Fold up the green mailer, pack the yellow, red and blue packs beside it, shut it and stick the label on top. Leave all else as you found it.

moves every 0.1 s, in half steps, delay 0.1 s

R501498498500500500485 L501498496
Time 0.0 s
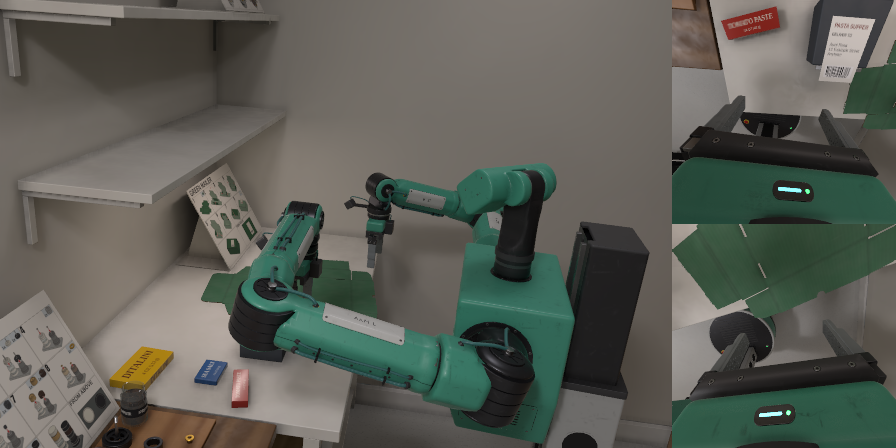C518 R539662656501600500524500597110e623630687 L489656562500600500524500597110e479612471

R489498474501498502500 L494500479500498500500
R470500437503496505500e460458503 L482502455500496500500
R457500412502494507500 L475502436500494500500
R453502405502494507500 L474502432500494500500
R454500407502494509500 L475504436500494500500
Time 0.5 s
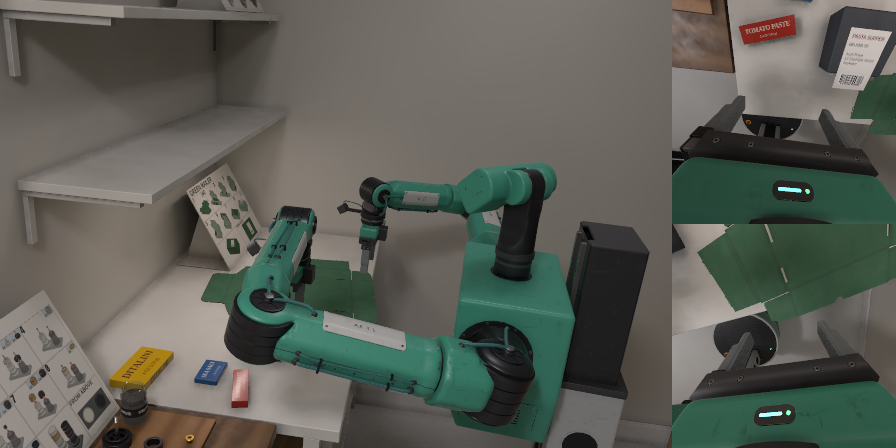C518 R532663643497600502520499598095e615622687 L485656552500600500520500598110e479613462

R454500409502494509500e420426481 L474502438500494500500
R454500409502494509500e416424473 L475502436500494500500
R454498407502494509500 L474502434500494500500
R456500408502494509500 L475502434500494500500
R454500409502494509500e407444456 L475502434500494500500e515506442
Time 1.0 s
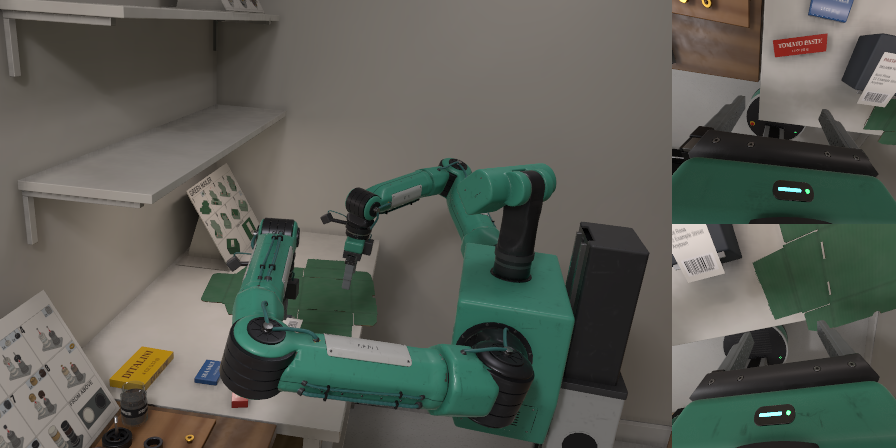C518 R518663618490599504515498599095e593602681 L478658535500600500515500599110e481616445

R454500409502494509500e406446450 L474502434499494502500e517504442
R454500407502494509500e406452443 L474502434499494502500e518508445
R454500409502494509500e408460438 L475504436500494500500e518512447
R454500409502494507500e411466432 L475504436500494500500
R454500409502494509500e416472430 L475502436500494500500
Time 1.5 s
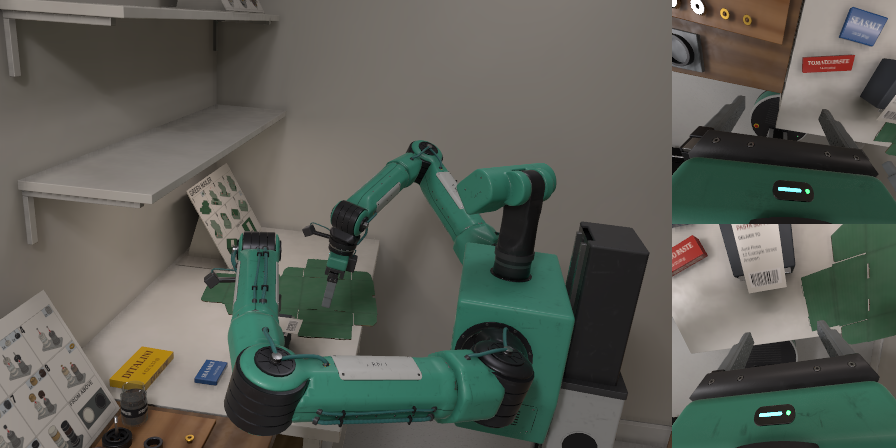C518 R505664593483598506509496599095e567588667 L470659517500600500509500600110e486619429

R454500409502494509500e421476427 L475500436500496500500
R455498412502494509500e426480424 L474502438500494500500
R455500412502494509500e431486423 L476502439500494500500
R467500436500496506500e450492442 L482500455499496502500
R487498473 L493500481
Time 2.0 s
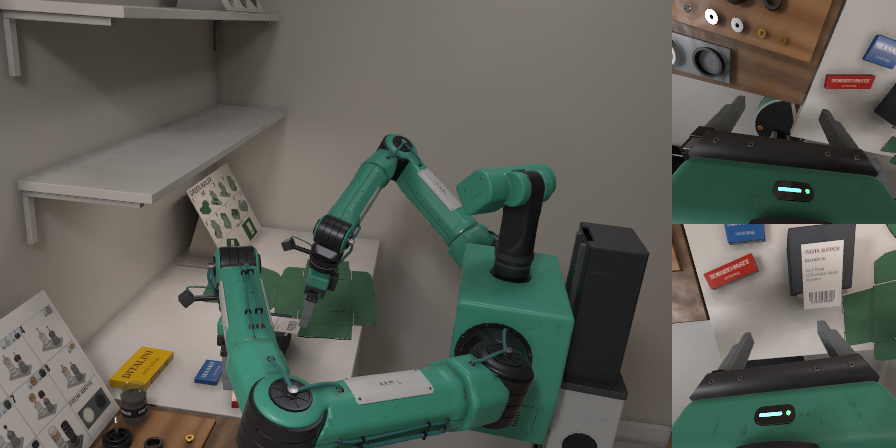C518 R492665569476597507504494600095e546582646 L463660500500600501504499600110e492622415

R500498500
hold
hold
L502498499
hold
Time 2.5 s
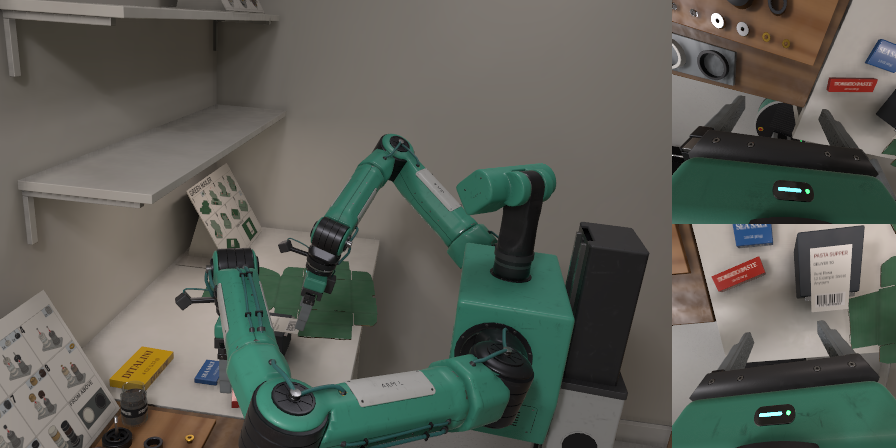C518 R491665567475597506504495600095e543581643 L462660499500600500503500600110e493622413

R504496501 L504496499
hold
hold
hold
hold
B500495499
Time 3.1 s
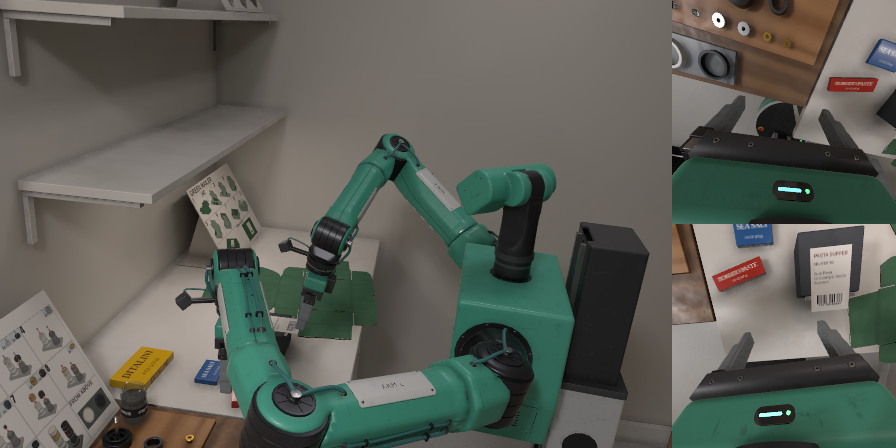C518 R491665567475597506504495600095e544581643 L462660498500600500503500600110e494622413

B500487496
B499479494
B498471492
B498462490
B498456488
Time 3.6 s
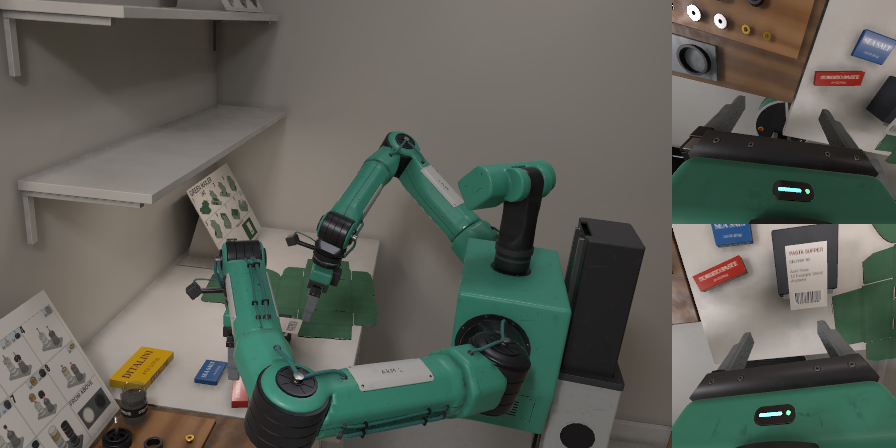C518 R495665580475597507506495600095e548581653 L465660512500600500505500600110e494622424

B498450486
B497444484
B497440483
B497436482
B497433482
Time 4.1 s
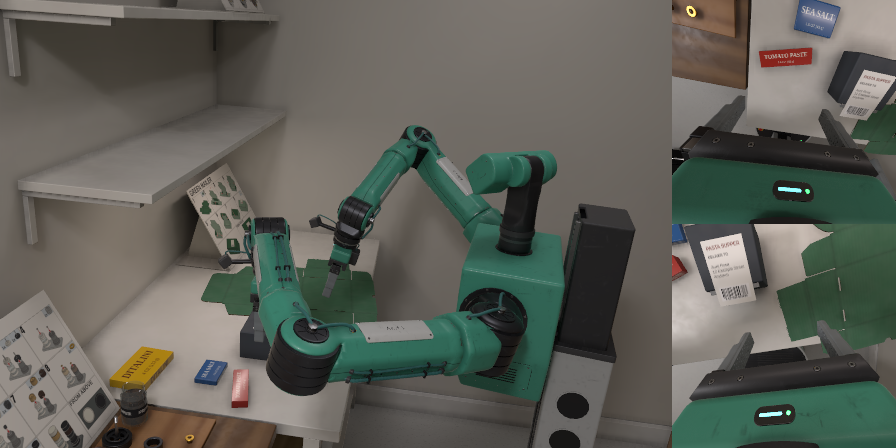C518 R508664616476597508512495599095e564581684 L474660549500600500511500599110e497622458

B496433482
B496432481
B497433481
B497434482
B497436482
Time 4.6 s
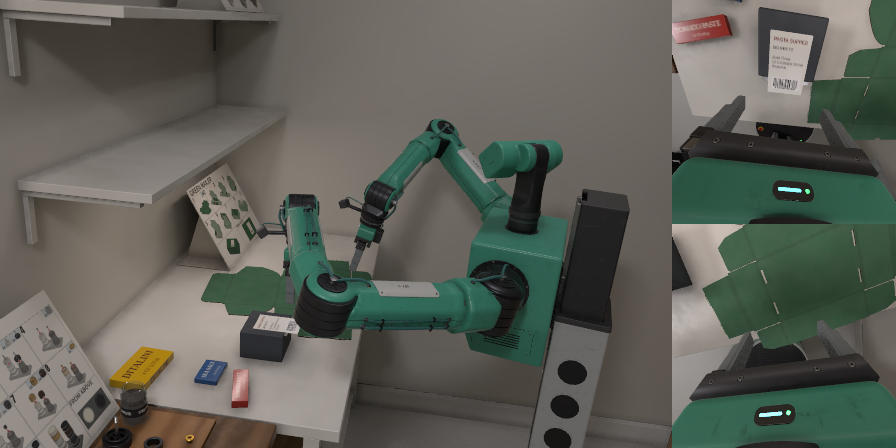C518 R527664659476597510519495598095e587581722 L488660595500600500518500598110e505622502

B497440483
B497445484
B497451486
B498457488
B499465490
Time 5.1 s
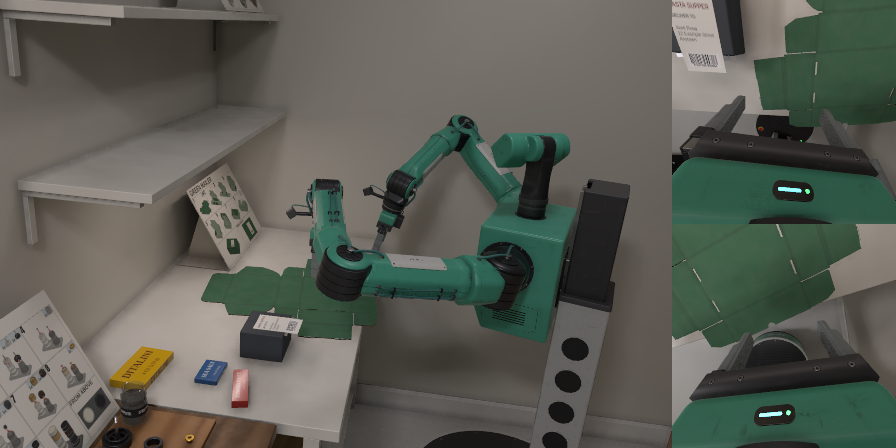C518 R545665694477597511525495597095e610581754 L502660632500600500524500597110e513622539

B499472492
B499480495
B499487497
L501498496
hold
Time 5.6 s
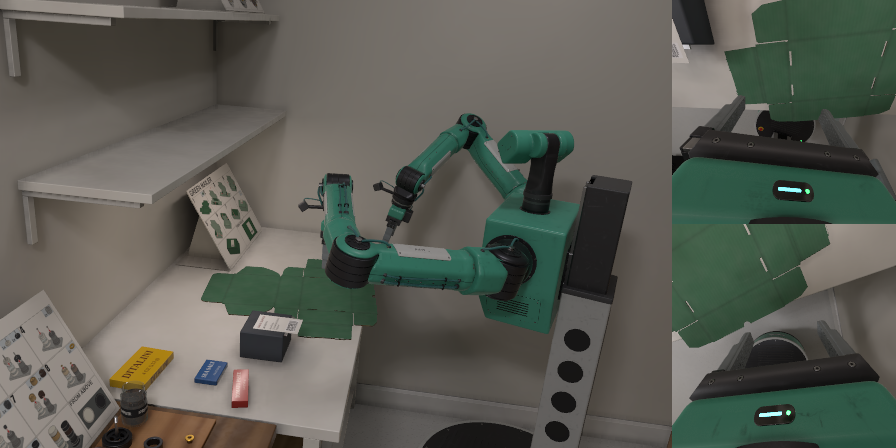C518 R552665707477597512527495596095e620581767 L508660646500600500527500596110e518622555

hold
hold
hold
hold
R502492501e498496501 L502490501e499494504
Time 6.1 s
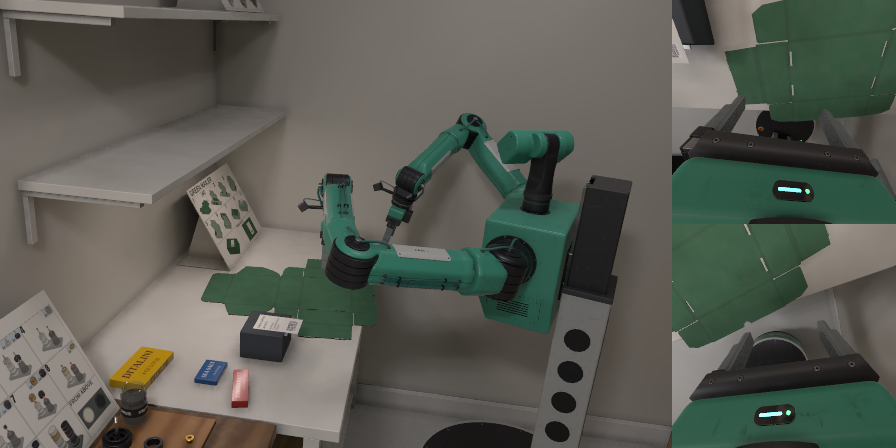C518 R552665706477597512527495596095e620581767 L507660646500600500527500596110e518622555

R502476501e498480501 L502476499e499480504
R502462499e498466501 L502462499e499464502
R504458499e498462499 L504458501e499460504
R504462501e496466501 L504462501e499464504
R502476501e496478501 L502476501e499478504
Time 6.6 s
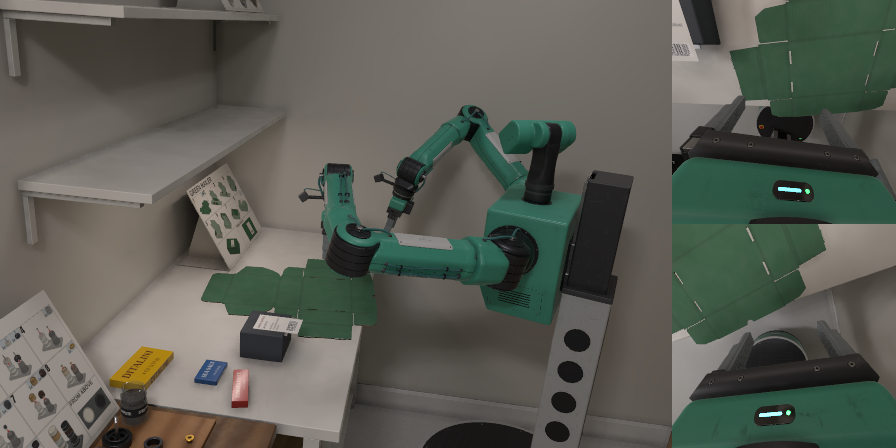C518 R552656706477597512527495596095e620574767 L508652646500600500527500596110e518615555

hold
hold
hold
hold
hold
R482518484500496508500 L469520499
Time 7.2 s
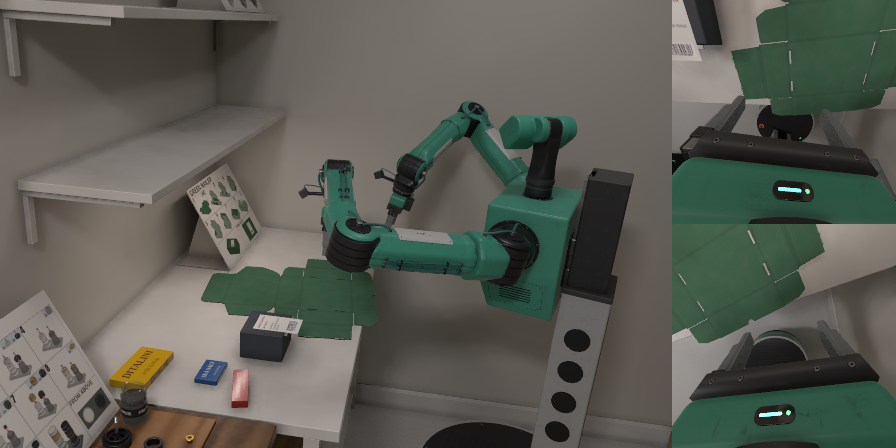C518 R552655706477597512527495596095e620571767 L507650646500600500527500596110e518612555

R461540468501490517500 L435544500501498498500
R451550461501490519500 L421556500503498497500
R452548459500490521500 L421554500503498497500
R455544460500488521500 L425550501502498499500
R457544460500488521500e453524469 L427550501502498501500e491518522
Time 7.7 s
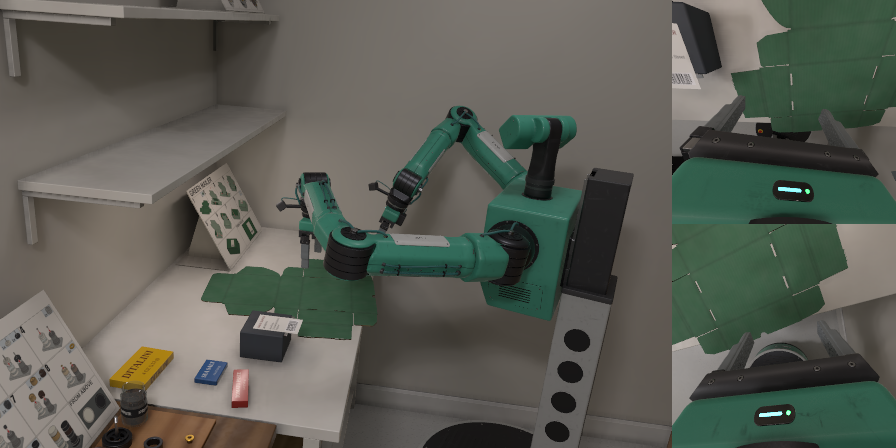C518 R542665698464593510521497598095e610575762 L491661646503600502525498597110e516618557

R457544462500490523500 L425552501502498501500
R455544462500490523500 L423550500502498499500
R455544462500490521500 L425550501502498499500
R455544462500490521500 L425550501502498501500
R455544462500490521500 L425552501502498501500
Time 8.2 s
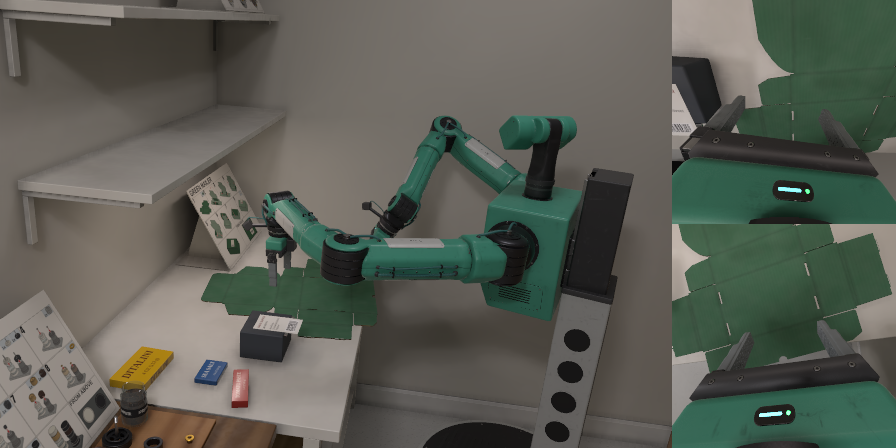C518 R529678687446584506511500599095e596584754 L470676646505600504523495597110e514624564

R457544462500488521500 L425550501502498499500
R455544462502488521500 L425550501e490522564
R461540463500490521500 L430546503500498500500e492520571
R478524477 L458526502e496514549
R493506494 L489508501e498506520
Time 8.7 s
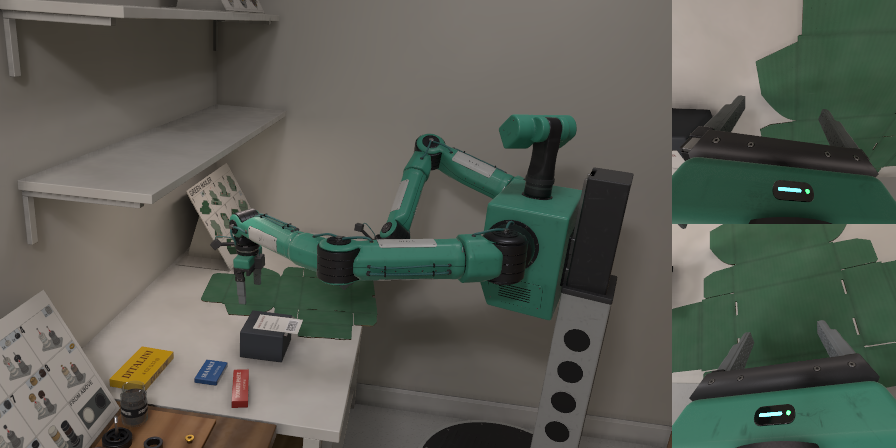C518 R516691676431572500501500600095e585599747 L448690646507600505521493597110e512630579

R502494501501500502500
R504496501
hold
hold
hold
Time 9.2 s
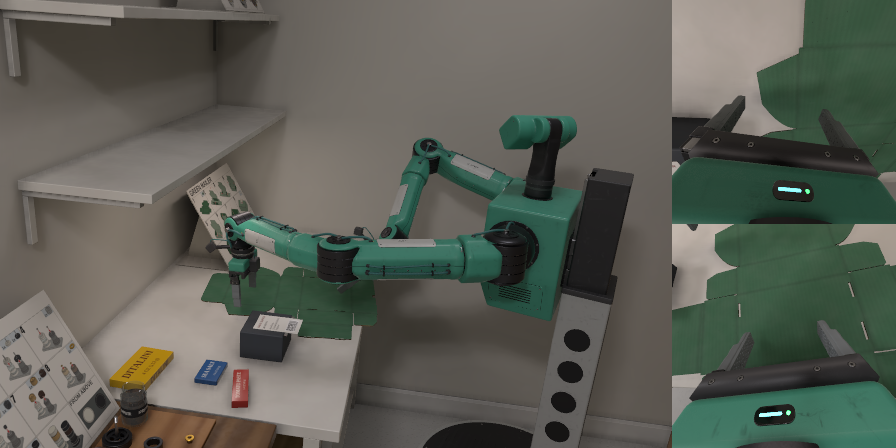C518 R515691675429571500500500600095e584601747 L447692646507600505521494598110e511631580

R503498503 L503496503
L503496505
hold
hold
hold
R501530498 L501524502
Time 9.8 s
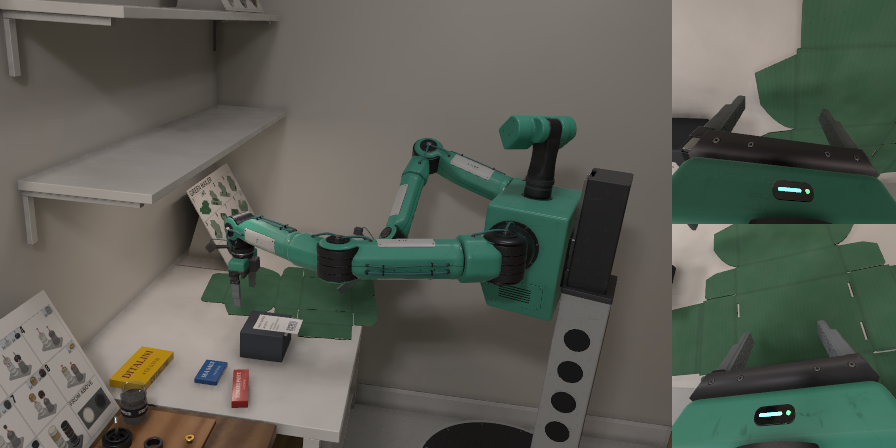C518 R515692676429571500500500600095e584601747 L447692647507600505521494598110e511631581

R500558494 L501550504
R499548496 L501546504
R502526499 L501522502500500500500
R504516501 L504510501
R504518501 L504510501
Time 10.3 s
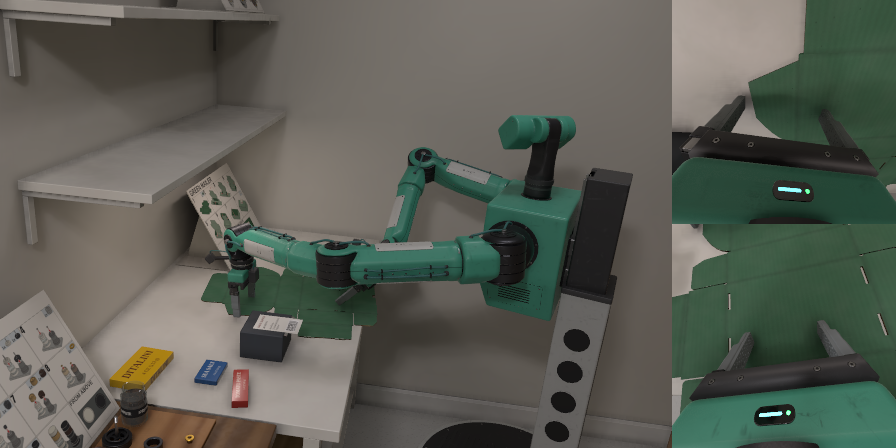C518 R515701675429571500500500600095e582609746 L446701647507600505521493598110e512636583

R504520501499500498500
hold
R501520502
hold
L502506501502500499500
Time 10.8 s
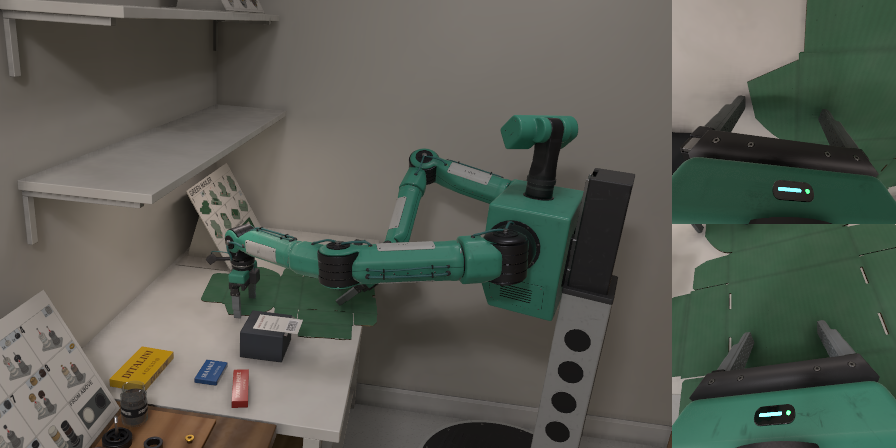C518 R515701675428569500500500600095e581610746 L446702647506600505521494598110e512636584

hold
R504522501
R504528501 L500504506
R504534501 L500502515
R503536503 L500498521
L500496521504500501500
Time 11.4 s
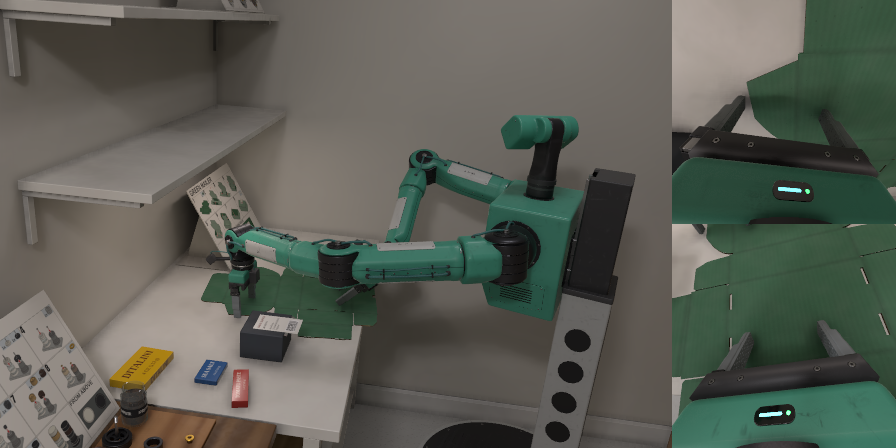C518 R515701674427568500500500600095e581611746 L446701648506600505520494598110e512636585

L500496515506498514500
L500494513510496530500
L499492510511494534500e506490435
L499490510511492534500e505486447
L499490512511488532500
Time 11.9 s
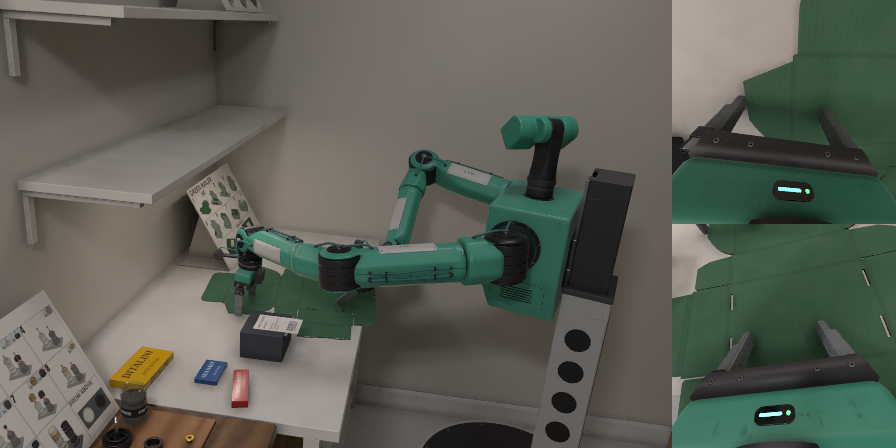C518 R515701674427568500500500600095e581611746 L446701650488599509518493598110e512635576

L496490513513484527500
L492488514516478515500
L490486514522472504500
L489482509532468497500
L490476505542472491500
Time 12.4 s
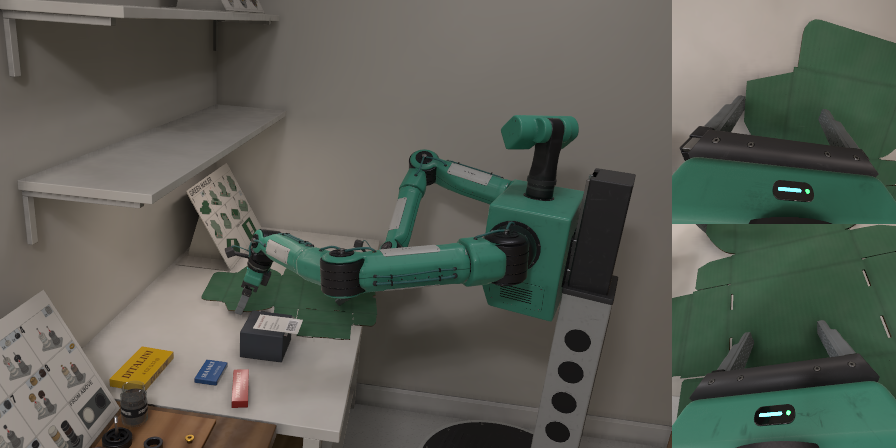C518 R514701674427568500500500600095e581611746 L443699651466593516501483599110e514635567

L496474501550484492500
L500472500556494495500
L503472497555498497500e528522431
L503472497555504497500
L505476497552512499500
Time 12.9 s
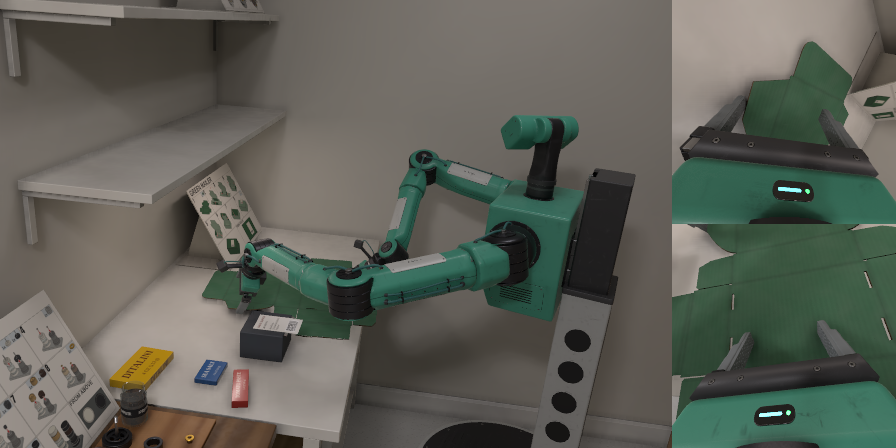C518 R515701674427568500500500600095e581611746 L442692650467579552487442580110e519640552

L507480498549518498500
L509482505543528496500
L513482512540534497500
L529480521537534494500
L545478526534530489500
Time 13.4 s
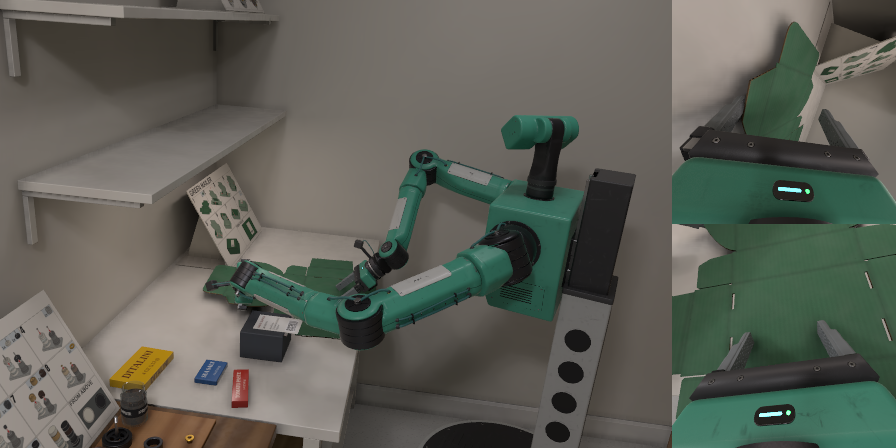C518 R515701675427568500500500600095e582611747 L444686650485549586498413549110e525654546

L557476519526518491500
L565472513522506490500
L549450496527500481500e523510465
L532436489534498468500e522518475
L527430487534496462500e527532481
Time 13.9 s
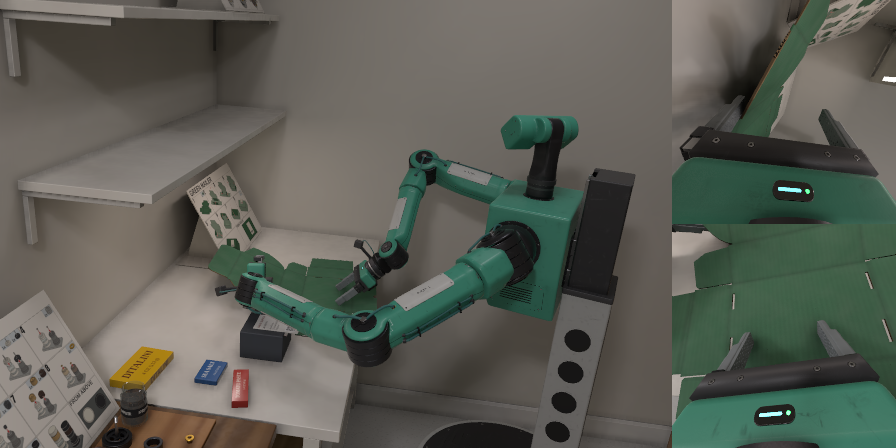C518 R515701675427568500500500600095e581611747 L458677653501525597494403525110e529661542

L531432486527496464500e530536482
L543440490517496470500e532528476
L555454497509498478500e531522474
L564474510501502488500e524514476
L567496522493504494500e514498479
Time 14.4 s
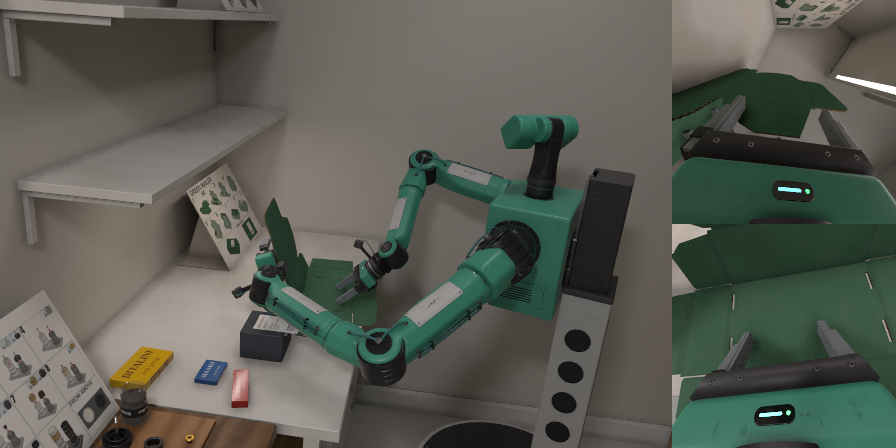C518 R515701675427568500500500600095e581611747 L468661649501504600465406504110e538668535

L566514532487506496500
L561532541480510498500
L553544540474512503500
L546548536469512507500
L540548533463512512500
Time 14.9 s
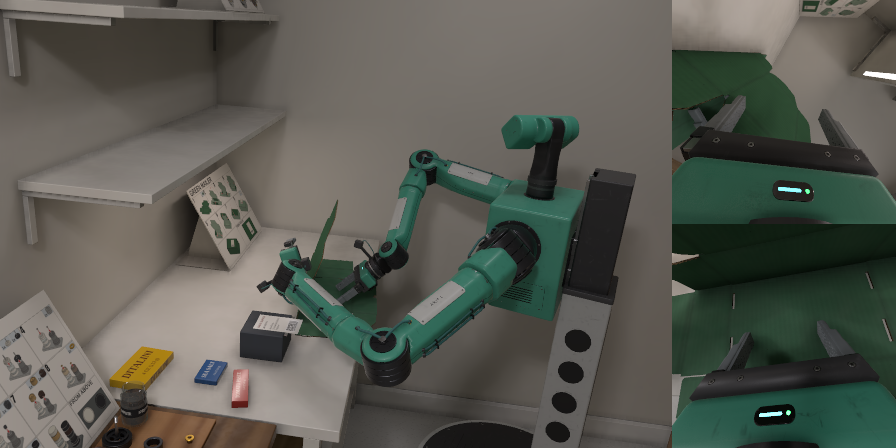C518 R515701675427568500500500600095e581611746 L485665657508520598464409521109e538665532

L531546530463514514500
L516526517476508510500
L503510505
hold
hold
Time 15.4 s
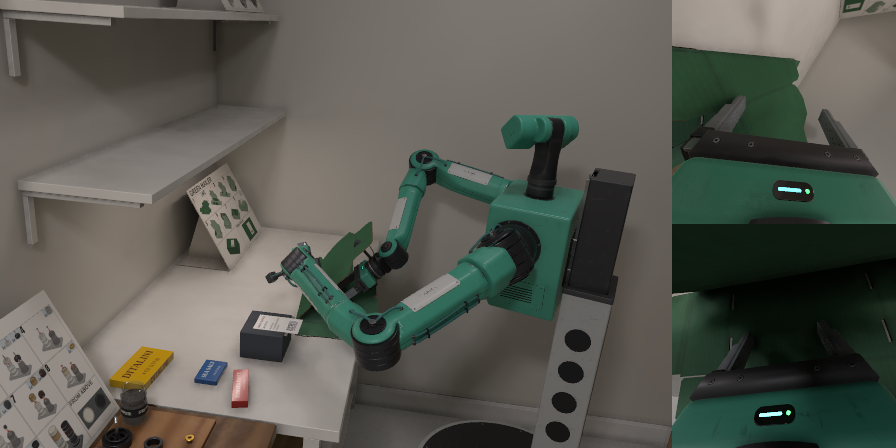C518 R515701675427568500500500600095e581611746 L492674663512544589475414545109e533659535

R535502510498506491500 L499502502498502499500
R562474524498510491500e520460523 L501502504498504501500
R560460551500506494500e536450540 L505500506
R561466576500502494500 L508500507499502502500
R559476590500500494500 L508500507498504501500
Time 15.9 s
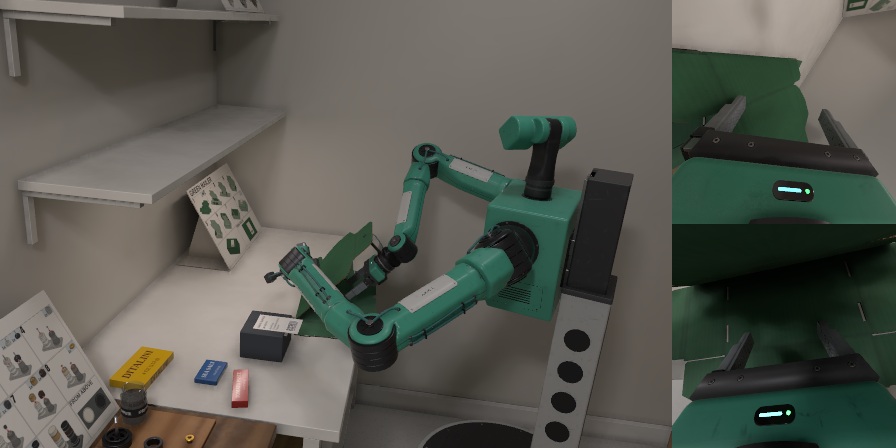C518 R524697681429571503504500600095e586604752 L492675663514545588476415547110e532659536

R553480597500500494500 L506500508498504501500
R542484598499500489500e581478578 L505502506499502502500
R531486599499500483500e586488575 L507504506499502504500
R516486603500500477500e585492567 L507506506497504503500
R503488605500500473500e575494551 L507506506494502505500
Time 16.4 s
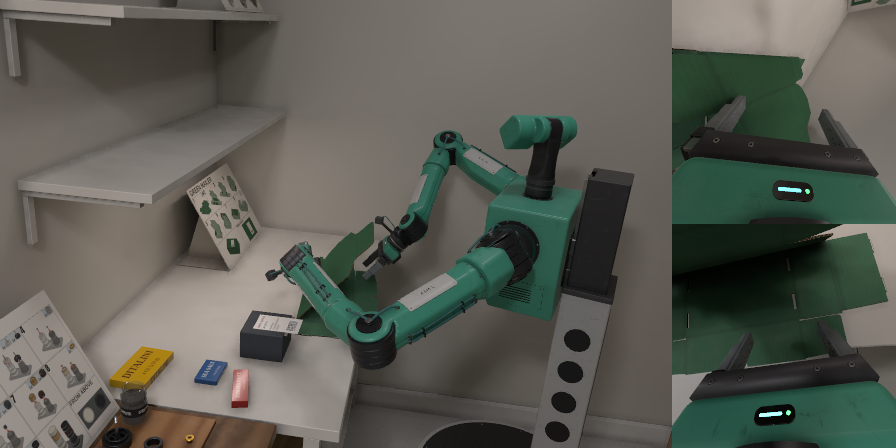C518 R537691707437577502504500600095e608597774 L493675664516547587479416549110e531659537

R496486607498502472500e569508547 L508508507492502506500
R498486606498500472500e560512538 L510512507491502508500
R500486606500500471500e543498523 L514516508486502511500
R499486596499500475500 L518520509484504512500
R499492560499500483500 L518524509486504513500
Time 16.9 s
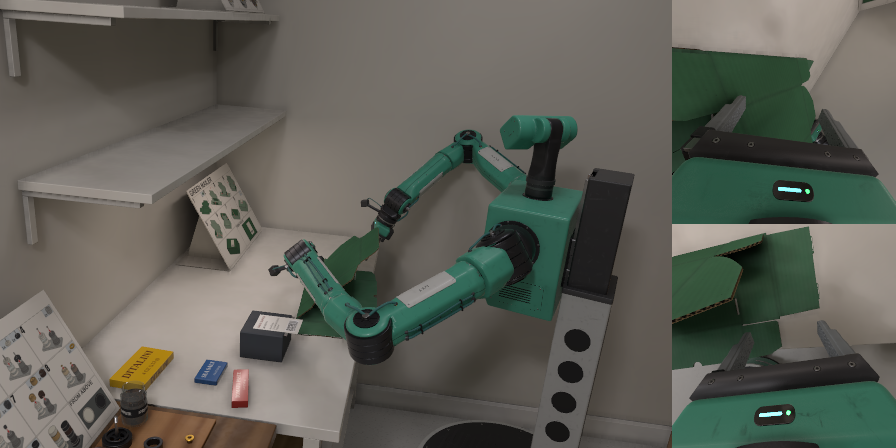C518 R537688736459591501505500600095e626597785 L495677666515556582485419557109e529657539

R503498518 L519526508489502509500
L517528505494502505500
L517530505
R500500500 L517532505
L517536505
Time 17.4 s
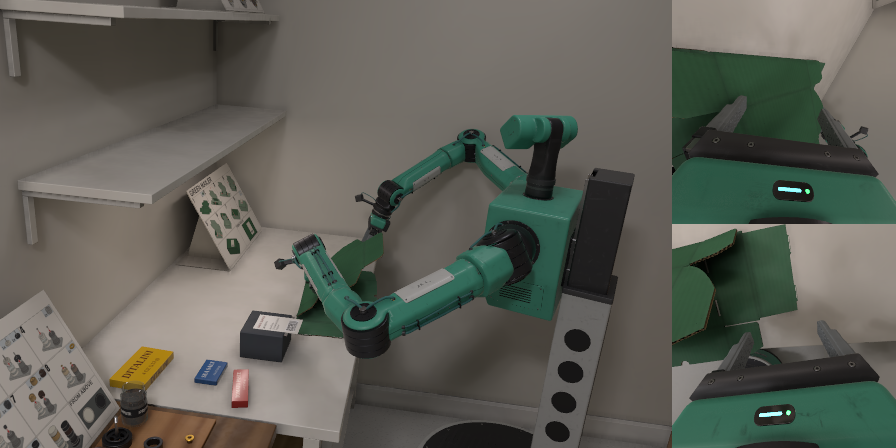C518 R537687744466594501505501600095e629597787 L498679667511564576493424565106e528655541

hold
L515532504
hold
hold
hold
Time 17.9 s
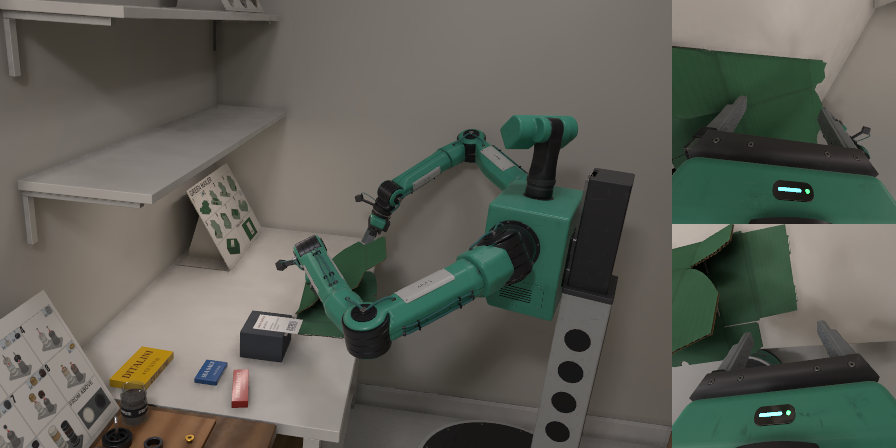C518 R537687744466594501505501600095e629597787 L498680667511564576494424565106e528655540

hold
L511528505501500496500
R501500498 L511526505
hold
hold
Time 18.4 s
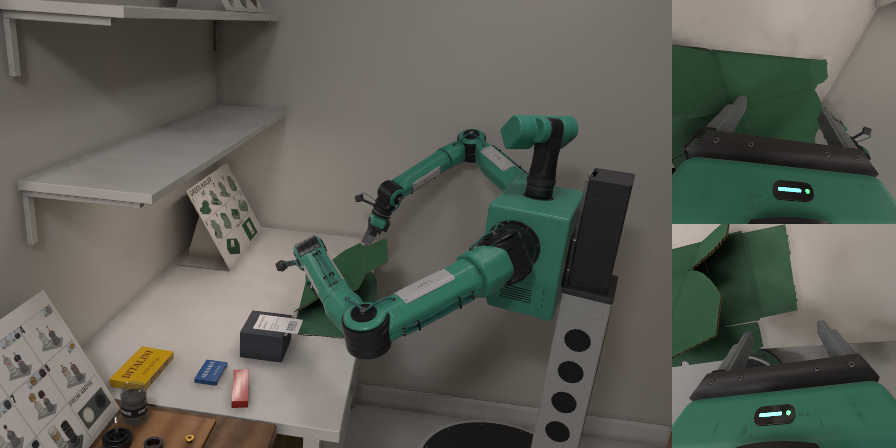C518 R537687744466594501505501600095e629597786 L499681667511564576493425565106e528655541

R500500500
hold
hold
hold
L512524503
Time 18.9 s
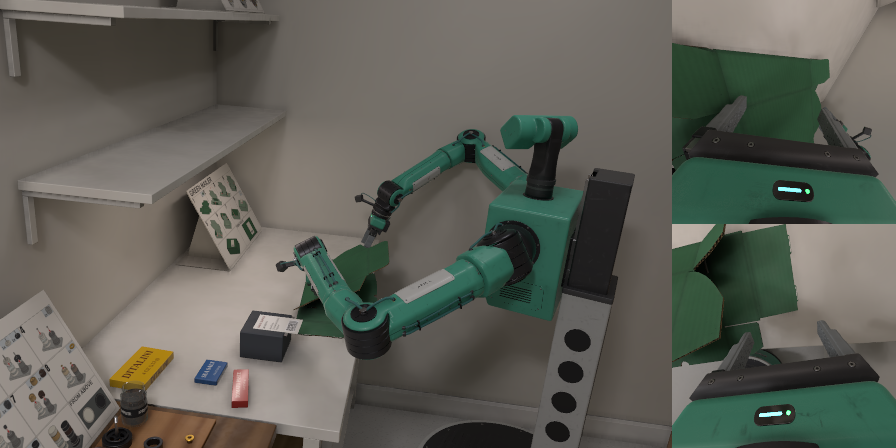C518 R536687744466594501505501600095e628597786 L499681667512564576493425565107e528656541

hold
hold
hold
hold
hold
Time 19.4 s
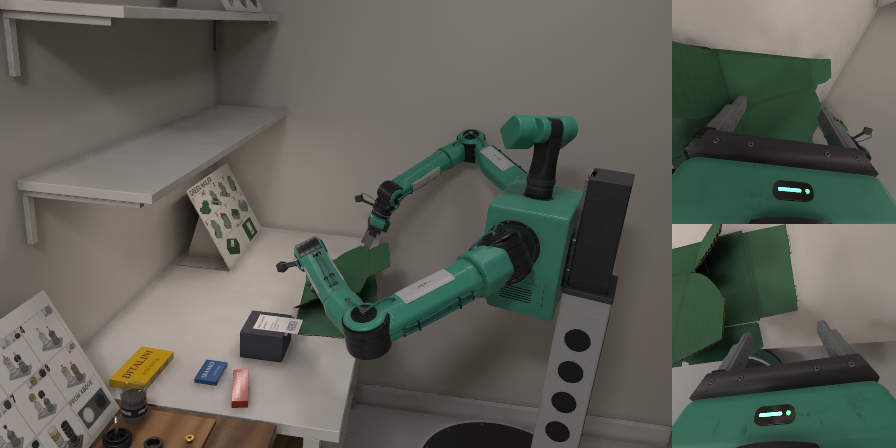C518 R536687744466594501505501600095e628597786 L499681667511564576493424565107e528656540

hold
hold
hold
hold
hold
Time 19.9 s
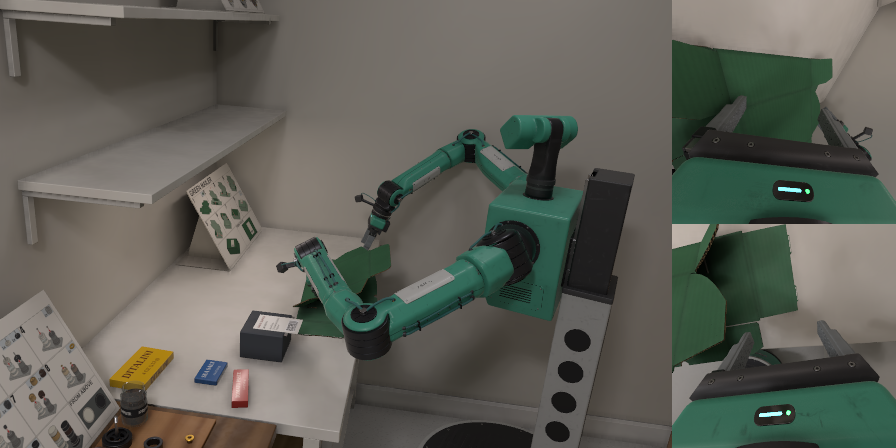C518 R536687744466594501505501600095e628597786 L499682667512564576493425565107e528656540

hold
L507518504
hold
hold
hold
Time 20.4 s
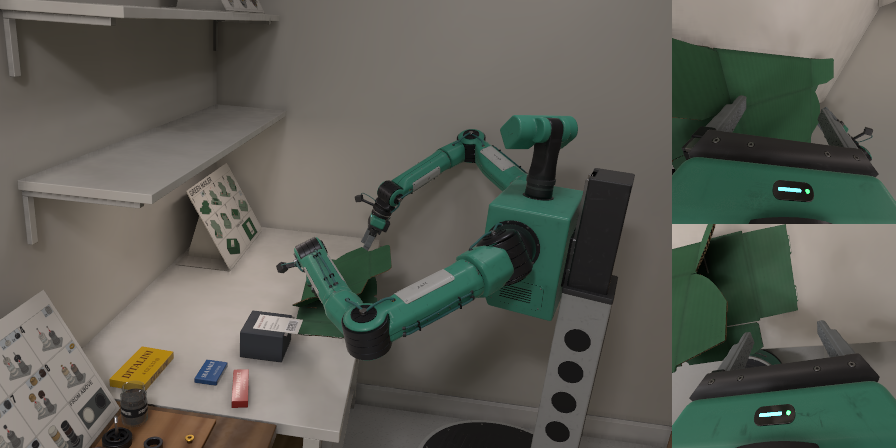C518 R536687744466594501505501600095e628597786 L499682667512564576493425565107e528656540

hold
hold
hold
hold
hold
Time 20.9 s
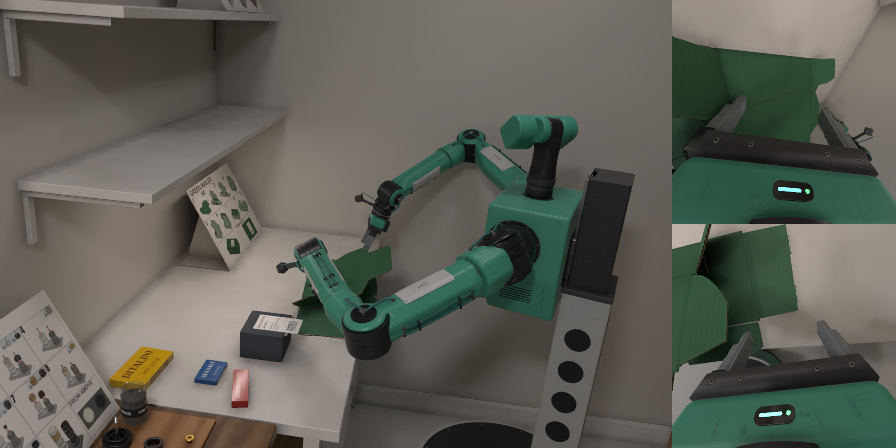C518 R536687744466594501505501600095e628597786 L499682667512564576492425565108e528656540

hold
hold
hold
hold
hold
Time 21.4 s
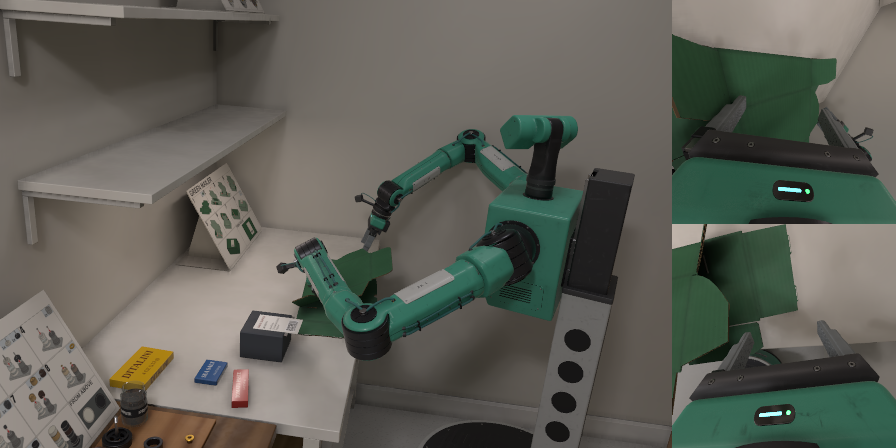C518 R536687744466594501505501600095e628597786 L499682667512564576492425565108e528656540

hold
hold
hold
hold
hold
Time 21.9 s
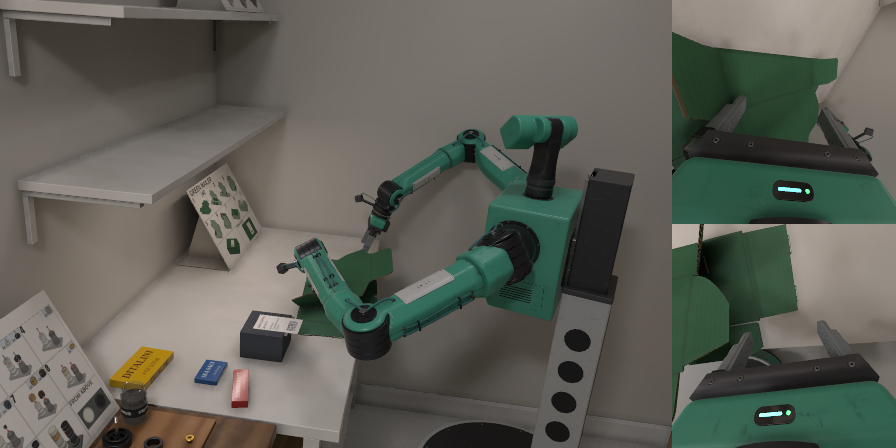C518 R536687744466594501505501600095e628597786 L499682667512564576492425565108e528656541

hold
hold
hold
hold
hold
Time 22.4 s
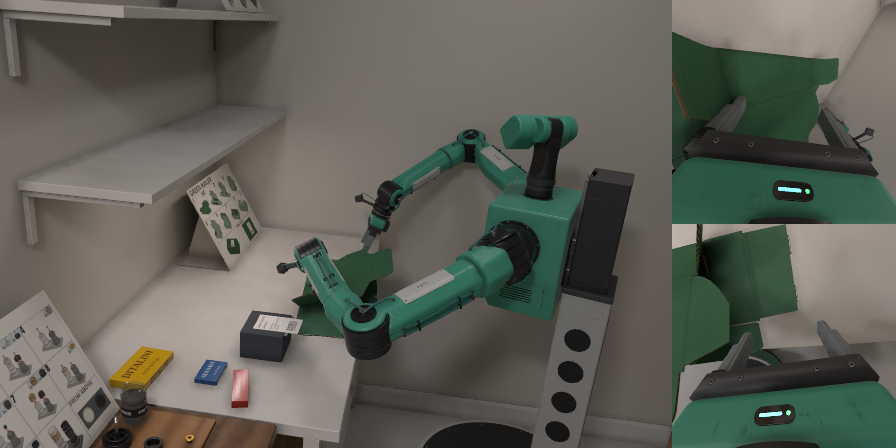C518 R536687744466594501505501600095e628597786 L499682667512565575492425566108e528656541

hold
hold
L501510502505500497500
L488494499511498491500
L472478496518496482500
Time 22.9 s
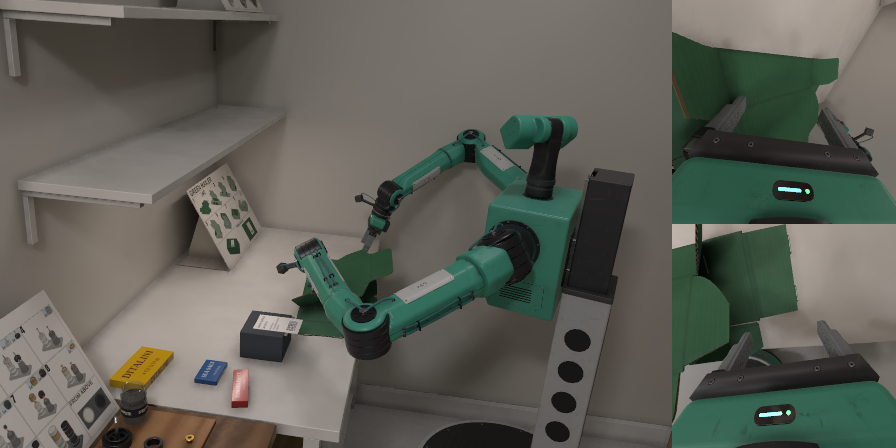C518 R536687744466594501505501600095e628597786 L499682667512564576492425565108e528656541

L460470493523494480500e504510501
L459464492523494480500
L455468489520494481500
L453476490520494481500
L448484491516494482500
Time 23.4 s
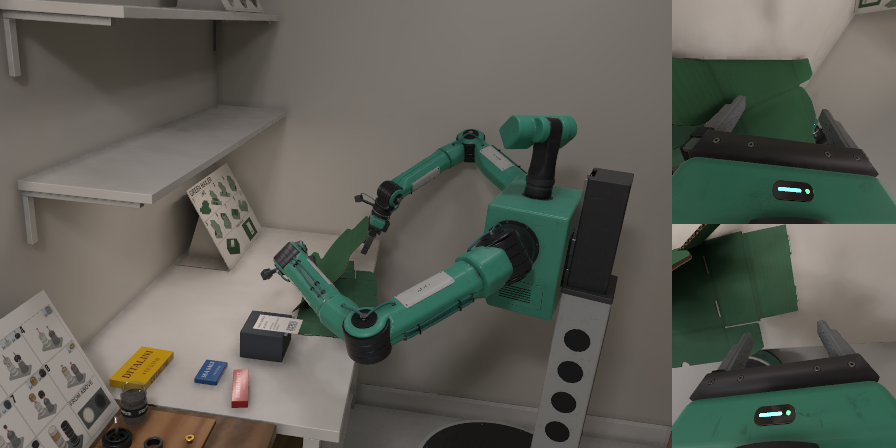C518 R536687744466594501505501600095e628597786 L489675665519547586474418551110e529659541

L448494493511494484500
L447500495505496489500
L452508494502500492500
L462506487501500502500
L472502475498496514500
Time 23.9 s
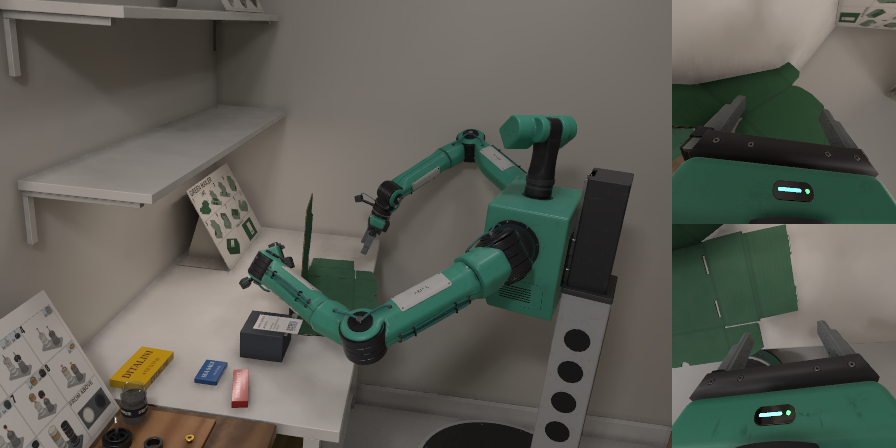C518 R536687744466594501505501600095e628597786 L474674663522536590462418542110e527663548

L490492457497494532500
L502484444499494548500e525478436
L505480439497492551500
L506478437496492549500
L507476433495496544500
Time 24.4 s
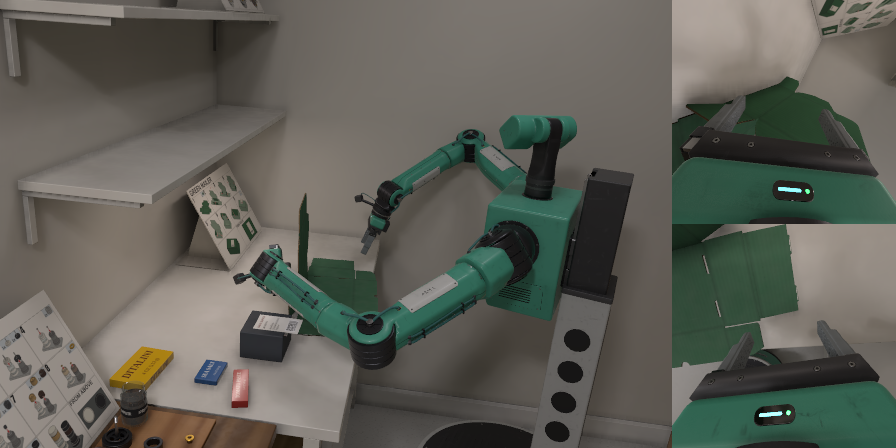C518 R536687744466594501505501600095e629597786 L471672651504542590488410543110e533658535

L509474428490498535500
L512470416482500518500
L513470412479500502500
R502498501 L510482445484500497500
L505492483
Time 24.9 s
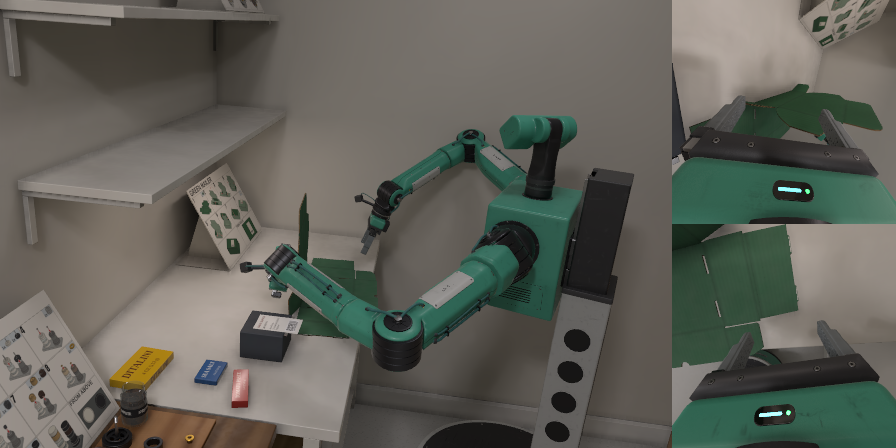C518 R536687744466594501505501600095e629597786 L473665629491553585509416553110e543647518

L502498501
hold
R500498494500500500509 L509500498498502501460
R480500467501500496500 L538506490483512509460
R462502439500500492500 L570514481466522517460
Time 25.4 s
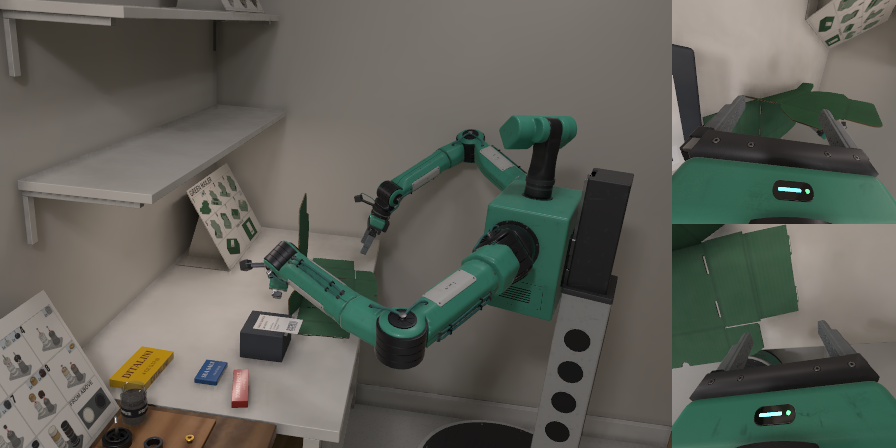C518 R536687743466594501505501600104e628597786 L474664627492556583509418556107e544645517

R451504425500500492500e415498448 L582516476459526519460
R451504425500500492500e415500442 L583518481459526519460
R451502425498500491500e419506441 L586520498461530518460
R452502428498500491500e426512441 L585524517466536517474
R452506428498500491500e429516437 L585530535470542516500
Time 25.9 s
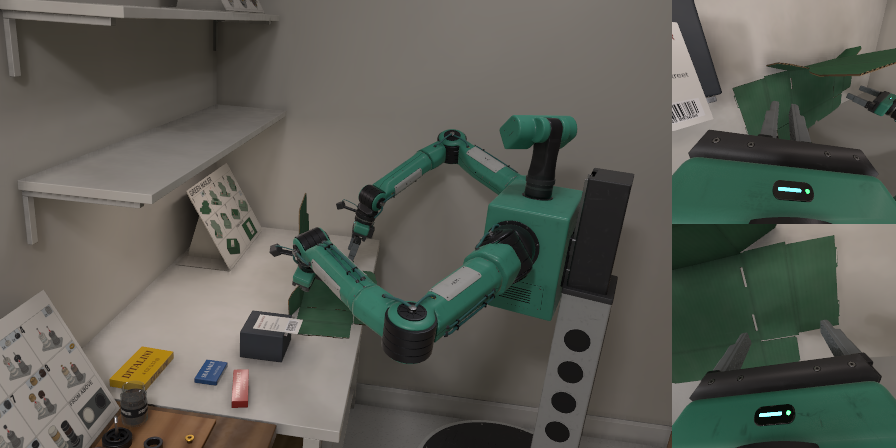C518 R523688724474597501505500600104e607597773 L495670623497580560538446575005e546639513

R452510428500500494500 L585534544473542515500
R450514427 L587534546473542515500
R450518429 L586532548472544517500e447528566
R452518430 L582532549474542517500e446530576
R455518433 L578532552475542520500e447536587
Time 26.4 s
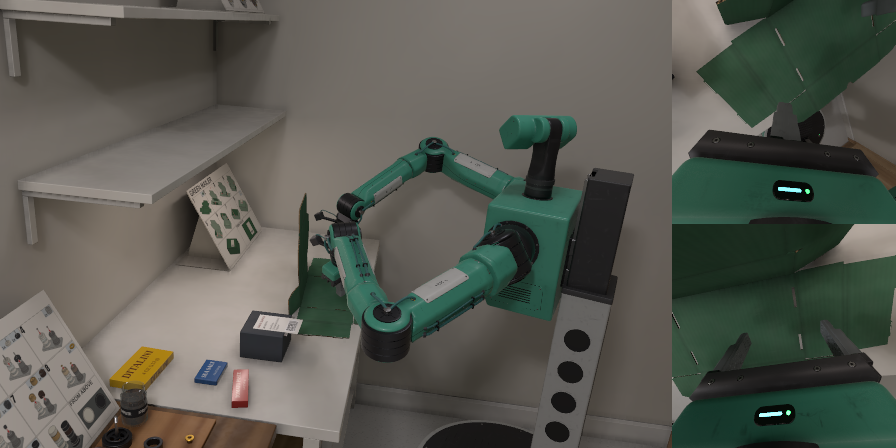C518 R508692704480598501505500600104e589602755 L518680634502594535573474564000e536646526

R474510461 L567530555484540527500e455532581
R493500488 L559526563492538533500e462534579
L556522566498536537500e469536585
L555522568498536537500e470534587
L552524565498536537500
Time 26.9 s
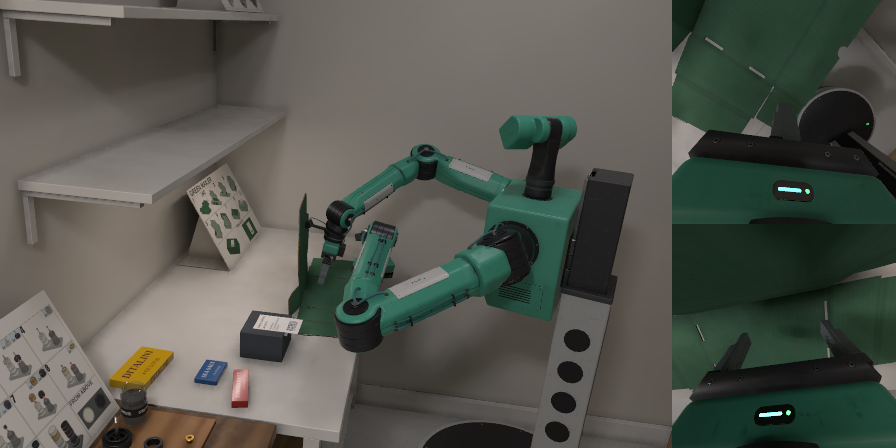C518 R502695694479598501505500600104e582606746 L535688650485596524594506533000e524656549

L553524568498538537500
L553522568498538537500
L550520565498534535500
L532510539500522521500
L511502512
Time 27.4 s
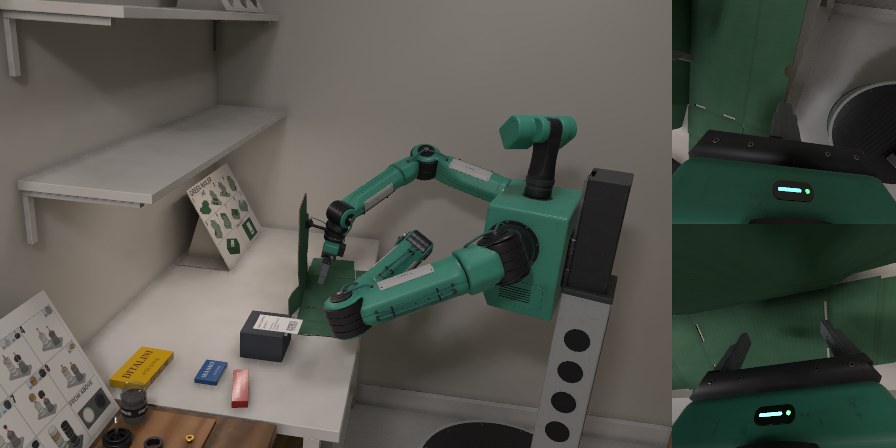C518 R502695694479598501505500600104e582606746 L549695668463587531592540499000e519664576

hold
hold
hold
hold
R503498503
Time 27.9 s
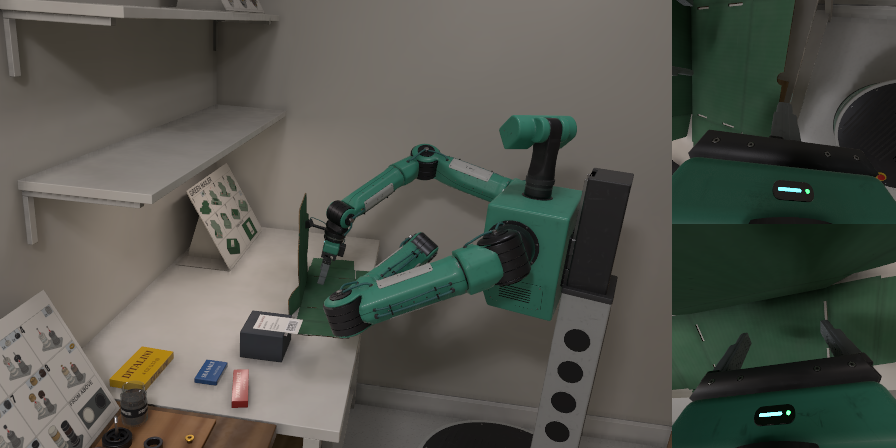C518 R502695695479598501505500600104e582606746 L550695670462586533591542496000e519664578

hold
L502500499
hold
L502498501
hold
R505510506 L501508502
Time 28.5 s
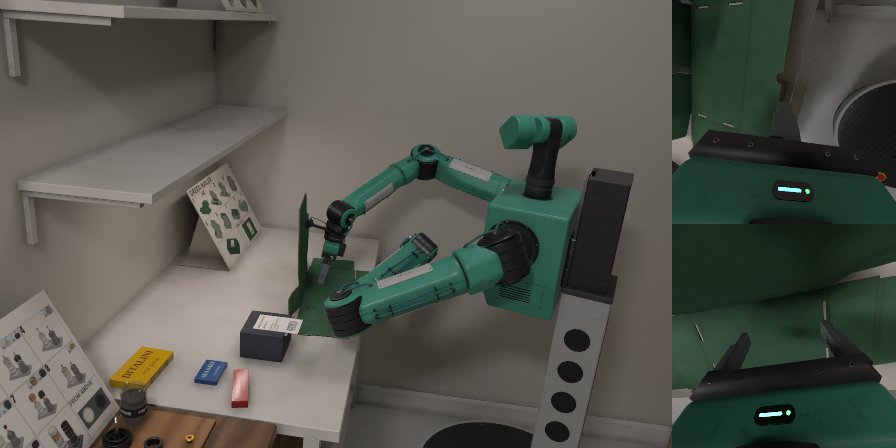C518 R502695695479598501505500600104e582606746 L550696670462586533591542496000e519664578

R507534512 L501528504
R507544512 L500544508
R504534507 L499548510
R501520502500500500500 L502534507
R502518501
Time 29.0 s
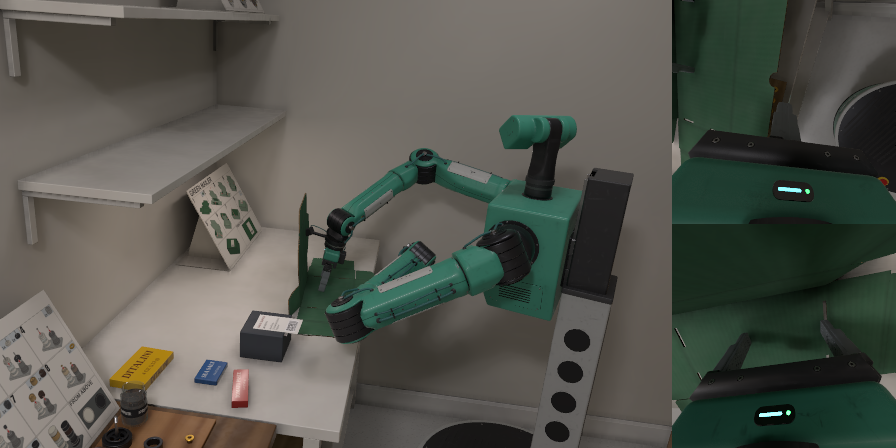C518 R502703697479598501505500600104e582610747 L550704671462586533591542496000e521669577

R502522501
hold
hold
hold
hold
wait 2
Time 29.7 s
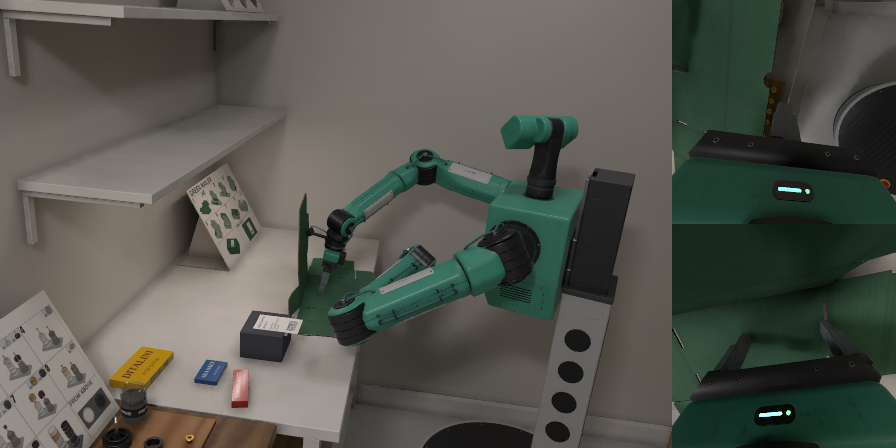C518 R502703697479598501505500600104e582611747 L550706671462586533591542496000e522670577

L498500501
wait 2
L500498500
hold
R502524499
R502526499 L489500501
R502528501 L479498500
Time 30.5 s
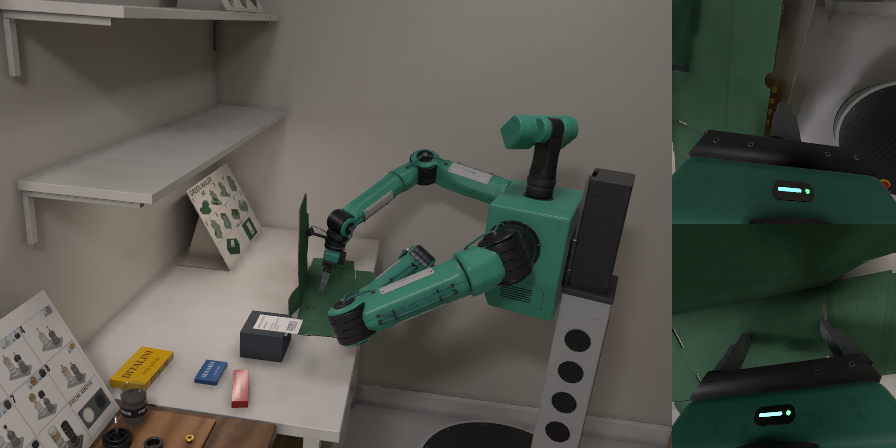C518 R502703697479598501505500600104e582611747 L550706671462586533591542496000e522670577

L479488500501500498500e493480490
L483478501499500496500
L485466500498500491500
L483458501499500489500
L479454502500500487500
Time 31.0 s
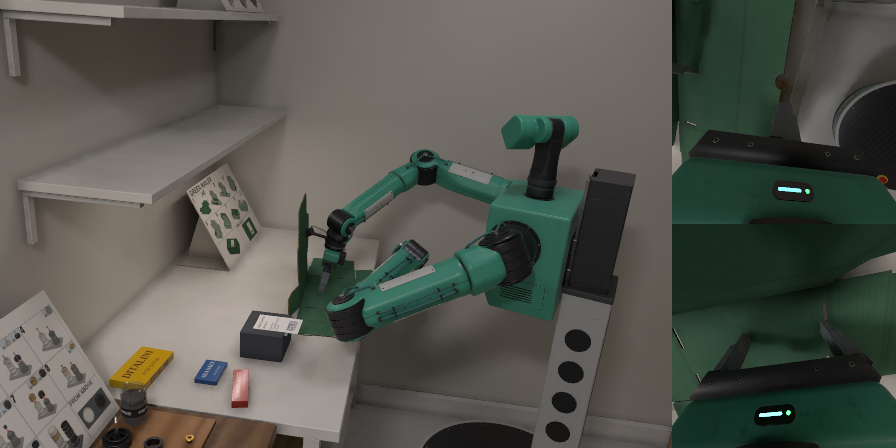C518 R502703697479598501505500600104e582611747 L546701671465588532592538496000e520665574

L474456503500500485500
R504528499 L468460501502500486500
L465462500501500488500
L459472496499500489500
L454482493500498494500
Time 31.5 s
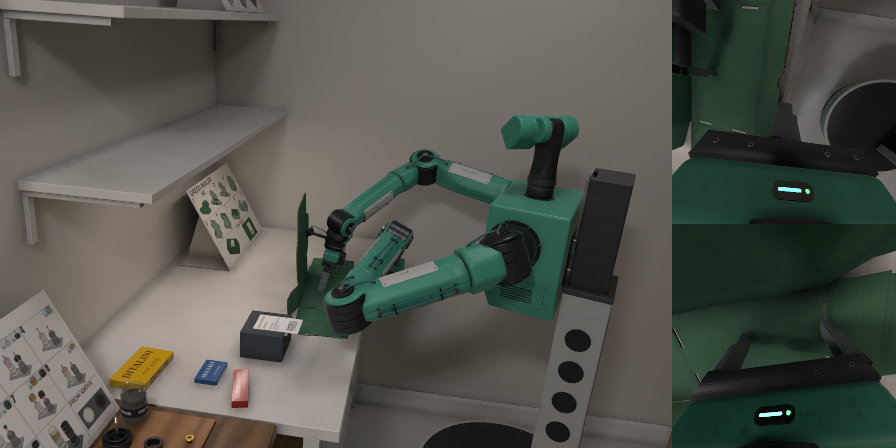C518 R502703697478598501505500600104e582611747 L540690671478592532597524495000e518658570

L450490485499498498500
L449498481
L449504481500500500500
L449508481
L453516484
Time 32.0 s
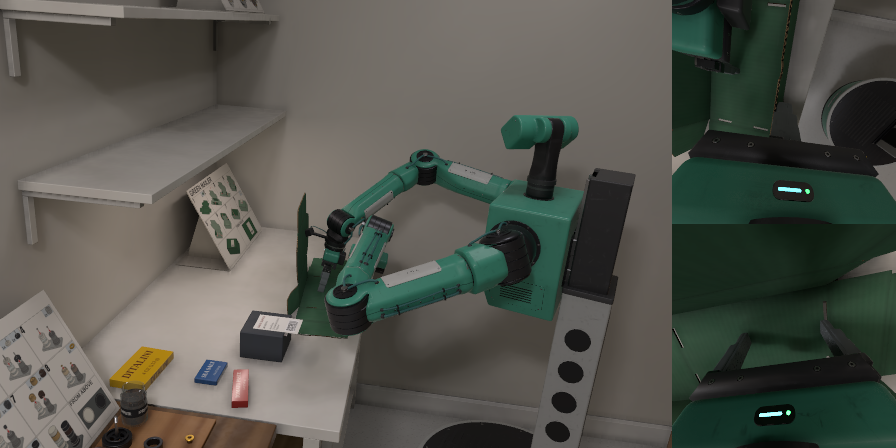C518 R502703697478598501505500600104e582611747 L528687668482593532598520495000e519654562

L456524487499498498500
L464528489
L471530492499500498500
L479528494499500498500
L483526495
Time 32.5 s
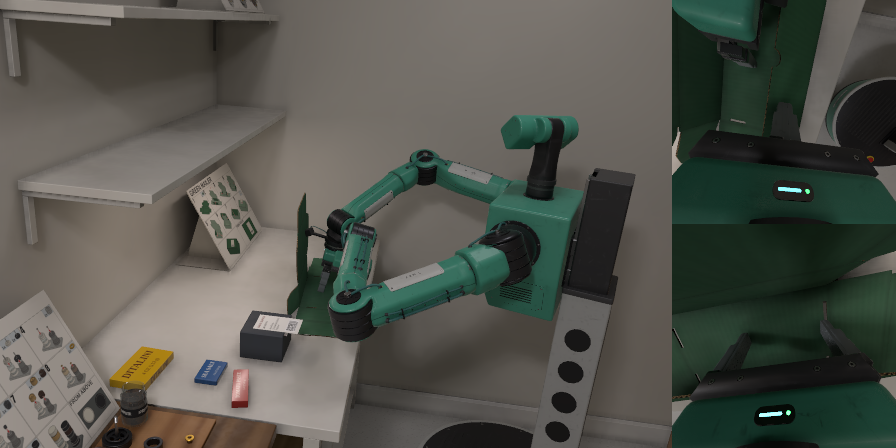C518 R502703697478598501505500600104e582611747 L518692666484593533598518495000e521655557

L483528495
L483532495
hold
hold
L487526494
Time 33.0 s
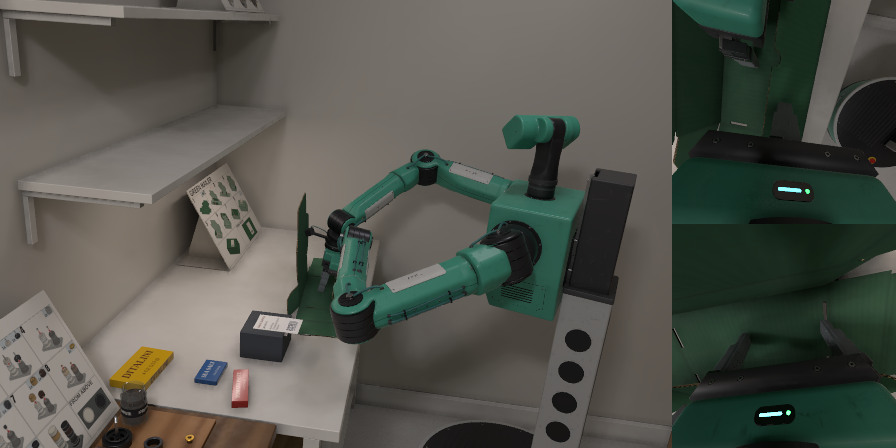C518 R502703697478597501505500600104e582611747 L516694666485593534598518494000e521656556

hold
hold
hold
hold
hold
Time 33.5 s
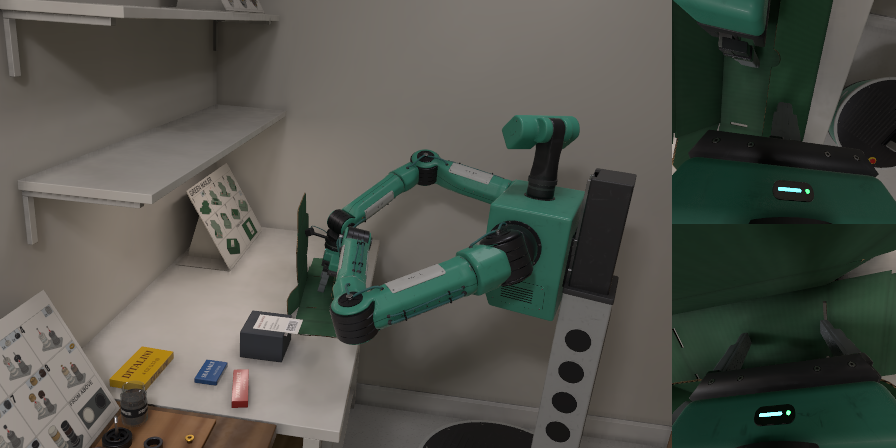C518 R502703697478598501505500600104e582611747 L516695666485593534598518494000e521656556

hold
hold
hold
hold
hold
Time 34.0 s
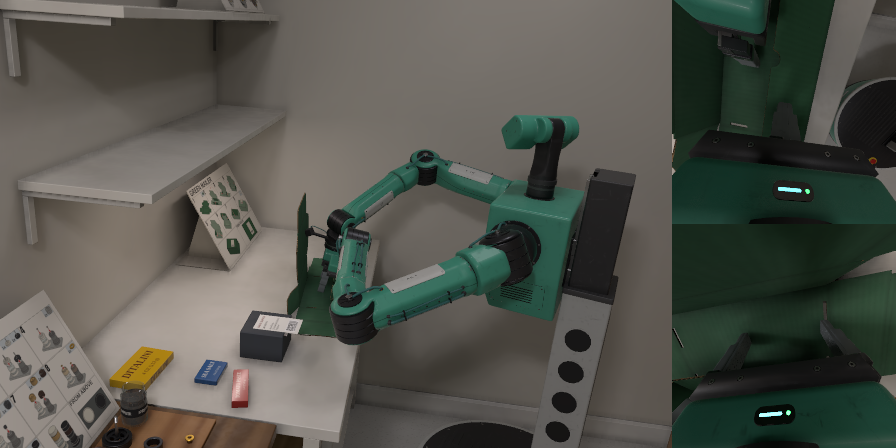C518 R502703697478598501505500600104e582611747 L515696666485593533598518495000e521657556

hold
hold
hold
hold
hold
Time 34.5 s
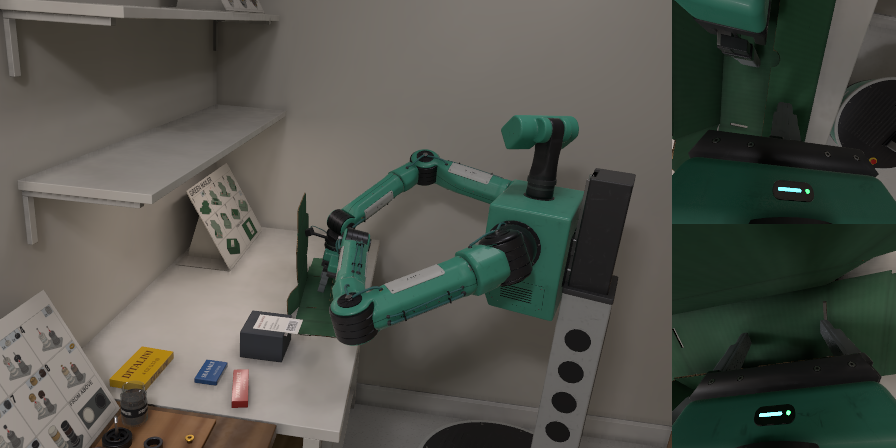C518 R502703697478598501505500600104e582611747 L515696666485593533598518495000e521657556

hold
hold
hold
hold
hold
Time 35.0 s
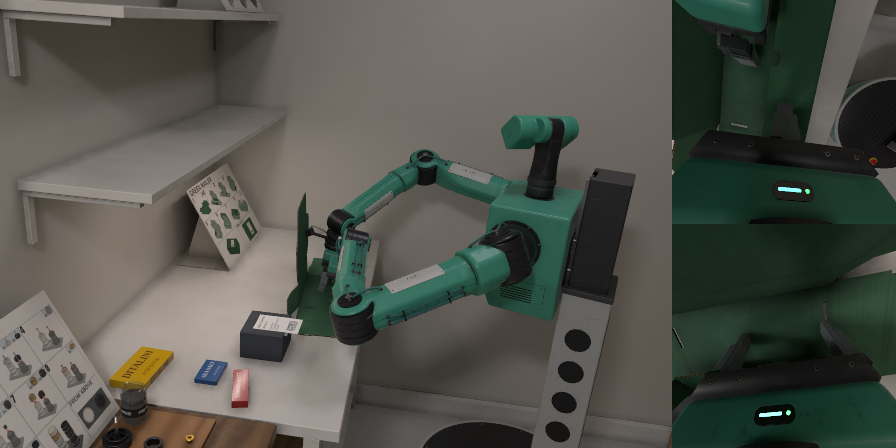C518 R502703697478598501505500600104e582611747 L515696666485593533598518495000e521657556

hold
hold
hold
hold
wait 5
L499506496
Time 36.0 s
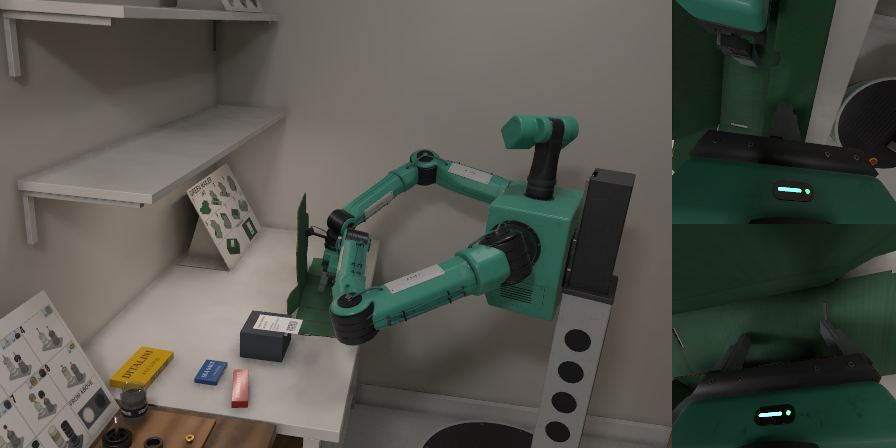C518 R502703697478598501506500600104e582611747 L515696666485593533598518495000e521657556

L511488497e494488505
L527468500497498503500
L543462504
L550468506499500504500
L553480497
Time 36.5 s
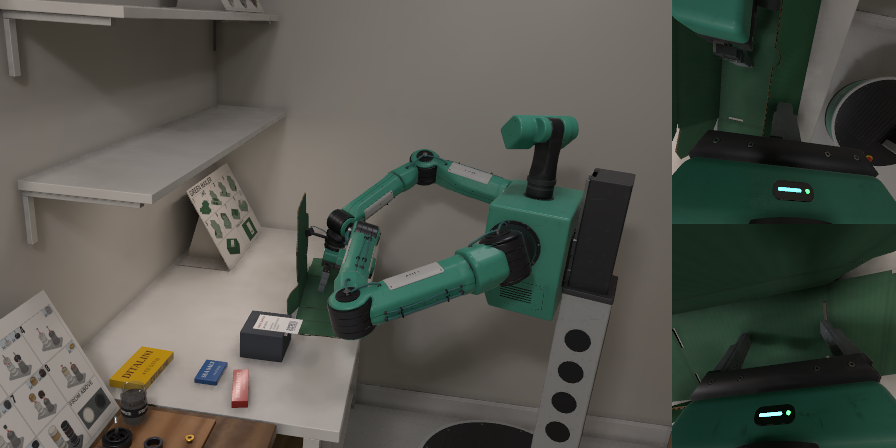C518 R502703697479598501506500600104e582611747 L522690666483593532598520495000e520654558

L555492476
L553510447499498498500
L548526422497494495500
L540546414495486488500
L527556421494482484500
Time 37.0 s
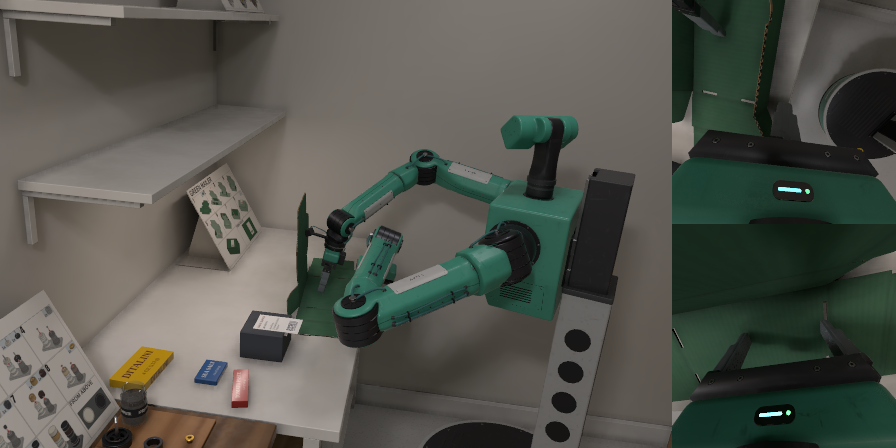C518 R502703697479598501506500600104e582611747 L536692652483594530598518499000e523654550

L514538452495488488500
L504512485
hold
hold
hold
hold
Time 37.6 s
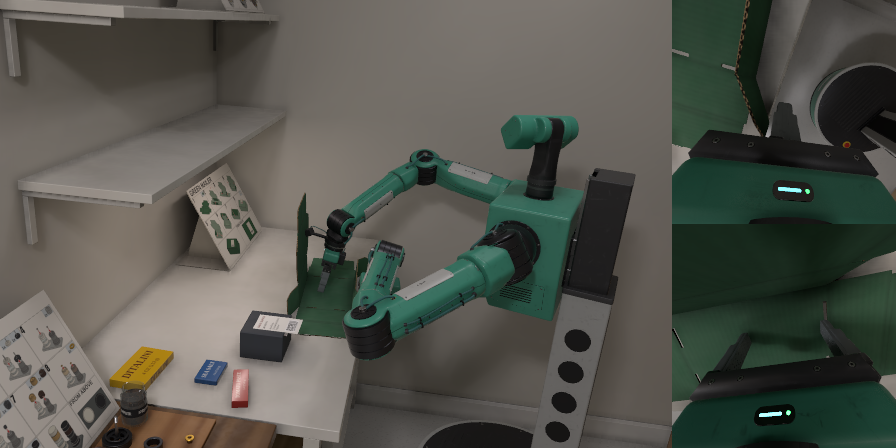C518 R502703697479598501505500600104e582611747 L538698644487596527599512506000e529655539

hold
L499500504
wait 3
L477500485499492496500
L455502470500482492500
L446502472501474488500
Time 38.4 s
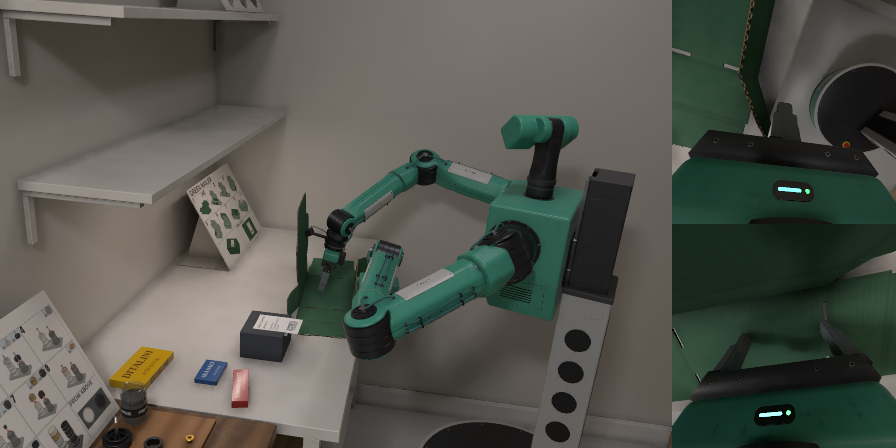C518 R502703697479598501505500600104e582611747 L536698643488596526599510508000e530654537

L441502483502470486500
L439502501501466484500e496492501
L443502517501460482500
L451502533504458480500
L458502544504458478500
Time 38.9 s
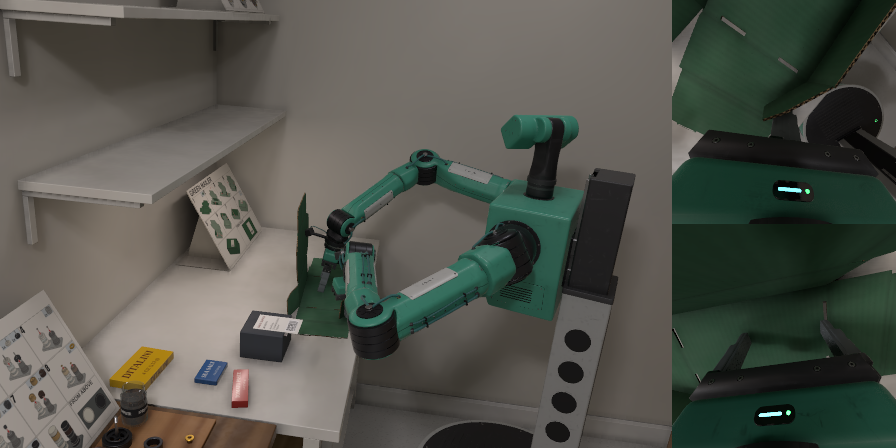C518 R502703697479598501505500600104e582611747 L520699640494597525592496538000e530651535

L471502548505458476500
L483502551505456476500
L494502550505454474500
L504500549507454475500
L512500543505456474500
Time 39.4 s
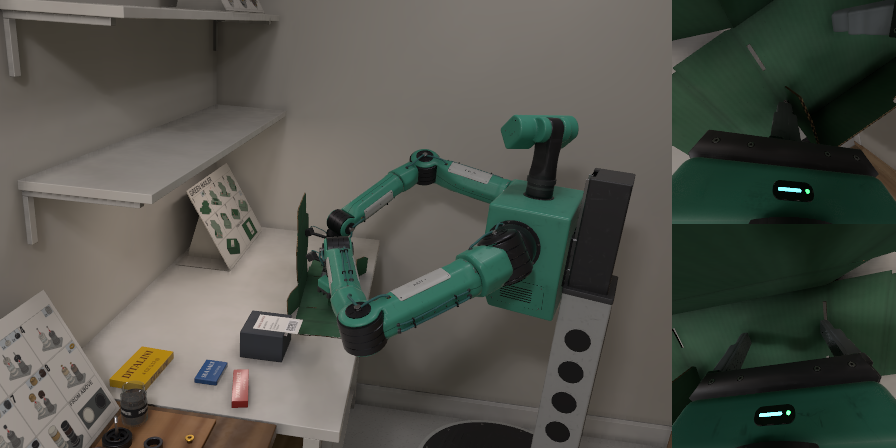C518 R502703697479598501505500600104e582611747 L513700653505596529565474572000e526657547

L518500539504456472500
L525500536504456472500e496514520
L529502529501460475500
L520500518500476485500
hold
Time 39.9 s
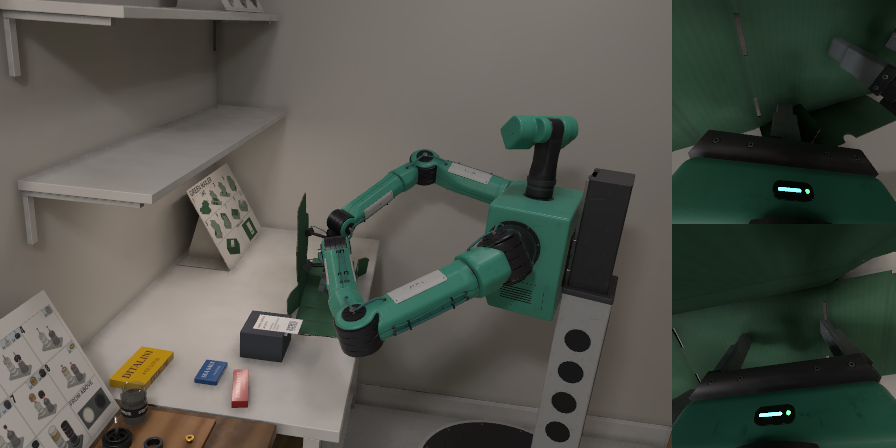C518 R502703697479598501505500600104e582611747 L519700663515592537522461589000e525662553

hold
L499500498498498499500
L486500485494484498500
L470500468490472499500
L469500449487478509500
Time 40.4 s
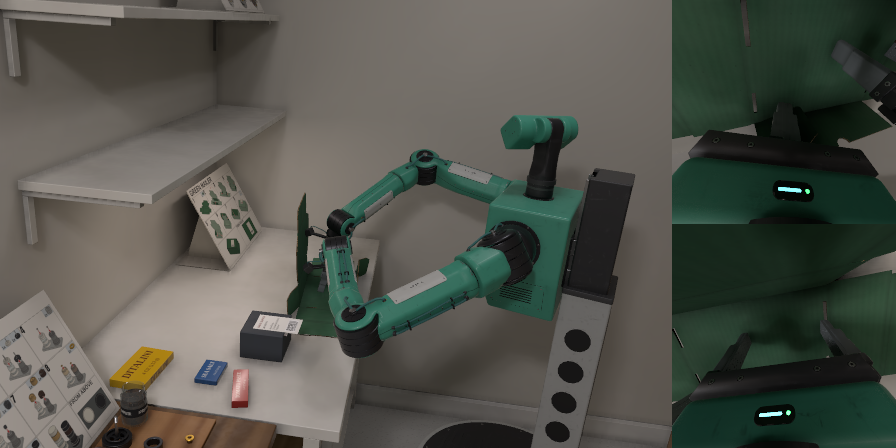C518 R502703697479598501505500600104e582611747 L518700662514592536513462592000e525662552

L479498437485492516500
L491494439490504520500
L499492448497514518500
L498486464502530515500
L494482477506542516500
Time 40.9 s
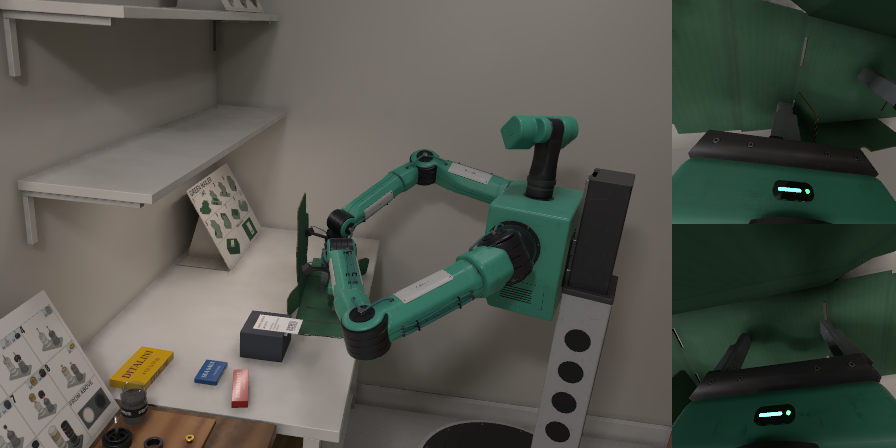C518 R502703697478598501505500600104e582611747 L513699647500596529512471595000e528656541

L491480481508546517500
L493480481508548515500
L491478483508548515500
L489480482508546515500
L484482483508546515500e511478476
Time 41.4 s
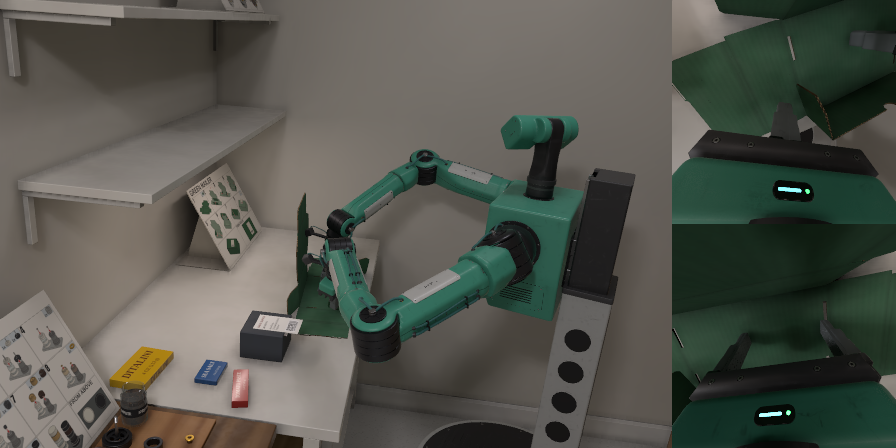C518 R502703697479598501505500600104e582611747 L511693641500593536555470578000e532652532

L480484484508548515500
L473484484510548515500
L471488485513546514500
L463488485513546514500
L456490487513546514500
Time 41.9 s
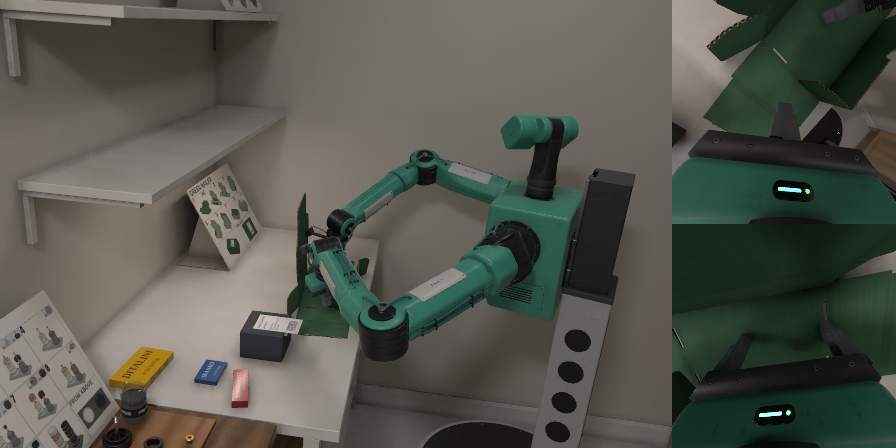C518 R502703697479598501505500600104e582611747 L505689636505590544587475542000e536647526

L453492488513548514500
L453494488513546514500
L449496489511540512500
L443498494510532509500
L437502500508526509500
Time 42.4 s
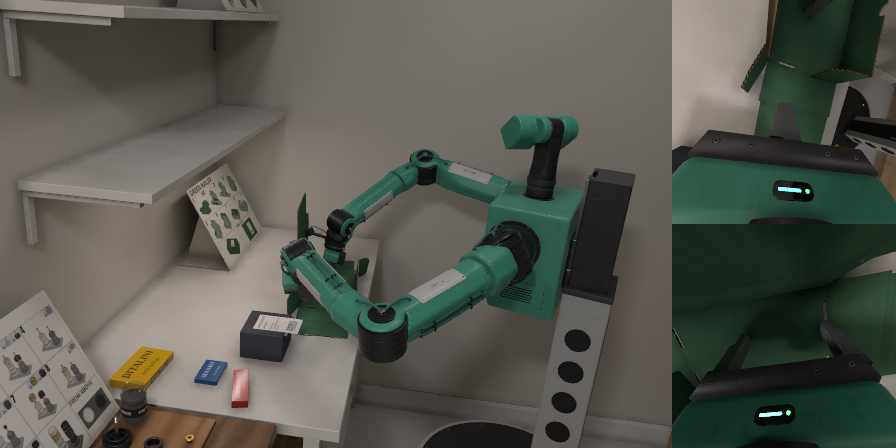C518 R502703697479598501505500600104e582611747 L492687632515585551599483498000e535649528

L434506506507520506500
L440508514505512504500
L450510521503506503500
L464512529
L477512535e481506538
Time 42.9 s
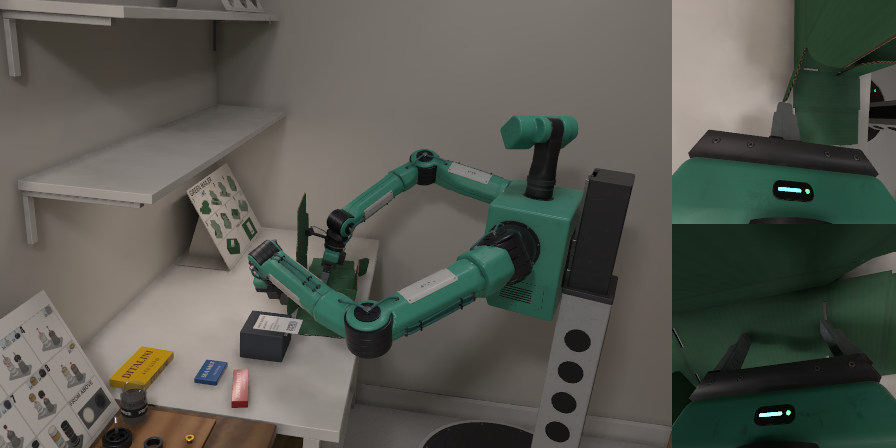C518 R502703697479598501505500600104e582611747 L475688634520582553597489481000e528653539

L496512541502498501500e488506526
L514508537
L533506510499496504500
L543502481496490505500
L549504477497474510500
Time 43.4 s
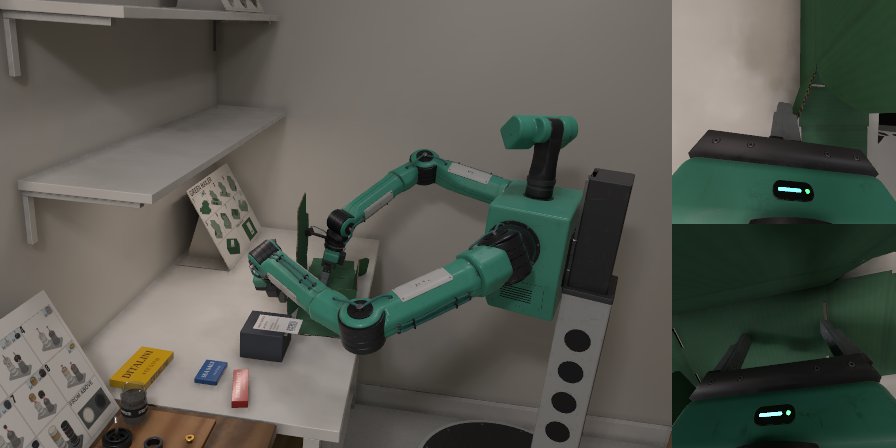C518 R502703697479598501505500600104e582611747 L476691642518582554598490482000e526655543

L547506489498460514500
L544508498503454511500
L538510507506452508500
L532512511507452506500
L529512515510454503500
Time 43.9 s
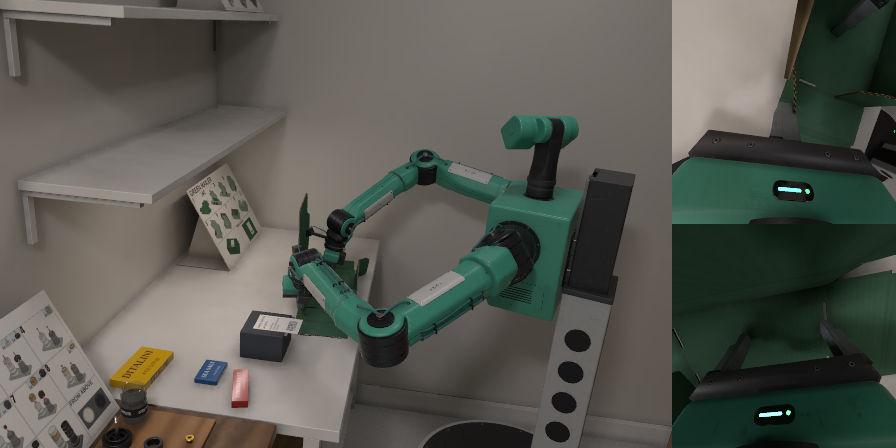C518 R502703697478598501505500600104e582611747 L488693639489583555598500519000e536652527

L528512519514454496500
L525512522515454490500
L525516528515456484500e496520513
L522518531514456479500
L518516532515458477500
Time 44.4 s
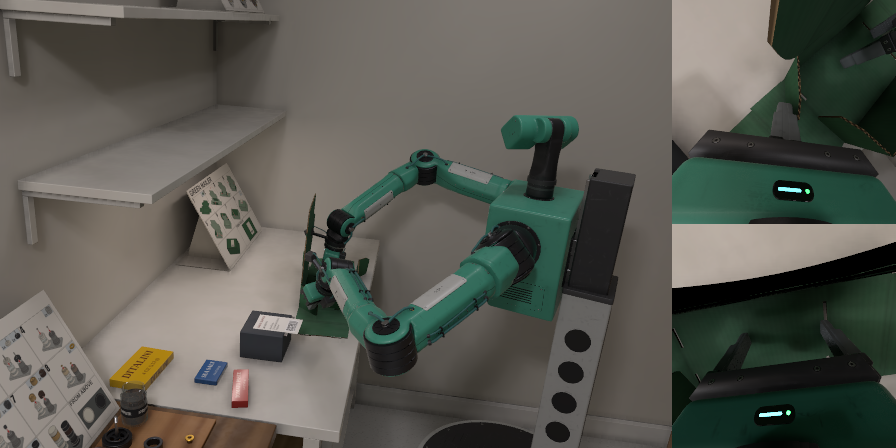C518 R502703697478598501505500600104e582611747 L495696643467576555580491559000e539654525

L513512533513458477500
L509510534511458476500
L506508537510458474500
L501506538507458475500
L499502539505458476500
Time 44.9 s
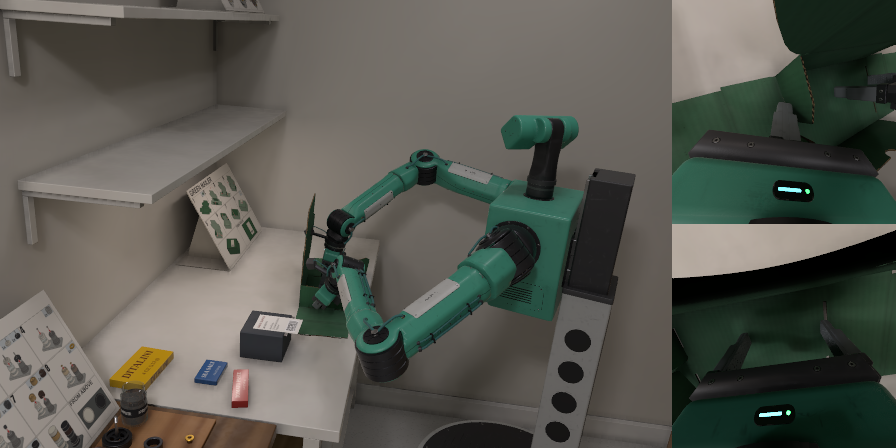C518 R502703697479598501505500600104e582611747 L498699652462578550545468583000e536665535

L492502541502464480500
L483502543499474483500
L476500539495486488500
L473500534493496494500
L482500520495500496500
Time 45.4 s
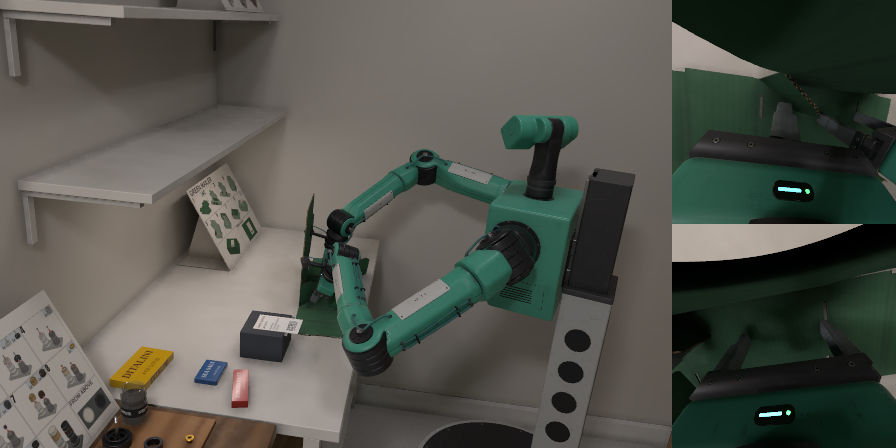C518 R502703697479598501505500600104e582611747 L495699663463584540513462592000e530672552

hold
hold
hold
hold
hold
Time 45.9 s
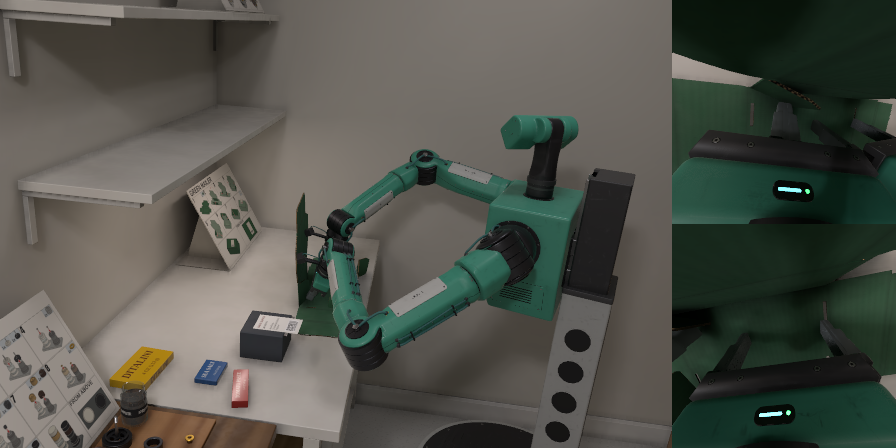C518 R502703697478598501505500600104e582611747 L492699665465586538512464593000e528672556

hold
L500502500
hold
hold
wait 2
L502500499
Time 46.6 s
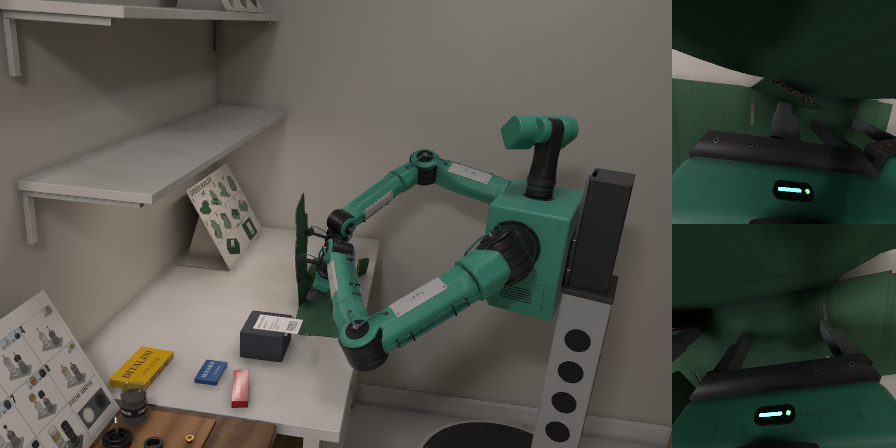C518 R502703697479598501505500600104e582611747 L492700665465586538512464593000e528672556

L516490480505506506500
L531480459507512512500e520480433
L529468450503524518500
L517458455500538523500
L507456462497544524500
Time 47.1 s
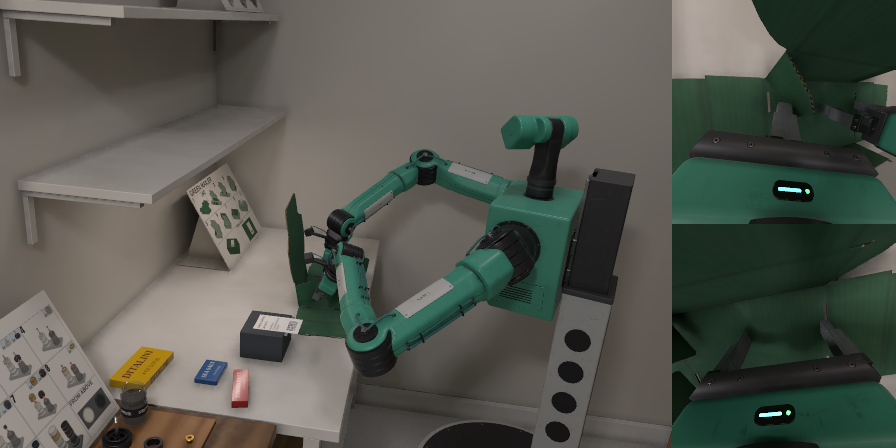C518 R502703697478598501505500600104e582611747 L498694656462580545529464589000e532668544

L498460470491540522500
L494466479485510508500
L495472488479476494500
L495478496474462488500
L494480500473456486500
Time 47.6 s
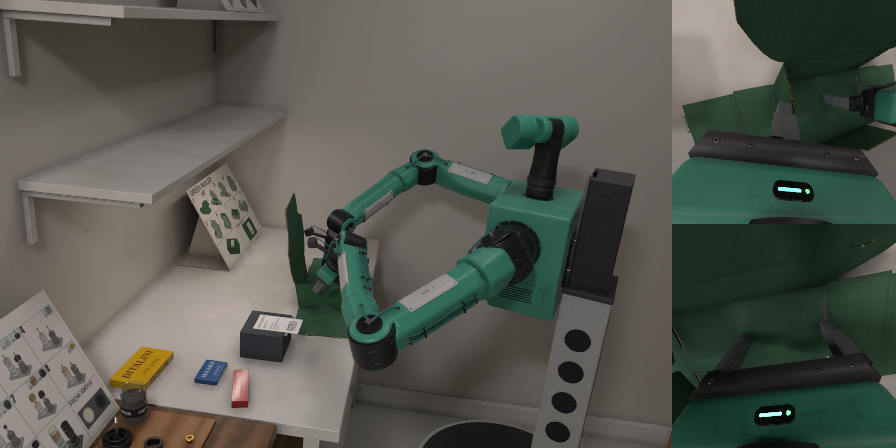C518 R502703697478598501505500600104e582611747 L497684649460583538540478589000e531660538

L494480498473454486500
L496482501475458486500
L493494517484474491500
L489508530492490498500
L496520522
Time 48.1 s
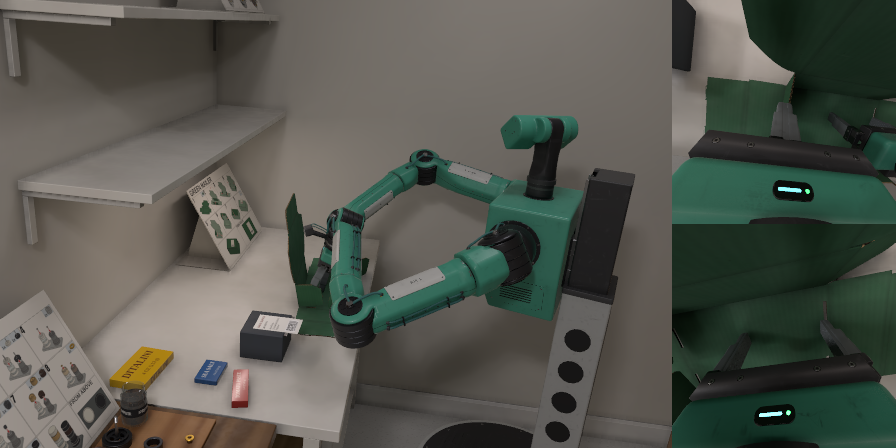C518 R502703697479598501505500600104e582611747 L495681651461592508507495600000e522660558

L507528506e502506501
L515524500
L513522500
L515518500
L515516500
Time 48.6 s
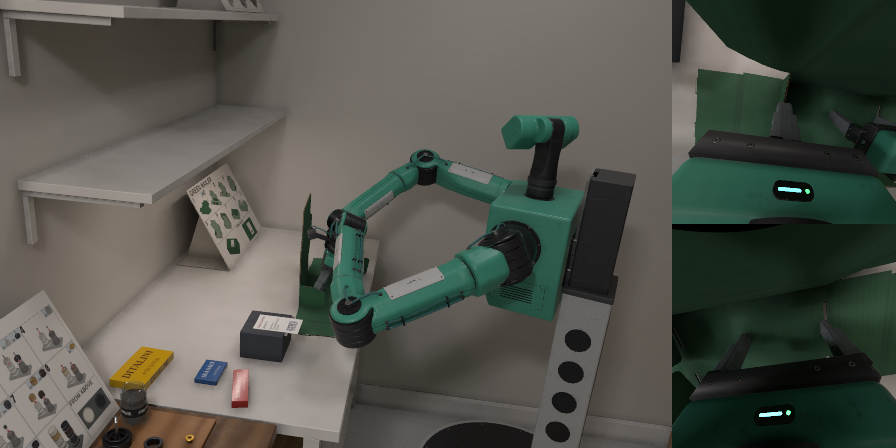C518 R502703697478598501505500600104e582611747 L498685653461592507507495600000e521661561

L510506501
L510498501
L508488500501500498500
L515480500501500496500
L535478500499500483500e489472501
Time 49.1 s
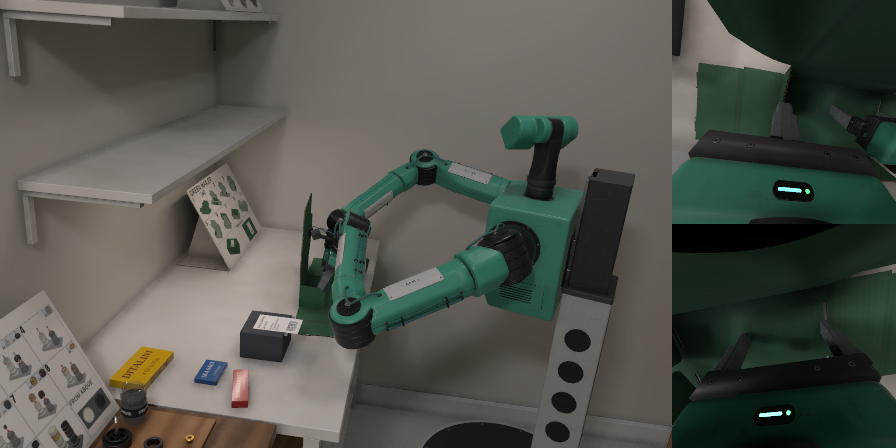C518 R502703697479598501505500600104e582611747 L501684653461592507507495600000e521661561

L556482500499502468500e485454502
L566488496497502460500e487452496
L564496496496500455500e489460495
L534510497498500470500e496480493
L504524501
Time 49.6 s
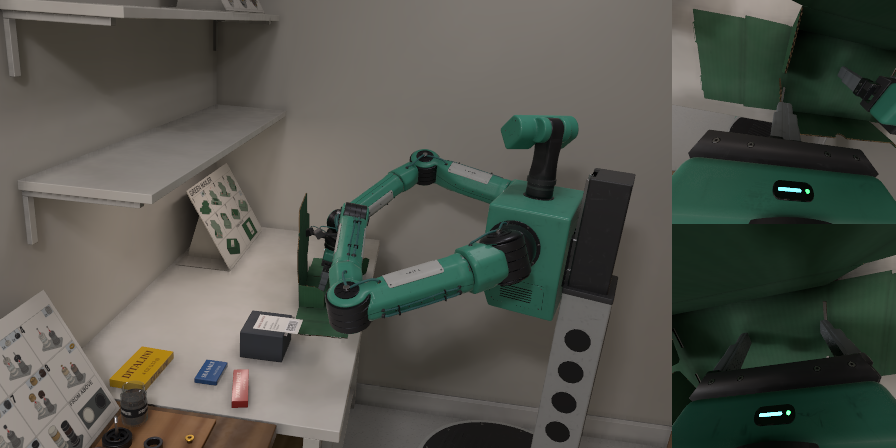C518 R502703697478598501505500600104e582611747 L516681652491599506506495600000e518651560

L489522503
L483512501
L483512501
L483510501
L487500502
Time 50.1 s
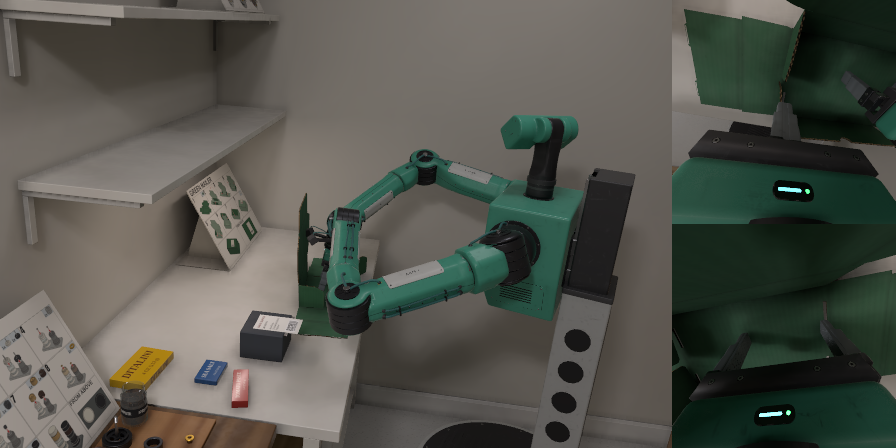C518 R502703697478598501505500600104e582611747 L512685652493600506506495600000e519652559

L489494501
L493482496
L492476485
L486492456505500504500
L482512426510500507500
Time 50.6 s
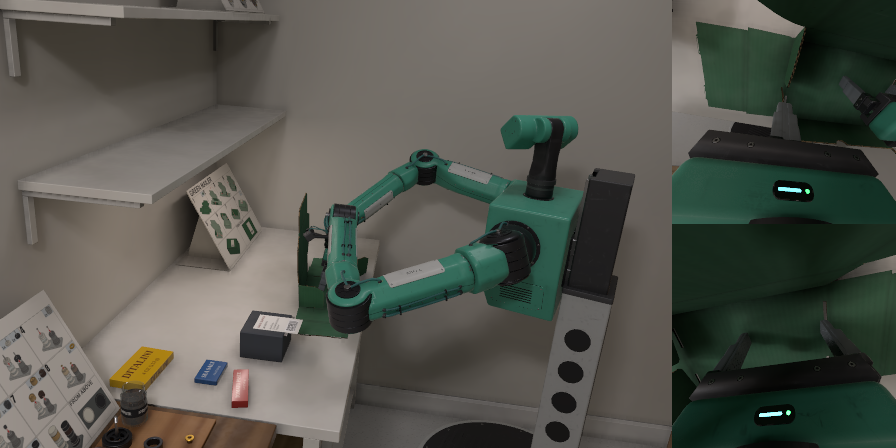C518 R502703697479598501505500600104e582611747 L509681649493600506506494600000e519650558

L483528408509504505500
L488534407502510501500
L493538408490514493500
L497542405482518484500
L497542410478522481500
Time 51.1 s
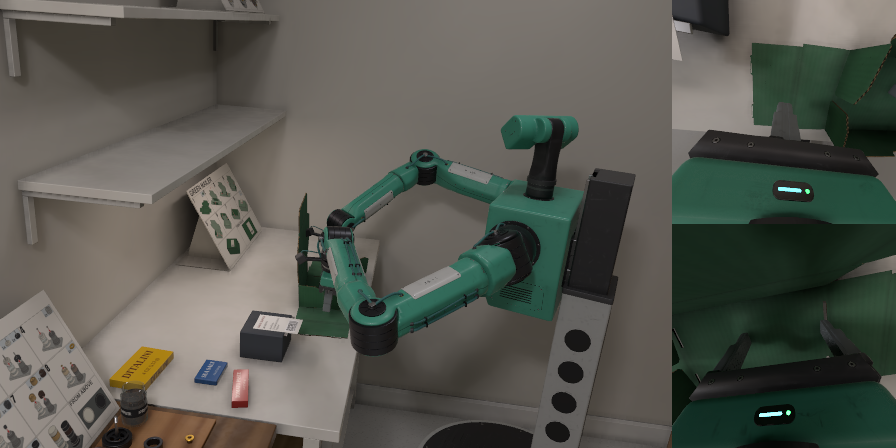C518 R502703697478598501505500600104e582611747 L506690624494600507515494599000e531648533

L499540416480522484500
L501532448486512490500e512488481
L500524477e504492493
L500518494e502504499
L500518500
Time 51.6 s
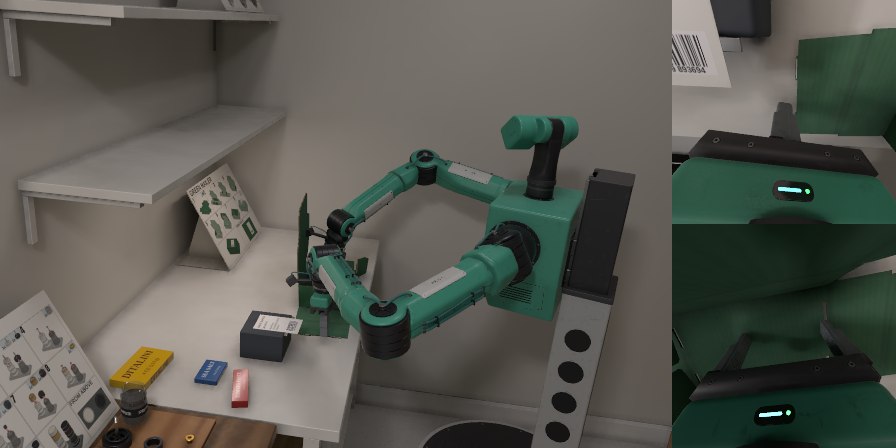C518 R502703697479598501505500600104e582611747 L506699608505600495526503596000e536645525

L499518502
L499518502
hold
hold
hold
R504530499 L502506509
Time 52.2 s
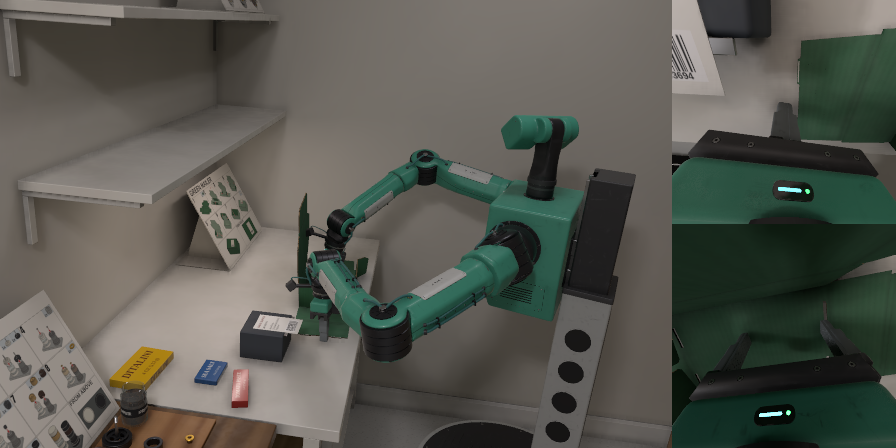C518 R502703697478598501505500600104e582611747 L506702608505600495526503597000e536647525

R504532499 L502504515
L502504521
L500502523
hold
L500502508502502501500
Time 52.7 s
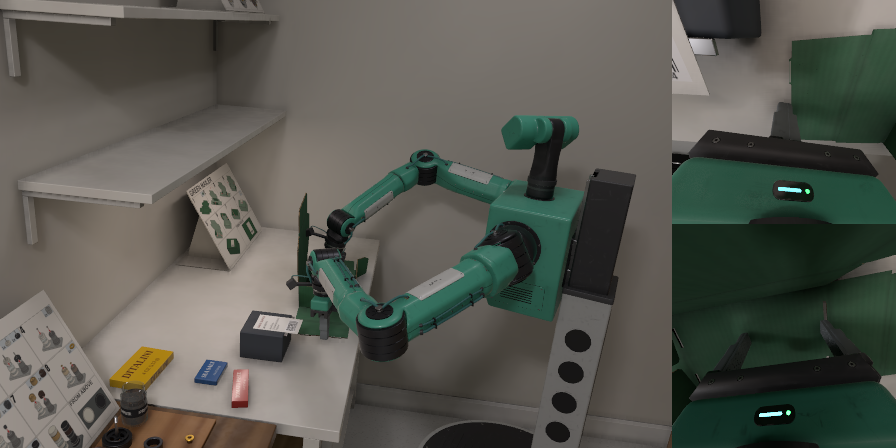C518 R502703697478598501505500600104e582611747 L506702611505600494526504597000e535648527

L500502508
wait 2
L500502506506500514500
L498500506512498529500
L498496506516496532500
L500496506516496532500
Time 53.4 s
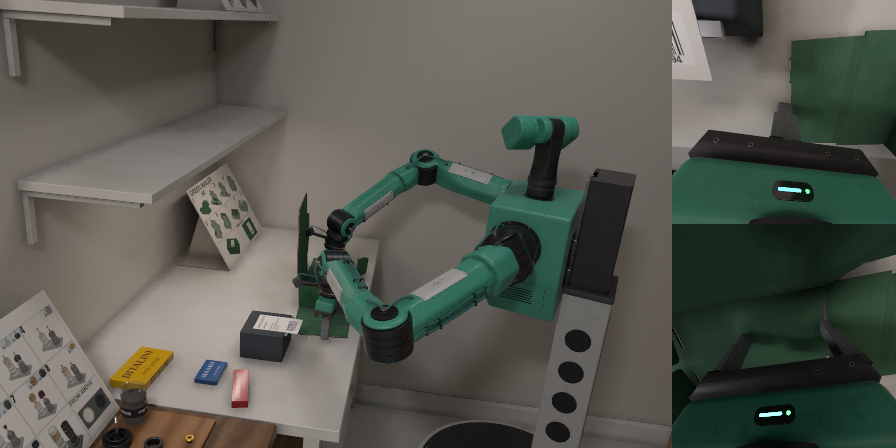C518 R502703697478598501505500600104e582611747 L506702611491600500525503597000e537647524

L500496506516494532500
L502496507517490528500
L502496509516482517500
L504496509517474505500
L504496507519472499500
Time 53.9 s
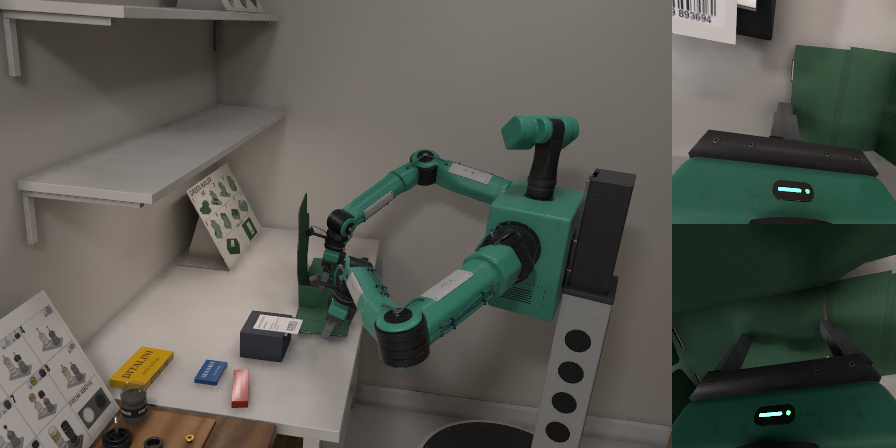C518 R502703697478598501506500600104e582611747 L506701611467594510512494599000e544645517

L502494507520474497500
L502486507524478495500
L502476509528484496500
L502466515528492498500
L500458521526500497500
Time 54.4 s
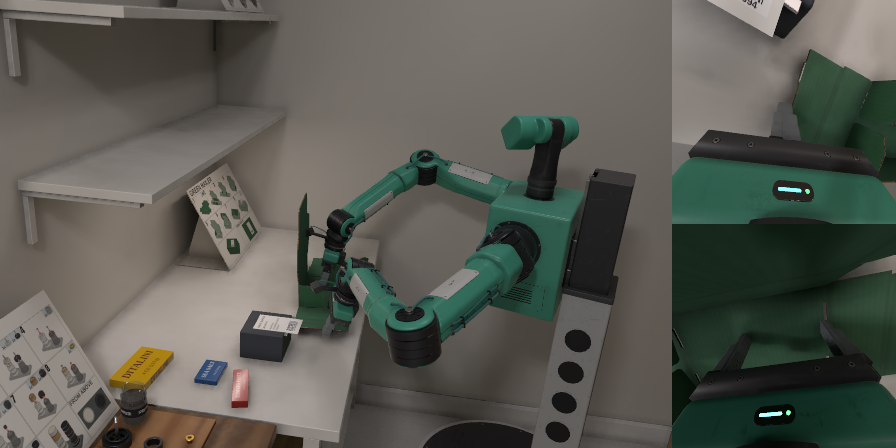C518 R502703697478598501506500600104e582611747 L506698612467592523492473596000e548641512

L502456530527510493500
L502456536528518489500
L500460544524524490500
L499468546516524494500
L501482532509514496500
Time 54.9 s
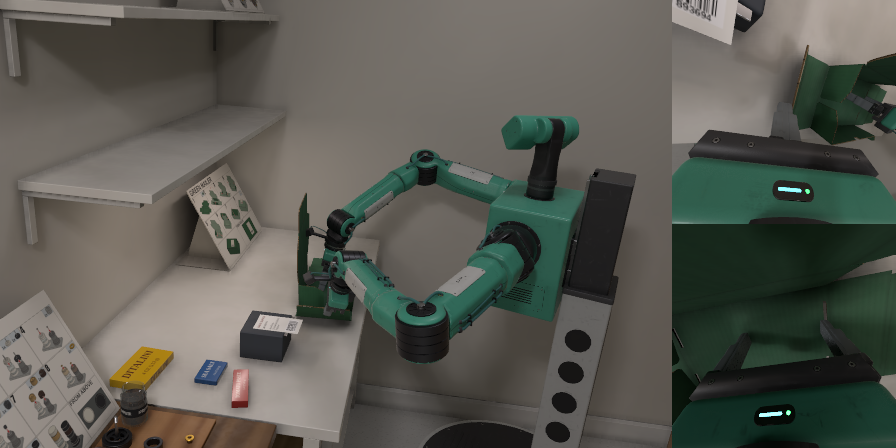C518 R502703697478598501506500600104e582611747 L507686620479586547502453588000e552636508

hold
L501498504502502501500
hold
hold
L489510522511508499540
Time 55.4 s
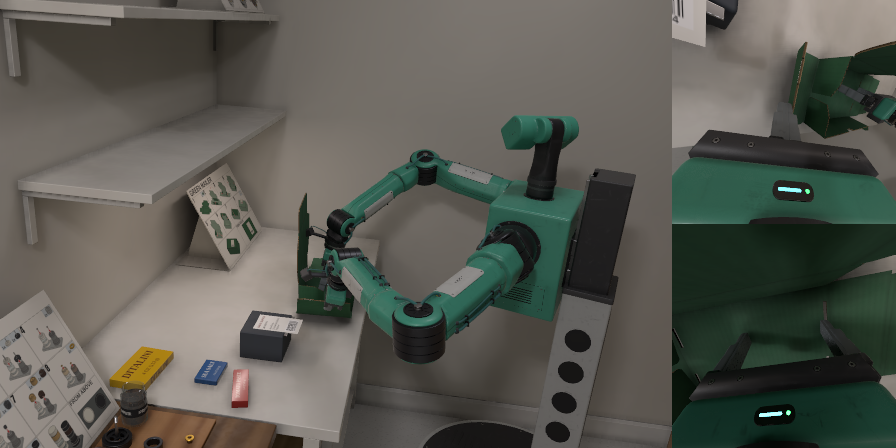C518 R502703697478598501506500600104e582611747 L507685623482585550505450586000e550637510

L479518542524514497540
L479512556530510496540e485522514
L485498566534506499531e482518518
L488492569531502501500e478524525
L490492568523500500500e475532530
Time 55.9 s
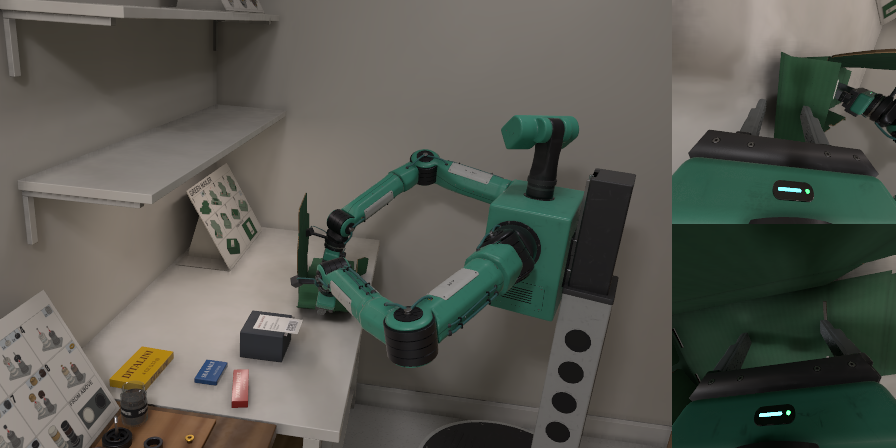C518 R502703697478598501506500600104e582611747 L503687636489570571511430571051e547641513

L494494565511500499500e470538537
L496494563e466538544
L501500561496498501500e463530549
L503504555489498501500
L504518543473498500500
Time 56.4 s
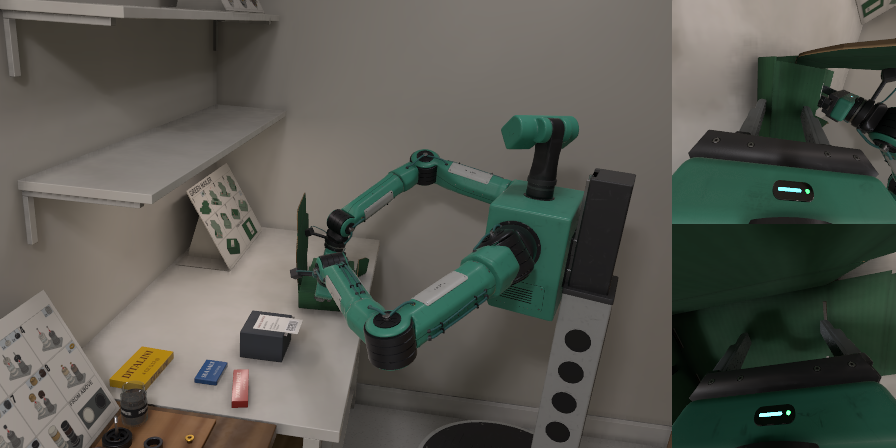C518 R502703697478598501506500600104e582611747 L502685652488566574511427567052e539650523

L504528528454498501500
L504530514448496501500
L503530503445494503500
L501528496444494505500
L499518489444494506500
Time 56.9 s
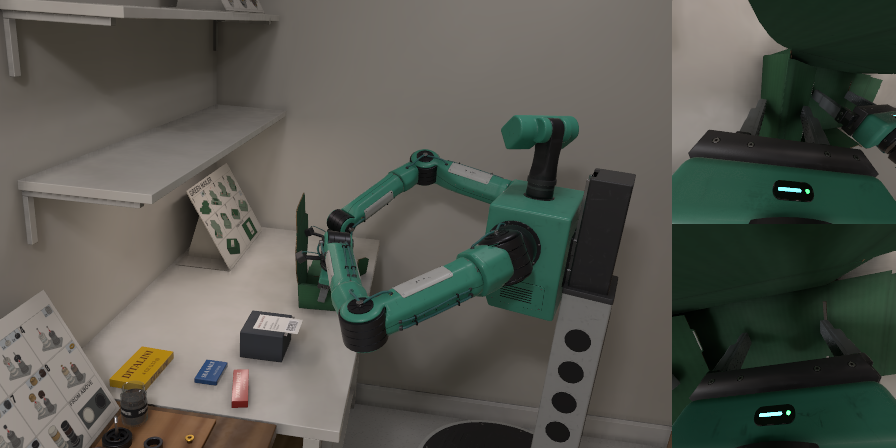C518 R502703697478598501505500600104e582611747 L502691657485590540509461592052e526653543

L495510482445494509500
L494506477449494510500
L496502484469496507500e481480542
Le493488517
L499502498496500499500
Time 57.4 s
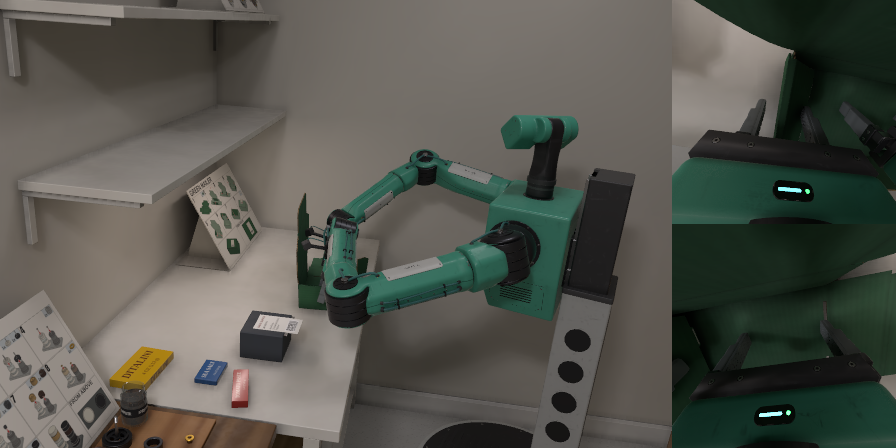C518 R502703697478598501505500600104e582611747 L502693654477597502506499600052e518649561

L499502498498500499500
hold
L498500499500500500460
L498500499500500500460
L498500499500500500460
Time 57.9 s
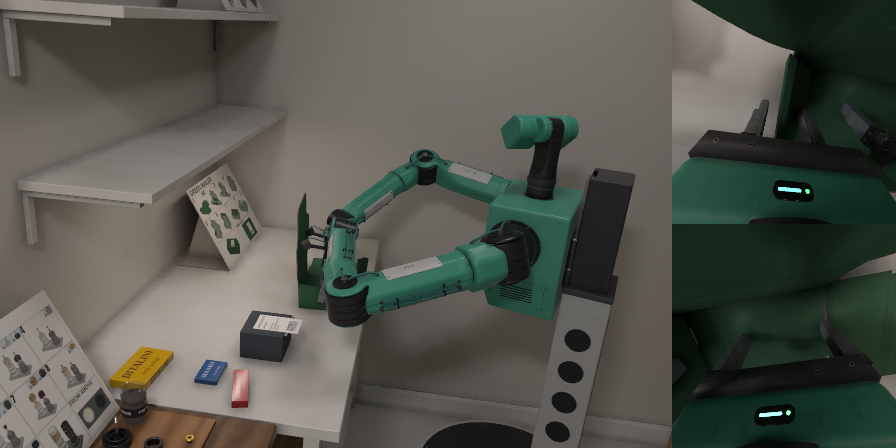C518 R502703697478598501505500600104e582611747 L502693654477597501506500600034e517648561

L499500496498500499476
hold
hold
hold
L499500498
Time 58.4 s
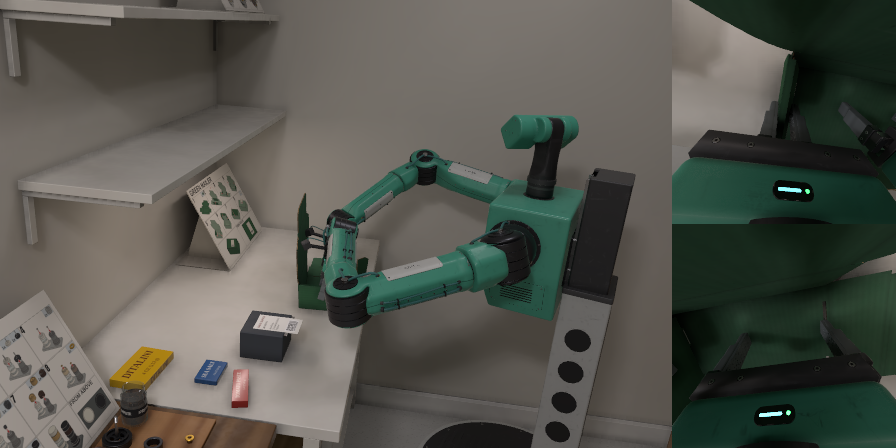C518 R502703697478598501505500600104e582611747 L502693654478597503506498600017e518648561

L499496498
L499492498
L499488498
L500490500
hold
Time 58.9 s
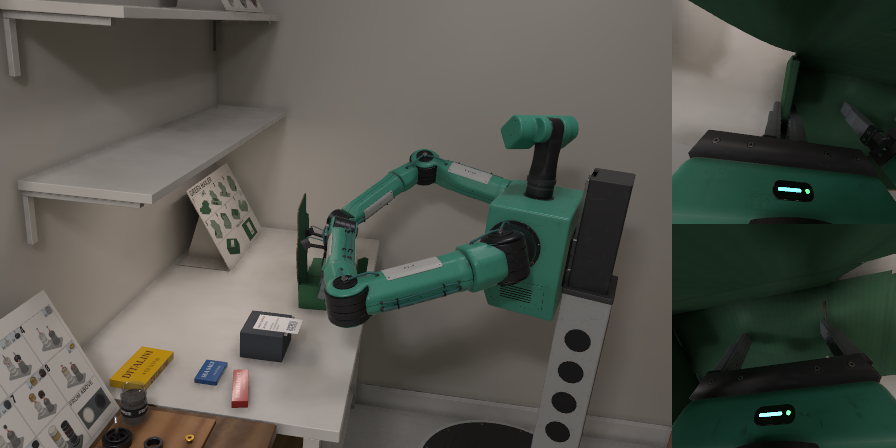C518 R502703697479598501505500600104e582611747 L501692653478598501506500600009e517648561

hold
L493504504503500520497
L486518504504500537500
L486530504501502538500
L486542504502502528506
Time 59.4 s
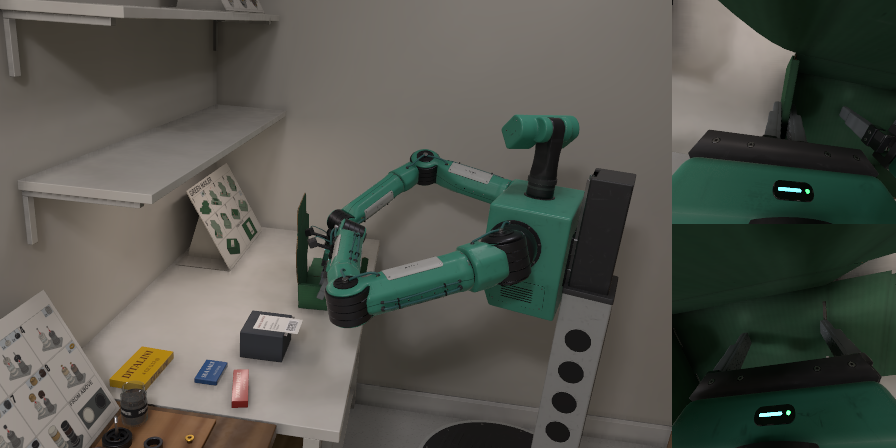C518 R502703697478598501506500600104e582611747 L500692653462593502505500600009e518648561

L489552503502502515500
L493554504
L495558503
L497548503
L499536504
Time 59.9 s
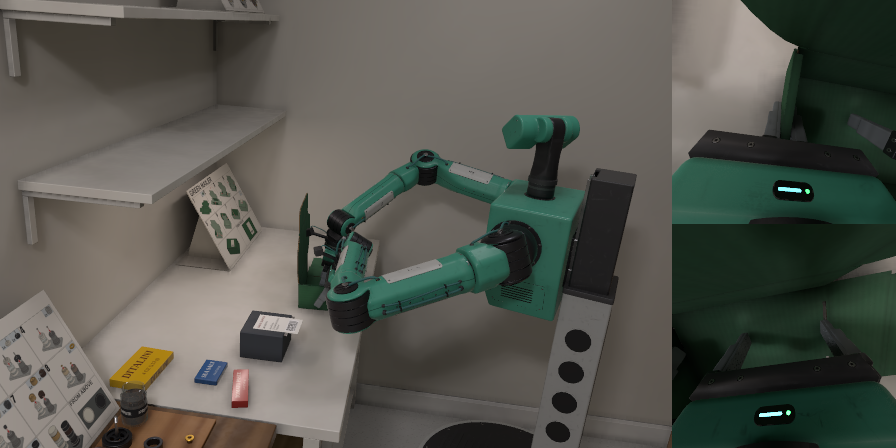C518 R502703697478598502506500600104e582611747 L499699653452588502505500600010e519652560

hold
hold
R504522499 L499524502
R504510499 L499516502
R504498499 L499508502
R502488499 L498500499
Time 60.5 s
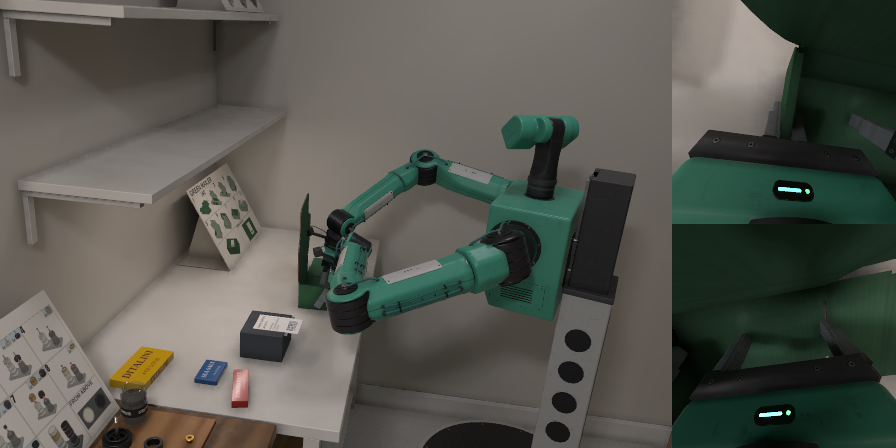C518 R502703697479598501506500600104e582611747 L499699653453588502505501600009e519652560

R503486488500500500500 L497498489e503490484
R503490474500504500500 L495498474500504500500
R501496454500508500500e482498463 L488498457500508500500
R497498441500510500500e477500451 L481500442500512500500
R496500430500512500500e475506445 L477500431502514501500
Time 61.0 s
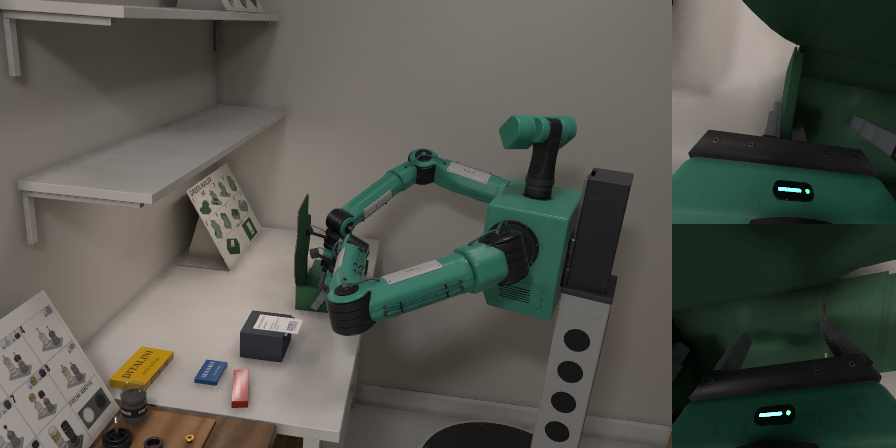C518 R502701692480598502509500600104e580609743 L496699648454589504509500600009e520650553

R495500426499514502500e476506441 L473500428499514502500
R497500426499514502500 L474500432499512502500
R498498437500512500500 L478500441499510502500
R499500454500510500500 L483500458499508502500
R498500470 L489500472499506502500
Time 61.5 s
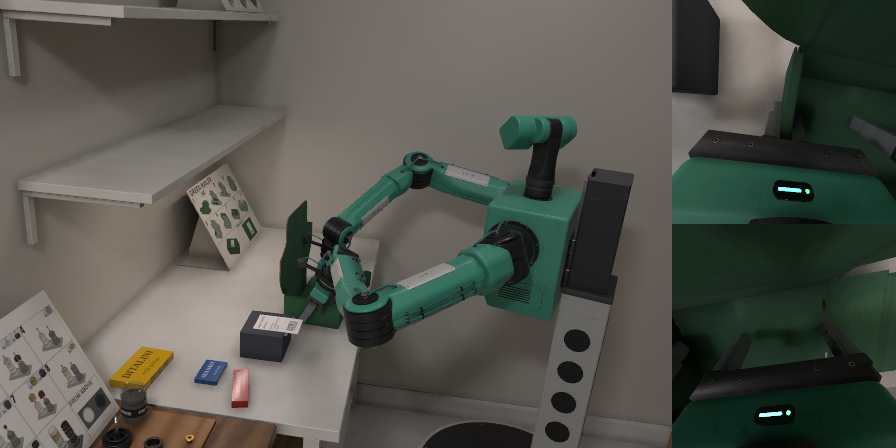C518 R500701672480598505521500598104e574609728 L489699629455589510522500598009e530645533

R502500486498502499500 L496500486
hold
hold
R498508499 L499476502499502496521
R496518499 L499450502498502491500
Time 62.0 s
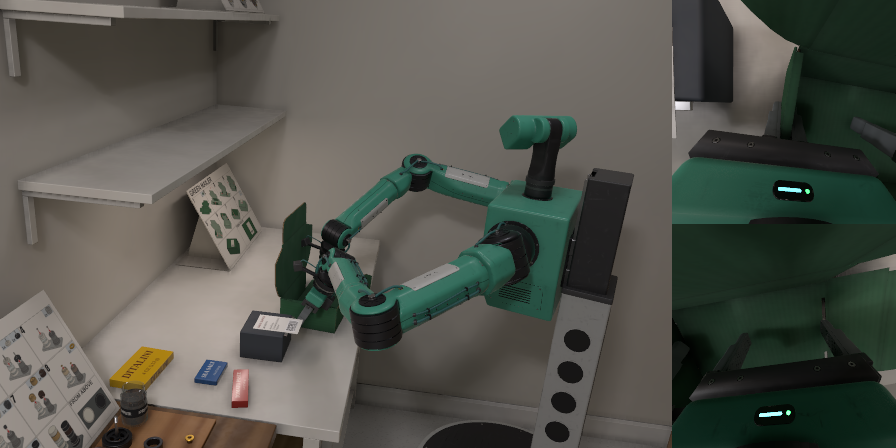C518 R499701668480598505524500597104e573610724 L487699625455589511524500597009e532643529

R496522501501502502500 L504428501495500482500e486472511
R496524501499502502500 L509416496495500474500e485468514
R498526501 L501428482507502471500e503470490
L491454466519504472500
R498526501 L484466454531506474500
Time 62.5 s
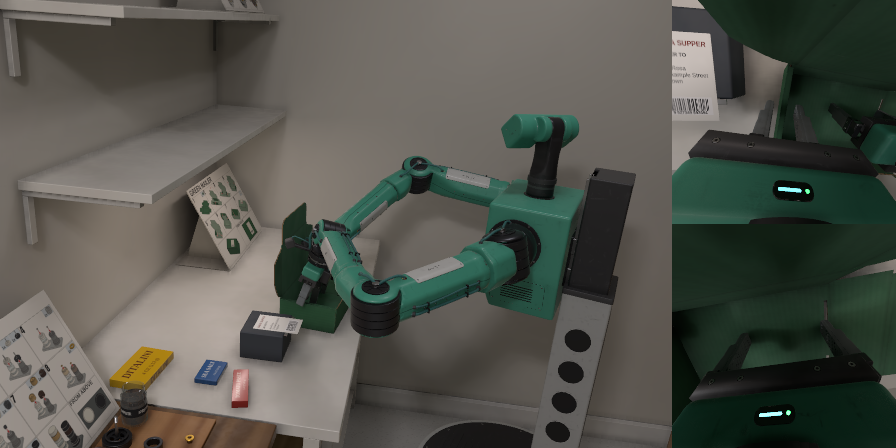C518 R499703667480598505524500597104e572612723 L489681624473596512526495597030e531636529

L480474446539506474500
L470480445543506475500
L460480451542506477500
L442482462542506479500
L427484479541504483500
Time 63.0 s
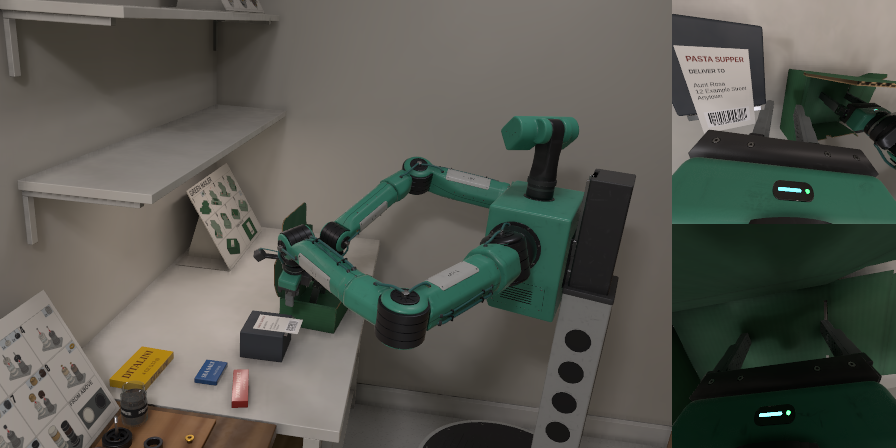C518 R499703667480598505524500597104e572613723 L482674610498589546526456586030e543634515

L420488510531502488500
L426494541519502493500
L458498571509500498500e455514554
L490500583e467506542
L505498556e483506524
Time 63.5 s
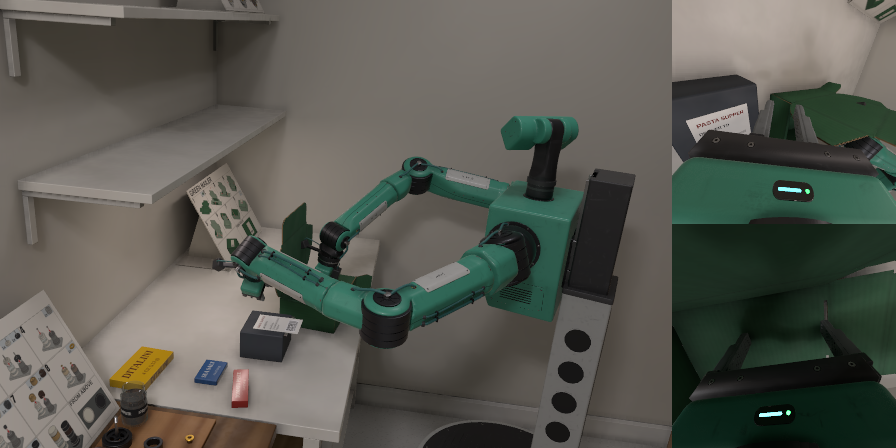C518 R499703667481598505524500597104e572612723 L463671615508574567522433571030e534638525

L503500520500500500500e493500508
hold
hold
L525500493498500506470
L548500485496498513500
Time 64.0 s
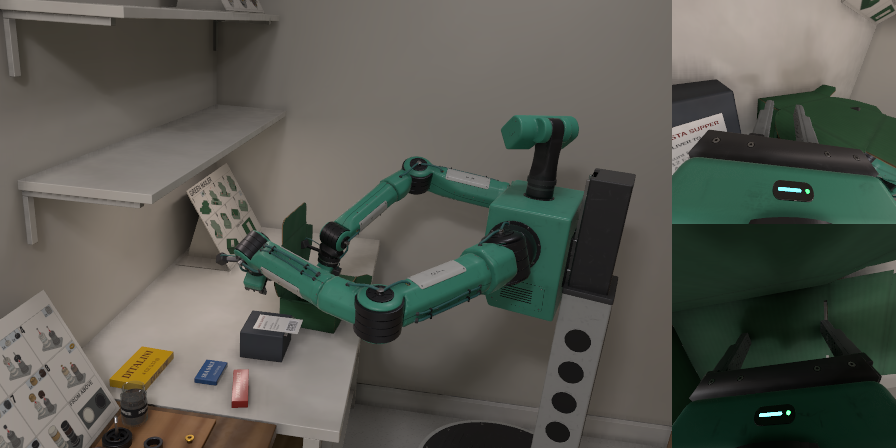C518 R499703667481598505524500597104e572612723 L464671622508574567522433571030e532638528

L554498485494494521500
L554500493492490527500
L552500507490490528500
L550498521488490528500
L544498536486492525500
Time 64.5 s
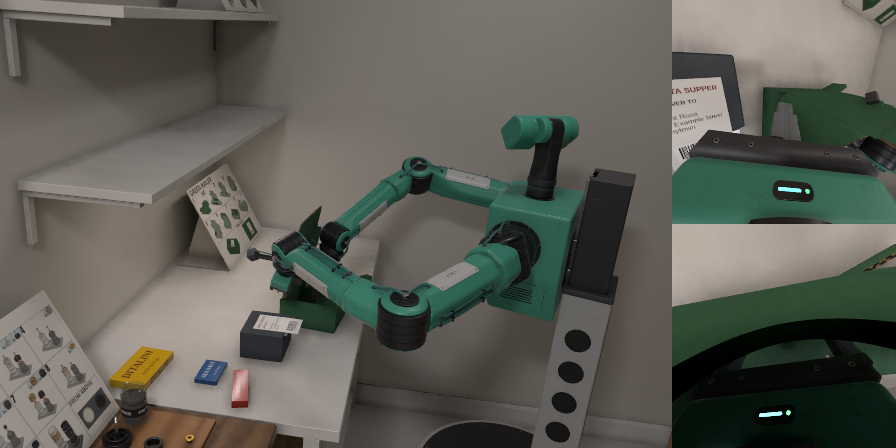C518 R499703667481598505524500597104e572612723 L478671619487578561530444577000e543634515

L535498546487492523500
L522498554488492519500
L509498561489494516500
L494500563490496514500
L483500559493496510500
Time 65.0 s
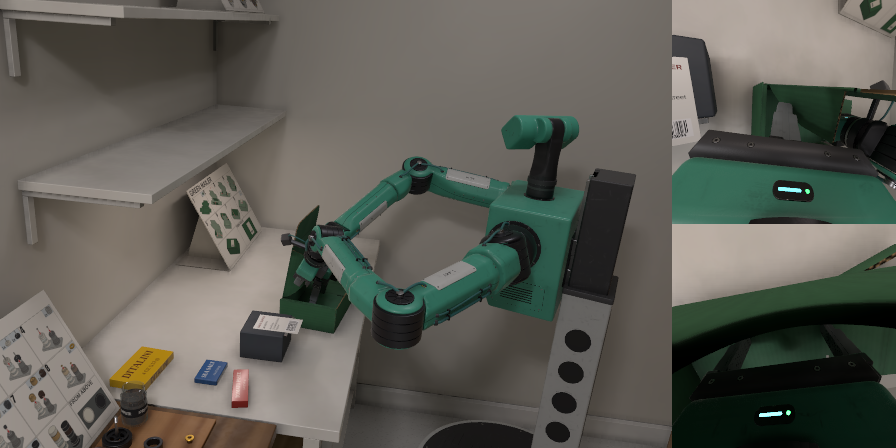C518 R499703667481598505524500597104e572612723 L485671631465579549533461586000e539635519

L473500548496498507500
L473502536496498505500
L482502520
hold
hold
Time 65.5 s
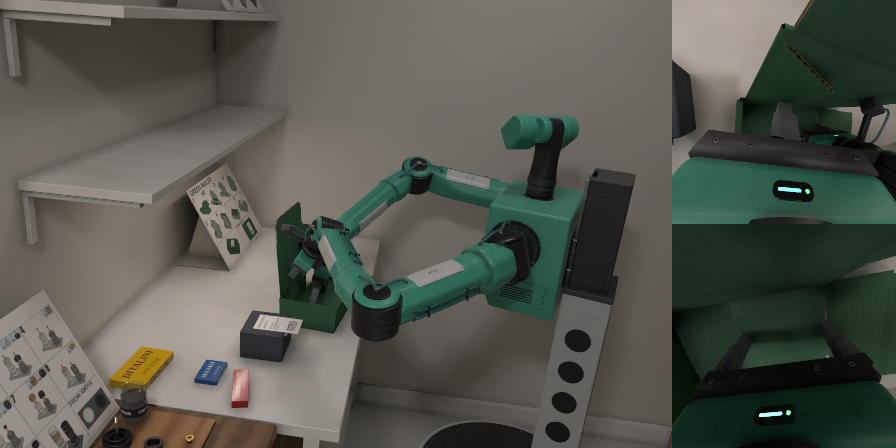C518 R499703667481598505524500597104e572612723 L480671642458579545533468589000e530638530

L498500501
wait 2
L499500502
L502500499
L516500482501502496500
L530500463504504493500
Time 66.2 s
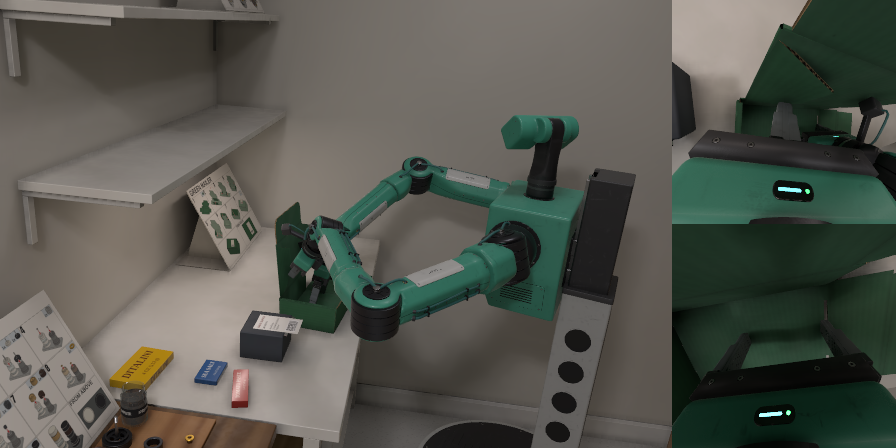C518 R499703667481598505524500597104e572612723 L480671642458579545533467588000e531638530

L527500450507504490500
L520500445506504487500
L529500450497504480500
L548500458486504475500e516478482
L562498466477504472500
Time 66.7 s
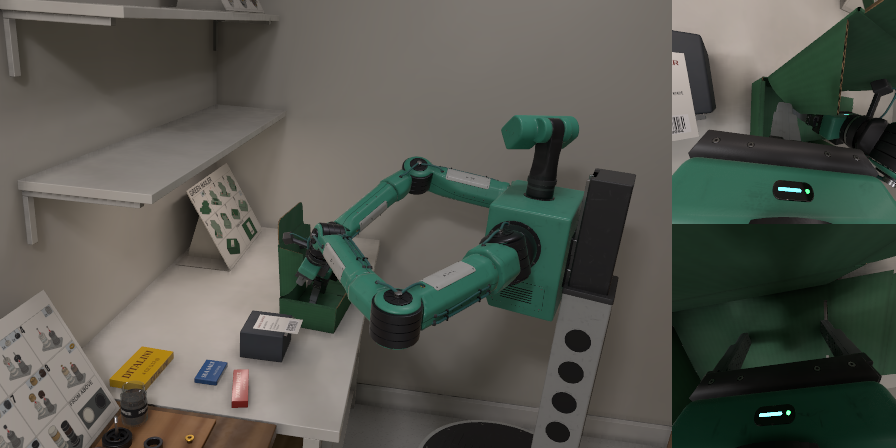C518 R499703667480598505524500597104e572612723 L488671629469582548532461586000e540635518

L567498470471504473500
L544500484480502482500
L516500496
L502500501
hold
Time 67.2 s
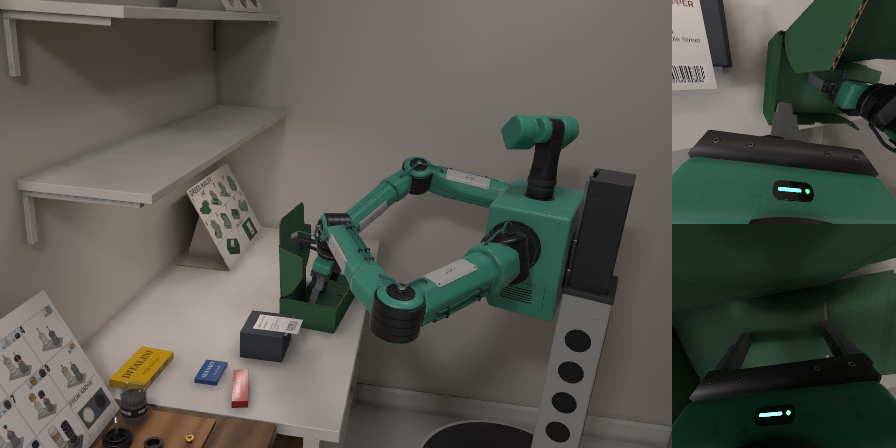C518 R499703667481598505524500597104e572612723 L500670622486593534528471591000e540632518

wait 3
L501500502
hold
L499500502
hold
hold
R497484503499502502460 L512516537478500496540
R500442506499502502460 L525534572459498492540
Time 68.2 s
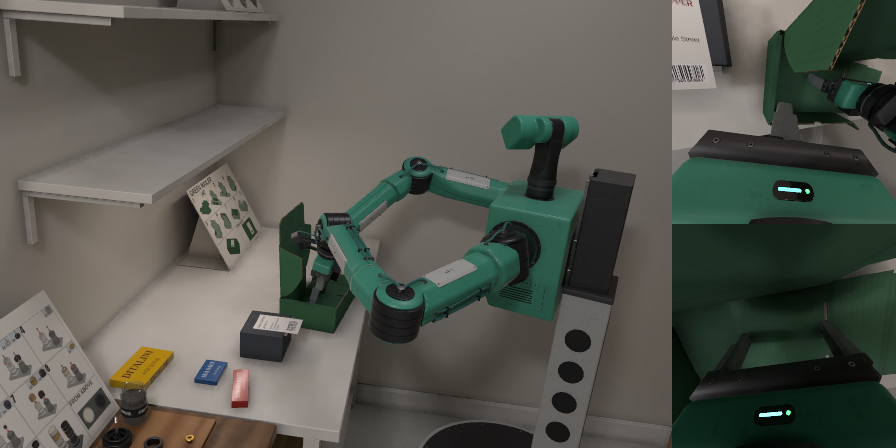C518 R499702667481598505524499597104e572612723 L501671623486594532528473592000e540632519

R513418518495502503460 L529542579456498493540
R536420527493502502460e528444552 L531546563464498496540
R555442539489500501460e536454571 L521566533480500498525
R567458549485498502465e546468593 L507588510
R572468552481498501500e555482604 L502592501
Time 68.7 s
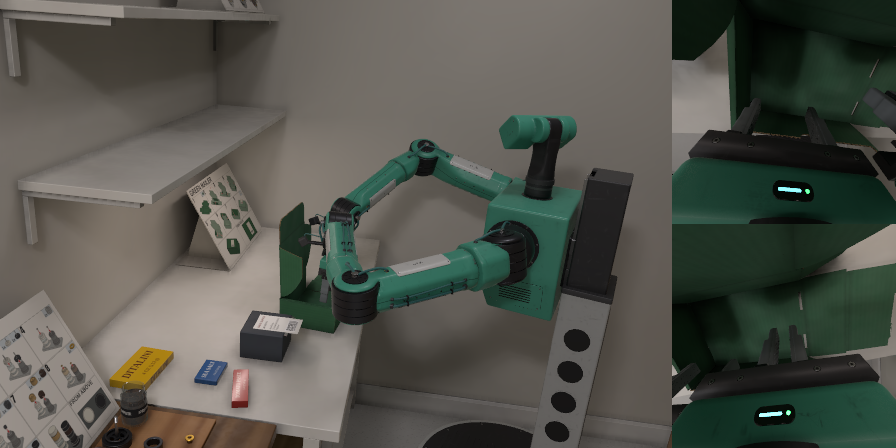C518 R506685675479598499525507597006e579599734 L506687639491600502526500597066e521638546

R575472551482498499500e559486597 L502580501
R582486539485498500500 L502554501
R592496521490498499500 L502534499
R596506507490498497500 L502524501
R594518500490498497500 L502532499
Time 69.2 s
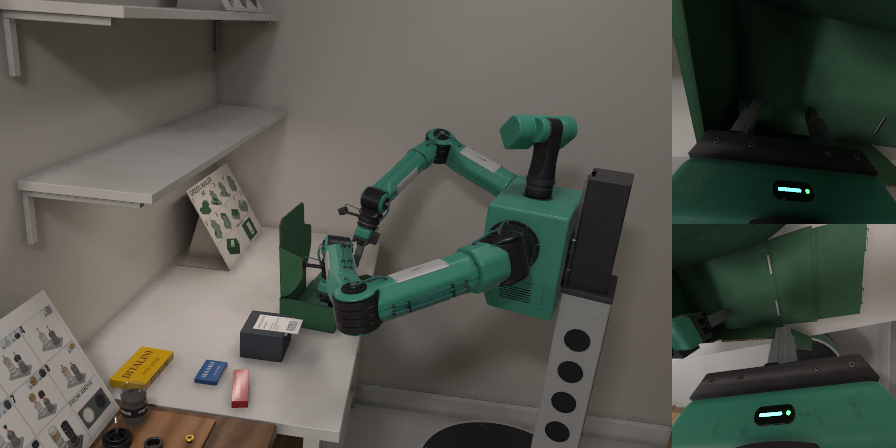C518 R529680684479597485524520595000e594594758 L506702639491600502526500596066e522645546

R570538496492500498500e519510527 L502534501
R544558492495500496500e499522510
R512578489497498497500e478544496
R493586488496500499500e472552490 L502534499
R492554493
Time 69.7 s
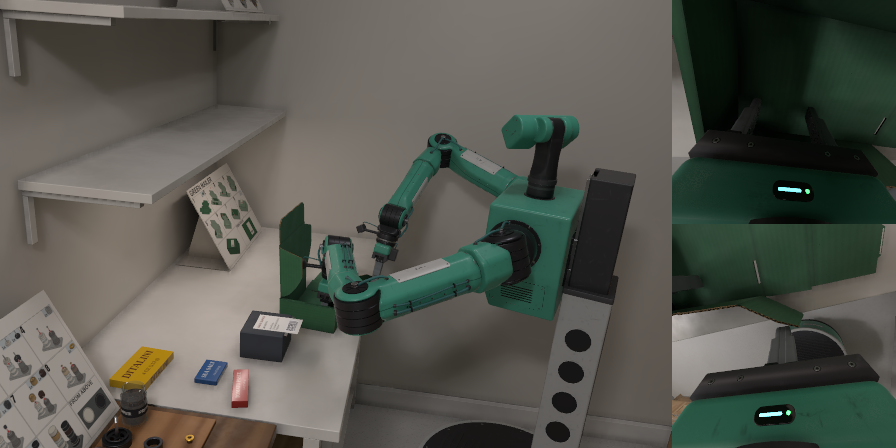C518 R542695682480596479523525594000e597599764 L506702639491600502526500596066e522645546

R499516498
hold
hold
hold
hold
R496500501
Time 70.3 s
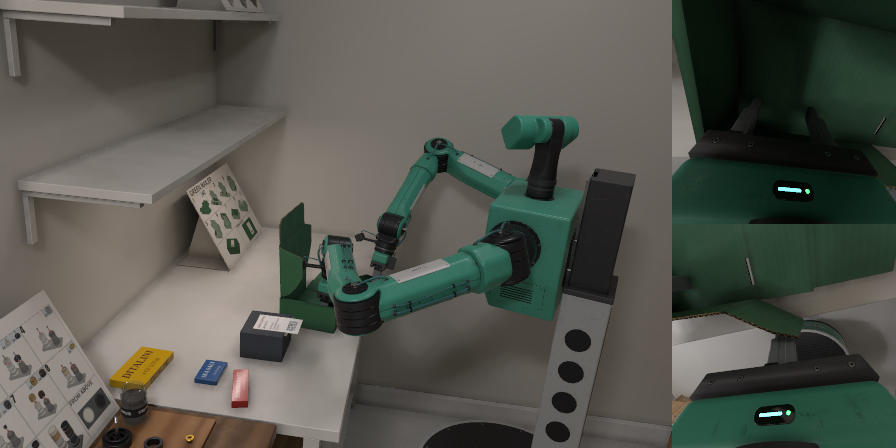C518 R542700682480596479524526594000e595603763 L506702639491600502526500596066e522645546

hold
R496500499
R498500499
hold
hold
R484500520501498498500
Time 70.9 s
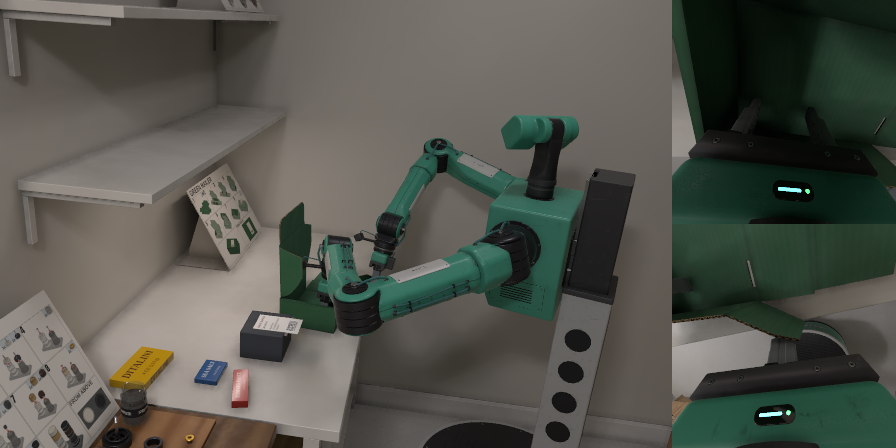C518 R541700682480596479524526594000e595603763 L506702639491600502526500596066e522645546

R463500539501498496500
R453502540499500496500
R447502530500500494500
R442500514500498494500
R440500499498498493500
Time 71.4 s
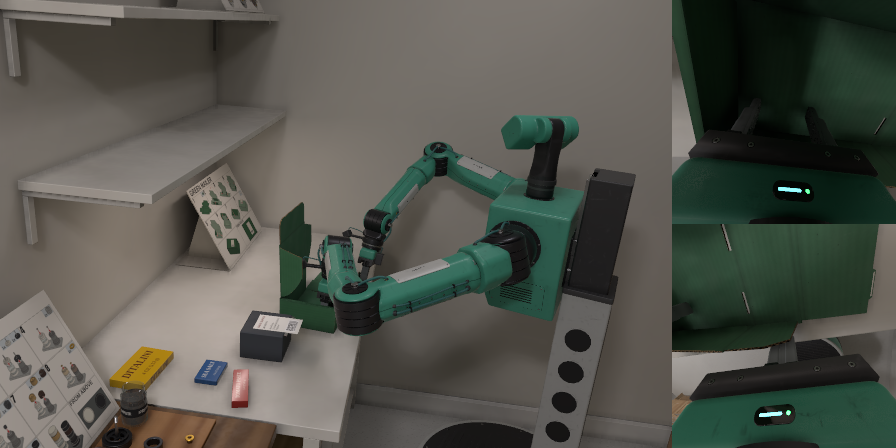C518 R532700689484596479524525594000e595607765 L506702639491600502526500596066e522645546

R442502483496500493500
R448504470494500492500e466524461
R457502456492498491500
R465502448488498490500
R480502440485498487500
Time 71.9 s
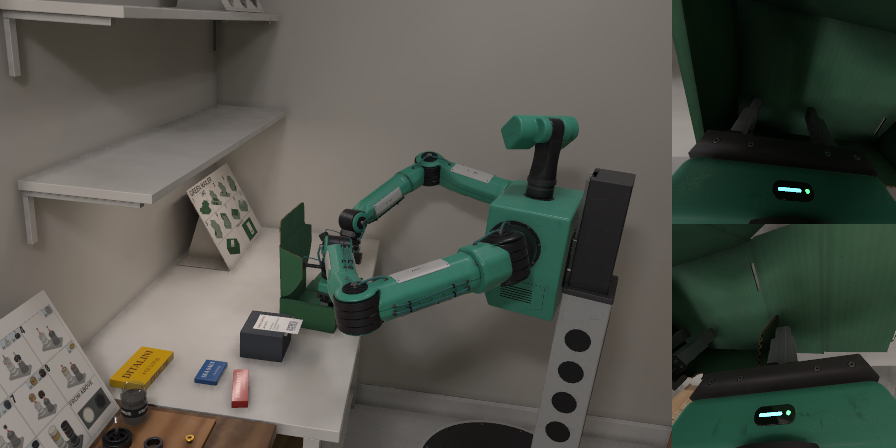C518 R517701684492596474524527593000e587615756 L506702639491600502526500596066e522645546

R497502439483498487500
R512502443484498489500
R520502454488498492500
R514500473
R505500491
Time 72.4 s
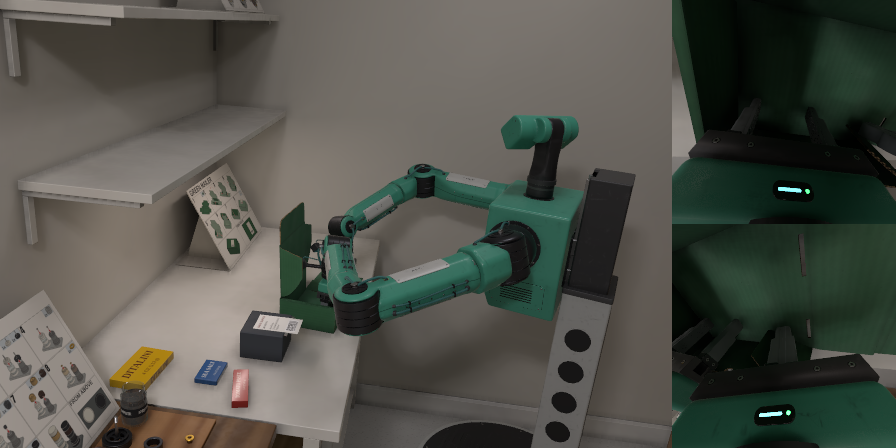C518 R517701668503592461526537589000e582624749 L506702639491600502526500596066e522645546

hold
R498500506
R487500532507502506500
R477500558514502510500
R490498570517502513500e516464523
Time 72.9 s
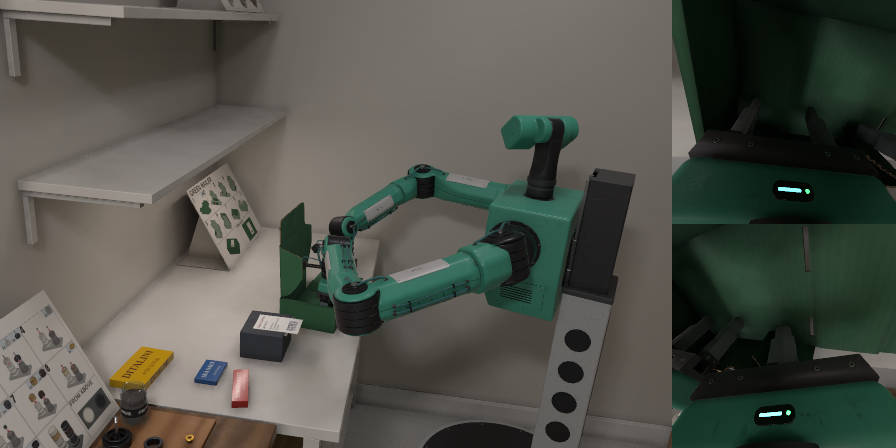C518 R517701670501592462526536590000e582623750 L506702639491600502526500596066e522645546

R505498574516506515500e527458537
R506494571503514511500e537474551
R497490568488524507500e545504561
R483488566474532505500e548528564
R470490566465536504500e550544563
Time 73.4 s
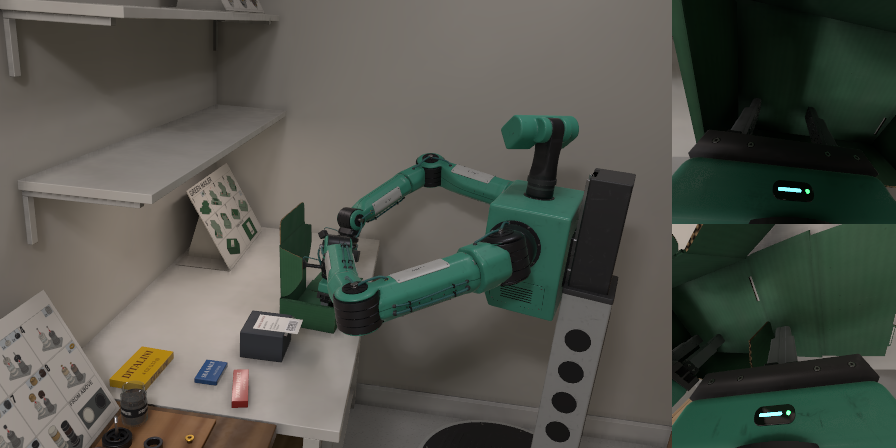C518 R516699689488594468532535588000e591617762 L506702639491600502526500596066e522645546

R456490566462534501500e542552548
R444492563461530497500
R431496559461528497500
R423498548465522498500
R411504534473512500500
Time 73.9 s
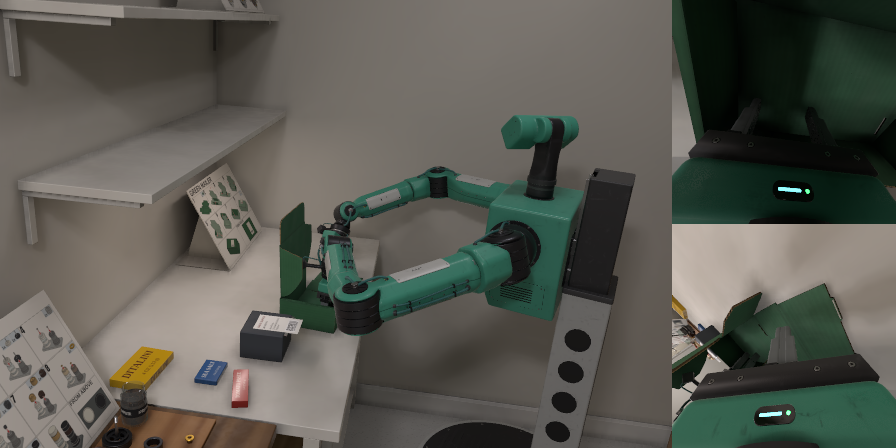C518 R502697707474578443556560557000e600632772 L506702639491600502526500596066e522645546

R404506516482504503500
R421508477491502504500
R444508448495500503500
R482506449501502504500
R516504465504504507500e518490524
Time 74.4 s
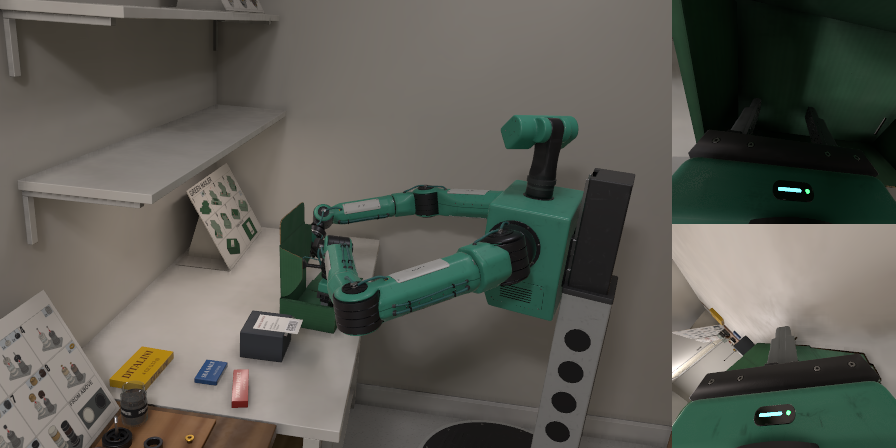C518 R481699707470567433558569543000e588644756 L506702639491600502526500596066e522645546

R544502484505506512500 L504534501
R555500489507506512500
R556502485510504515500
R553504476515502521500
R546504465520500523500
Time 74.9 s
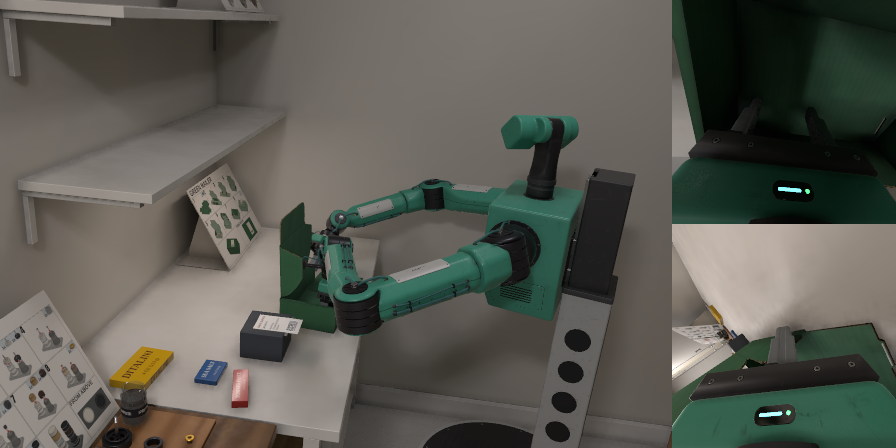C518 R492699701459567439552573545000e597639769 L506702639491600502526500596066e522645546

R538504457529496521500
R526504447534490518500e460388459
R516506444539486516500e448390435
R502506444541486510500e449428427
R489504445540486505500
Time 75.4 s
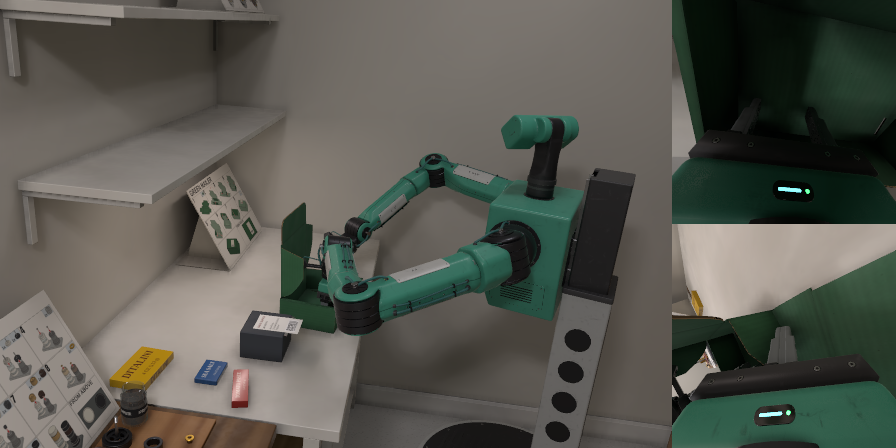C518 R501700688448573455534565568000e593615764 L506702639491600502526500596066e522645546

R478502448537484501500
R468500453534482497500
R463502464526484495500
R461500476516488496500
R476500489507492498500
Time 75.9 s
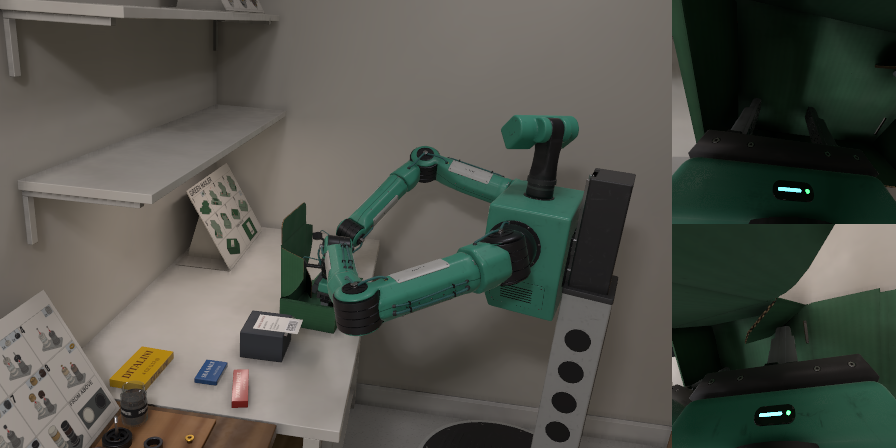C518 R494701676453584474521539590000e581608744 L506702639491600502526500596066e522645546

hold
hold
R503500503498502501500
R522500517491510504500
R542500533480516505500
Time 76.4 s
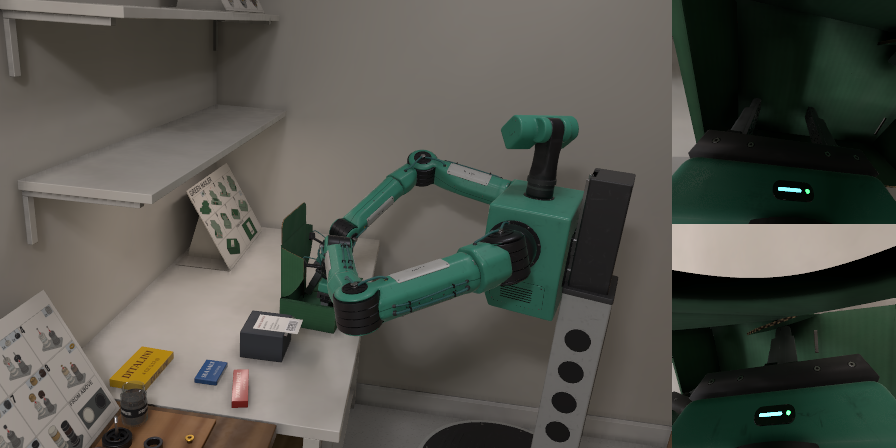C518 R492701674454585475518537591000e579610741 L506702639491600502526500596066e522645546

R543498546470518502500e540496570
R533498551463518499500e547516581
R521498556462514495500
R514496560470508489500
R519494558496492486500
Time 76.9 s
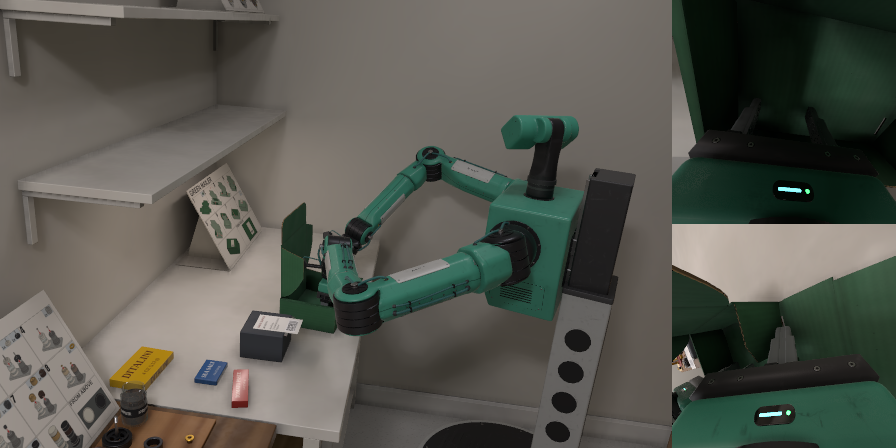C518 R501700686449576460531560573000e590611760 L506702639491600502526500596066e522645546

R528490552522476483500
R532488549532468482500
R531490551533468480500
R529494558534472477500
R528498562536474475500e487468480
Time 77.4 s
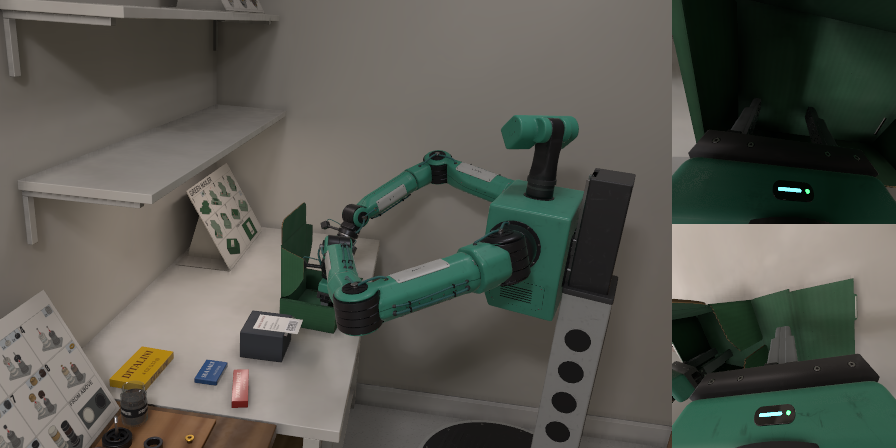C518 R509697701469588464524543587000e597614769 L506702639491600502526500596066e522645546

R528502567537476473500e483466474
R528504569538480471500
R526508566539480472500
R522508561537482473500
R513510539524490482500
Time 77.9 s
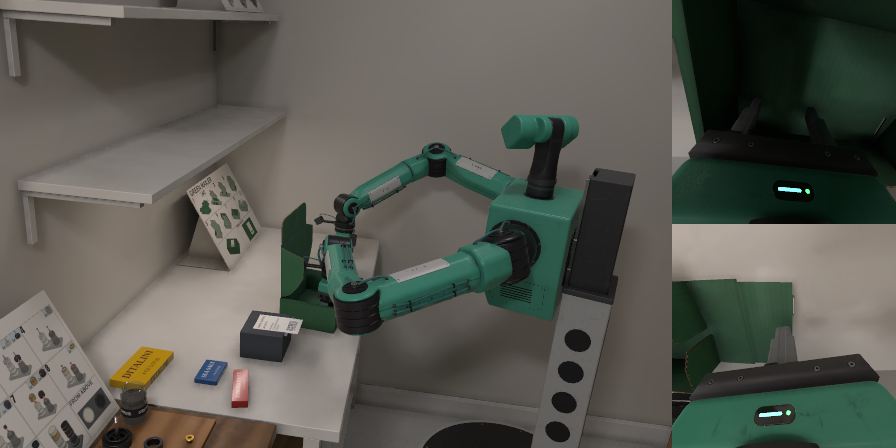C518 R517698719498600493510507599000e593607763 L506702639491600502526500596066e522645546

R505516518
R502520509
R499520504
R498518499
R499516498
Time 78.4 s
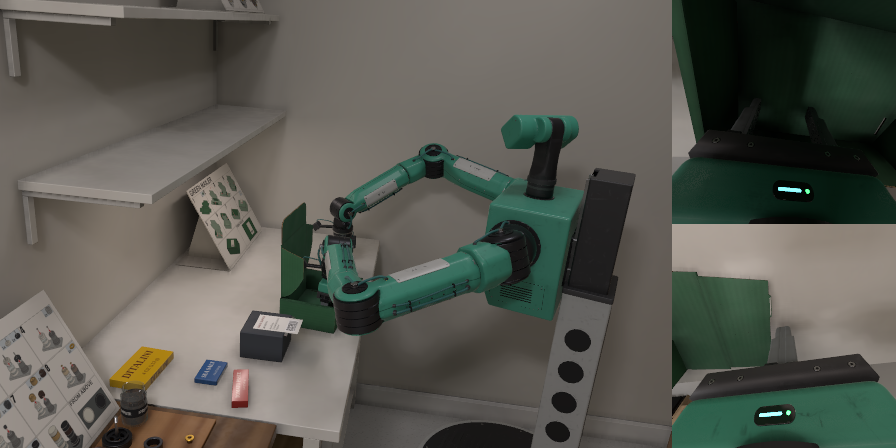C518 R519702725506600503505497600000e591608760 L506702639491600502526500596066e522645546

R500510500
hold
hold
R497504495 L502532499
R497504489 L502530499
R495502482500498500500
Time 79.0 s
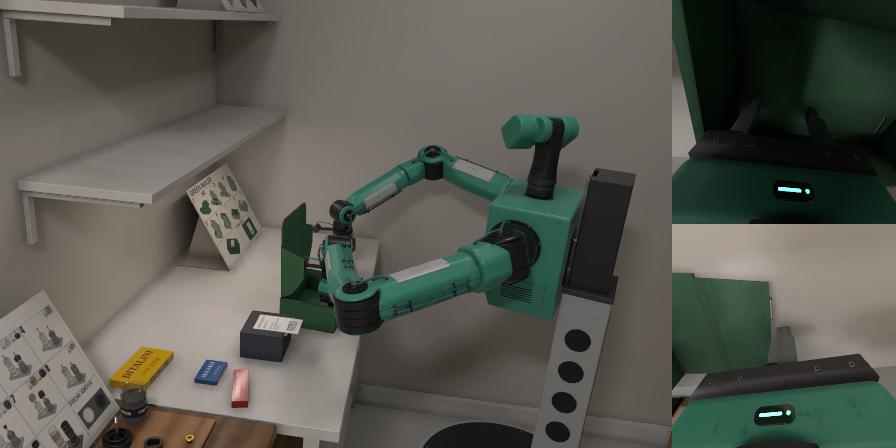C518 R518704725506600503505496600000e591609760 L506702639491600502526500596066e522645546

R495502480
R498502487
hold
L504530501
hold
hold
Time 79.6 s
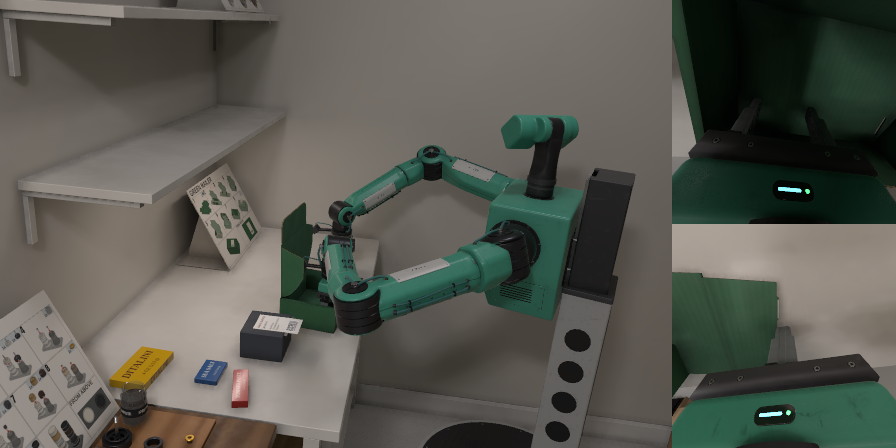C518 R518704723506600504505495600000e589609758 L506702639491600502526500596066e522645546

R500500494497500516500
R499498496497502530500e531474530
R499496496496504534500
R499494496494504534500
R499496496492506533500
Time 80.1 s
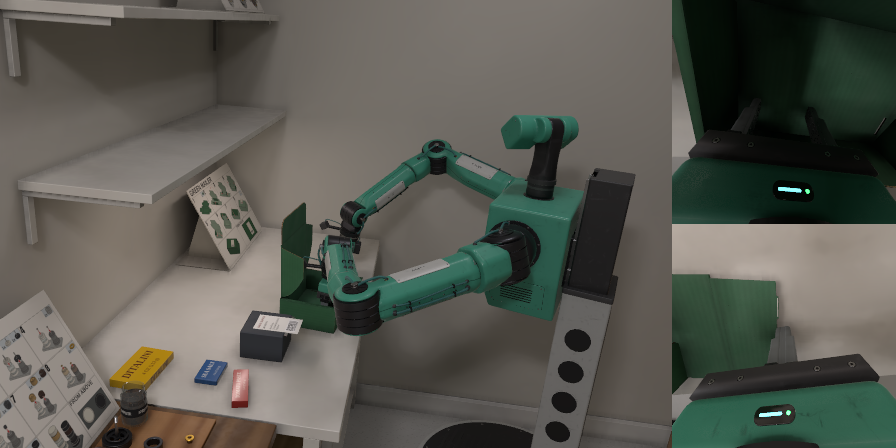C518 R518703723485599504508498600000e594605763 L506702639491600502526500597066e522645546

R500496494493510531500e529496529
R500496492489518522500e525516530
R502496492484524512500e518520524
R502496492482528505500e512516516
R502494494480528503500
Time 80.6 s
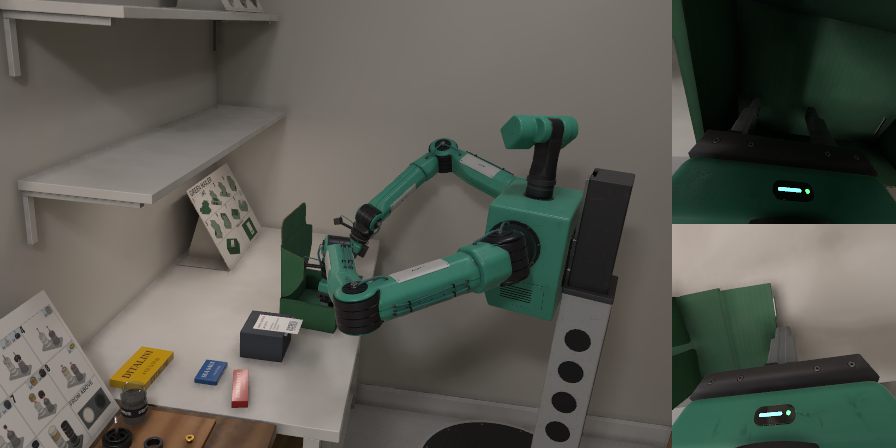C518 R518702722464593500524510597000e601604770 L506702639491600502526500597066e522645546

R500488494475522501500
R498478491472514504500
R498468487473506507500
R495458480474500505500
R494456471470492502500
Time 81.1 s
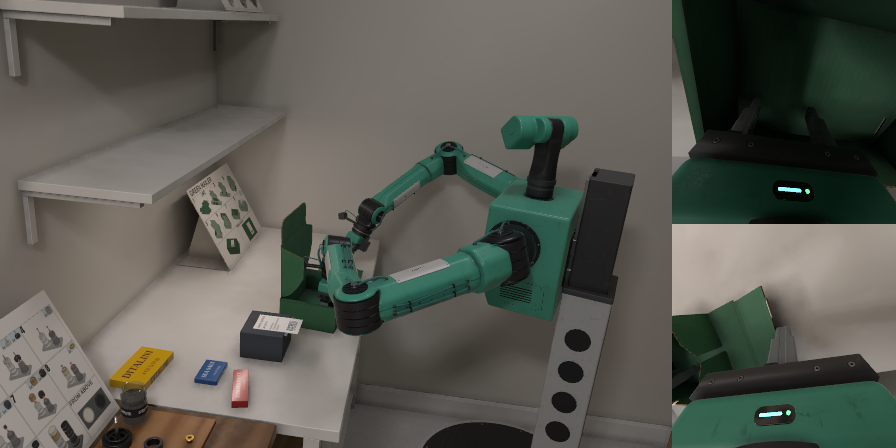C518 R518697721461591484537531587000e608608777 L506702639491600502526500597066e522645546

R492456464469482499500
R489464459476476497500
R487470459482476499500
R490484470489484501500
hold
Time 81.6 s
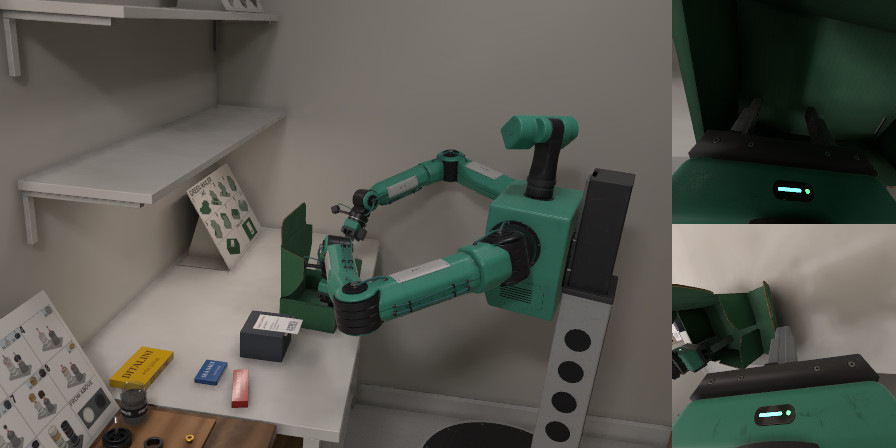C518 R515687711467585459523550584000e611615780 L506702639491600502526500597066e522645546

hold
hold
R501500498
R493506490494496500540
R478516475483488501540
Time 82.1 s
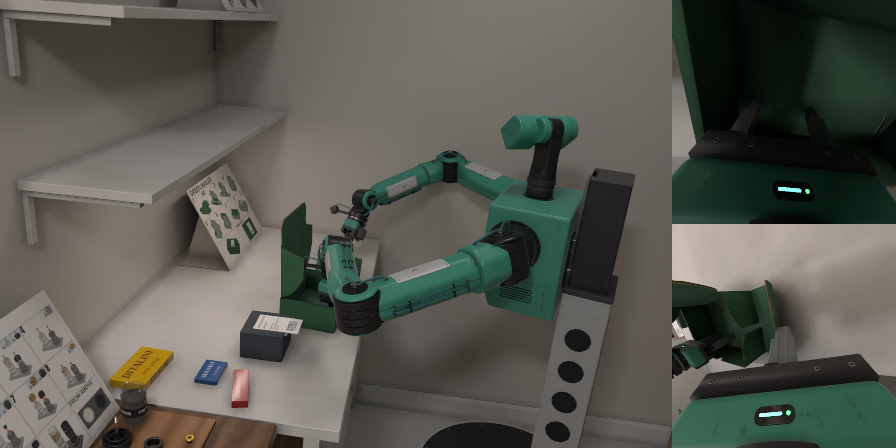C518 R515686711467584457521551583000e610616780 L506702639491600502526500597066e522645546

R469514457474486505540e480566490
R469504443468492509520e486564490
R475494436468498509500e487558488 Le500502500
R481492438475498507500e486546485
R483494439484498506500
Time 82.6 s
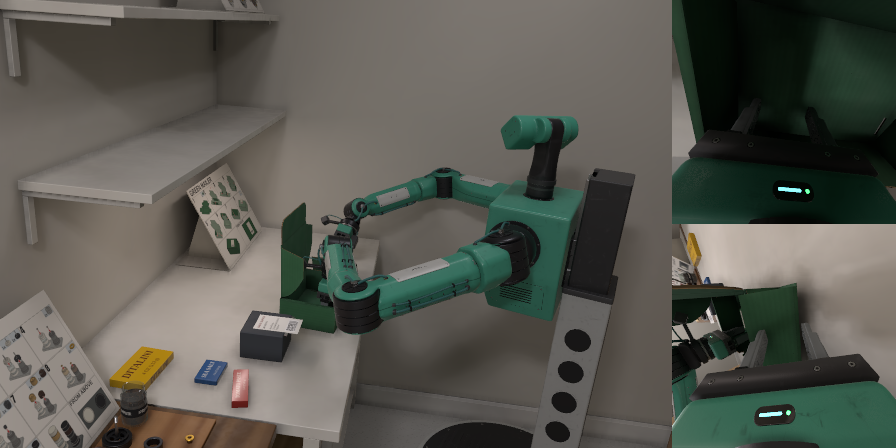C518 R508688697467568435511571569051e606631778 L506702639491600502526500597066e522645546

R483496439493500502500
R486502433501500498500
R485518425505500497500
R487516446518502495500 L504530501
R494520469536504490500
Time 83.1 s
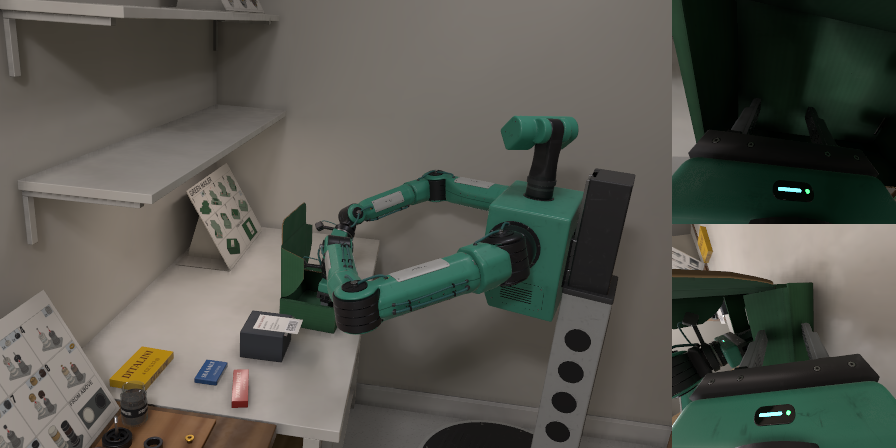C518 R504687681467568434511572569052e598632770 L506702639491600502526500597066e522644546

R499528483548504487500e446402430
R502530494550504486500
R502530501552506486500
R502524509553506489500
R501512519555506491500
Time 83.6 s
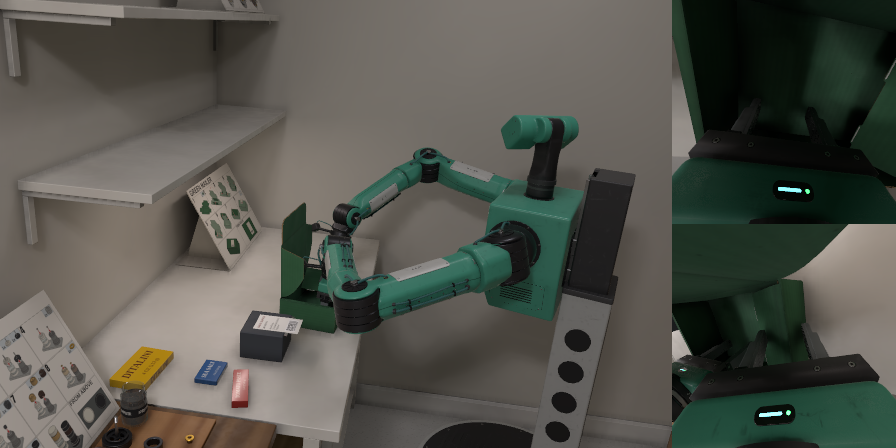C518 R504693678474593472521534592052e585610752 L506702639491600502526500597066e522644546

R501506525554508493500
R500502523541506495500
R499500512519502499500
R500500508
hold
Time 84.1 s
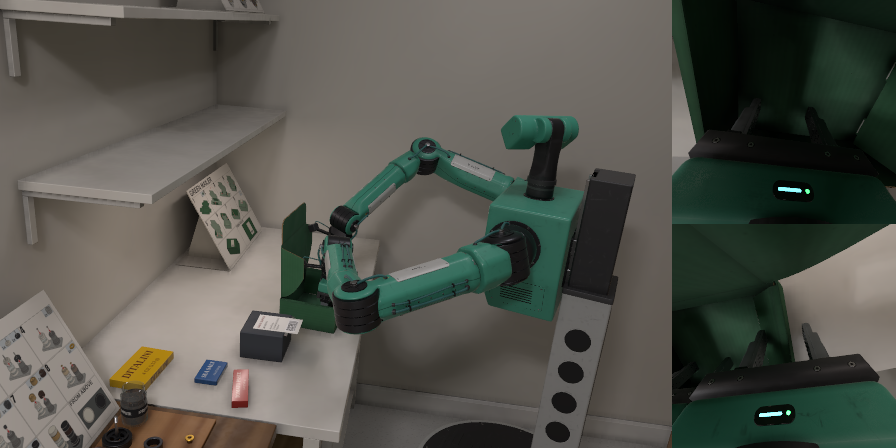C518 R504694682478597505525501597052e579599734 L506702639491600502526500597066e522644547

hold
R499500502500500500460
R499500502500500500460
R501500504500500500460
R502500507502502499476
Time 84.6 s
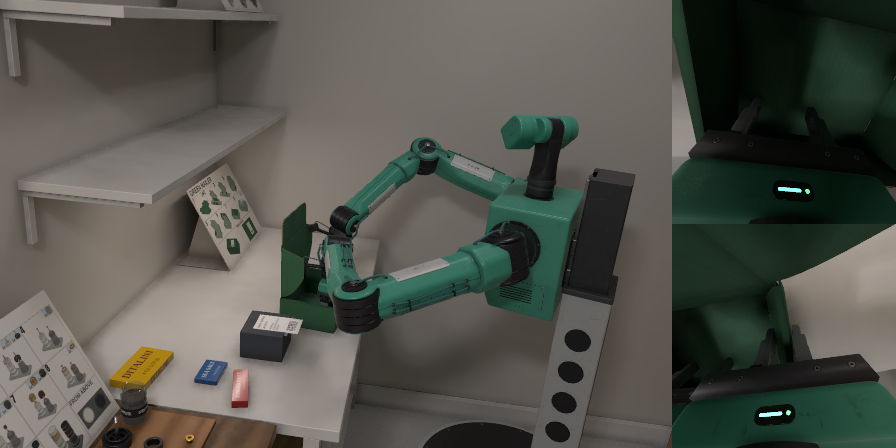C518 R504694682478597505525501597021e579598734 L506702639491600502526500597066e522644546

hold
hold
hold
R500500506504500499500
R500496506
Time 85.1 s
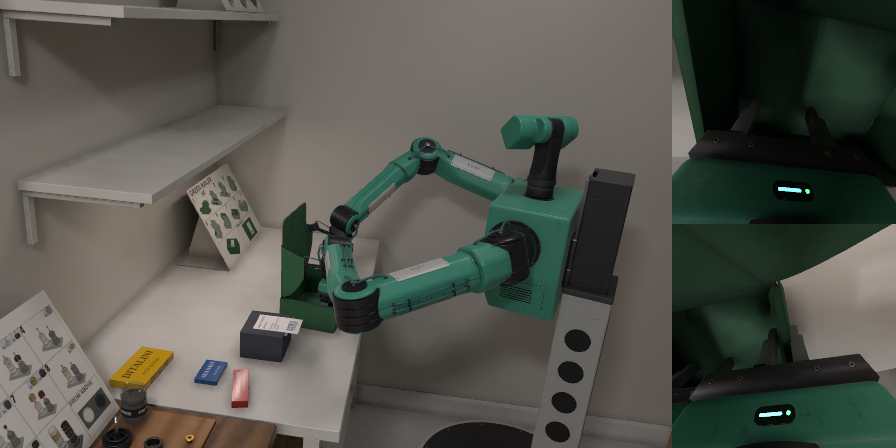C518 R504694682478597504526502597018e579599734 L506702639491600502526500597066e522644546

R500492506
R500488506
hold
R500490500
hold
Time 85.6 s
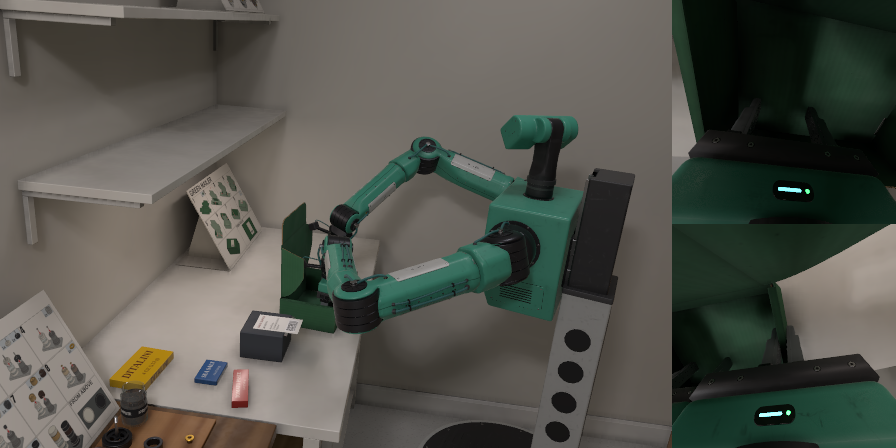C518 R504693683478597506526500597009e579598734 L506702639491600502526500597066e522644546

hold
R491506502505500518497
R487518502508500536500e501482488
R486530504508500536500e497504497
R486542504507502527506e493528504
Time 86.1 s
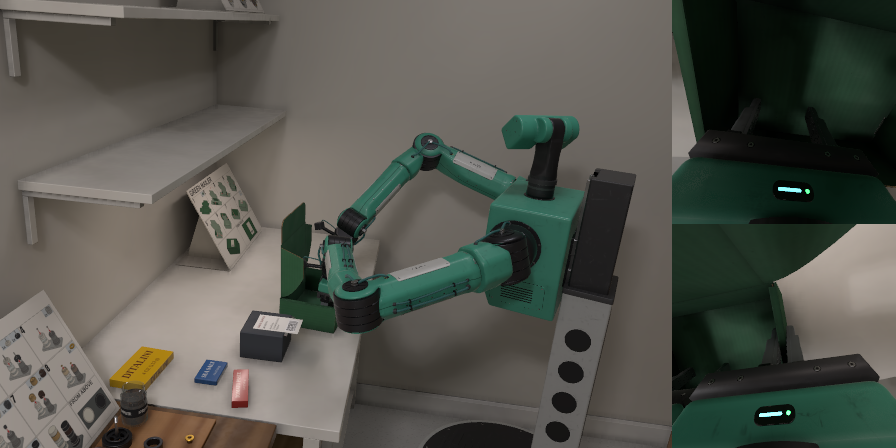C518 R503694683463592510525499597009e580595733 L506702639490600502526500597066e522644546

R491552504502502515500e490544507
R496552501e491546510
R498548499e489538501
R498548499
R500536500
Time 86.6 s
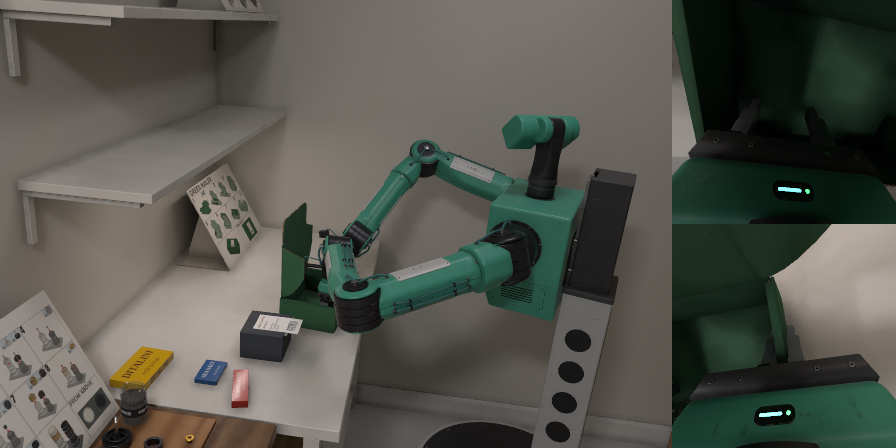C518 R501700684454588512525500597010e578601734 L506702639490600502526500597066e522644546

hold
R500532500
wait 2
R501514498500500500521
R502496499499500498500
R505468497498500493500
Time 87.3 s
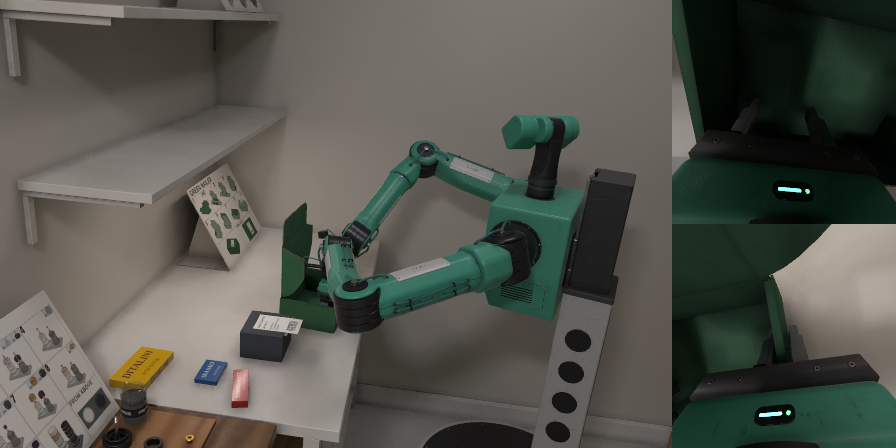C518 R501701683456589512525500597028e578601734 L506702639491600502526500597066e522644546

R509440498497502489500
R515420500494502479500
R515414504489500472500
R512434522473504479500
R510460543458510488500
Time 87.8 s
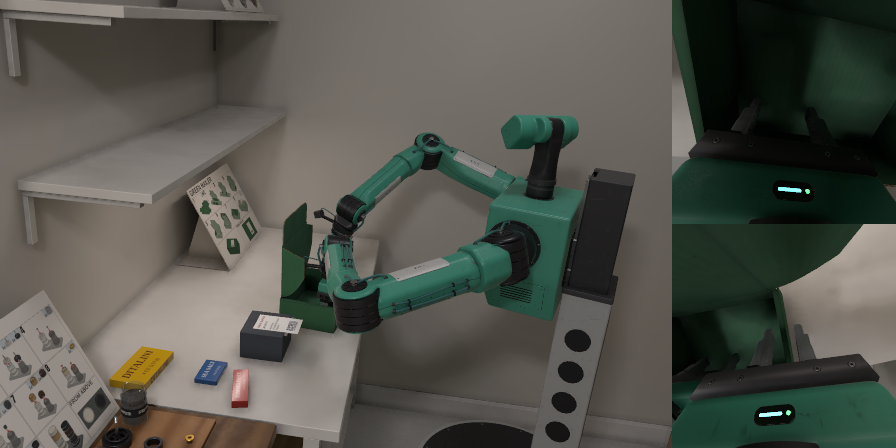C518 R504682683472596505526503596030e582595738 L506702639491600502526500597066e522644546

R511476555452512492500
R506480556449512496500
R500482556449514496500
R489482557450516494500
R471484556450516492500e527566543
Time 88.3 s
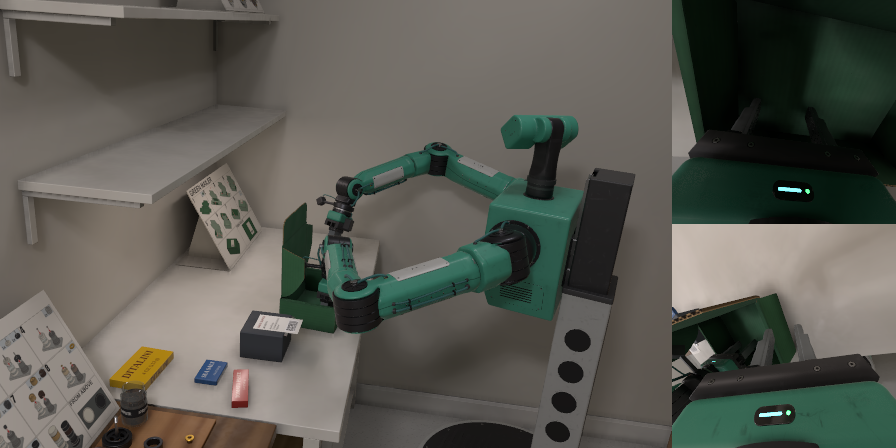C518 R505675699475590464539543581030e595607765 L506702639491600502526500597066e522644546

R452488550455518491500e504566516
R428492531462516493500e479564486
R415496504474512497500
R426498460486506498500
R447500430494502498500
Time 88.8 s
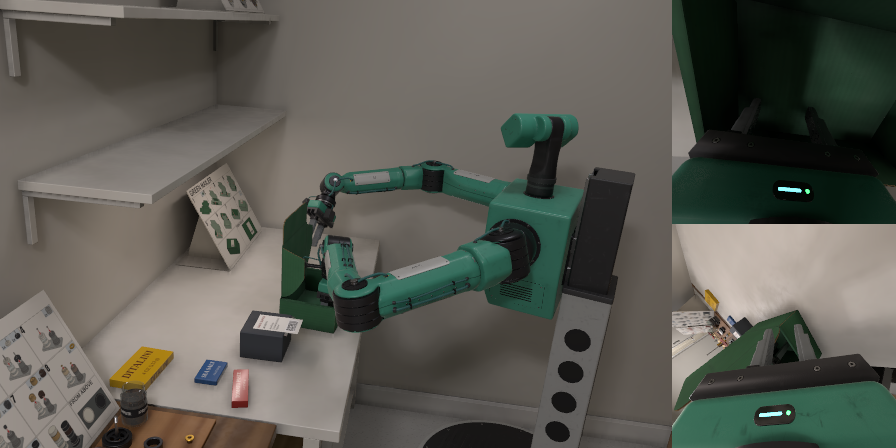C518 R488672706474574438552565556030e594623766 L506702639491600502526500597066e522643546

R473498448500502500500
R491500481
hold
hold
hold
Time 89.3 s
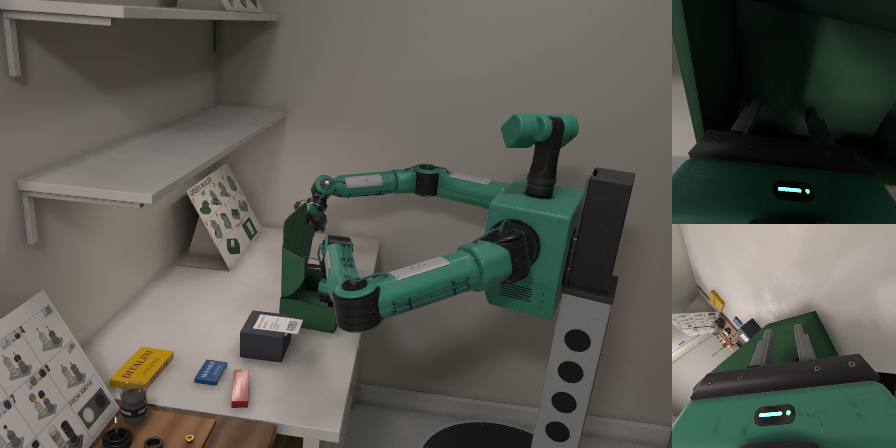C518 R483672698474574438553565555030e587625757 L506702639491600502526500597066e522644546

hold
hold
R502500499
hold
R500502500
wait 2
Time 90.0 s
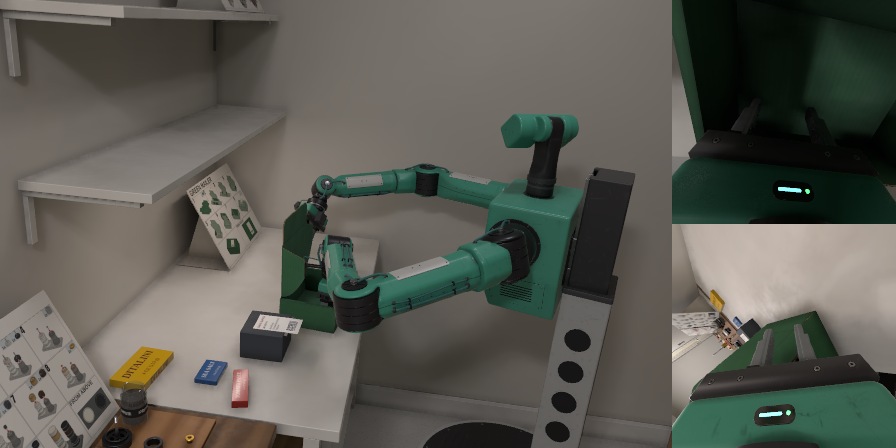C518 R483672698474574438553565555030e587625757 L506702639491600502526500597066e522644546

R527500500503502503470
R552500499510504509500
R558498494518502518500
R552498480524498526500e536442533
R547500468529494529500
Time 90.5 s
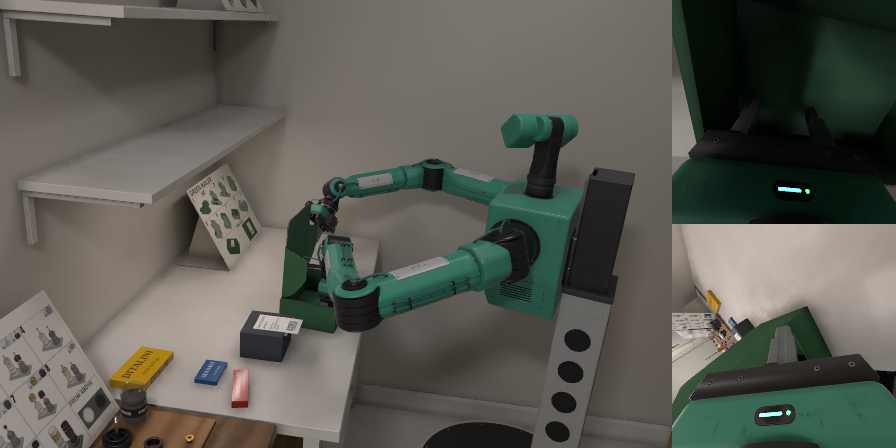C518 R492673697467576444549564559000e594620766 L506702639491600502526500597066e522644546

R539500459533492529500
R525500451538490528500
R512500445537488523500
R497500441538486519500
R479500444535486516500
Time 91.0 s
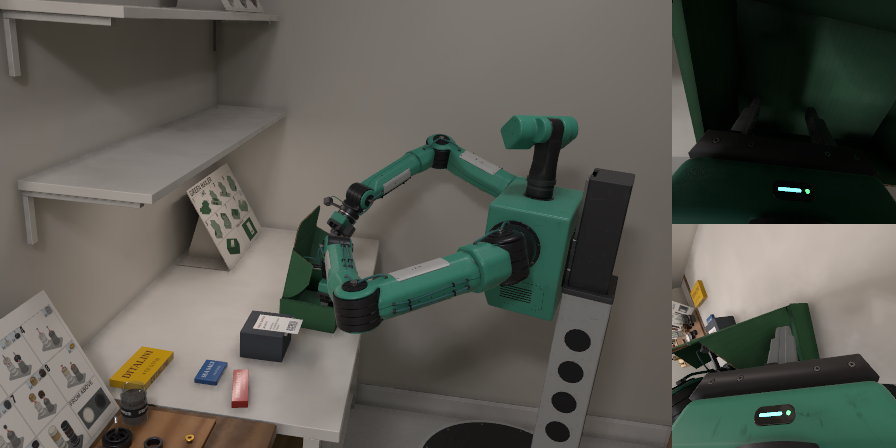C518 R500672686449579466527552581000e595597761 L506702639491600502526500597066e522644546

R465502450528490512500
R457502456520494510500
R455500470513498506500
R459500484505500504500
R473500492501500502500
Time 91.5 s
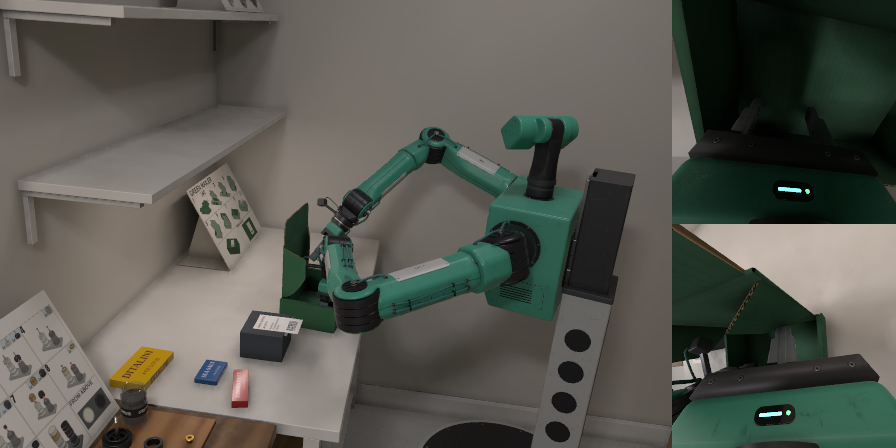C518 R492672674442579481515533593000e585591743 L506702639491600502526500597066e522644546

hold
hold
hold
hold
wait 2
R504500501
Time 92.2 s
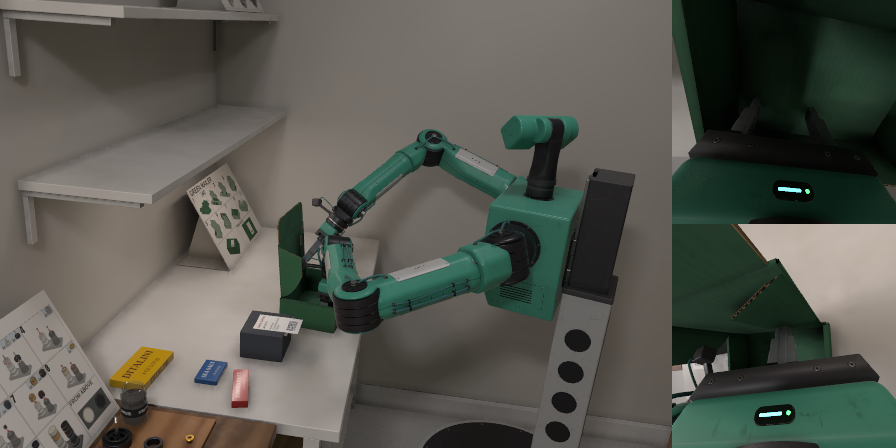C518 R488672673441579482515533593000e584593741 L506702639491600502526500597066e522644546

R524500509497500497500
R546502522491500495500e524488538
R548502535483502493500
R545502538479506487500
R552502528488502478500
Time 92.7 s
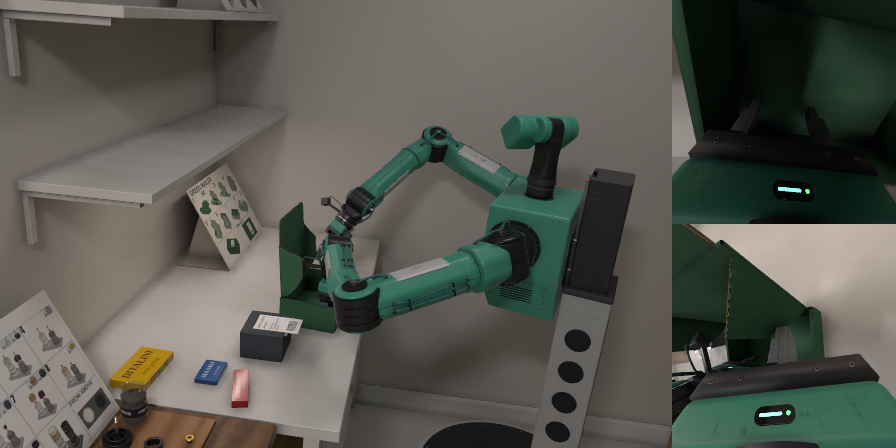C518 R497672678445579475518540590000e589591749 L506702639491600502526500597066e522644546

R564500510500496471500
R573498499512490466500
R573498492518484466500
R548500493511488478500
hold
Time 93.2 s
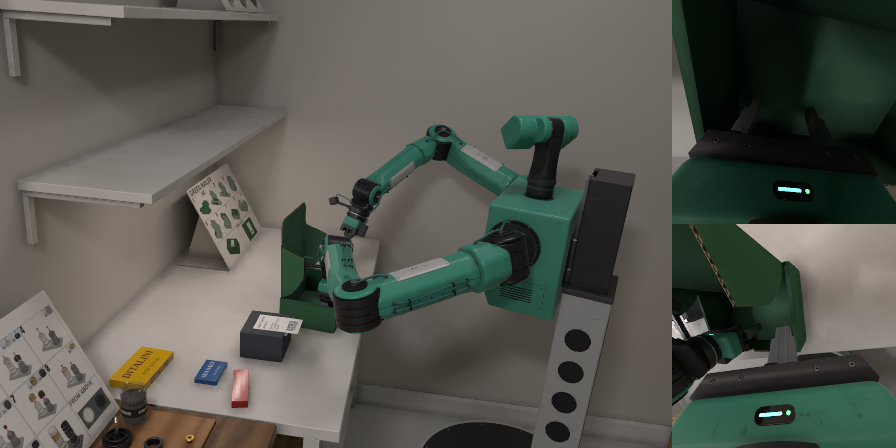C518 R515672680469592477521530593000e593590755 L506702639491600502526500597066e522644546

hold
R500500500
R505500504502500499500 L504522499
R528500531507500492500e518488516 L502488499
R555498562508498486500e535484535 L503444497500500500500
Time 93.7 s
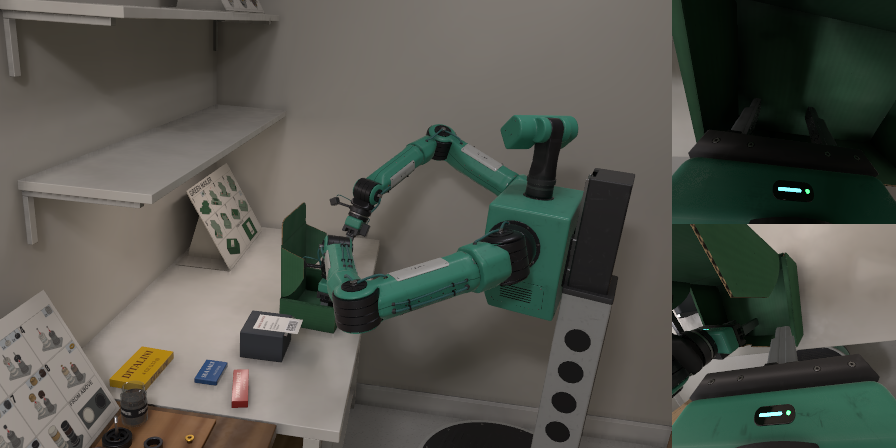C518 R517672681472594478522528594000e593590755 L506702639492600502526500597066e522644546

R572494575508498486500e547486547 L502404499
R579496573506500485500e550490550 L506394495
R575500570506500487500e550496548 L507416475506504502500
R569504564506498487500e548498543 L507436454512510503500
R545502538 L511454432515516504500
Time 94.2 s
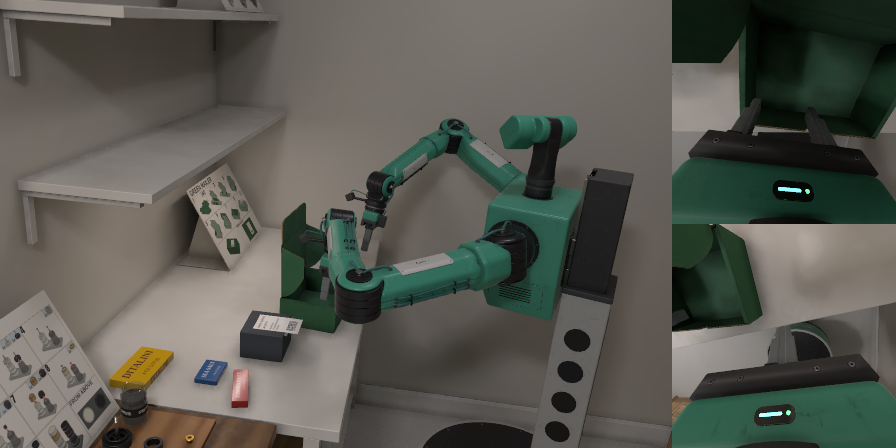C518 R536672701485598484524519595000e607586767 L506680635490599505528498596066e523636543

L513466418517520505500
L509474413513524506500
L504480416507530504500
L496486420499538502500
R503500503 L490490422489542501500
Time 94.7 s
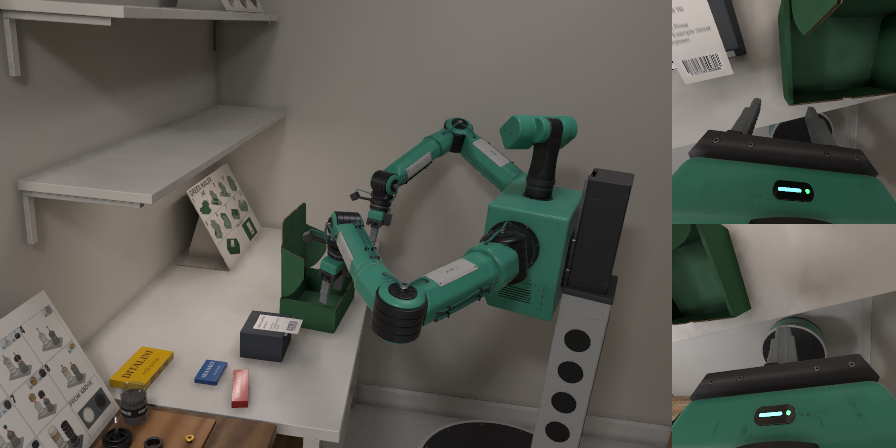C518 R539672703487598485524518596000e611586771 L508672612489598519551489585066e541631517

L485494423485546500500
L485496429485542500500
L492496456491526502500
hold
L502498501
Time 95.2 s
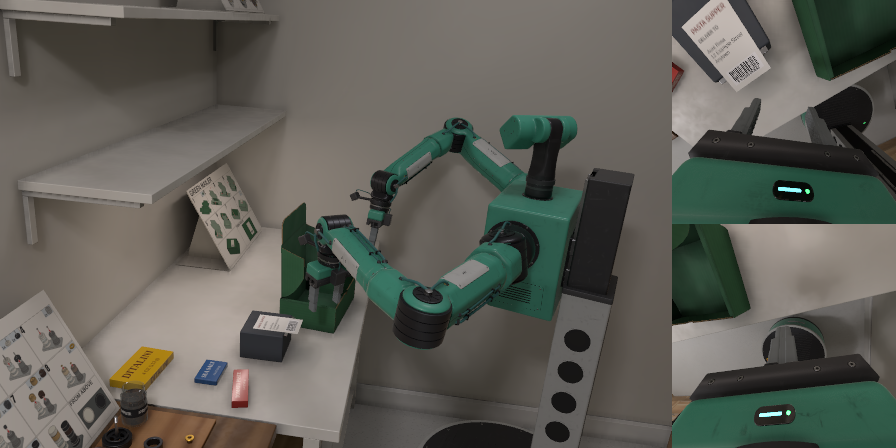C518 R539672703487598485524517596000e611586771 L504670596494599513576496565066e551628508

hold
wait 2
R504498501 L504498501
L504496499
R504498501
hold
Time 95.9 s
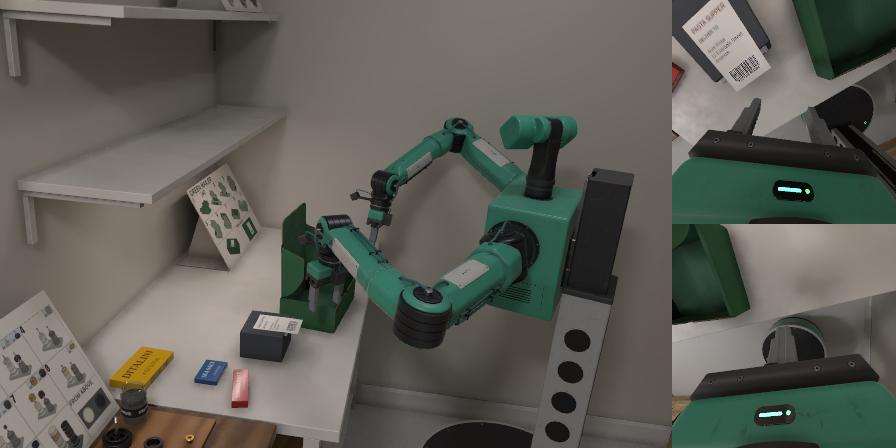C518 R539672703487598485524517596000e611586771 L505670596494599513576496565066e551628508

hold
B500501499
B501508494
B503522485
B505536475
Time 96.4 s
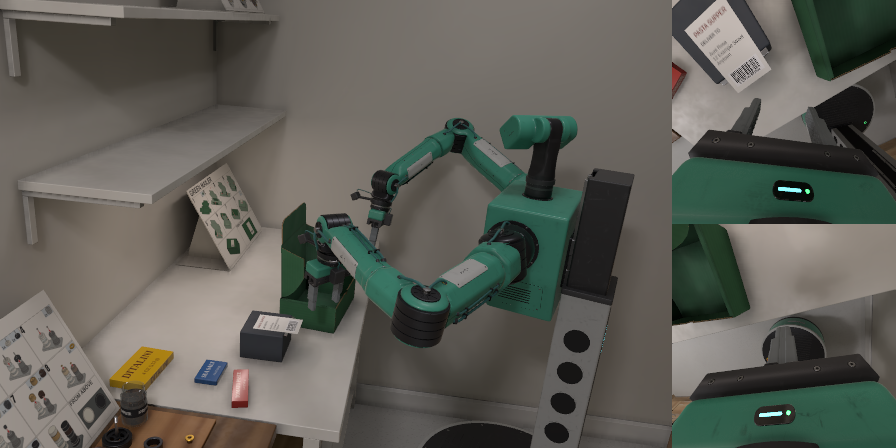C518 R539672704487598485525518595000e611586770 L503669596494599512577497564066e550628508

B507547468
L499502496 B508553464
B508555462
B508549466
B506541471
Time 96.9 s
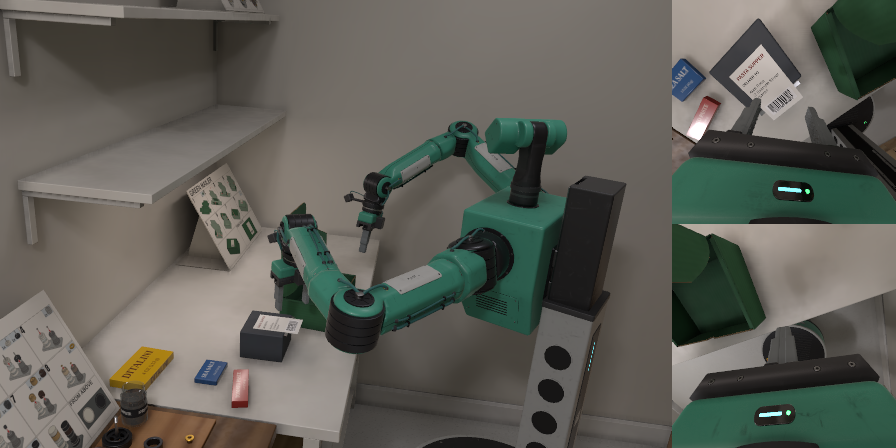C518 R532672695485598487537517591000e612586754 L482670593496599513585496553066e519628501

B504528480
B502513491
hold
hold
hold
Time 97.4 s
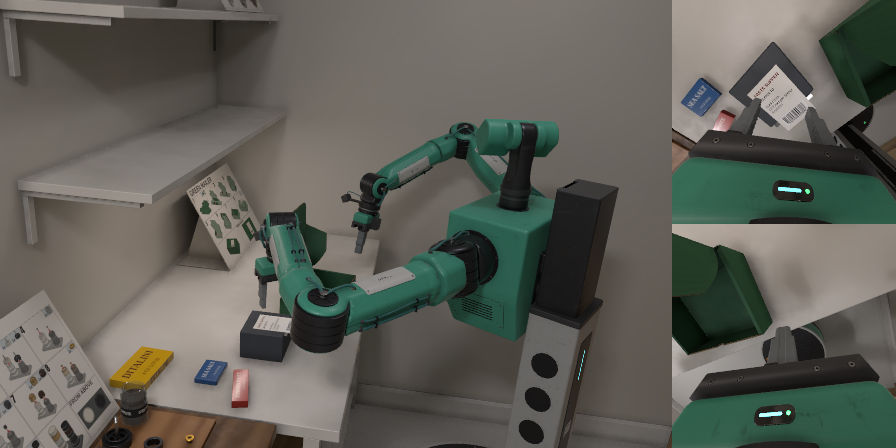C518 R529672694484598488542518589000e613586746 L474670595496599513587497549066e503628500

hold
hold
hold
hold
hold
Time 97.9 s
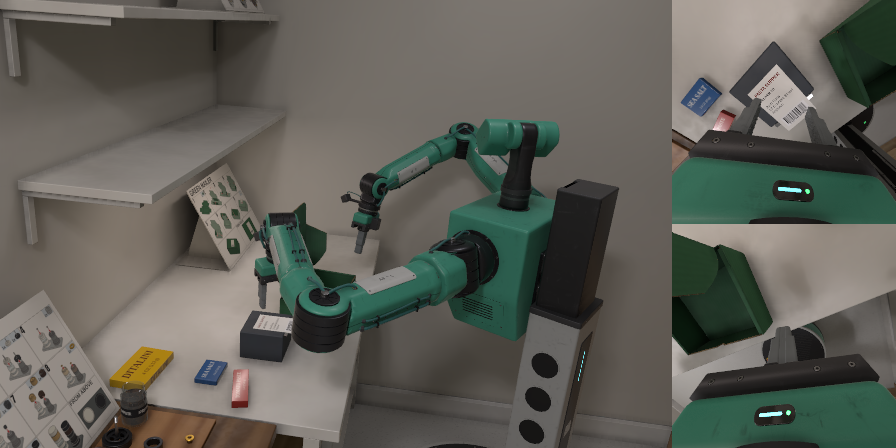C518 R529672693485598488541517589000e612586746 L474670594497599513587496549066e503628499

hold
L460504480494510500540
L420510460490522499540
L405512453488526499540
L406512452486526498521
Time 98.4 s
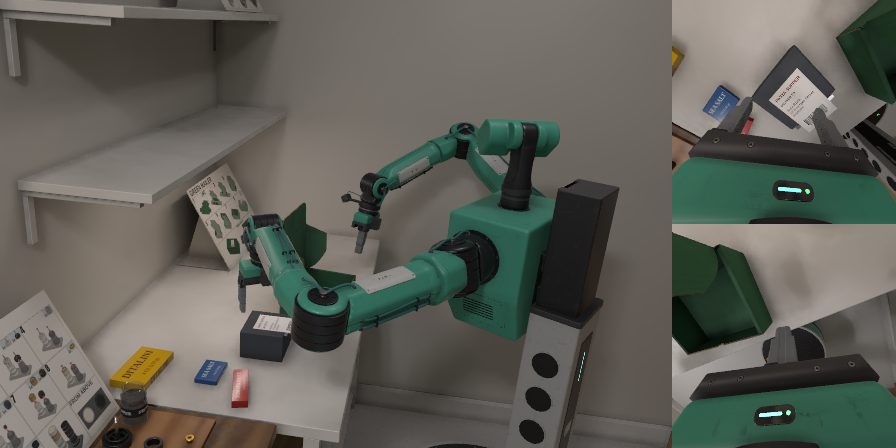C518 R529672693484598488541518589000e612586746 L462672588499600509592498539100e503629500

L408510452485524500500
L405510453487524500500
L405512453487526500500
L405512453485526500500
L408514452487526500500e469500543
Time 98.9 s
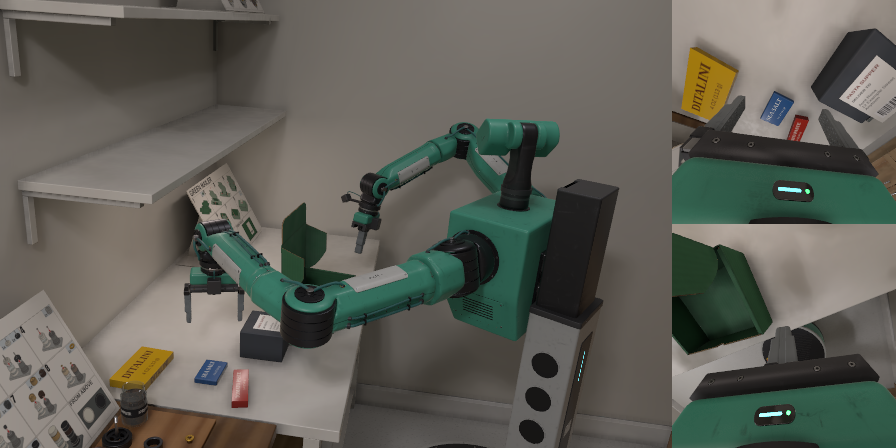C518 R529672693484598488541517589000e612586746 L436675575501600497599499516110e497631507

L406518452489526503500e471500543
L405520453491528504500
L409526455491528502500
L409530455493530502500
L416528459495528503500
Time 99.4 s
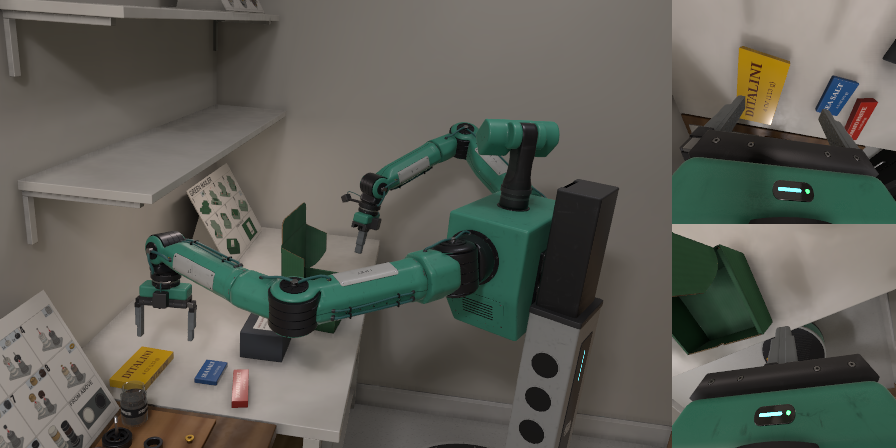C518 R529672693484598488541517589000e612586746 L409682563500599488600499490110e489633519

L451516475497516503500
L486502492497506503500
hold
hold
L502498501
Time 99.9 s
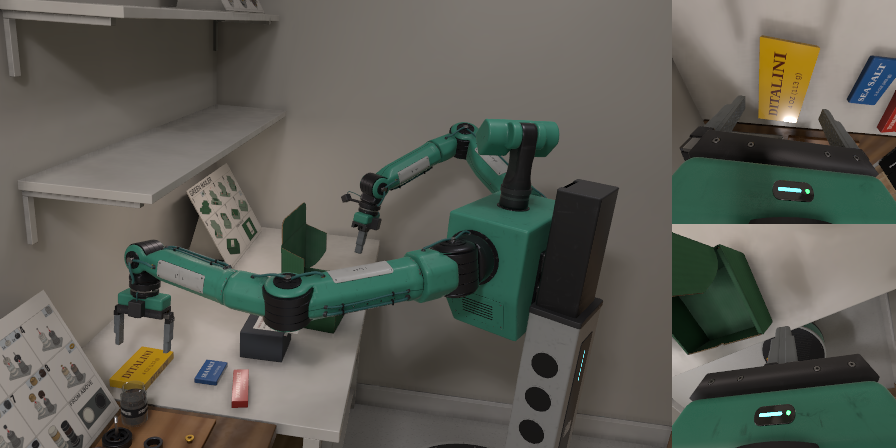C518 R529672693484598488541518589000e612586746 L400685558498599486598499480110e486634527

Le499488504
Le494476507
L502494501e499472504
L502494501e496474507
Le496474505
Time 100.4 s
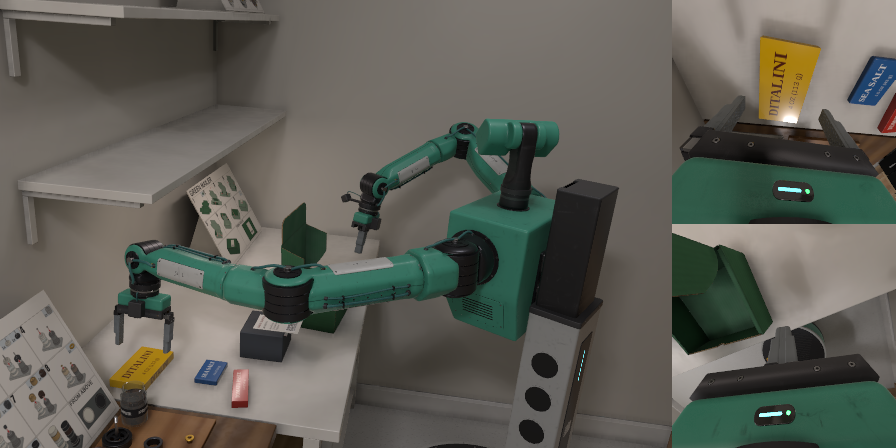C518 R529672693484598488541518589000e612586746 L400686558497599486598500480110e486629526

Re496502499 Le496474507
Le498470508
Re496502499 L502494501e497472510
Le497480512
hold
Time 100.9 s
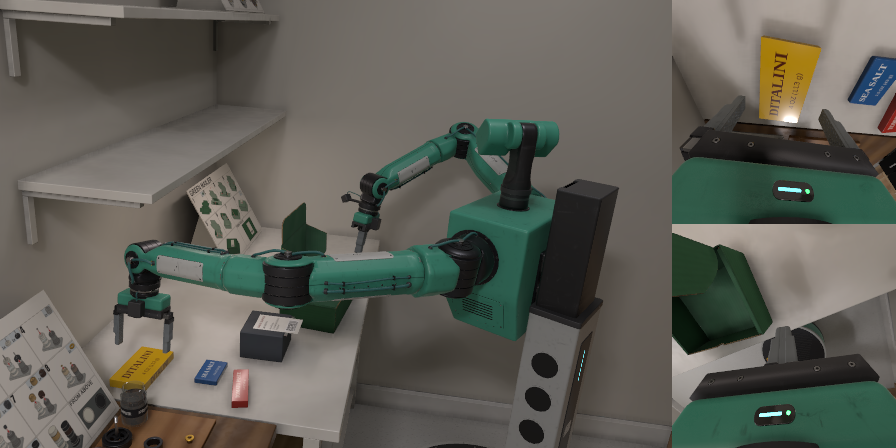C518 R529672693484598488541518589000e612585746 L400686558498599486598500480110e485622527

hold
L502504499
L502536501499498502500
L503566505499496502500
L501566504
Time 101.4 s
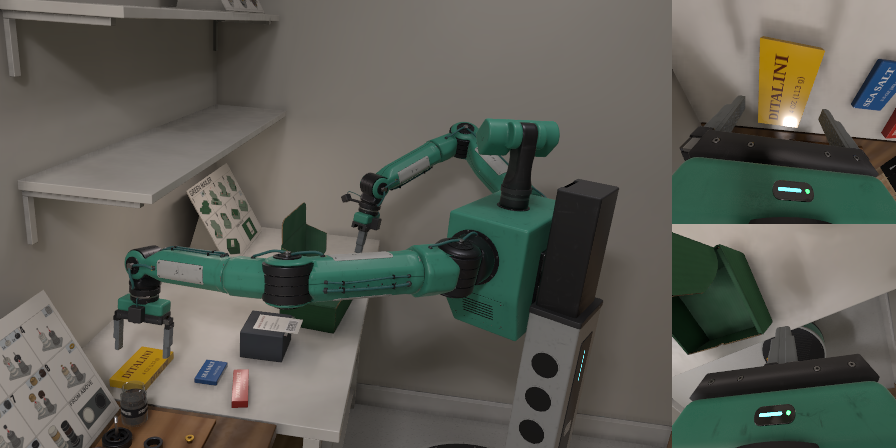C518 R529672693484598488541518589000e612585746 L400692558497599486598500481110e485623527

L501548502
L504524501
hold
hold
hold
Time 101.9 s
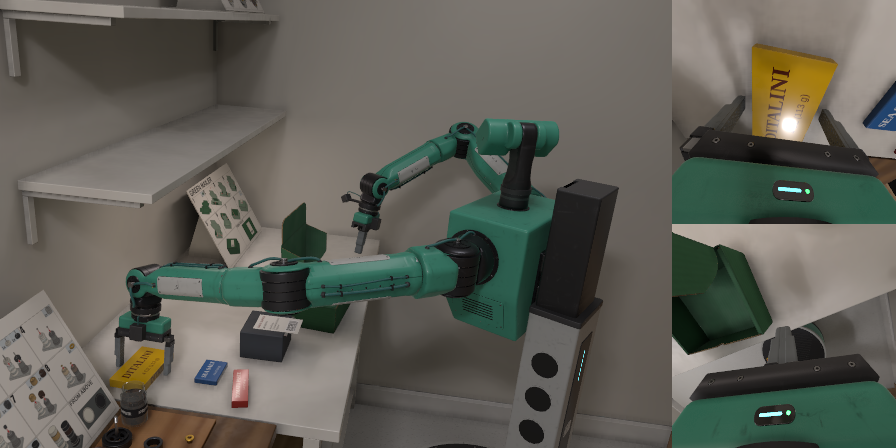C518 R529672693484598488541518589000e612585746 L400701559497599486598500482110e484627529

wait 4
L502494501
hold
hold
hold
L504498499500500500460
L504498499500500500460
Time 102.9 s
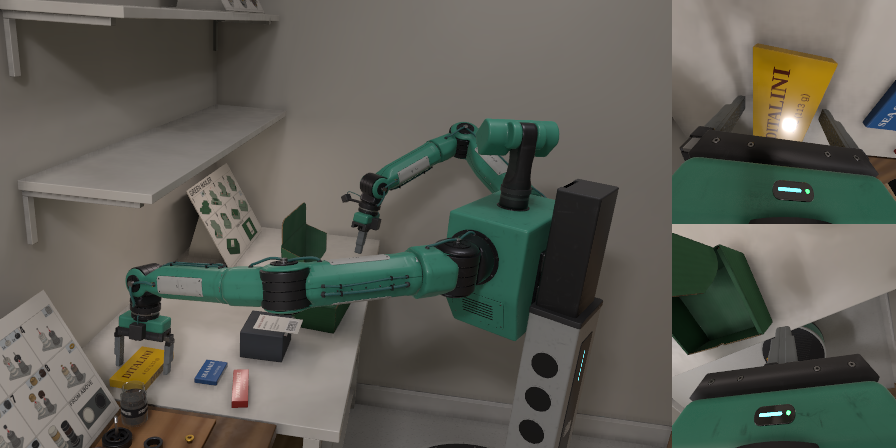C518 R529672693484598488541518589000e612585746 L399701559497599486598500482110e484627529

L502496501500500500460
L502496501500500500460
L502496501500500500490
L504496499502500501490
L504496501502500501490
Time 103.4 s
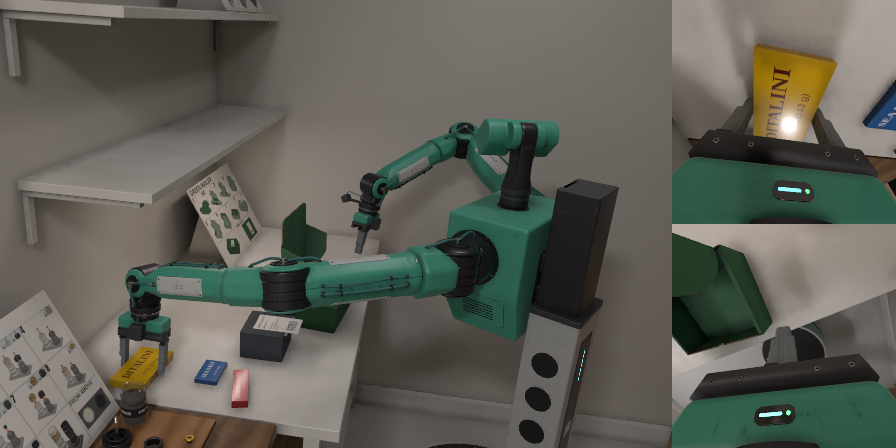C518 R529672693485598488541518589000e612585746 L399701559498599486598500482083e484627530

hold
hold
hold
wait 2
Re494504498 L502452499e499478502
L504406499
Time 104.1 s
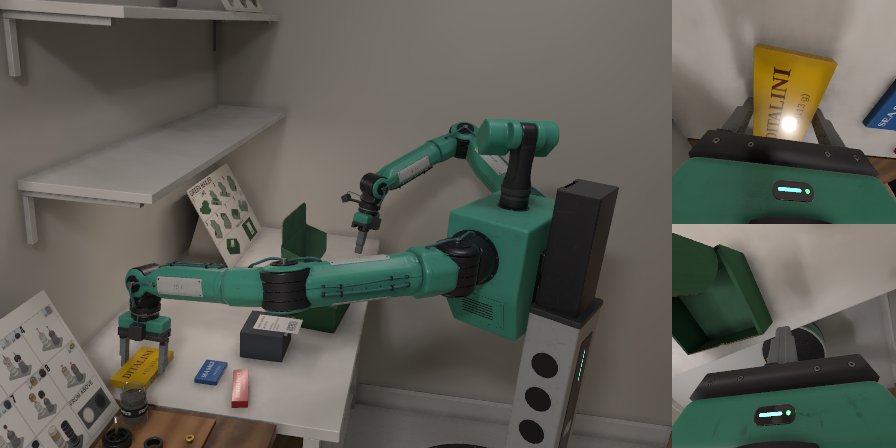C518 R529672693484598488541518589000e612585746 L399701559498599486598500482083e484627529

L512392503
L521408506
L546438515
L574468524498500499500
L593484529
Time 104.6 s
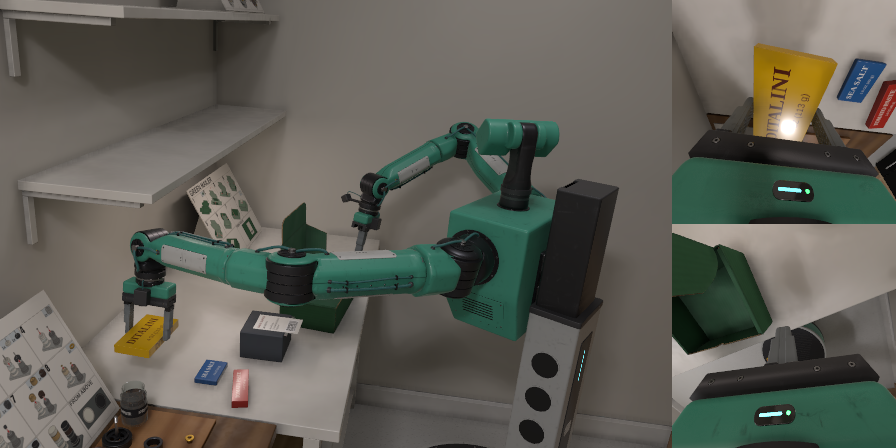C518 R529672694484598488541518589000e612585746 L404678561497599487598501482083e488619523

L601494534501502498500e528498454
L604498535
L604498537501502498500
L604498535
L604496535501502498500
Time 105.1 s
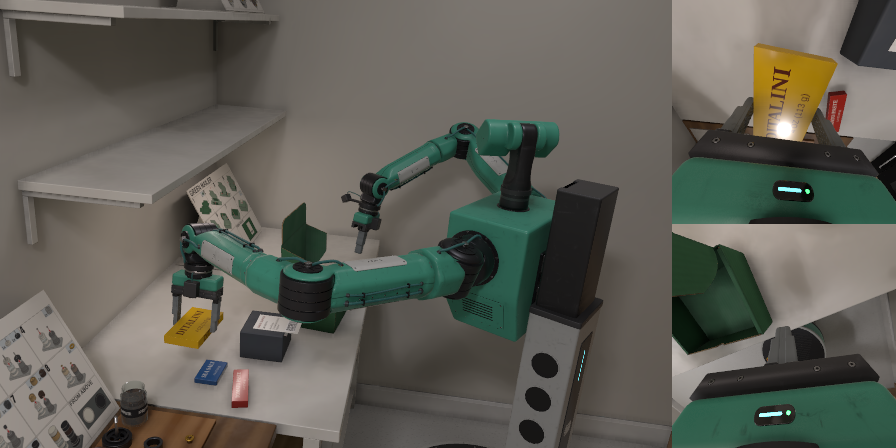C518 R529672694485598488541518589000e612586746 L431677569496599486598501480083e496620509

L604498535
L604498535501502498500
L602498536
L604498537501502498500
L604498535e499496502
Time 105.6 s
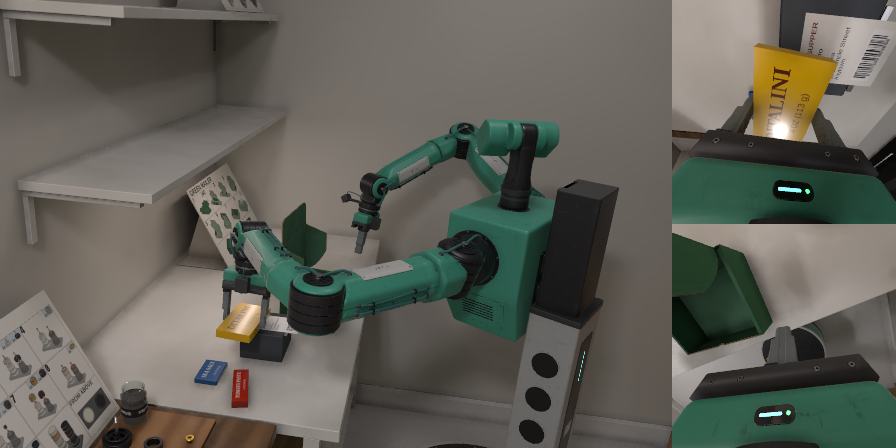C518 R529672693485598488541518589000e612586746 L459676579496599486598501478083e501622503

L603498534501502498500e496492505
L604498537e490492512
L606498537501502498500e484494518
L604498537e480492525
L601498540501502498500e472488538
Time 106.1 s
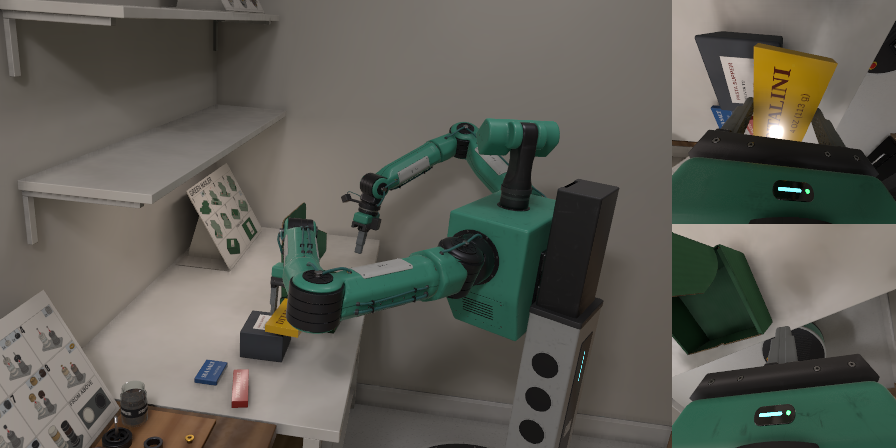C518 R529672693485598488541518589000e612585746 L487676588496599486597501477083e500621504

L589498551e460480557
L576498562501502498500e452472578
L557498577
L540498591
L530500603
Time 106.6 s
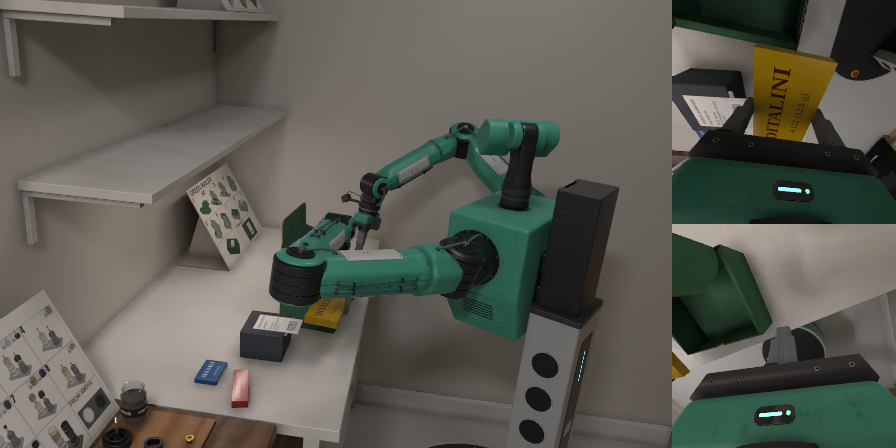C518 R529672693485598488541517589000e612585746 L508676603496599486597501475083e489615521

L523500605e461478626
L518498603e471480619
L509500603e481490615
L490502597e488494597
L471504593
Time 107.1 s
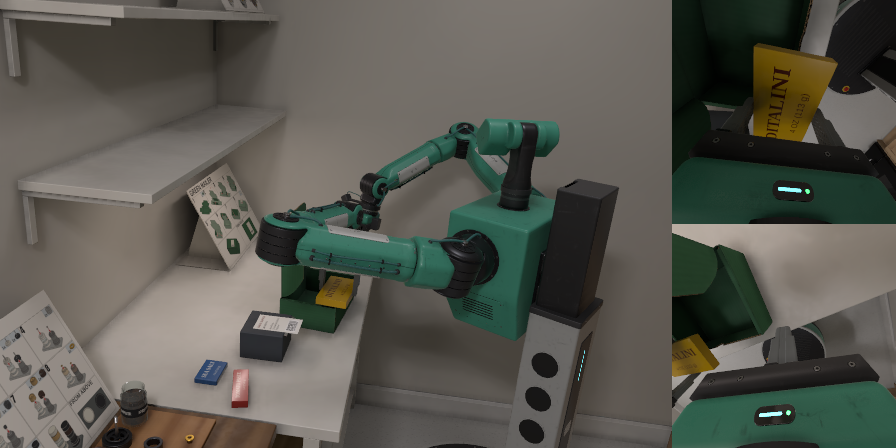C518 R529672694485598488541517589000e612585746 L513676631496599486597500475083e479610555

L453506590
L447508580
L467504549
hold
L500498500
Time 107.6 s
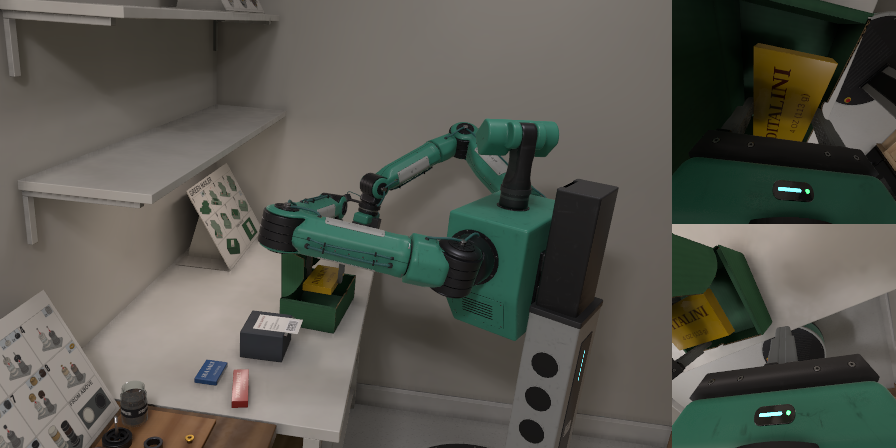C518 R529672694485598488541518589000e612585746 L502678653497599486597500475083e478611573

hold
hold
hold
hold
L501500498
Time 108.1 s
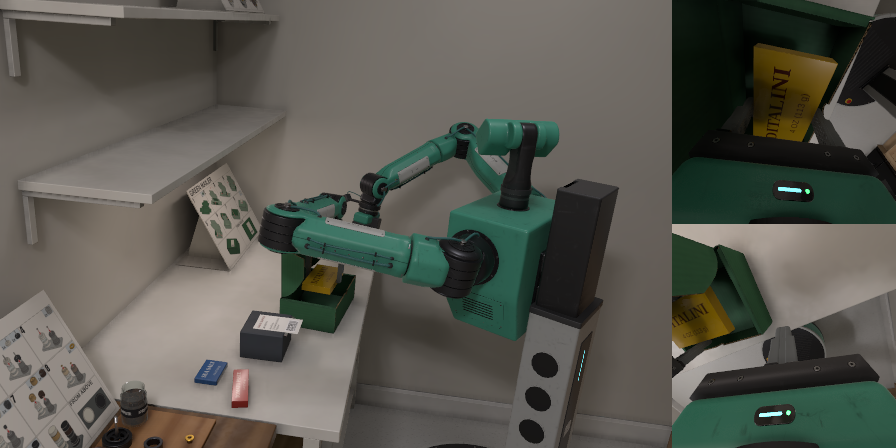C518 R529672694484598488541518589000e612585746 L502678653496599487597500475083e478611573

hold
hold
hold
L500526500e498512506
L498556499e497526510
L497568497e497530510
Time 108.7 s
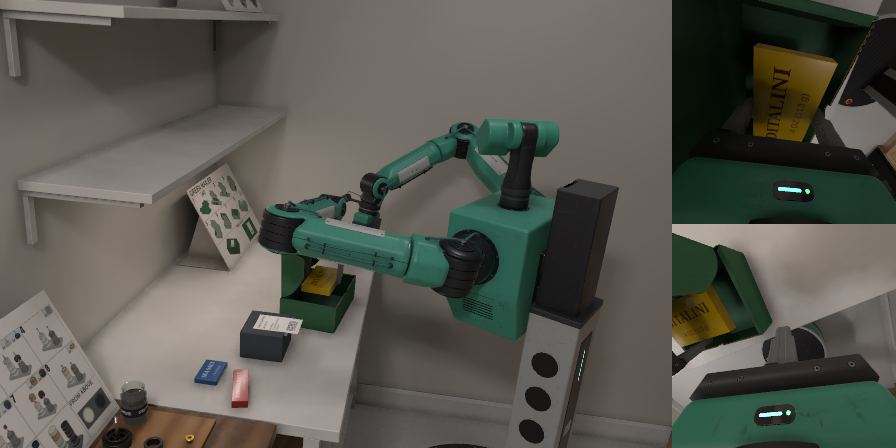C518 R529672694484598488541518589000e612585746 L502681653496599487597500475083e478612573

L497566497
L499554498
L501544498
L500532500
L502522499
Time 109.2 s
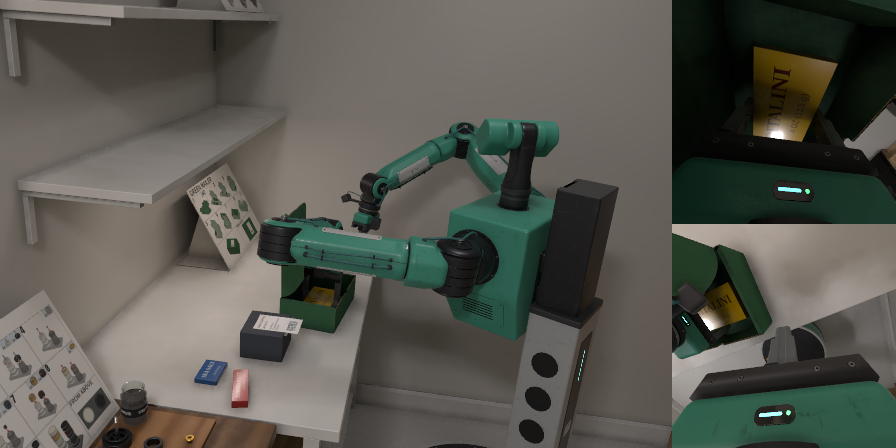C518 R529672694484598488541518589000e612585746 L501698653496599487597500475083e478620574

hold
L502506499
hold
hold
L502502499500502500516
L502498499
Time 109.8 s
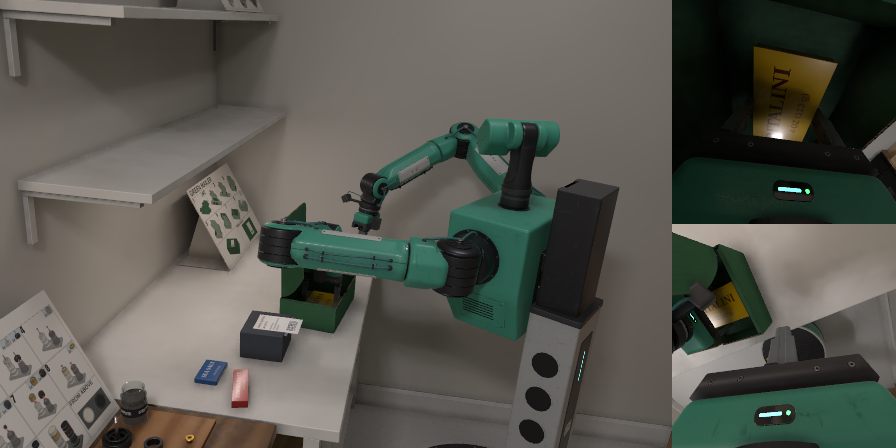C518 R529672694484598488541518589000e612585746 L501700653496599486597500475083e477621575

hold
hold
hold
hold
hold
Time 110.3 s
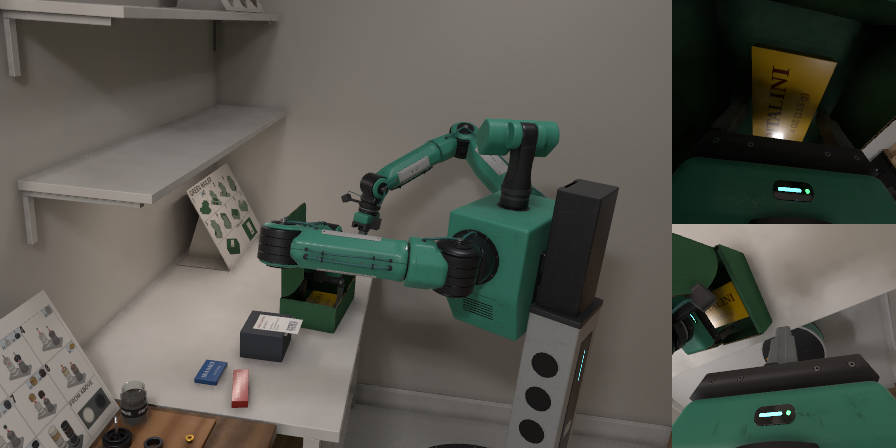C518 R529672694484598488541518589000e612585746 L501700653496599486597500474099e477621574

hold
hold
hold
L502496499
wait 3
L506452500
L510408501e502454492
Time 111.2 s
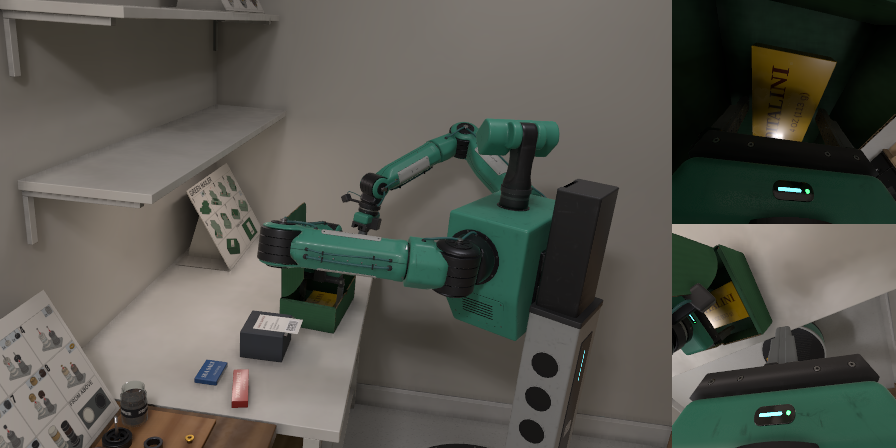C518 R529672694484598488541518589000e612585746 L501699652496599486597500474099e477621574

L516400494e505448491
L523414484e504458485
L541446458e501476467
L560474432e501488454
L553490418e502496444
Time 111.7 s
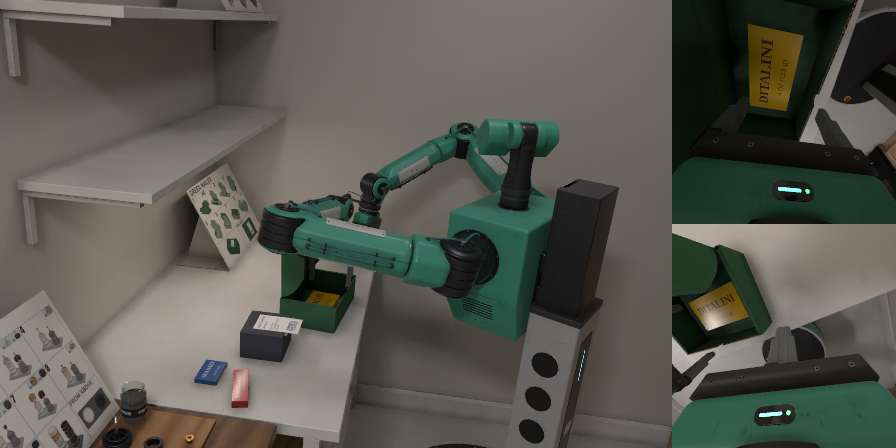C518 R529672694484598488541518589000e612585746 L509677646496599487597501474099e478610569

L539494411e502502428
L515496404e508506409
L494498400
L482498397
L478498398
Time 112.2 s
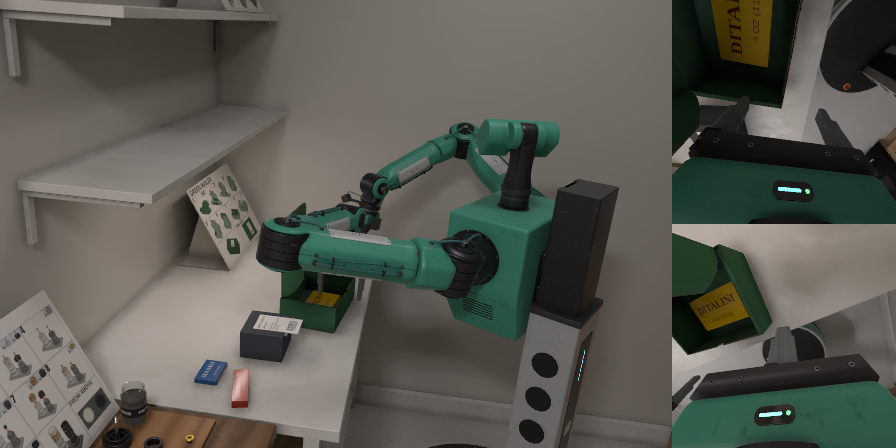C518 R529672694484598488541518589000e612586746 L513676620496599487597501474099e481611546

L473498398
L469498401498498499500
L458498409498492499500
L446498413499488502500
L436498419499484502500
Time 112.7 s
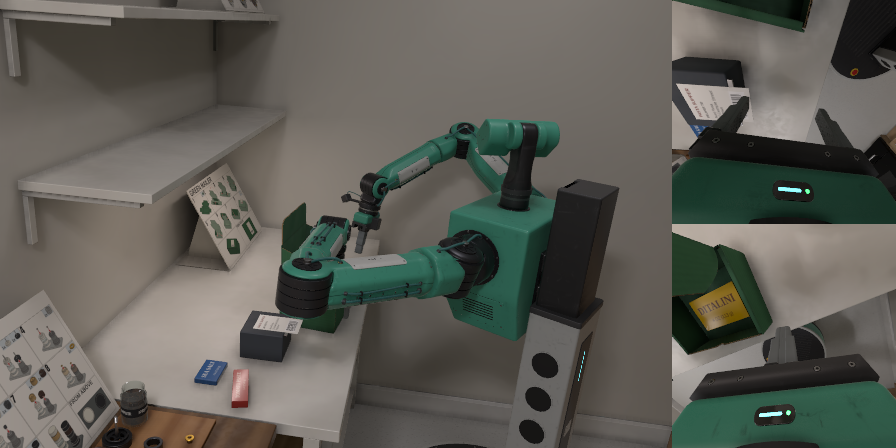C518 R529672693484598488541518589000e612586746 L504676593497599487598500478099e494619512

L429500421498484499500
L428500425498484499500
L426500424499482502500
L428500425499484502500
L428500425498484501500
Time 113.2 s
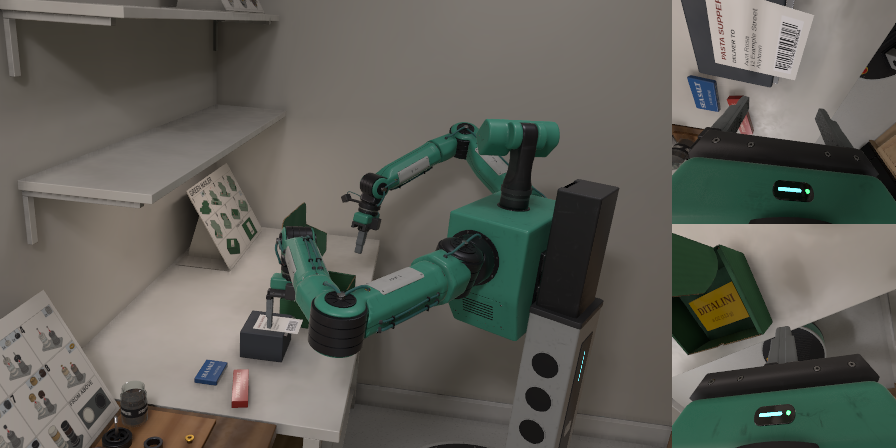C518 R529672693484598488541518589000e612586746 L484677572500599487600499494099e511626492

L427498422498484501500
L428498425499484502500
Re498500499 L430502427499482502500e516512488
L433508430499484502500
L450534450499490502500
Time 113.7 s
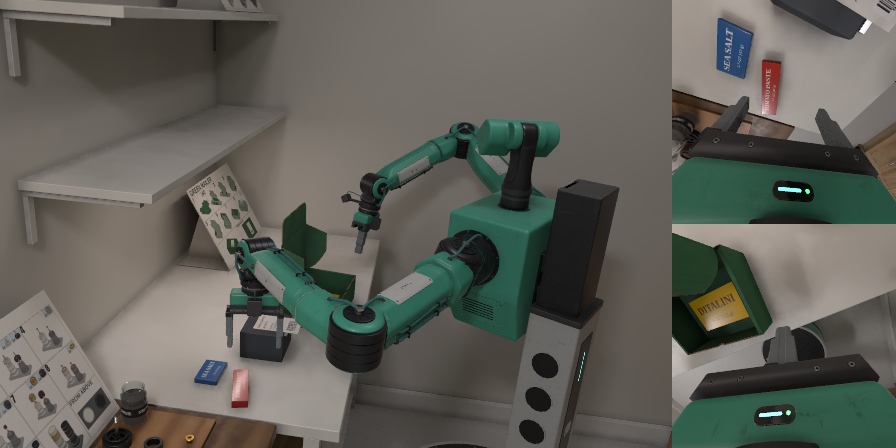C518 R529672693484598488541518589000e612585746 L464677551502599487600499509099e519629485

L473558471498494501500
L491540489
L499510498
hold
hold
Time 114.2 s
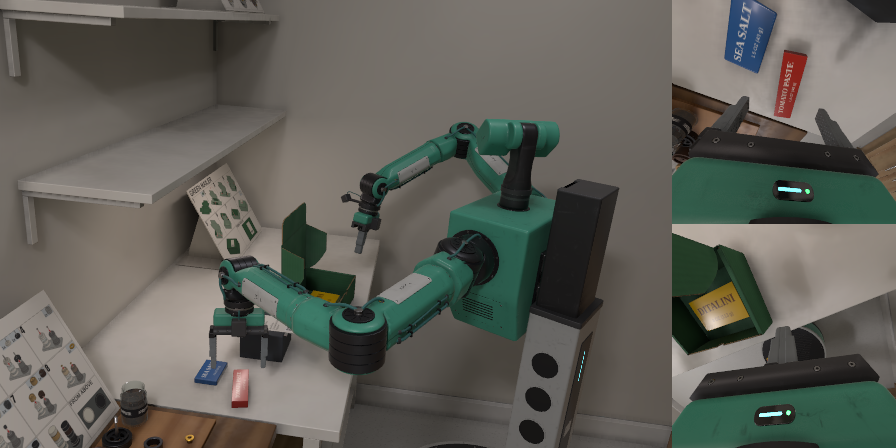C518 R529672694484598488541518589000e612585746 L458686545502599486599500513099e520629485

hold
hold
L501498502
hold
L503498503
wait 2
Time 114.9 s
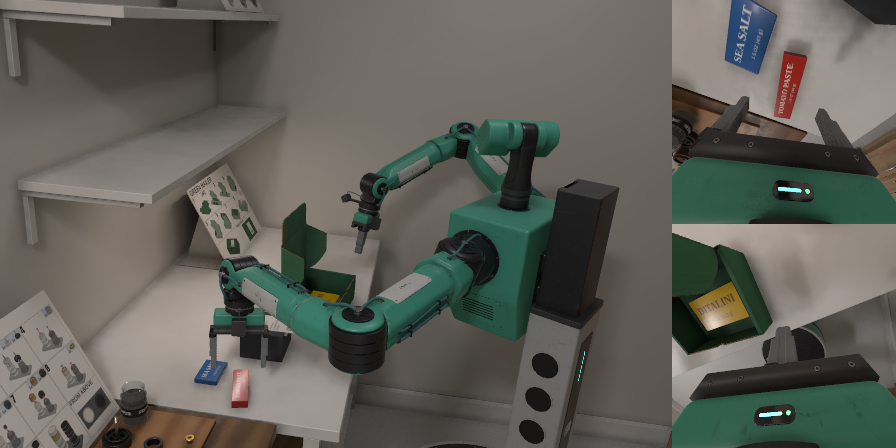C518 R529672693484598488541518589000e612585746 L458686546502599486599500513099e520629485

hold
L508534500500500500466
L515568500
L511566499
L504548499
L502524501
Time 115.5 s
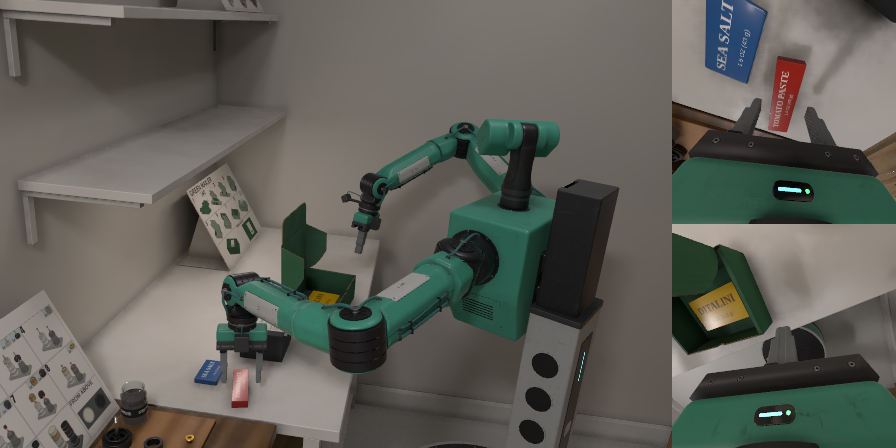C518 R529672693485598488541517589000e612585746 L460698546502599486599499513065e520629485

hold
hold
hold
hold
L502498501499502502460
L504498501499502502460
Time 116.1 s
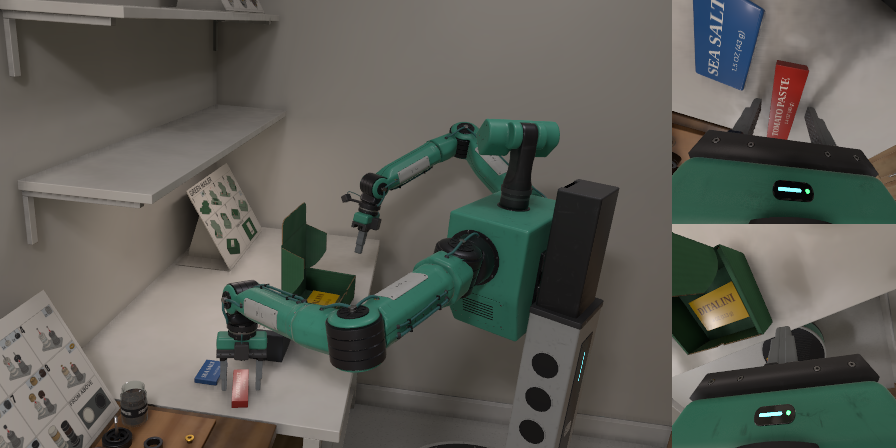C518 R529672693484598488541518589000e612585746 L460701546502599486599500513065e519629485

L504496501500500500460
L502496499500500500462
hold
L502498501
hold
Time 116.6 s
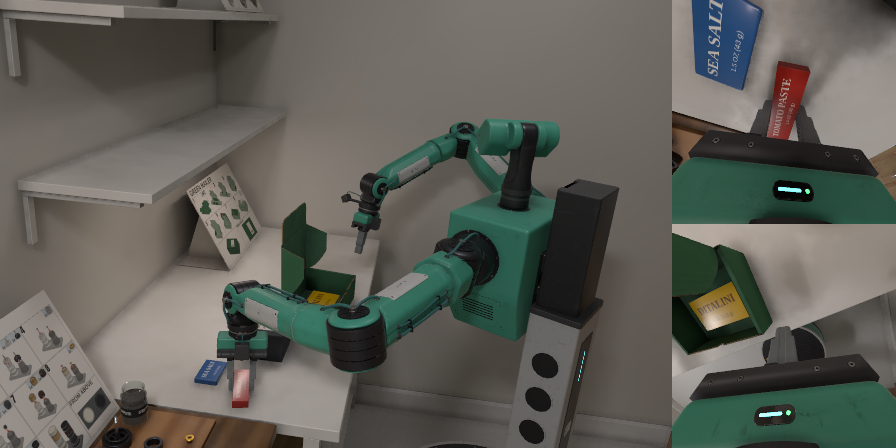C518 R529672693484598488541518589000e612585746 L460701546502599486599500512035e519629485

hold
L502450501
L504406501
L509396505e504508501
L515408513
L534436535501506498500
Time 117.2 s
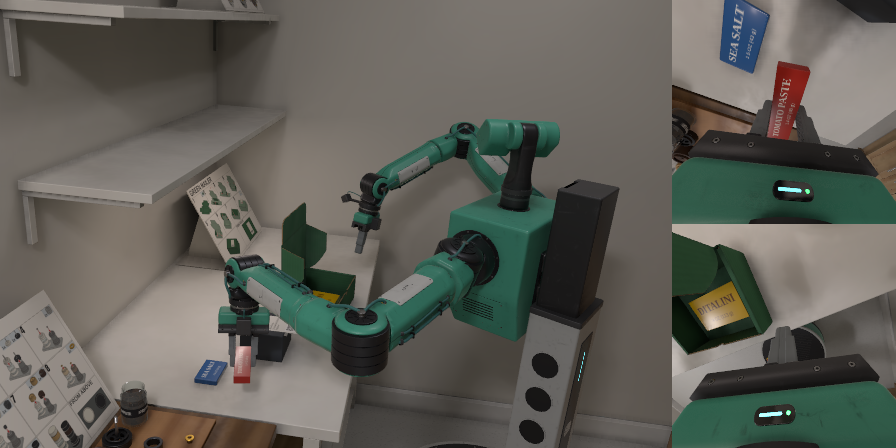C518 R529672693484598488541518589000e612585746 L461683546501599486599501512035e521630484

L556466556501514498500
L569484570500518500500
L576492576500516500500
L578496577500516500500
L576498576501518498500
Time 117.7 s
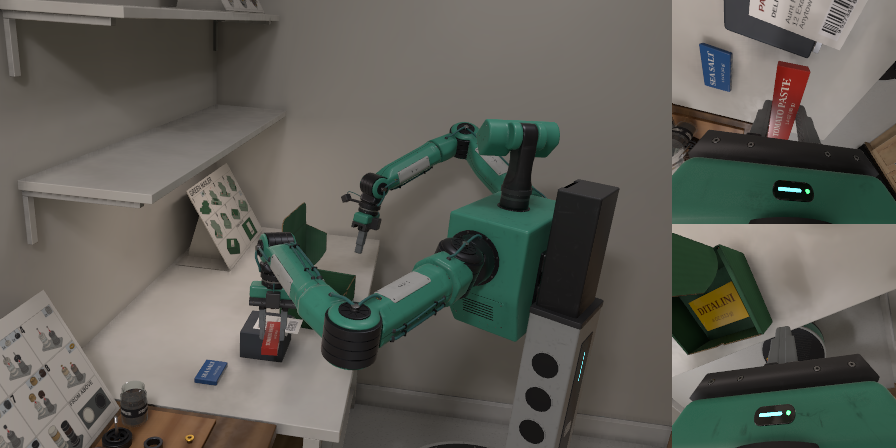C518 R529672694485598488541517589000e612585746 L477676563499599486600501499035e517628487

L577498579501518498500
L579498579501516498500
Re498500499 L576496576502516499500e444472555
L575496578502518499500
L567496584502516501500
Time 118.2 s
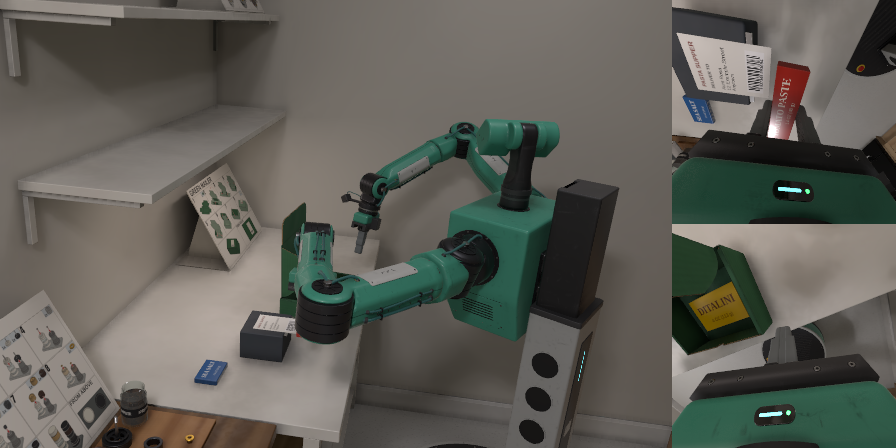C518 R529672694485598488542517589000e612585746 L498676585497599486598500482035e505623498

L558498588500512500500
L547498595
L535498602501502498500e438466626
L527498606e448468628
L523498605e460476628
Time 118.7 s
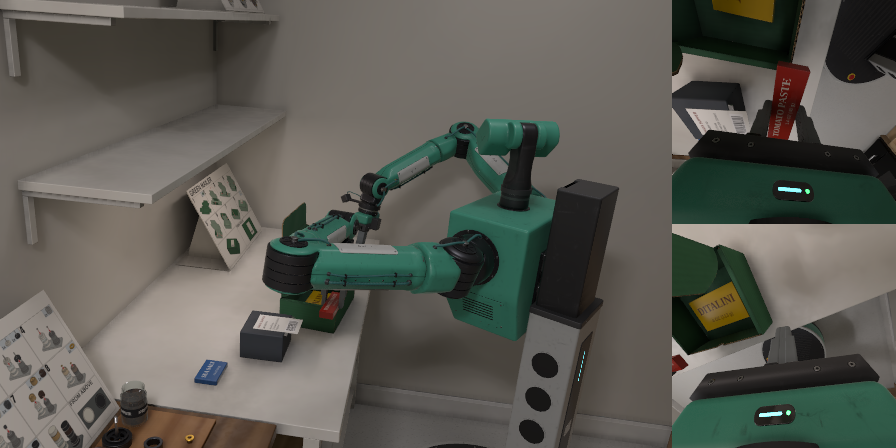C518 R529672694485598488541517589000e612585745 L510676610496599486597500475035e486614527

L517498605e469484620
L509498605e479488615
L490502599502500501500e486496596
L469504593e493498581
L451506588
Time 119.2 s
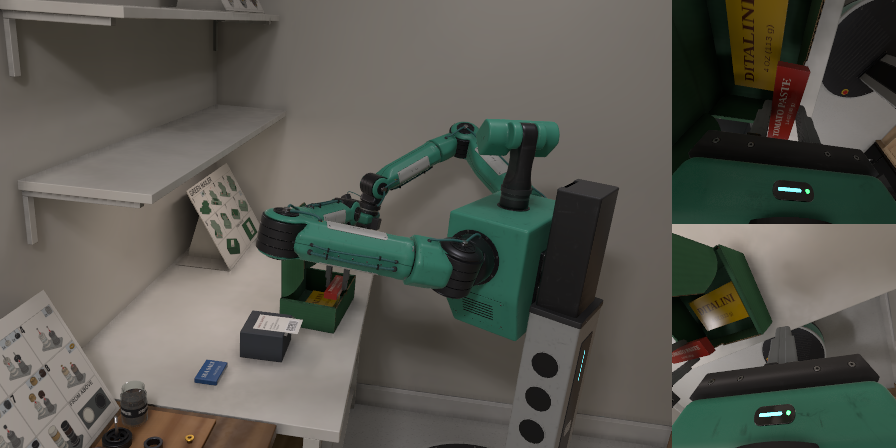C518 R529672694484598488541518589000e612585745 L511676639497599486597499475035e479609559

L447508582
L464504550
L487500515
hold
hold
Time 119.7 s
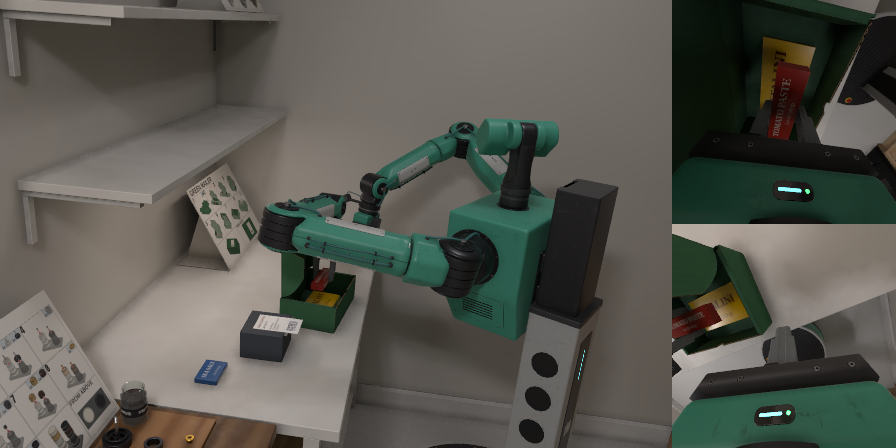C518 R529672694484598488541518589000e612585745 L502678653497599486597500475035e478610572

hold
hold
hold
L501498498
hold
hold
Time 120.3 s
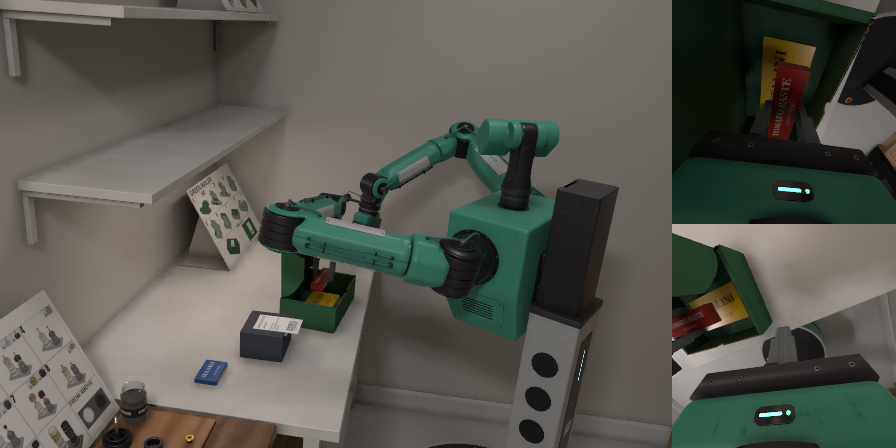C518 R529672694484598488541518589000e612585746 L502678652497599487597500475035e478610572

hold
L500532500
L498562499
L498568499e496530507
L498558501
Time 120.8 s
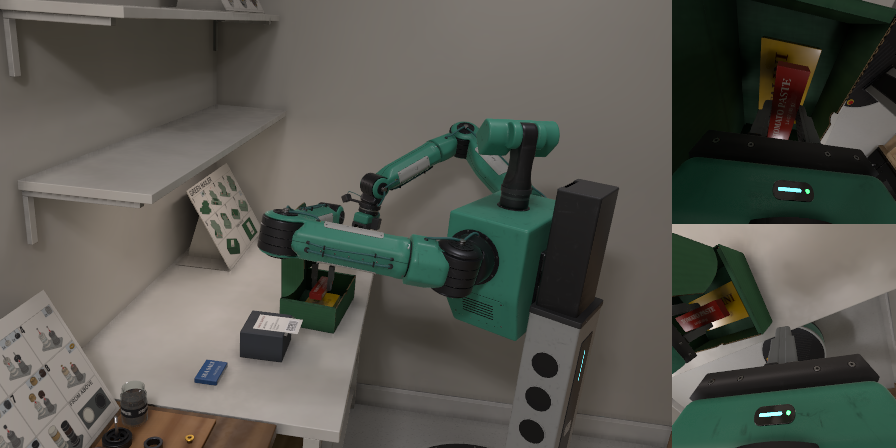C518 R529672694484598488541518589000e612585746 L501687652497599486597500475035e478614572

L500540500
L502524499
L502510499
hold
hold
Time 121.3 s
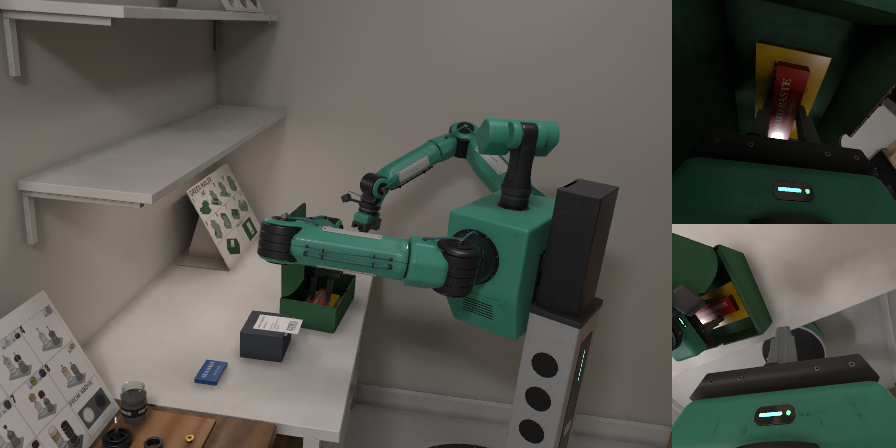C518 R529672694484598488541518589000e612585745 L501695652496599486597500475035e478619574

L500500500500500500516
L500498500
hold
hold
hold
L502498499
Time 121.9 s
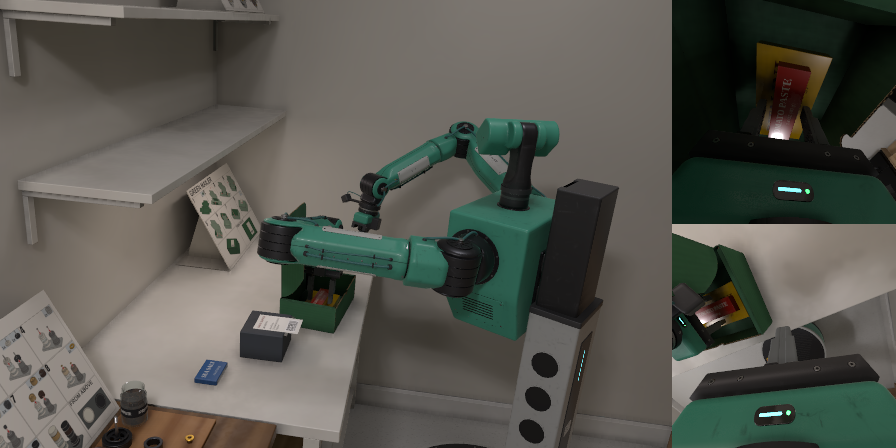C518 R529672694484598488541518589000e612585745 L501695652496599486597500475051e478619574

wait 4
L502498499
hold
hold
L508452500500500500533
L515408498e504456493
L528414481e504458485
L543442460500500500500e503472474
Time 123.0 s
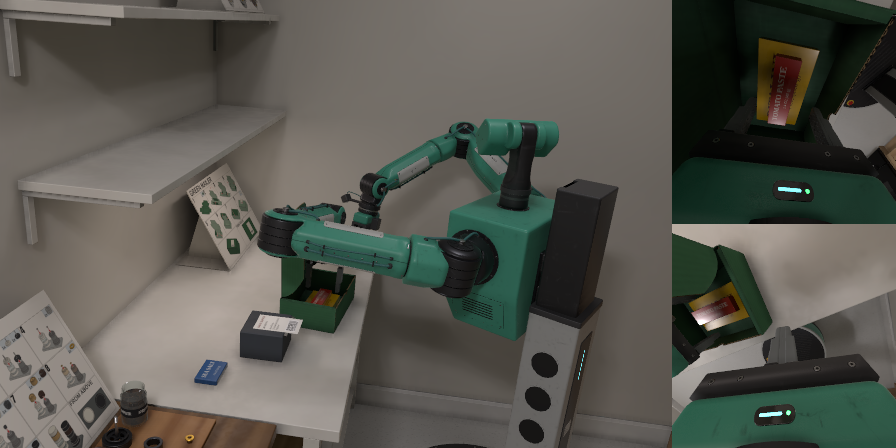C518 R529672694484598488541518589000e612585745 L503683652496599487597500475084e478614573

L553468439e502484459
L556484423e503492449
L540492412
L519494406
L498496399
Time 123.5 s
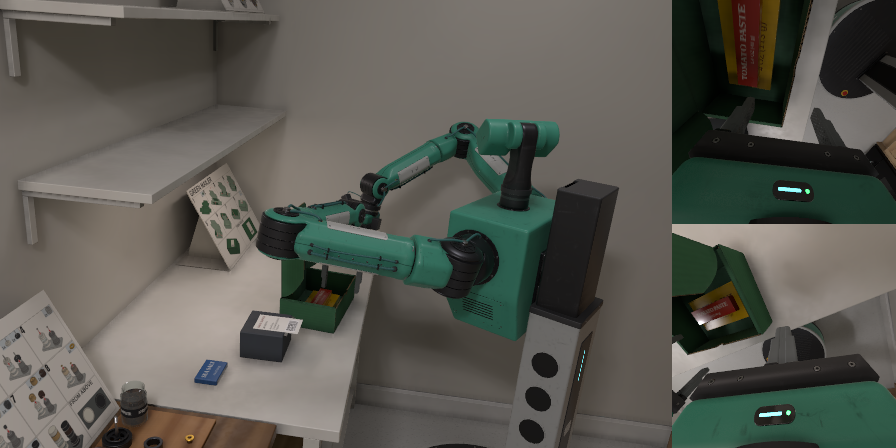C518 R529672694484598488541518589000e612585746 L515676632496599487597501475084e479609559

L483498395
L475498393
L472498398e545520376
L463498406e552520386
L450498414498498499500
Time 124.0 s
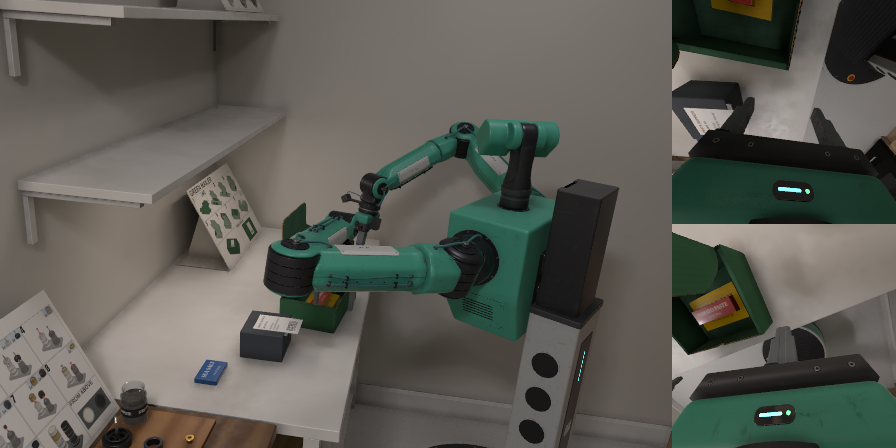C518 R529672693484598488541518589000e612585746 L509676604496599487597500475084e487614525

L433498430500496500500
L420500439499496502500
L410500444498494501500
L405498447498494501500
L406498450499496502500
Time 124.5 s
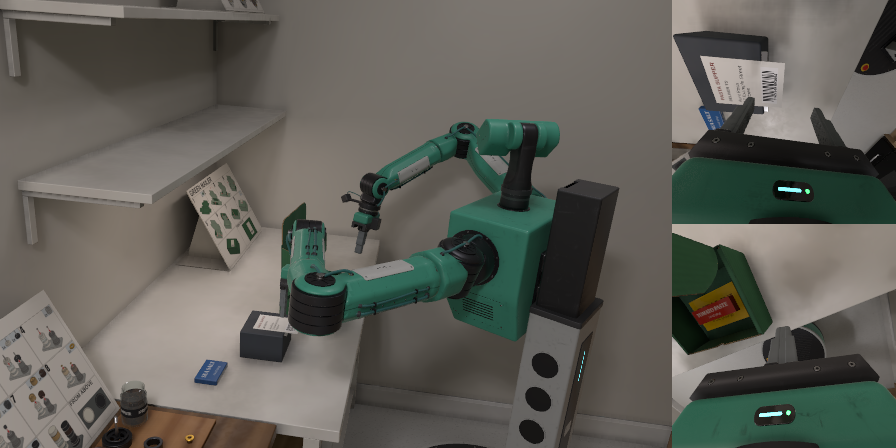C518 R529672693484598488541518589000e612585746 L488676586498599487598499479084e501622502

L407500448499496502500
L407500448498494501500
L404498449499494502500
L406498450499494502500
L407500448
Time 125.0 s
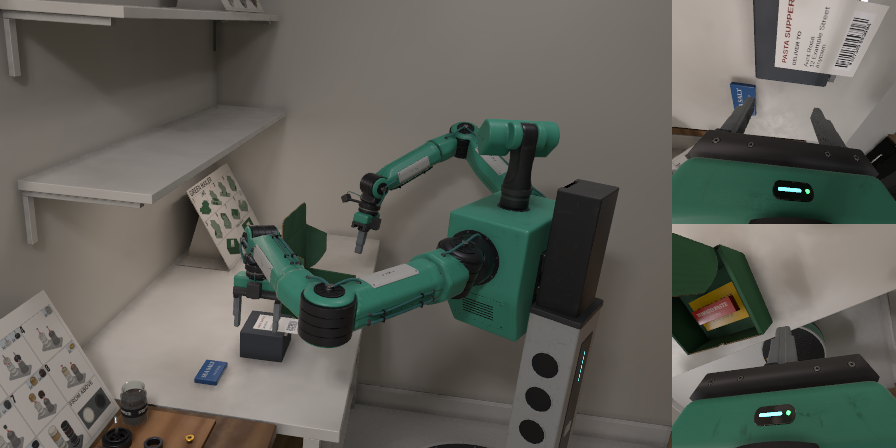C518 R529672693484598488541518589000e612585746 L462677571499599487599499484084e506624497

L406502450499496504500
L413508454499494502500e487490517
Re497508503 L441536468
L467560484
L487544494
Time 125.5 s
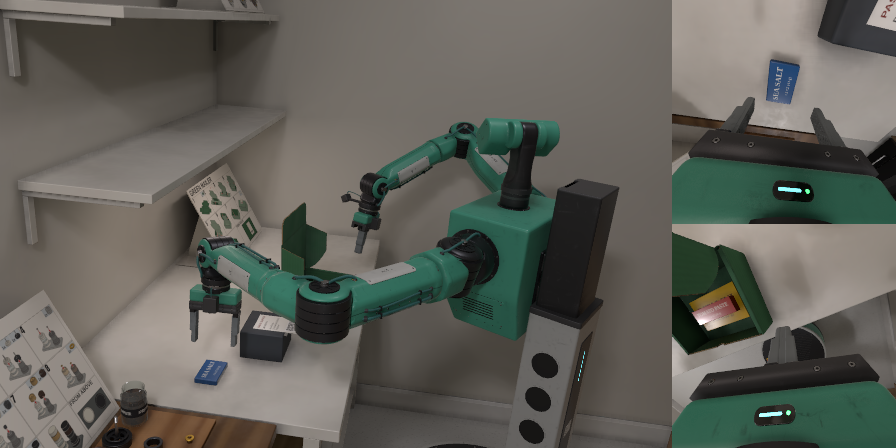C518 R529672693485598488541517589000e612585746 L441683560499599487599499487084e504624499

L496512499
hold
L502496501499500502500
L502498501
L504504501
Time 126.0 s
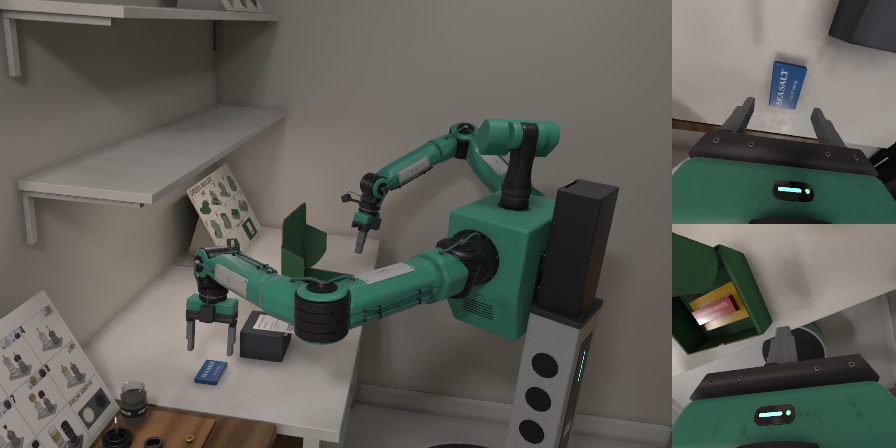C518 R529672693484598488541518589000e612586746 L439687559498599486599500487084e503624499

L506534502
L507562504
L505562504
Re498502499 L504546501e491498510
L502522501
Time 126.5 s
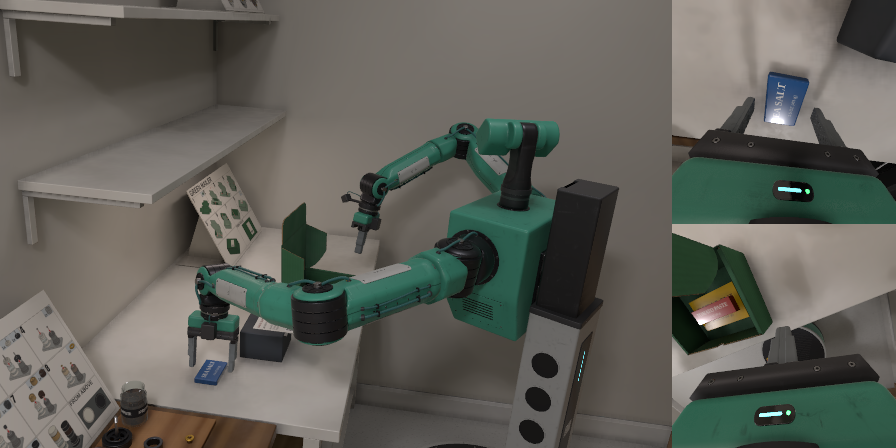C518 R529672693485598488541517589000e612586746 L440699560499599486599500487084e502626500

L502502501
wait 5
L502496501
hold
hold
L504496501500500500460
L504496501500500500460
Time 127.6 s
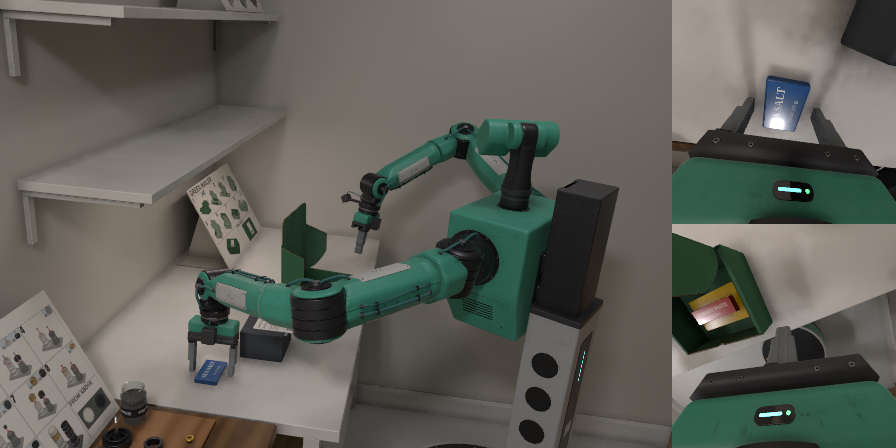C518 R529672693485598488541517589000e612586746 L440701560498599486599500487084e502625501

L502498501500500500460
L502498501500500500460
L502498501500500500490
L502498501500500500490
L502498501500500500490
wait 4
L502452499
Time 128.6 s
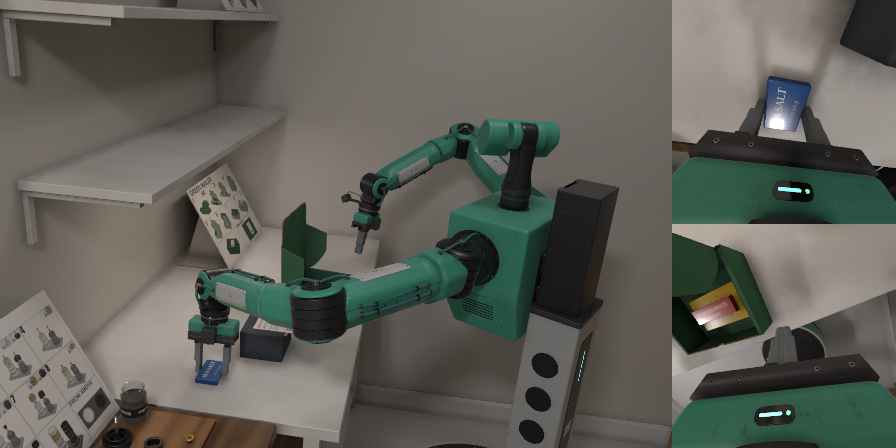C518 R529672693484598488541518589000e612586746 L440701560499599486599500487054e502625501

L504408499
L510396503
L516408509
L540438520500502500500
L567466534500504500500
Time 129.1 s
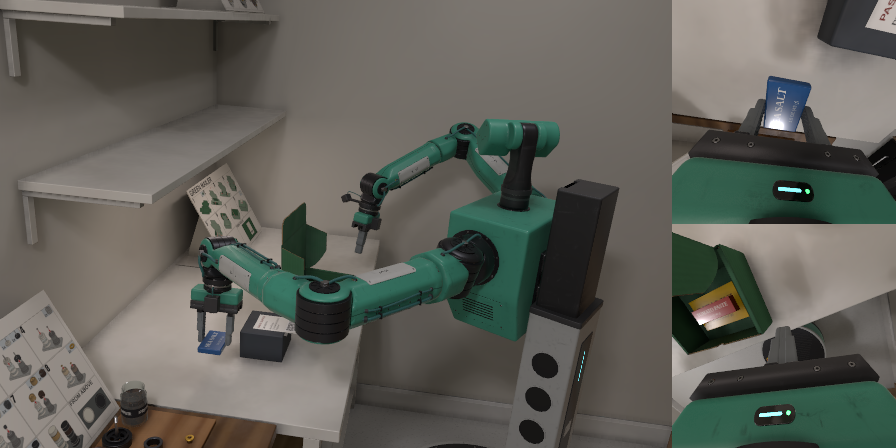C518 R529672693484598488541518589000e612586746 L443679561498599487599500487054e504624499

L584484541500506500500
L593492546
L594498548500504500500
L594500548501506498500
L596498549501506498500
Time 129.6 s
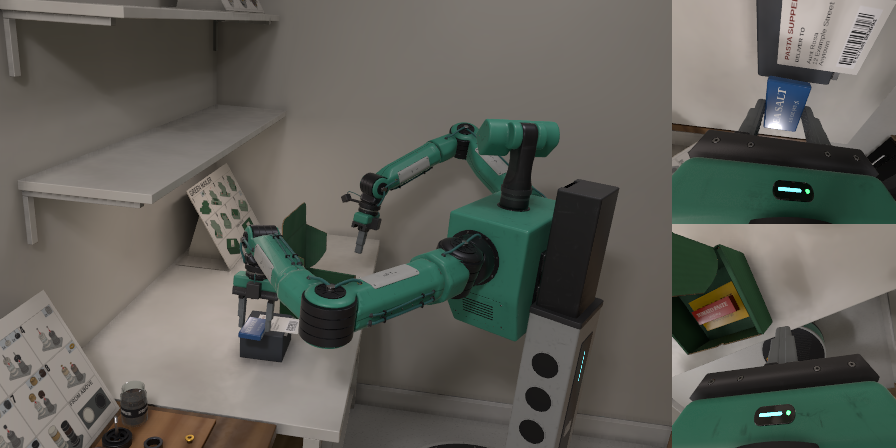C518 R529672693485598488541518589000e612586746 L466676573496599486598501482054e506624496

L596496549501504498500e487490517
L596498549501504498500e481484523
L596498549501504498500
L594498550501504498500
L592498554501506498500
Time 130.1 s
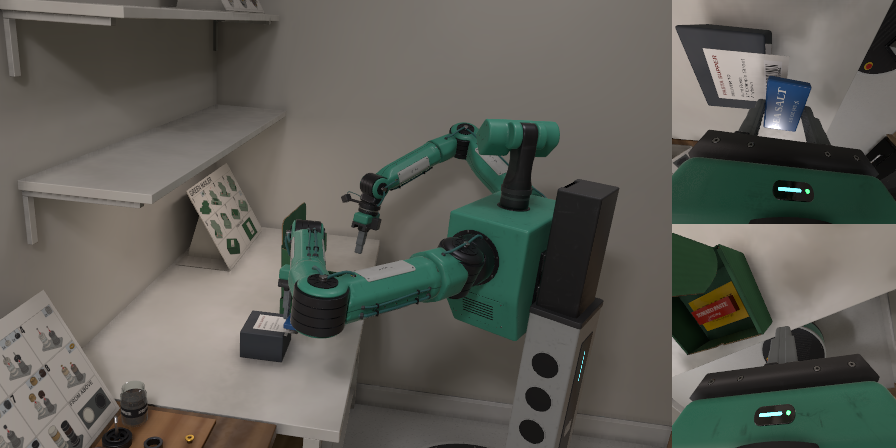C518 R529672693485598488541517589000e612586746 L492676586496599487598501478054e502622501

L582498562
L568498572501504498500e444468590
L550498586
L537498594
L528498602
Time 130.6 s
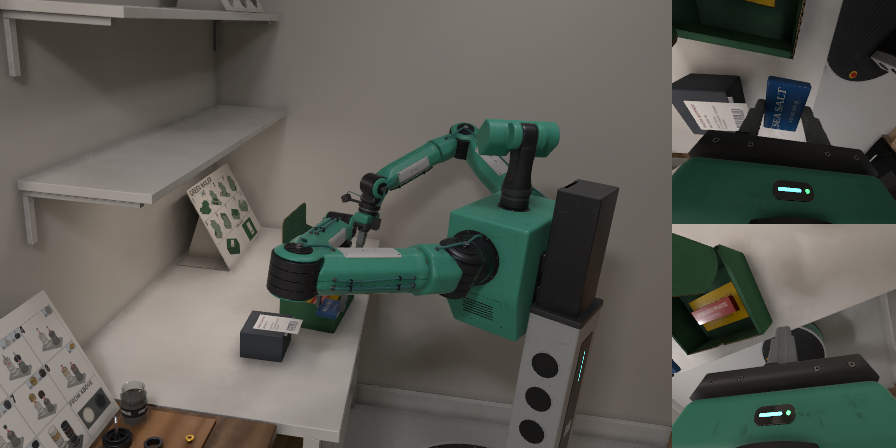C518 R529672694485598488541517589000e612586746 L509676606496599486597500475054e489615521

L522500602
L516500601e472480617
L508500602e481480613
L488502597
L469504591
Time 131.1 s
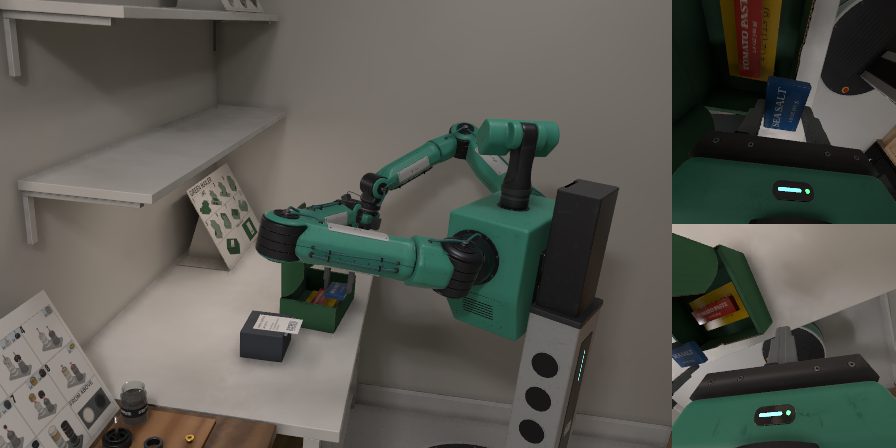C518 R529672694484598488541517589000e612586746 L512676634497599486597500475054e479609554

L454506587
L448508578
L465506548
L489500516
hold
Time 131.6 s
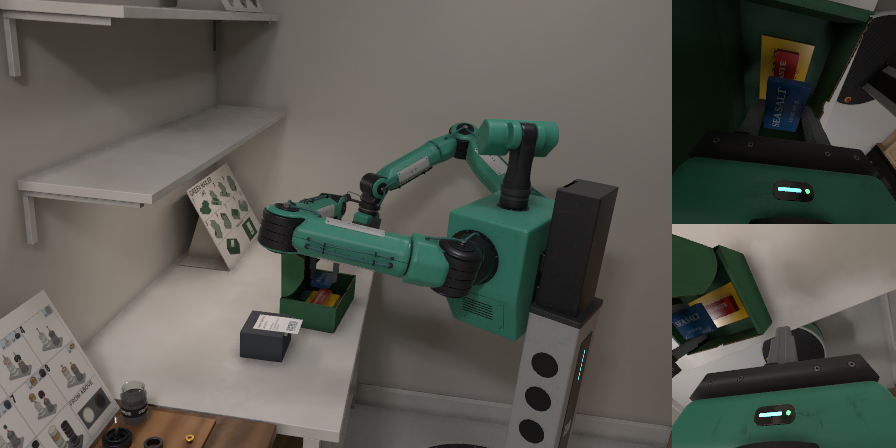C518 R529672694485598488541518589000e612586746 L502678652497599486597499475054e478611572

hold
hold
hold
L501500498
L501500498
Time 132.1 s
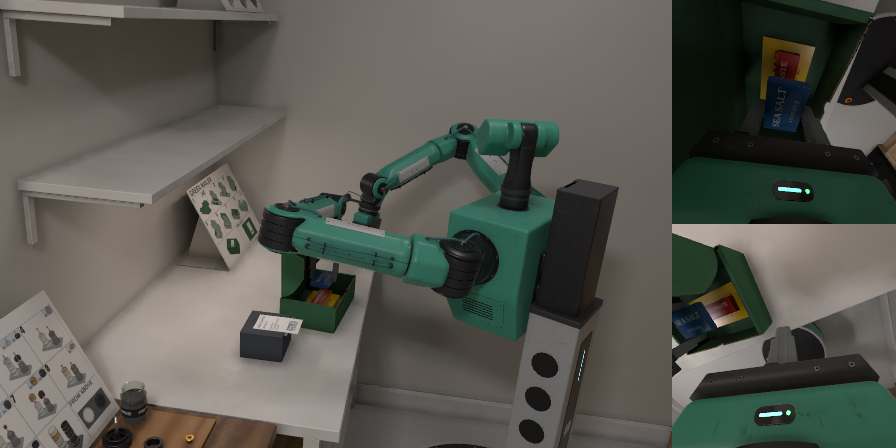C518 R529672694484598488541518589000e612586746 L502678652497599487597500475054e478611572

hold
hold
L500526500e500506508
L498550501
L496550501
L498538499
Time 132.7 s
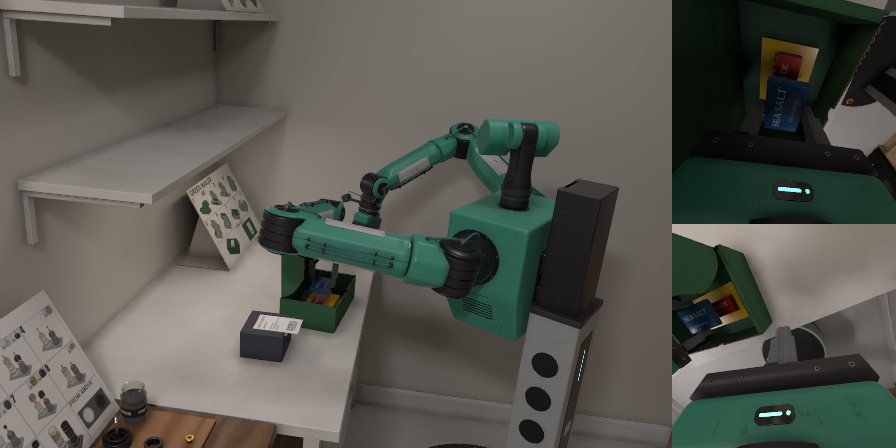C518 R529672694484598488541518589000e612586746 L501684653497599487597500475054e478613572

L500526500
L502518499
L502508499
hold
hold
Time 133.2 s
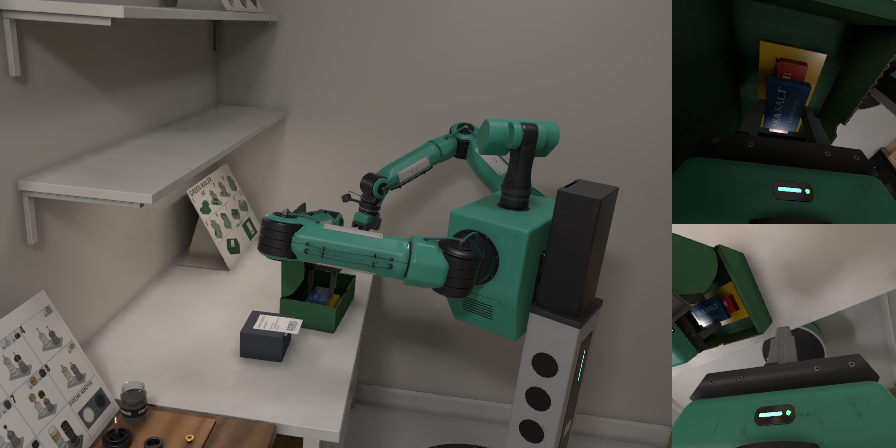C518 R529672694484598488541518589000e612586746 L501691653496599487597500475054e478616573

L502502499500500500516
L502498499
hold
hold
hold
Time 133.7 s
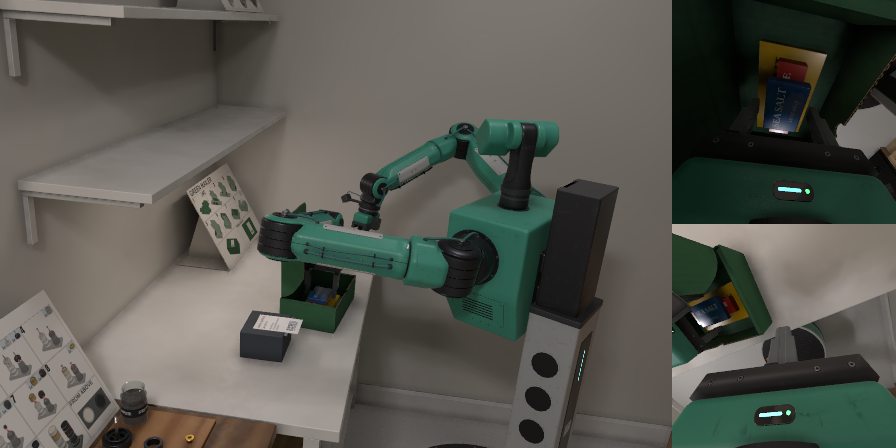C518 R529672694484598488541518589000e612586746 L501691653496599487597500475070e478616573

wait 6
L502496499
hold
hold
hold
L508458500
L518422497
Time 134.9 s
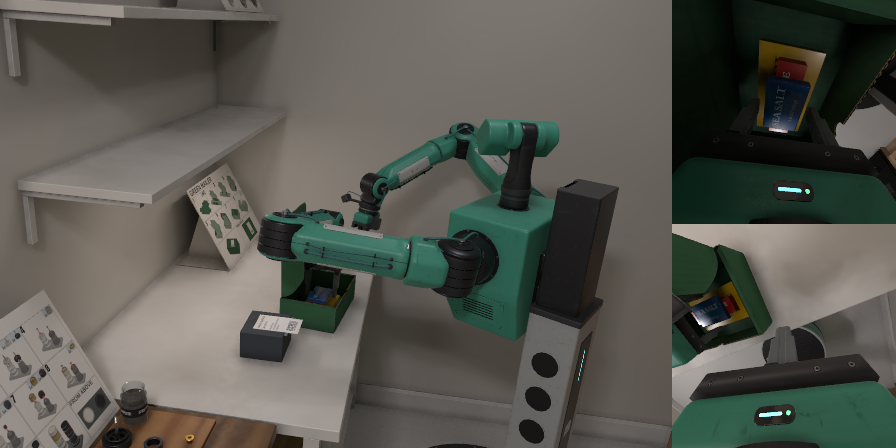C518 R529672694484598488541518589000e612586746 L501690652496599487597500475070e478616573

L537434473e504466480
L553464447e502478465
L555484433e502490459
L548490429501496498500e503496449
L532492432507482498500
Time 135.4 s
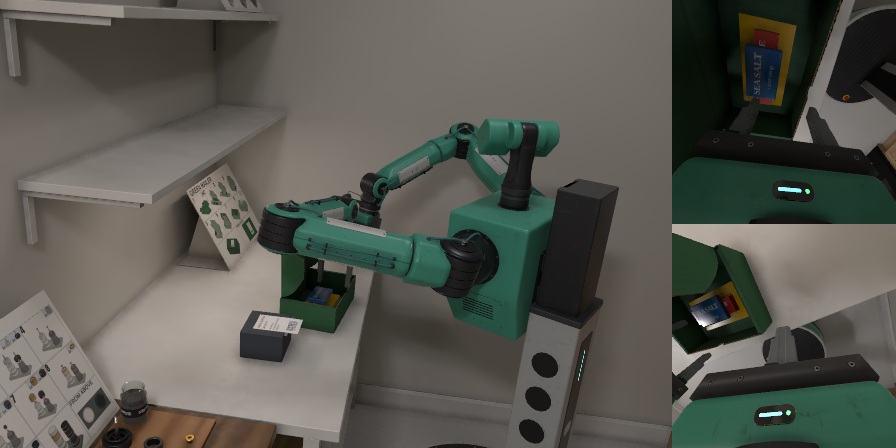C518 R529672694484598488541518589000e612586746 L511677643496599487597501475070e479609566

L516490438514468496500
L502492442518460495500
L491492445520458495500
L486490448520458495500
L484490447520456495500
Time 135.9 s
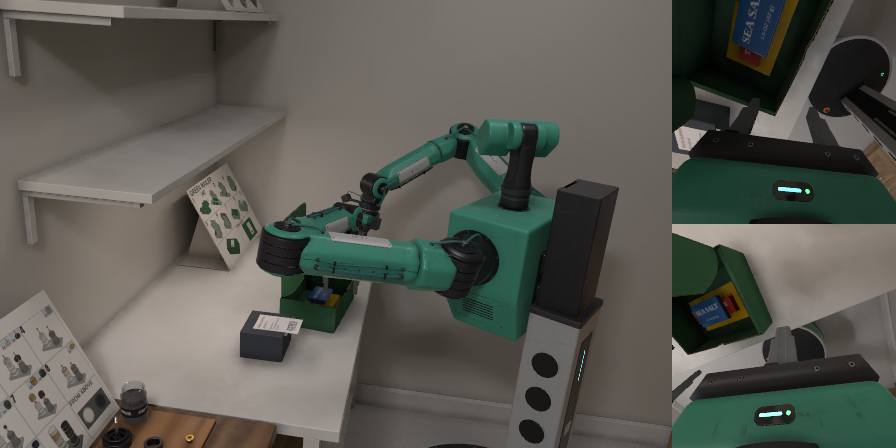C518 R529672693484598488541518589000e612586746 L514675626501600501600499504070e482612539

L484490447520456495500
L485492452518460497500
L492494471511474499500
hold
hold
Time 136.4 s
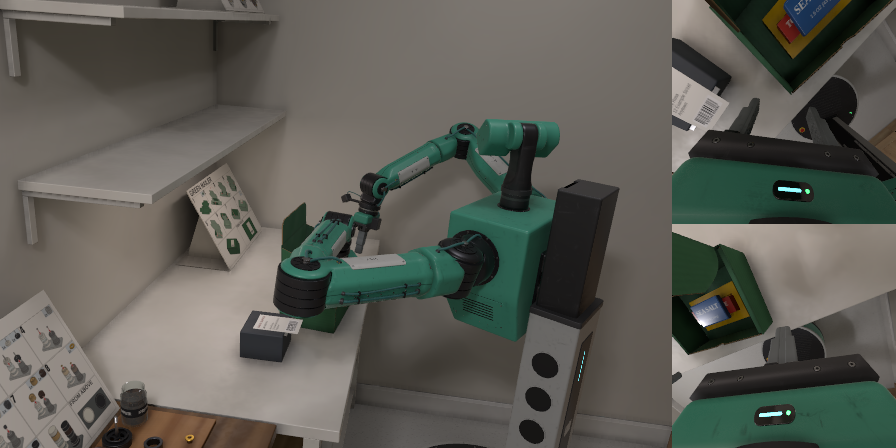C518 R529672693484598488541517589000e612586746 L510673613501598518592492539070e493619513

hold
L502498499 B499500501
B491501510
B476503527
B462504541
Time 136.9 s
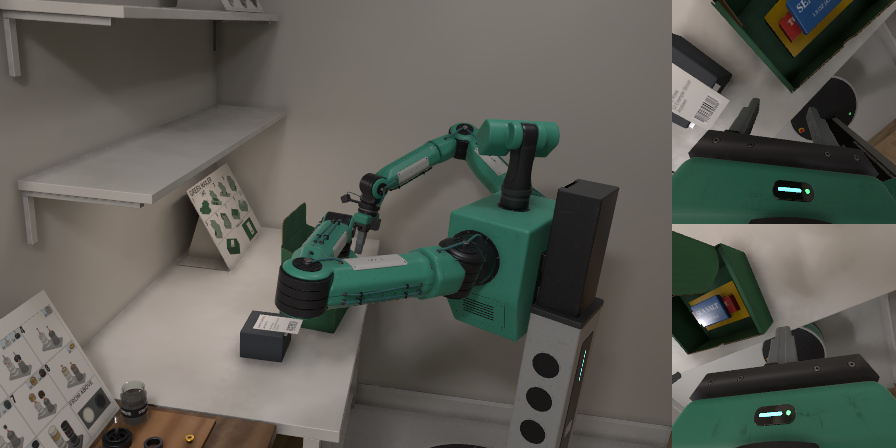C518 R528673692485598487540518590000e612586745 L510673611501598517591492540070e496619510

B454505549
B453505551
B460504544
B473503530
hold
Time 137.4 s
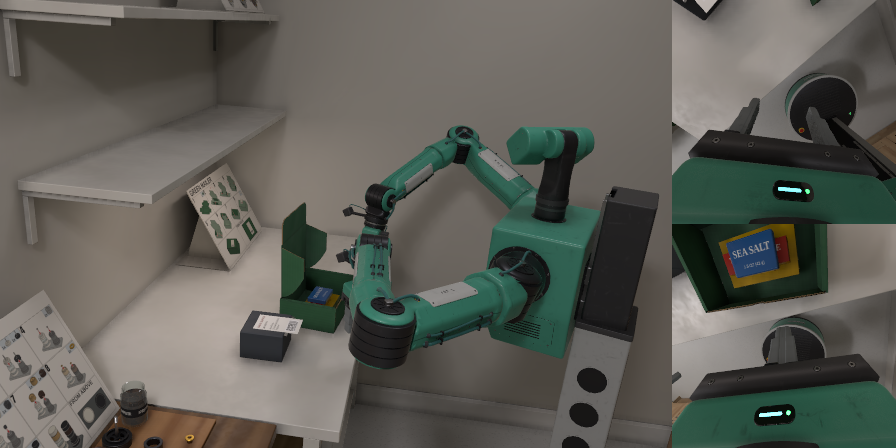C518 R533671656487598486524517596000e605586724 L530673573497598518583492556070e532619472

hold
hold
hold
hold
hold
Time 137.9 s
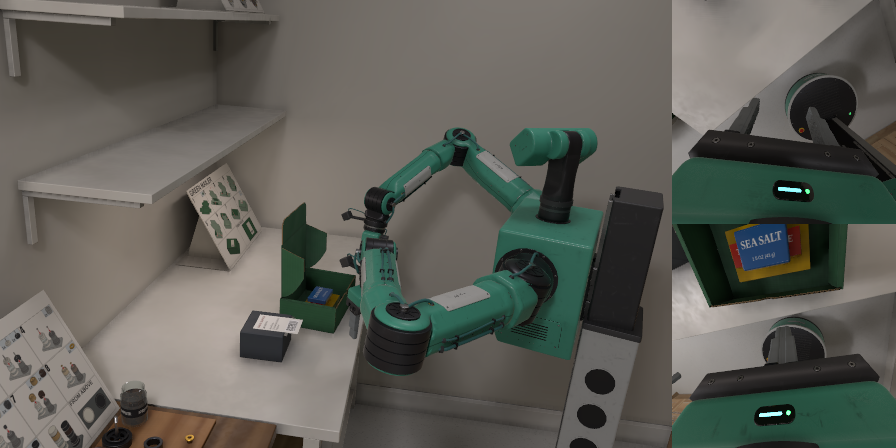C518 R533672653488598485522518596000e604586722 L531673571497598517582492557070e536619469

hold
R501500502
R502492501 L502492501
R504478499e498484499 L504478499e499482502
R504462501e498466499 L504462499e498464501
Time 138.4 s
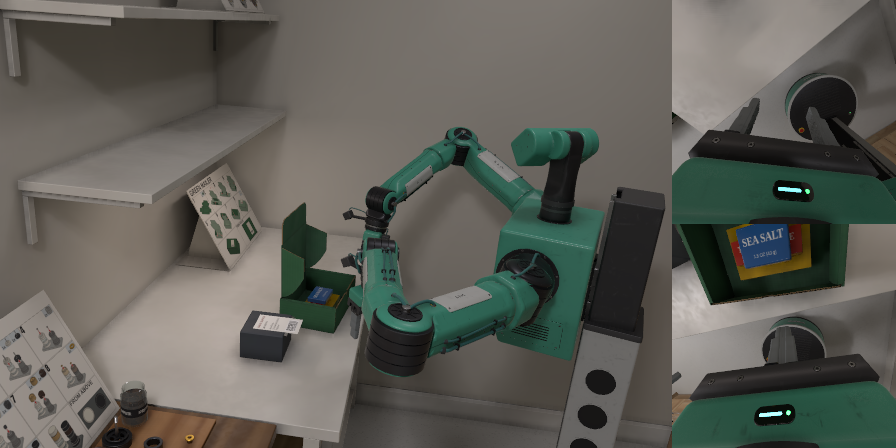C518 R533672653487598485522517596000e604586721 L531673571497598517582492557070e536619469

R502452501e498458499 L502452501e497456503
R502450501e500460500 L502450501e497456503
R502456501e500462500 L502456501e497460503
R502460501e498464499 L502460501e497462503
R502464501e496466501 L502464501e497462503
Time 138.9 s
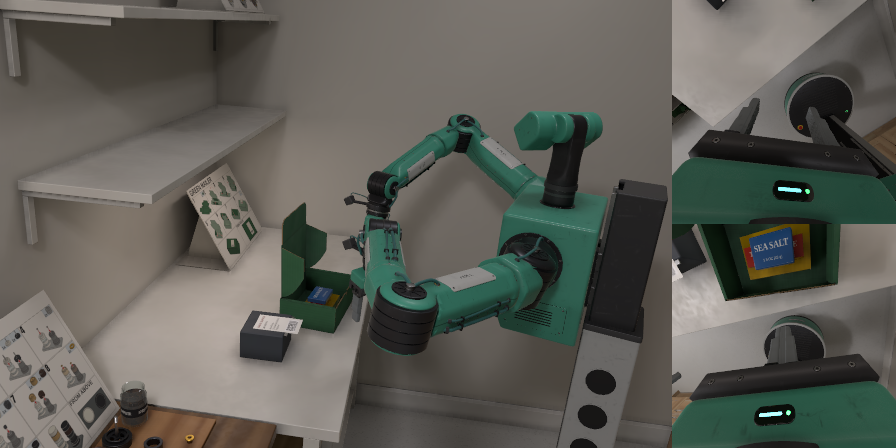C518 R533660653487598485522518596000e605574721 L531661571497598517582492557070e536608469

R504476501e494472500 L504476501e497468503
L504490501
hold
hold
R502496501
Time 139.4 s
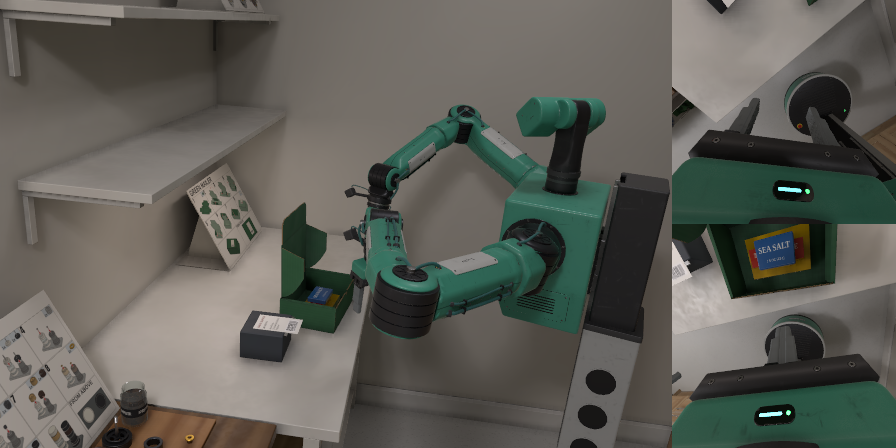C518 R534655653487598485522518596000e604568721 L531656571497598517582492557070e536602469

hold
hold
R503498497498504501500
R503498490494510500500
R503496484488516499500e500502500
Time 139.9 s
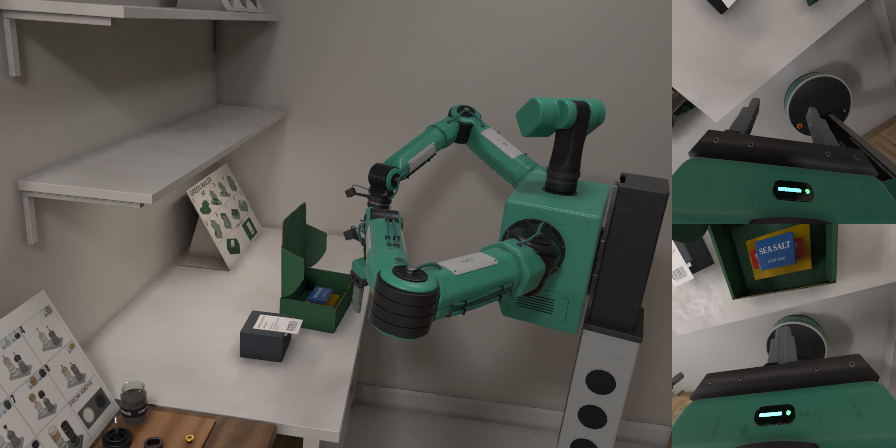C518 R533655652487598484524519595000e604568722 L531656571497598517582492557070e536602469

R503496476482522499500e500500500
R503494468476530497500e502500501
R501492461471538493500e502500501
R500488456467544492500e502500501
R497482453461552491500e503500503
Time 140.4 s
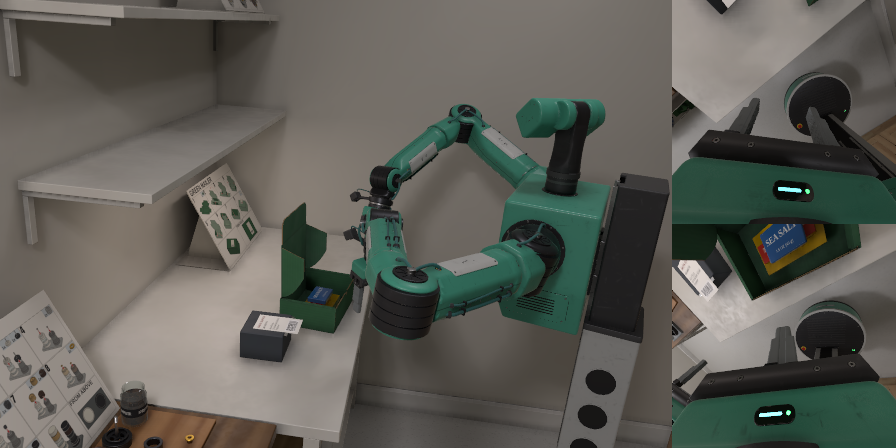C518 R533654643484593468551536578000e605568721 L531656571497598518582492557070e536602469

R495478453456556485500e505500506
R493474454453560482500e503500503
R488470457450566479500e505500504
R483466459445570475500e503502503
R479462467440572470500e505502506
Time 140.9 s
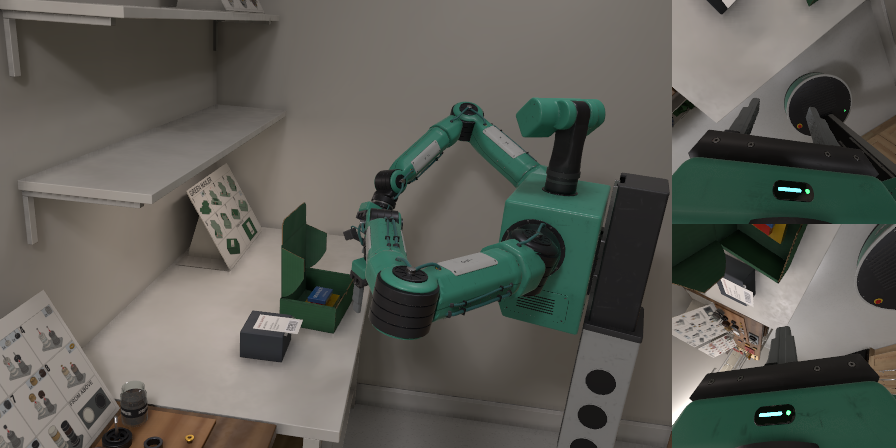C518 R530647631471577443588545516000e606566722 L531656571497598517582492557070e536602469

R474456474437574467500
R469456485433574466500
R468456497432572463500
R466458509430572463500
R463460520429572465500e505502506
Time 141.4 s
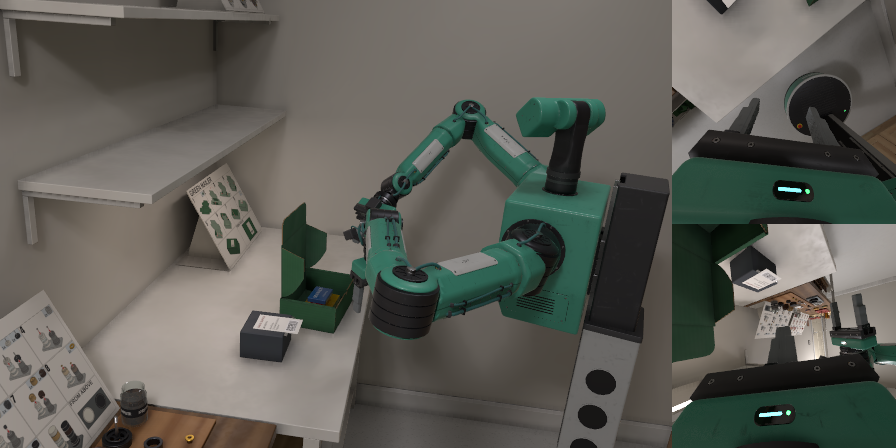C518 R521635626446550432577498437000e608565722 L531656571497598517582492557070e536602469

R464464531429568465500e505500504
R467468540428564468500e505500504
R471474550427564470500e505500504
R475478555430560475500e504498501
R481482559435556479500e504498501
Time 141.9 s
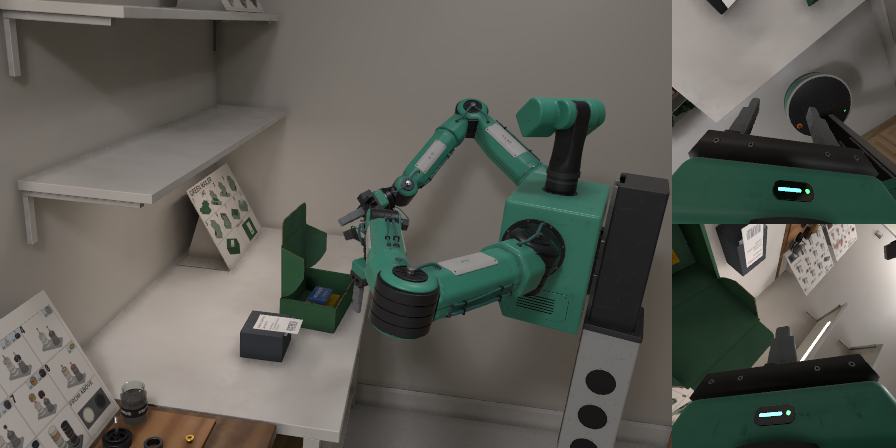C518 R511627637419529450518430431000e610564723 L531656571497598517582492557070e536602469

R486488561441552483500e504498501
R491492560445548488500e502498501
R494494557450542492500e502498501
R499496552456536493500e502498501
R503498547462532495500e502498501
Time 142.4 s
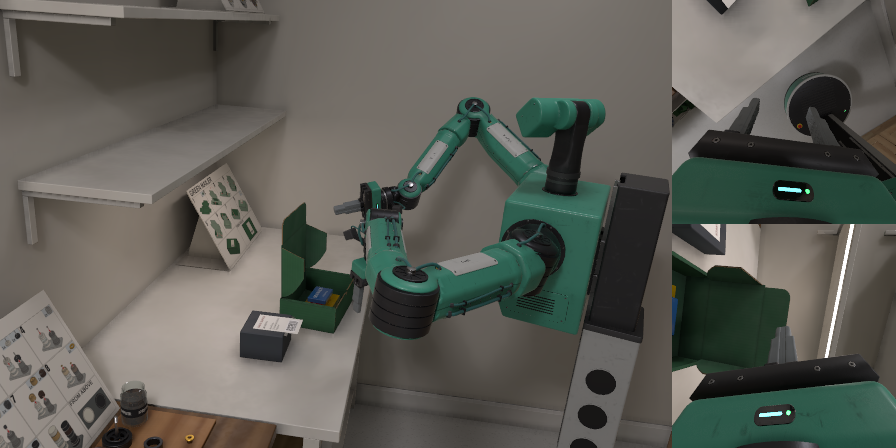C518 R507625653405521477484404478000e612563724 L531656571497598517582492557070e536602469

R503498538470528497500e500498500
R504498530478522498500e499500498
R504498522484514499500e500500500
R504498514492508500500
hold
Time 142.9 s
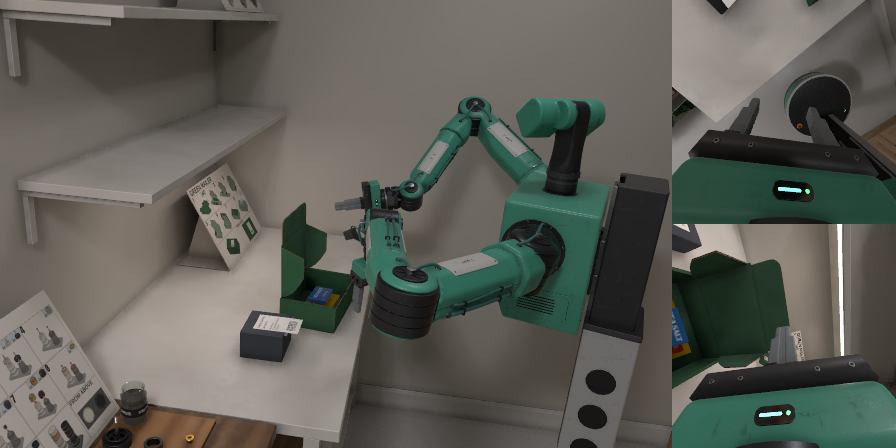C518 R508625662402520493480402505000e613562724 L531656571497598518582492557070e536602469

hold
hold
hold
R468496480e470526495 L466508523502490492460
R432492461 L433518545503482484460
R417496457498500499500 L418524551504478480460
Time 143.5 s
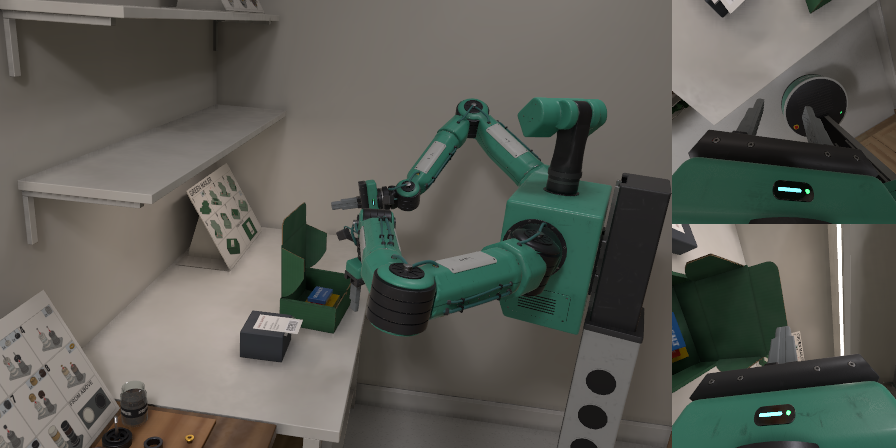C518 R503624659402520493480402505000e610564723 L526657574500598518578488561047e534602471

R420494452 L418522551506478481464
R427490451e440506443 L421518550506478481500e458500557
R426488453499500502500e443504439 L422518552505478483500
R426490455e443510438 L422518552505478483500
R429492458e450512442 L420520554503478482500
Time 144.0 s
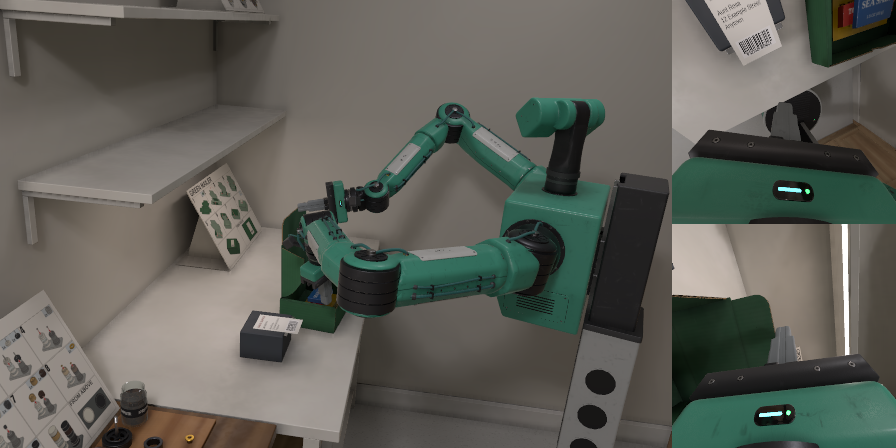C518 R480623646402520493480402505000e593566709 L503664588515596524560472575000e523602485

R459494476 L420520552503478482500
R490494493 L422520552505478483500
L422518554505478483500
L420518554505478483500e470522581
L420518552505478483500e473522586
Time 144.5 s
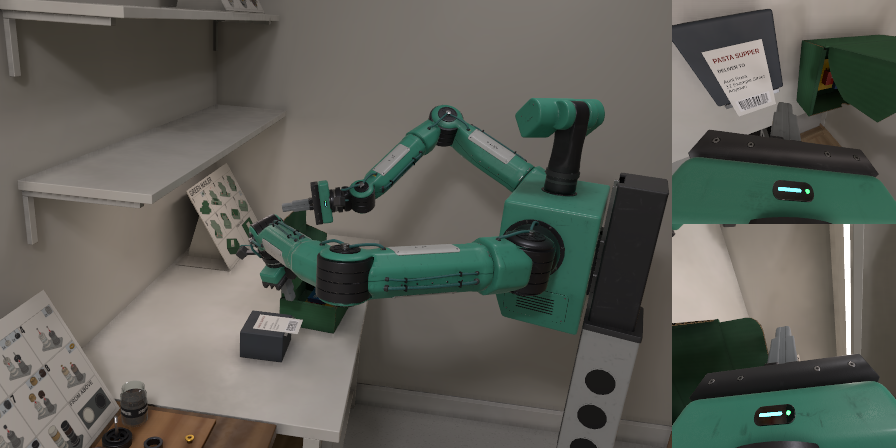C518 R472622642402520493480402506000e587567701 L480670603527591531537460584000e513607504

R502500501 L424520553503478482500e477530591
L441524560501482484500e481532601
L463528568500488487500e486532604
L492536577496494493500e489528607
L515544584492500493500e500528608
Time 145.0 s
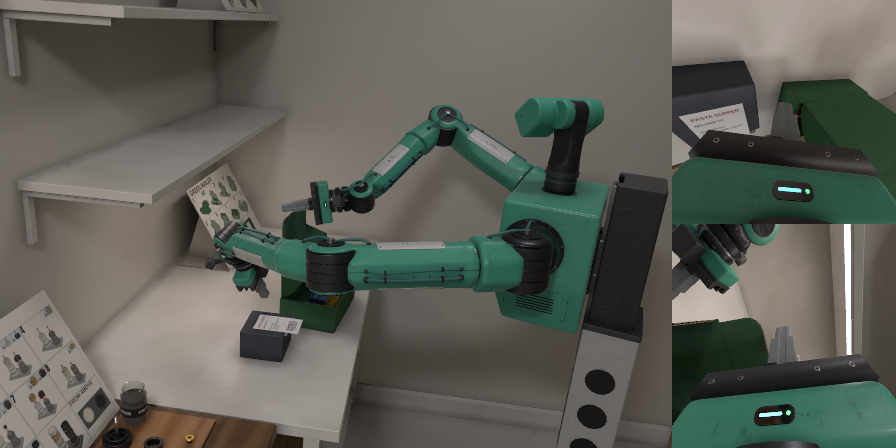C518 R471623642402520493480402505000e586567701 L464677619536585537517455588000e507614529

L530550582493502496500e502532599
L534552570496502499500e507532577
L522530540
L511506514
hold
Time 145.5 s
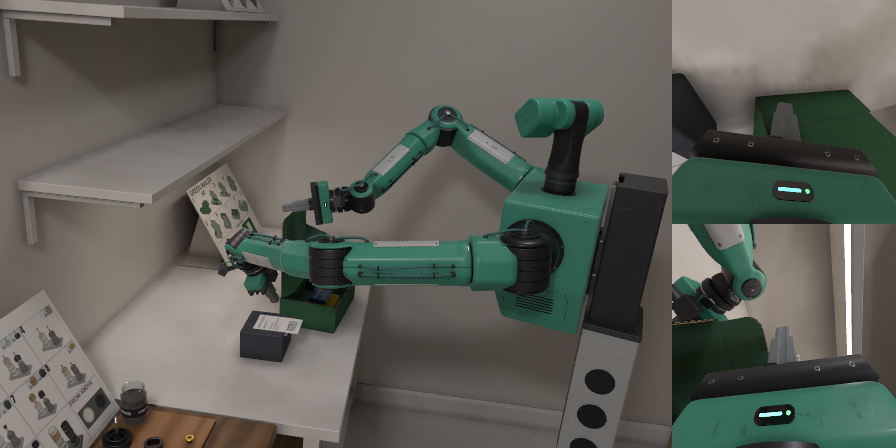C518 R471623642402520493480402506000e587567701 L469689636540586533516458589000e508621550

L502498499
R504500501
R503512503 L504498499
R504522501 L509498498
R506524500 L509498498
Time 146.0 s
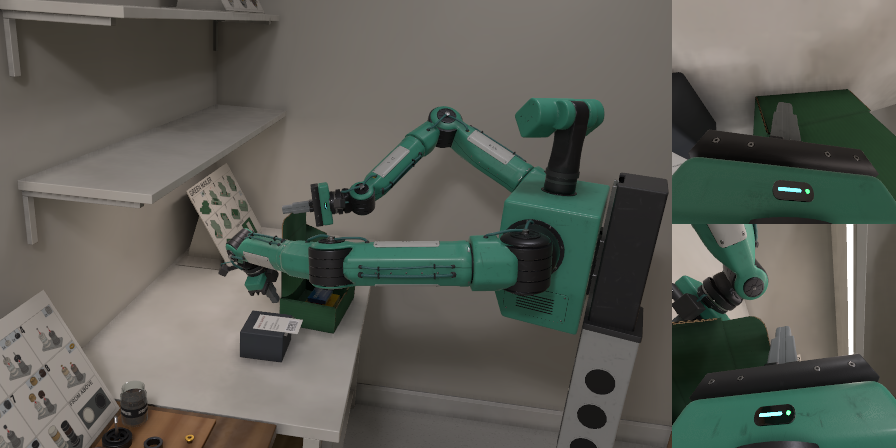C518 R472625642402520493480402506000e586568701 L470689636539586533516458589000e508621549

R513522498 L509498498
R529514494500502500500e499506504 L507498498
R542514491e503498503
R538518492e501504504
R524524495e496512505 L502500501
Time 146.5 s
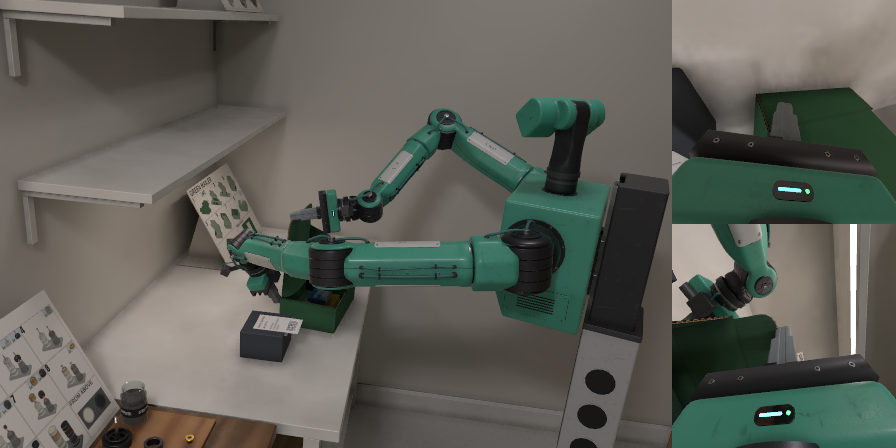C518 R478628640402518494481402505000e586570702 L471689636539586533517458589000e508621548

R513530498e493516502
R506536500
R511542499
R518548497
R522554496
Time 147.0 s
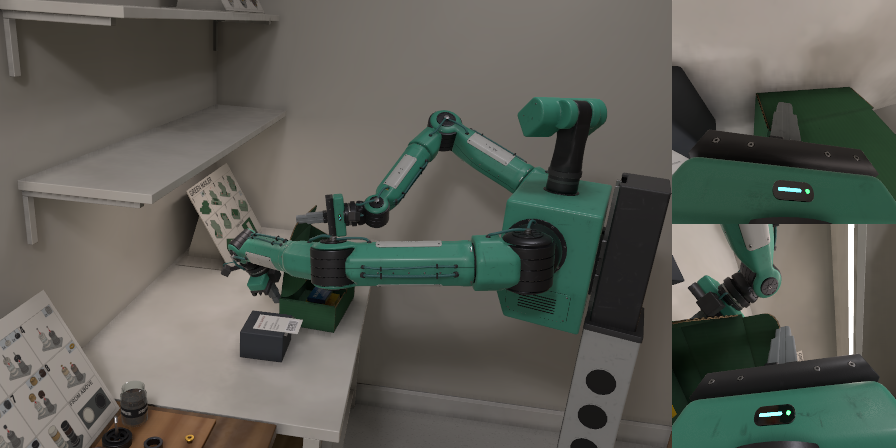C518 R482631639402517494483402505000e586572704 L472689636539586533517458589000e508621548

R524536495
R540528491e497512503
R550532487e495514503
R550538487e493524504
R543542490e492530506
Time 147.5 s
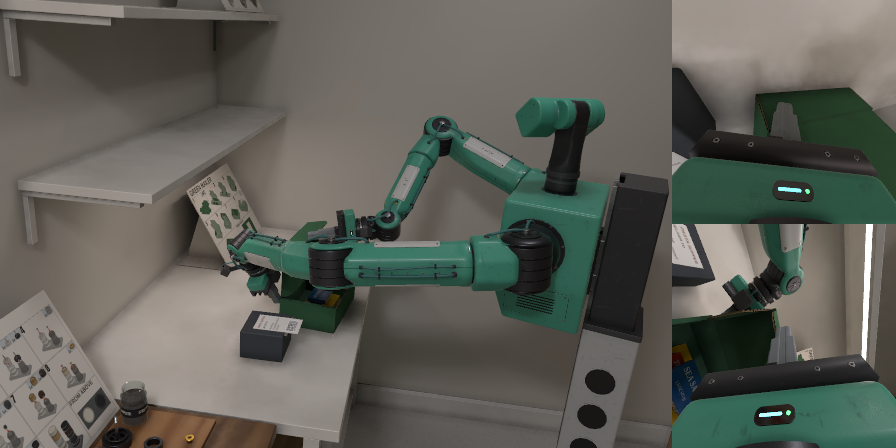C518 R492641637402519494481402506000e585576705 L471689636539586533517458589000e508621548

R541546489e491532504
R543546490e489532501
R543544490e489532501
R541548489e488536499
R536550490
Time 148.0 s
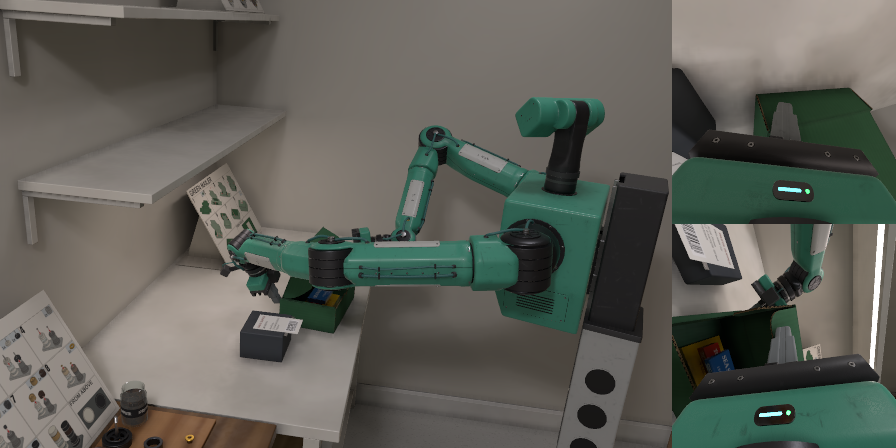C518 R503652634402519494480402506000e583583705 L471689636539586533516458589000e508621548

R529554492e491562510
R523558494e495578517
R518560497e497576512
R509562498e502580515
R502556501e504576514
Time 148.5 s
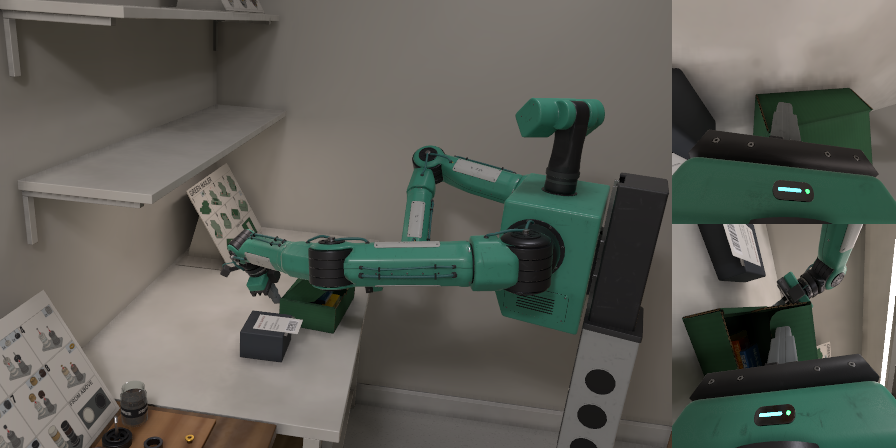C518 R509668632402519494480402506000e580600708 L471689636539586533517458589000e508621548

R499534502e504544507
hold
hold
R502500501
R500502500
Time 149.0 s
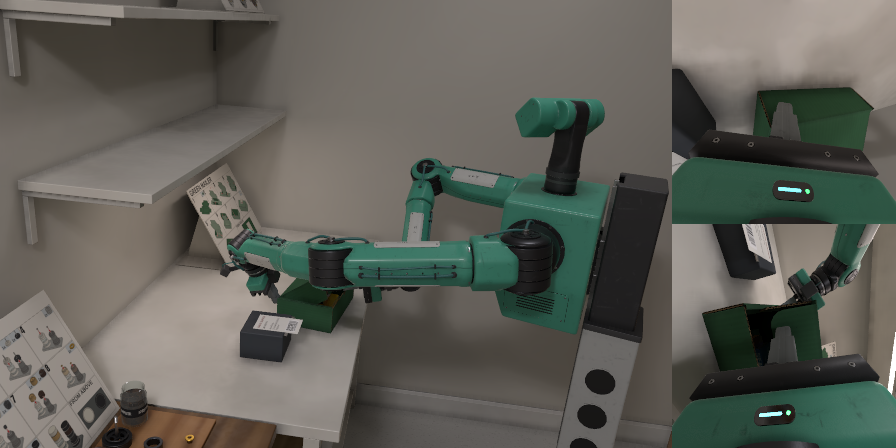C518 R509674632402520494480402506000e581610709 L471689636539586533516458589000e508621548

R496510501500502500500
R494518500500504500500
R496522499
R501524496
R505524497e495514490
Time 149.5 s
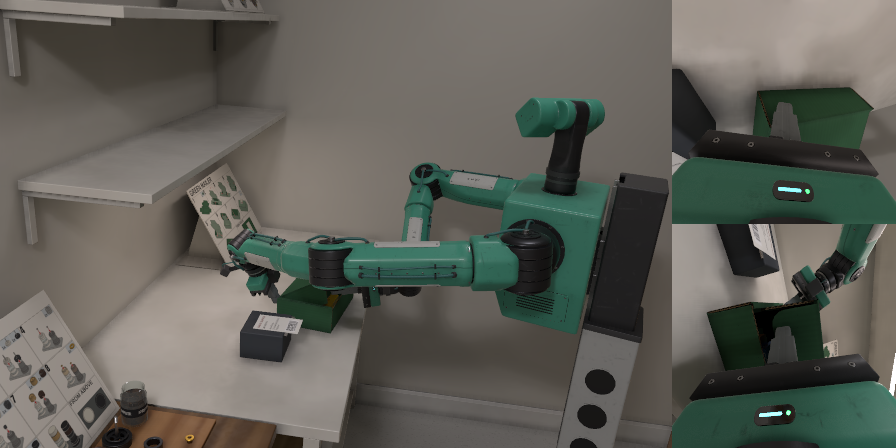C518 R509678632402519496481402506000e580613708 L471689636539586533516458589000e508621548

R507522498
R504512499
hold
R500500500
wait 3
R509496496
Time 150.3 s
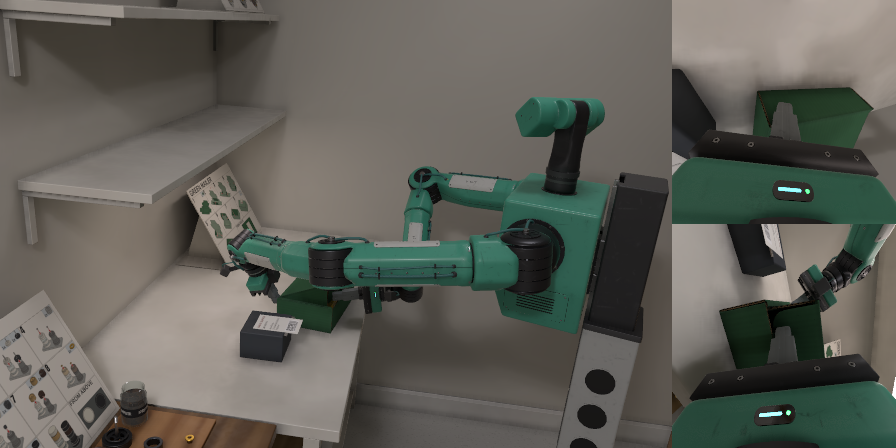C518 R510681631402519496480402506000e580616707 L471689636539586533516458589000e508621548

R520494495
R524492495
R526488497501500498500
R530470513499500489500e513464520
R531448530495502482500e528434539 Le502504509
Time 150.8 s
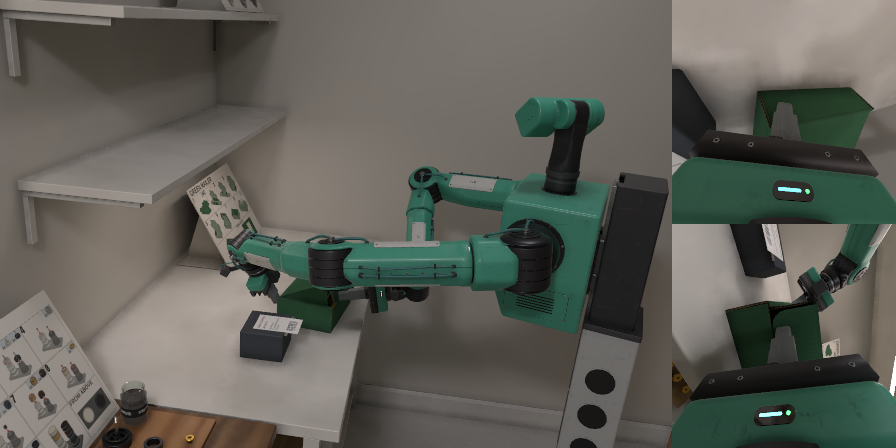C518 R515680630402520496480402506000e580616708 L471689636539586533516458589000e508621548

R517434536495506476500e533416543
R497430539495510474500e529404527
R472444538497512476500e523420515
R449464537500510479500e515442504
R432482540501510484500e506460495
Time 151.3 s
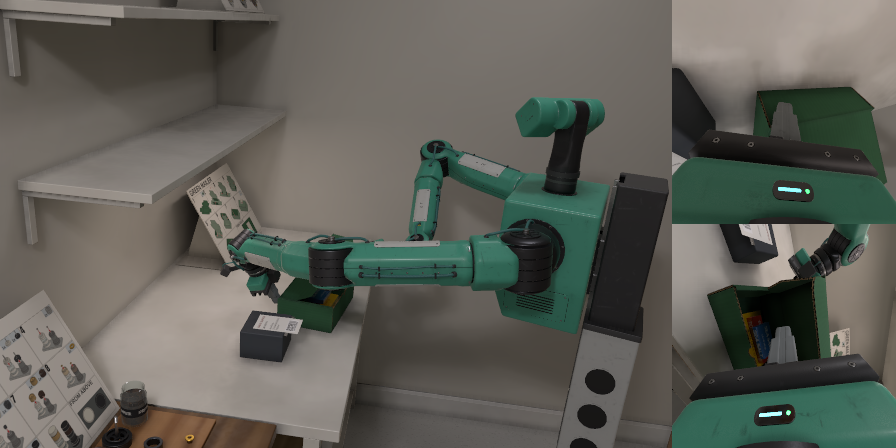C518 R516664640409540501460409512000e588594716 L471689636539586533516458589000e508621548

R430494540501510488500e496480491
R460498524e496490493
R490498507e499498498
R502498501500500500500
hold
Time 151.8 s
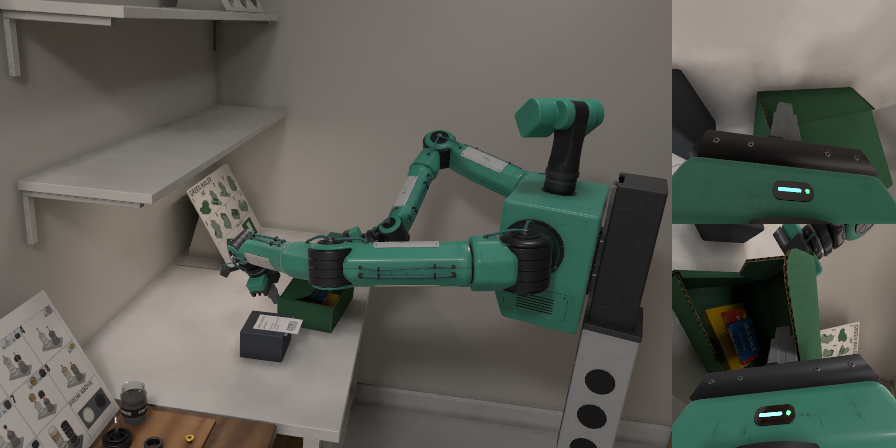C518 R502663647413549507452413514000e588588714 L471689636539586533516458589000e508621548

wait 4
R502498499
hold
hold
hold
R524500490 L492478506500502500500
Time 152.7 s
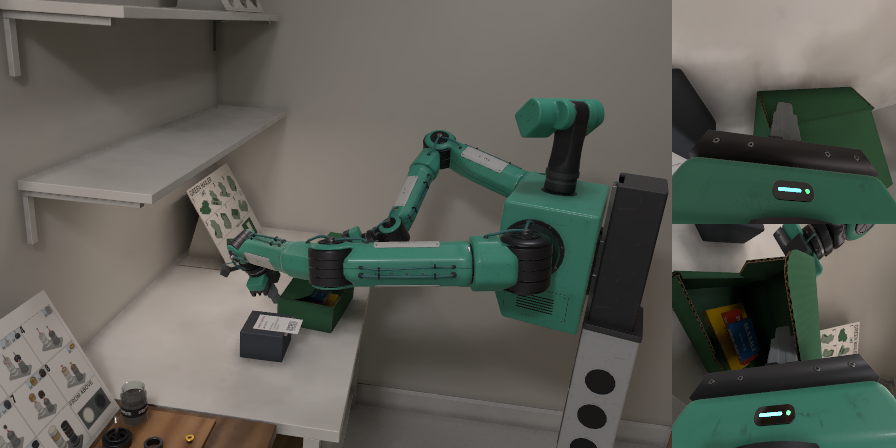C518 R502662647413549507452413514000e588588714 L471689636539586533516458589000e508621548

R547500481 L485456510498504499500
R557500475 L501436517490504499500
R555496475501500502500e495502496 L525424520482504499500
R553478470501492517500e498504499 L544418521476506497500
R547458466502484530500 L555416520474506497500
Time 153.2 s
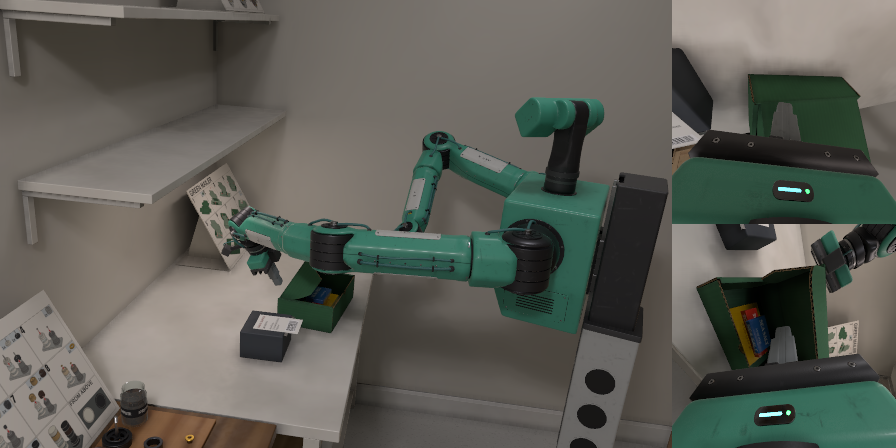C518 R514662641412547506454412513000e587589714 L472674640542588523519467592000e508614555

R526436476503484534500 L572430519475506499500
R501422484503486532500e514484510 L581446515479506500500e506456516
R477440493504490522500 L552472507
R458468500502496513500 L516490501496500499500
R448488506502498507500 L501498498
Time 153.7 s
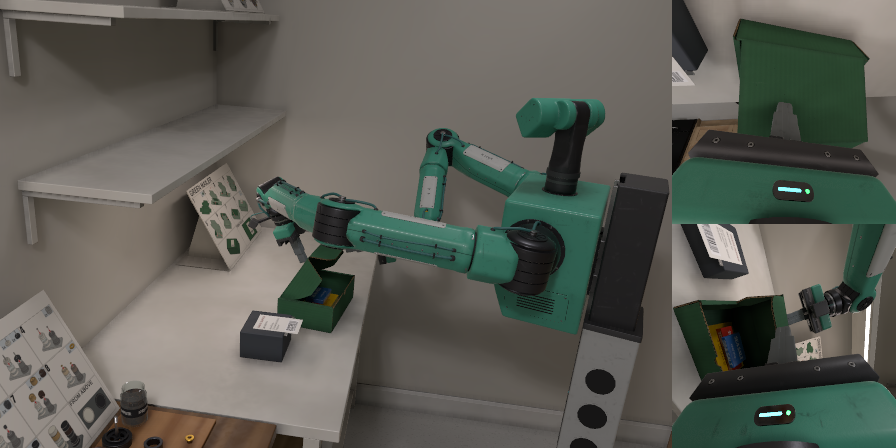C518 R515646637403522496477403506000e590587716 L488660644542590506523483596000e509601559

R450496508501500504500e492504491
R472498504
R494498500
hold
hold
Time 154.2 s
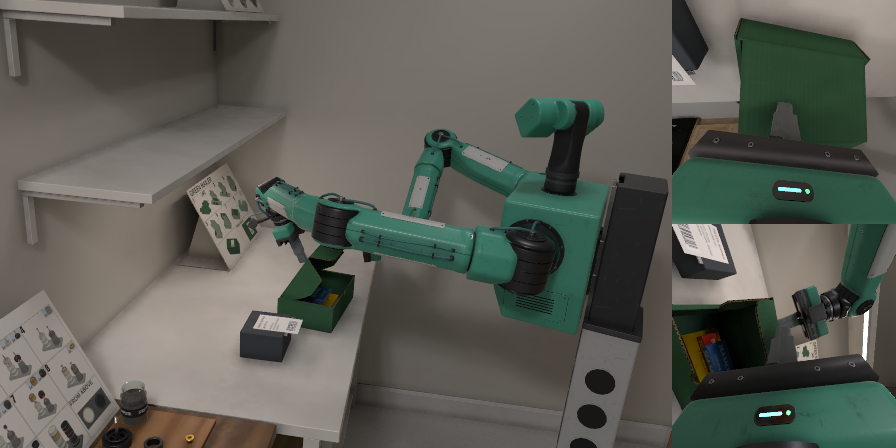C518 R506646638402520495480402506000e589587715 L488660644543590505523483596000e509601560

R506516495 L507504498500502500500
R506532493500502500500 L512508495
R506534493 L510506495501502502500
R505528497 L507502496
R507528498e492520493 L509500496
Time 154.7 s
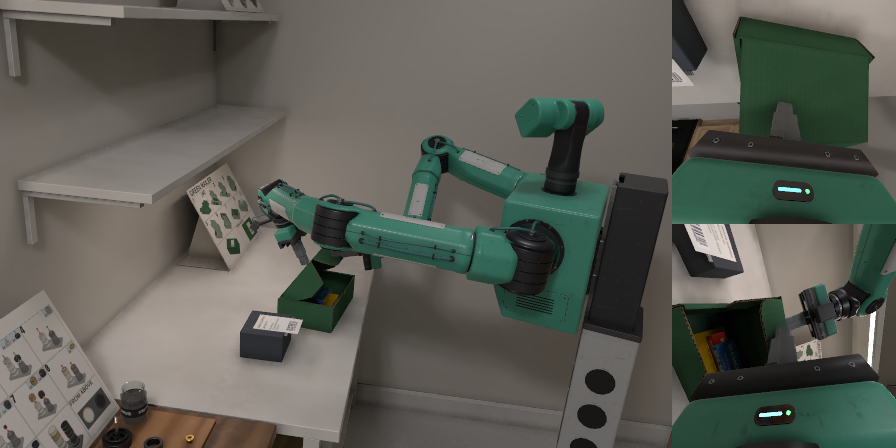C518 R507652637402520496480402506000e587592714 L489662643542590505524483596000e509602558

R504530499 L511502497499500502500
R504532499 L513506498501500502500
R504534499 L514508496501498504500
R506536500 L516510494501498504500
R507536498 L518510495503500505500
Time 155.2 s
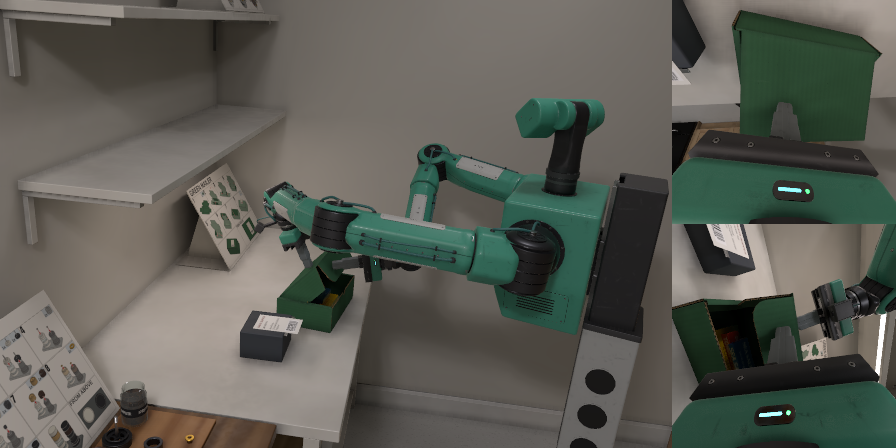C518 R509661636402520496480402506000e585599713 L492664642540592506524483596000e508602555

R505536497e492524493 L520514495
R502534499 L518514495501500504500
R502530501 L516514494501500504500
R500526500 L514514496501500504500
R499520502 L511512497
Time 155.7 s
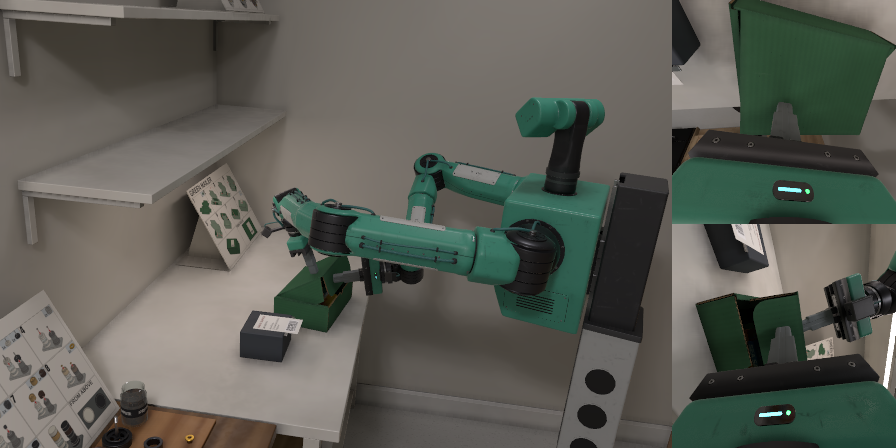C518 R510670636402520496480402506000e583606712 L496668641536593507525483595000e508602551

R499514502 L509508496501500502500
R499508502 L507504498
hold
hold
R495498503 L504500499
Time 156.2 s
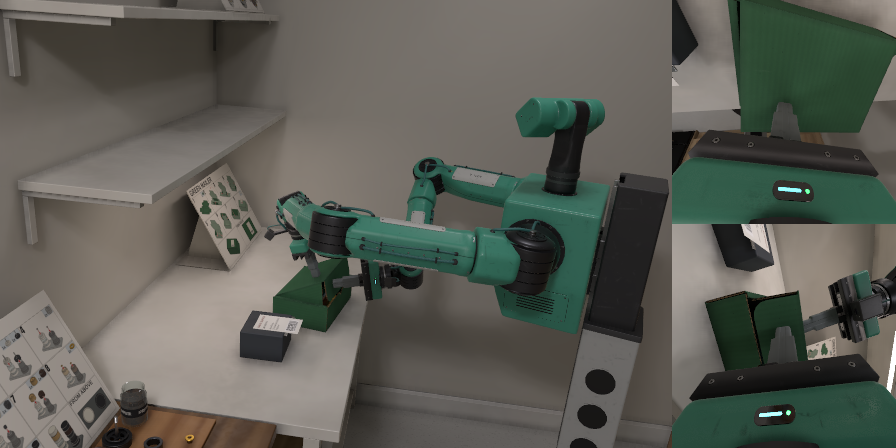C518 R510674636402520496480402506000e583609712 L497670640534594508525483595000e507603549

R491498504
R490498505e497496495 L504504499
R490500505 L507506498
R491504504 L509508498e500502506
R493506502 L509512496e500500506
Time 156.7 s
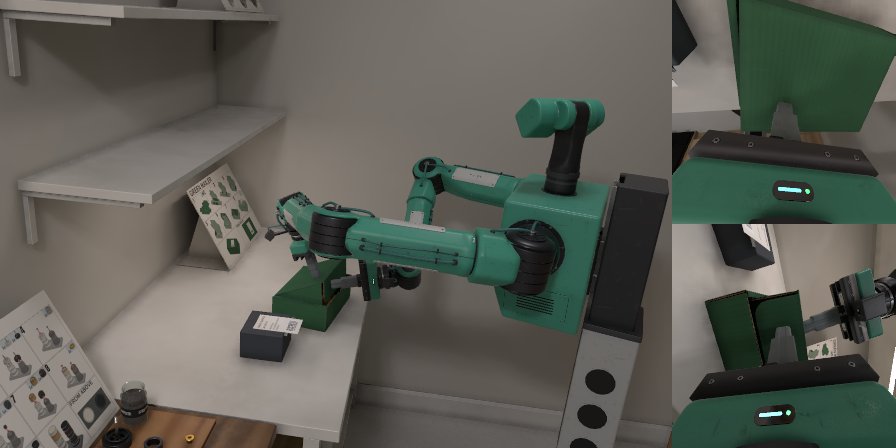C518 R509675636402520496479402506000e583609711 L498670641534594508525483595000e507603549

R496508501e502516501 L511512497e500504506
R496510501e505528506 L511514497e499512504
R496510501e508530509 L511514497
R495508503e508526509 L511512497
R497504503e507520506
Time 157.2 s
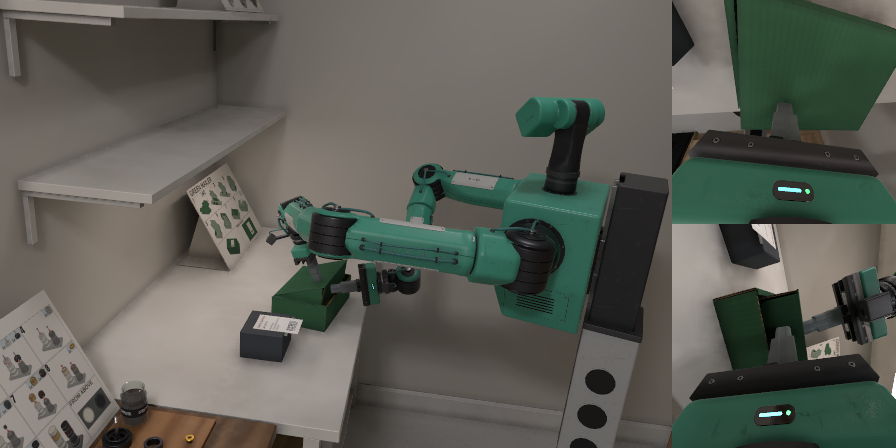C518 R509678636402520496479402506000e584615712 L499673640534594508525483595000e507603549

Re502508501 L507504498
R495494503
hold
R498494501
R511490497
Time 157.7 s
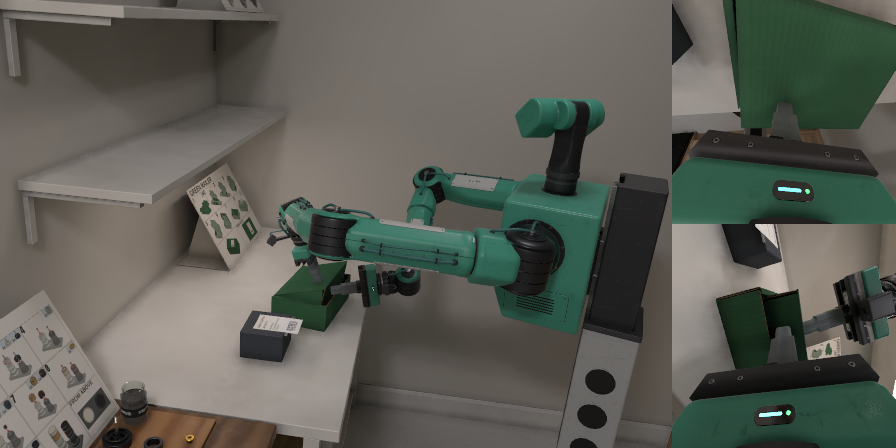C518 R509679636402520496479402506000e584617713 L499674640534594508525483595000e507604549

R526486495500502500500
R531482501495508496500
R534482512487514488500
R532482526479522479500e517486522 L505506497
R529480536472530473500e519484522 L507514498499500502500
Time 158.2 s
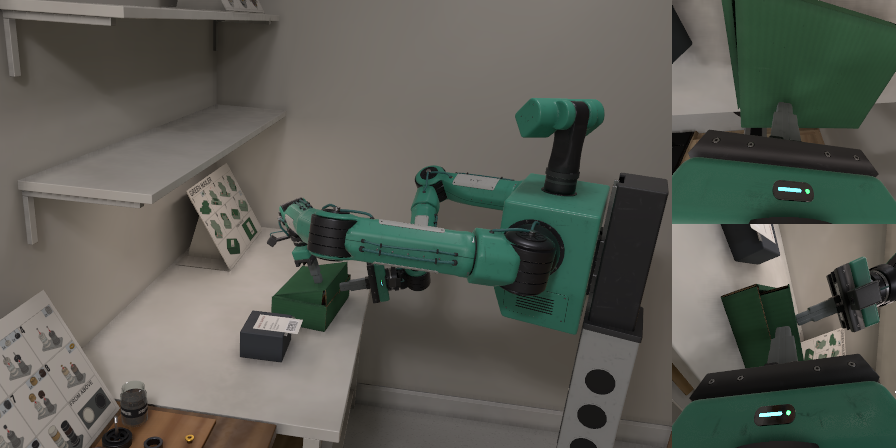C518 R516676638404527502474405515000e586617715 L499674640534594508525483595000e507604549

R524482540469534470500e522486525 L509520498502500507500
R519486543469532470500e524484526 L509522498503500511500
R511486547471532471500e527486529 L507522498503500511500
R506488550472532469500e528490527 L504520499502502509500
R499492554470534468500e526486526 L504520499501500504500e500506508
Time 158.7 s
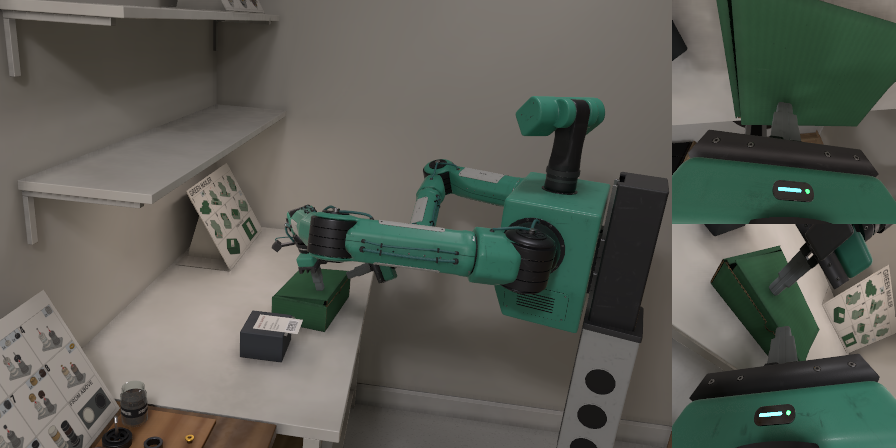C518 R521672650419556519459424551000e593612723 L501680640527596510527483595000e507604547

R494494555469534470500e524488524 L504518499501500502500e500514500
R492492554469532470500e525490522 L502510499
R496492551469532470500e522492519
R496492551469532470500
R494492550470532468500
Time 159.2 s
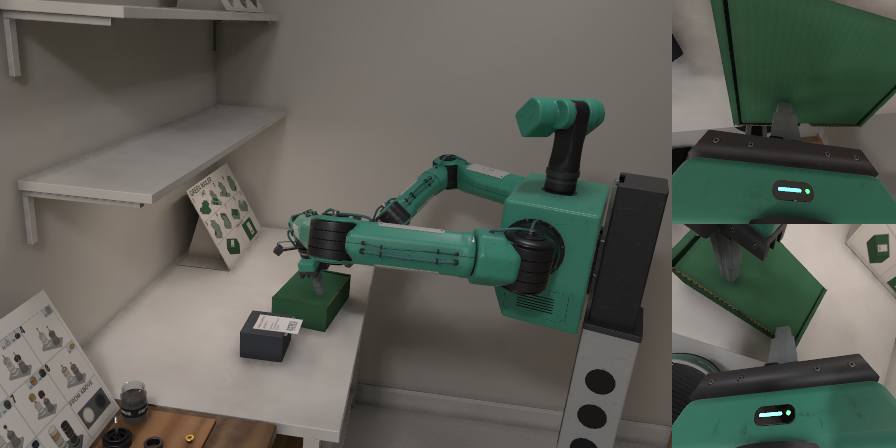C518 R519670665446582520463456582000e600609729 L501683640525596510527483595000e507606547

R492492548472532469500
R490492543471532471500
R484494541469534470500
R475498536469534470500
R467500528471532471500
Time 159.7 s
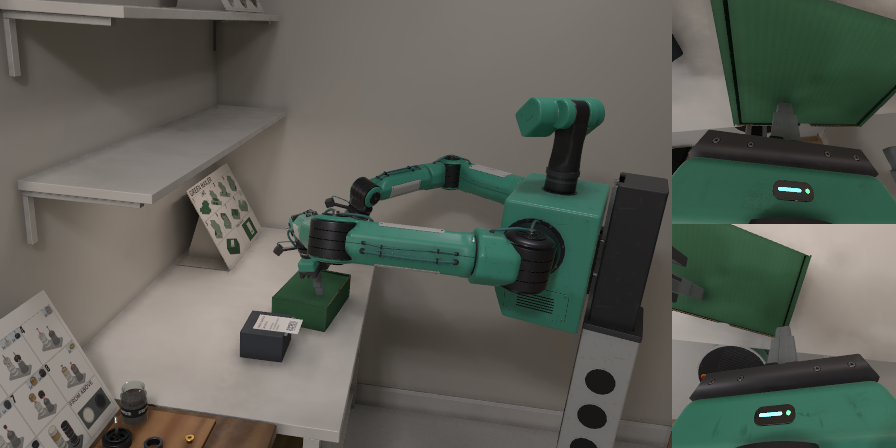C518 R515669678478597505485492598000e602610731 L501683640525596510527483595000e507606547

R460500524471532471500
R455502520471532471500e452516457
R451502519471532471500e443516446
R451500517471532471500e439518436
R454502516472530473500e437518430
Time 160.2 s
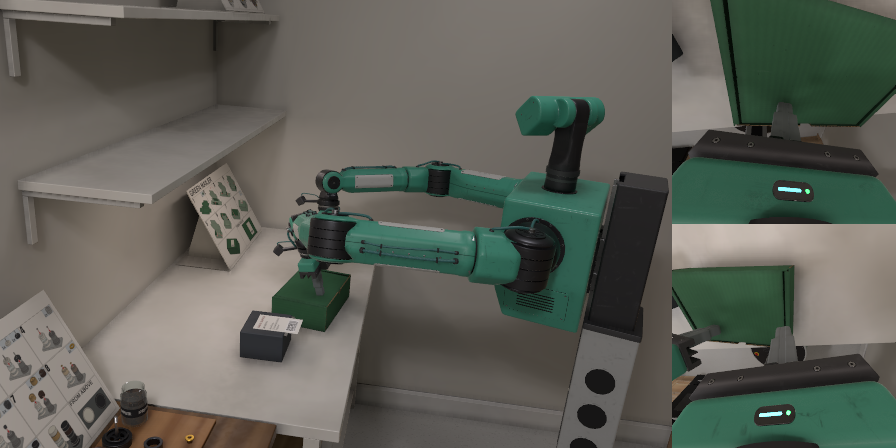C518 R502670685505598479518520596000e592614722 L501683640525596510527483595000e507605547

R472500509484518485500e458510450
Re485502481
hold
hold
hold
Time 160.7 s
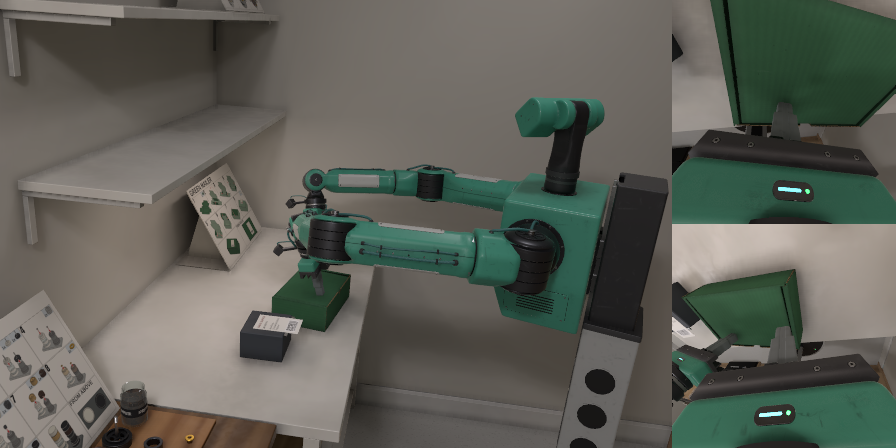C518 R497670687512594468531528591000e584616713 L501683640525596510527483595000e507606546

hold
L503480497499500502530
L503462490498504506500
L500460479492514519500
L497472468487524530500
L496478463485530535500
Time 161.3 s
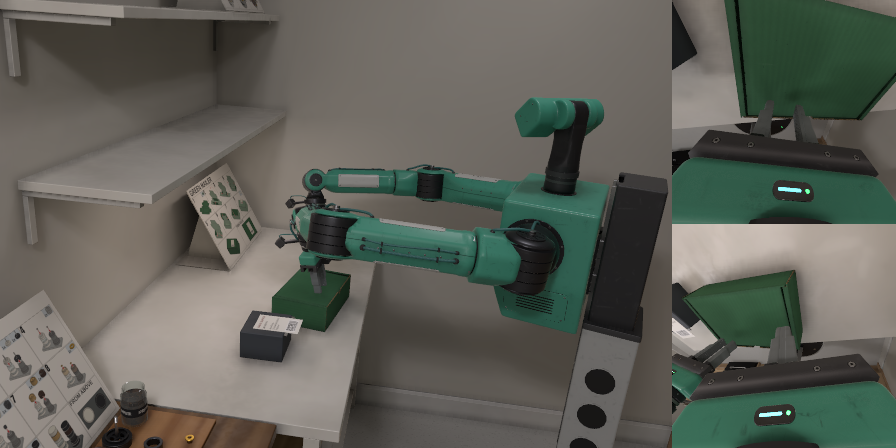C518 R497670686512594468531527591000e584616713 L501678637519598507533487594030e507601545

L497480462485532537500e507452498
L495480459485532537500e508450500
L497480460485530537500
L497482460485528537500
L497486460485530537500
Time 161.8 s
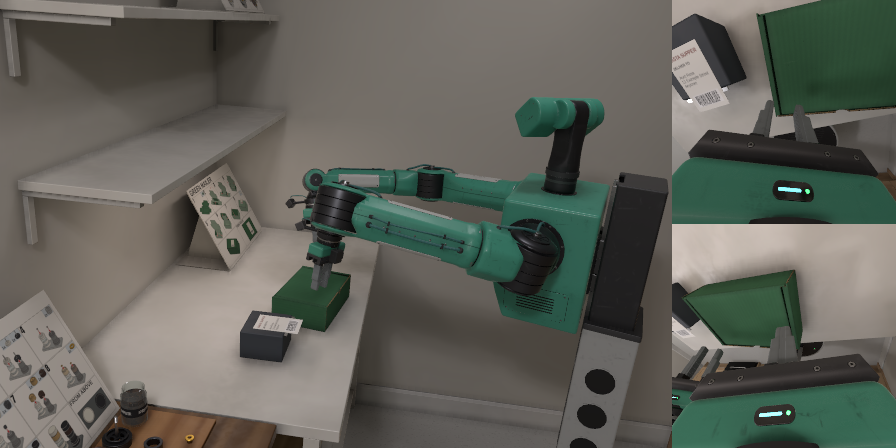C518 R497670687511594468531527591000e584616713 L499672627483598493559516579030e509587543

L497488462485530535500
L497490460485528535500
L498494458485530537500
L499496460485530537500
L500500458483530537500e498506493
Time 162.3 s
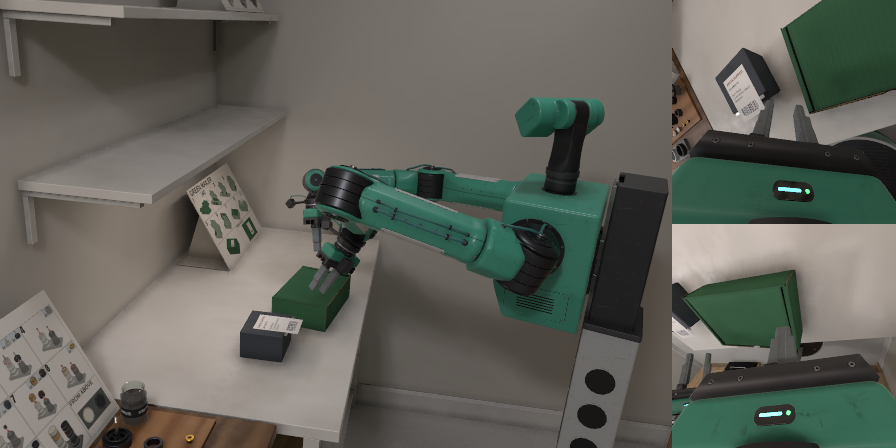C518 R497670687511594468531527591000e584616713 L498670615447584490567548556030e511579541

L502504459483530537500e489536480
L502506457485530537500e486552471
L502506457487530538500e486556463
L504506459487530538500e488560461
L504506459485530537500e493560460
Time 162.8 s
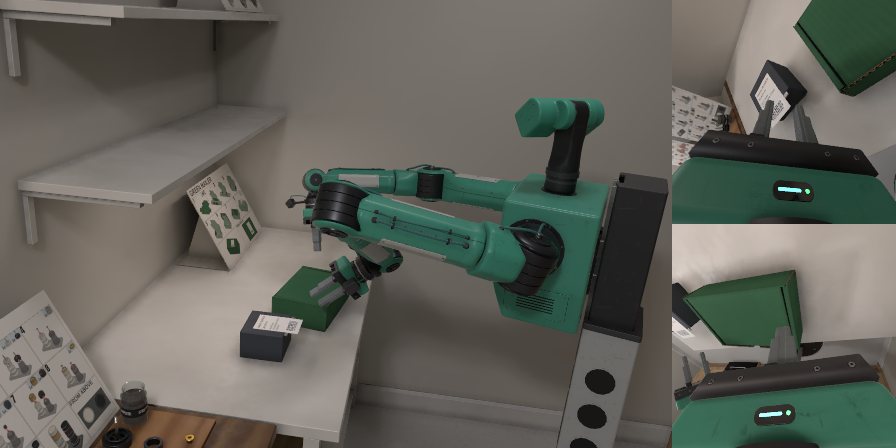C518 R497670686511594468531527591000e584616713 L498671604419559500557577528030e509587534

L504504459485530537500e497558453
L505504460485530537500e500556444
L507504462485530537500e505556441
L508504465487528536500e508546444
L507502477493518523500e506524464
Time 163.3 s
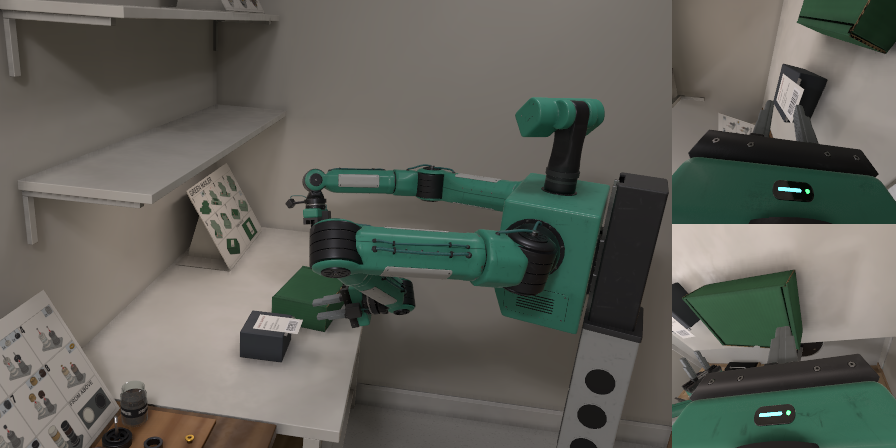C518 R497670686511594468531527591000e584616713 L499673593406529519530595503030e509603520

Le503510488
L501498502499502502500
L501498502
hold
L500504500
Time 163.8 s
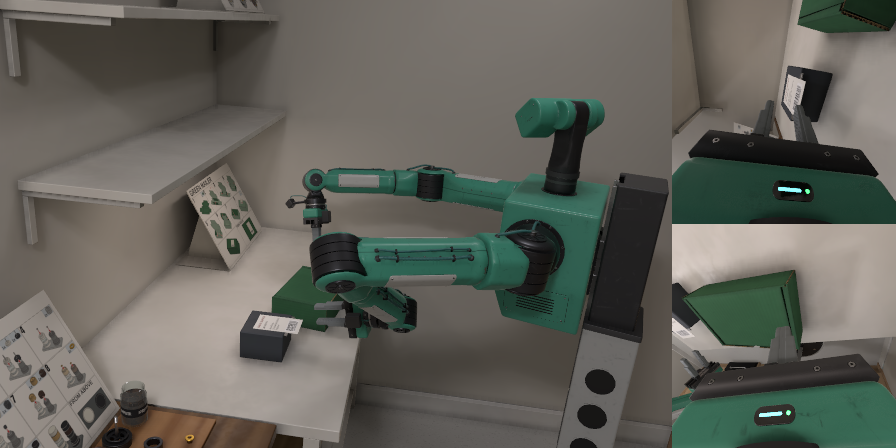C518 R497670687511594468531527591000e584616713 L499673590406520526520598497030e510606515

L482532503
Re496502493 L465556506e510572465
L463544506500498500500e516576446
L471520498e514544467
L476504503e508518479
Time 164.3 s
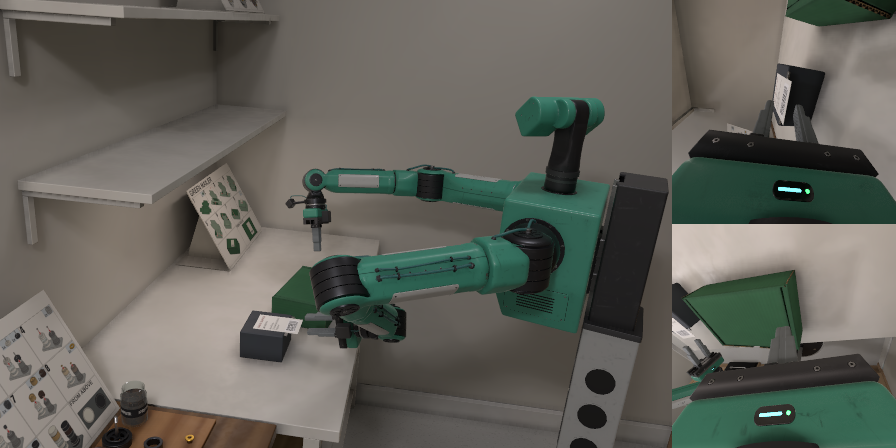C518 R497670686511594468531527591000e584616713 L493682591405521525521598497030e511617510

L478500504e507512483
L478502504e505510489
L479502502e505510489
L487500500
hold
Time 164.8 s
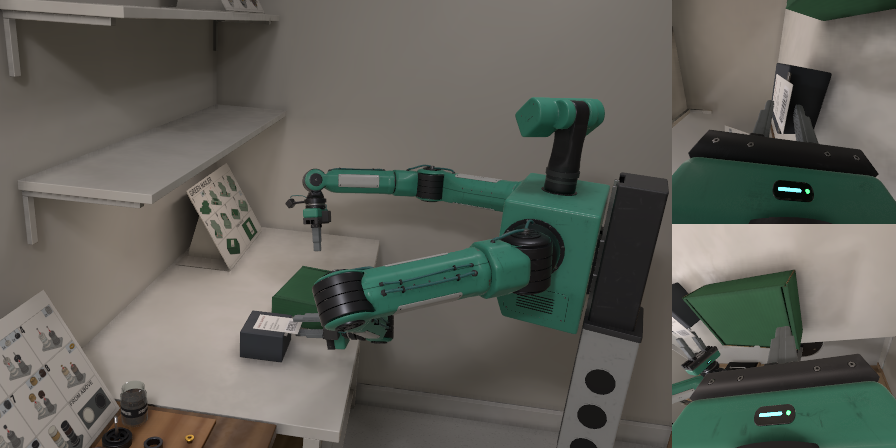C518 R497670686511594468531527591000e584616713 L486683591405521525521598498030e513621505

hold
hold
L502498501500500500470
hold
hold
hold
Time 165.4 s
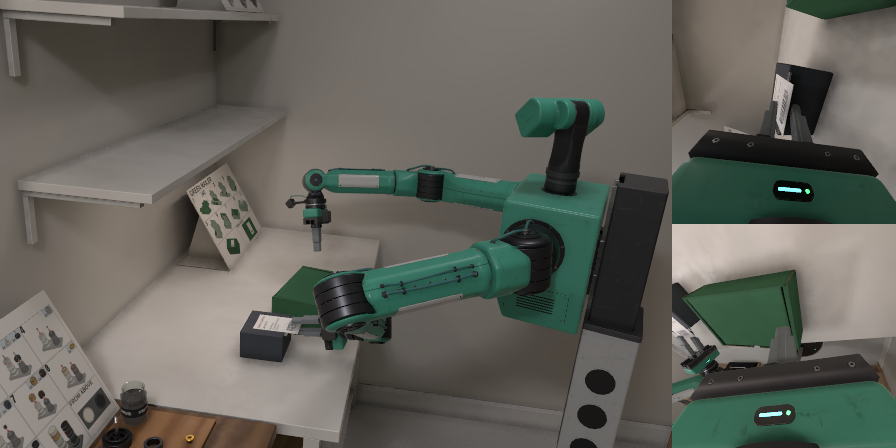C518 R497670686511594468531527591000e584616713 L485684591405521525521598498009e514621504

hold
hold
R478504469 L504488501e506506487
R459506442 L504470501e510504472
R472502454 L504454499
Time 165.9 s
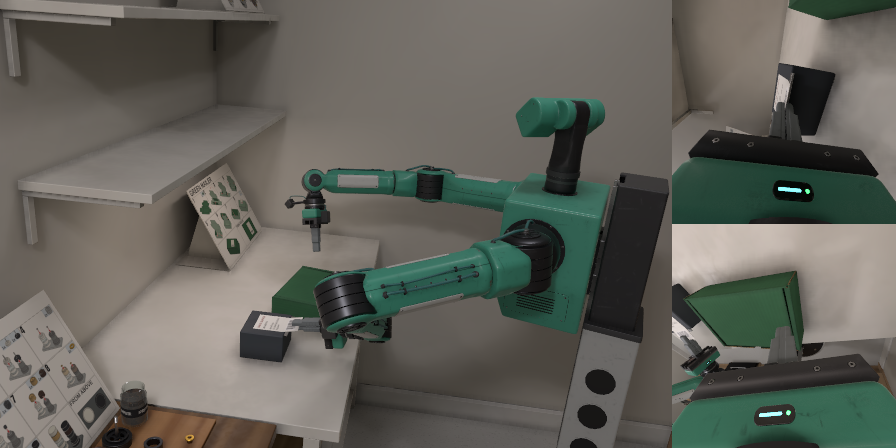C518 R495671684511594468531528591000e582616710 L485682592405520525520598497000e514621503

R494498486 L508444500
L516436517500502500500
L523440536500504500500
L526460562500506500500e478488554
L525486585500506500500e469500591
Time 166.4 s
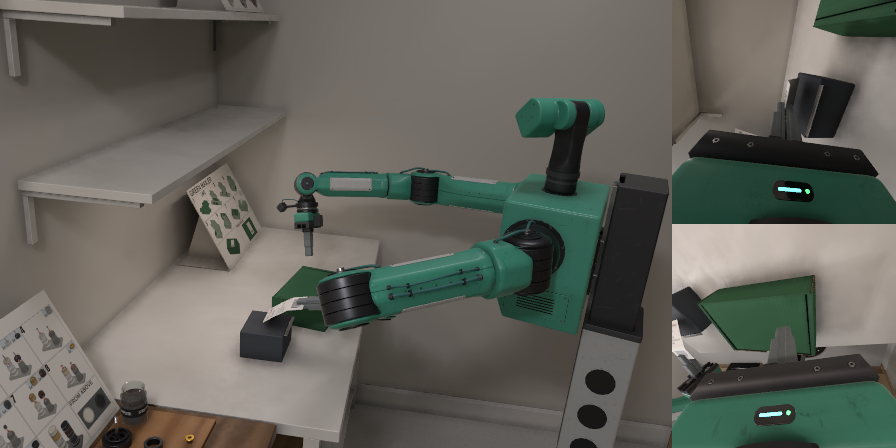C518 R491671678511594468531527591000e578616704 L488667595406521527521598497000e515617501

L527496600499508502500e471512600
L532498605499508502500e476516603
L530498603500508500500e483516599
L531498601500508500500e490514599
L530498603500508500500e495514601
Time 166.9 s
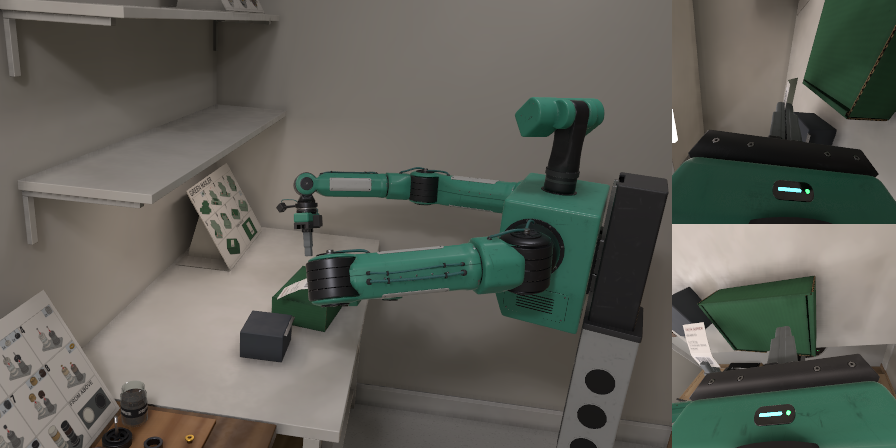C518 R491671678512594468531527591000e578616704 L495666622408521533521598495000e508619527

L530498603500510500500e500512592
L531498601502510501500e505510589
L529500594502508501500e509512584
L517500555
L508498515500502500500
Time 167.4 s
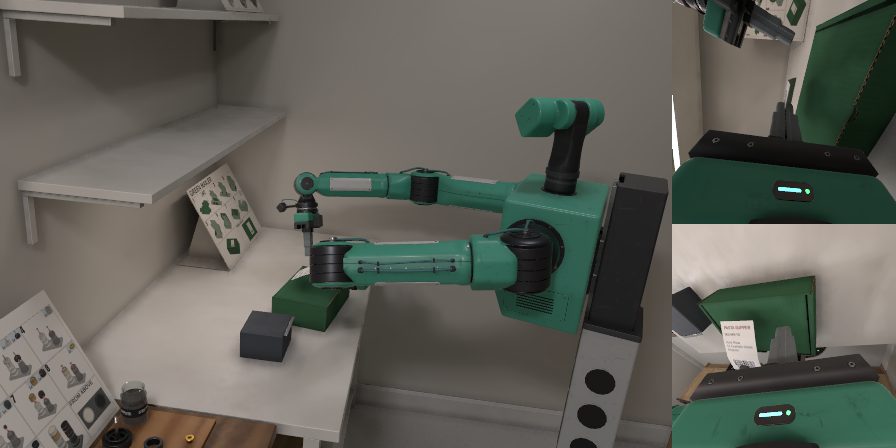C518 R491671678511594468531527591000e578616704 L502666650411520540520598494000e509623553

hold
hold
hold
hold
L499518502
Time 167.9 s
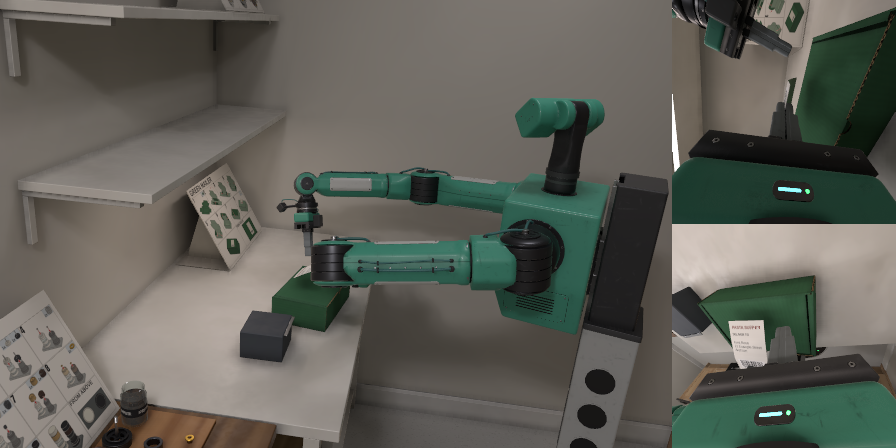C518 R491671678511594468531527591000e578616704 L503666652411520541520598494000e509623555

L496536505500502500500
L499538504
R502500492 L504532499
R503512461503498497500 L505528497e504514507
R502526428506498495500 L507526498
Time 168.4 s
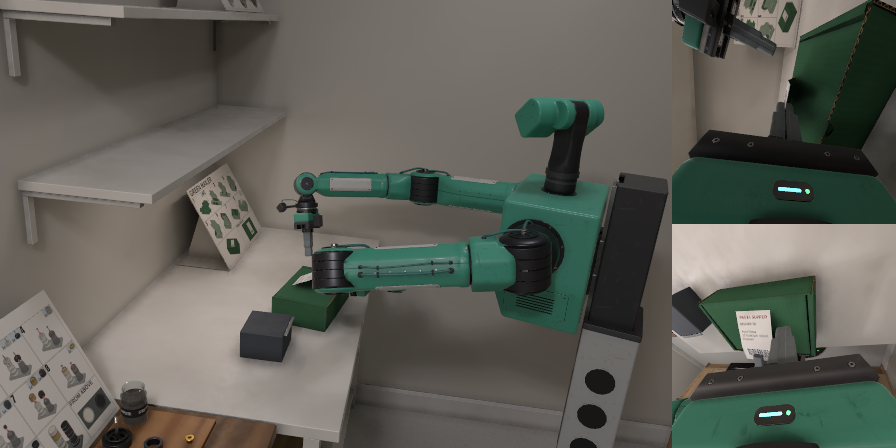C518 R491672678511594468531527591000e578617704 L503674653411521542520598494000e510628555

R503532413506500495500 L507522496
R501530417506500495500e473514448 L506518495
R502526438506498495500e481508453 L504510499
R504522459e485508466
R504518480
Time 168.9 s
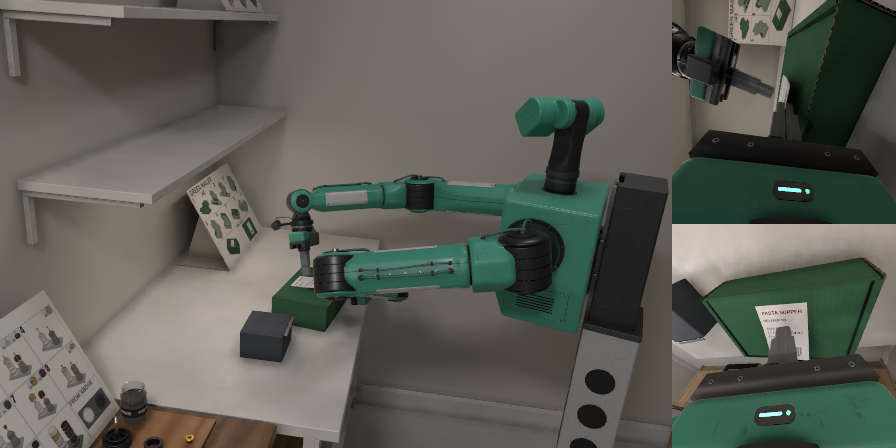C518 R490680658517595473531521593000e572620693 L504680652411520542520598494000e511631557

R504516495
R502516501
R502514501
R502510501
hold
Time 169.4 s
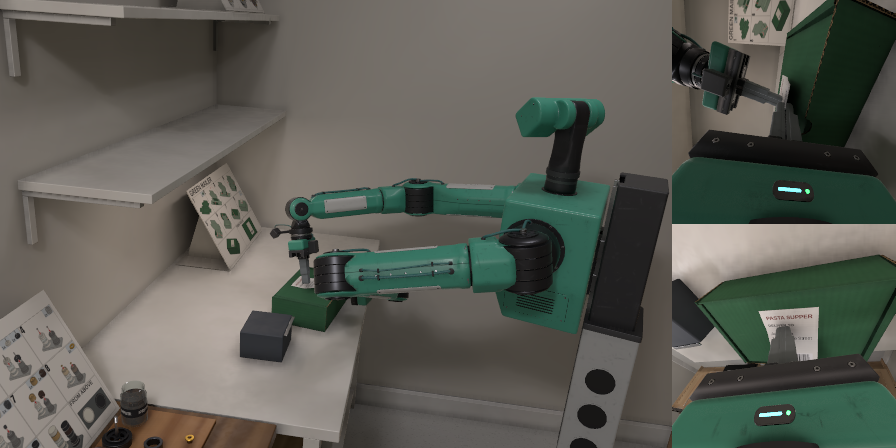C518 R491684655517595473530521593000e572622691 L504680652411520542520598494000e511631557

hold
L502494499500500500514
L502490499
L502492499
L505496497
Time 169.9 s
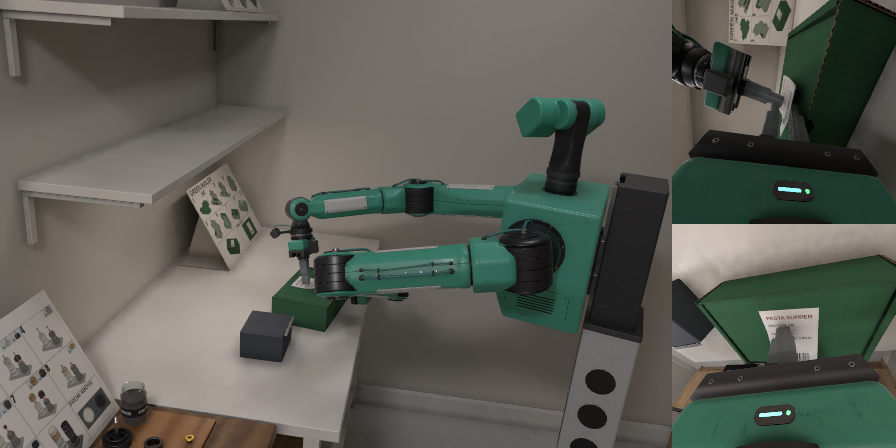C518 R491684655517595473530521593000e572622691 L504679652411520542520598494014e511631556

L511496497
L520494495
L525494493
L525492493
L521480494
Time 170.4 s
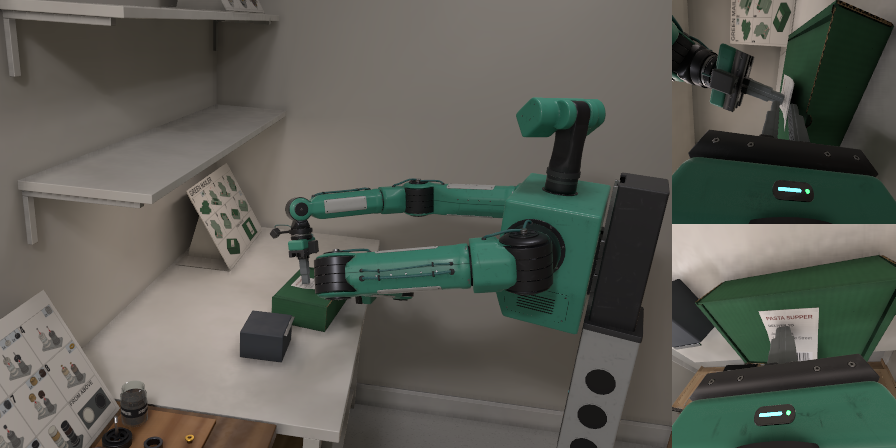C518 R491684655517595473530521593000e572622691 L508678651411521542520598494014e511631557

L516470496e498484506
L509478498
L504490499
hold
hold
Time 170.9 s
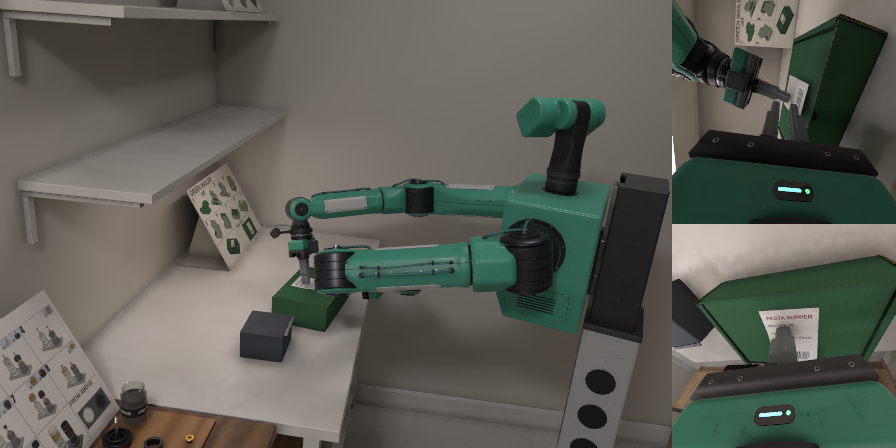C518 R491684656517595473530521593000e572622691 L511674650411521542520598494014e510629557

L500500500
hold
L500500500
L500500500
L500500500
L500500500
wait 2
L461504512492494483486
L422508523486488471500e495480490
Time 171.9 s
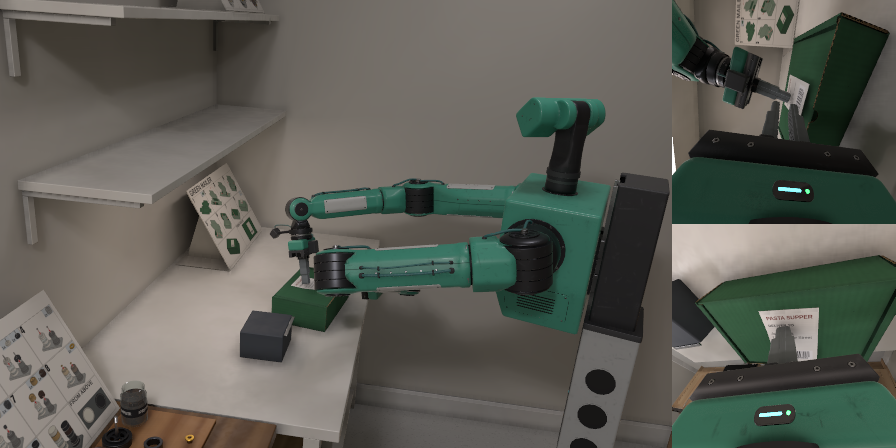C518 R490684656517595473530521593000e572622691 L511674650411521542520598494014e510629557

L429512521489490474500e495482494
L454516514495494482500e499496498
L475518507496498491500e501504498
L486520504e502508501
L491522502e503514503
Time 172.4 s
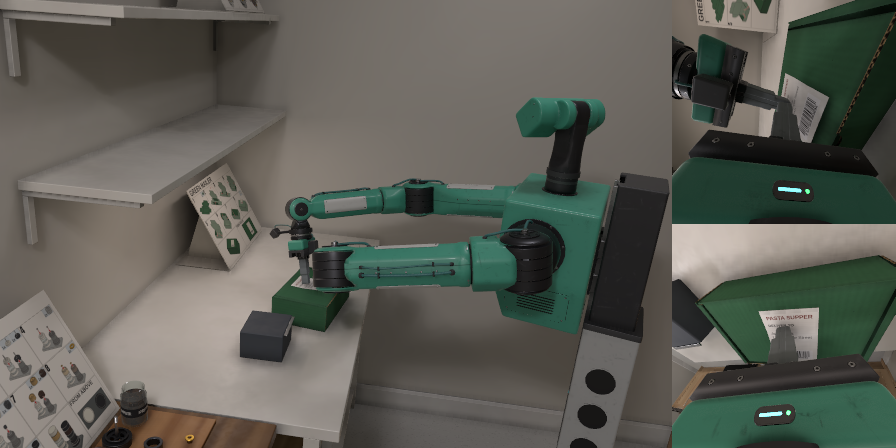C518 R490684656517595473530521593000e572622691 L496678655415541533539591488000e510627556

L495522503e502512501
L498514501
hold
hold
hold
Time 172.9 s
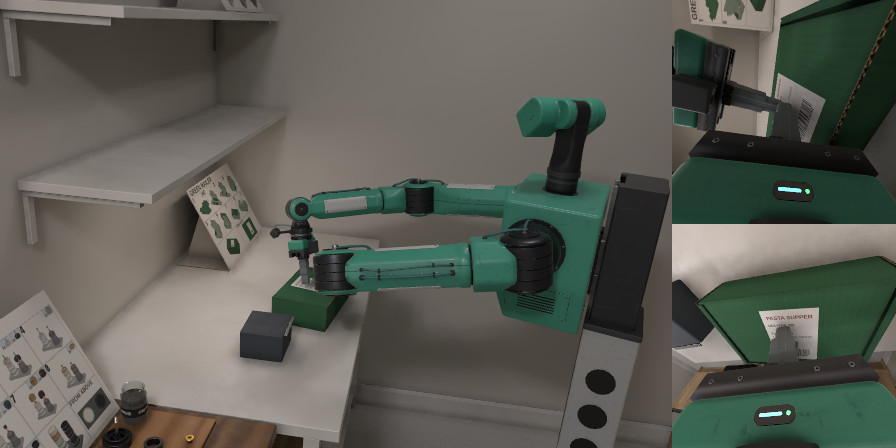C518 R490684656516595473530521593000e572622691 L494682655415540533539592488000e510629556

R502506501 L504504499
R500506500 L511506497
R495506503 L521506494
R491504504 L529506492
R488506505 L529508492
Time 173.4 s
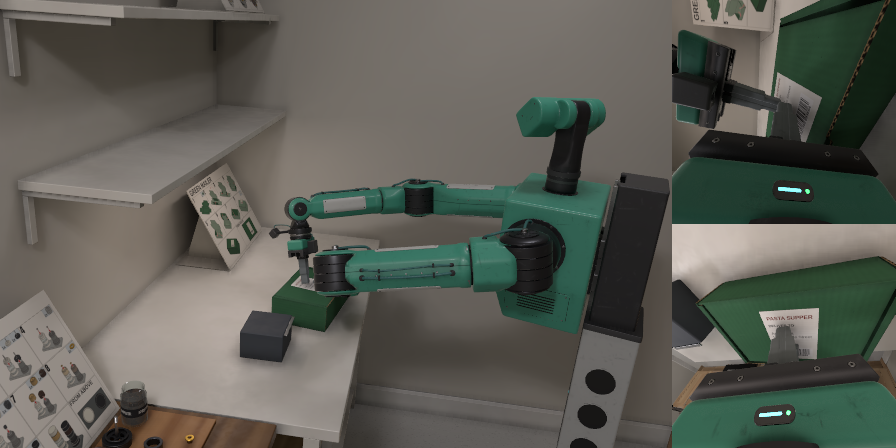C518 R490684656517595473530521593000e571622690 L496681654414539533538592488000e510629556

R488506505 L529508492
R488506505 L531508493
R486506504 L529508492
R486506506 L529508492e501502504
R488506507 L529508492
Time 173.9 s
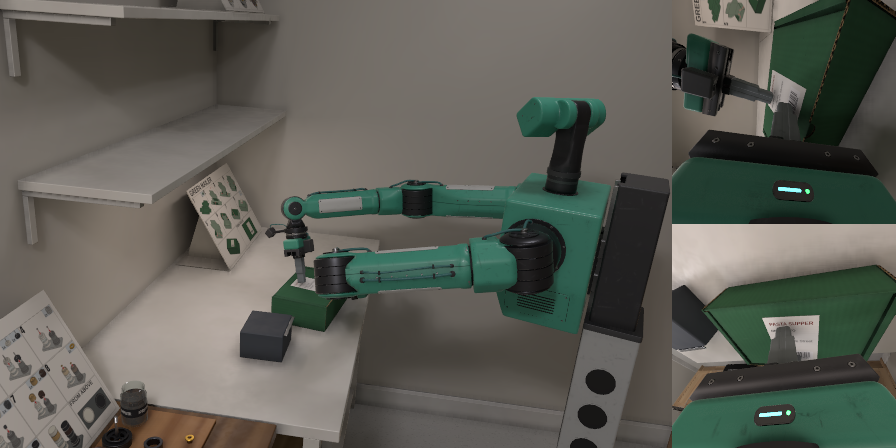C518 R487684656518595473531521593000e569622685 L502682653414539533537592488000e511631556

R488506507 L532508491
R488506507 L531508493
L522508496
L513508498
hold
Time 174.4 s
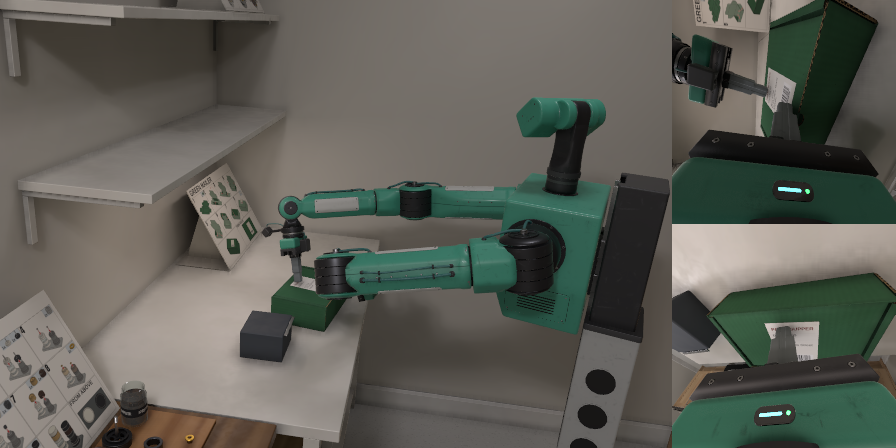C518 R485684657518595473531521593000e567621679 L507682651414539533538592489000e511631557

L509506498
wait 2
R499486502501502502540 L504486499499500496540
R501466504501502502540 L500468500499500496540
R509456513500500500540 L492456493500500500540
R519456527500498500539 L487458482500500500539e489466474
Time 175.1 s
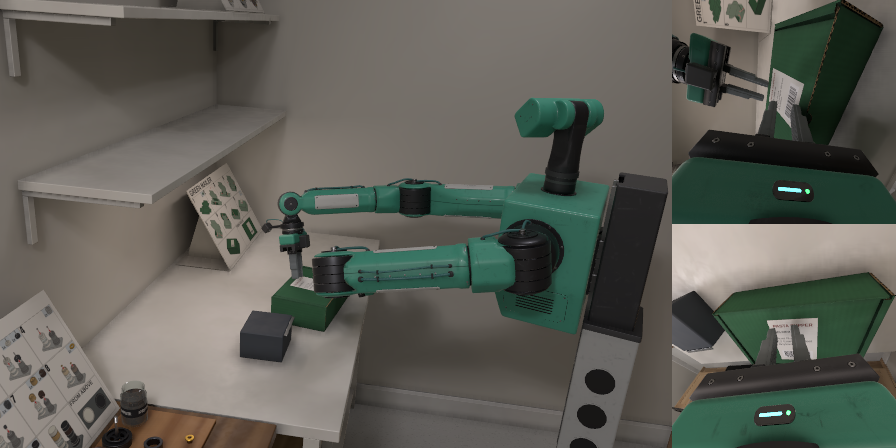C518 R484680658517595473531520593032e568620681 L506678651415541533539591488032e510630556

R530462546 L478462460
R540468568e534484577 L470470439
R544472577 L466476425
R546472578 L465474419
R546472576 L466476417e501470402
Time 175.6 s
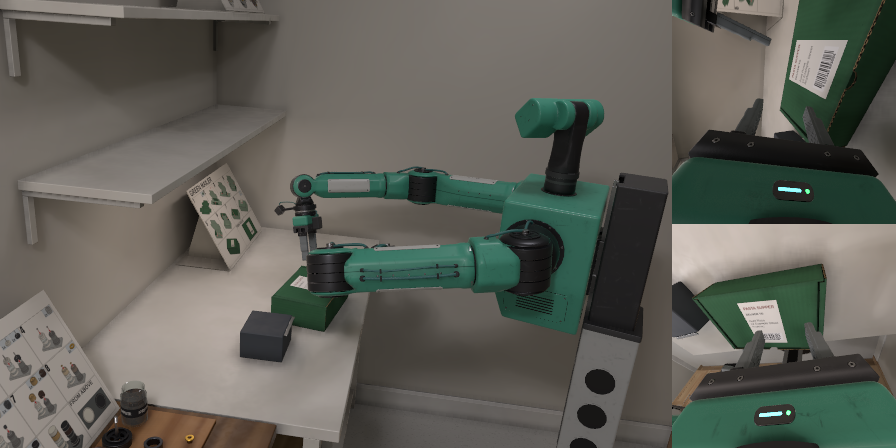C518 R493670674517595474531520593060e575615700 L498669636415541533539591488060e507622540

R545472580 L464476417e508470402
R545472580 L463476418e514474402
R543474573 L466478423e519478408
R526484545 L481484453
R511496514 L496494486
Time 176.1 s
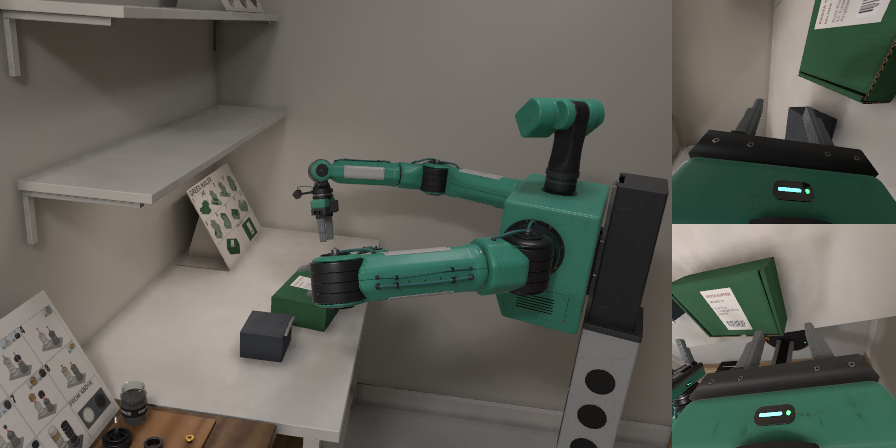C518 R505663695517595474531520593060e588612718 L489663614415541533539591488060e510614513

L500500500
hold
hold
hold
R504496499 L504496499
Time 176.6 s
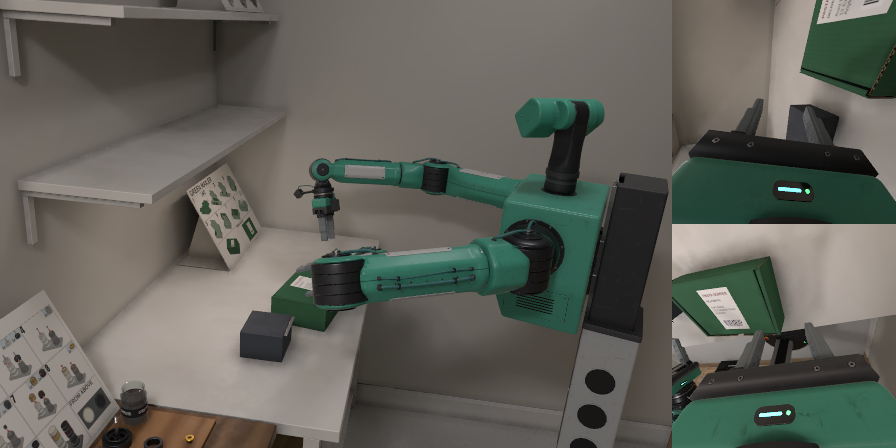C518 R505663696517595473531520593060e589612718 L488663614415541533539591488060e511614511

hold
R502498499
hold
hold
hold
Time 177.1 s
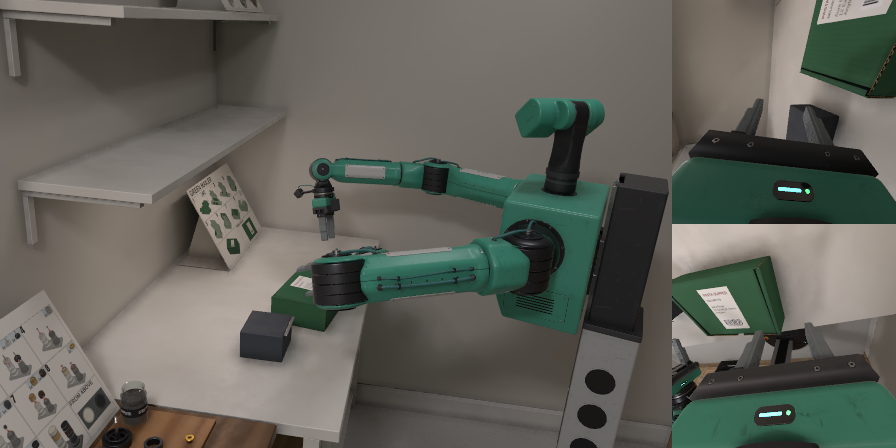C518 R505663695517595474531520593060e589611718 L489663614415541533539591488060e511614511

hold
hold
hold
hold
hold
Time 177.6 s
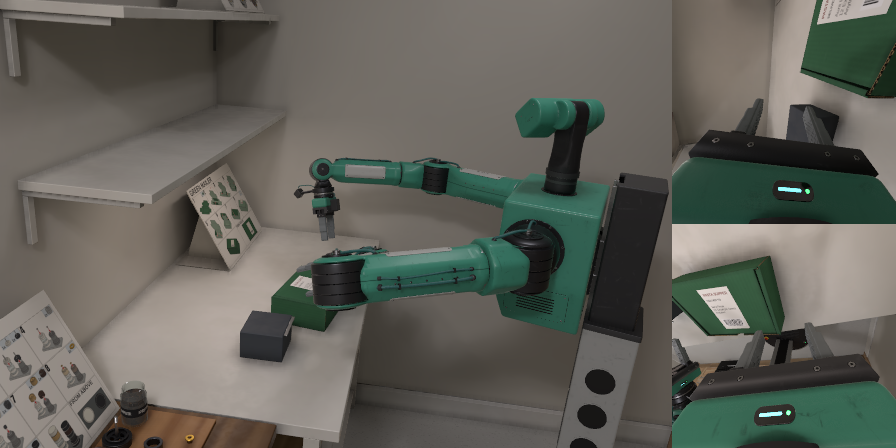C518 R505663695517595474531520593060e589611718 L489663614415541533539591488060e511614511

done
